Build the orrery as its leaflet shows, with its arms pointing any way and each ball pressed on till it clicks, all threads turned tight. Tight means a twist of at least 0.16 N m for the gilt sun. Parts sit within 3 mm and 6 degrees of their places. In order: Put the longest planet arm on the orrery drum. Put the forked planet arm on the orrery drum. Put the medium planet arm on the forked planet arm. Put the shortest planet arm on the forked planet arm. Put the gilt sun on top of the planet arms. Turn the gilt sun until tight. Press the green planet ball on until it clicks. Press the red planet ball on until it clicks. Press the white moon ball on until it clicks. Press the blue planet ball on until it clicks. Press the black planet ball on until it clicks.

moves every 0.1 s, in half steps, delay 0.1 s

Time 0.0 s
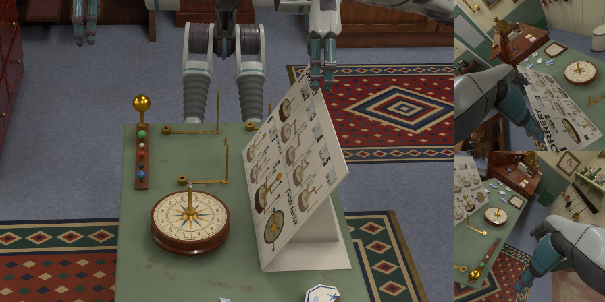C536 R423701642500600500502500400119t521486652i530630654m506630655e351654758 L552706608499600500498500600119t522514652i530370654m506370654e643701684

hold
B500498500
B500494500
B500487500
B500480500
B500474500
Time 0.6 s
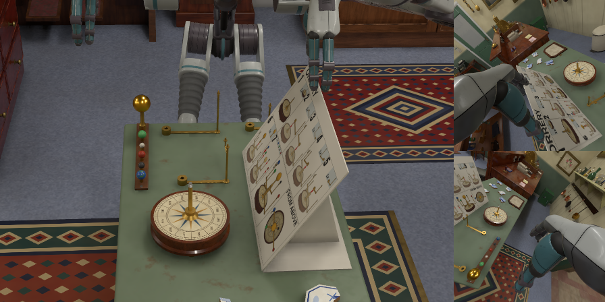C536 R422701642499600500502500400119t521486652i530630654m506630655e349654758 L550706608499600500498500600119t522514652i530370654m506370654e641701684

B500469500
B500465500
B500463500
B500463500
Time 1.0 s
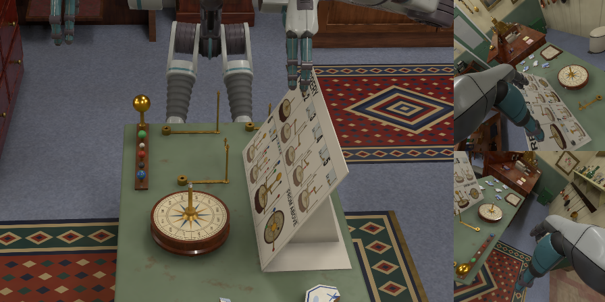C536 R410701642500600500502500400119t521486652i530630654m506630655e337654758 L538706608499600500498500600119t522514652i530370654m506370654e629701684

B500463500
B500464501
B500467501
B500472500
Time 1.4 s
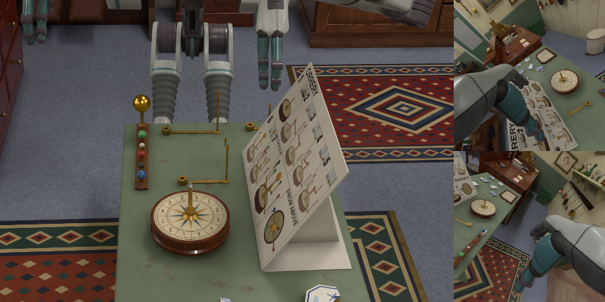C536 R394701641500600500502500400119t521486652i530630654m506630655e322654758 L523706608499600500498500600119t522514652i530370654m506370654e614701683

B500477500
B500483500
B500490500
hold
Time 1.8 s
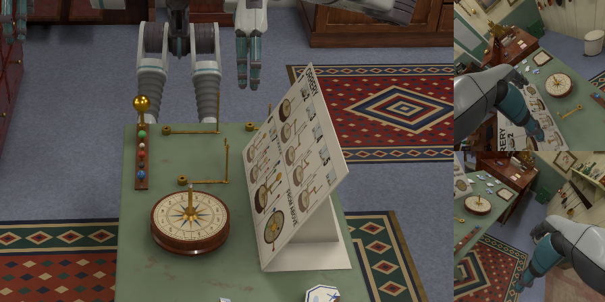C536 R384701641500600500502500400119t521486652i530630654m506630655e312654757 L513706607500600500498500600119t522514652i530370654m506370654e605700683

hold
hold
hold
hold
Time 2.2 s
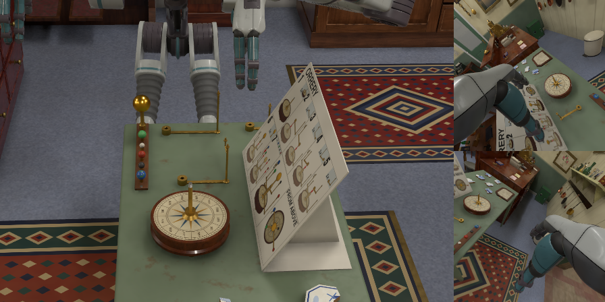C536 R384701641500600500502500400119t521486652i530630654m506630655e311654758 L513706607499600500498500600119t522514652i530370654m506370654e604700683

hold
hold
Ri501500500m501500500
Ri503500500m502500500
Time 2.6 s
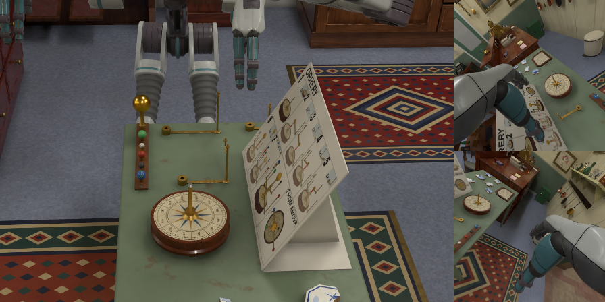C536 R384701641500600500502500400119t521486652i530630654m506630655e311654758 L512706607499600500498500600119t522514652i530370654m506370654e604701683

Ri503500500m503500500
hold
hold
hold
hold
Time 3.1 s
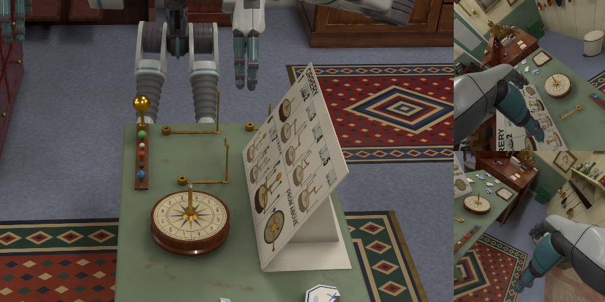C536 R384701641500600500502500400119t521486652i533629654m509630655e311654758 L512706607499600500498500600119t522514652i530370654m506370654e604701683

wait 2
R496500500
R492502502500500498500
R488504504
R484508504500500498500
R480510506500498496500e484526512
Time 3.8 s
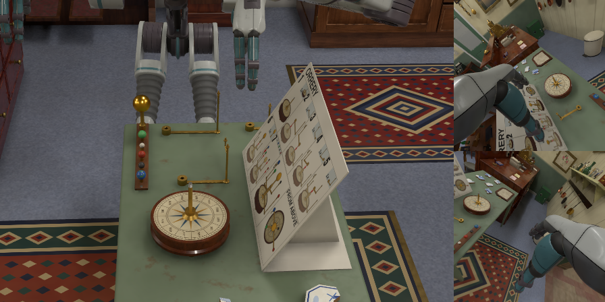C536 R383702641501600500502500400119t521486652i533629654m509630655e310656758 L512706607499600500498500600119t522514652i530370654m506370654e604701683

R476512506502498496500
R472512509502498494500
R470516509502498494500e474548512
R472520509502496492500e474552512
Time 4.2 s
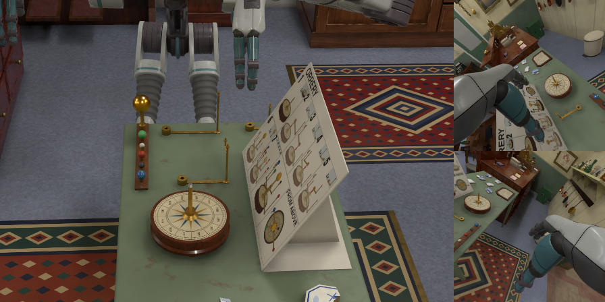C536 R378704643504600500503500400119t521486652i533629654m509630655e306662760 L512706607499600500498500600119t522514652i530370654m506370654e604701683

R474524508502494492500e474556510
R476528506502494492500e472564507
R478532506502492492500e472568505
R482536506502490492500e472574503
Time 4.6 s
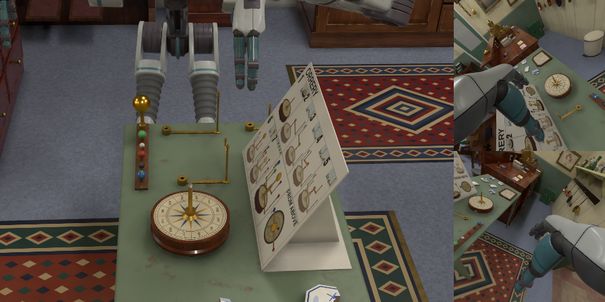C536 R373708645510600501507501400119t521486652i533629654m509630655e300675763 L512706607499600500498500600119t522514652i530370654m506370654e604701683

R488540506502488490500e476578494
R494542504502486490500e476586490
R502544502502484490500e482584480
R512546500502482490500e484588474
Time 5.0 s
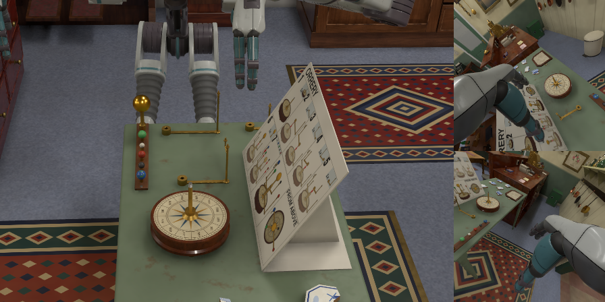C536 R371716646516599503515501401119t521486652i533629654m509630655e295691762 L512706607499600500498500600119t522514652i530370654m506370654e604701683

R522546498502480490500e487588466
R532544495502478490500e491590456
R540544493500474492500
R550542493500472492500
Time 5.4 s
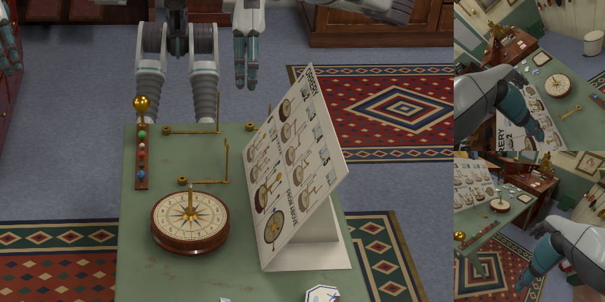C536 R375725645523597507528500404119t521486652i533629654m509630655e292709756 L512706607499600500498500600119t522514652i530370654m506370654e604701683

R560542493498470492500e507588436
R568536491498468492500e511556440
R576528493496466494500e515544436
R586526494496464494500e524564416
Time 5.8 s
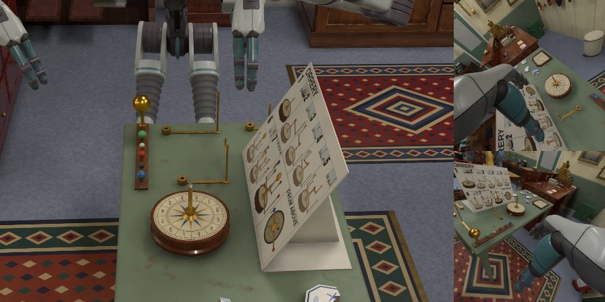C536 R387733644526596510547497412119t521486652i533629654m509630655e293726743 L512706607500600500498500600119t522514652i530370654m506370654e604700683

R588522494494464496500e530556411
R592518496494464498500e534548409
R596514500492462500500e538540407
R598510504492462500500e542530407
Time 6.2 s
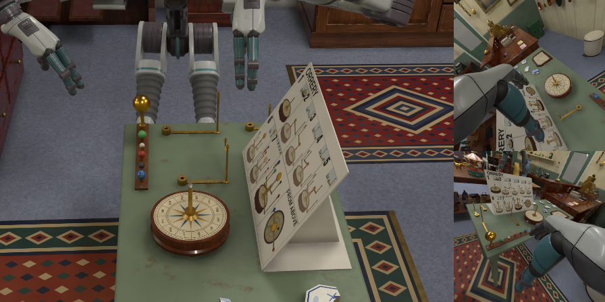C536 R405738643525596514568493427119t521486652i533629654m509630655e299738725 L512706607500600500498500600119t522514652i530370654m506370654e604701683

R596506508492462500500e546522409
R594504510490464502500e546516413
R592502514490464504500e548508415
R588502516490464504500e552502417
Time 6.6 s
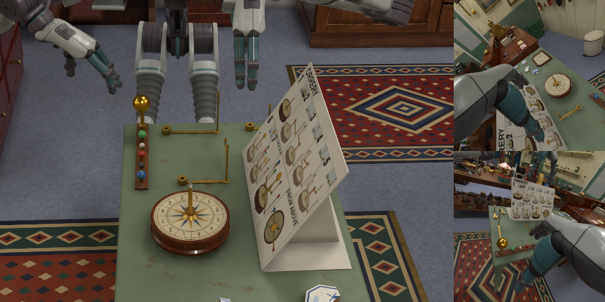C536 R424740644520597514585490448119t521486652i533629654m509630655e308743706 L512706607499600500498500600119t522514652i530370654m506370654e604700683

R584498518490466504500e551494423
R578500521490468504500e551490429
R572500523490470506500e551486433
R566498523490470506500e549484439
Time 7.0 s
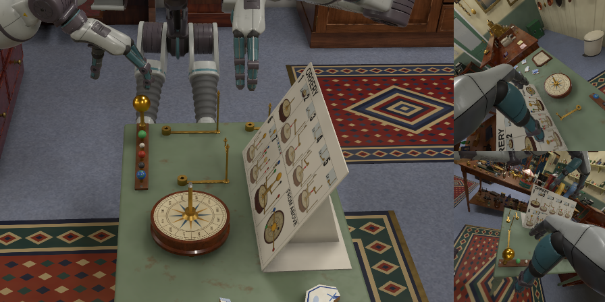C536 R441740647513599511595491471119t521486652i533629654m509630655e318742690 L512706607499600500498500600119t522514652i530370654m506370654e604701683

R562498521490472506500e545482445
R556500521490476506500e543482451
R548500519492480506500e539482457
R540500519494482506500e535482463
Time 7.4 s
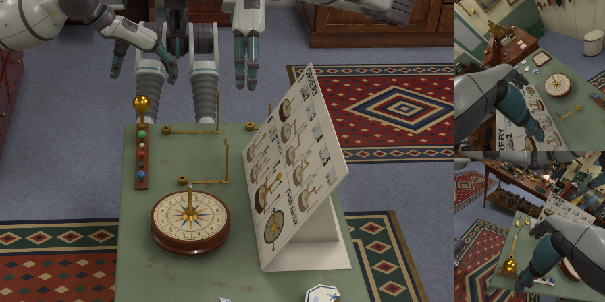C536 R454740651506600506599495490119t521486652i533629654m509630655e328738678 L512706607499600500498500600119t522514652i530370654m506370654e604700683

R534500515494482504500e529484469
R528502513494484504500e526486476
R522500512496490502500e520488482
R516498510496492502500e516490486
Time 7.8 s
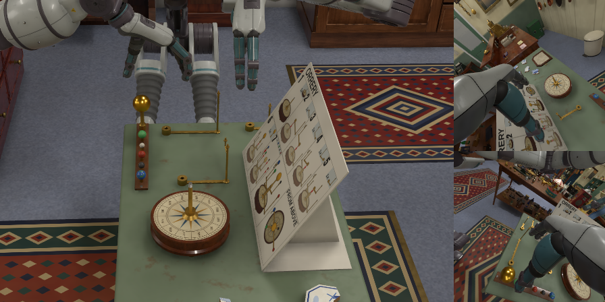C536 R461740655501600502600499503119t521486652i533629654m509630655e335735671 L512706607499600500498500600119t522514652i530370654m506370654e604701683

R510500506e510496492
hold
hold
hold
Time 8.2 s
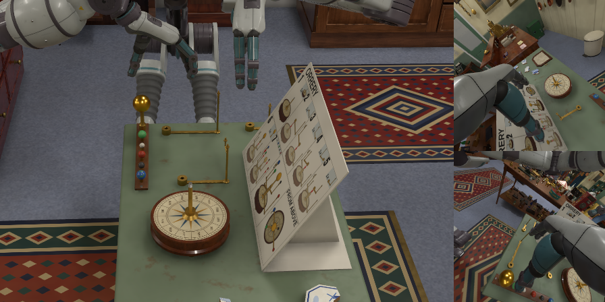C536 R463740656500600500600500506119t521486652i533629654m509630655e337734669 L512706607499600500498500600119t522514652i530370654m506370654e604700683

hold
R502512500500524500500t500501501i501496501m500498500 L518498482500502500500t500499500i500501500m500502500
R504524500500548502500t500505501i501492501m500495500 L537496463500504500500t500495501i500505501m500505500
R504532500500560502500t500508501i500490501m500492500 L561496441500508500500t500492501i500508501m500508500
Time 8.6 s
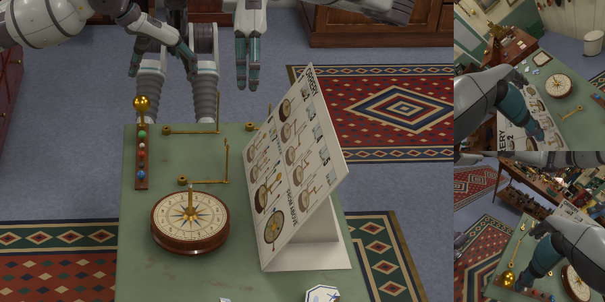C536 R463742656500600500600500496119t521488652i534627654m509629654e336734670 L514706605500600500498500600119t522513652i530372654m506371654e604701683

R504530500500562500500t500509501i500490500m500490500 L575494427500510500500t500490501i500509501m500510500
R504530500500564498500t500510501i500490500m500489500 L584496416500510500500t500490500i500510500m500511500
R504530500498564498500t500510500i500490500m500489500 L584494414498510500500t500490500i500510500m500511500e508504506
R502532500498562500500t500511500i500490500m500490500 L582494414498510500500t499490500i500510500m500511500
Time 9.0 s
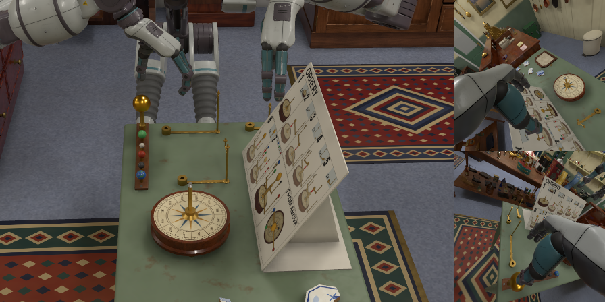C536 R464748656500600501589501455095t522499654i534613655m509616654e333732673 L529705591500600501505499600095t522500653i530385655m506384654e606703685

R502530502498562500500t500510500i500490500m500490500e516490486 L584492416498510500500t499489500i500510500m500510500
R502530500498558500500t500510500i500490500m500489500 L582494416498512500500t500489500i500510500m500510500
R502534500498550502500t500510500i500489500m500489500 L584494416498512500500t500489500i500510500m500510500
R502544500500536502500t500510500i500489500m500489500 L584494414498510500500t500490500i500510500m500511500
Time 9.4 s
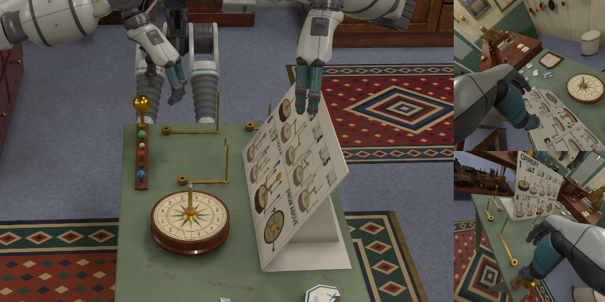C536 R464754656500600500563500422068t522512653i534599655m509602655e335731670 L546704574499600501513499599069t521487653i530398655m506397654e604703683

R502554500500524502500t500510500i500489500m500489500 L582492414498510498500t500491500i500511500m500511500
R502562502502516502500t500509500i500494500m500489500 L580492416496510498500t500491500i500507500m500511500e467482469
R500562502500514502500t500509500i500495500m500495500 L574492421496510498500t500492500i500506500m500505500
R500556504500512500500t500504500m500495500 L563492437496508498500t500498500i500504500m500503500
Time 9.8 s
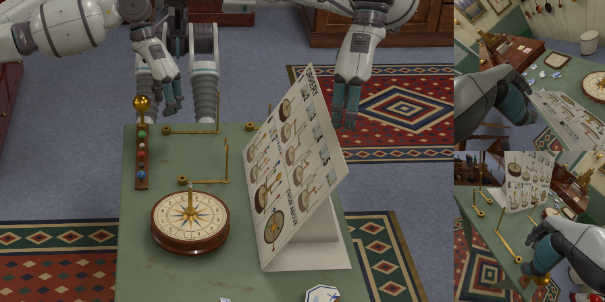C536 R465765656499600502549502413043t522524654i534588655m509588655e339736668 L563703557499600501520499598044t521475653i530409655m506411655e598702678

R500544504500510500500t500504500 L543496455498506498500t500497500
R500526502t500501500i500498500m500499500 L522496476i500503499m500502499
R500510500t500506499i500497499m500498499 Lt500499500i500501500m500501500
Rt500503500i500500499m500499500 Lt500499500
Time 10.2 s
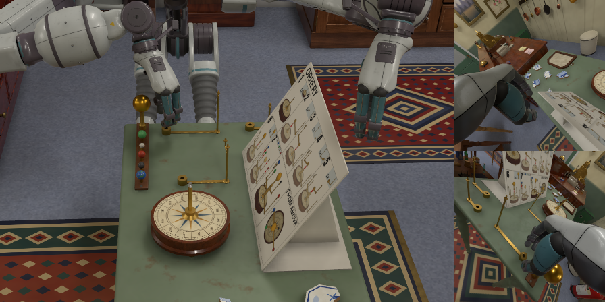C536 R465773656499600502544502410036t522528654i534585655m509586655e340742668 L571702549500600501524499597038t521472653i530414654m506413654e591699672

Ri500501500
hold
R502508498e500498500
R504524496500502500500e502506500
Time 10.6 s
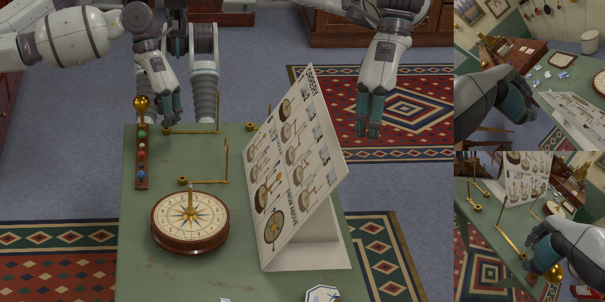C536 R465773656499600502544502410033t522531654i534585655m509585655e340743669 L571702549500600500524500597038t521471653i530413655m506413654e592699672

R504534496
R504534498
R502528500 L500500500
R500524500
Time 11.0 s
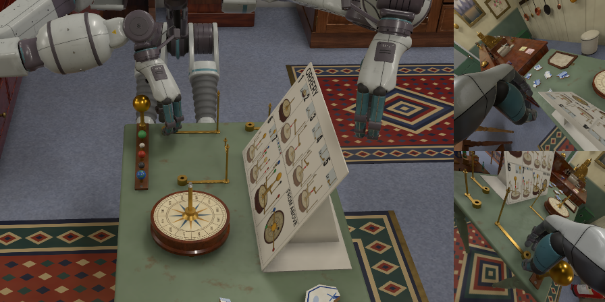C536 R466779656499600502543502410033t522531654i534585655m509585655e340745669 L571702549500600500524500597038t521471653i530413655m506413654e592699672

R500518500
hold
R500502500
hold
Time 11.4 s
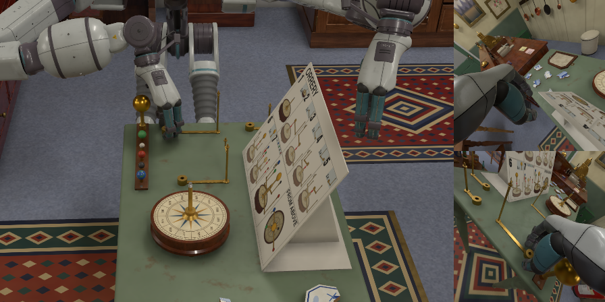C536 R466782656499600502544502410033t522531654i534585655m509585655e340748670 L571702549500600500524500597038t521471653i530413655m506413654e592699672

hold
hold
R500502500
hold
R500504500
hold
Rm500501500
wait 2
R500502500
Rt500503500i500498500m500499500
Rt500506500i500495500m500495500
hold
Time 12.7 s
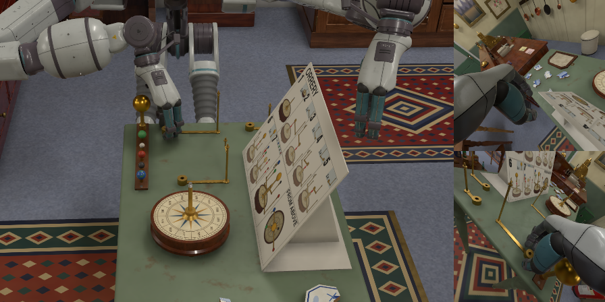C536 R466782656500600501544501410031t522533654i534584655m509584654e340748670 L571702549500600500524500597038t521471653i530413655m506413654e592699672

Rt500505500i500494500m500495500
Rt500505500i500494500m500495500
Rt500505500i500494500m500495500
Rt499502500i500494500m500495500
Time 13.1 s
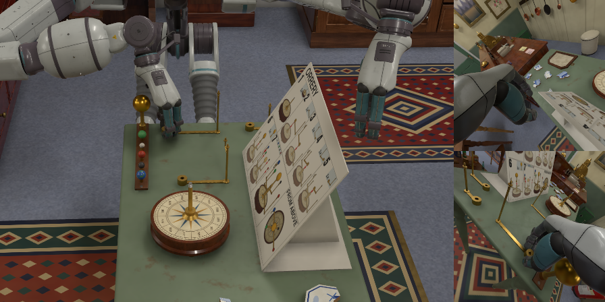C536 R466782656500600501544501410018t522539654i534578655m509578655e340748670 L571702549500600500524500597038t521471653i530413655m506413654e592699672

Rt499500500i500493500m500501500
Rt500505498i500497499m500498499
Rt501512497i499496498m500496498
Rt502518495i498494497m500492497
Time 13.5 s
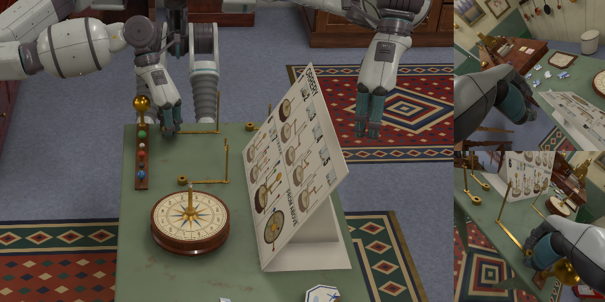C536 R466782656500600501543501410016t522539654i534574655m509577655e340748670 L571702549500600500524500597038t521471653i530413655m506413654e592699672

Rt502519494i498492497
Rm499492497
Rt501517495
hold
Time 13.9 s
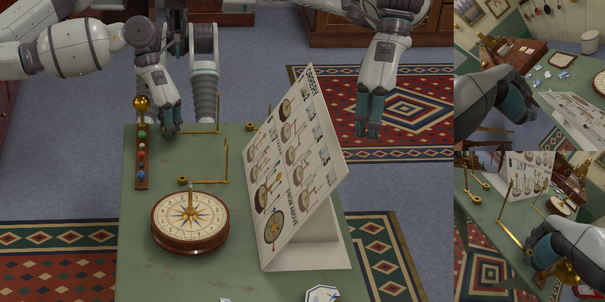C536 R466782656500600501544501410013t522542653i534574654m509576654e340748670 L571702549500600500524500597038t521471653i530413655m506413654e592699672

R500502500
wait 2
R506498494500504502500
R512496488500506502500
R522498482500510500500t501514496i499494498
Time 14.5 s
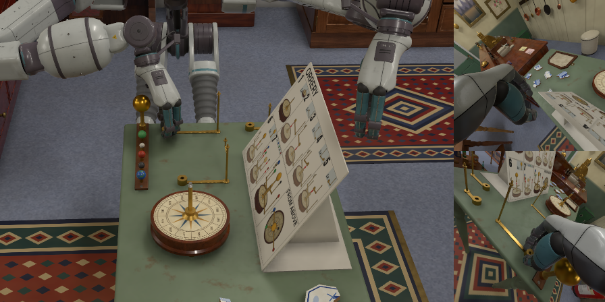C536 R466782655499600501543502410013t522542653i534574654m508576655e341748670 L571702549500600500524500597038t521471653i530413655m506413654e592699672

R524500478500512500500t501511497i499495499m500493498
R526500476498514500500
R526498478498514500500m500493497
R522500482498510500500i499495498
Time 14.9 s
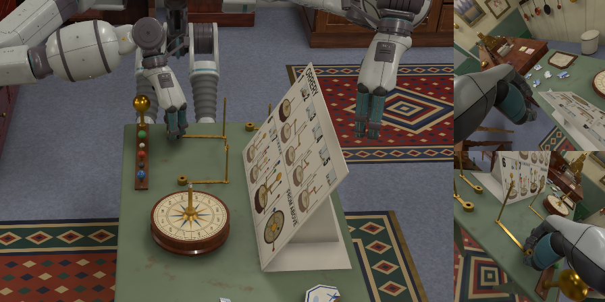C536 R470782651499600501536502407013t521542653i534574655m508577655e347749665 L571702549500600500524500597038t521471653i530413655m506413654e592699672

R516502486t501509498i499496499m500495498
R508502492500502500500t500503499i500499499m500498499
Rt500500499i500501500m500501500
Rt500500499
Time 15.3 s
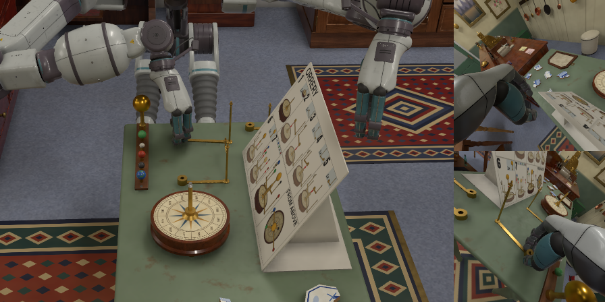C536 R474782648499600501531501405014t521541654i534574655m508576655e352749662 L571702549500600500524500597038t521471653i530413655m506413654e592699672

Rt501500500i500501500m500501500
Rt500499500i500501500m500501500
Rt500497500i500504500m500503500
Rt500493500i500508500m500507500
Rt500492500i500510500m500508499
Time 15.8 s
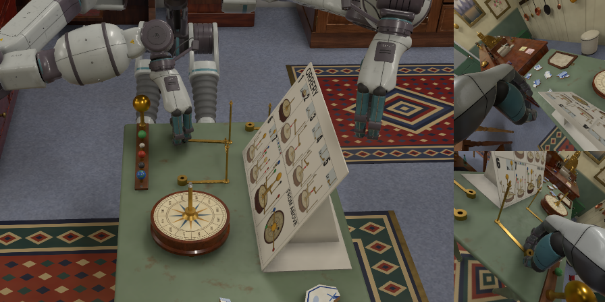C536 R474782648499600501531501405019t521538653i534576655m508579655e352750662 L571702549500600500524500597038t521471653i530413655m506413654e592699672

Ri500506500m501504499
hold
hold
Rm500499500
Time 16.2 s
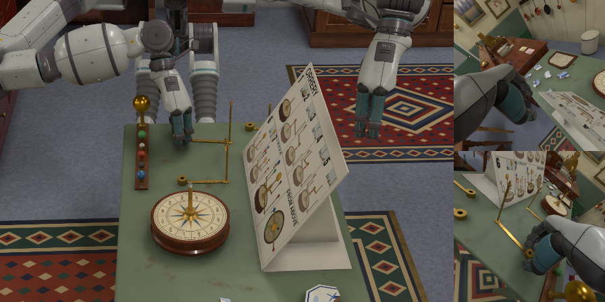C536 R474782648499600501531501405034t521531653i534585655m509585654e352750662 L571702549500600500524500597038t521471653i530413655m506413654e592699672

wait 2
R500488500
R500476500500496500500e498480496
R500474500500474500500e474474508
R498482500500448500500e450476525
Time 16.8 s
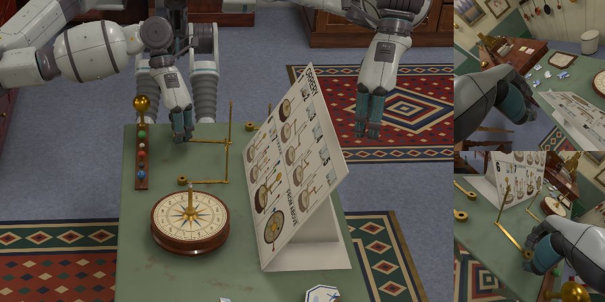C536 R474779648499600501533501406034t521531653i534585655m509585654e352748662 L571702549500600500524500597038t521471653i530413655m506413654e592699672

R496488500500432500500e441480533
R494488500500430500500
R496486498502430498500
R498486498502430498500
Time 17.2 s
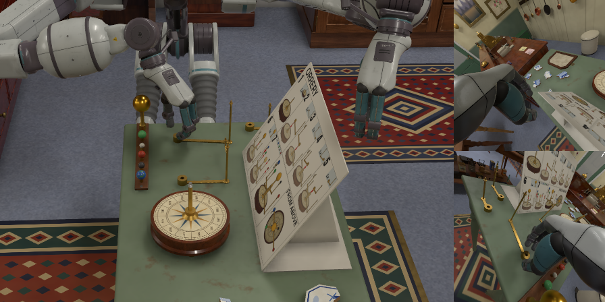C536 R473776648497600500571502430034t521531653i534585655m509585654e343743667 L570702549500600500524500597038t521471653i530413655m506413654e592699672

R498488498502428498500
R496488498502428498500
R496486498502430498500e494492502
R498488498502434498500e506492494
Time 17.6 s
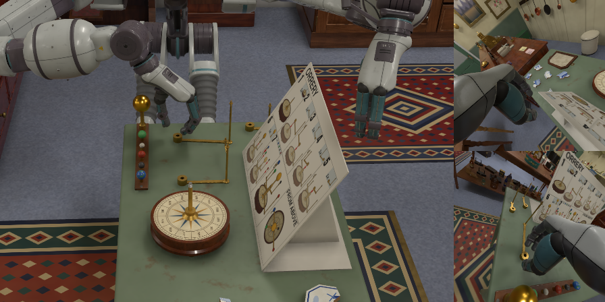C536 R472774648497600500596502472034t521531653i534585655m509585654e338741670 L571702549500600500524500597038t521471653i530413655m506413654e592699672

R500492498502456498500
hold
R500500500
hold
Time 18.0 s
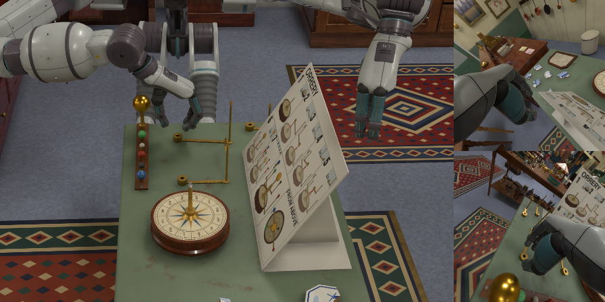C536 R472773648498600500600502497034t521531653i534585655m509585654e338740669 L571702549500600500524500597038t521471653i530413655m506413654e592699672

hold
R504518500
R506534498
R506540500
R502532498
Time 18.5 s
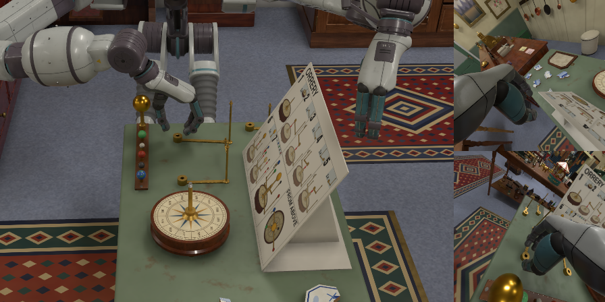C536 R473777648498600500600502497034t521531653i534585655m509585654e339742669 L571702549500600500524500597038t521471653i530413655m506413654e592699672

R502528500
R500524500
hold
R500506500
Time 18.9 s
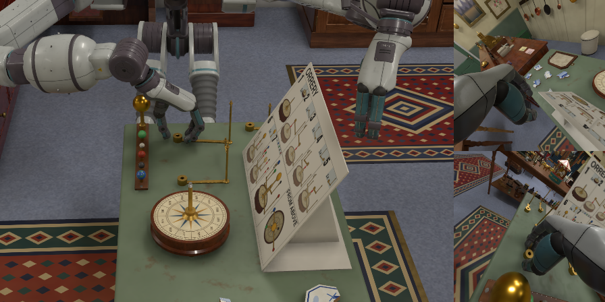C536 R473782648498600500600502497034t521531653i534585655m509585654e339746670 L571702549500600500524500597038t521471653i530413655m506413654e592699672

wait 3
Rt500503500i500497500m500497500
Rt500505500i500496500m500495500
Ri500495500
Rt500504500i500495500m500495500
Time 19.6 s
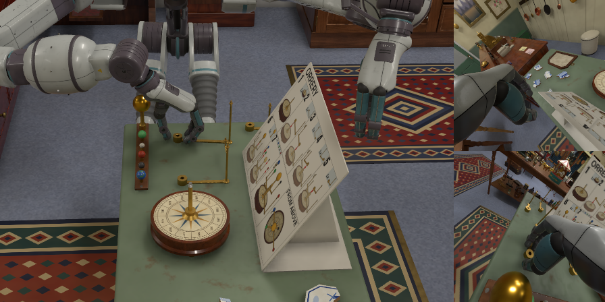C536 R473782648498600500600502497029t521533653i534583655m509582654e339746670 L571702549500600500524500597038t521471653i530413655m506413654e592699672

Rt500504500i500495500m500495500
Rt500504500i500495500m500495500
Rt500504500i500495500m500495500
Rt500499500i500495500m500501500
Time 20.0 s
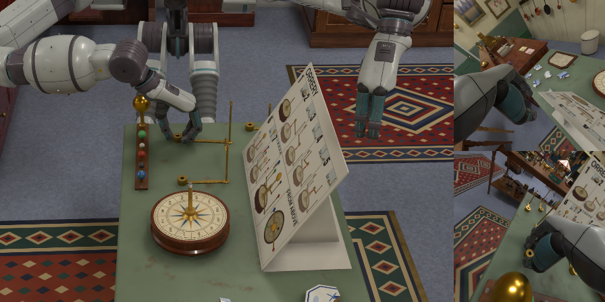C536 R473782648498600500600502497019t522537653i534577655m509576655e339746670 L571702549500600500524500597038t521471653i530413655m506413654e592699672

Rt500501500i499499500m500499500
Rt501509497i499496498m500496498
Rt502519495i498493497m500492497
Rt502523492i498490496m499490495
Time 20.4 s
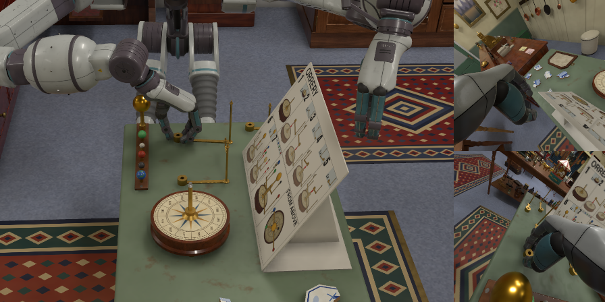C536 R473782648498600500600502497015t522539653i534575654m509575654e339746670 L571702549500600500524500597038t521471653i530413655m506413654e592699672

Rt502521493
Ri498489496m499490496
Rt501519494
hold
hold
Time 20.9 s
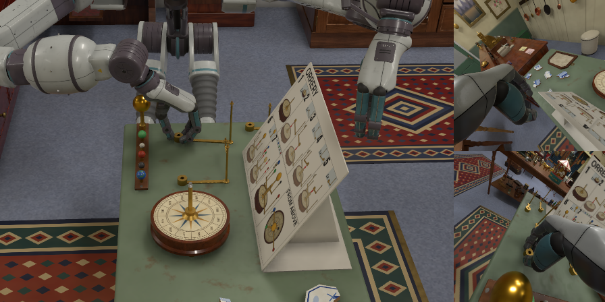C536 R473782648498600500600502497013t522541653i534575654m508574654e339746670 L571702549500600500524500597038t521471653i530413655m506413654e592699672

R496488500500500492500
R494474500500500484500
R492466500500500480500
R494464500500502482500e472496523
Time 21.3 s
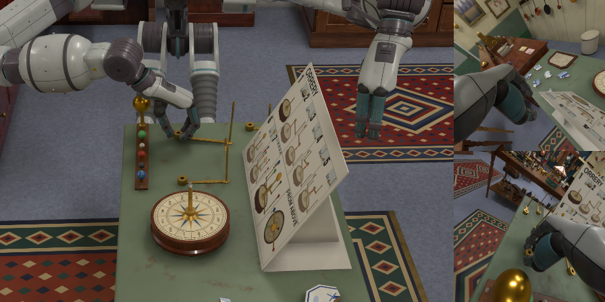C536 R473779648505600500600495497013t522541653i534575654m508574654e337747673 L571702549500600500524500597038t521471653i530413655m506413654e592699672

R496458500500504488500
R498448500500506494500
R500434500500508498500
R502424498500512500500
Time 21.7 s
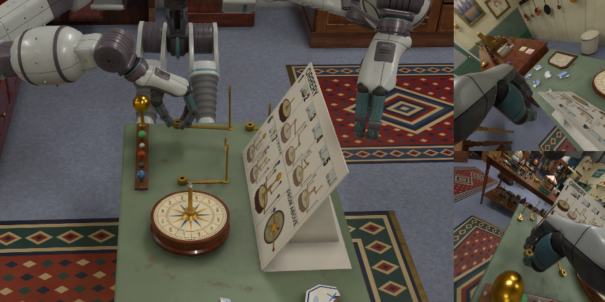C536 R472770648512599499599488494013t522541653i534575654m508574654e333745675 L571702549500600500524500597038t521471653i530413655m506413654e592699672

R504422486500514500500e506456484
R503428472500516500500e510456482
R507440452500516500500e516464480
R509454438500514500500e522476478
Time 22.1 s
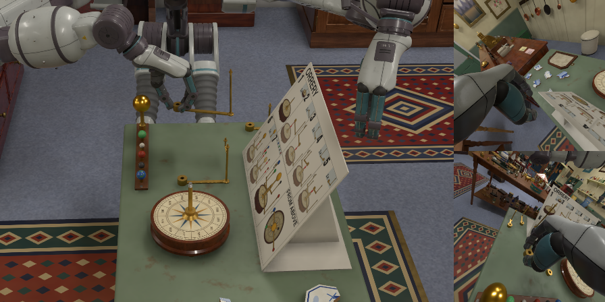C536 R473755644512599498598488484013t522541653i534575654m508574654e334737672 L571702549500600500524500597038t521471653i530413655m506413654e592699672

R511468424500512500500e524482478
R510478420500512500500
R512484420500510500500
R512490420498510498500
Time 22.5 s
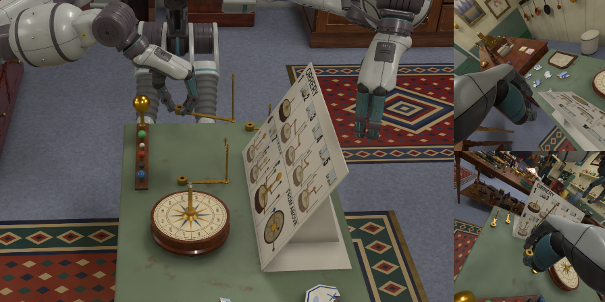C536 R475749629511599498596489475013t522541653i534575654m508574654e339732667 L571702549500600500524500597038t521471653i530413655m506413654e592699672

R512492418498510498500
R510494418498512500500e528492479
R510494418498512500500e530488479
R510496418498512500500e532492479
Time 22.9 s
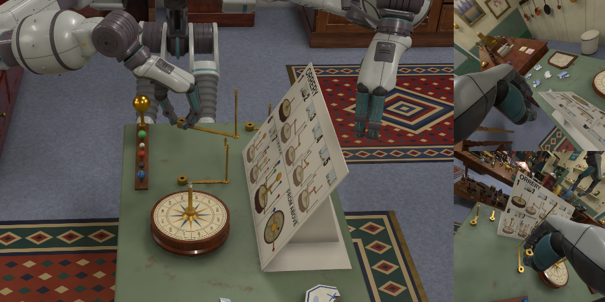C536 R477748613511599497594489468013t522541653i534575654m508574654e346732663 L571702549500600500524500597038t521471653i530413655m506413654e592699672

R512496420498510500500e534494479
R512498420498510500500e534494479
R512496418498512498500t500519494i498489497e536492479
R510496418498512498500e538492479
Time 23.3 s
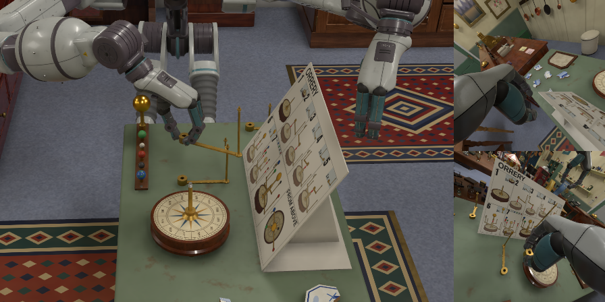C536 R479747596511599496592489462013t522541653i534575654m508574654e353730658 L571702549500600500524500597038t521471653i530413655m506413654e592699672

R510494418496512500500
R512494418496512500500
R512496420498512500500
R512496420498510500500t503518494i497487495
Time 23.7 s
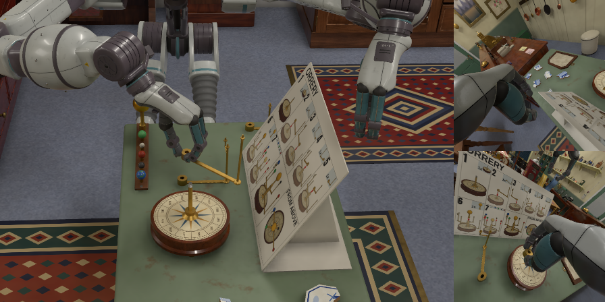C536 R482746579511599495588488454012t519542652i534576655m508572654e361728654 L571702549500600500524500597038t521471653i530413655m506413654e592699672

R511496426498510500500e540486483
R509496436496508500500
R507496452496508500500
R505498464
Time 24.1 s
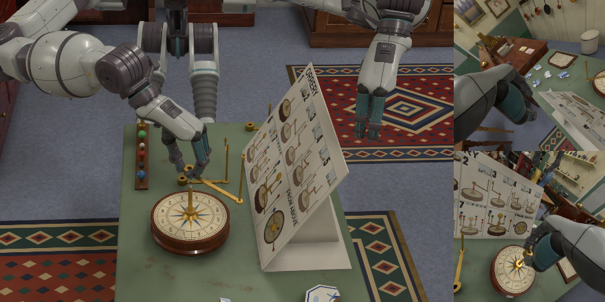C536 R483745565510599494585489449012t519542652i534576655m508572654e370726650 L571702549500600500524500597038t521471653i530413655m506413654e592699672

R502498480498504498500
hold
hold
Rt504518494
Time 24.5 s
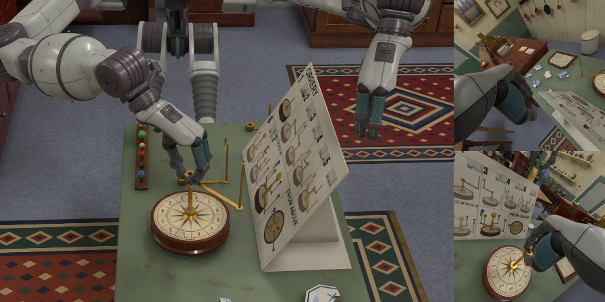C536 R484745562510599494584488447012t519542652i534576655m508572654e373726649 L571702549500600500524500597038t521471653i530413655m506413654e592699672

hold
R502504502498500500500
R502512504494500498500
R500518504494500498500
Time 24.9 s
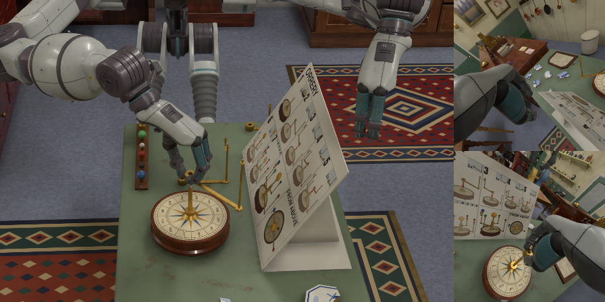C536 R484746562510599493584487447012t520542652i534576655m508572654e373726649 L571702549500600500524500597038t521471653i530413655m506413654e592699672

R498520504
R500522502t504518494i498486495m500493497
R502528500
R502538500e494514504
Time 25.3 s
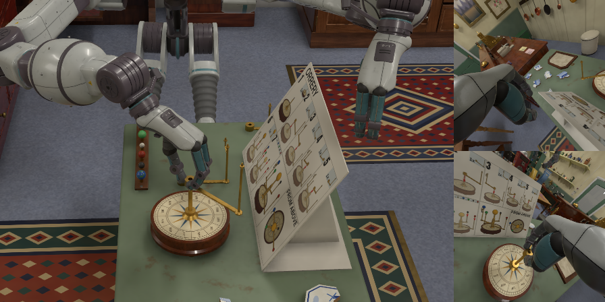C536 R484750562511599490584486448012t520542652i534576655m508572654e371729650 L571702549500600500524500597038t521471653i530413655m506413654e592699672

R500544500
R500548502
R500550502
R500546500
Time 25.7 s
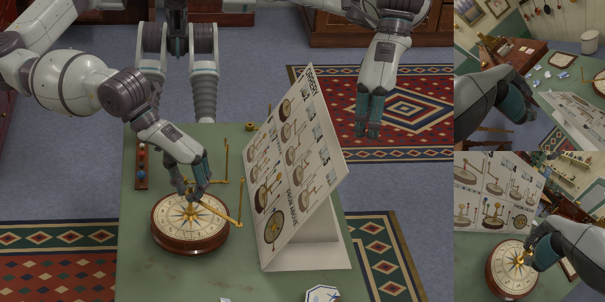C536 R484759562511599490584486448011t520542652i535576655m508572654e370733650 L571702549500600500524500597038t521471653i530413655m506413654e592699672

R500540500
R500526502
R500514502
hold
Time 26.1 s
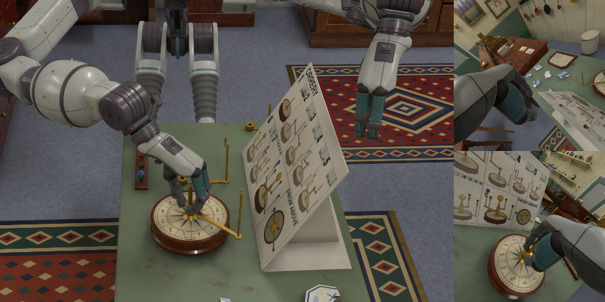C536 R484766562511599490584486448011t520542652i535576655m508572654e370737651 L571702549500600500524500597038t521471653i530413655m506413654e592699672

Rt505518494i496486495
hold
Rt504514496i498489497m500495498
Rt501505499i500496499m500499499
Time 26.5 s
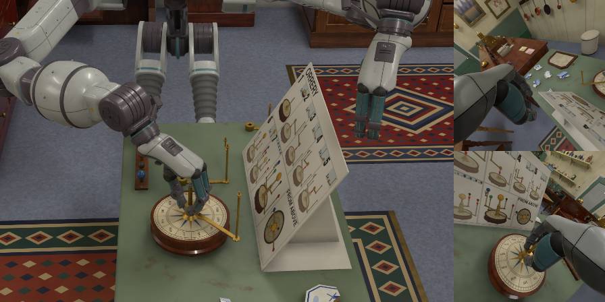C536 R484767562511599490584486448012t521542652i534576655m508572654e370738651 L571702549500600500524500597038t521471653i530413655m506413654e592699672

Rt499500500i501500500m500501500
R502496502t499499500
Ri500500499m500501500
R500498500t500499500i500501500
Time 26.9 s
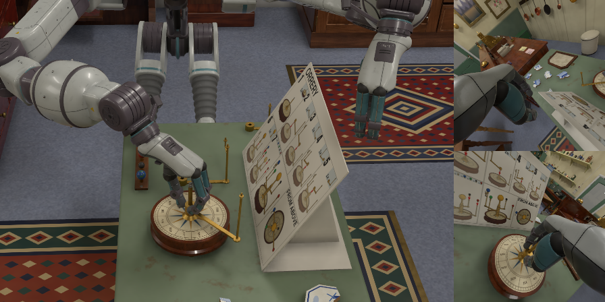C536 R484766562511599490584486448015t520540653i535577655m508574654e370738651 L571702549500600500524500597038t521471653i530413655m506413654e592699672

Rt500498500i500503500m500502500
Rt501493500i499507500m500509500
R500498500t501492500i499505500m501510500
R500480500t501495500m501507500
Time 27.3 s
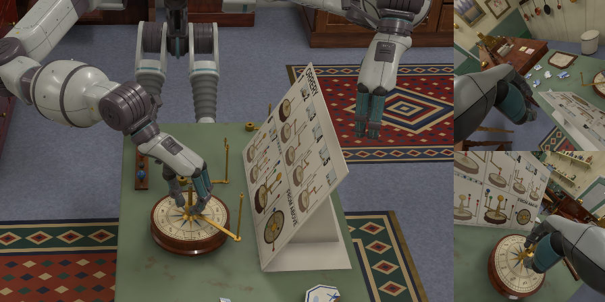C536 R484766562511599490584486448025t520535653i534582655m508580654e370738651 L571702549500600500524500597038t521471653i530413655m506413654e592699672

R500458500m501502500e500474496
R500438500e502462494
R500430500m500499500
R502424502500496502500
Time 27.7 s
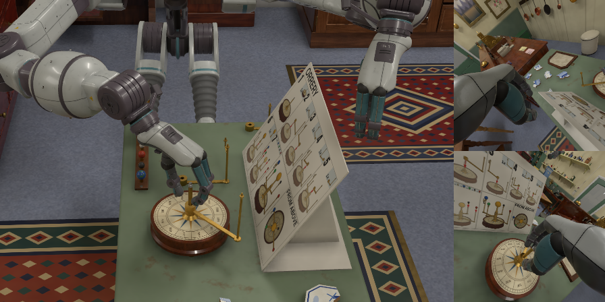C536 R484757562511599490584485448032t521532653i534584655m509584654e370733650 L571702549500600500524500597038t521471653i530413655m506413654e592699672

R500426504500490502500t500499501i500501500m500501501
R498440514502476506500
R495466530504464510500m500501500
R491504556504462510500e494498502
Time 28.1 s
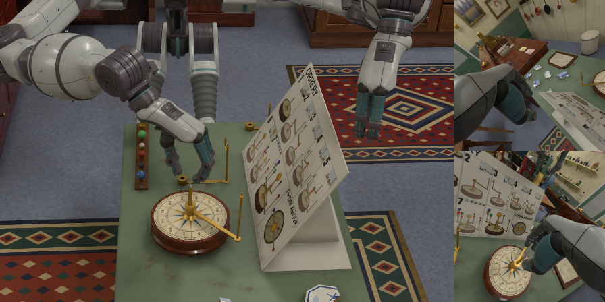C536 R484744564509599492590488457033t521531654i534584655m509585655e373727649 L571702549500600500524500597038t521471653i530413655m506413654e592699672

R487540576504466508500e472520511
R484566586504472508500e456534519
R484570586504474506500
R484572586504474506500
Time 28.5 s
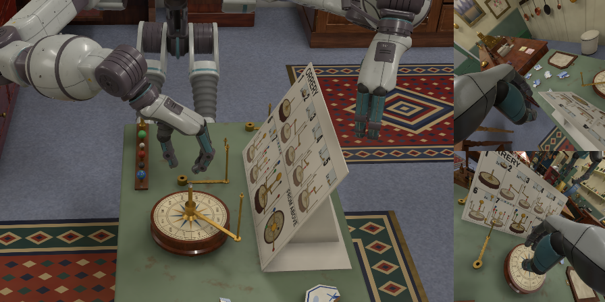C536 R481752579505600495597494478033t521531654i534585655m509585654e369729651 L571702549500600500524500597038t521471653i530413655m506413654e592699672

R486574586506470508500
R486574584506470508500
R488568580504472508500e476532516
R489556564504476506500e482522512
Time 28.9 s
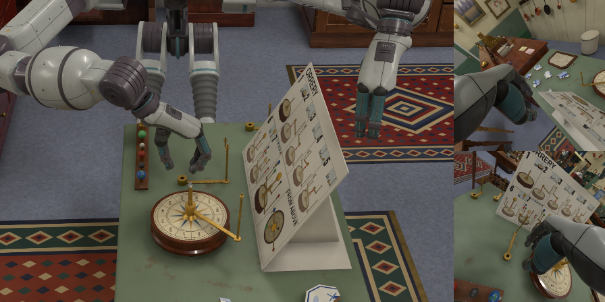C536 R478766596501600498600499498033t521531654i534585655m509585654e362738655 L571702549500600500524500597038t521471653i530413655m506413654e592699672

R493538546504482504500
R496522524
hold
hold
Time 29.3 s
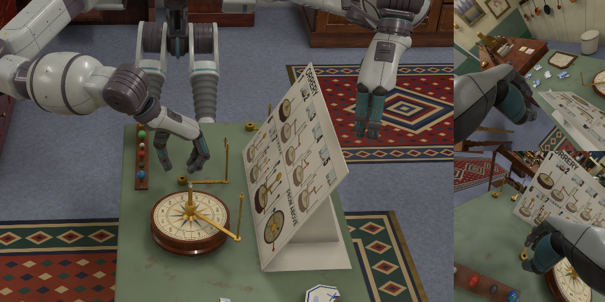C536 R477773604498600499600502508033t521531654i534585655m509585654e359742657 L571702549500600500524500597038t521471653i530413655m506413654e592699672

hold
R504518500
R508534498
R508540498
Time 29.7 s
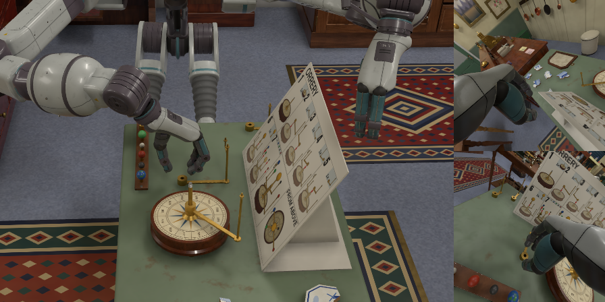C536 R477775604498600500600502508033t521531654i534585655m509585654e359742657 L571702549500600500524500597038t521471653i530413655m506413654e592699672

R506530498
R502526500
R500524502
R500516502
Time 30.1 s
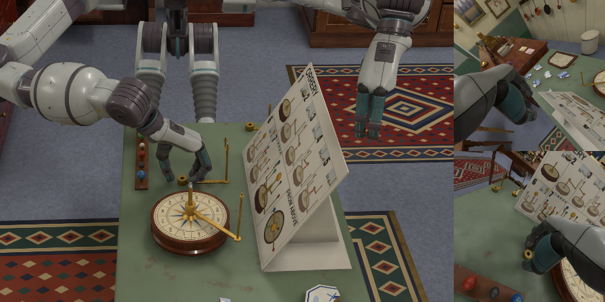C536 R478781604498600500600502508033t521531654i534585655m509585654e360746657 L571702549500600500524500597038t521471653i530413655m506413654e592699672

hold
hold
Rt501504500i500497500m500498500
Rt501507500i500494500m500495500
hold
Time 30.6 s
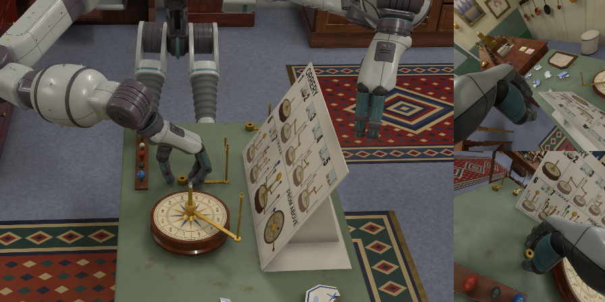C536 R478782604498600500600502508031t521532654i534583655m509584654e360747657 L571702549500600500524500597038t521471653i530413655m506413654e592699672

Rt500507499i500494500m500495500
Rt500507499i500494500m500495500
Rt500506499i500494500m500495500
Rt500499500i500493500m500498500
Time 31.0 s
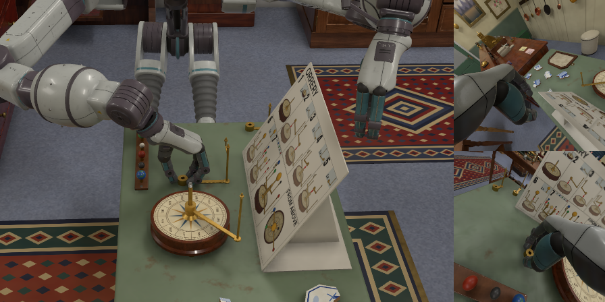C536 R478782604498600500600502508017t521539653i534576655m509578655e360747657 L571702549500600500524500597038t521471653i530413655m506413654e592699672

Rt500504499i499497499m500498499
Rt501513497i498495498m500495498
Rt502521493i498492496m499492496
Rt502522493i498491497m499490496
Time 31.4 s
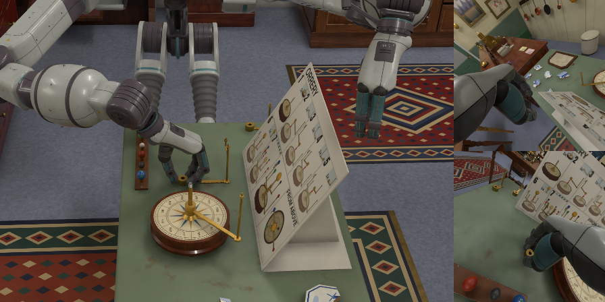C536 R478782604499600500600501508014t522540653i534573655m509576654e360747657 L571702549500600500524500597038t521471653i530413655m506413654e592699672

Rt502520493
Rt501519494m500490496
hold
Ri499492497
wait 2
R498486500500500494500
R494470498502500486500e480500510
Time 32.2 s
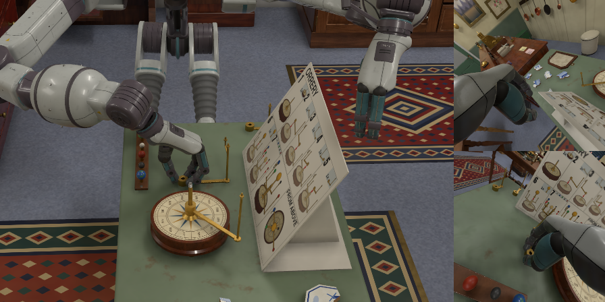C536 R478782604499600500600502508012t523542653i534571654m508576654e360747657 L571702549500600500524500597038t521471653i530413655m506413654e592699672

R492460498502504482500
R494462498500512486500t499518494m500489495
R498472502500518492500
R502478500500524496500
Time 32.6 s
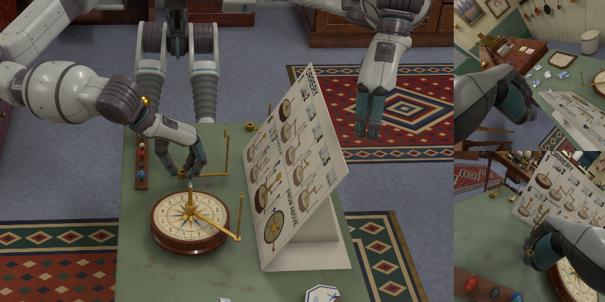C536 R478776604508600500600492504011t522542653i534571654m508577655e356747660 L571702549500600500524500597038t521471653i530413655m506413654e592699672

R504484496500528498500
R508484494500530500500
R512484490500530500500
R516480486500528500500
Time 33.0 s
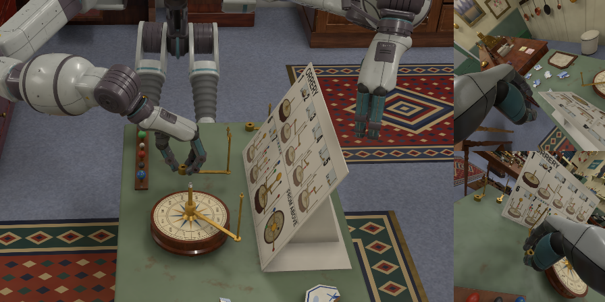C536 R478773603509600498599491486012t521542653i534571654m509578655e353745661 L571702549500600500524500597038t521471653i530413655m506413654e592699672

R520480482500528498500e504478492
R524478480500530498500
R526476476498530500500
R529472473498530500500
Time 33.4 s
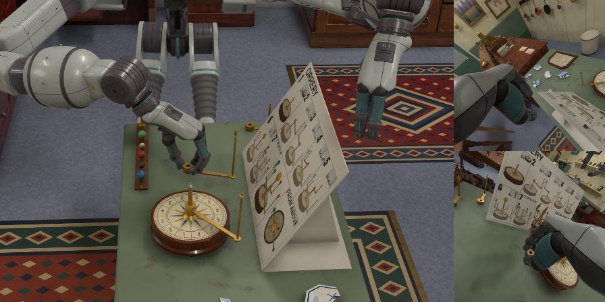C536 R482769600509600497594491466011t521543653i534571654m509578655e354741659 L571702549500600500524500597038t521471653i530413655m506413654e592699672

R527474473498528500500
R526478476500528500500
R522480478498528500500
R518480478498528500500t501517494i498494498m500487494
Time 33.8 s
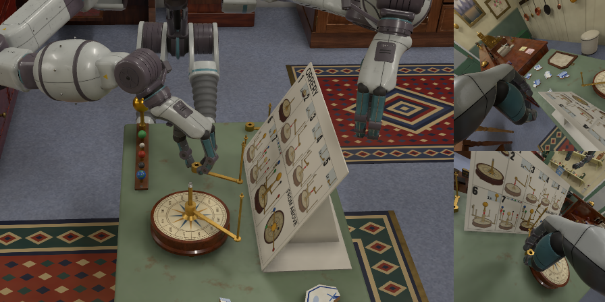C536 R488764594508600495585491448011t521543653i534571654m509578655e359737656 L571702549500600500524500597038t521471653i530413655m506413654e592699672

R516480480498528500500
R514482478500530500500
R512482478498530500500
R512482478498530500500e520480490
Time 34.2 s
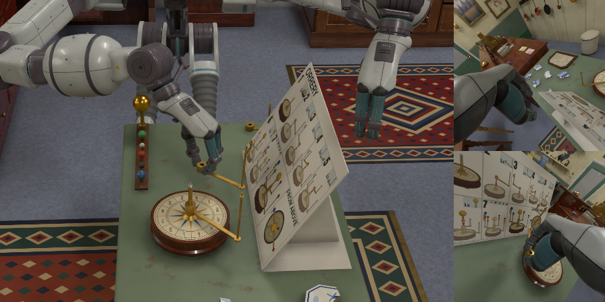C536 R491760590507600494573491432012t521542652i534571654m509578655e364734653 L571702549500600500524500597038t521471653i530413655m506413654e592699672

R510482478498530500500e522478490
R506480476500530500500
R506480476500528500500
R504480476498528500500
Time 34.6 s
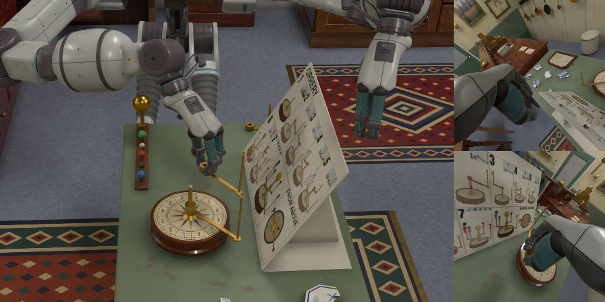C536 R492756585505600492557491418012t521542652i534571654m509578655e369731651 L571702549500600500524500597038t521471653i530413655m506413654e592699672

R502484476498530500500
R500482476498530500500
R496480476500530502500
R496480474500530502500e528476489
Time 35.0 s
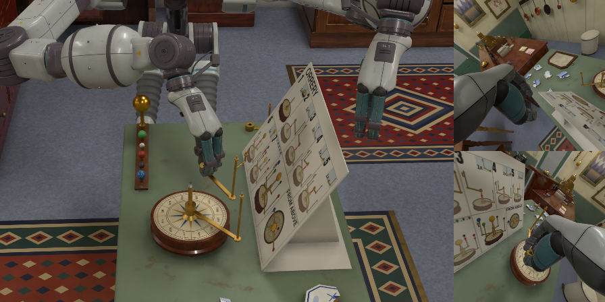C536 R493753580504600491539490408012t521542652i534571654m509578655e374728649 L571702549500600500524500597038t521471653i530413655m506413654e592699672

R494482474498530502500e524478492
R491482472498530500500e524478492
R489480470498528500500
R485478468500528502500
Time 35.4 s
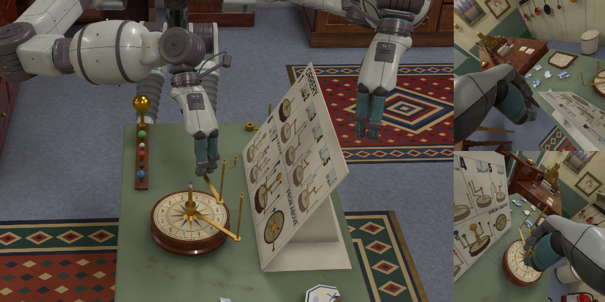C536 R491749575502600490519490402012t521542652i534571654m509578655e379724647 L571702549500600500524500597038t521471653i530413655m506413654e592699672

R485480466500528502500
R487480468498528500500
R487486470498530500500
R488488474500530502500
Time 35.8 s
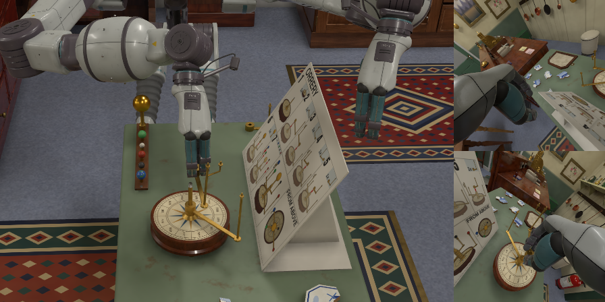C536 R488745568500600490499490400012t521542652i534571654m509578655e384720645 L571702549500600500524500597038t521471653i530413655m506413654e592699672

R492492478500530502500
R494496482498528502500e530484495
R496500486498528502500
R496502490498530502500
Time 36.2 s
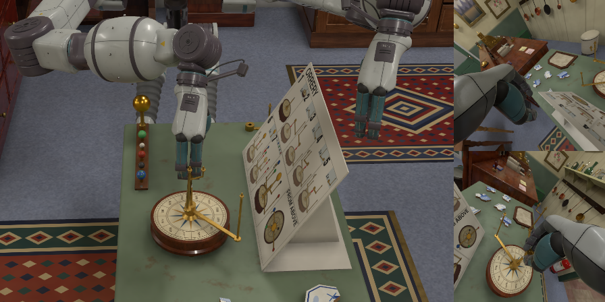C536 R486743563498600491478491403012t521542652i534571654m509578655e391718644 L571702549500600500524500597038t521471653i530413655m506413654e592699672

R498510494500530500500
R500514496500526500500
R500510498500516502500
hold
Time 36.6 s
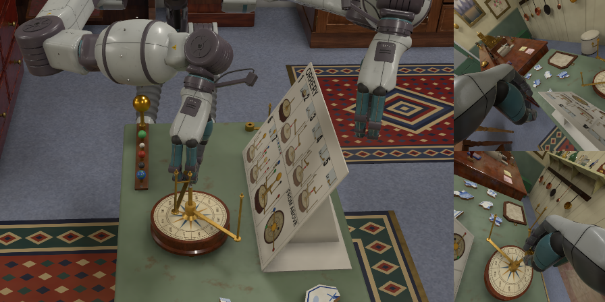C536 R485745562496600491459491409012t521542652i534571654m509578655e397718643 L571702549500600500524500597038t521471653i530413655m506413654e592699672

Rt502517494i499494498m499486494
hold
hold
R502506502494500494500
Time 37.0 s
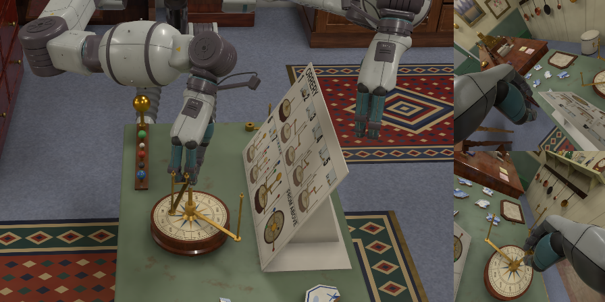C536 R485745562495600491457490410012t522542652i534571654m509577655e398718643 L571702549500600500524500597038t521471653i530413655m506413654e592699672

R504510506490500490500
R502518508492500492500
R502520504
R500530500500500498500e494512500
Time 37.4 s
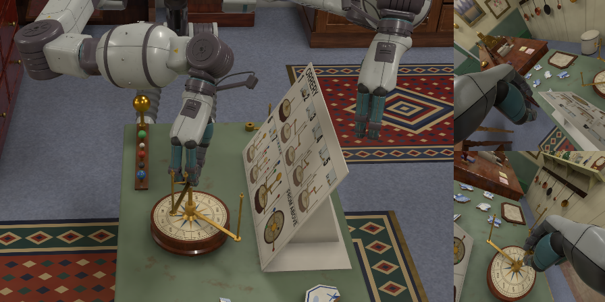C536 R486747563500599487457488411012t522542652i534571654m509577655e395721643 L571702549500600500524500597038t521471653i530413655m506413654e592699672

R502534500e496512500
R500542500e492520502
R500546500e496526502
R500548500e496526502
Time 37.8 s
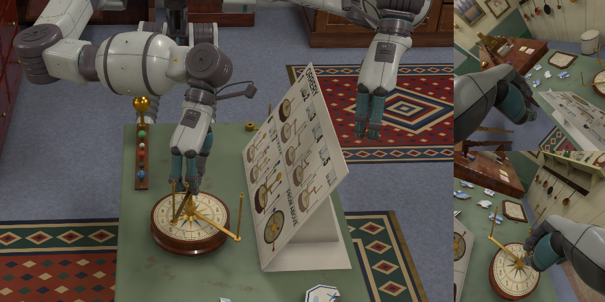C536 R486754562500599487457488411012t522542652i534571654m509577655e394724643 L571702549500600500524500597038t521471653i530413655m506413654e592699672

R500540500e496522502
R500522500e500512500
R500508500e500504500
hold
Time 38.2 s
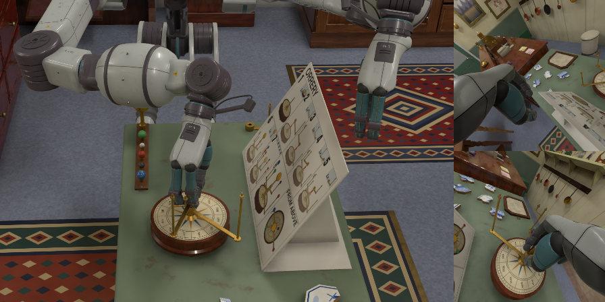C536 R486762563500599487457488411012t522542652i534571654m509577655e394728644 L571702549500600500524500597038t521471653i530413655m506413654e592699672

hold
hold
Rt500509498i499497499m500493497
Rt500501500i500500501m500499500
R500498500t500499500i500501500m500501500
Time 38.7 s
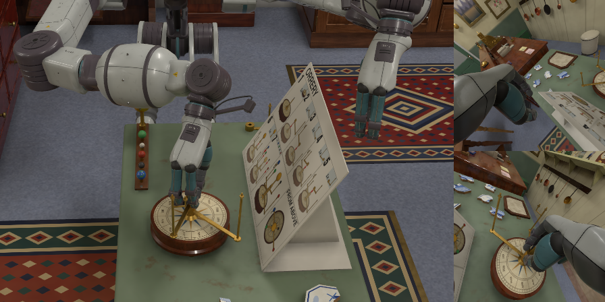C536 R486762562500599487457488411012t522542652i534571654m509577655e394728644 L571702549500600500524500597038t521471653i530413655m506413654e592699672

hold
Rt500500499i500501499m500501499
Rt500499500
Rt500495500i500505500m500504500
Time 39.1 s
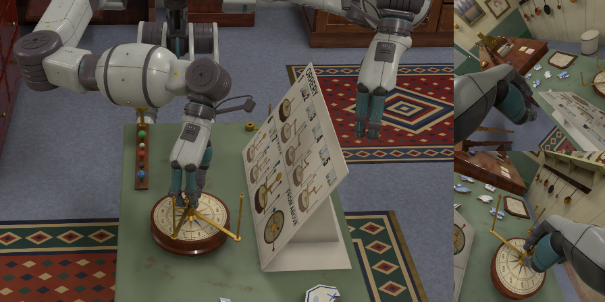C536 R486762562500599487457488411017t522540652i534574654m509580655e394728644 L571702549500600500524500597038t521471653i530413655m506413654e592699672

R500496500t500492500i500512500m500507500
R500478500t500494500i499510500m500506500
R500456502i499505501m500501500
R502436506t500499501m500498500
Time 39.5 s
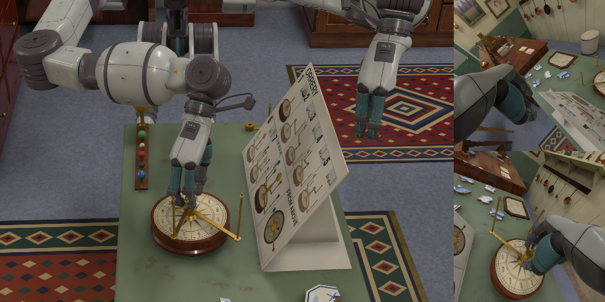C536 R486759562500599487457488411032t521533653i534584654m509586655e394727644 L571702549500600500524500597038t521471653i530413655m506413654e592699672

R502430516500494502500t500498501i500501500m500499500e494460500
R507430544500478504500e470460505
R507436574500460506500e446470509
R514448598500444506500e432482513
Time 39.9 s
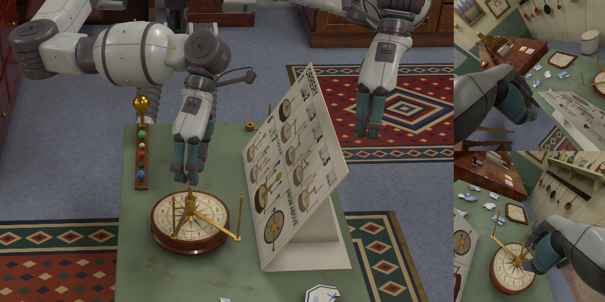C536 R487746568500599486466487407034t521531653i534585655m509585655e392720644 L571702549500600500524500597038t521471653i530413655m506413654e592699672

R516460606502434508500e430490515
R522478612502434508500e438498515
R528492613502440506500e452506513
R534508615504446506500e468512509
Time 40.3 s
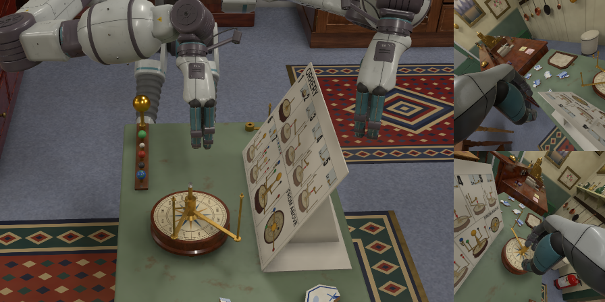C536 R491739590500599486508486401034t521531654i534585655m509585655e380718647 L571702549500600500524500597038t521471653i530413655m506413654e592699672

R534514613504450506500e478514506
R534522611504452504500e480514506
R534524611502452504500
R536530613504450506500
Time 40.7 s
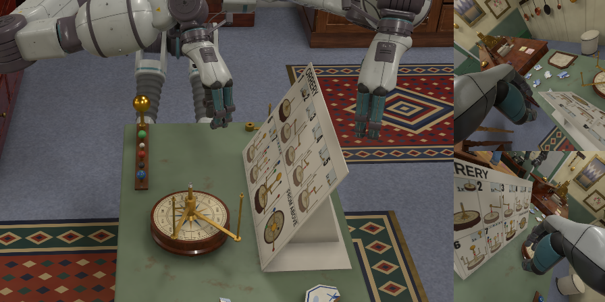C536 R498741612500599487542488410034t521531654i534585655m509585655e374720648 L571702549500600500524500597038t521471653i530413655m506413654e592699672

R538530611504446506500
R540530609504444506500e502520500
R540534607502444506500e508518498
R548540599502440506500e520524496
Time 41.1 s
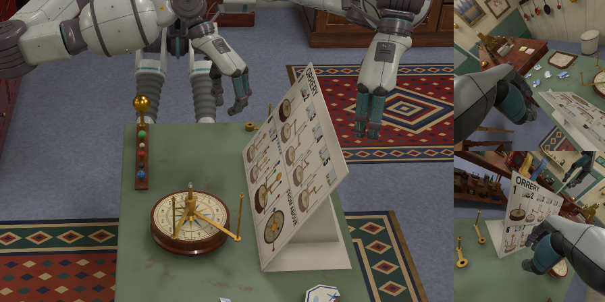C536 R505747634500599488572491431034t521531654i534585655m509585655e374724648 L571702549500600500524500597038t521471653i530413655m506413654e592699672

R560550589504434506500e534534491
R573560565504428508500e550538489
R583572540504428508500e564544487
R588574512502432506500e572544489
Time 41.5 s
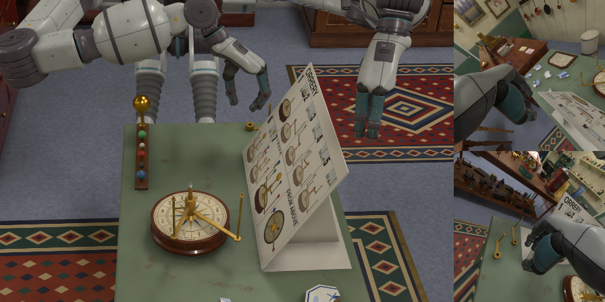C536 R518758650499599488595497470034t521531654i534585655m509585655e380729647 L571702549500600500524500597038t521471653i530413655m506413654e592699672

R584572492502438504500
R568558481502452504500
R548542481502468502500
R526522488
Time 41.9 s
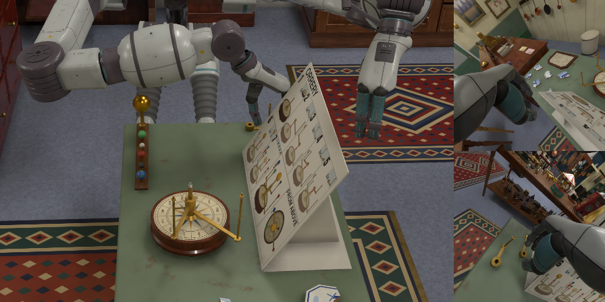C536 R533770648499599489600502509034t521531654i534585655m509585655e395736645 L571702549500600500524500597038t521471653i530413655m506413654e592699672

hold
R500500498500500498500
hold
hold
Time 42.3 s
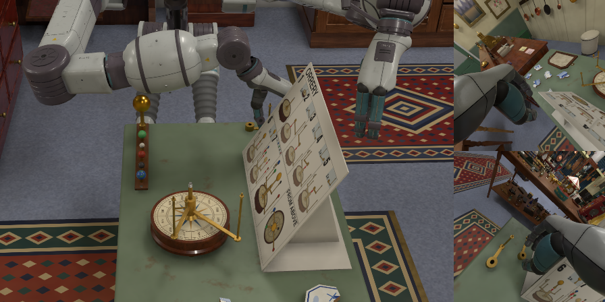C536 R535772647500599490599502513034t521531654i534585655m509585655e398738644 L571702549500600500524500597038t521471653i530413655m506413654e592699672

R504518500
R508536500
R508542500
R506532500
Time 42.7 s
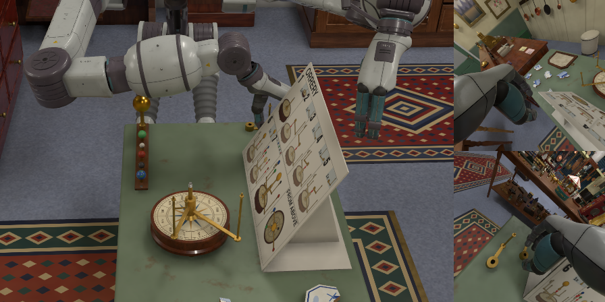C536 R536777647500599490599501512034t521531654i534585655m509585655e398740645 L571702549500600500524500597038t521471653i530413655m506413654e592699672

R502526500e500506502
R500524502
R500516500
hold
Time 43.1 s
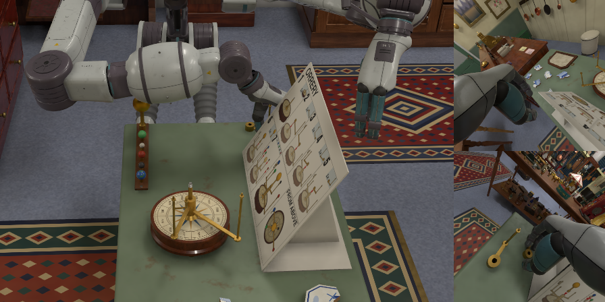C536 R536782647500599490599501512034t521531654i534585654m509585655e398743645 L571702549500600500524500597038t521471653i530413655m506413654e592699672

hold
R498502500
R498502502t500503500i500499501m500498500
Rt500506500i500496500m500495500
Rt500506500i500495500m500495500
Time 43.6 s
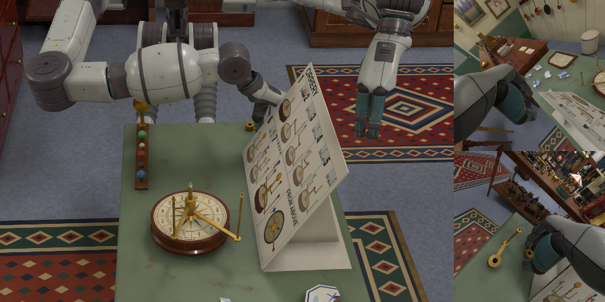C536 R536782648500599490599501512032t521532654i533585655m509584655e398743645 L571702549500600500524500597038t521471653i530413655m506413654e592699672

Rt500506500i500494500m500495500
Rt500505500i500495500m500495500
Rt500505500i500494500m500495500
Rt500500499i500493500m500499500
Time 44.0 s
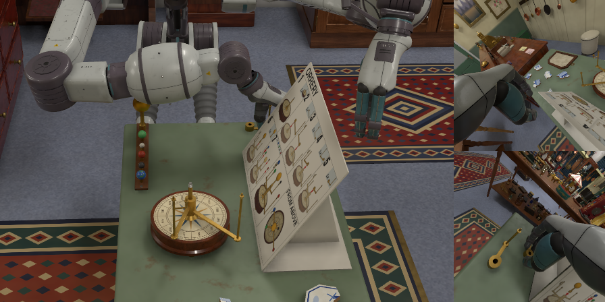C536 R536782648500599490599501512019t521539654i534579655m509578655e398743645 L571702549500600500524500597038t521471653i530413655m506413654e592699672

Ri500496499
Rt501508498i499496498m500496498
Rt501517496i499495498m500493497
Rt502521494i499493498m499490496
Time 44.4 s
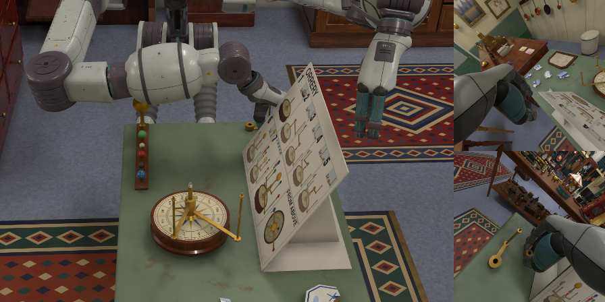C536 R536782648500599490599501512016t522540653i534576654m509576654e398744645 L571702549500600500524500597038t521471653i530413655m506413654e592699672

Ri499492497
hold
Ri498491497
hold
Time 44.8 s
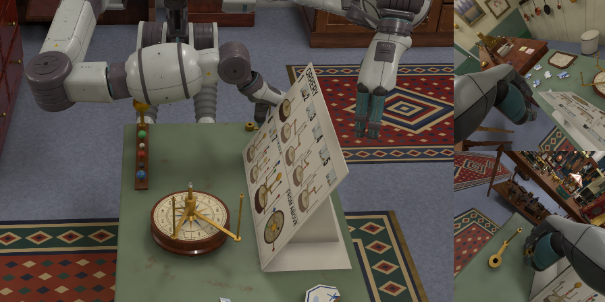C536 R536782648500599490599501512013t522542653i534576654m508575654e398744645 L571702549500600500524500597038t521471653i530413655m506413654e592699672

hold
R496486500500500496500
R492470500502500490500
R484456500502504488500
R474452502500508492500
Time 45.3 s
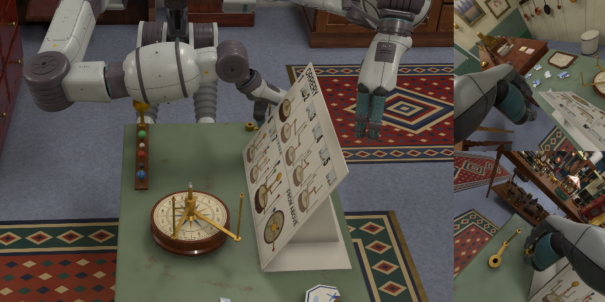C536 R535780648503599490599498512013t522543653i534577654m508575654e396744646 L571702549500600500524500597038t521471653i530413655m506413654e592699672

R454442503500514496500
R436434505500520498500
R422428505500522500500t500516495e428454507
R420422504500522500500e428448509
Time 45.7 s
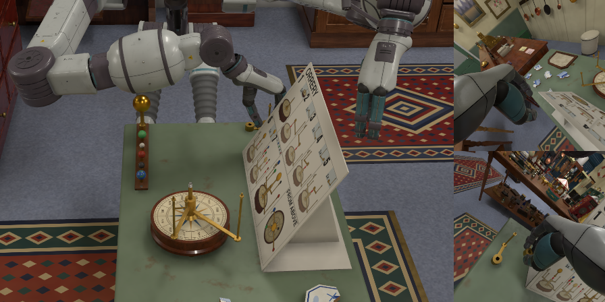C536 R527769648506599490600494503013t522543653i534577654m508575654e386740647 L571702549500600500524500597038t521471653i530413655m506413654e592699672

R420422496502524502500e432448511
R426426485502526502500e436452513
R437442469500530502500e448458513
R451456453500532502500e462464511
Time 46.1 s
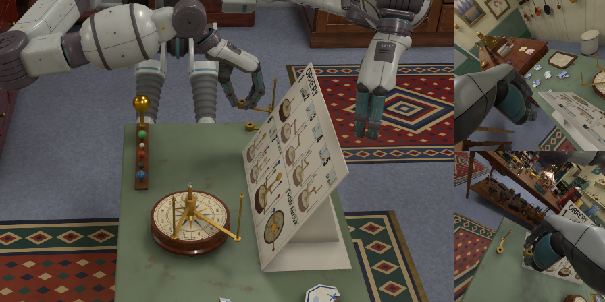C536 R511753648505599489599494486012t520543653i534577654m508574654e372730649 L571702549500600500524500597038t521471653i530413655m506413654e592699672

R461470429500532500500e472476511
R464480407500530500500e478484508
R468490393500526500500e484490506
R470494391500522502500e488494504
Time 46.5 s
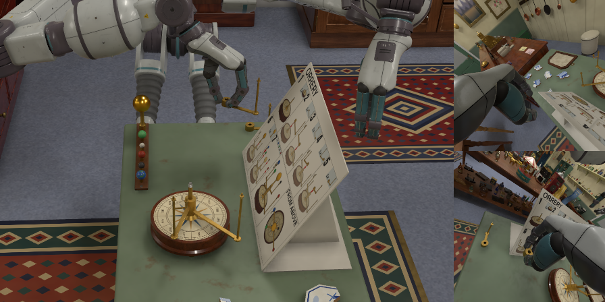C536 R502746635502599488594494465012t520543653i534577654m508574654e366725651 L571702549500600500524500597038t521471653i530413655m506413654e592699672

R474494388500520500500e496494502
R476496388498522500500t503516495i498489497m500494497e504496498
R476500388498524500500e508496496
R476500388498526500500e510494496
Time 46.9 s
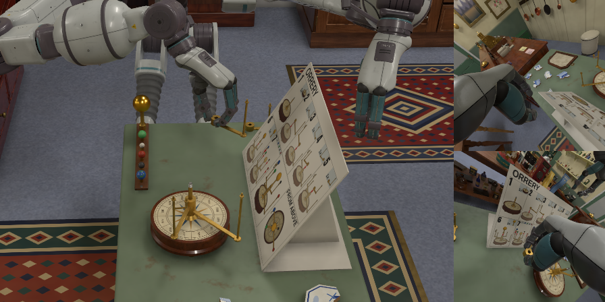C536 R496745612500599489587494451012t520543653i534577655m508574654e365724652 L571702549500600500524500597038t521471653i530413655m506413654e592699672

R476498388498526500500e516492494
R478498388498526500500e520492492
R478500390498526500500e526492490
R478500390496526500500e528490489
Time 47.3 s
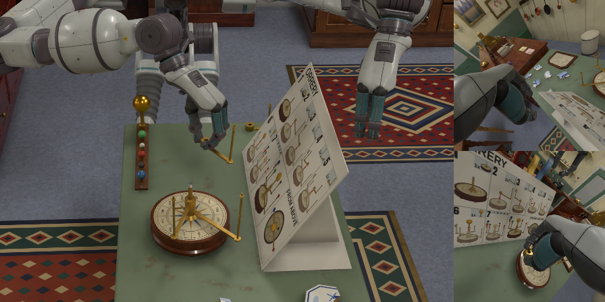C536 R491745590498599490577495437012t521543653i534577655m508574653e368723650 L571702549500600500524500597038t521471653i530413655m506413654e592699672

R478500394496526500500e530492489
R480500404496522500500e530490489
R485500426498518500500
R489498448498512500500
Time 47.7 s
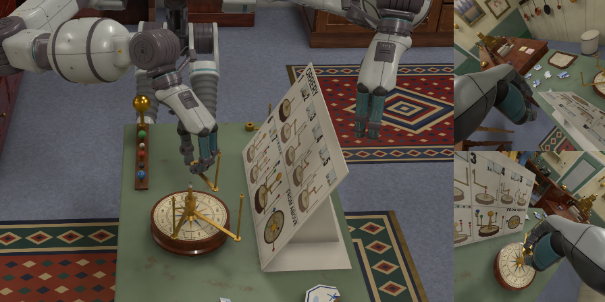C536 R486745569496599490565495424012t521543653i534577655m508574653e374721648 L571702549500600500524500597038t521471653i530413655m506413654e592699672

R498498474
R500498492496502500500
hold
hold
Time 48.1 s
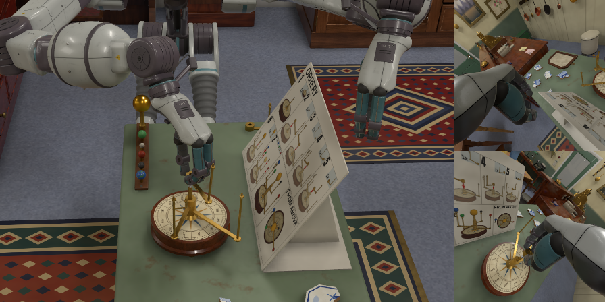C536 R485745562496599490561495421012t521543653i534577655m508573653e376720647 L571702549500600500524500597038t521471653i530413655m506413654e592699672

R500500500
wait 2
R502500500
hold
Rt503516495i497488496m501495498
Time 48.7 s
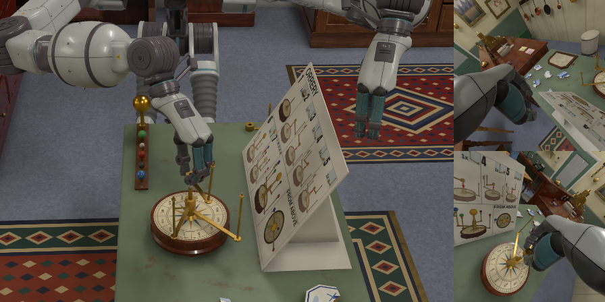C536 R485745562495599489561494421012t521543653i534577655m508573653e376721647 L571702549500600500524500597038t521471653i530413655m506413654e592699672

hold
hold
R496502500504500494500
R494506500508500488500
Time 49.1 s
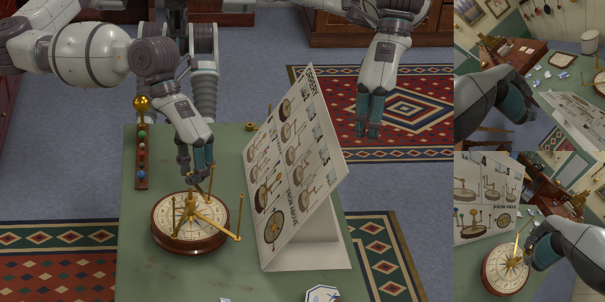C536 R485745562495599489561494421012t521543653i533577655m509574653e376721647 L571702549500600500524500597038t521471653i530413655m506413654e592699672

R492512500510500488500
R494516500506500492500
R498520500504500496500
R500522500
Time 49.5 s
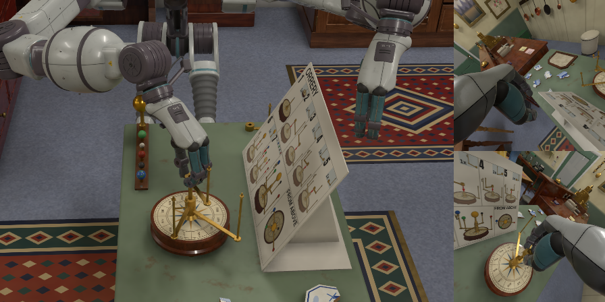C536 R484747562502600494560494420012t521542653i533577655m509574653e374724648 L571702549500600500524500597038t521471653i530413655m506413654e592699672

R502528500
R500538500
R500542500e492518504
R500536500e492514504
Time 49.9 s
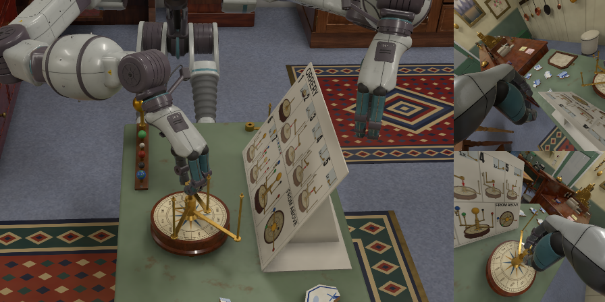C536 R484753562503600495560494420013t521542653i533577655m509574653e374728649 L571702549500600500524500597038t521471653i530413655m506413654e592699672

R500518500
hold
hold
hold
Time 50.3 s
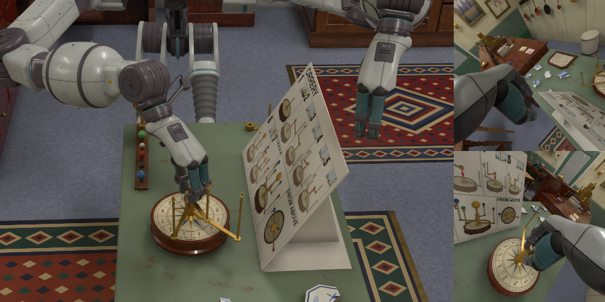C536 R484758562503600495560494420013t521542653i533577655m509574653e373729649 L571702549500600500524500597038t521471653i530413655m506413654e592699672

Rm500496499
Rt501509498i499494498m500498500
Rt500499500i500499500m500499500
Ri500501500m500500499
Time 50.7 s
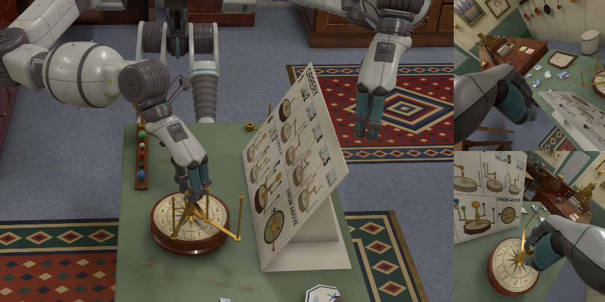C536 R484758562503600495560494420014t521542653i534578655m509574654e373729649 L571702549500600500524500597038t521471653i530413655m506413654e592699672

Rm500501499
Rt500500499i500501500
Rt500499500m500501500
Rt500495500i499504500m500505500
Rt500492500i499507499m500509500
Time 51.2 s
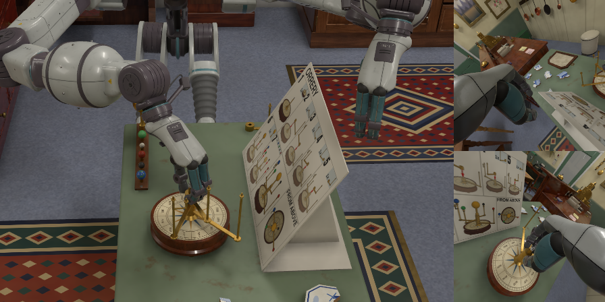C536 R484758562503600495560494420018t521540653i534580655m509576654e373729649 L571702549500600500524500597038t521471653i530413655m506413654e592699672

R500486502i500505499
R500466500i501501500m500504501
R500438500i501498500m500500501
R500420500500502500500i500498500
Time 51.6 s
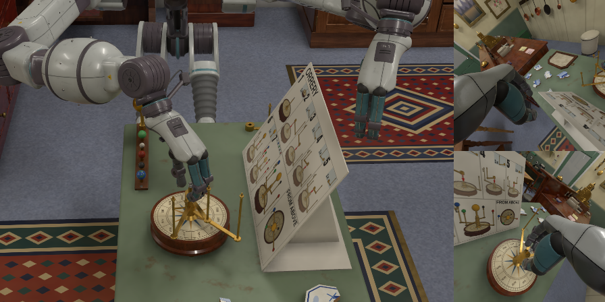C536 R484754562503600495560494420032t521533653i534585655m509585654e373728649 L571702549500600500524500597038t521471653i530413655m506413654e592699672

R508426524502504500500t500499501i500501500m500501500e502454498
R523454564502506502500i500501500m500501500
R534488597502506502500
R538512611502506502500
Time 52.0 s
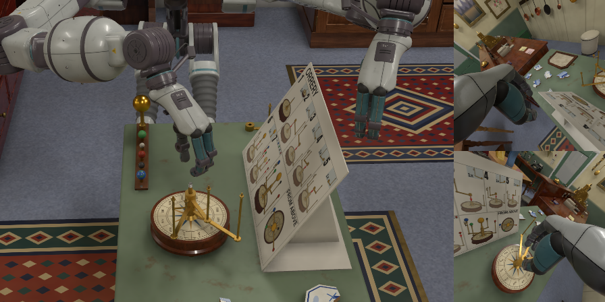C536 R487742570502600495558495418033t521531653i534585655m509585655e374721648 L571702549500600500524500597038t521471653i530413655m506413654e592699672

R538526611e488508504
R538532611504504502500e496508502
R538532609504504502500e502510500
R540534611504504502500e512512496
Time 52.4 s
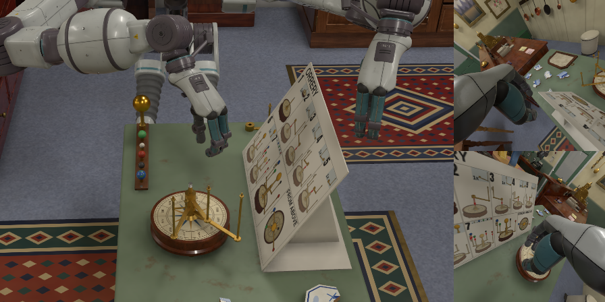C536 R494746593502600496555496416033t521531653i534585655m509585655e371722649 L571702549500600500524500597038t521471653i530413655m506413654e592699672

R540536611504504502500e518512494
R538536609504504502500e522512494
R538534609504504502500e530510491
R538532611504504502500e536510489
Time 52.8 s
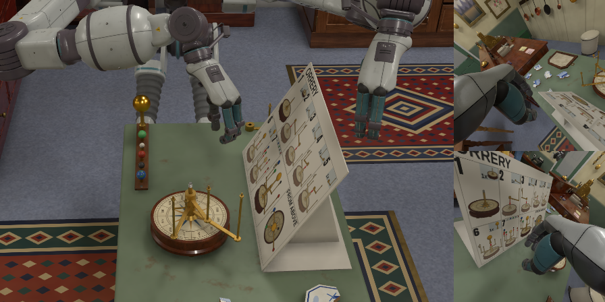C536 R502753615501600497552497415033t521531653i534585655m509585655e374725648 L571702549500600500524500597038t521471653i530413655m506413654e592699672

R540534611504504502500e542512487
R538532607504504502500e550512489
R538534609504504502500e558514489
R538534609e562514489
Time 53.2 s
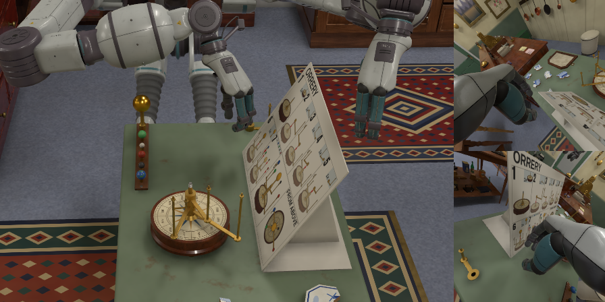C536 R510760637500600499549499413033t521531653i534585655m509585655e382727646 L571702549500600500524500597038t521471653i530413655m506413654e592699672

R538540609502504502500e566518487
R538542603502504502500e572520489
R532544585504504502500e564522493
R521542558504504502500
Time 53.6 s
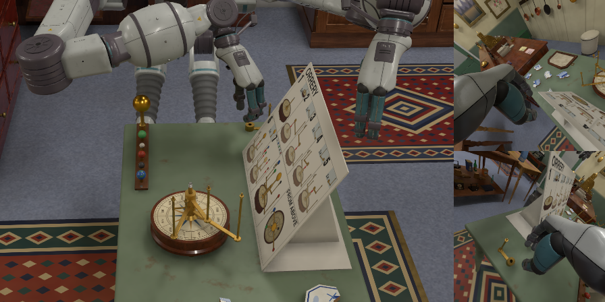C536 R518768658500600500547500412033t521531653i534585655m509585655e395731644 L571702549500600500524500597038t521471653i530413655m506413654e592699672

R509532530
R502516512
hold
hold
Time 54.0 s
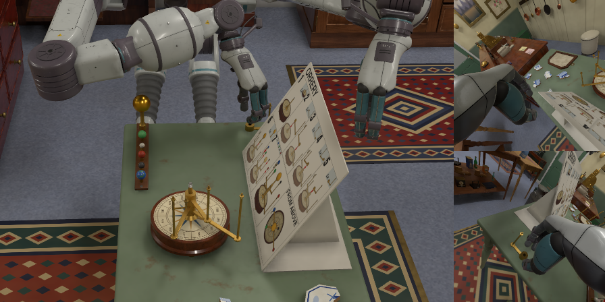C536 R520773664499600501546502411033t521531653i534585655m509585655e401734644 L571702549500600500524500597038t521471653i530413655m506413654e592699672

hold
R504516496
R506532492
R504538492
R502530494500502500500
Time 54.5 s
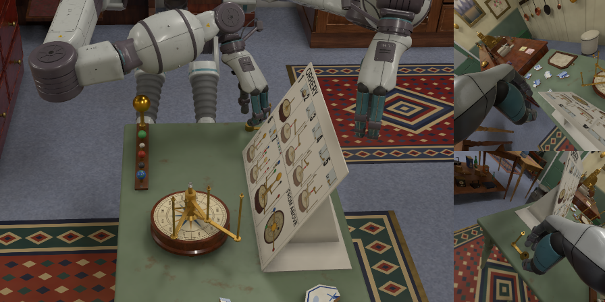C536 R520776664499600502546502411033t521531653i534585655m509585655e401736644 L571702549500600500524500597038t521471653i530413655m506413654e592699672

R502526498
R500524500
R500516500
hold
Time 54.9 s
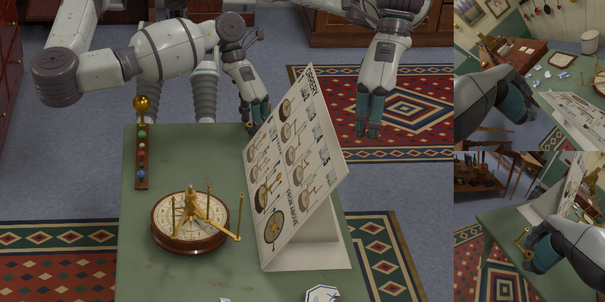C536 R521782663499600502545502411033t521531653i534585655m509585655e401740644 L571702549500600500524500597038t521471653i530413655m506413654e592699672

hold
Rt500505500i500497500m500497500
Rt500506500i500496500m500495500
Rt500506500i500495500
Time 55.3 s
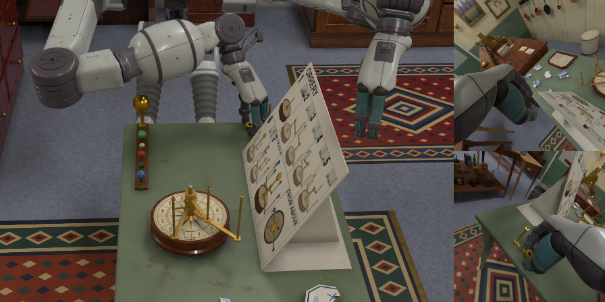C536 R521782663499600501545501411029t521534654i534584655m509583654e401740644 L571702549500600500524500597038t521471653i530413655m506413654e592699672

Rt500505500i500495500m500495500
Rt500505500i500495500m500495500
Rt500506500i500495500m500495500
Rt500501500i500495500m499500500
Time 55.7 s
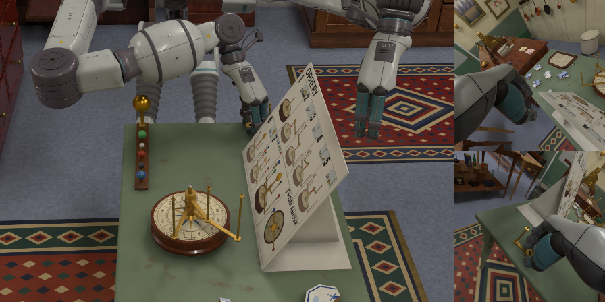C536 R521782663500600501545501411018t521539654i534578655m509577655e401740644 L571702549500600500524500597038t521471653i530413655m506413654e592699672

Ri500497500m500501500
Rt501508498i499498499m500497499
Rt501515496i499496498m500493498
Rt502518495i499493498m500491497
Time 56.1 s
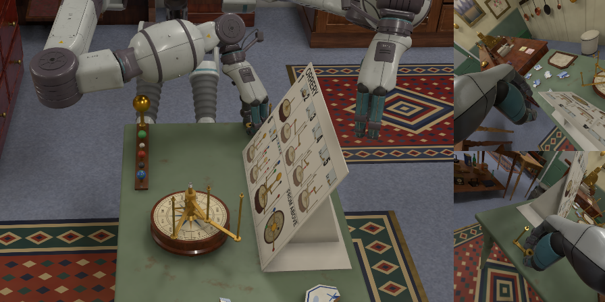C536 R521782663500600501545501411016t521540654i534576655m509577655e401740644 L571702549500600500524500597038t521471653i530413655m506413654e592699672

Ri499493498
hold
Rt501516495m499492497
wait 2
R496486498500500494500e486492500
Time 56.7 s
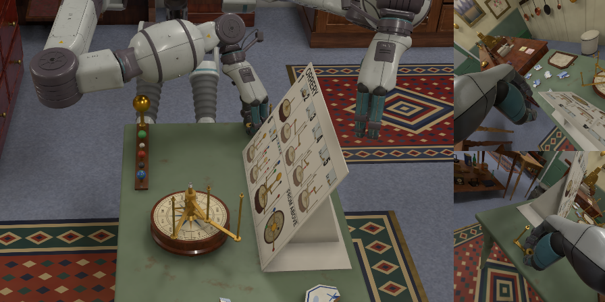C536 R521782663499600501545501411013t521542653i534575654m509576655e401740644 L571702549500600500524500597038t521471653i530413655m506413654e592699672

R492470494502500488500e470490503
R484460480502500488500
R471462467
R457464443500500496500
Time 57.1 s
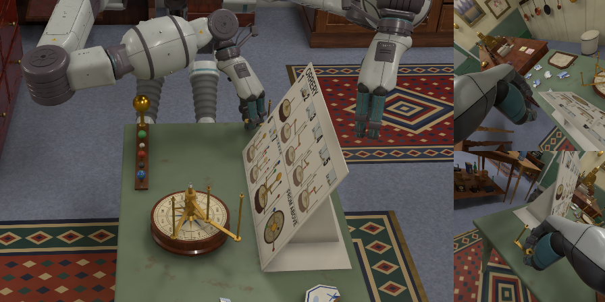C536 R519777660506600502545499411013t522542653i534575654m509576655e396739645 L571702549500600500524500597038t521471653i530413655m506413654e592699672

R445464423
R438464411e410474516
R436462407e416470518
R436460405e422474521
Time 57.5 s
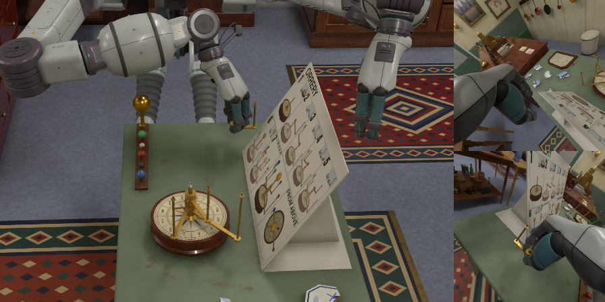C536 R508769645506600502545499411013t522542653i534575654m509576655e381735647 L571702549500600500524500597038t521471653i530413655m506413654e592699672

R438460405e430480523
R444462403e444478519
R450464401e456480515
R456462395e470480511
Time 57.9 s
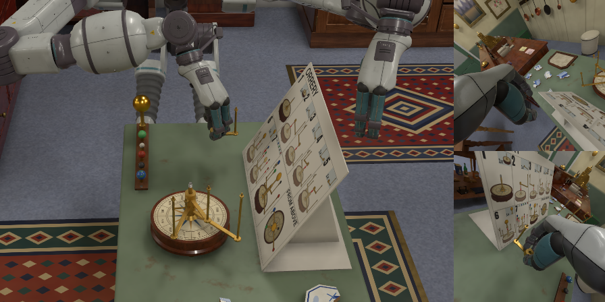C536 R496762626506600502545499411013t522543653i534575654m509576655e367730651 L571702549500600500524500597038t521471653i530413655m506413654e592699672

R462458393e478480508
R470460393e494480502
R476460390e502482498
R484464388e516482492
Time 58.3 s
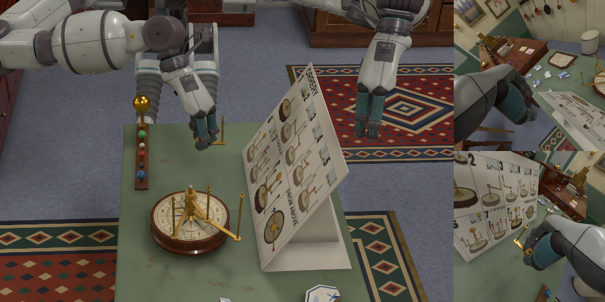C536 R488754604506600503545500411013t522543653i534575654m509576655e362726653 L571702549500600500524500597037t521471653i530413655m506413654e592699672

R488464388e522480490
R492464388t500514495m500491496e536480485
R494464388496502498500e538482485
R496470392e540482485
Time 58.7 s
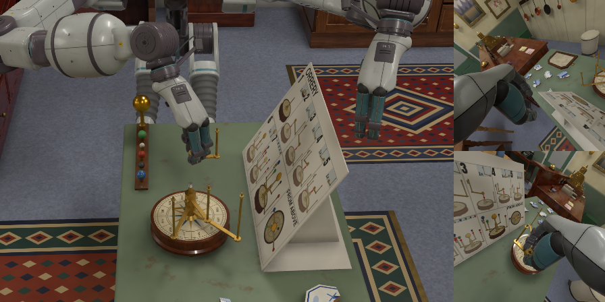C536 R486747582506600503545500411013t522542653i534575654m509576655e367722651 L571702549500600500524500597037t521471653i530413655m506413654e592699672

R494480400
R497496426
R499512454
R500514480
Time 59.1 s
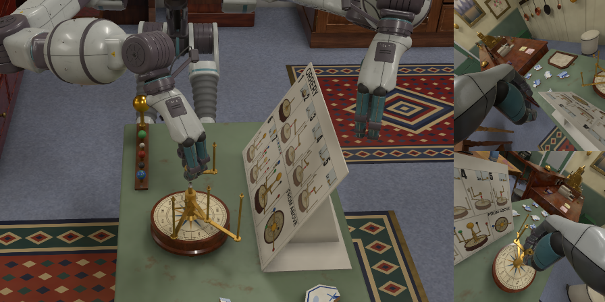C536 R485744564507600502545499411013t522542653i534575654m509576655e375720648 L571702549500600500524500597037t521471653i530413655m506413654e592699672

hold
hold
hold
hold
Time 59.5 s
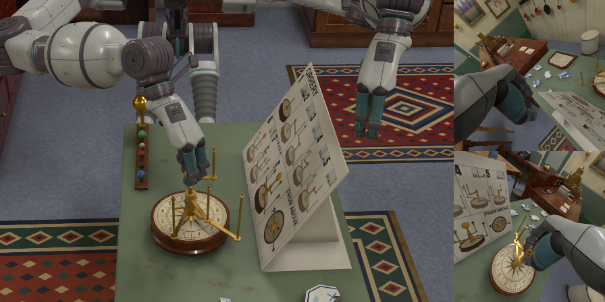C536 R484745562507600501545498410013t522542653i534575654m509576655e376721647 L571702549500600500524500597037t521471653i530413655m506413654e592699672

R502508504496500502500
R504516506494500504500
R504520506494500504500
R502518502
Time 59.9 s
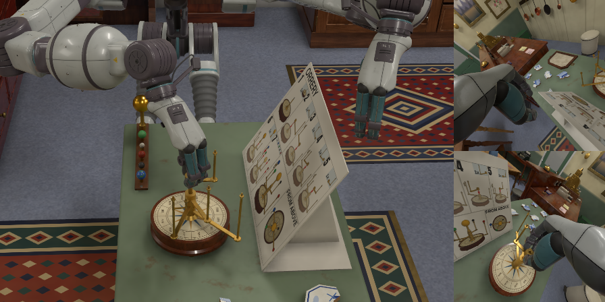C536 R485747563505600499545497411013t522542653i534575654m509576655e376721648 L571702549500600500524500597037t521471653i530413655m506413654e592699672

R500520500
R500524500
R500528500
R500528502
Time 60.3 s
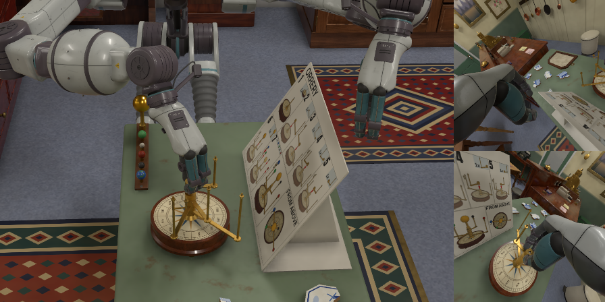C536 R485751563504600498545496411013t522542653i534575654m509576655e375724648 L571702549500600500524500597037t521471653i530413655m506413654e592699672

R500518500
hold
hold
hold
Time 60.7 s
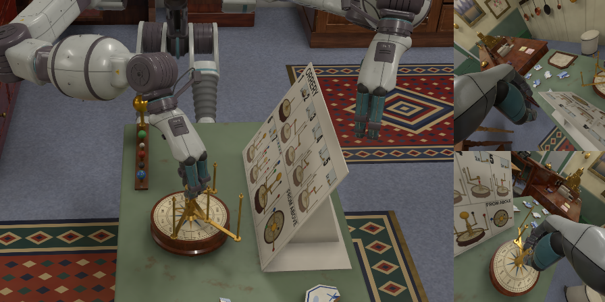C536 R485754563505600498545496411013t521542653i534575654m509576655e375726648 L571702549500600500524500597037t521471653i530413655m506413654e592699672

Rt499514496
Rt500507498i499497499m500495498
Rt501500500i500499500m500499500
R500498502t500499500i500501500m500501500
Ri500501500e498492500
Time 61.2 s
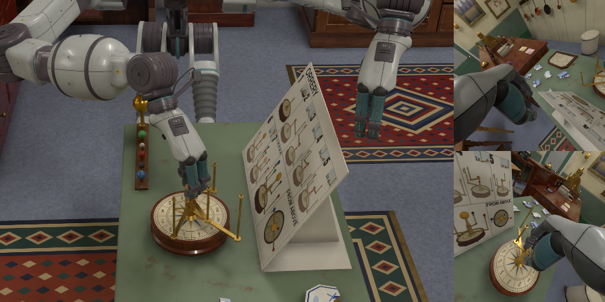C536 R485754563505600498545496411014t521541653i534575654m509577655e375726648 L571702549500600500524500597037t521471653i530413655m506413654e592699672

Ri500501500m500501500
Rt500499500i500501500
R500500500t500495500i500505500m500504500
Rt500491500i499508500m500507499
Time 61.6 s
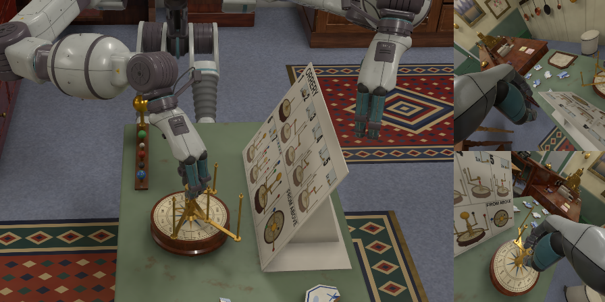C536 R485754563504600498545496411017t521540653i534577655m509579655e375725648 L571702549500600500524500597037t521471653i530413655m506413654e592699672

R500488500t500493500m500507499
R500466500i500502500m500502500
R496452506500490500500i500501500
R488456516500474502500t500496500i500503500m500502500
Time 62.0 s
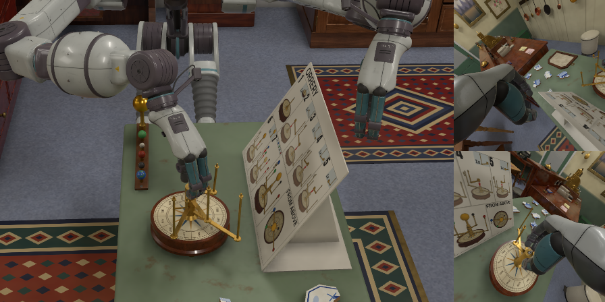C536 R485752563505600498545496411032t521533653i534585655m509586654e375724648 L571702549500600500524500597037t521471653i530413655m506413654e592699672

R471472537500464502500t500492500i500507500m500506500
R449486561500460500500t500489500i500509500m500510500e430506525
R432500583500464500500t500491500i500508500m500508500e407514538
R426504593500468500500e401518546
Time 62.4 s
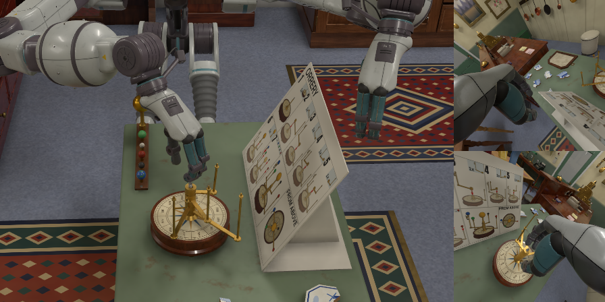C536 R480745570504600498563497422046t521525653i534591655m509591655e368723651 L571702549500600500524500597037t521471653i530413655m506413654e592699672

R428510597502468500500e405522550
R430512599502464502500
R436514601502460502500
R442512605502458502500
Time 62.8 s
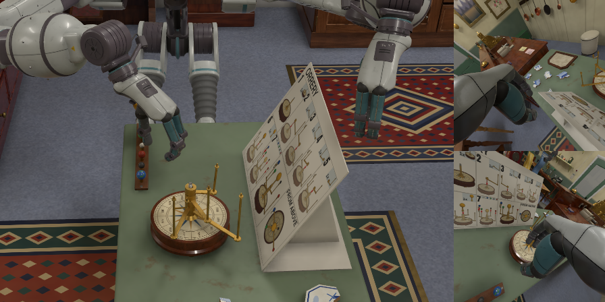C536 R466747589503600498579496439055t521520653i534596655m509596655e348727660 L571702549500600500524500597037t521471653i530413655m506413654e592699672

R448512609504458502500e435516549
R454512613504458504500e441512547
R464512617504458504500e453512541
R472514619504458502500e459514539
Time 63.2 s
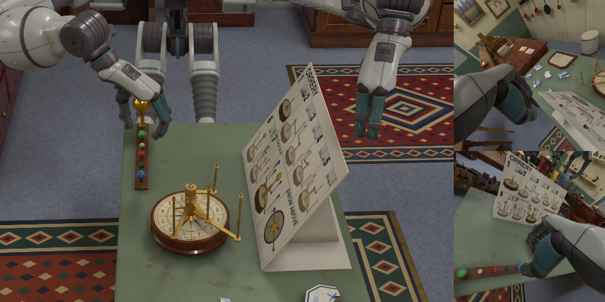C536 R455749611502600498593497464055t521520653i534596655m509596655e334730671 L571702549500600500524500597037t521471653i530413655m506413654e592699672

R480514618504458502500e465512535
R484514620502458502500e471510531
R488512620502458502500e477510526
R490512618504460502500e480510522
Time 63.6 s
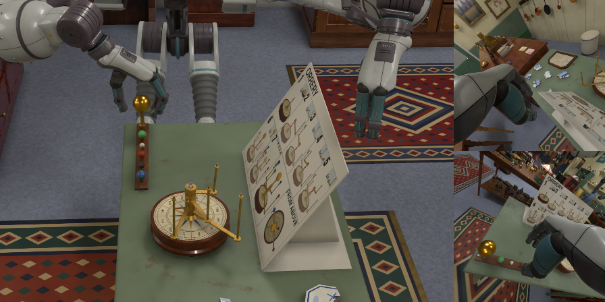C536 R451751634501600499600499492055t521520653i534596655m509596655e327733678 L571702549500600500524500597037t521471653i530413655m506413654e592699672

R492510604504466502500e488508516
R494510580504472502500e492506510
R497506550502482502500
R498504522
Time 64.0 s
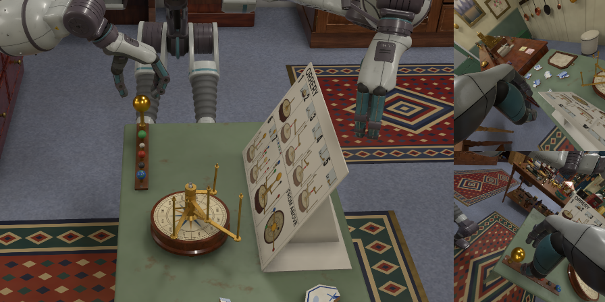C536 R449753655500600499599500516055t521520653i534596655m509596655e323734683 L571702549500600500524500597037t521471653i530413655m506413654e592699672

hold
hold
hold
R502516500
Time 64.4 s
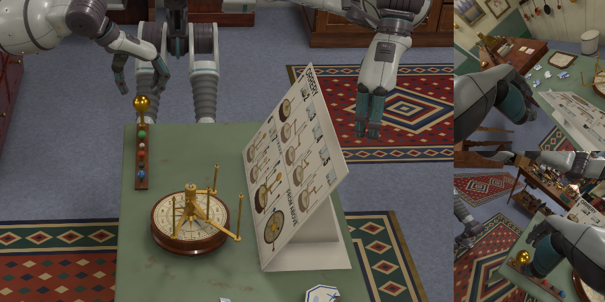C536 R449753657500600500598500519055t521520653i534596655m509596655e323734683 L571702549500600500524500597037t521471653i530413655m506413654e592699672

R504530498502500500500
R504538498
R502532498
R500528500
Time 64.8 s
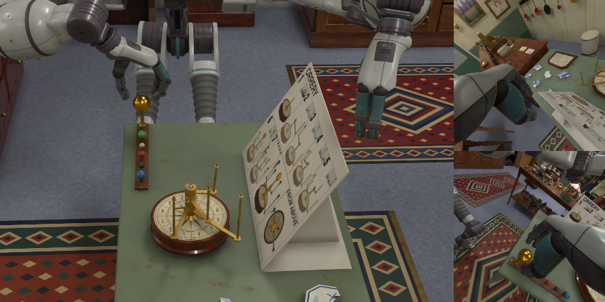C536 R449758657500600501598500519055t521520653i534596655m509596655e323737683 L571702549500600500524500597037t521471653i530413655m506413654e592699672

R500524500t500503500i500498500m500498500
R500516500t500507500i500495500m500495500
R500508500t500506500i500495500m500495500
Rt500504500i500494500m500495500
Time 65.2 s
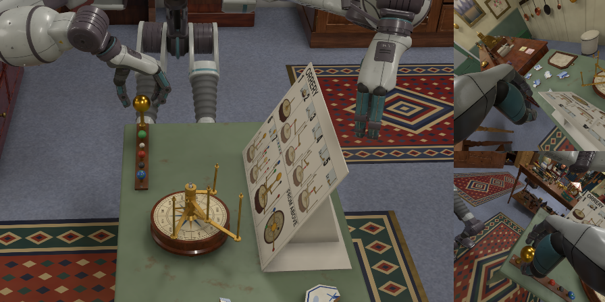C536 R449763657500600501598500519050t521523653i534594655m509594655e323739684 L571702549500600500524500597037t521471653i530413655m506413654e592699672

Rt500503500i500494500m500495500
Rt500503500i500494500m500495500
Rt500499500i500499500m500495500
Rt500505499i499497499m500498499
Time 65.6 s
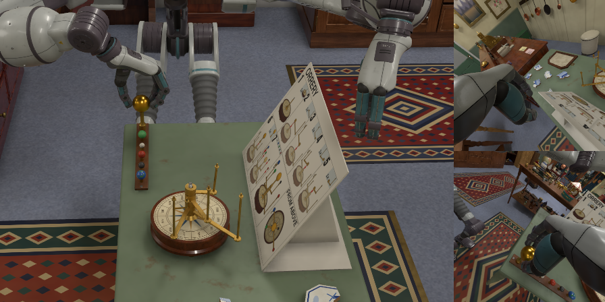C536 R450763657500600501598500519041t521526653i534587655m509588655e323739684 L571702549500600500524500597037t521471653i530413655m506413654e592699672

Rt501512498i499495499m500496498
Rt501516497i499494499m500496498
R500490500t501512498i500495499
R500474500t501512498i500493499m500494499
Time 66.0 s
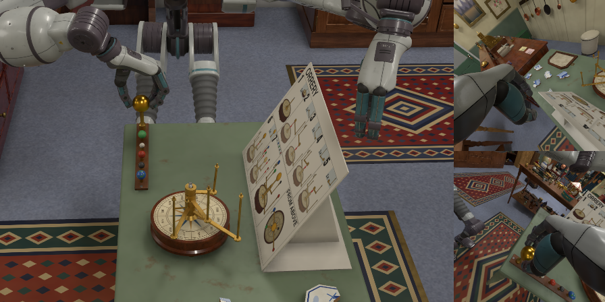C536 R449763657500600501598500519039t521528653i533587655m509587654e323739684 L571702549500600500524500597037t521471653i530413655m506413654e592699672

R500454500e504474490
R500440500500504500500m500494498
R508434484500510500500t501515497i499492498m500493497
R517434454500518500500t501516497
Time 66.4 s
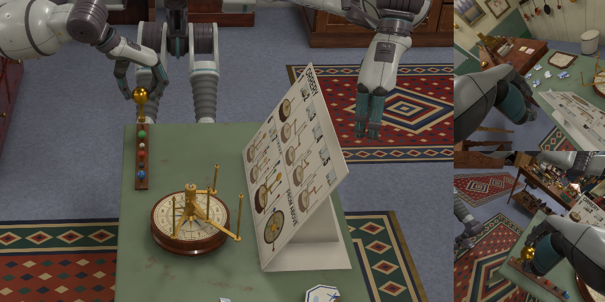C536 R449756657500600501598500519038t521528653i534586655m509587655e323735683 L571702549500600500524500597037t521471653i530413655m506413654e592699672

R529444425500520500500t501517497i498492498m500493498
R536458407500518500500e547474451
R540470399500514500500e553478449
R538476395500512500500e555482451
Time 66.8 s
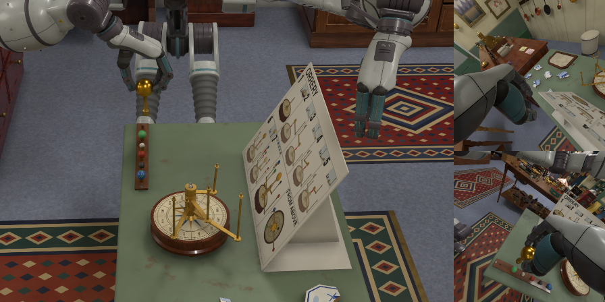C536 R454744645500600501600500506038t521528653i534586655m509587654e330730675 L571702549500600500524500597038t521471653i530413655m506413654e592699672

R538478395498512500500e557486453
R540482395498512500500e559486455
R540482395498514500500e563484455
R540484395498516500500e561482459
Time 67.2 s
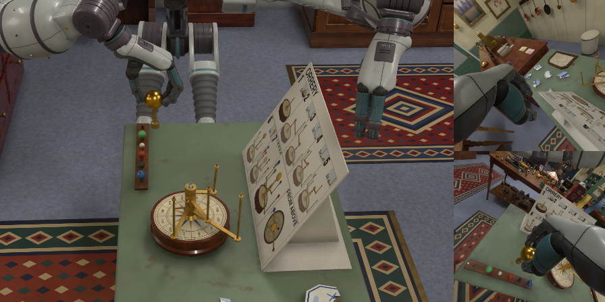C536 R462740624500600502600500498038t521528653i534586655m509587654e342727665 L571702549500600500524500597037t521471653i530413655m506413654e592699672

R540482395496516500500e561480461
R540480395496514500500e565480463
R540482395498514500500e567478465
R540482395498516500500e569474467
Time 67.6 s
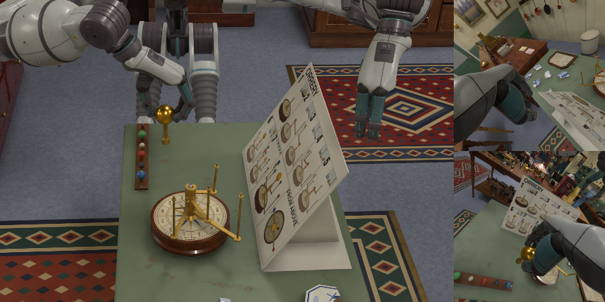C536 R470736603500600502599501488038t521528653i534586655m509587654e355723656 L571702549500600500524500597037t521471653i530413655m506413654e592699672

R540482393496516500500e571472469
R540482393496516500500e579476468
R538482395498514500500e581472472
R538484399498514500500e586470474
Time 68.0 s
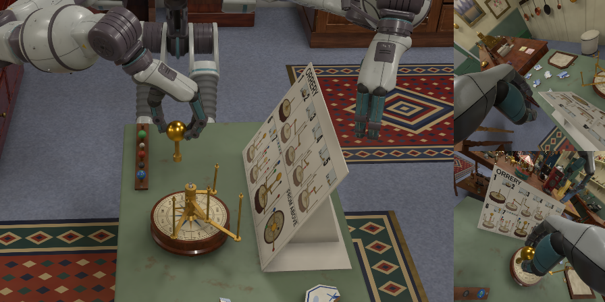C536 R478732582500600502597501477038t521528653i534586655m509587654e370718650 L571702549500600500524500597037t521471653i530413655m506413654e592699672

R532484411496514500500e578470479
R527490433496510500500e560478487
R515494458496506500500
hold
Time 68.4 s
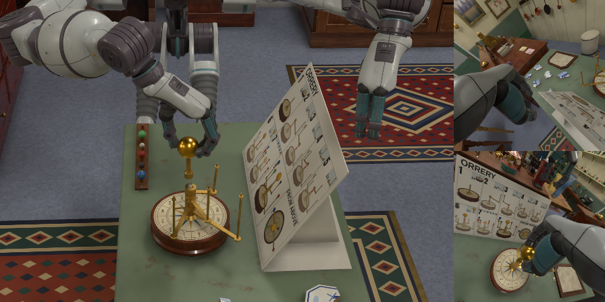C536 R484729564500600502595501469038t521528653i534586655m509587654e386712645 L571702549500600500524500597037t521471653i530413655m506413654e592699672

hold
hold
R500500500
Rt503517496
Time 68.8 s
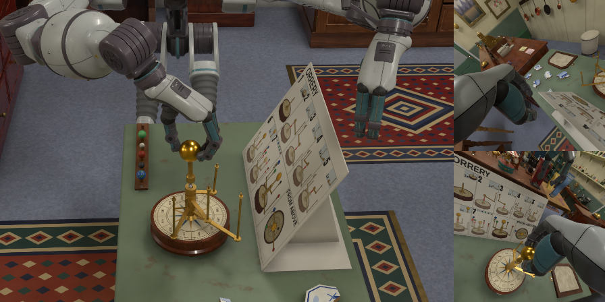C536 R485729562500600501595500468038t521528653i534586655m509587654e388711645 L571702549500600500524500597037t521471653i530413655m506413654e592699672

R502506500500500502500
R502512502502500504500
R502514504
R502512502
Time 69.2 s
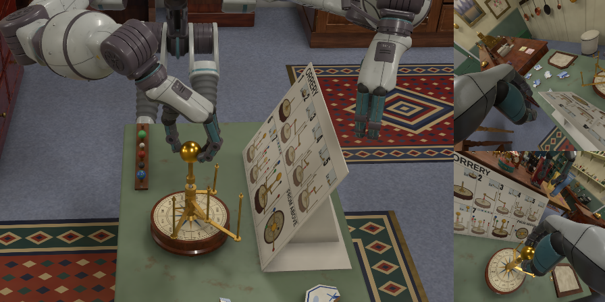C536 R485730562499600501595502468038t522528653i534586655m509587654e388712645 L571702549500600500524500597038t521471653i530413655m506413654e592699672

R500510500
R500510500
hold
hold
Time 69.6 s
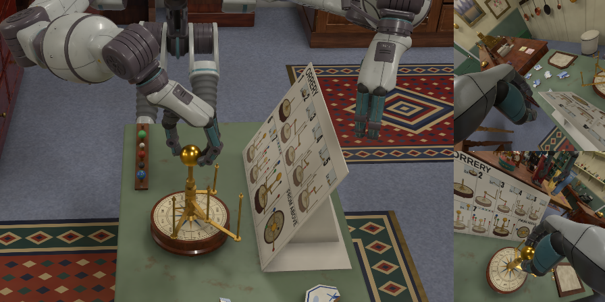C536 R485732562498600502595502468038t522528653i534586655m509587654e388713645 L571702549500600500524500597037t521471653i530413655m506413654e592699672

hold
R500504500498522498500t500515497i500492498
R500504500496544498500t500513497i500493498m499494498
R498504502498568498500i499494499m499495499
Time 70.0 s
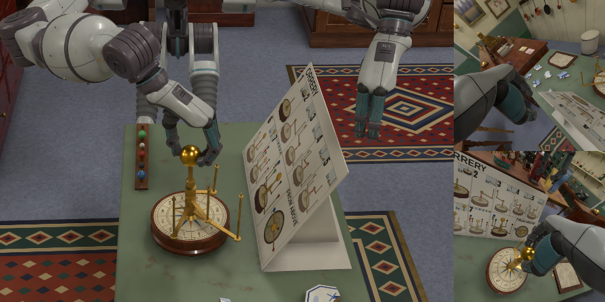C536 R485732562499600501591501459038t521528653i534586654m509586654e387713645 L571702549500600500524500597037t521471653i530413655m506413654e592699672

R500504500500580500500t501512498
R500506500500590500500t502513498
R500506500498592500500
R500506500498594502500
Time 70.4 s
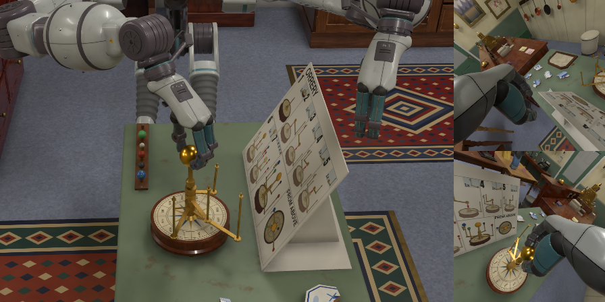C536 R485732562500600501556501417038t521528653i534586655m508587655e380710647 L571702549500600500524500597037t521471653i530413655m506413654e592699672

R500506498500600502500
R500506498502604502500
R498508498500608502500e584462488
R498508498500612504500t502511498
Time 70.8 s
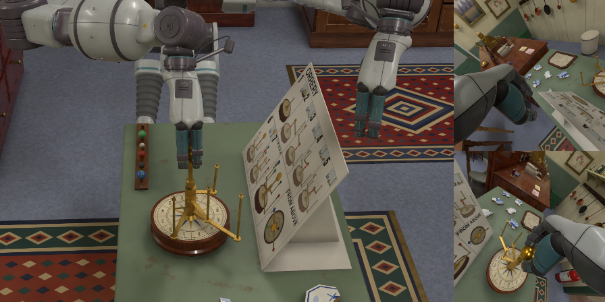C536 R485732562501600501491501400038t521528653i534586655m508587655e387704646 L571702549500600500524500597038t521471653i530413655m506413654e592699672

R500508500502614504500e618460494
R500510500502614504500e630436506 Le502502500
R500510500502612506500e640418517
R500508500502610506500t500509499i500495499m500497499e646444523
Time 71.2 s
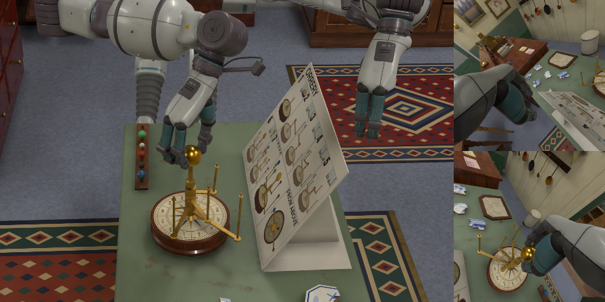C536 R485732562502600500423501436038t522528653i534586655m508586654e407694645 L571702549500600500524500597037t521471653i530413655m506413654e592699672

R500508500502592504500t500503500i500498500m500499500e634472519
R498508500502564504500t500499500i500501500m500501500e602482520
R498506500500512504500e528484507
R498498500500464502500t500499500i499501500m500501500
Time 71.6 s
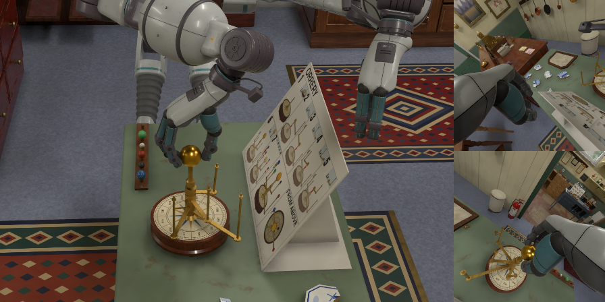C536 R485733562501600500401501486041t522526653i534587655m508587655e432686649 L571702549500600500524500597037t521471653i530413655m506413654e592699673

R498498500500420500500i500501500m500501500e398460500
R498496500500394498500t500497500i500503500m500503500
R498496502498380498500t500496500i500504500m500504500
R498498502498374496500t500496500
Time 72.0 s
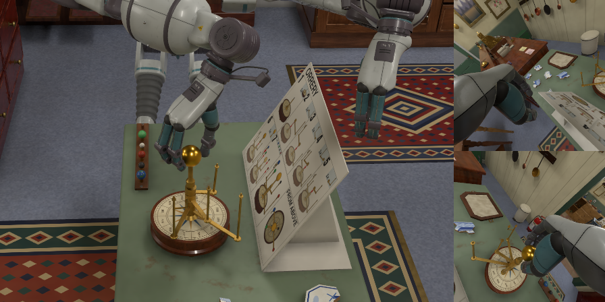C536 R485733562499600501425499434045t522524653i534590655m508590655e417679649 L571702549500600500524500597037t521471653i530413655m506413654e592698673

R500498500500376496500t500499500i500503500m500502500
R500498500500380496500m501501500e372532508
R500498500500390494500
R500496500500400494500e418546506
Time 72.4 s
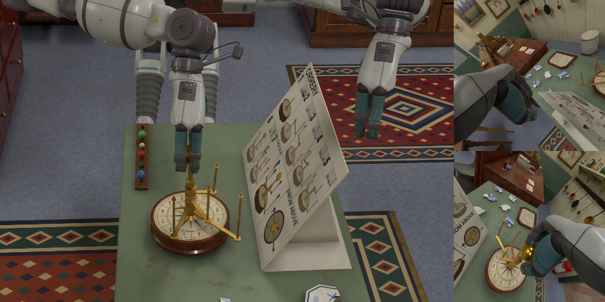C536 R485733562498600500499500400050t522522653i534593655m509593655e390682650 L571702549500600500524500597037t521471653i530413655m506413654e592698673

R498498500500408494500
R500498498500412496500
R498500496500414496500e482562490
R500500498500416496500
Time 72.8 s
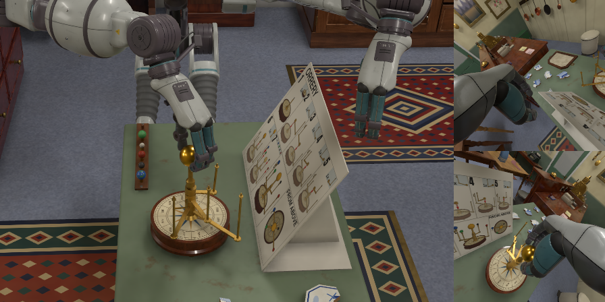C536 R485733562498600500559501419050t522522653i534593655m509593655e378692650 L571702549500600500524500597037t521471653i530413655m506413654e592699673

R500498498500416496500e522572482
R500498498502414498500e554588475
R500502498502416498500t500502500i500497500m500498500e575580473
R500504498502422498500t500505500i500494500m500495500
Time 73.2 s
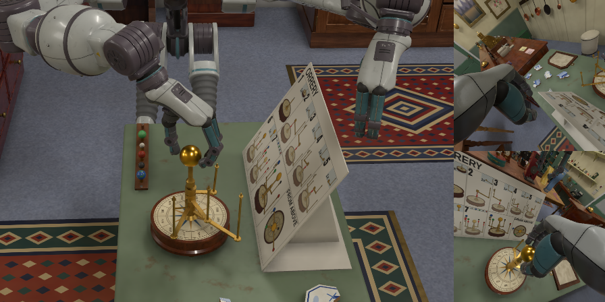C536 R485732562499600499594500466050t522523653i534593655m509593655e382706647 L571702549500600500524500597037t521471653i530413655m506413654e592699673

R500504500502432500500t500505500i500494500m500495500
R502498500502456500500t500505500m500496500
R502500502t500502499m500499499
R500500500t500508499i499496499m500497499
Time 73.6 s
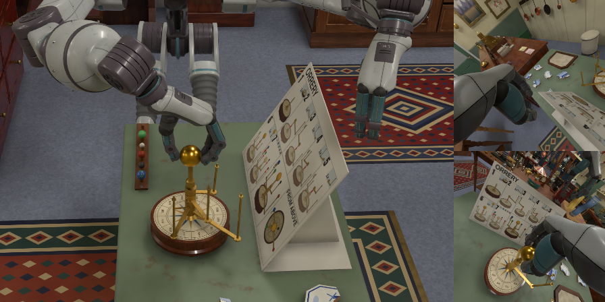C536 R485733562501600500600499505041t522526653i534587655m509588655e396712643 L571702549500600500524500597037t521471653i530413655m506413654e592699673

R500500500500500502500t500514497i499493498m500495498
hold
R500500500500512500500m500494499
R500498500500534500500t500512498
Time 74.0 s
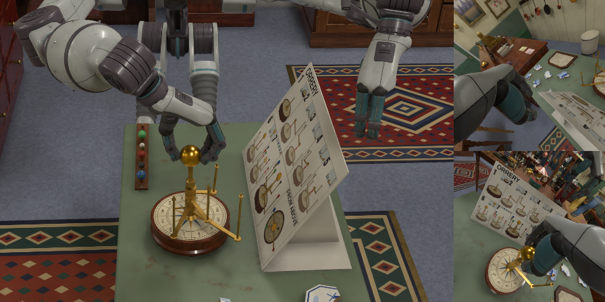C536 R485733562500600500600500504039t522527653i534586654m509587654e397711643 L571702549500600500524500597037t521471653i530413655m506413654e592699673

R500498498500558500500i499495499
R500500500500576500500t500511498
R500500500500584500500t500510498m499496498e430482515
R500500500500586500500i499496500m499496499
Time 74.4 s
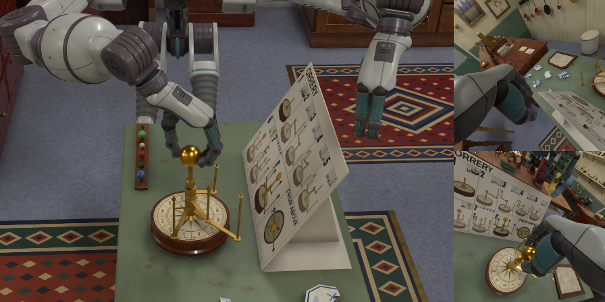C536 R485733562499600500593501463039t521527653i534586654m509587654e387712645 L571702549500600500524500597037t521471653i530413655m506413654e592699673

R500500500500586500500t501509499
R500500500500588500500m500496499
R498500500500590500500t501508499i500496499
R498502500500592502500m500497499
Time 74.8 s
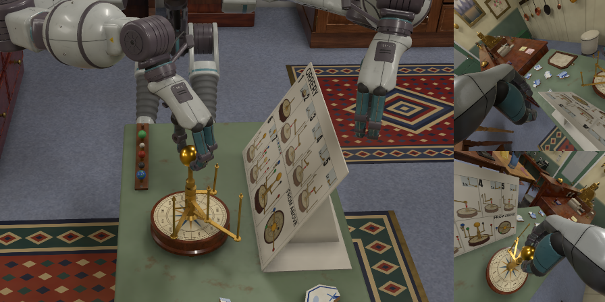C536 R485733562500600501555501416039t521527653i533586655m509587654e379706648 L571702549500600500524500597037t521471653i530413655m506413654e592699673

R500502500500594502500t501506499i500497499
R500502500500602502500t500505499
R500504500500614504500e594462486
R498504498502622504500t500506499
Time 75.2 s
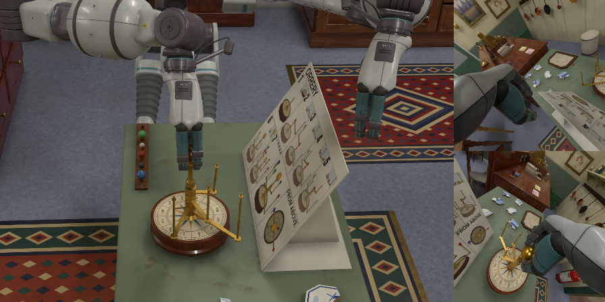C536 R485733562502600500490500400039t522527653i534586655m509587654e385699647 L571702549500600500524500597037t521471653i530413655m506413654e592699673

R500504500502626506500t501508499i499496500e640466493
R500506502504626506500t501509498i499496499m500496499e654442507
R500504502504624506500t501508499m500497500e666430521
R500502500502606506500t500503500i500498500m500499500e650462523
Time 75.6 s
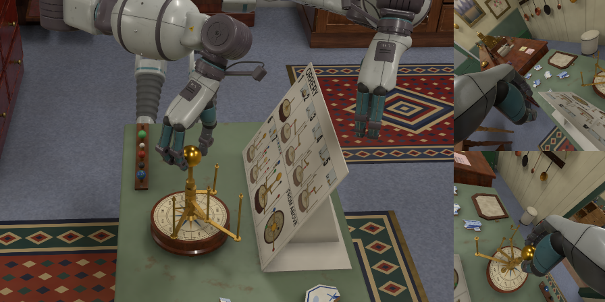C536 R485733562502600500418501443039t522527653i534586655m509587654e410691646 L571702549500600500524500597037t521471653i530413655m506413654e592698673

R500502500502582506500t500499500i500500501m500501500e630486522
R498502500502534504500t500499500i500501500
R500498502500482502500t500499500m500501500
R498496502500432500500t500499500i500501500m500501500e410462500
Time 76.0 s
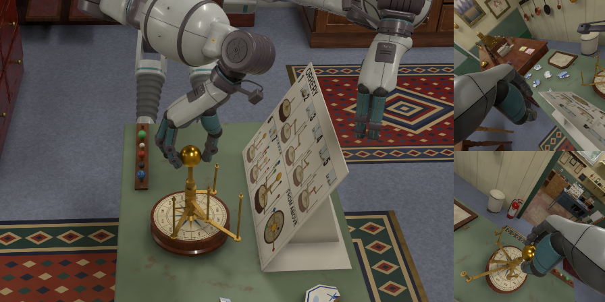C536 R485733562500600500402500483041t521526653i534587655m509588654e433685649 L571702549500600500524500597037t521471653i530413655m506413654e592699673

R498496502500400500500t500498500i500502500m500502500
R498496502500382498500t500496500i500504500m500504500
R500500502500374496500t500496500
R500500500500374496500t500498500i500504500e348514507
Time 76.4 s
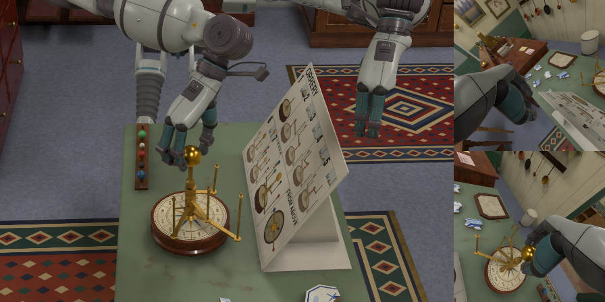C536 R485733562499600501435499424047t521523653i534590655m509591654e412679649 L571702549500600500524500597037t521471653i530413655m506413654e592698673

R500500500500378496500t500501500
R500498502500388496500m500501500e388538508
R500498500500398494500
R500496500500404494500e434552501
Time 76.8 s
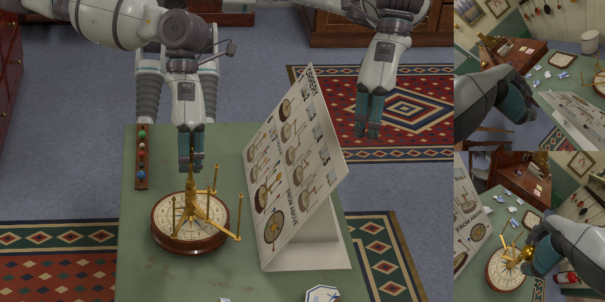C536 R485733562498600500511500401050t521523653i534593655m509593654e387684650 L571702549500600500524500597037t521471653i530413655m506413654e592699673

R498500498500410494500
R498498498500414496500e474554494
R498500498500414496500
R502498498500414496500
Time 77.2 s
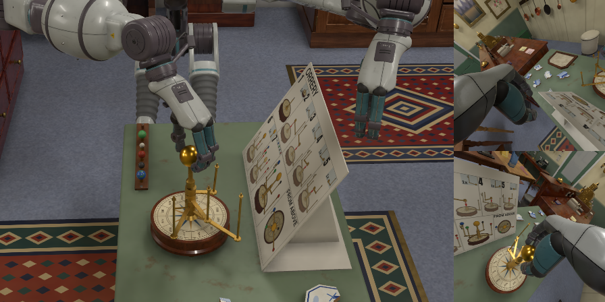C536 R485733562498600499567501426050t521523653i534593655m509593654e377694650 L571702549500600500524500597037t521471653i530413655m506413654e592699673

R500500498502416498500e547588473
R502498498502416498500i499499500e573588471
R500504498502420498500t500504500i499495500m500496500
R500506498502428500500t500505500i500494500m500495500
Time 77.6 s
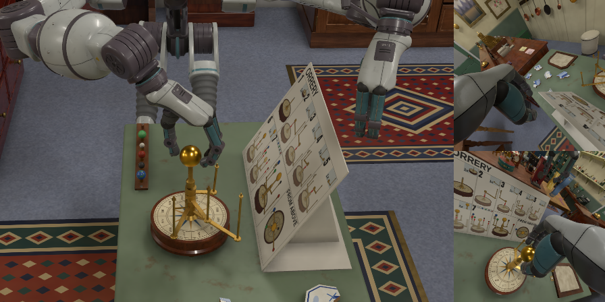C536 R485733562500600499597500475049t521523653i534592655m509593654e385709646 L571702549500600500524500597037t521471653i530413655m506413654e592698673

R500500500502448500500t500505500i500495500m500495500
R502500502502474500500t499500500i500499500m501500500
Rt500507499i500496499m500498499
Rt501514497i499493498m500495498
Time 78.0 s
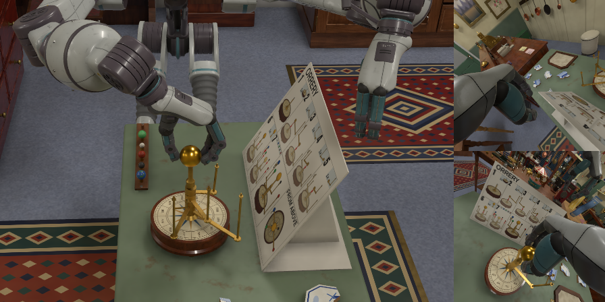C536 R485733562500600500600500504042t521526653i534588655m509589654e397711643 L571702549500600500524500597037t521471653i530413655m506413654e592698673

Rt501517496i499492498m500493498
R500500500500506500500t501514497i499494498m500495498
R500500500500526502500i499493499m500494499
R500500500500550502500
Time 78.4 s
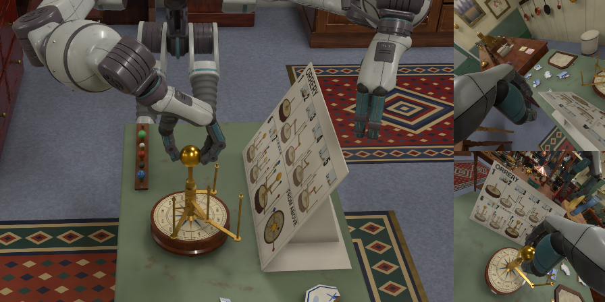C536 R485733562500600500600500501039t522528653i534586654m509587653e396711643 L571702549500600500524500597037t521471653i530413655m506413654e592699673

R500498500500572500500
R500500500500582498500m500495499
R500500500500586500500t500511498i499495499m500496499e434474519
R500500500500586500500t500510498
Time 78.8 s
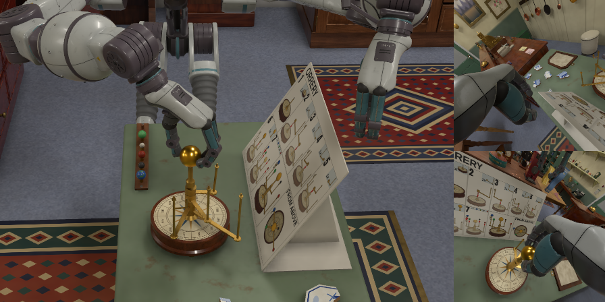C536 R485733562500600501588501453039t521527653i534586654m509587654e384711646 L571702549500600500524500597037t521471653i530413655m506413654e592699673

R500500500500586500500m500497499e474470510
R500502500500588500500t501509498i500496499
R500502500500592502500t501509499
R500502500500594502500
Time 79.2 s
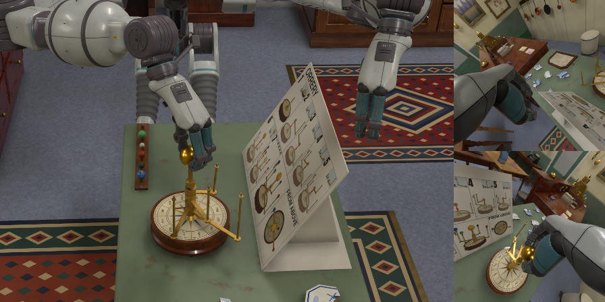C536 R485733562501600501546500411039t521527653i534586654m509587654e378705648 L571702549500600500524500597037t521471653i530413655m506413654e592699673

R500502500500600504500t501510498i499495499
R500502498502610504500e588456488
R500504498502620504500
R498504498502626504500e634472489
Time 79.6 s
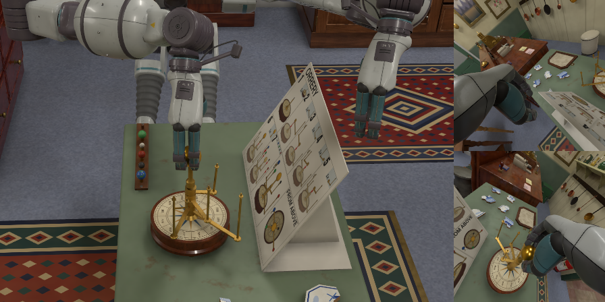C536 R485733562502600500476501403039t521527653i534586654m509587654e389698646 L571702549500600500524500597037t521471653i530413655m506413654e592699673

R500506500502626506500t502511498m499496499e646452503
R500506502504624506500t502512498e664426517
R498502502502612506500t501506500i500497500m500498500e656448521
R498502500502592506500t499500500i500499500m501500500e636478523
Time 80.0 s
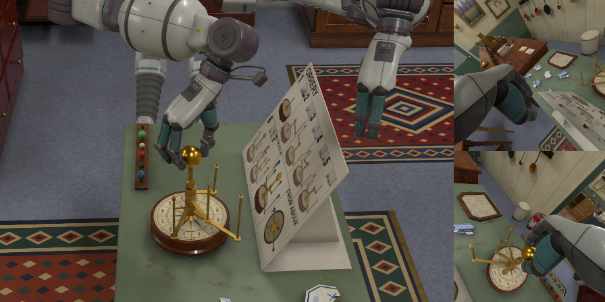C536 R485733562502600500411501455039t522527653i534586654m509587654e416688646 L571702549500600500524500597037t521471653i530413655m506413654e592699673

R498504500502550504500t499499500i500500499m501500500
R500500500502496502500t500499500i500501500m500501500
R498498502500446502500t501499500m500501500e434470499
R498496502498408500500t500498500i500501500m500502500e388452500
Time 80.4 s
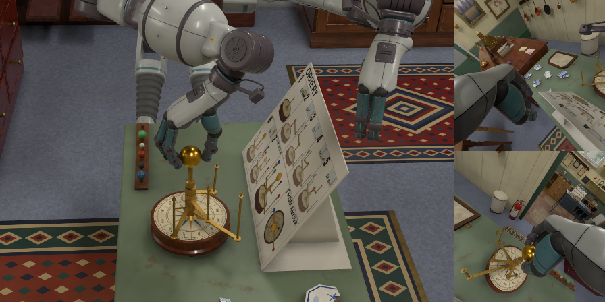C536 R485734562500600500403500476042t521526653i534587654m509588654e431685649 L571702549500600500524500597037t521471653i530413655m506413654e592698673

R498496502500386500500t500496500i500503500m500503500
R498496502500376498500
R500498502500374496500t500499500i500504500m500502500
R500498502500378496500e358528507
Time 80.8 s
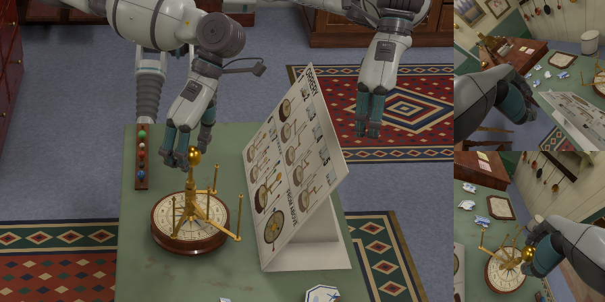C536 R485733562498600500448499415048t521522653i534590654m509591654e407679649 L571702549500600500524500597037t521471653i530413655m506413654e592699673

R500498500500384496500m500501500e380536508
R500498500500394494500i499501500
R500498500500402494500e424552503
R500498500500408494500
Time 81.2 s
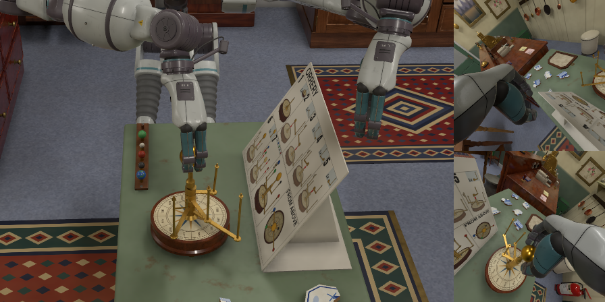C536 R485733562498600500522500403049t521523653i534592654m509592654e384685651 L571702549500600500524500597037t521471653i530413655m506413654e592699673

R500498498500412496500m500501500
R498500498500414496500e490558488
R500500498500414496500
R500496498500414498500e534578479
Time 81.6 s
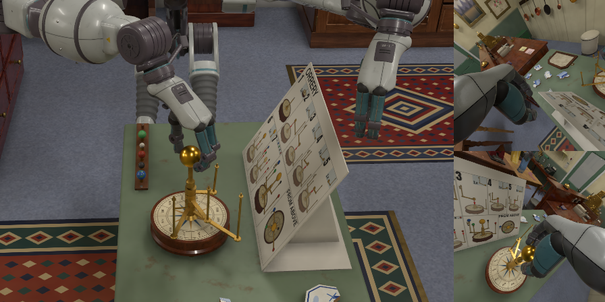C536 R485733562499600499574501433050t521523653i533592654m509593654e377696650 L571702549500600500524500597037t521471653i530413655m506413654e592699673

R502498498502416498500e563592473
R502502498502418498500t500503500i500498500m500498500e582574474
R500506498502426500500t500505500i500496500m500496500
R500502500502440500500m500496500
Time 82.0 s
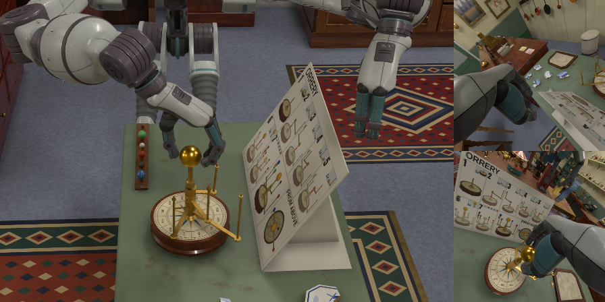C536 R485733562500600499599500484047t521524653i533591654m509592654e387711645 L571702549500600500524500597037t521471653i530413655m506413654e592699673

R502498504502466500500t500504500i500496500m500496500
Rt500502500i501500500m499500500
R500500500t501511498i500496499m499497499
Rt502520496i499493499m499493498
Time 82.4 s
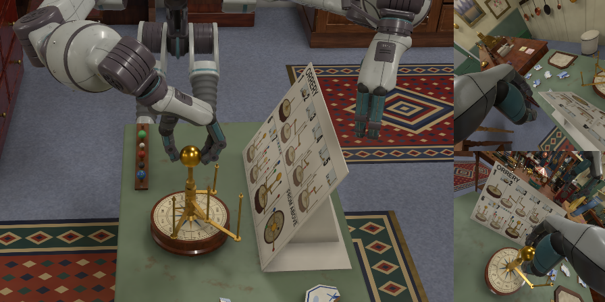C536 R485733562500600500600500505042t521526653i534588654m509589654e397712643 L571702549500600500524500597037t521471653i530413655m506413654e592699673

R502500500500502500500m500492498
R502500500500520502500t502518496i499491499m500491498
R502500500500544502500t501517496i499492498m500493498
R500500500500566500500t501515497i499494499m500494499
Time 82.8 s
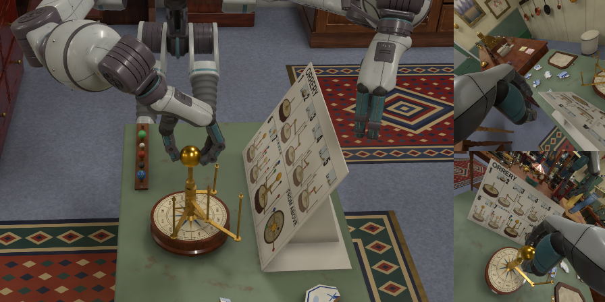C536 R485733562499600500600501496038t521528653i534587654m509587654e395712643 L571702549500600500524500597037t521471653i530413655m506413654e592699673

R500500500500580500500t501513497i499495499m500496499e424492515
R500500500500586500500t501512498i499496499
R502500500500586500500t500511498m500496499e448464517
R500500500500586500500i500496499m500497499e470468511
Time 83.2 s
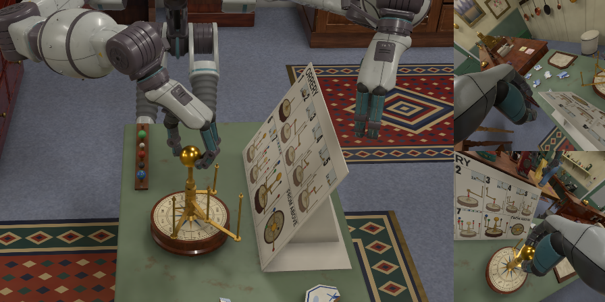C536 R485733562499600501583501444039t521528653i533587654m509587654e382710646 L571702549500600500524500597037t521471653i530413655m506413654e592699673

R500502500500588500500t501510498
R500502500500590500500
R500502498500592502500i499497500
R500502498500598502500t501511498
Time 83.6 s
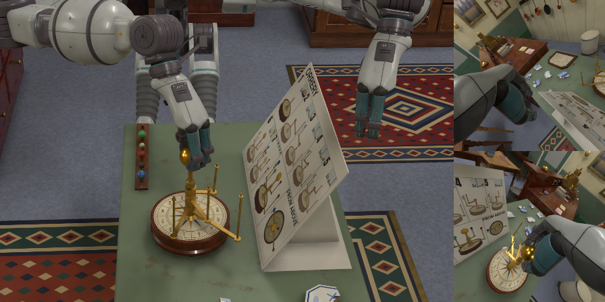C536 R485733562501600501536500407039t521528653i534587654m509588654e379704648 L571702549500600500524500597037t521471653i530413655m506413654e592699673

R500502498500608504500e578458491
R500504498500618504500
R500504498502624504500e628470490
R500506498502626504500e646456497
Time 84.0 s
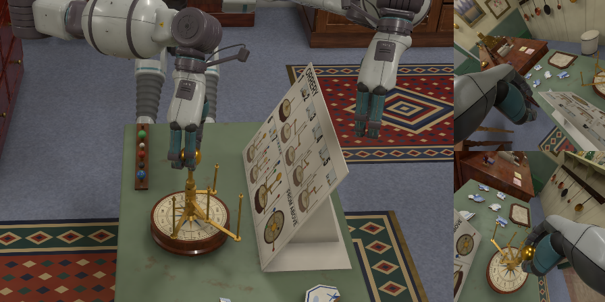C536 R485733562502600500461500408039t521528653i534587654m509587654e392697646 L571702549500600500524500597037t521471653i530413655m506413654e592699673

R500506500504624506500e660430513
R498504500504618506500t501507499m500498500e662444521
R498502498502598506500t501502500i500499500m500499500e642472523
R498502500502566504500t500499500i500501500m500500499e606488518
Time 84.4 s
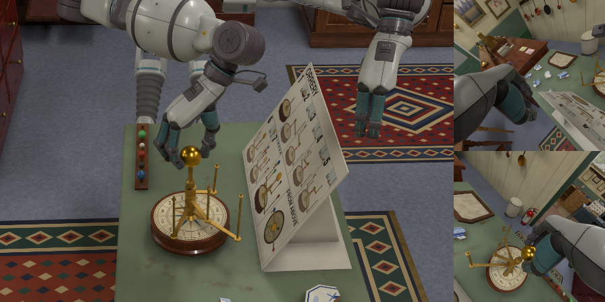C536 R485733562501600500406501467039t520528653i534587655m509587654e421687647 L571702549500600500524500597037t521471653i530413655m506413654e592699673

R498502500500512502500m500501500
R498500500500460502500t501499500i500501500m500501500
R498498500500416500500i500502500m500502500e394462498
R498498502500392500500t500497500i500504500m500504500
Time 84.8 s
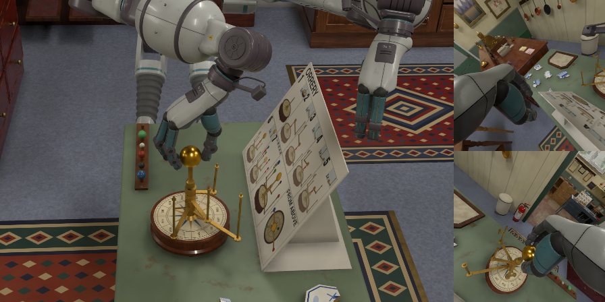C536 R485734562499600500406500466043t521525653i534588655m509589654e429683649 L571702549500600500524500597037t521471653i530413655m506413654e592699672

R498496504500378498500t499497500m500502500
R500498504500374496500m500501500
R500496502500376496500t500499500i500501500m500501500
R500498500500380496500i500501500e374532508
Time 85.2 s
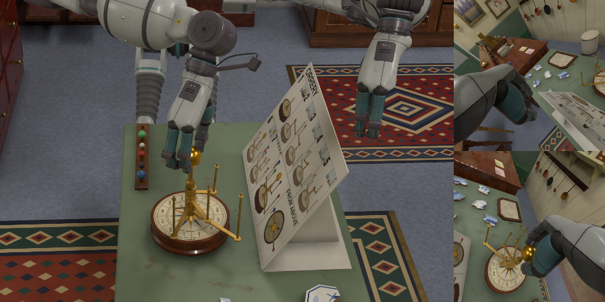C536 R485734562498600501461500408049t521522653i534592655m509591654e402679649 L571702549500600500524500597037t521471653i530413655m506413654e592699673

R500498500500390496500t501500500m500501501
R500496500500400494500
R500498500500408494500e442556499
R500498498500412494500
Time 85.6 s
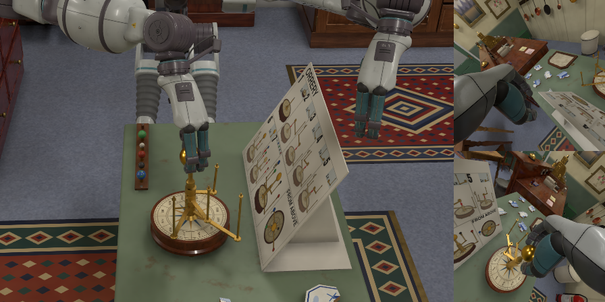C536 R485734562498600500533501406050t521522653i534593655m509593655e382687650 L571702549500600500524500597037t521471653i530413655m506413654e592698673

R500496498500414496500
R500498500500414496500
R500498498500414498500e526572482
R500498498500414498500e555584473
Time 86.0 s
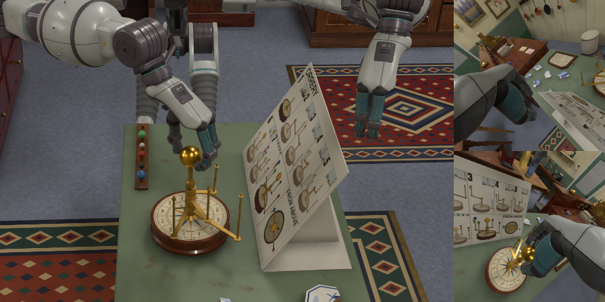C536 R485733562499600499581500441050t521522653i534593655m509593655e378698649 L571702549500600500524500597037t521471653i530413655m506413654e592698673

R502500498502416498500t500502500i500498500m500498500e578578475
R500502498502422498500t500505500i500495500m500495500
R502502500502434500500t500505500i500495500m500495500
R502500502500458500500t500505500i500496500m500496500
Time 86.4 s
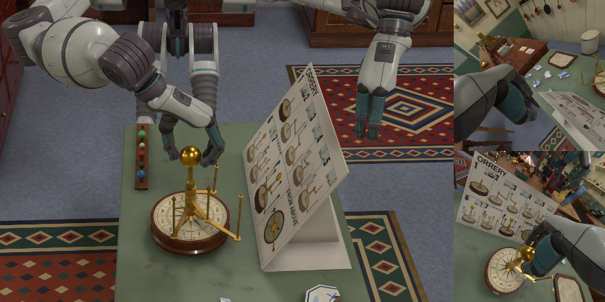C536 R485734562500600500600500492043t521525653i534589655m509589655e390712644 L571702549500600500524500597037t521471653i530413655m506413654e592699673

Rt500502500i500499500m500499500
Rt500510498i499496499m500496498
Rt501516496i499493498m500493497
Rt501515497
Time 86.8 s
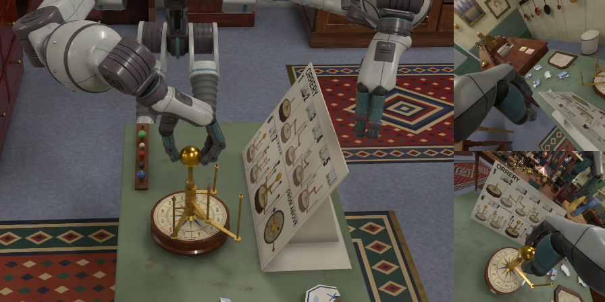C536 R485734562500600500600500504039t522527653i533587654m509587654e397712643 L571702549500600500524500597037t521471653i530413655m506413654e592699673

R500498500500512500500
R500498500500536500500t501513498m500494499
R500498500502560500500
R500498500500576500500t501513498
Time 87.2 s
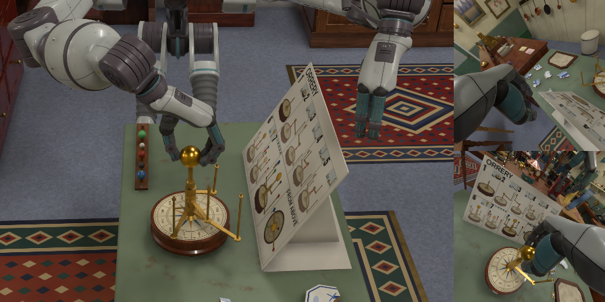C536 R485734562499600500599501489039t522527653i533586654m509586654e393712644 L571702549500600500524500597037t521471653i530413655m506413654e592699673

R500498500500584500500t500512498e428478517
R500498500500588500500t500511498i500495500m500495499
R500500500500588500500t500510498i500496500
R500500500498588500500t501509499m500496499e482474508
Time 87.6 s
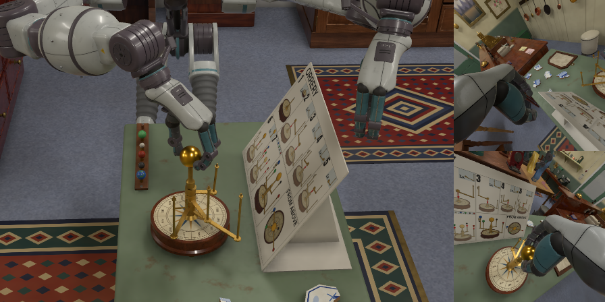C536 R485734562499600501576501436039t521527653i534586654m509586654e381709647 L571702549500600500524500597037t521471653i530413655m506413654e592699673

R500500500498588500500t501508499i499497499m500497499
R500502500500592500500t501507499i499498499
R500502500500594502500t501506499e544458495
R500502500500604502500
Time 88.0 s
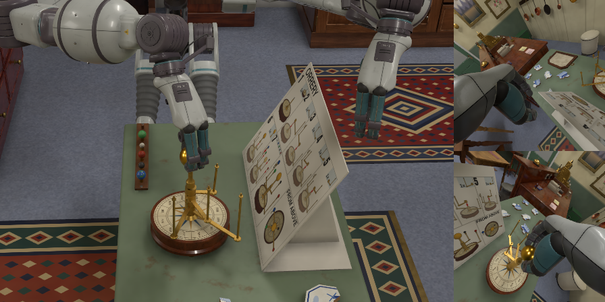C536 R485733562501600500524500403039t521527653i534587654m509587654e380703647 L571702549500600500524500597037t521471653i530413655m506413654e592699673

R500502500502614504500t501508499i500497500e596458488
R500504498502624504500t501509498m500496499
R500504500502626506500i499496499e642466493
R500506500502626506500i499497499e656440507
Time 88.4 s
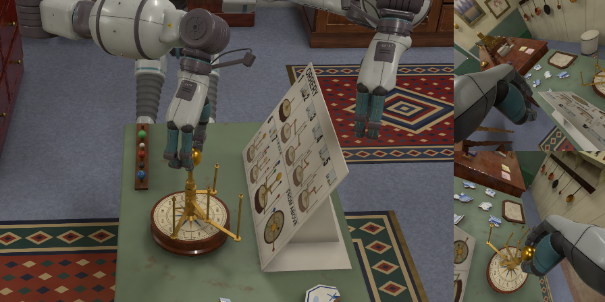C536 R485733562502600500448501415039t521527653i534586654m509586654e397696645 L571702549500600500524500597037t521471653i530413655m506413654e592699673

R500504500502622506500t501508499e664432521
R500502500502604506500t501503500i500499500m500499500e650462523
R500502500502580504500t500500501i500500501m500501500e624484522
R498502500502528504500t500499500i500501500
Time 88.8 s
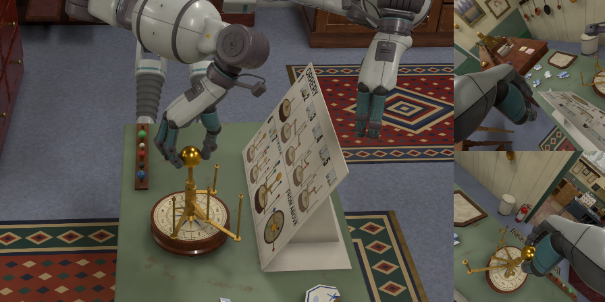C536 R485733562501600500403501476040t521526653i534587654m509587654e426686648 L571702549500600500524500597037t521471653i530413655m506413654e592699673

R500500500500476502500t500499500m500501500
R498496502500428500500i500502500e406464498
R498496502500398500500t500498500i500503500m500502500
R498496504500380498500t500496500i500504500m500503500
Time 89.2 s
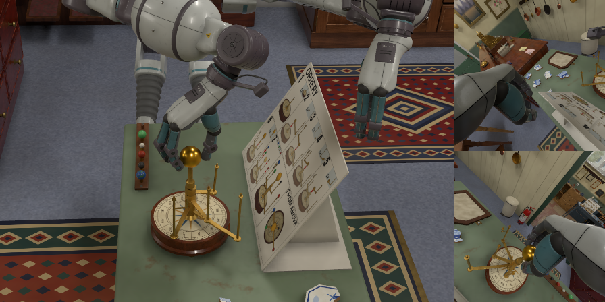C536 R485734562499600500411499455043t521525653i534588654m509588654e425682649 L571702549500600500524500597037t521471653i530413655m506413654e592699673

R500500502500374498500
R498500500500376496500t500499500i500503500m500503500e352514507
R500500500500380496500
R500498502500388496500e390538508
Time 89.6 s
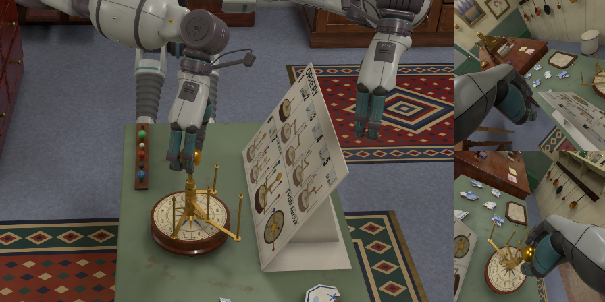C536 R485734562498600500475500403050t521522653i534592654m509592654e397680650 L571702549500600500524500597037t521471653i530413655m506413654e592699673

R500496502500398496500t500501500
R500496500500406494500
R500500498502410494500e456560497
R498500496502412496500
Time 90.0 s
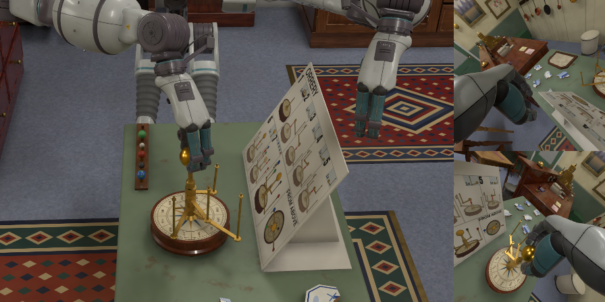C536 R485733562498600500543500410050t521523653i534593654m509593654e380689650 L571702549500600500524500597037t521471653i530413655m506413654e592698673

R498500496500414498500
R500500498500416496500
R500498500502416498500e548586475
R500498498502416498500t500501500e575586471
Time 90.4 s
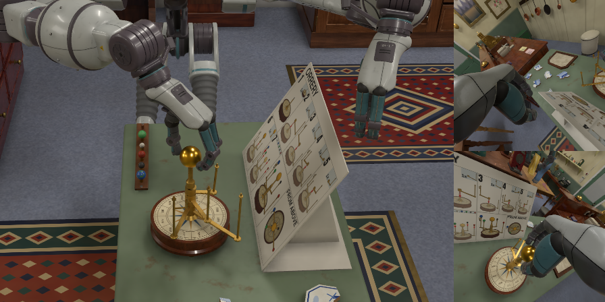C536 R485733562499600499586500449050t521523653i534593654m509593654e379700648 L571702549500600500524500597037t521471653i530413655m506413654e592699673

R500504498502420498500t500505500i500496500m500496500
R500506498502428500500t500505500m500495500
R502502502502450500500t500505500i500496500m500495500
Rt500501500i500501500m499500500
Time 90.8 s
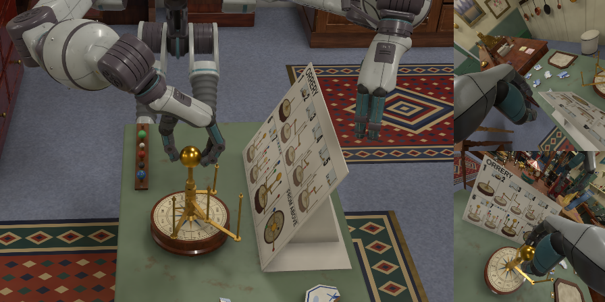C536 R485734562500600499600500499042t521527653i534590654m509589654e393712644 L571702549500600500524500597037t521471653i530413655m506413654e592699673

R500500502t501509498i500497499m500497499
Rt501517496i499493499m500494498
Rt502519496i499492499m500493498
R502500500500506500500m500491498
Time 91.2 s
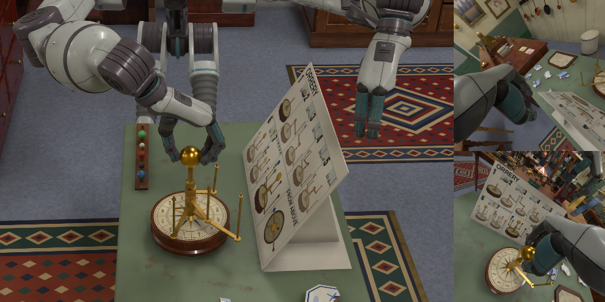C536 R485734562500600500600500504039t521529653i534588654m509588654e397712643 L570702549500600500524500597037t521471653i530413655m506413654e592699673

R502500500500528502500t501516497m500492498
R502500500500554502500t501515497i499495499m500494498
R500500500500574500500t501513497
R500500500500582500500t501512498i500497500m499496499e422484519
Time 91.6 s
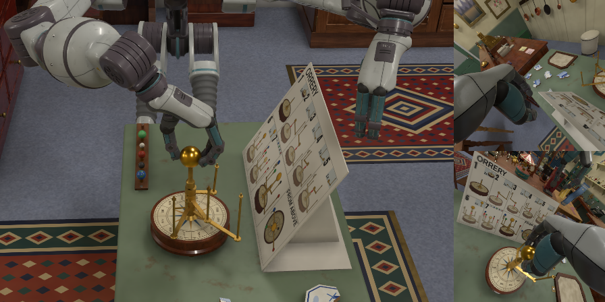C536 R485734562499600500598501479039t521528653i533587654m509587654e391712644 L571702549500600500524500597037t521471653i530413655m506413654e592699673

R500500500500586500500t500511498
R502500500500586500500
R502502500500586500500t500510498m500496499e480474508
R500502500500588500500t501509498i499498499
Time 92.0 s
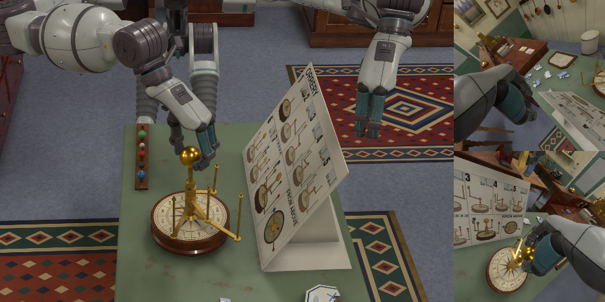C536 R485733562499600501569501428039t521528653i534587655m508587654e379708647 L571702549500600500524500597037t521471653i530413655m506413654e592699673

R500502498500592500500m500497499
R500502498500594502500
R500502498500602502500t501510498i500497499m500496499e560456493
R500502498500612504500t501512498i500496499m500495499
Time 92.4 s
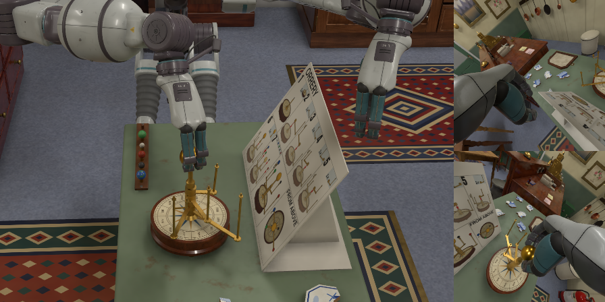C536 R485734562501600501513501401039t521528653i533587654m509587654e382702647 L571702549500600500524500597037t521471653i530413655m506413654e592699673

R500504498502620504500t501513498i499495500
R500504498502626504500t501514498m500495499e638474489
R500506500502626506500e652446503
R500506500504624506500t501513498e664426519
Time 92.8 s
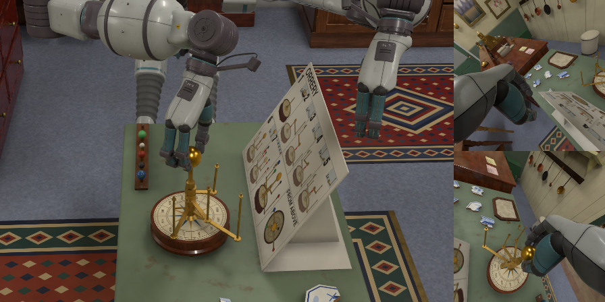C536 R485733562502600500435501424039t521528653i533587655m509587654e401696645 L571702549500600500524500597037t521471653i530413655m506413654e592699673

R498504500502610506500t501506499i500498500m500498500e656452521
R498504498502590504500t500499500i500499500m500499500e634480521
R498506500502546504500i500500499m500500499
R498502500502492502500t500499500i500501500m500501500
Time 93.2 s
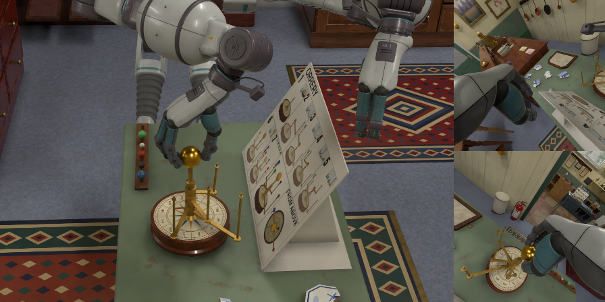C536 R485734562501600499401500483041t521526653i534587655m509587654e430686648 L571702549500600500524500597037t521471653i530413655m506413654e592698673

R498498500500440502500i500502500m500501500e426466499
R498496502500404500500t500499500i500502500m500502500
R500498504500384498500t500497500i500504500m500504500
R498498504500376496500t500497500m500503500
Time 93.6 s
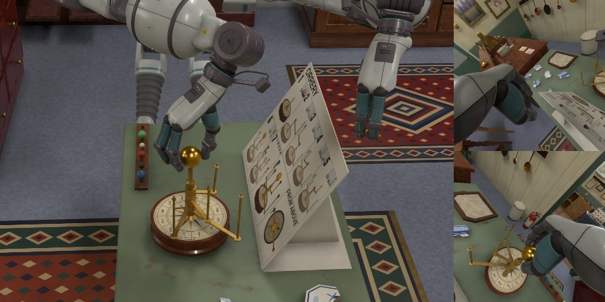C536 R485734562498600500418499442044t521525653i534589654m509589654e421681649 L571702549500600500524500597037t521471653i530413655m506413654e592698673

R498498502500376496500e350506507
R500498502502378496500t500499500i500501500m500501500
R502498502500384496500t500501500i500501500e384536508
R500498500500394496500
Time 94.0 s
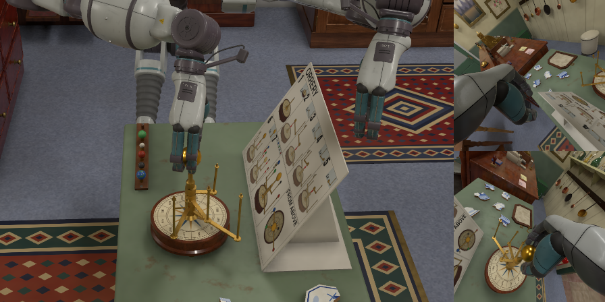C536 R485734562498600500489500401049t521522653i534592655m509592654e393681650 L570702549500600500524500597037t521471653i530413655m506413654e592699673

R500496500500404496500m500501501
R500500500502410496500e454558497
R500500498502412494500
R498498496502414496500e492556490
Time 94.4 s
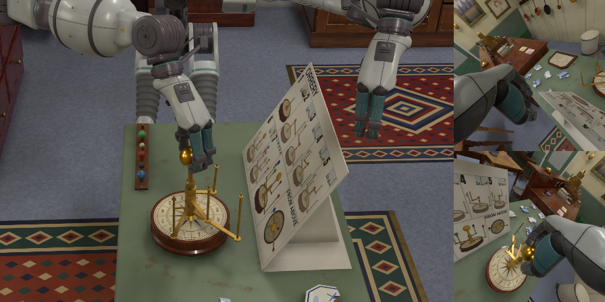C536 R485734562498600500552501415049t521523653i534593655m509593655e379691650 L571702549500600500524500597037t521471653i530413655m506413654e592699673

R500498498500414496500
R502496498500414496500e538580477
R502500500502414498500e565592473
R500504498502418498500t500504500i500497500m500496500e582572474
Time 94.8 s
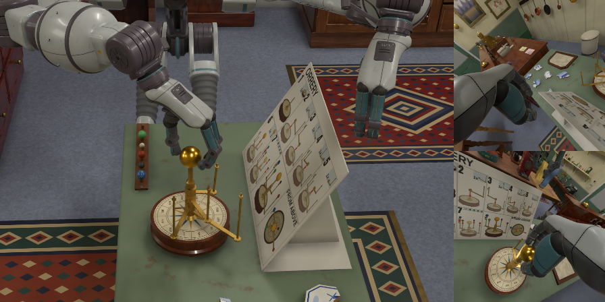C536 R485733562499600499591500459049t521523653i534593655m509593655e380703647 L571702549500600500524500597037t521471653i530413655m506413654e592698673

R500502498502426500500t500505500i500495500m500494500
R500502500502444500500t500505500m500494500
R502498504502470500500t500502500i500499500m500499500
Rt500508498i500498499m500498498
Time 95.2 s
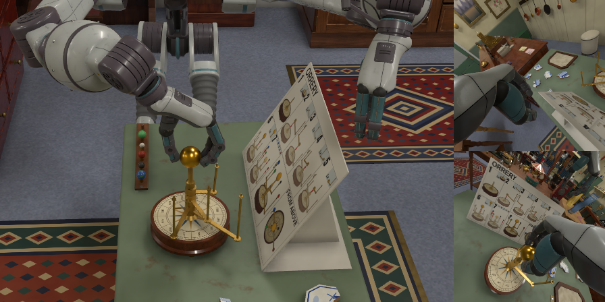C536 R485734562500600500600500503041t522526654i534589655m509588655e395712643 L571702549500600500524500597037t521471653i530413655m506413654e592699673

Rt501514497i499495499m500495498
Rt501514497i499495499m500494498
R502498500500502500500t501514497i499494499m500493498
R502498500500522500500
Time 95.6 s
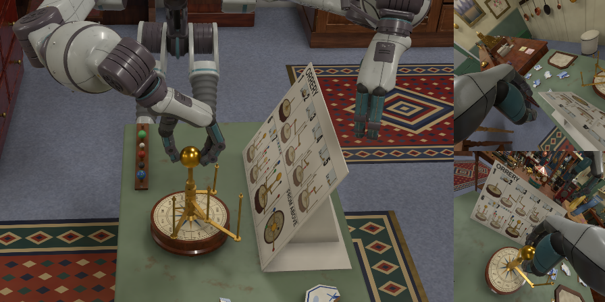C536 R485734562500600500600500504039t521528653i533588654m509588654e397712643 L570702549500600500524500597037t521471653i530413655m506413654e592699673

R502498500500546500500
R500498500500568500500t501513498
R500498500500580500500m500495499e426486515
R500498500500586500500t501512498i500496500
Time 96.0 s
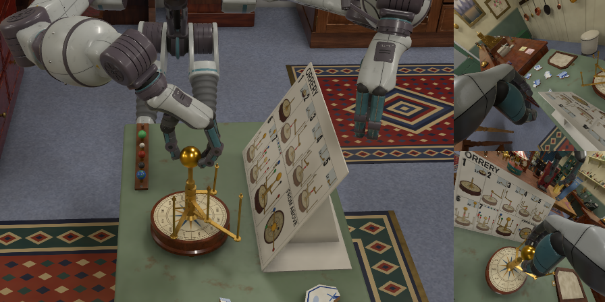C536 R485734562499600500595501470039t521528653i533587654m509587654e388713645 L571702549500600500524500597037t521471653i530413655m506413654e592699673

R500500500500586500500
R500500500500586500500t501511498
R502502500500588500500t501510498i499497499m500496499
R502502500498590500500t501508498
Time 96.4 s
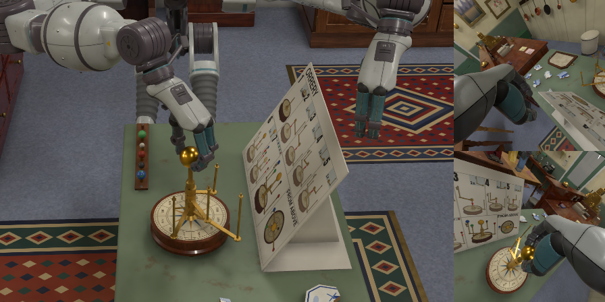C536 R485734562499600501562501421039t521528653i534587655m509587654e379707647 L571702549500600500524500597037t521471653i530413655m506413654e592698673

R502502500500592500500i500498499m500497499
R500502500500598502500t501508499
R500502498502610504500t501510499i500497500m500496499
R500502498502618504500t501512498i499496500m500495499e608462486
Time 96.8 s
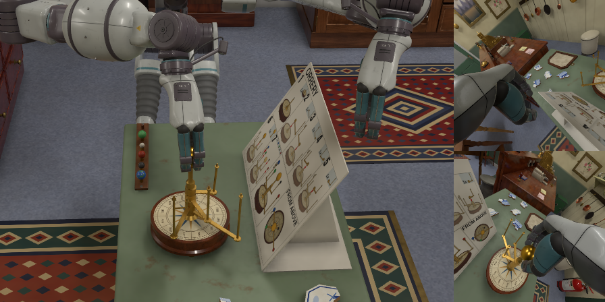C536 R485734562501600500500500400039t521528653i534587654m509587654e383700647 L571702549500600500524500597037t521471653i530413655m506413654e592698673

R500504498502624504500
R500506500502626506500t501511498e648452499
R502508500504626506500t501510498i499498499m499497499e662432515
R500502500502616506500t501506499m500498499e660438523
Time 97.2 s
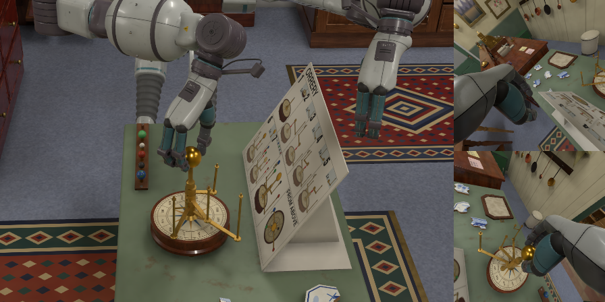C536 R485734562502600500425501434039t521527653i534587654m509587654e406694645 L571702549500600500524500597037t521471653i530413655m506413654e592699673

R500502500502596504500t500501500i500499500m500499500e638476521
R498502500502562504500t500499500i501500500m501500500e598490518
R498502500502508504500
R500498500500456502500t501499500i500501500m500501500
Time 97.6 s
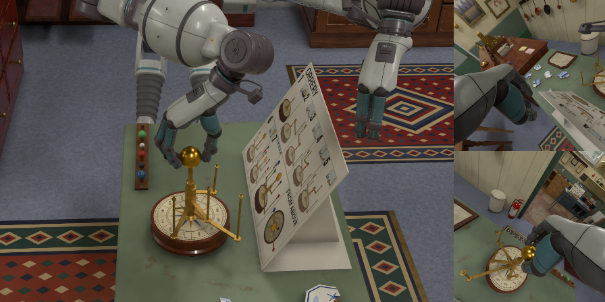C536 R485734562500600500401500485041t520526653i534587654m509588654e432686649 L571702549500600500524500597037t521471653i530413655m506413654e592699673

R498498502500414500500t501499500i500502500m500501500e390462498
R498498502500390498500t500496500i500504500m500504500
R498498502500376498500t500496500i500504500
R500500502500374496500
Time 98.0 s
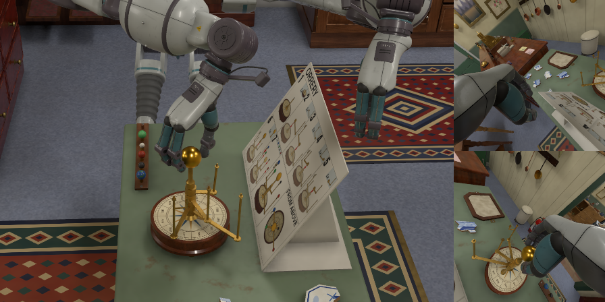C536 R485734562499600500427499431047t521523653i534590654m510591654e416680649 L571702549500600500524500597037t521471653i530413655m506413654e592698673

R500498502500376496500t500499500i500502500m500501500e358522507
R500498502500382496500t500501500m500501500
R500498502500392496500e402542506
R500498500502402494500
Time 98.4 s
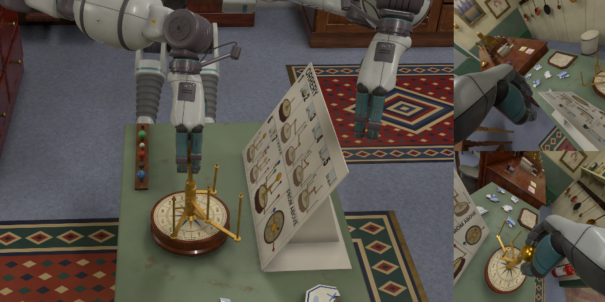C536 R485734562498600500503500400050t521522653i534593654m510593654e389683650 L571702549500600500524500597037t521471653i530413655m506413654e592699673

R500498500502408496500
R500500498500412496500e466558495
R498500498500414496500
R500498498502414496500
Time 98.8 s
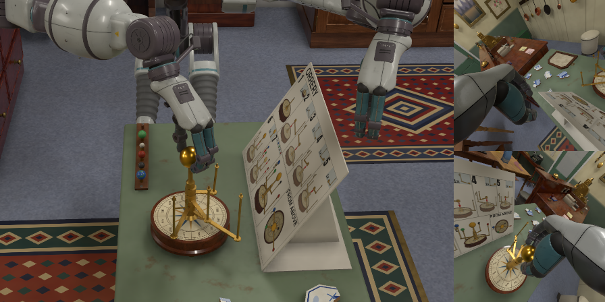C536 R485734562498600499561501421050t521522653i534593654m510593654e378693650 L571702549500600500524500597037t521471653i530413655m506413654e592699673

R500500498502414496500e532578477
R502500498502416498500e559590473
R500504498502418498500t500502500i500499500m500498500e576576475
R500504498502424498500t500505500i500496500m500495500
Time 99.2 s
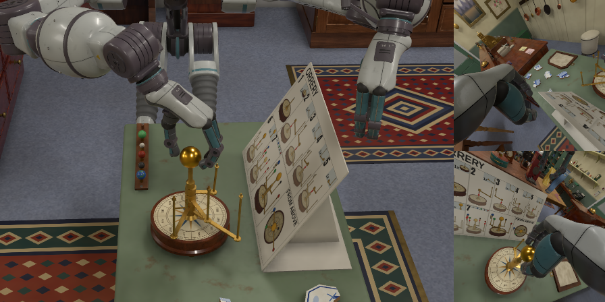C536 R485733562499600499595500468050t521523653i534593654m510593654e383707646 L571702549500600500524500597037t521471653i530413655m506413654e592699673

R500502500502436500500t500505500
R502500502502462500500t500505500i500496500m500496500
R502500502502484500500t500501500i500501500m499500500
Rt500508499i499498500m499497499
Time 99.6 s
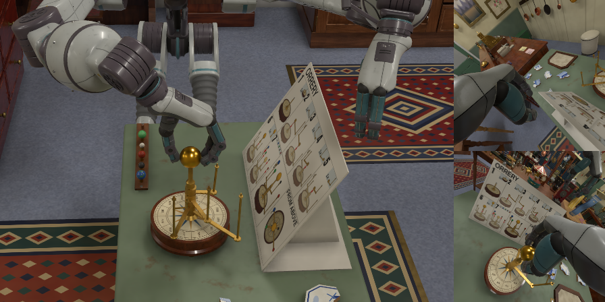C536 R485734562500600500600500504042t522526653i534588654m509588655e396712643 L571702549500600500524500597037t521471653i530413655m506413654e592699673

Rt501516497i499494499m499493498
Rt501517496i499493498m500492497
R502500500500516502500t501517497i499492499m500491498
R502500500500540502500t501515497i499494499m500492498
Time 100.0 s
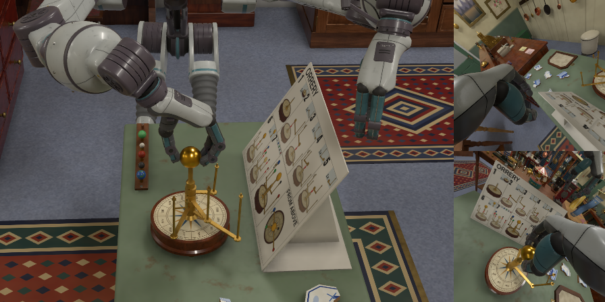C536 R485734562500600500600500504038t522528653i533587654m509587654e397712643 L571702549500600500524500597037t521471653i530413655m506413654e592699673

R500500500500562500500
R498500500500576498500t500514497i500496499m500495498
R500500500500584498500t500511498i500497500m500496499e428482517
R500500500500588500500t500510498i500497500
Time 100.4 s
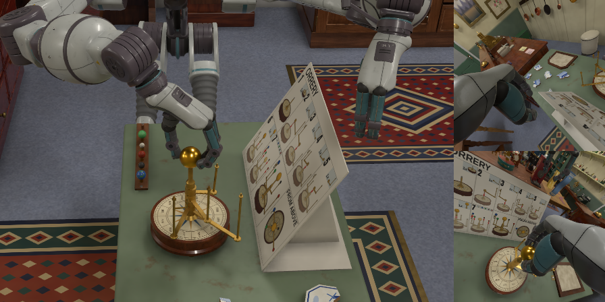C536 R485734562499600500592501461039t521528653i534587654m509587654e386712645 L571702549500600500524500597037t521471653i530413655m506413654e592699673

R502500500500588500500t500509498
R502502500500588500500t500508498i499497499m500496499e484474508
R500502500500588500500i499498499
R500502500500592502500t501508499
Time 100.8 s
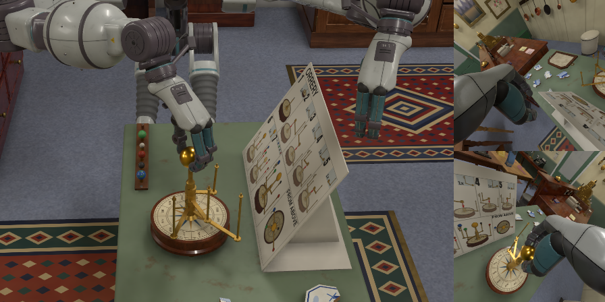C536 R485734562500600500552500415039t521527653i534587654m509587654e378706648 L571702549500600500524500597037t521471653i530413655m506413654e592698673

R500502500500596502500t501510499
R500502500500606502500t501512499i500496500m500495499e572458491 Le500500502
R500504498502616504500t501512498
R500504498502622504500t501511498e624470488
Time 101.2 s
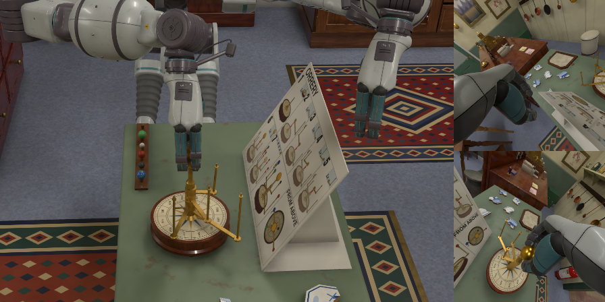C536 R485734562501600500486500401039t521528653i534587654m509587654e386699647 L571702549500600500524500597037t521471653i530413655m506413654e592698673

R500506498502626504500t501509498i499497499e640462495
R500508500502626506500t501508498i499498499m500496499e656438509
R500506500504622506500t501507499i499499500m500498500e666438521
R500504500504602506500t500503500i500500501m500499500e650470521
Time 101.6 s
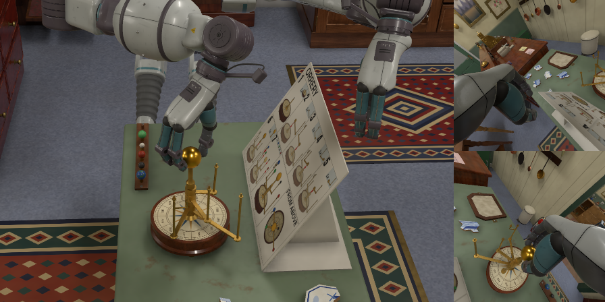C536 R485734562501600499416501446039t521527653i534586654m509586654e411691646 L571702549500600500524500597037t521471653i530413655m506413654e592698673

R500504500502574504500t500500501m500501500e616484520
R498504500502522502500i501500500
R500496500500472502500t501499500i500501500m500501500
R498496502500424500500m500501500e404464498
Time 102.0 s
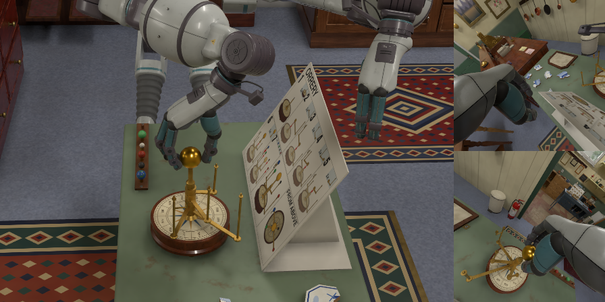C536 R485734562500600500402500480041t521526654i534587655m509588654e432685649 L571702549500600500524500597037t521471653i530413655m506413654e592698673

R500498504500396500500t500497500i500503500m500503500
R498498504500380498500t500496500i500505500m500504500
R500498502500374496500t500496500
R500498500500376496500t500499500m500502500e352514509
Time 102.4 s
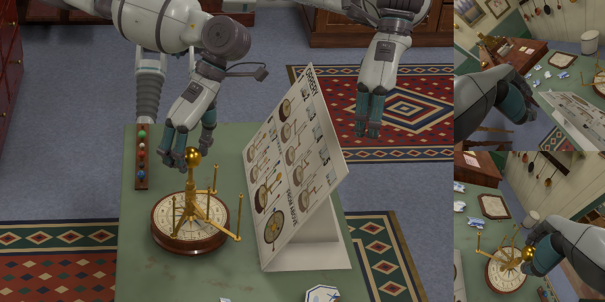C536 R485734562498600500439499421049t521522654i534591655m509591654e410680649 L571702549500600500524500597037t521471653i530413655m506413654e592698673

R500498500500380496500
R500498502500388496500t500501500
R500498502500398496500e416552504
R500498500500406496500t500501500
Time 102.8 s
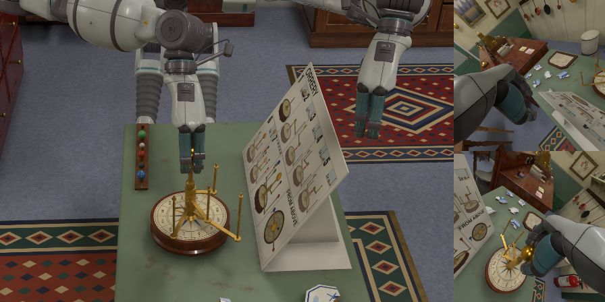C536 R485734562498600500515500401050t521522654i534593655m509593655e386685650 L571702549500600500524500597037t521471653i530413655m506413654e592698673

R500498498502410496500e460552499
R498498498502414496500
R498498498502414496500
R500500498502414496500
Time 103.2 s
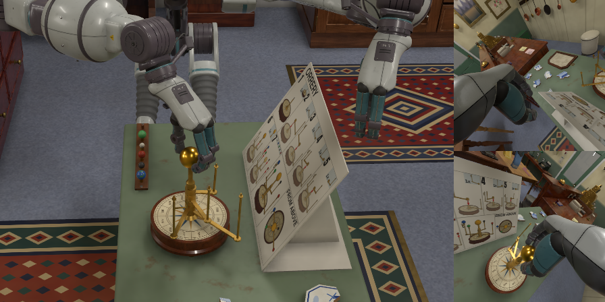C536 R485734562498600499569501428050t521523654i534593655m509593655e378694650 L571702549500600500524500597037t521471653i530413655m506413654e592698673

R502500498500414496500e549590473
R502500498500416498500t500503500i500498500m500499500e573588473
R500504500502422498500t500506500i500494500m500495500
R500502500502430500500t500506500
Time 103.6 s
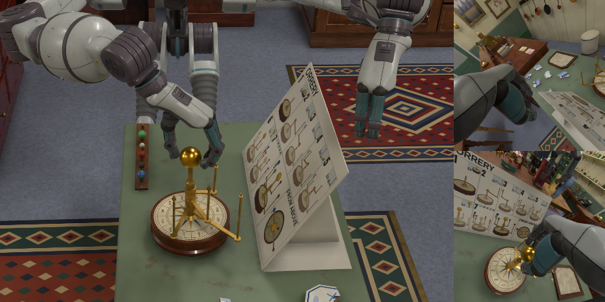C536 R485734562500600499597500478047t521524654i534591655m509592654e385710645 L571702549500600500524500597037t521471653i530413655m506413654e592698673

R500500502502454500500t500506500i500494500m500495500
R502500502502478500500t500501499i500498499m500499500
Rt500509498i499496499m500497499
Rt501518496i499492498m500493498
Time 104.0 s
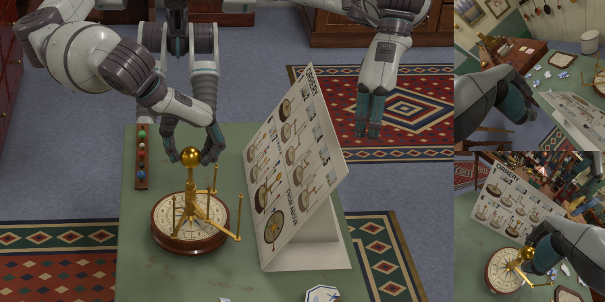C536 R485734562500600500600500505041t521526654i534587655m509588655e396712643 L571702549500600500524500597037t521471653i530413655m506413654e592698673

Rt502524494i499489498m499491497
hold
R502498500500502500500t502521495m500491497
R502498500500520502500
R502498500500544502500t502520496
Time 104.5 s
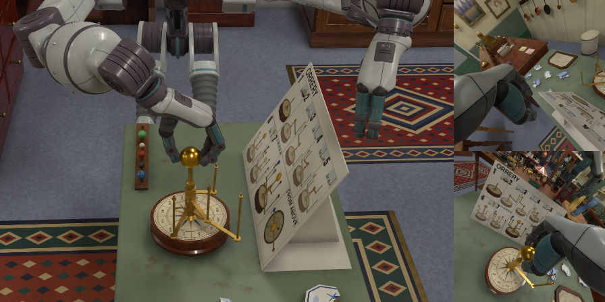C536 R485734562500600500600500503038t521528653i534586655m509587654e397712643 L571702549500600500524500597037t521471653i530413655m506413654e592698673

R500498500500566500500t501519496i498491498m499492498
R500500500500580500500m499493498e420488518
R500500500500584500500t501518496i499492498m500494498
R500500500500578500500t501517496
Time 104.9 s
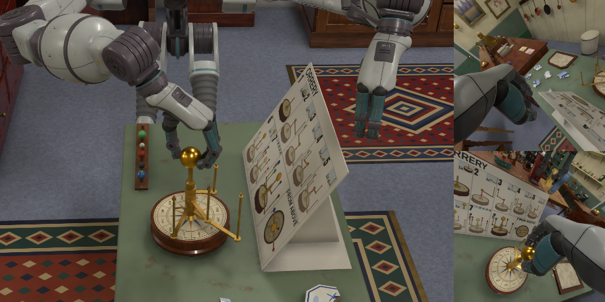C536 R485734562499600501590501457038t521528653i534586655m509586654e385712645 L571702549500600500524500597037t521471653i530413655m506413654e592698673

R500500500500570498500i499493498
R500500500500566500500
R500500500500564500500t503517497e498464504
R500500500500562502500t503518496i499492498m499493498
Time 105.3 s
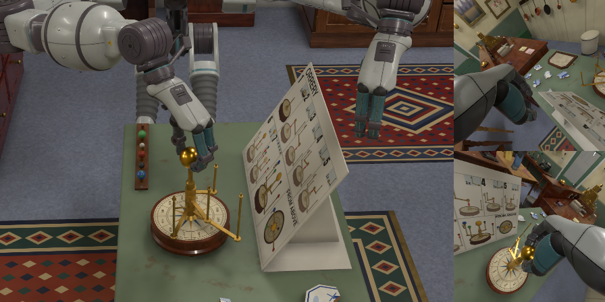C536 R485734562500600501559501420038t521528653i534586654m509587654e378707648 L571702549500600500524500597037t521471653i530413655m506413654e592698673

R500500500500562502500t503519496i499491498
R500502500500564502500t502519496
R500500500500564502500m500492498e534466497
R500502500500564502500
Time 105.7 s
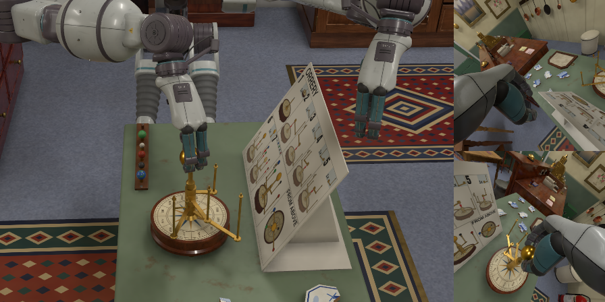C536 R485734562500600500520500402038t522528653i534586654m509587654e381700648 L571702549500600500524500597037t521471653i530413655m506413654e592698673

R500502500500562502500
R500502498500562502500
R500502498500562502500e562482493
R500502498502564502500
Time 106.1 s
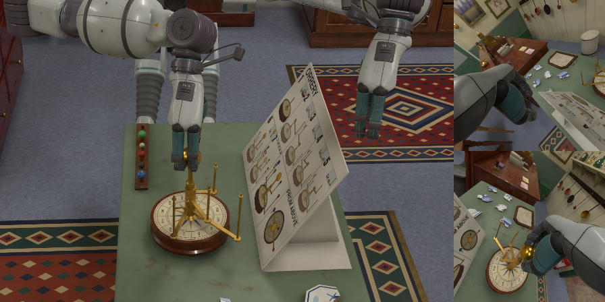C536 R485734562501600500476500403038t521528653i534586654m509586654e390696647 L571702549500600500524500597037t521471653i530413655m506413654e592698673

R500502500502564502500
R498502498502564502500e572488497
R498502500500562502500
R498502500500550504500t506518497i498493499m499493498e564486501
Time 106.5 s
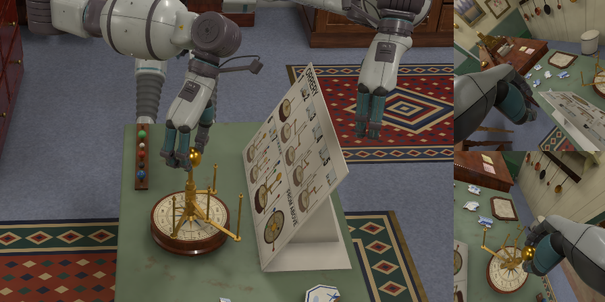C536 R485734562501600500437500422038t518528653i535585654m509587654e403693645 L571702549500600500524500597037t521471653i530413655m506413654e592698673

R498504500502534502500e546482503
R498500500500496500500t509517497e492504500
Re480514496
hold
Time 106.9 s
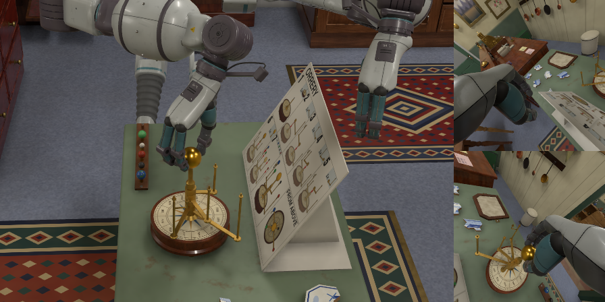C536 R485734562500600499428500430038t518528653i534586655m508586654e410692645 L571702549500600500524500597037t521471653i530413655m506413654e592698673

hold
hold
Rt506514498i498493499m500496499
R500498498t502505499i499497499m500498499
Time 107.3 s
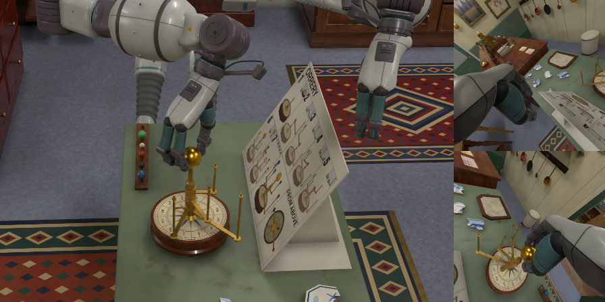C536 R485734562501600499429500430038t519528653i534586655m508586654e408693645 L571702549500600500524500597037t521471653i530413655m506413654e592698673

Rt500499500i500501500m500501500
hold
Rt501500500i500501500m500501500
R502498500t501500500i500501500m500501500
R500488500t501498500i500503500m500503500
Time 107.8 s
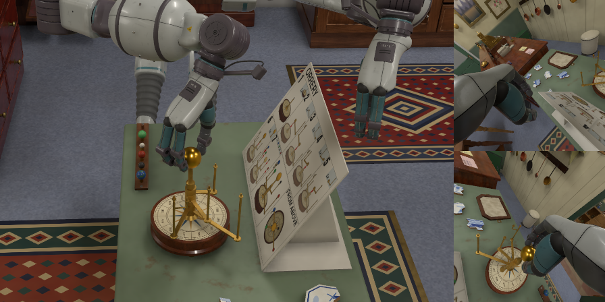C536 R485734562501600499429500430042t519525653i534588655m508587654e408693645 L571702549500600500524500597037t521471653i530413655m506413654e592698673

R500474500t501495500i500506500m500506500
R500458500t502495500i500506500m500506500
R502450500t502498500
R500456500m501501500e508470508
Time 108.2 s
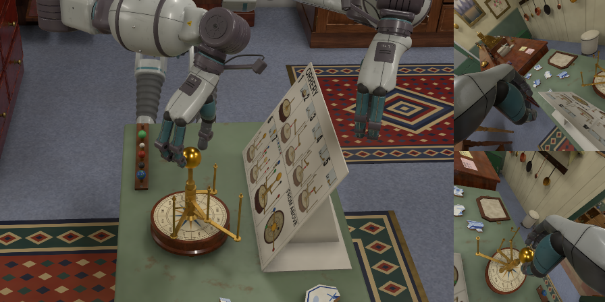C536 R485729562501600499429500430051t520521653i534593655m508593654e409691646 L571702549500600500524500597037t521471653i530413655m506413654e592698673

R500468500e504474508
R500482500e502488504
hold
hold
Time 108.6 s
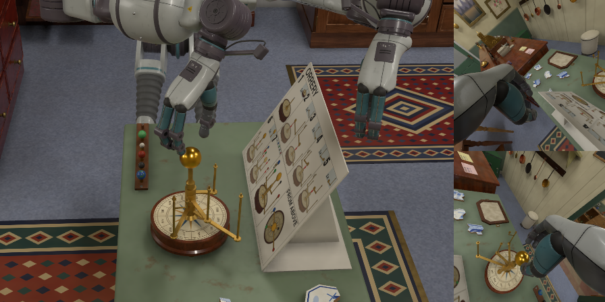C536 R485722562500600499429500430053t521521653i534595655m509594654e410686647 L571702549500600500524500597037t521471653i530413655m506413654e592698673

hold
hold
Rt500499500i499501500
Rt500492501i497510502m499489496
Rt500480502i495519502m498472476
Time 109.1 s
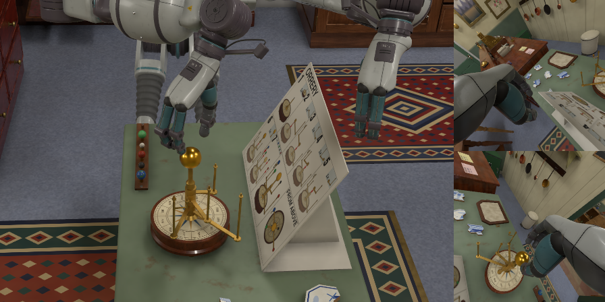C536 R485722562501600499429500430053t521521653i534595655m509594654e410686647 L571702549500600500524500597037t521471653i530413655m506413654e592698673

Rt500473500i491527499m499464454
Rt501478498i493523496m500475448
Rt500485497i493514496m501490470
Rt500492498m501499487
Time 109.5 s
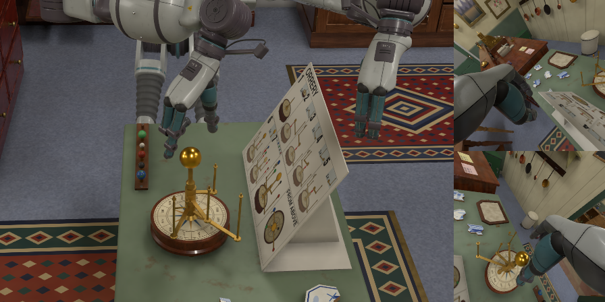C536 R485722562501600499429500430076t521494654i525625655m508556608e410686647 L571702549500600500524500597037t521471653i530413655m506413654e592698673

Rm500500495
Rm500500496
hold
R492506508500498500500t500503501i500497501e484492502
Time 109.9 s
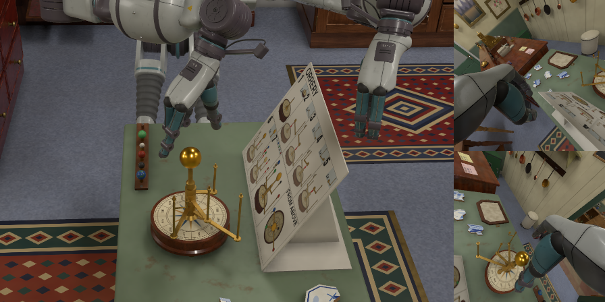C536 R485722562501600499429500430085t521487652i522629653m508554593e410686647 L571702549500600500524500597037t521471653i530413655m506413654e592698673

R478516524t500507502i500493502e456484507
R459530545500496500500t500510501i500490501e424490507
R443540565500492500500t500511501i500490501e398486514
R433552577502490500500t500510500i500491500e388484520
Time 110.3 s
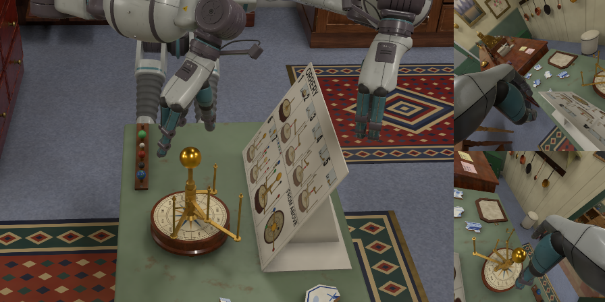C536 R481725566500600499430499429074t522493654i522621655m508554593e402684648 L571702549500600500524500597037t521471653i530413655m506413654e592698673

R430552581502492500500t500510500i500490500e390494522
R434554583504492500500t500509500i500489500e394510522
R438556583504490500500t500509500i500489500e400522522
R442556585504490500500t500509500i500490500e406524524
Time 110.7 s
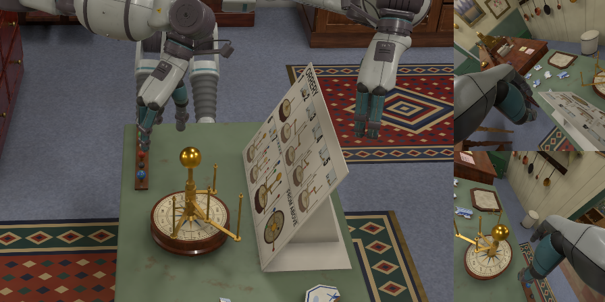C536 R468735582500600498434499424054t522506654i522608655m508554593e380684652 L571702549500600500524500597037t521471653i530413655m506413654e592698673

R448558591504492500500t500508500i500490500e416526524
R456556595502492500500t500508500i500490500e428522523
R462556599502490502500t500509500i501489500e436526521
R470554599504490502500t500509500i501493500e446524519
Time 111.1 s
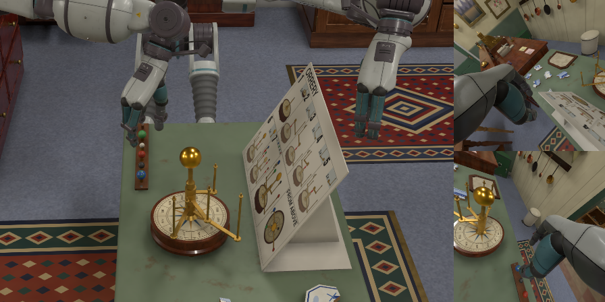C536 R457747600501600498440499420038t522517654i522595655m508554593e363688657 L571702549500600500524500597037t521471653i530413655m506413654e592698673

R478556602504492500500t500510500i501495500e458518517
R484556602502492500500t500501499e472490519
R488554604502490502500t500508498i501488498m500500498e480480516
R492552604502490502500t500502500i500498500m500500501e486496508
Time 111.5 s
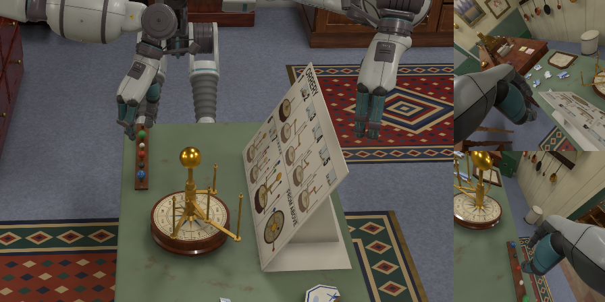C536 R452758620501600499445499417024t522527654i523587655m508554593e354691661 L571702549500600500524500597037t521471653i530413655m506413654e592698673

R494552604504492500500t500503500m500500501e490518500
R494546588504494500500t500502500i500499500m500500501e492518498
R495536568502494500500t501510498i501490498m500500496
R497524542502496502500t499500500i499500500m500501500
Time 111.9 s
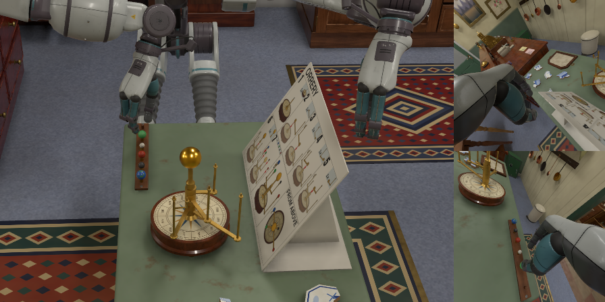C536 R451768641501600499450499413018t522530653i523584655m508554593e352691662 L571702549500600500524500597037t521471653i530413655m506413654e592698673

R500508518t500498501i499505501m500500501
R500502504t499496501
hold
hold
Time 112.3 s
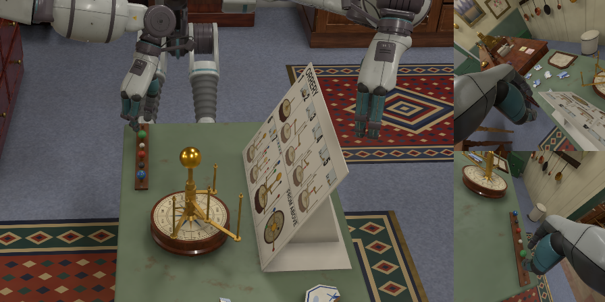C536 R450771646500600499452499412017t521531653i523584655m508554593e352693661 L571702549500600500524500597037t521471653i530413655m506413654e592698673

hold
R500512490
R500526482
R500532484
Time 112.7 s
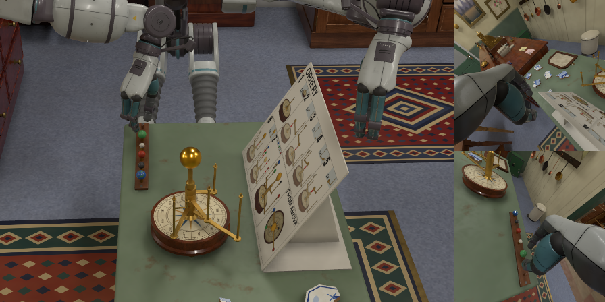C536 R450772646500600500452500413018t521531653i523584655m508554593e352693661 L571702549500600500524500597037t521471653i530413655m506413654e592698673

R502528492t500502500i500498500
R502520500t500505500i500495500
R500510500t500505500i500495500
Rt500504500i501494500
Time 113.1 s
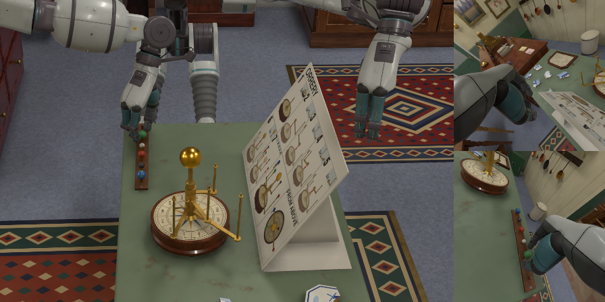C536 R450777643500600500452500413015t521533653i523583655m508554593e352697660 L571702549500600500524500597037t521471653i530413655m506413654e592698673

Rt500504500i501494500
Rt500504500i501494500
Rt500501500i501494500
Rt500503499i500496499
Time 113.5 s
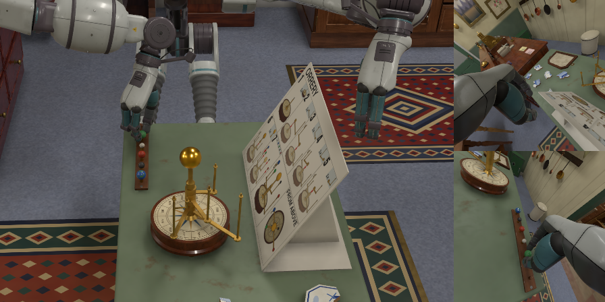C536 R450778643500600500452500413007t521538653i524576655m508554593e352698660 L571702549500600500524500597037t521471653i530413655m506413654e592698673

Rt501508498i501493497m500500497
Rt501513496i501490496m500499496
R500490500t501512497m500500496e498490502
R502474498t501512497i502489497m500500496e498478506
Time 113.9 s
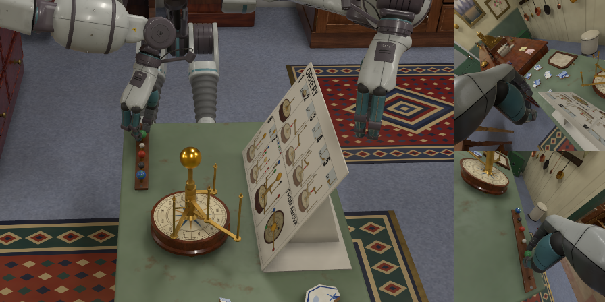C536 R450778643500600500452500413006t521538653i524574655m508554590e352698660 L571702549500600500524500597037t521471653i530413655m506413654e592698673

R508458484m500500496e498468506
R517454464m500500496
R529442435 L500494498
R536444421m500500496
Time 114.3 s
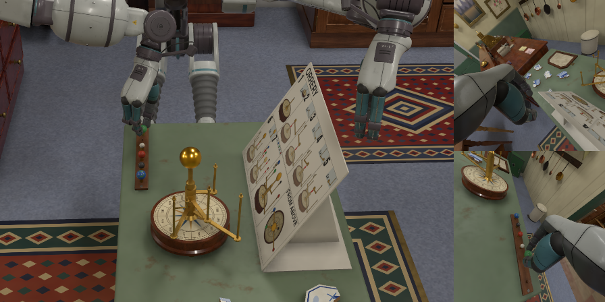C536 R452770640500600500451500413005t521539653i524574655m508554585e353693661 L571702549500600500524500597037t521471653i530413655m506413654e592698673

R538440413e530470491
R540438409500500498500m500500496e534468491
R538438411e538468491
R538438411m500501498
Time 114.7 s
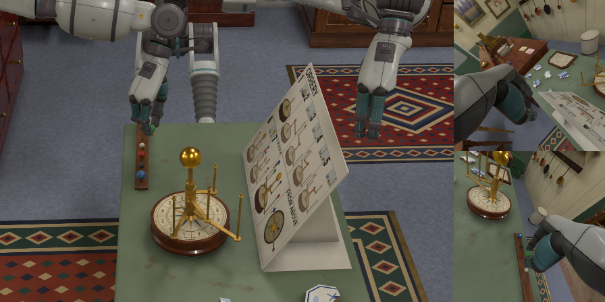C536 R459759623500600501451501413005t521539653i524574655m509554581e359687659 L571702549500600500524500597037t521471653i530413655m506413654e592698673

R540438413
R540438411
R540438411e552478487
R540438411e554474489
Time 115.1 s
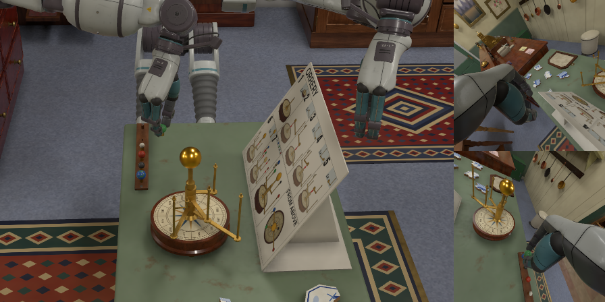C536 R467746606500600501451501413006t521539653i524574655m509555579e368683656 L571702549500600500524500597037t521471653i530413655m506413654e592698673

R540438411e558476489
R538440411e562484487
R538440409e564484489
R540440409e570482491
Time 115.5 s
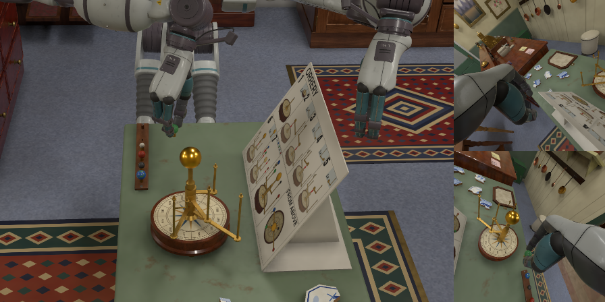C536 R475734588500600502451501413006t521539653i524574655m509555579e380679654 L571702549500600500524500597037t521471653i530413655m506413654e592698673

R540438409e576486491
R540438411498500498500e582484492
R540440409
R542444407
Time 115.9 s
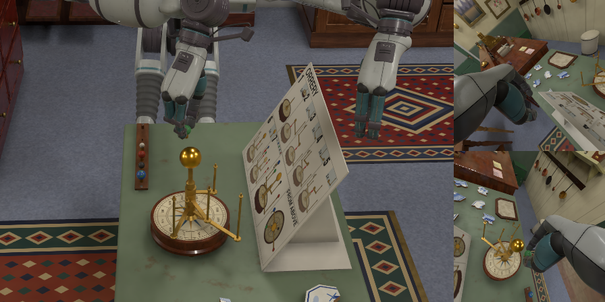C536 R483721570500600502451502413006t521539653i524574655m509555579e396676651 L571702549500600500524500597037t521471653i530413655m506413654e592698673

R542466405
R544494403t502512497m500501499
R538536417e596536494
R527572443e558540491
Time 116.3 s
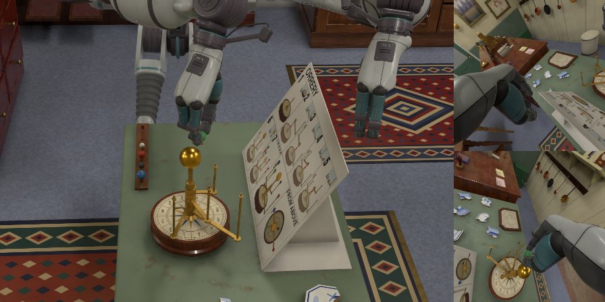C536 R491713551501600503451503413006t521539653i524575655m509555579e418677650 L571702549500600500524500597037t521471653i530413655m506413654e592698673

R511586470
R502572488
R498548496
R500522500
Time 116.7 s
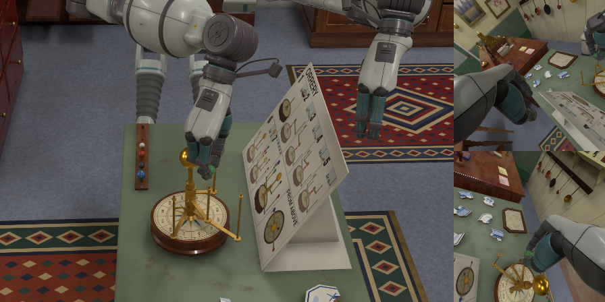C536 R494727543501600502451502413006t521539653i524575655m509556578e426685648 L571702549500600500524500597037t521471653i530413655m506413654e592698673

hold
hold
hold
hold
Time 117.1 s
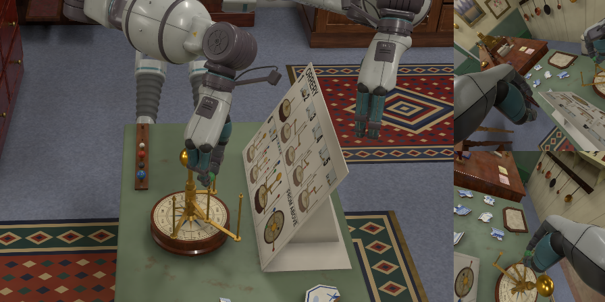C536 R495730543501600501451501413006t521539653i524575655m509556578e425687647 L571702549500600500524500597037t521471653i530413655m506413654e592698673

hold
Rt503511497
R498500500
hold
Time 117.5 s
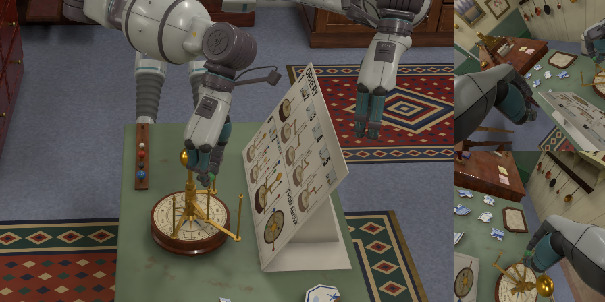C536 R494730543501600501451501413006t522539653i524575655m509556578e424687647 L571702549500600500524500597037t521471653i530413655m506413654e592698673

hold
hold
R502504504502500504500
R502508506502500508500
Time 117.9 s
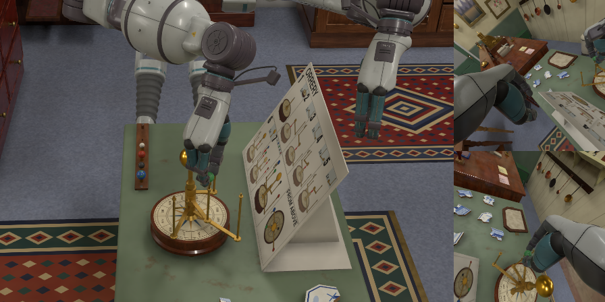C536 R494730543501600501451501413006t522539653i524575655m509556578e424687647 L571702549500600500524500597037t521471653i530413655m506413654e592698673

R502512504
R500512502500500504500
R500512500
R500510500
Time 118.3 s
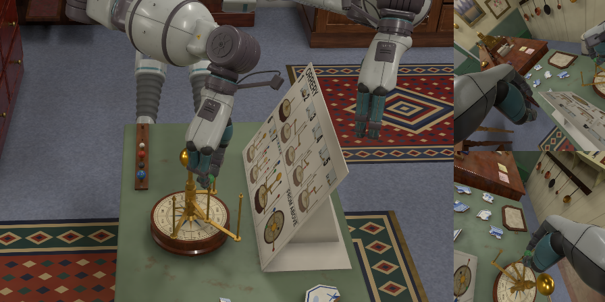C536 R494732544497600502451500413006t522539653i524575655m509556578e426687647 L571702549500600500524500597037t521471653i530413655m506413654e592698673

hold
hold
hold
hold
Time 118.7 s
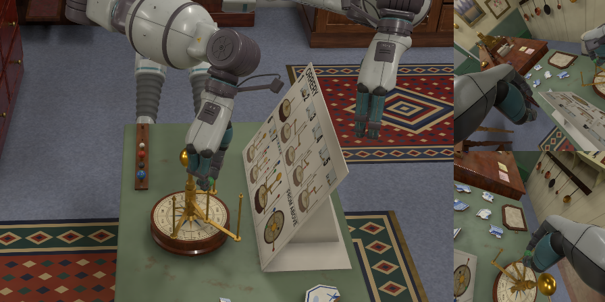C536 R494734544497600502451500413006t522539653i524575655m509556578e426688647 L571702549500600500524500597037t521471653i530413655m506413654e592698673

Rt502514496i502486495m500500501
R502504500502500500500t502521493i503479492
R502508498t502522493
R502510498502500502500i504479492e508520496
R502512498t503522493
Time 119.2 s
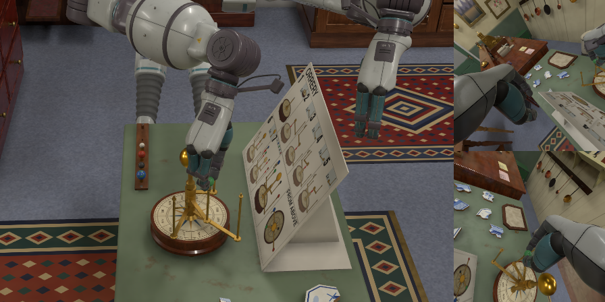C536 R494734544497600503451501413005t522539653i524574655m509556579e427688647 L571702549500600500524500597037t521471653i530413655m506413654e592698673

R502516498502500502500
R500518498
R500522498
R500524498
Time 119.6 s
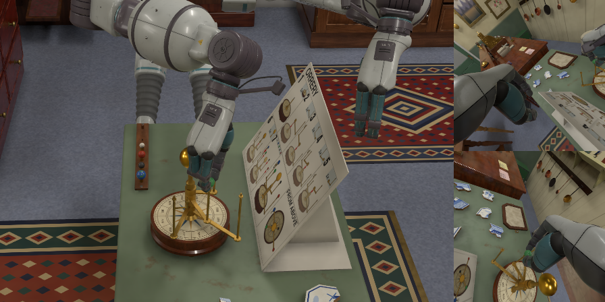C536 R494734544496600503451501413005t522539653i525574655m509556579e428691647 L571702549500600500524500597037t521471653i530413655m506413654e592698673

R500524498
hold
R500504496t502522493i503478492
R500504498
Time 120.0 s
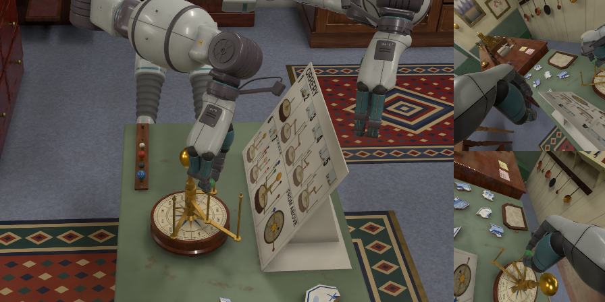C536 R495735544496600503451501413005t522540653i525574655m509556579e428691647 L571702549500600500524500597037t521471653i530413655m506413654e592698673

hold
R500506498
hold
hold
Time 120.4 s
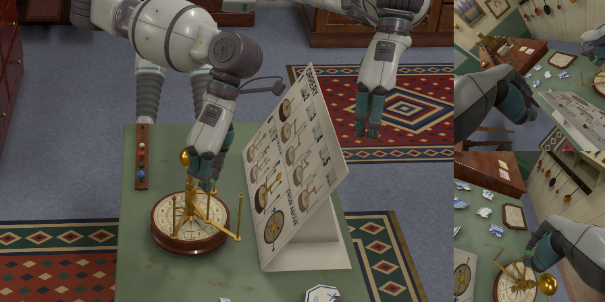C536 R495734544496600504451501413005t522539653i526574655m509556579e428691647 L571702549500600500524500597037t521471653i530413655m506413654e592698673

R500506498t502516496i501484495
R500504498t501505499i500495499
Rt500499500i500501500
R500502498
R500482498i500501500
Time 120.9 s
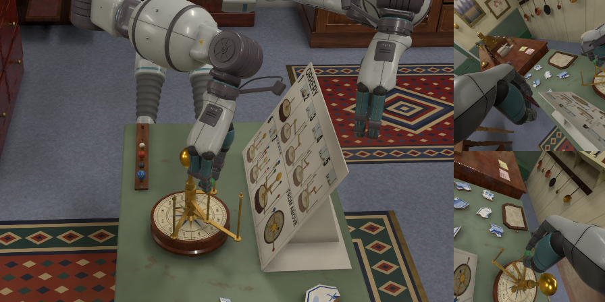C536 R495734544496600504451501413008t521537653i526575655m509556579e428691647 L571702549500600500524500597037t521471653i530413655m506413654e592698673

R500456498500498500500i500499500
R500424500500488500500t501499500i500501500
R496412506500476498500t501495500i499507500m500499505
R476426520500460498500t500494500i498508500m500500507e416458504
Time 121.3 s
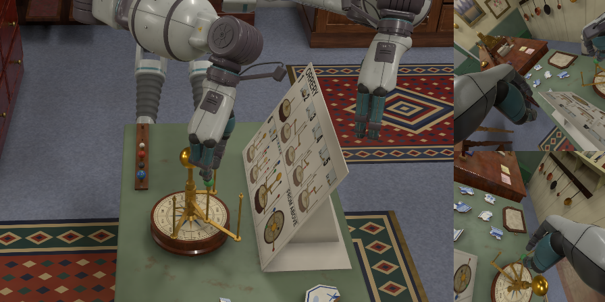C536 R495724543495600504456501410009t522537653i526576655m509556579e429688648 L571702549500600500524500597037t521471653i530413655m506413654e592698673

R455456537500448496500t500496500i498506500m500500507e358468501
R433498555500450496500i498503499m500500507e324492501
R421532567500458496500m500499506
R419558574502464496500i499500500m500500503
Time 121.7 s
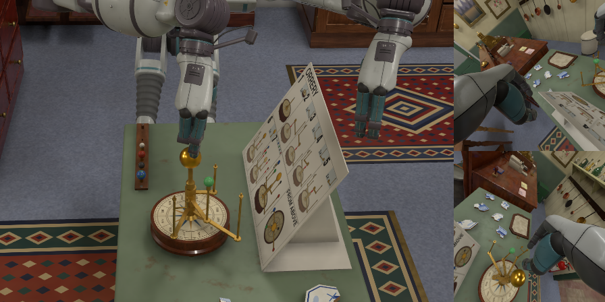C536 R486717552495600501486500401017t522532653i524584655m509555589e406681648 L571702549500600500524500597037t521471653i530413655m506413654e592698673

R423566573504466496500m500500502
R427568575504464498500m500500502e358544527
R431572577504462498500e369546533
R436570581504462498500e377548538
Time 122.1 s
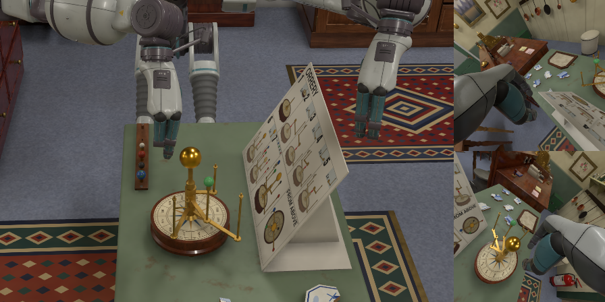C536 R471730566496600500511500401017t521532653i523584655m509555592e375689652 L571702549500600500524500597037t521471653i530413655m506413654e592698673

R440574585504462496500e385552542
R448572589504462496500
R456572593504462498500
R464570597502462498500e415548548
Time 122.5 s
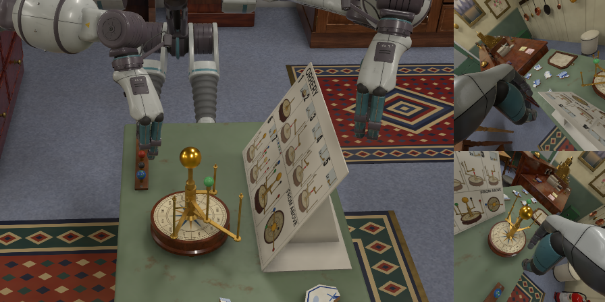C536 R460744583498600500536501407017t522532653i523584655m509555593e351699660 L571702549500600500524500597037t521471653i530413655m506413654e592698673

R470570599502462498500e421544550
R474570601504462498500e429540549
R476570602504462498500e435542549
R478568600504464496500e441542549
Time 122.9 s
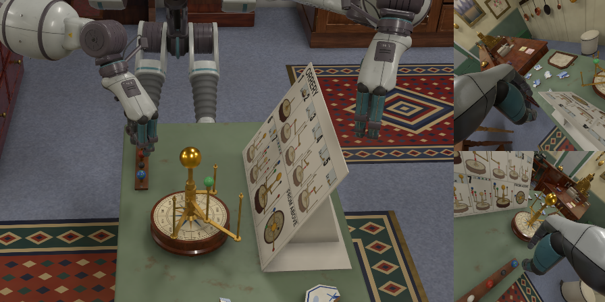C536 R454757602498600499559500420017t522532653i523584655m509555593e335707670 L571702549500600500524500597037t521471653i530413655m506413654e592698673

R480568598502466498500e443542549
R484558582504470498500e457530541
R489542562504478498500
R495524536504488498500
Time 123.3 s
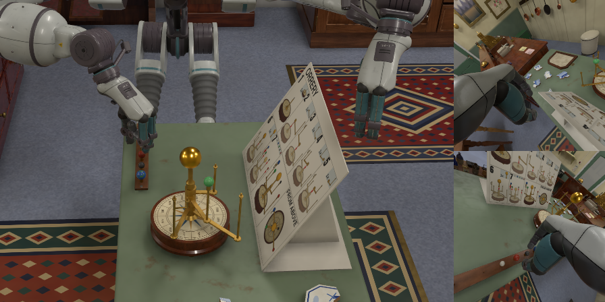C536 R450769620500600499576500435017t522532653i523584655m509555593e325715680 L571702549500600500524500597037t521471653i530413655m506413654e592698673

R498514516502494500500
hold
hold
R500500502
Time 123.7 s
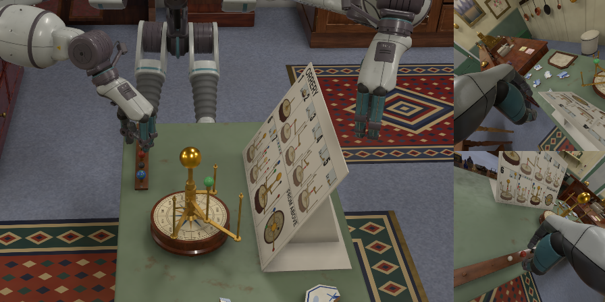C536 R450771623500600500578500438017t522532653i523584655m509555593e322716682 L571702549500600500524500597037t521471653i530413655m506413654e592698673

R502504502
R508516500
R512528498502502500500
R510532498
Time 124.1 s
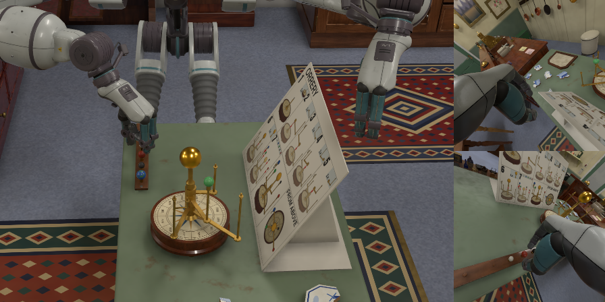C536 R451773623500600500578500438017t522532653i523584655m509555593e323717681 L571702549500600500524500597037t521471653i530413655m506413654e592698673

R504526498t500502500i500497500
R502514500t500504500i500495500
R500504500t500504500i501495500
Rt500504500i501495500
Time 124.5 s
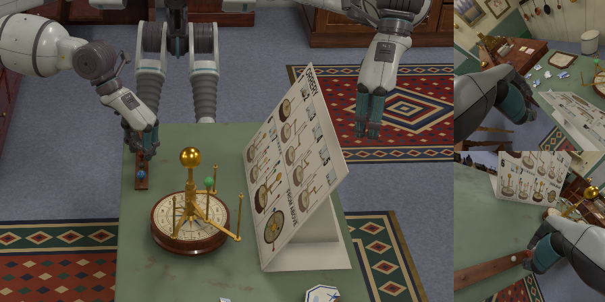C536 R452778623500600501578501437013t522534653i523580655m509555593e324719680 L571702549500600500524500597037t521471653i530413655m506413654e592698673

Rt500503500i501495500
Rt499503500i500495500
Rt499504500i500495500
Rt500504500i500499500
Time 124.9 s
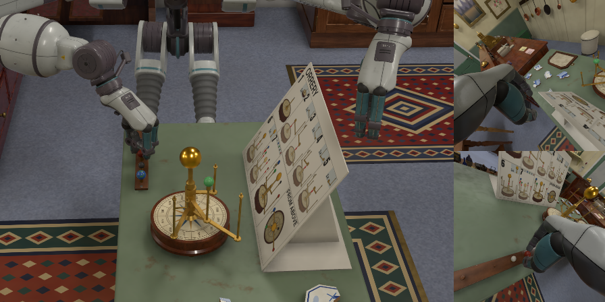C536 R452778623500600501578501437006t521538653i524575655m509555593e324720680 L571702549500600500524500597037t521471653i530413655m506413654e592698673

Rt501502500i501496499
Rt501506498i501492497m500499497
R502486500t501510497i502487496m500499496
R506468498
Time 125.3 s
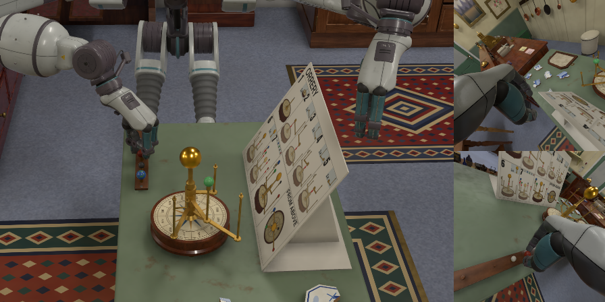C536 R452778623500600501578501437004t521539653i524573655m509554591e324720680 L571702549500600500524500597037t521471653i530413655m506413654e592698673

R530458487t501512497m500500496e524476476
R560462477500502500500m500500496e551474451
R587464464502504502500m500500496e577474431
R599462458502506502500m500500496e591472426
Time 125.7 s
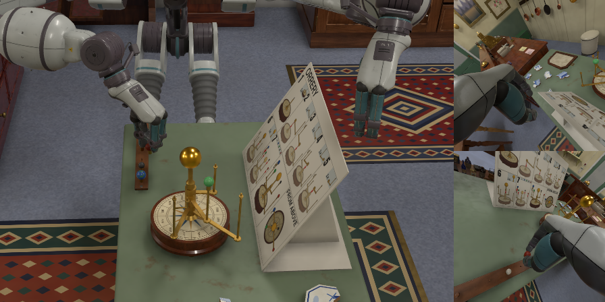C536 R460770620500600501577500436004t521539653i524572655m509554586e329716675 L570702549500600500524500597037t521471653i530413655m506413654e592698673

R605460456e599470428
R605460456500504502500m500500496
R603460456500504502500
R601458452500506500500m500501497
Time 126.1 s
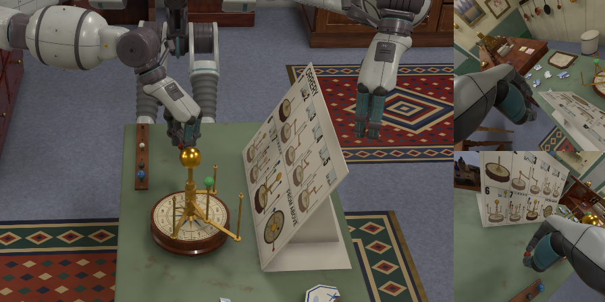C536 R480762611498600503575503434004t521539653i524573655m509554581e348710661 L571702549500600500524500597037t521471653i530413655m506413654e592698673

R595458442500506500500e603472454
R589458432500506502500e603470460
R576456421500506502500e595474468
R564454411500506500500e590480474
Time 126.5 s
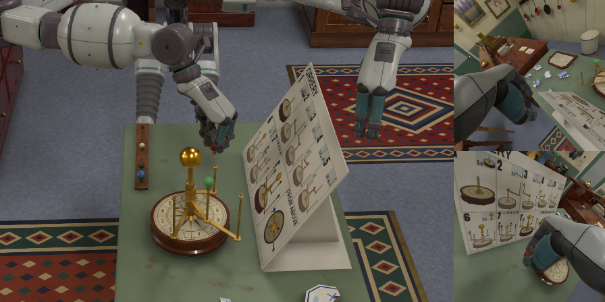C536 R499753599497600504572505431004t521539653i524573655m509555579e369705651 L571702549500600500524500597037t521471653i530413655m506413654e592698673

R548454401500506500500e588482478
R534458393e582488482
R522458388498504500500e578488487
R512460386498506500500e576486491
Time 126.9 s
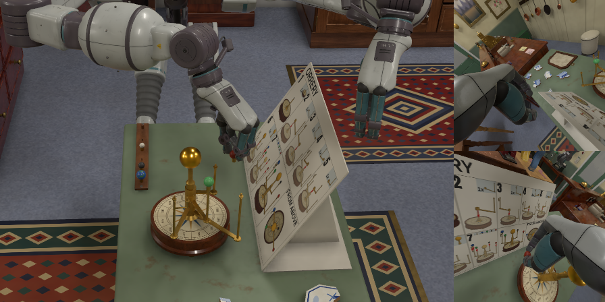C536 R509744579496600506570507429004t521539653i524573655m509555579e388702646 L571702549500600500524500597037t521471653i530413655m506413654e592698673

R506460384498506502500
R504460384498506502500
R504464392
R504468400498504500500
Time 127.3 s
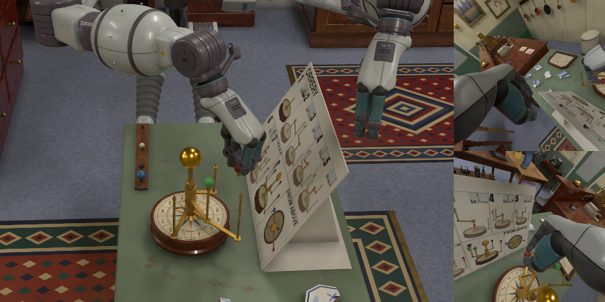C536 R510736556496600507568508427004t521539653i524573655m509555579e406700644 L571702549500600500524500597037t521471653i530413655m506413654e592698673

R502472412498504502500
R501478428498504502500
R501484450496504502500
R500494474
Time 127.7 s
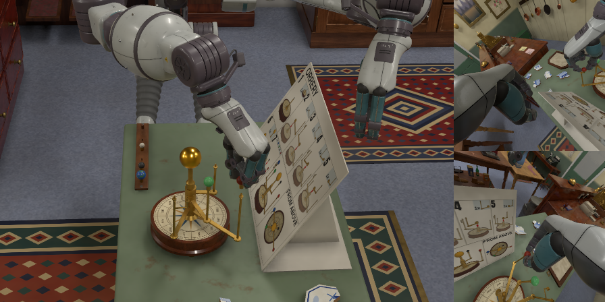C536 R511731541496600508566509425004t521539653i524573655m509555579e430698646 L571702549500600500524500597037t521471653i530413655m506413654e592698673

hold
R494500494t503512497m500501499
hold
hold
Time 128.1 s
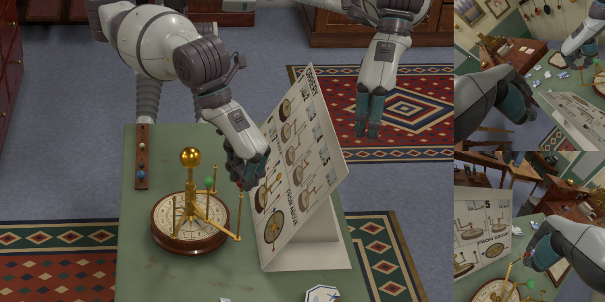C536 R511730539495600507565508425004t521540653i524573655m509556579e437697647 L570702549500600500524500597037t521471653i530413655m506413654e592698673

R500500500
hold
R500500498502500502500
R502504496506500504500
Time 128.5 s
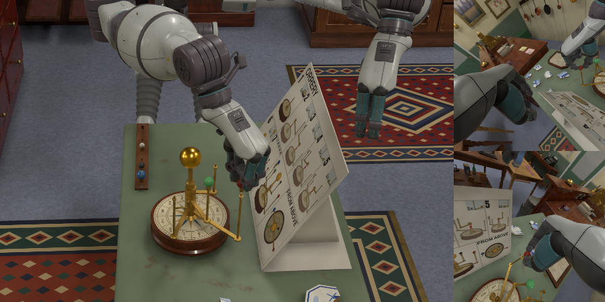C536 R511730538495600506565508425004t522540653i524573655m509556578e436697647 L571702549500600500524500597037t521471653i530413655m506413654e592698673

R506508502508500506500
R506510506
hold
R494502500500500502500
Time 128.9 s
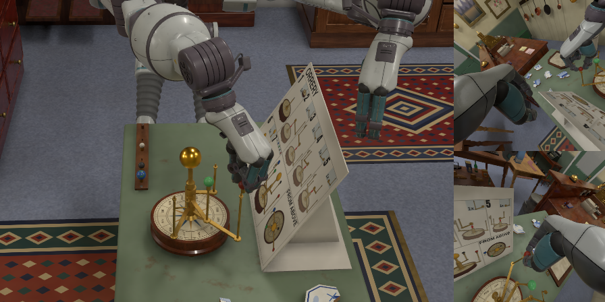C536 R512732539493599511565513425004t522540653i524573655m509556578e450695651 L571702549500600500524500597037t521471653i530413655m506413654e592698673

hold
hold
hold
hold
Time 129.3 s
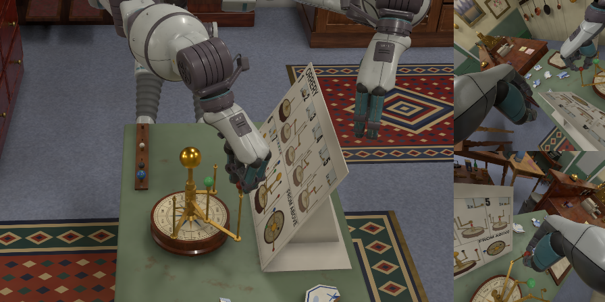C536 R511732539492599511565513425004t522540653i524573655m509556578e450696651 L570702549500600500524500597037t521471653i530413655m506413654e592698673

hold
R496490500498504500500
R494484506496508498500
R492482508496510496500
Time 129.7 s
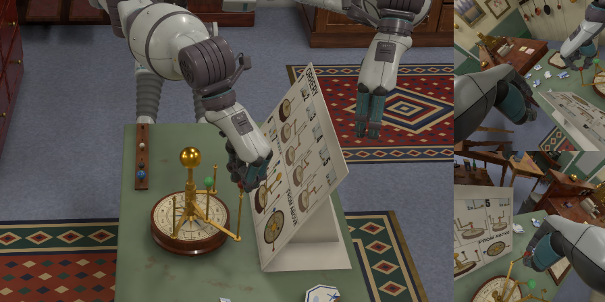C536 R511731539492599510564513424004t522540653i524573655m509556578e448696650 L571702549500600500524500597037t521471653i530413655m506413654e592698673

R492486508496508494500
R498490506
R500496504e480492498 Le500500502
hold
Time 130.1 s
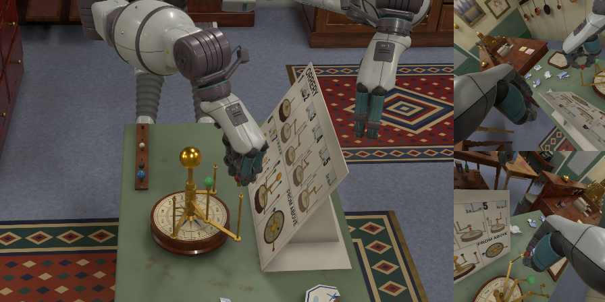C536 R510728540495600507560509421004t522540653i524573655m509556578e432695646 L570702549500600500524500597037t521471653i530413655m506413654e592698673

hold
hold
hold
R500500506 B503500500
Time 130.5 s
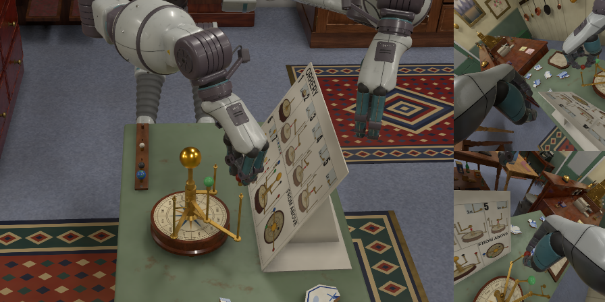C536 R510728540495600508560509421004t522540653i524573655m509556578e432694647 L571702549500600500524500597037t521471653i530413655m506413654e592698673

R500500512 B506500500
R498500516 B509500500
R498502520 B511500500
R498502526 B514500500
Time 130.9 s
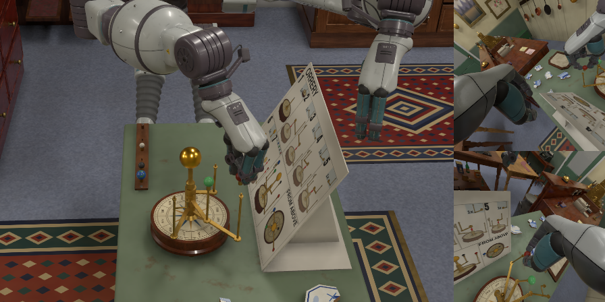C536 R510728541495600507560509421004t522540653i524573655m509556578e428694644 L571702546500600500524500597037t521471653i530413655m506413654e592698671

R501500530 B515500500
R499500530 B516500500
R499500530 B515500500
R499500530 B515500500
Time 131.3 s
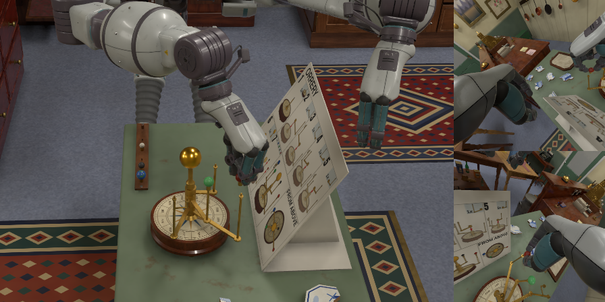C536 R510728540495600507560509421004t522540653i524573655m509556578e419694637 L571702540500600500524500597037t521471653i530413655m506413654e592698665

R501500528 B513500500
R500498524 B512500500
R500498520 B509500500
R498498514e486490502 B507500500
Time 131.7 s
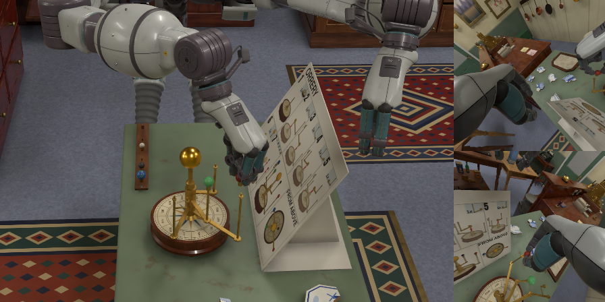C536 R510728540495600507560509421004t522540653i524573655m509556578e413694632 L571702535500600500524500597037t521471653i530413655m506413654e592698660

Re492494502
hold
hold
hold
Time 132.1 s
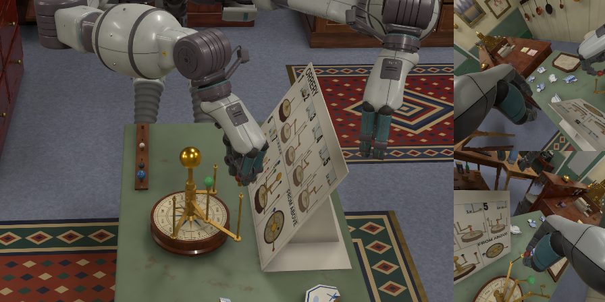C536 R510728540495600508560509421004t522540653i524573655m509556578e412693630 L571702534500600500524500597037t521471653i530413655m506413654e592697658

hold
hold
R502508494504500502500
R506514490506500506500
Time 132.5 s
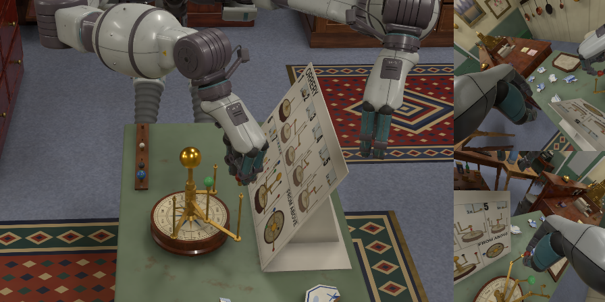C536 R510728540495600508560509421004t522540653i524573655m509556578e412693630 L571702534500600500524500597037t521471653i530413655m506413654e592698658

R510518490508500508500
R510516490508500508500
hold
hold
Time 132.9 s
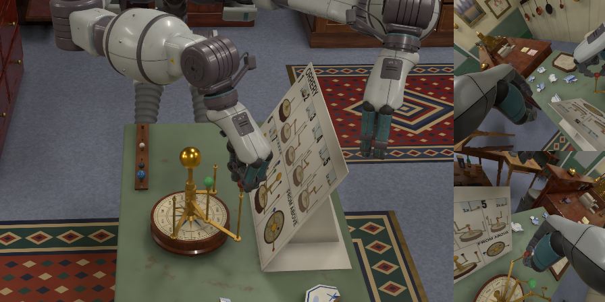C536 R511731538491599514560516422004t522540653i524573655m509556578e420694630 L571702534500600500524500597037t521471653i530413655m506413654e592698658

hold
hold
hold
R502506498502500504500
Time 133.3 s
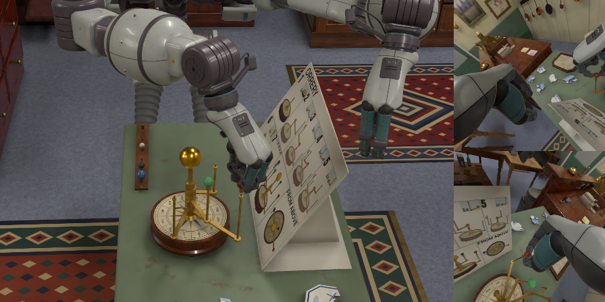C536 R511731538490599513560516422004t522540653i524573655m509556578e421694630 L571702534500600500524500597037t521471653i530413655m506413654e592697658

R500512498504500504500
R502514500504500504500
R500514500
hold
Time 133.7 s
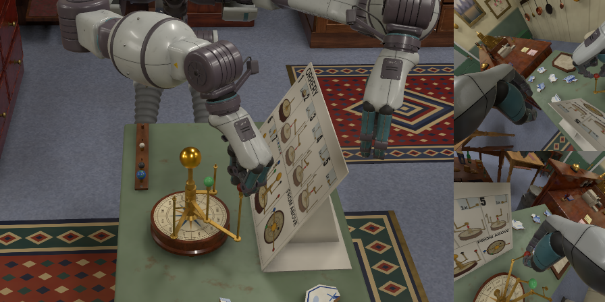C536 R511733538488598516559520422004t522540653i524573655m509556578e424695630 L571702534500600500524500597037t521471653i530413655m506413654e592698658

hold
hold
hold
Rt502515495i502487496
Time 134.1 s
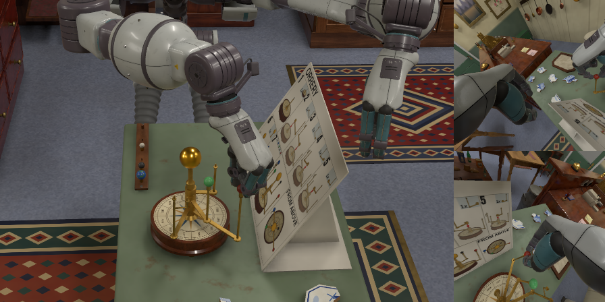C536 R511734538488598516559520422004t522540653i524573655m509556578e424695630 L571702534500600500524500597037t521471653i530413655m506413654e592697658

R502504498t502522493i503480493m500499501
R502508498502500502500t502522492i503479492
R504512498t503523492i504477491
R504514498502500504500
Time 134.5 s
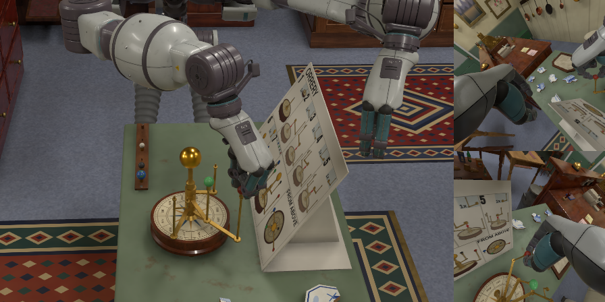C536 R512735538487598516559521422003t521541653i524573655m509555579e425696630 L571702534500600500524500597037t521471653i530413655m506413654e592697658

R502518496
R502520496
R502524496
R500526498
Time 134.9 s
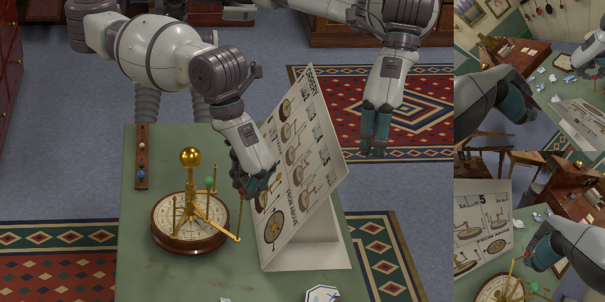C536 R512735538486598517559522422003t521540653i524572655m509555579e428696631 L571702534500600500524500597037t521471653i530413655m506413654e592697658

R500524498
R500504496t502522493i504477491m500501499
hold
R500506498
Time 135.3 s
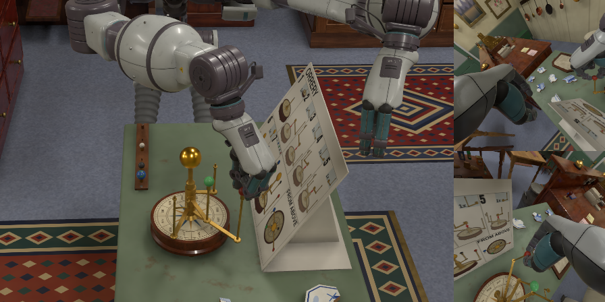C536 R512735538486598517559522422004t521540653i524571655m509556579e428696631 L571702534500600500524500597037t521471653i530413655m506413654e592698658

hold
hold
hold
R498506498t502515496i503486495
R498504498t500504499i500497499
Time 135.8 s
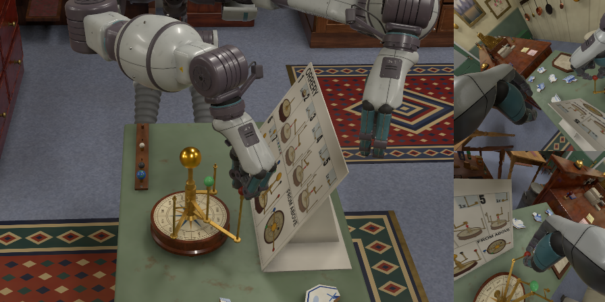C536 R512735538486598517559522422004t521540653i524571655m509556578e428696631 L571702534500600500524500597037t521471653i530413655m506413654e592698658

Rt500499500i500501500
R500500500
R500482500i500501500
R500460500500498500500i500499500
R498434506500488498500t500498500i499502500
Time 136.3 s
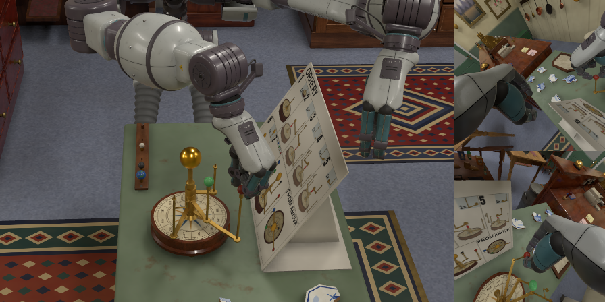C536 R512733538486598517559522422007t521537653i524573655m509556578e428696631 L571702534500600500524500597037t521471653i530413655m506413654e592698658

R494426520498478494500t500496500i499507500m500500502
R483452544498476494500t500497500m500498509e430484495
R473492567498478494500m500499506e386502490
R468524583500480496500t501501500i500502500m500499508e372520490 Le500502502
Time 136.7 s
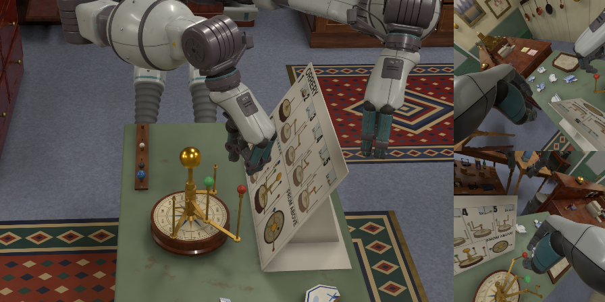C536 R511722544487598514569519431012t521535653i523579655m509555584e424691631 L571702534500600500524500597037t521471653i530413655m506413654e592697658

R464538595500480494500m500501505e370530492
R464544603500482494500e374538500
R462552607502480494500m500500503e382542506
R462552607502478494500m500500502e396540510
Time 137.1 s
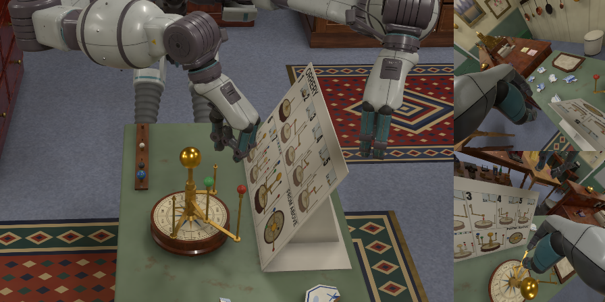C536 R504729562488599509579515440012t521536653i523581655m509555590e398696630 L571702534500600500524500597037t521471653i530413655m506413654e592698658

R460550603502478494500m500500502
R456554603502478494500m500500502
R450556601502476496500
R446554595502476496500e409544528
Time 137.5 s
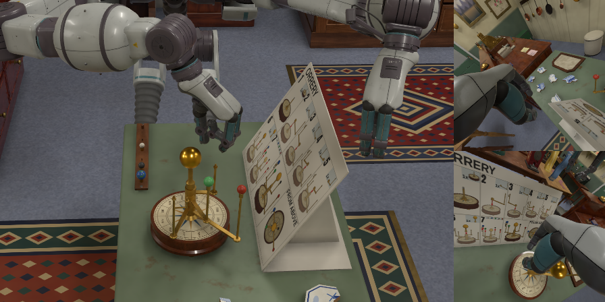C536 R496739583491599506588511453012t522536653i523581655m509555593e377704633 L571702534500600500524500597037t521471653i530413655m506413654e592697658

R440554591502476494500e407542534
R434556589502476494500e405542540
R428556587502476494500e409548544
R424554581500476496500
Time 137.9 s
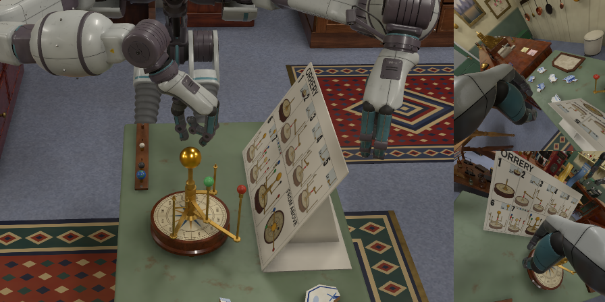C536 R484750600493600504595508468012t522536653i523581655m509555593e358712640 L571702534500600500524500597037t521471653i530413655m506413654e592698658

R419554578500476496500
R419554576500476496500
R417554576502478494500e413540568
R417552574502478494500e417534572
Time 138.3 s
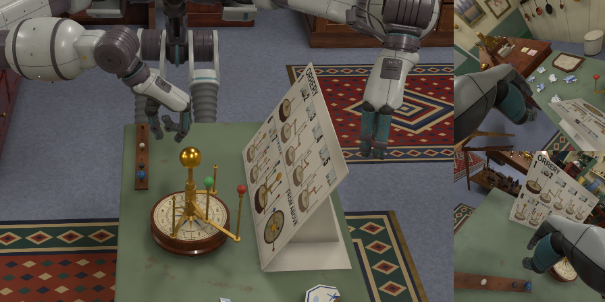C536 R468760616496600501599504484012t521536653i523581655m509555593e340722651 L571702534500600500524500597037t521471653i530413655m506413654e592698658

R417552572502478496500e419532576
R425548565500478496500e431528571
R443538553502484498500
R463526535502490498500
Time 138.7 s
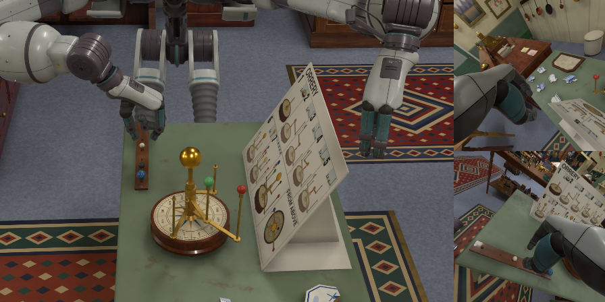C536 R453770629500600499600500499012t522536653i523581655m509555593e324728666 L571702534500600500524500597037t521471653i530413655m506413654e592698658

R482514518
hold
hold
hold
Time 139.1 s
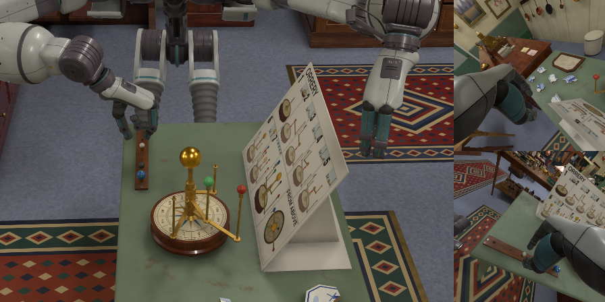C536 R449772633500600500600500502012t522536653i523581655m509555593e319730672 L571702534500600500524500597037t521471653i530413655m506413654e592698658

R506514502
R512526502
R512534502500498500500
R506528500t500502500i500498500
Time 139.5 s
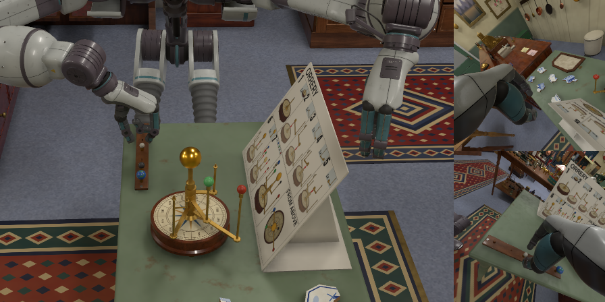C536 R451775633500600501600500502012t522536653i523581655m509555593e320731671 L571702534500600500524500597037t521471653i530413655m506413654e592698658

R500520500t500505500i500495500
hold
R500502500t500504500i501495500
Rt500504500i501495500
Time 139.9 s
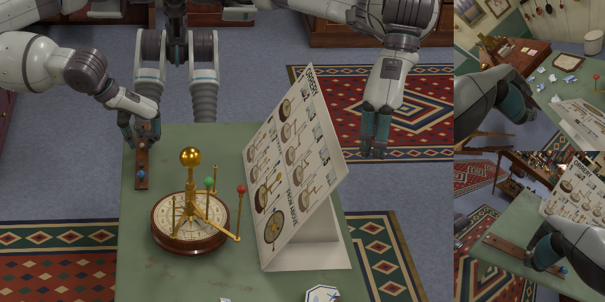C536 R451779633500600501600500503005t522540653i524576655m509555593e321733671 L571702534500600500524500597037t521471653i530413655m506413654e592698658

Rt500504500i501495500
Rt499504500i500495500
Rt500502499i500498499
Rt501506498i501494498m500500497
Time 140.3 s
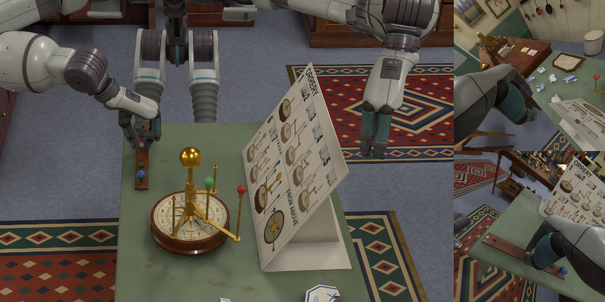C536 R451779633500600500600500503000t521543654i524572656m509555593e321733670 L571702534500600500524500597037t521471653i530413655m506413654e592698658

Rt501510496i502489496m500499496
R500490500t501511496m500499496
R500472500t501511497i502488496m500500496
R500446500500506502500m500500496e498470496
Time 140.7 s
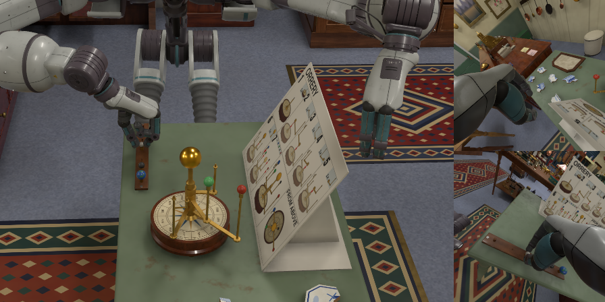C536 R451777633500600501600500503000t521544652i524572655m509554589e321733670 L571702534500600500524500597037t521471653i530413655m506413654e592698658

R500424500500514502500m500500496e498458496
R502410486500524502500m500500496e500452494
R501410458500534500500e506454490
R505422424502538500500m500500496e516456480
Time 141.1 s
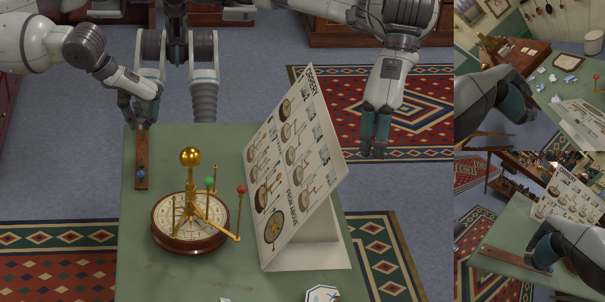C536 R451762631499600500600501491000t521544653i525571655m509554584e321726670 L571702534500600500524500597037t521471653i530413655m506413654e592698658

R504440400502534500500
R506456388500528502500m500501497
R506468384500524502500
R510472382498524502500e541480459
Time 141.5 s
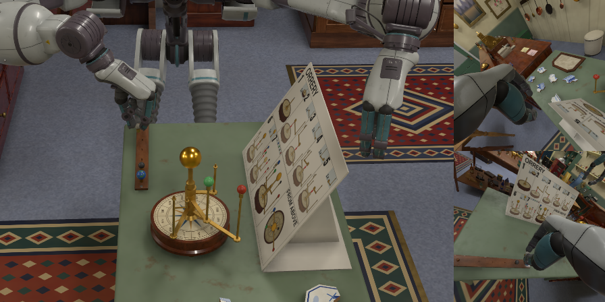C536 R452750611499600502595502468000t521544653i525571655m509555580e325719664 L571702534500600500524500597037t521471653i530413655m506413654e592697658

R512474382498526500500e547480457
R520474384498528500500e553476455
R526476383498528502500e559478453
R534474383498528502500e567474451
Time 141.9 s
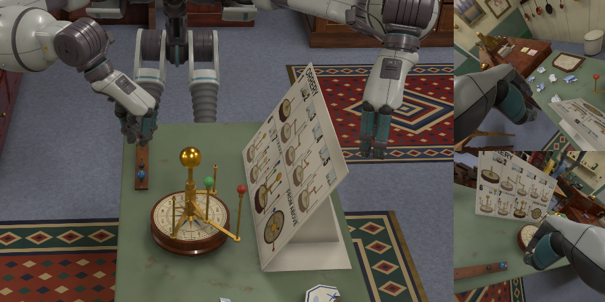C536 R455745588499600503588502452000t521544653i525571655m509555579e335716655 L571702534500600500524500597037t521471653i530413655m506413654e592698658

R542476387498528502500e573476451
R550474391498530502500e581472450
R556476395496530502500e587468452 L500500500
R560474397496528502500
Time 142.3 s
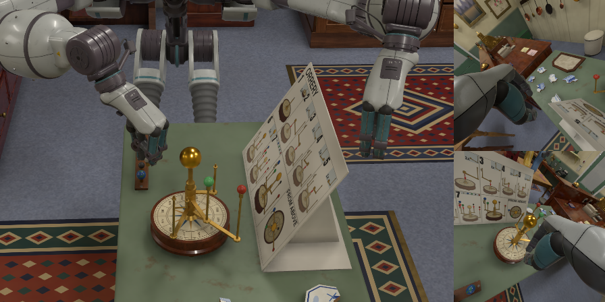C536 R463740565499600504576504435000t521544653i525571655m509555579e350710645 L571702534500600500524500597037t521471653i530413655m506413654e592698658

R566476399496528502500t503511497m500500499
R568478401498528502500
R568478403496528502500e611470466
R560482417496524502500e605470472
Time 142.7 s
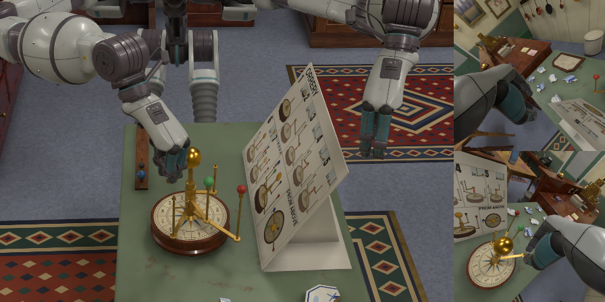C536 R476734545499600505562505422000t522544653i525571655m509555579e371705635 L571702534500600500524500597037t521471653i530413655m506413654e592698658

R547484435496518500500e580478484
R527490459496512500500
R510498482
R502502496
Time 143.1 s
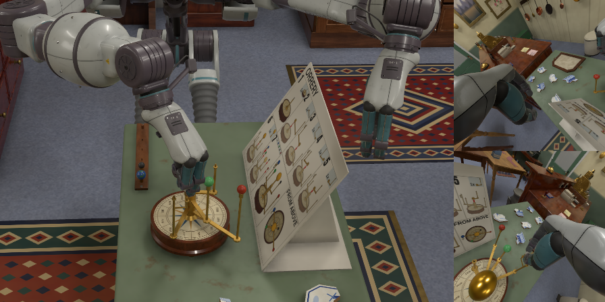C536 R484731534499600504552504415000t522544653i525571655m509555578e389700631 L571702534500600500524500597037t521471653i530413655m506413654e592697658

hold
hold
hold
hold
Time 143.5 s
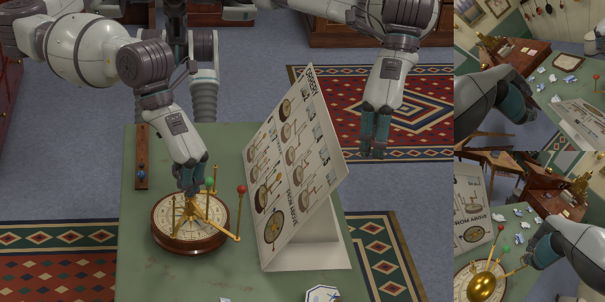C536 R484732534499600503552504415000t522544653i525571655m509555578e389700631 L571702534500600500524500597037t521471653i530413655m506413654e592698658

hold
R502500500
hold
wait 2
R500504502504500502500
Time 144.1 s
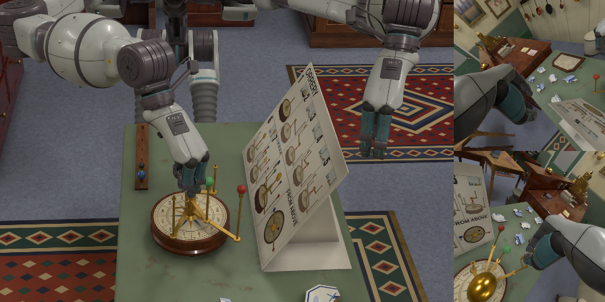C536 R484732534498600503552503415000t522544653i525571655m509555578e389700631 L571702534500600500524500597037t521471653i530413655m506413654e592698658

R502510502506500506500
R502512502506500506500
R502512500
R498510500
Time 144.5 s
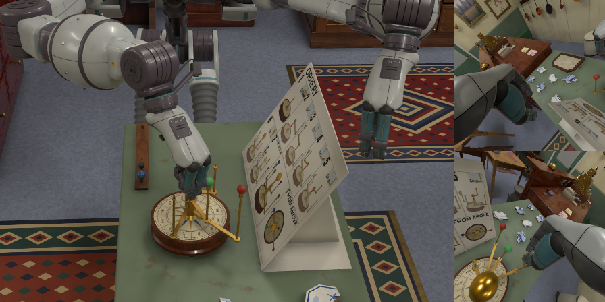C536 R484733534496600507552508415000t522544653i525571655m509555578e392700631 L571702534500600500524500597037t521471653i530413655m506413654e592698658

R498510500
R498506500
R500504500
hold
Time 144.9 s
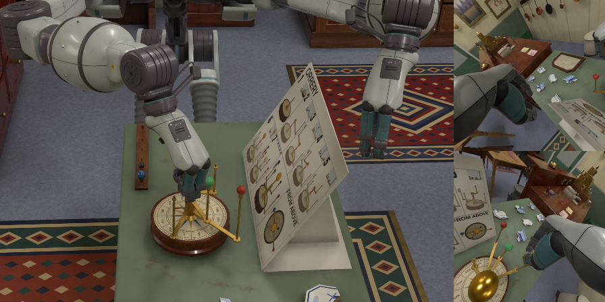C536 R484735534496600506552508415000t522544653i525571655m509555578e392701630 L571702534500600500524500597037t521471653i530413655m506413654e592698658

hold
hold
R500504498502500500500t503517495i503483494m500500501
R500508496504500500500t503521493i503479492
R500510496504500500500t503521492i503478491
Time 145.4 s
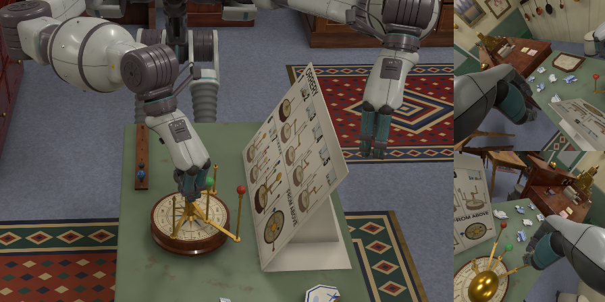C536 R484735534496600507552508415000t522544653i525571655m509555579e392701630 L571702534500600500524500597037t521471653i530413655m506413654e592698658

R500514496504500500500t504521492
R500516496m500500499
R502520496
R502522498502500500500
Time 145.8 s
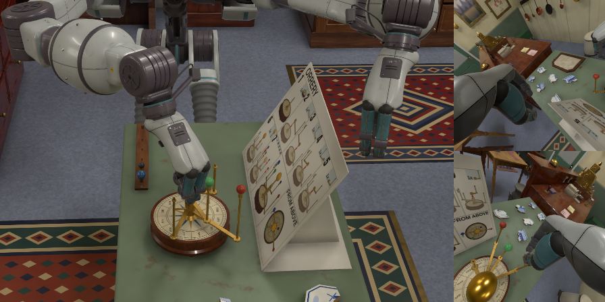C536 R484736533496600509552510415000t522545653i524571655m509555579e393701630 L571702534500600500524500597037t521471653i530413655m506413654e592698658

R500526498
R500524498
Rt502522492
R502504496
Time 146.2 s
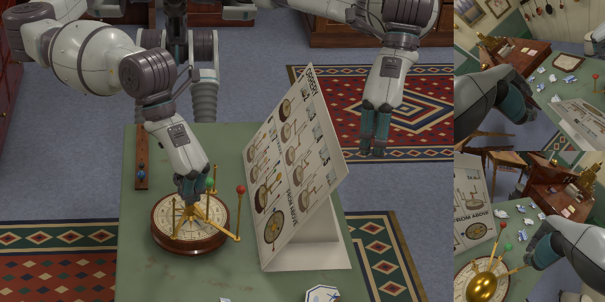C536 R484736533497599510552510415000t521544653i524571654m509555578e394702630 L571702534500600500524500597037t521471653i530413655m506413654e592698658

R500504498
hold
hold
hold
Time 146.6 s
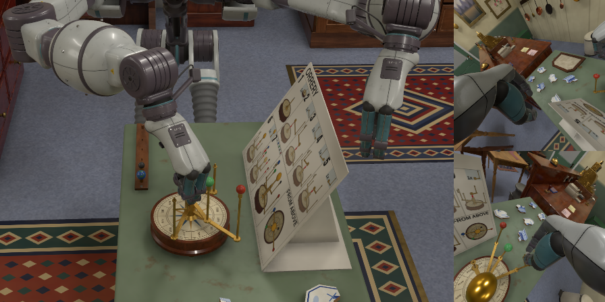C536 R484736533496599510552511415000t521544653i524570654m509555578e394702630 L571702534500600500524500597037t521471653i530413655m506413654e592698658

hold
R500506498t502513496i502487496
R500504498t500502499i500498499
Rt500499500i500501500
R500500498
R500482500t501500500i500501500
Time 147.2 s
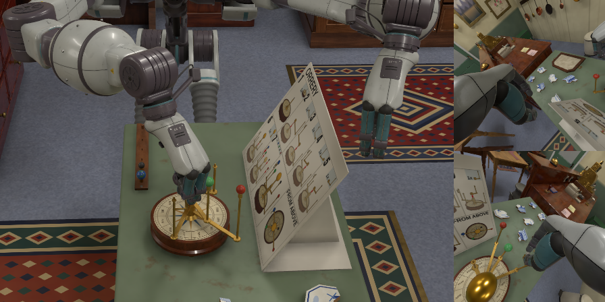C536 R484736533496599510552511415001t521542653i524572655m509555578e394702630 L571702534500600500524500597037t521471653i530413655m506413654e592698658

R498462502t500501500
R484452514498496500500t500498500i500503500
R467464533496494500500t500494500i499507500m500500502
R441494553496494498500t500490500i498510500m500499509e400504520
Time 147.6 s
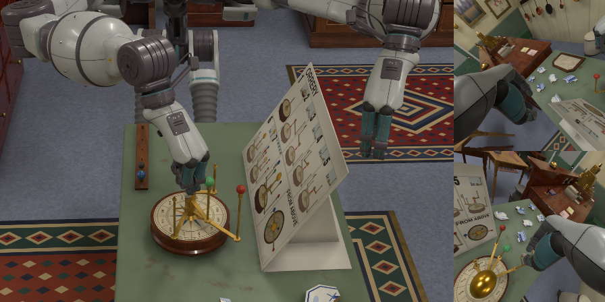C536 R483729535496599509554510416003t521541653i524574655m509555578e393699630 L571702534500600500524500597037t521471653i530413655m506413654e592697658

R423526569498496498500t500490500i498510500m500499507e378518526
R415546578500496498500m500497507e369528536
R422548582500494498500m500498505
R430550585500494498500i500501500
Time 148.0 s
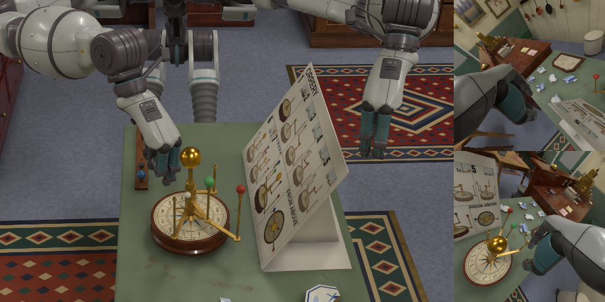C536 R468734549497600506556507418017t521531653i523585655m509553588e371702636 L571702534500600500524500597037t521471653i530413655m506413654e592698658

R438554591500494498500m500501502
R448554597500494498500m500501502e401532552
R458552601498494498500e409526554
R470552607m499501502e421524552
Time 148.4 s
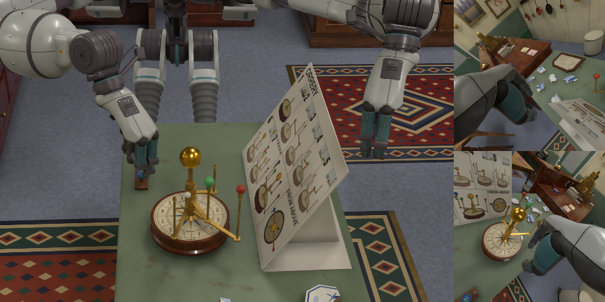C536 R457744567498600504560504420019t521530653i523586655m509553591e349709646 L571702534500600500524500597037t521471653i530413655m506413654e592697658

R480554610500494500500e433526547
R488556610500494500500e443528543
R490562606500494498500m500501501e451528541
R492570594500494498500e457532539
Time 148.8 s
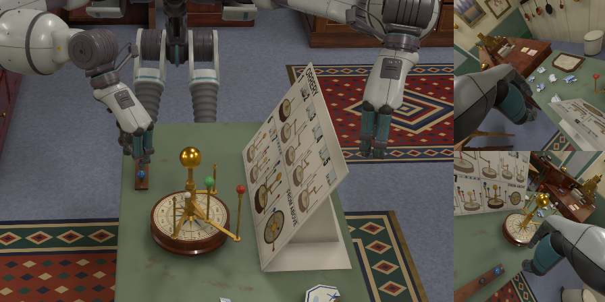C536 R453755588498600501562502422019t521530653i523586655m508554592e335714655 L571702534500600500524500597037t521471653i530413655m506413654e592698658

R494576580500494498500e463534535
R497574552500494498500e474534524
R498560526
R500534506500498500500
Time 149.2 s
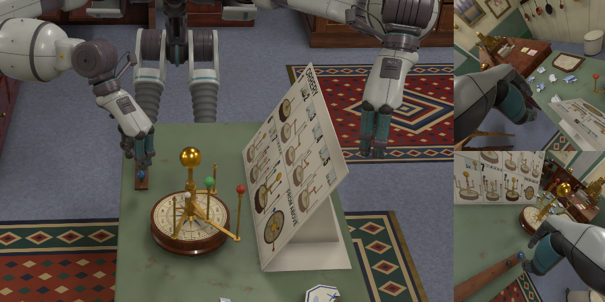C536 R452769602500600500565500424019t521530653i523586655m508554593e327721663 L571702534500600500524500597037t521471653i530413655m506413654e592698658

hold
hold
hold
hold
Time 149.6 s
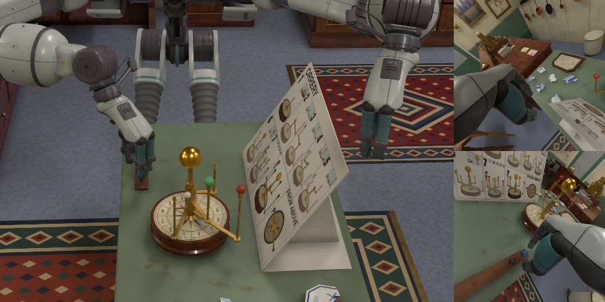C536 R452772603499600500566500425019t521530653i523586655m508554593e327723663 L571702534500600500524500597037t521471653i530413655m506413654e592698658

hold
R498500498
hold
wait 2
R508510498
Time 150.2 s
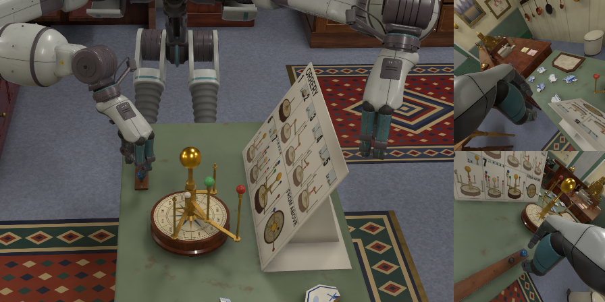C536 R452772602499600500566500425019t521530653i523586655m508554593e326723663 L571702534500600500524500597037t521471653i530413655m506413654e592698658

R516520494500500498500
R514528496
R506526498t501501500i500499500
R500518500t500504500i500495500
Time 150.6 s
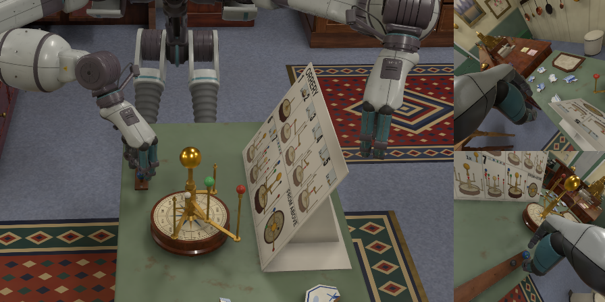C536 R454776602500600500566500425019t521530653i523586655m508554593e328725662 L571702534500600500524500597037t521471653i530413655m506413654e592698658

Rt500504500
R500502500t500504500i500495500
Rt500503500i500495500
Rt500503500i500495500
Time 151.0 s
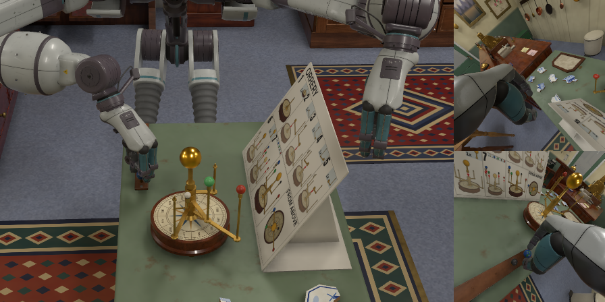C536 R454777602500600500566500425012t521535653i523580655m508554593e328726662 L571702534500600500524500597037t521471653i530413655m506413654e592698658

Rt500503500i501495500
Rt500503500i501495500
Rt500501500i500497499
Rt501505499i501494498m500500497
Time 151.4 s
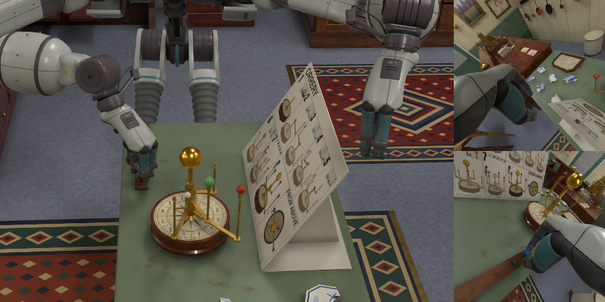C536 R454777602500600500566500425008t521536653i524576655m508554593e328726662 L571702534500600500524500597037t521471653i530413655m506413654e592698658

R500492500t501510497i501490496m500499496
R500474498t501511497i501490497m500499496
R500458484500504500500t501512497i502489497m500500496
R497452462500516500500m500500496e514472486
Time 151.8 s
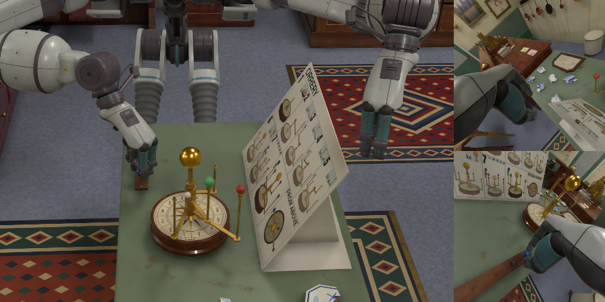C536 R454774601500600500566500424007t521537653i524575654m508554589e328725662 L571702534500600500524500597037t521471653i530413655m506413654e592698658

R497452438500528500500m500500496e526470476
R496448418500536500500m500500496e535468467
R498444410502538502500e543470461
R498440406500540502500m500500496e547466461
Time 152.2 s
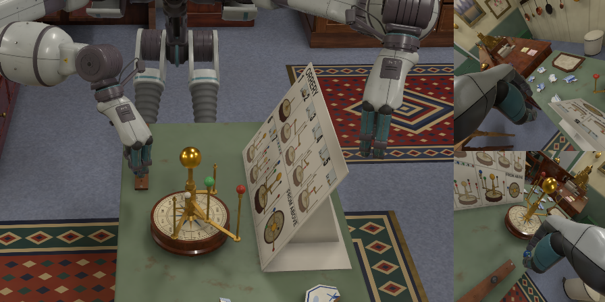C536 R453764588501600501550500413007t521537653i524575655m509554584e332720658 L571702534500600500524500597037t521471653i530413655m506413654e592698658

R502440408500542502500e557466457
R508440408500542500500t502511497m500501497e565462455
R518440410500542500500
R528438411498544502500
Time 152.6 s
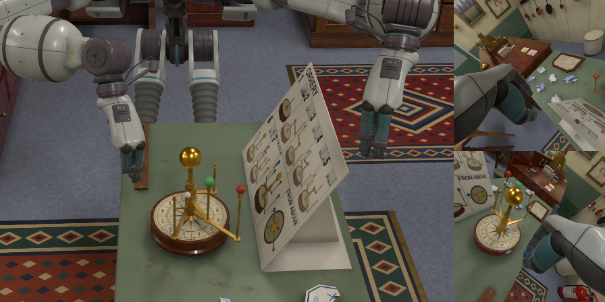C536 R454752570501600502523502403007t521537653i524575655m509555580e343713649 L571702534500600500524500597037t521471653i530413655m506413654e592698658

R538440417498544502500
R548440421498542502500e605452452
R557442425500540502500
R563440427498536502500
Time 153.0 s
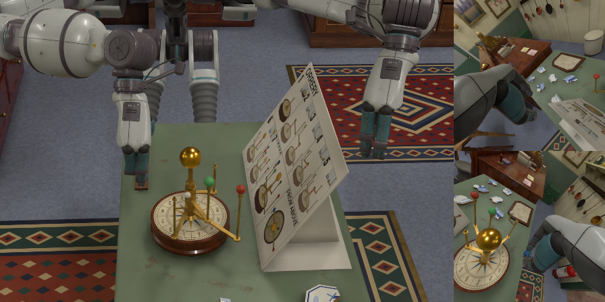C536 R461740553502600502494502400007t521537653i524575655m509555580e361705639 L571702534500600500524500597037t521471653i530413655m506413654e592697658

R565446429498534502500
R565454431498536502500
R555470441500540502500
R541492459498540502500e602478486
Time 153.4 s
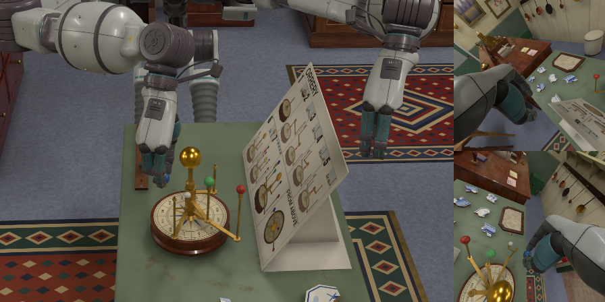C536 R474729539502600503469503405007t521537653i524575655m509555580e386698632 L571702534500600500524500597037t521471653i530413655m506413654e592697658

R522506478498532502500
R508506490498518502500
hold
hold
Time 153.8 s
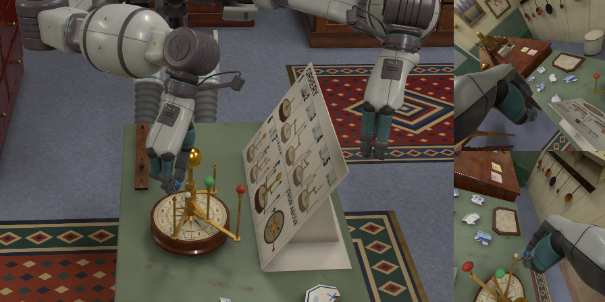C536 R478729535502600503452503413007t521537653i524575655m509555580e401695630 L571702534500600500524500597037t521471653i530413655m506413654e592697658

hold
R502500500498500500500
hold
R500504500502500500500
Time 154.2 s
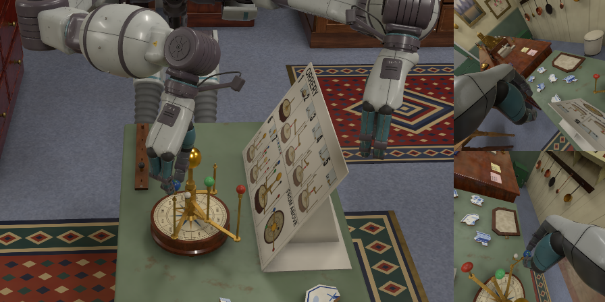C536 R478729535502600502452502412007t521537653i524575655m509555580e401695630 L571702534500600500524500597037t521471653i530413655m506413654e592697658

R500508502506500500500
R500512502506500500500
R500512500
R500512500
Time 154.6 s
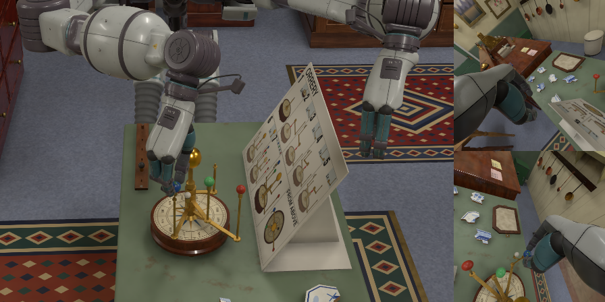C536 R478731535502600505452505413007t521537653i524575655m509555580e402696630 L571702534500600500524500597037t521471653i530413655m506413654e592697658

R500510500
R500508500
hold
hold
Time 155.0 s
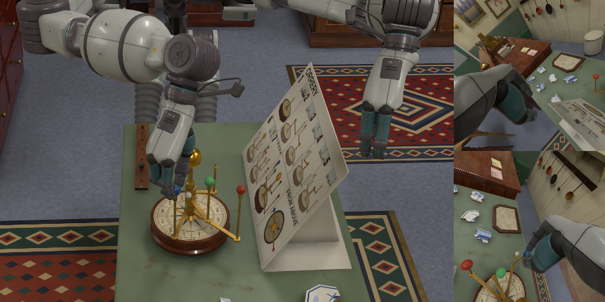C536 R478733535502600505452505413007t521538653i524575655m509555580e402697630 L571702534500600500524500597037t521471653i530413655m506413654e592697658

hold
R500500500502500500500t503514496i502487496
R498504498t504521494i503480493
R498508496504500500500t503522493i503479492
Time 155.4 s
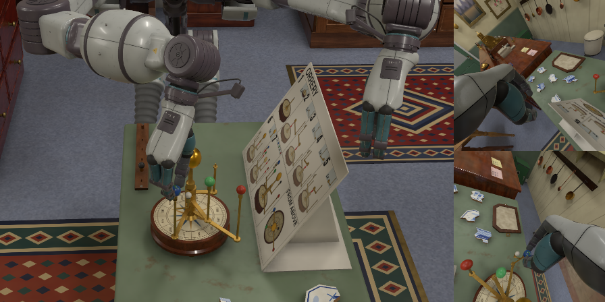C536 R478733535502600505452506413007t522538653i524575655m509555580e402697630 L571702534500600500524500597037t521471653i530413655m506413654e592697658

R498512496504500498500t503522493m500501499
R500514496504500498500i504479492
R500516496
R500520498
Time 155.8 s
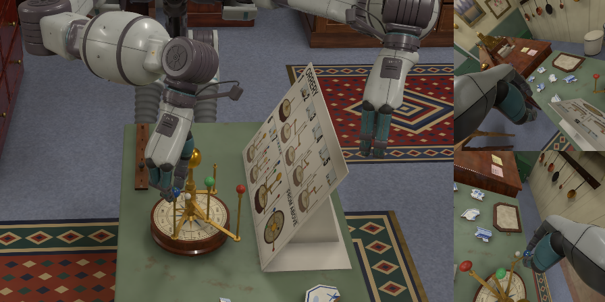C536 R477734535503600507452508413007t522538653i524575655m509556579e403698630 L571702534500600500524500597037t521471653i530413655m506413654e592697658

R500524498
R500524498
hold
R500502498
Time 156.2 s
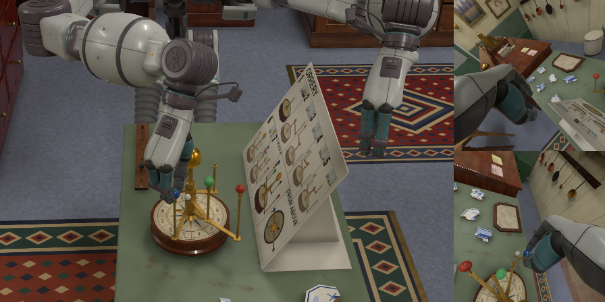C536 R477735534503600507452508413007t522538652i525575655m509556579e403698629 L571702534500600500524500597037t521471653i530413655m506413654e592697658

Rt502521494i503478492
R502506498
hold
hold
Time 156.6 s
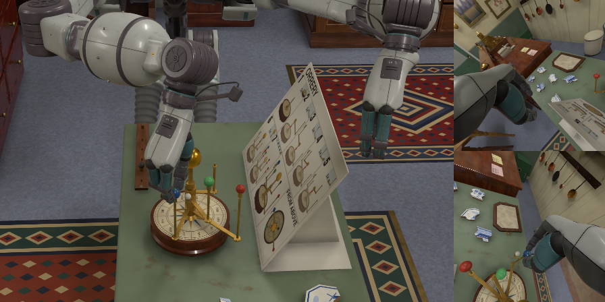C536 R477734534503600508452508413007t522538653i526574655m509556579e403698629 L571702534500600500524500597037t521471653i530413655m506413654e592698658

hold
R500506500t501516496i501484495
R500504500t500505499i500495499
Rt500499500i501500500
R500502498i501500500
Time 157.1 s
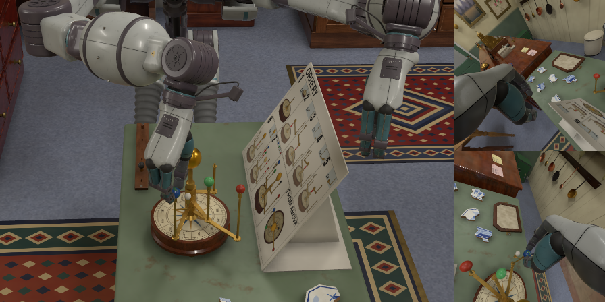C536 R477734535503600508452508413009t521537653i525576655m509556579e403698629 L571702534500600500524500597037t521471653i530413655m506413654e592697658

R500484498t500499500i500501500
R500464502t501500500
R490454514500496500500t501498500i500503500
R479464530498494502500t501500500i499502500m500499505
R459494551498494502500t500497500i498505500m500500507e422498509
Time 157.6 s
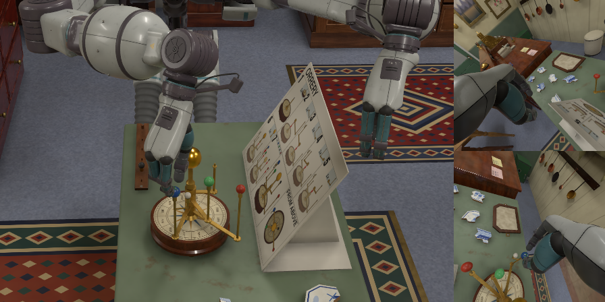C536 R477729535502600508453508412011t522535653i526577655m509556579e403696630 L571702534500600500524500597037t521471653i530413655m506413654e592697658

R447528569498494500500t500499500m500500507e394512514
R437550579m500500505
R438554581500496500500
R444554583500496500500i499501500m500500503
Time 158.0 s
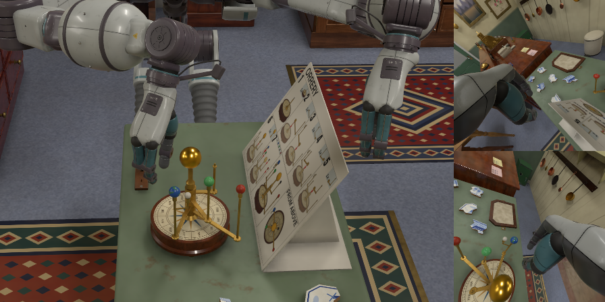C536 R467732548501600505456505410015t522534653i524582655m509556587e384697633 L571702534500600500524500597037t521471653i530413655m506413654e592698658

R448558585500494500500m500500503e407530528
R456558589500494500500
R460558591502494502500m500500502
R470558595502496502500m500500502
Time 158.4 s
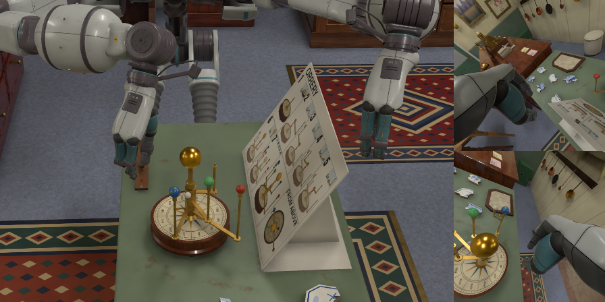C536 R457743564501600503459503409015t522534653i523583655m509555590e364704638 L571702534500600500524500597037t521471653i530413655m506413654e592697658

R476558594500496502500e444530525
R486558596500494500500m500499502e450522525
R490558598500494500500m500499501
R496556600500494502500
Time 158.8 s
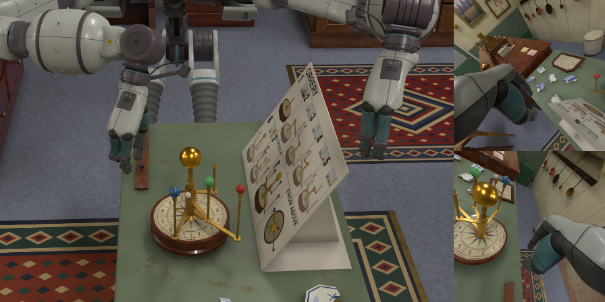C536 R452754583501600502463502407015t522534653i523583655m509555592e352710644 L571702534500600500524500597037t521471653i530413655m506413654e592698658

R500558602e480530510
R504556598502496502500e482524508
R506552592500496500500e488524506
R503540574500496500500e494520504
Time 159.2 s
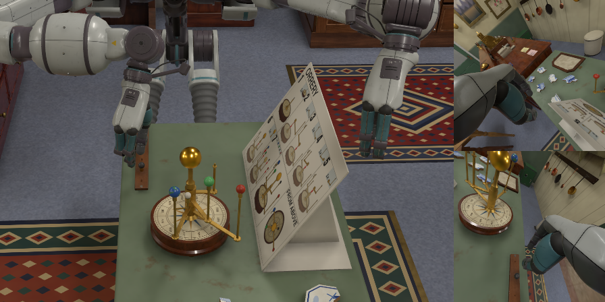C536 R452765603500600500466500406015t522533653i523583655m509554593e347715647 L571702534500600500524500597037t521471653i530413655m506413654e592698658

R503530552
R500514526502498500500
hold
R500500500
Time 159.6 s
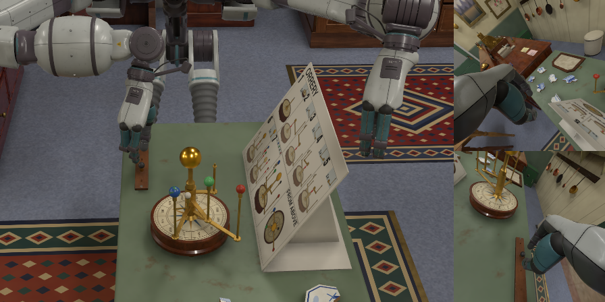C536 R452771615500600500468500405015t522533653i523583655m509554593e345719647 L571702534500600500524500597037t521471653i530413655m506413654e592698658

hold
hold
R502514492
R504528484500502502500
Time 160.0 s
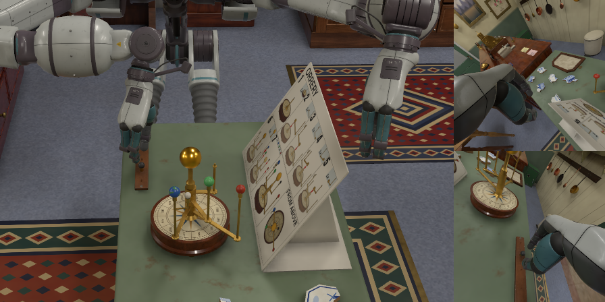C536 R452771615500600500468500405015t522533653i523583655m509554593e345719647 L571702534500600500524500597037t521471653i530413655m506413654e592698658

R504536486
R504532492t500501500i501497500
R500520498t500505500i501494500
R500508500i501494500
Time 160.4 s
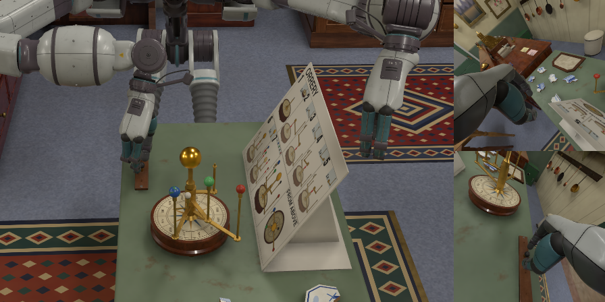C536 R453778612499600501467500406013t522534653i523581655m509554593e347722647 L571702534500600500524500597037t521471653i530413655m506413654e592698658

Ri500494500
Rt499504500i500494500
Rt500504500i501494500
Rt500504500i501493500
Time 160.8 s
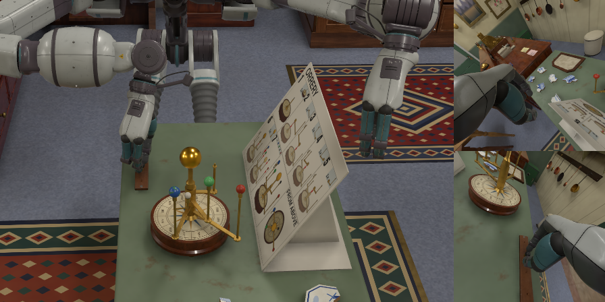C536 R453778612499600500467500406004t521539653i524574656m509554593e347723647 L571702534500600500524500597037t521471653i530413655m506413654e592698658

Rt501502499i501495498
Rt501506498i501492497m500500497
Rt501511496i502488495m500499496
Rt501512496m500500496
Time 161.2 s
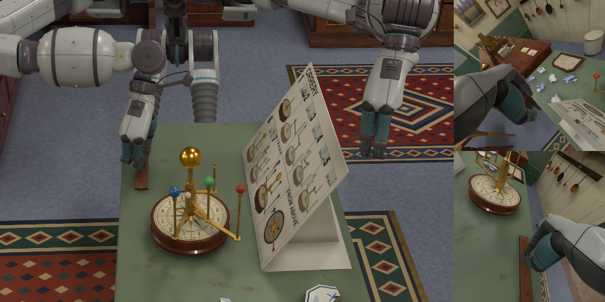C536 R453778612499600500467500406003t521540653i524571655m509554591e347723647 L571702534500600500524500597037t521471653i530413655m506413654e592698658

R500496500t501512497m500500496
R500482500m500500496e498484500
R500462500m500500496e498472500
R504436498502500500500e500462498
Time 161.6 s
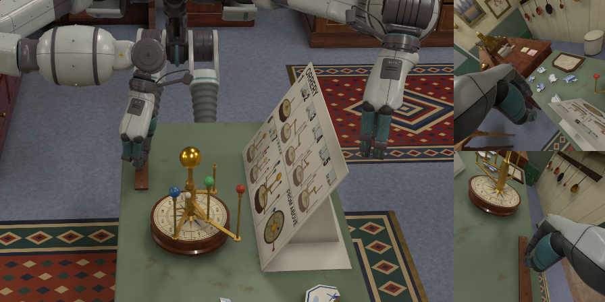C536 R453776612499600500467500405002t521540653i524571655m509554586e347722647 L571702534500600500524500597037t521471653i530413655m506413654e592698658

R512422494504500498500t502512497m500500496e508436496
R536418481506500498500e534418483
R563420469m500500496e557404473
R583428460504500500500e581410466
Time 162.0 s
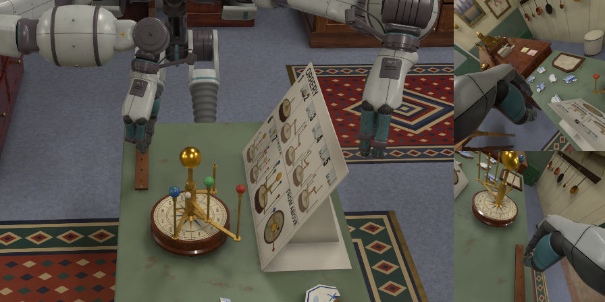C536 R457761610501600503467503406002t521540653i524571655m509554581e349710645 L571702534500600500524500597037t521471653i530413655m506413654e592697658

R589432456504500500500m500501498e587432466
R587436452504500498500e587454470
R583440446504500498500
R577438437504500498500
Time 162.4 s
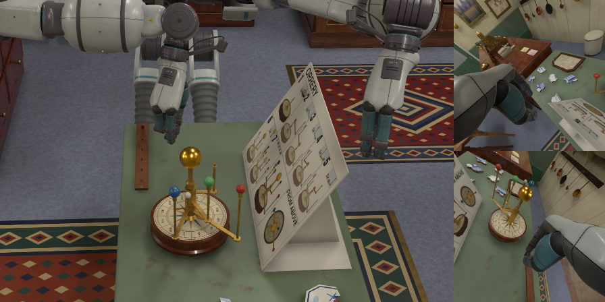C536 R475748601501600506467506406002t521540653i524571655m509555579e366696639 L571702534500600500524500597037t521471653i530413655m506413654e593698658

R571438429504498498500
R558438421502500498500e570472487
R550438413502500498500e564472491
R540442407502500498500e564474493
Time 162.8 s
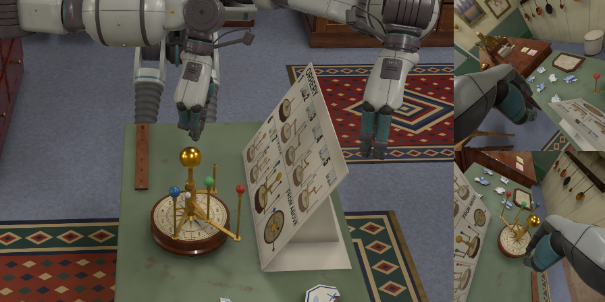C536 R488735587501600510467509406002t521540653i524571655m509555579e382691634 L571702534500600500524500597037t521471653i530413655m506413654e592698658

R534448401502500496500e564480493
R528466399502500496500
R526486401502500496500
R517516432502500498500
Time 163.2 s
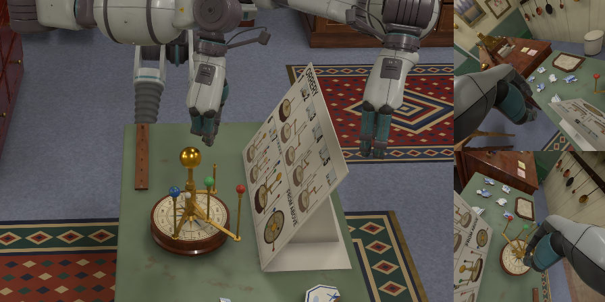C536 R495726567503599513468514406002t521540653i524571655m509555579e396686633 L571702534500600500524500597037t521471653i530413655m506413654e592697658

R507534466
R502530490
hold
hold
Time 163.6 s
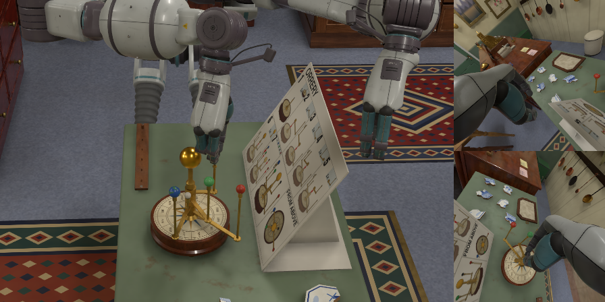C536 R497730561503599514468515406002t521540653i524571655m509555579e402690631 L571702534500600500524500597037t521471653i530413655m506413654e592697658

hold
hold
hold
R498506500502500502500
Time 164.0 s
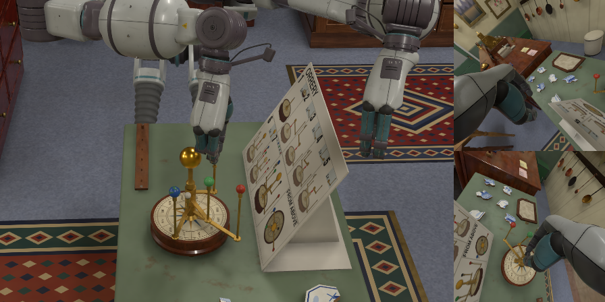C536 R497730561504599514468514406002t521540653i524571655m509555579e402690631 L571702534500600500524500597037t521471653i530413655m506413654e592697658

R498510502504500504500t503512497m500501499
R500514502
R500512500502500502500e504498500
R500512500
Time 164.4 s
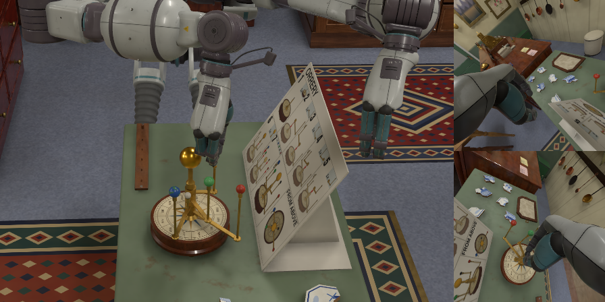C536 R497733561502599516467515407003t522540653i524571655m509556578e403691631 L571702534500600500524500597037t521471653i530413655m506413654e592697658

R500510500
hold
hold
hold
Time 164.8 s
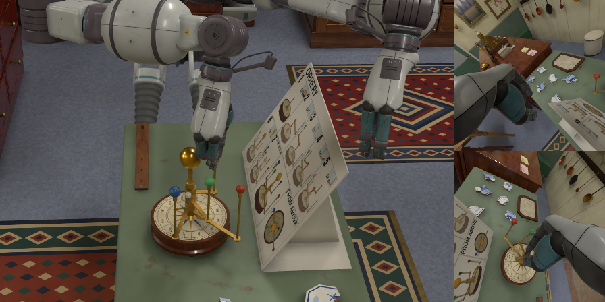C536 R497734561501599516467516407003t522540653i524571655m509556578e403691631 L571702534500600500524500597037t521471653i530413655m506413654e592698658

R500502500t503518494i503483494m500500501
R504506500500500504500t503523492i503479492
R506508500500500506500
R508510500500500508500i504478492
R506514500500500506500
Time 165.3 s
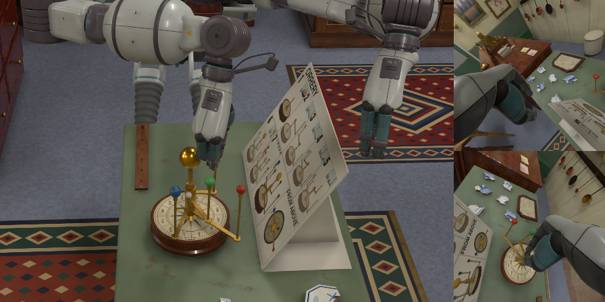C536 R497735561500599516467515407002t522541653i524571655m509556579e404691631 L571702534500600500524500597037t521471653i530413655m506413654e592698658

R504516500
R502520498500500504500
R502524498
R502524498
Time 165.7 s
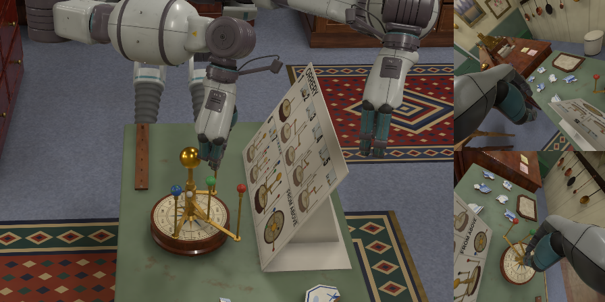C536 R498735561497599516466514407002t521541653i525570655m509556579e406691631 L571702534500600500524500597037t521471653i530413655m506413654e592698658

hold
R500504496t503522493i504478491
hold
hold
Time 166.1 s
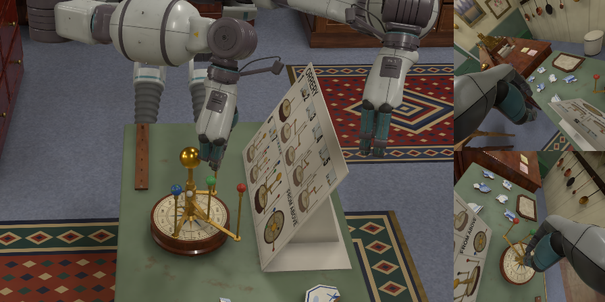C536 R498735561496599516466513407002t521540653i526570655m509556579e407691631 L571702534500600500524500597037t521471653i530413655m506413654e592698658

hold
hold
R502506498
Rt502514496i498486494
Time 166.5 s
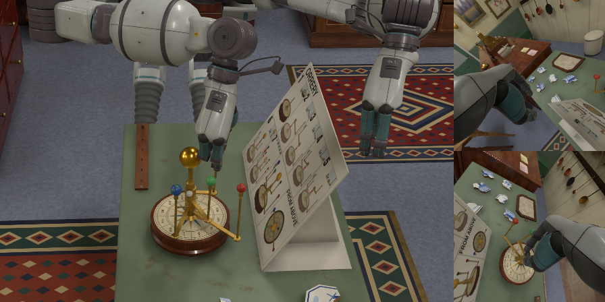C536 R498735561496599516466514407002t521540653i530569655m509556579e407691631 L571702534500600500524500597037t521471653i530413655m506413654e592698658

R500504500t501502499i500498499
Rt501500500i501500500
Rt501500500i501501500
R500496498t501500500i500501500
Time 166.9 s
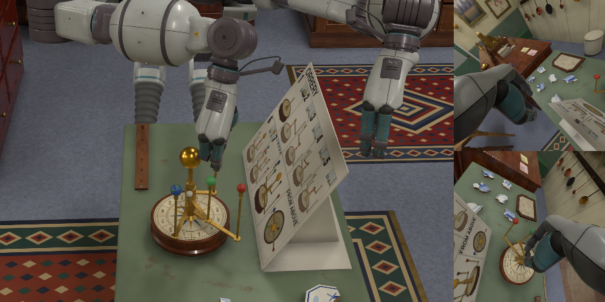C536 R498735561496599516466514407004t520539653i530570655m509556579e407691631 L571702534500600500524500597037t521471653i530413655m506413654e592698658

R500476498t501499500i500501500
R498456500500496498500t501496500i501504500
R490442502498488498500t501493500i498511500m500499506
R470446505496480496500t501499500i497506500m500498509
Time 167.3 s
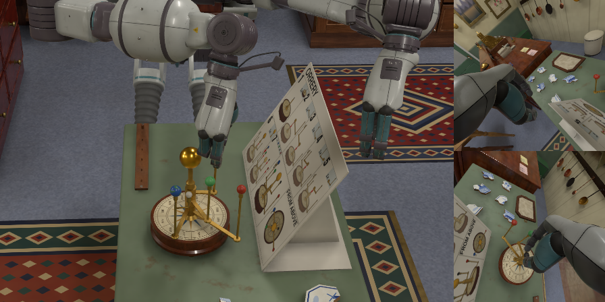C536 R498731561496599516467514407007t521537653i530572655m509556579e407689631 L571702534500600500524500597037t521471653i530413655m506413654e592698658

R436458509494476496500t500498500i495505500m500498509e410482514
R406474514494476496500t500495500i496505500m500500507e382490518
R390478514496480496500t500493500i496508499m500500505
R386482514496482496500t500495500
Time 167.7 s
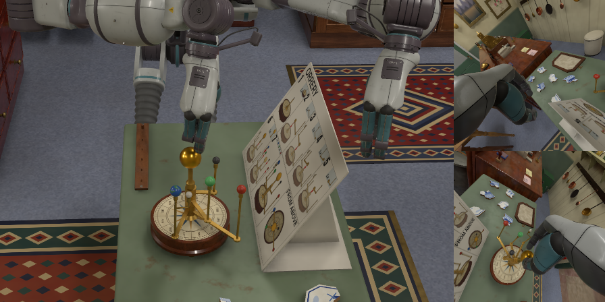C536 R487722562495599512482511402014t521533653i525581655m509554590e392686634 L571702534500600500524500597037t521471653i530413655m506413654e592698658

R388484514496482496500t500499500i498503500e375514534
R388486514496480496500e379514540
R388484516498478496500e383516546
R386486516498478496500e391520548
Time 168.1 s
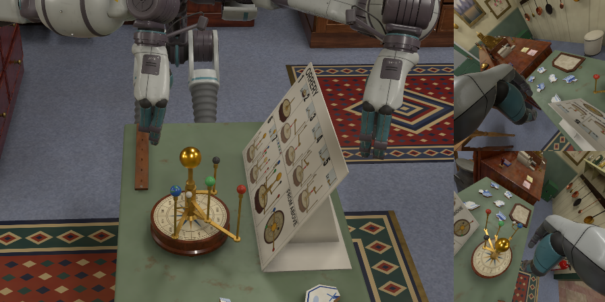C536 R465719565497600507495507400022t521528653i522587655m509554592e367688640 L571702534500600500524500597037t521471653i530413655m506413654e592697658

R388488514498480496500e393522554
R388492514496482496500e401522556
R392496514496480496500e403530560
R404504514496476496500e415530558
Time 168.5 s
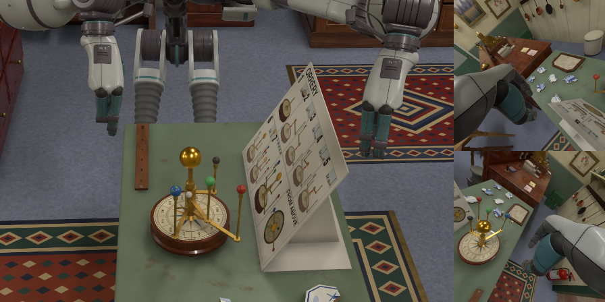C536 R442717568498600504510504401021t521529653i522587655m509554592e345692651 L571702534500600500524500597037t521471653i530413655m506413654e592698658

R432514509496476496500
R460520505496480496500
R484512500498488498500
hold
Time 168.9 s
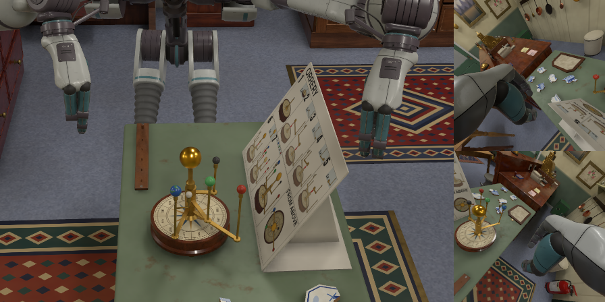C536 R427719570500600500525500403021t521529653i522587655m509554592e331698661 L571702534500600500524500597037t521471653i530413655m506413654e592698658

hold
hold
hold
hold
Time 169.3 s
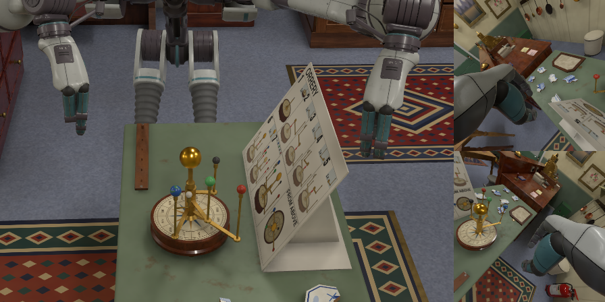C536 R427719570500600500528500404021t521529653i522587655m509554592e330699661 L571702534500600500524500597037t521471653i530413655m506413654e592698658

hold
hold
hold
hold
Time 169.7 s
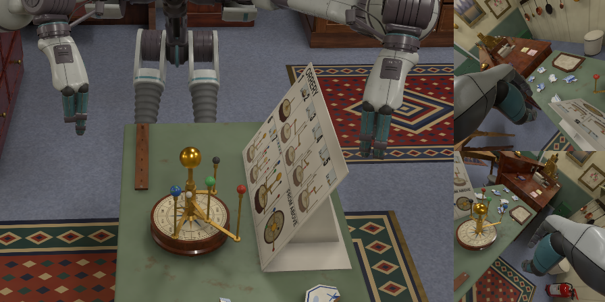C536 R427719570500600500527500404021t521529653i522587655m509554592e330699661 L571702534500600500524500597037t521471653i530413655m506413654e592698658

hold
hold
hold
hold
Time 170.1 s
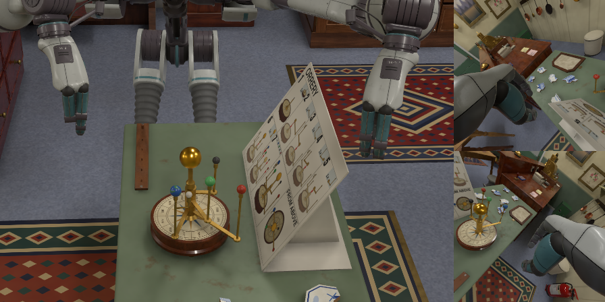C536 R427719570500600500527500404021t521529653i522587655m509554592e330699661 L571702534500600500524500597037t521471653i530413655m506413654e592698658

done
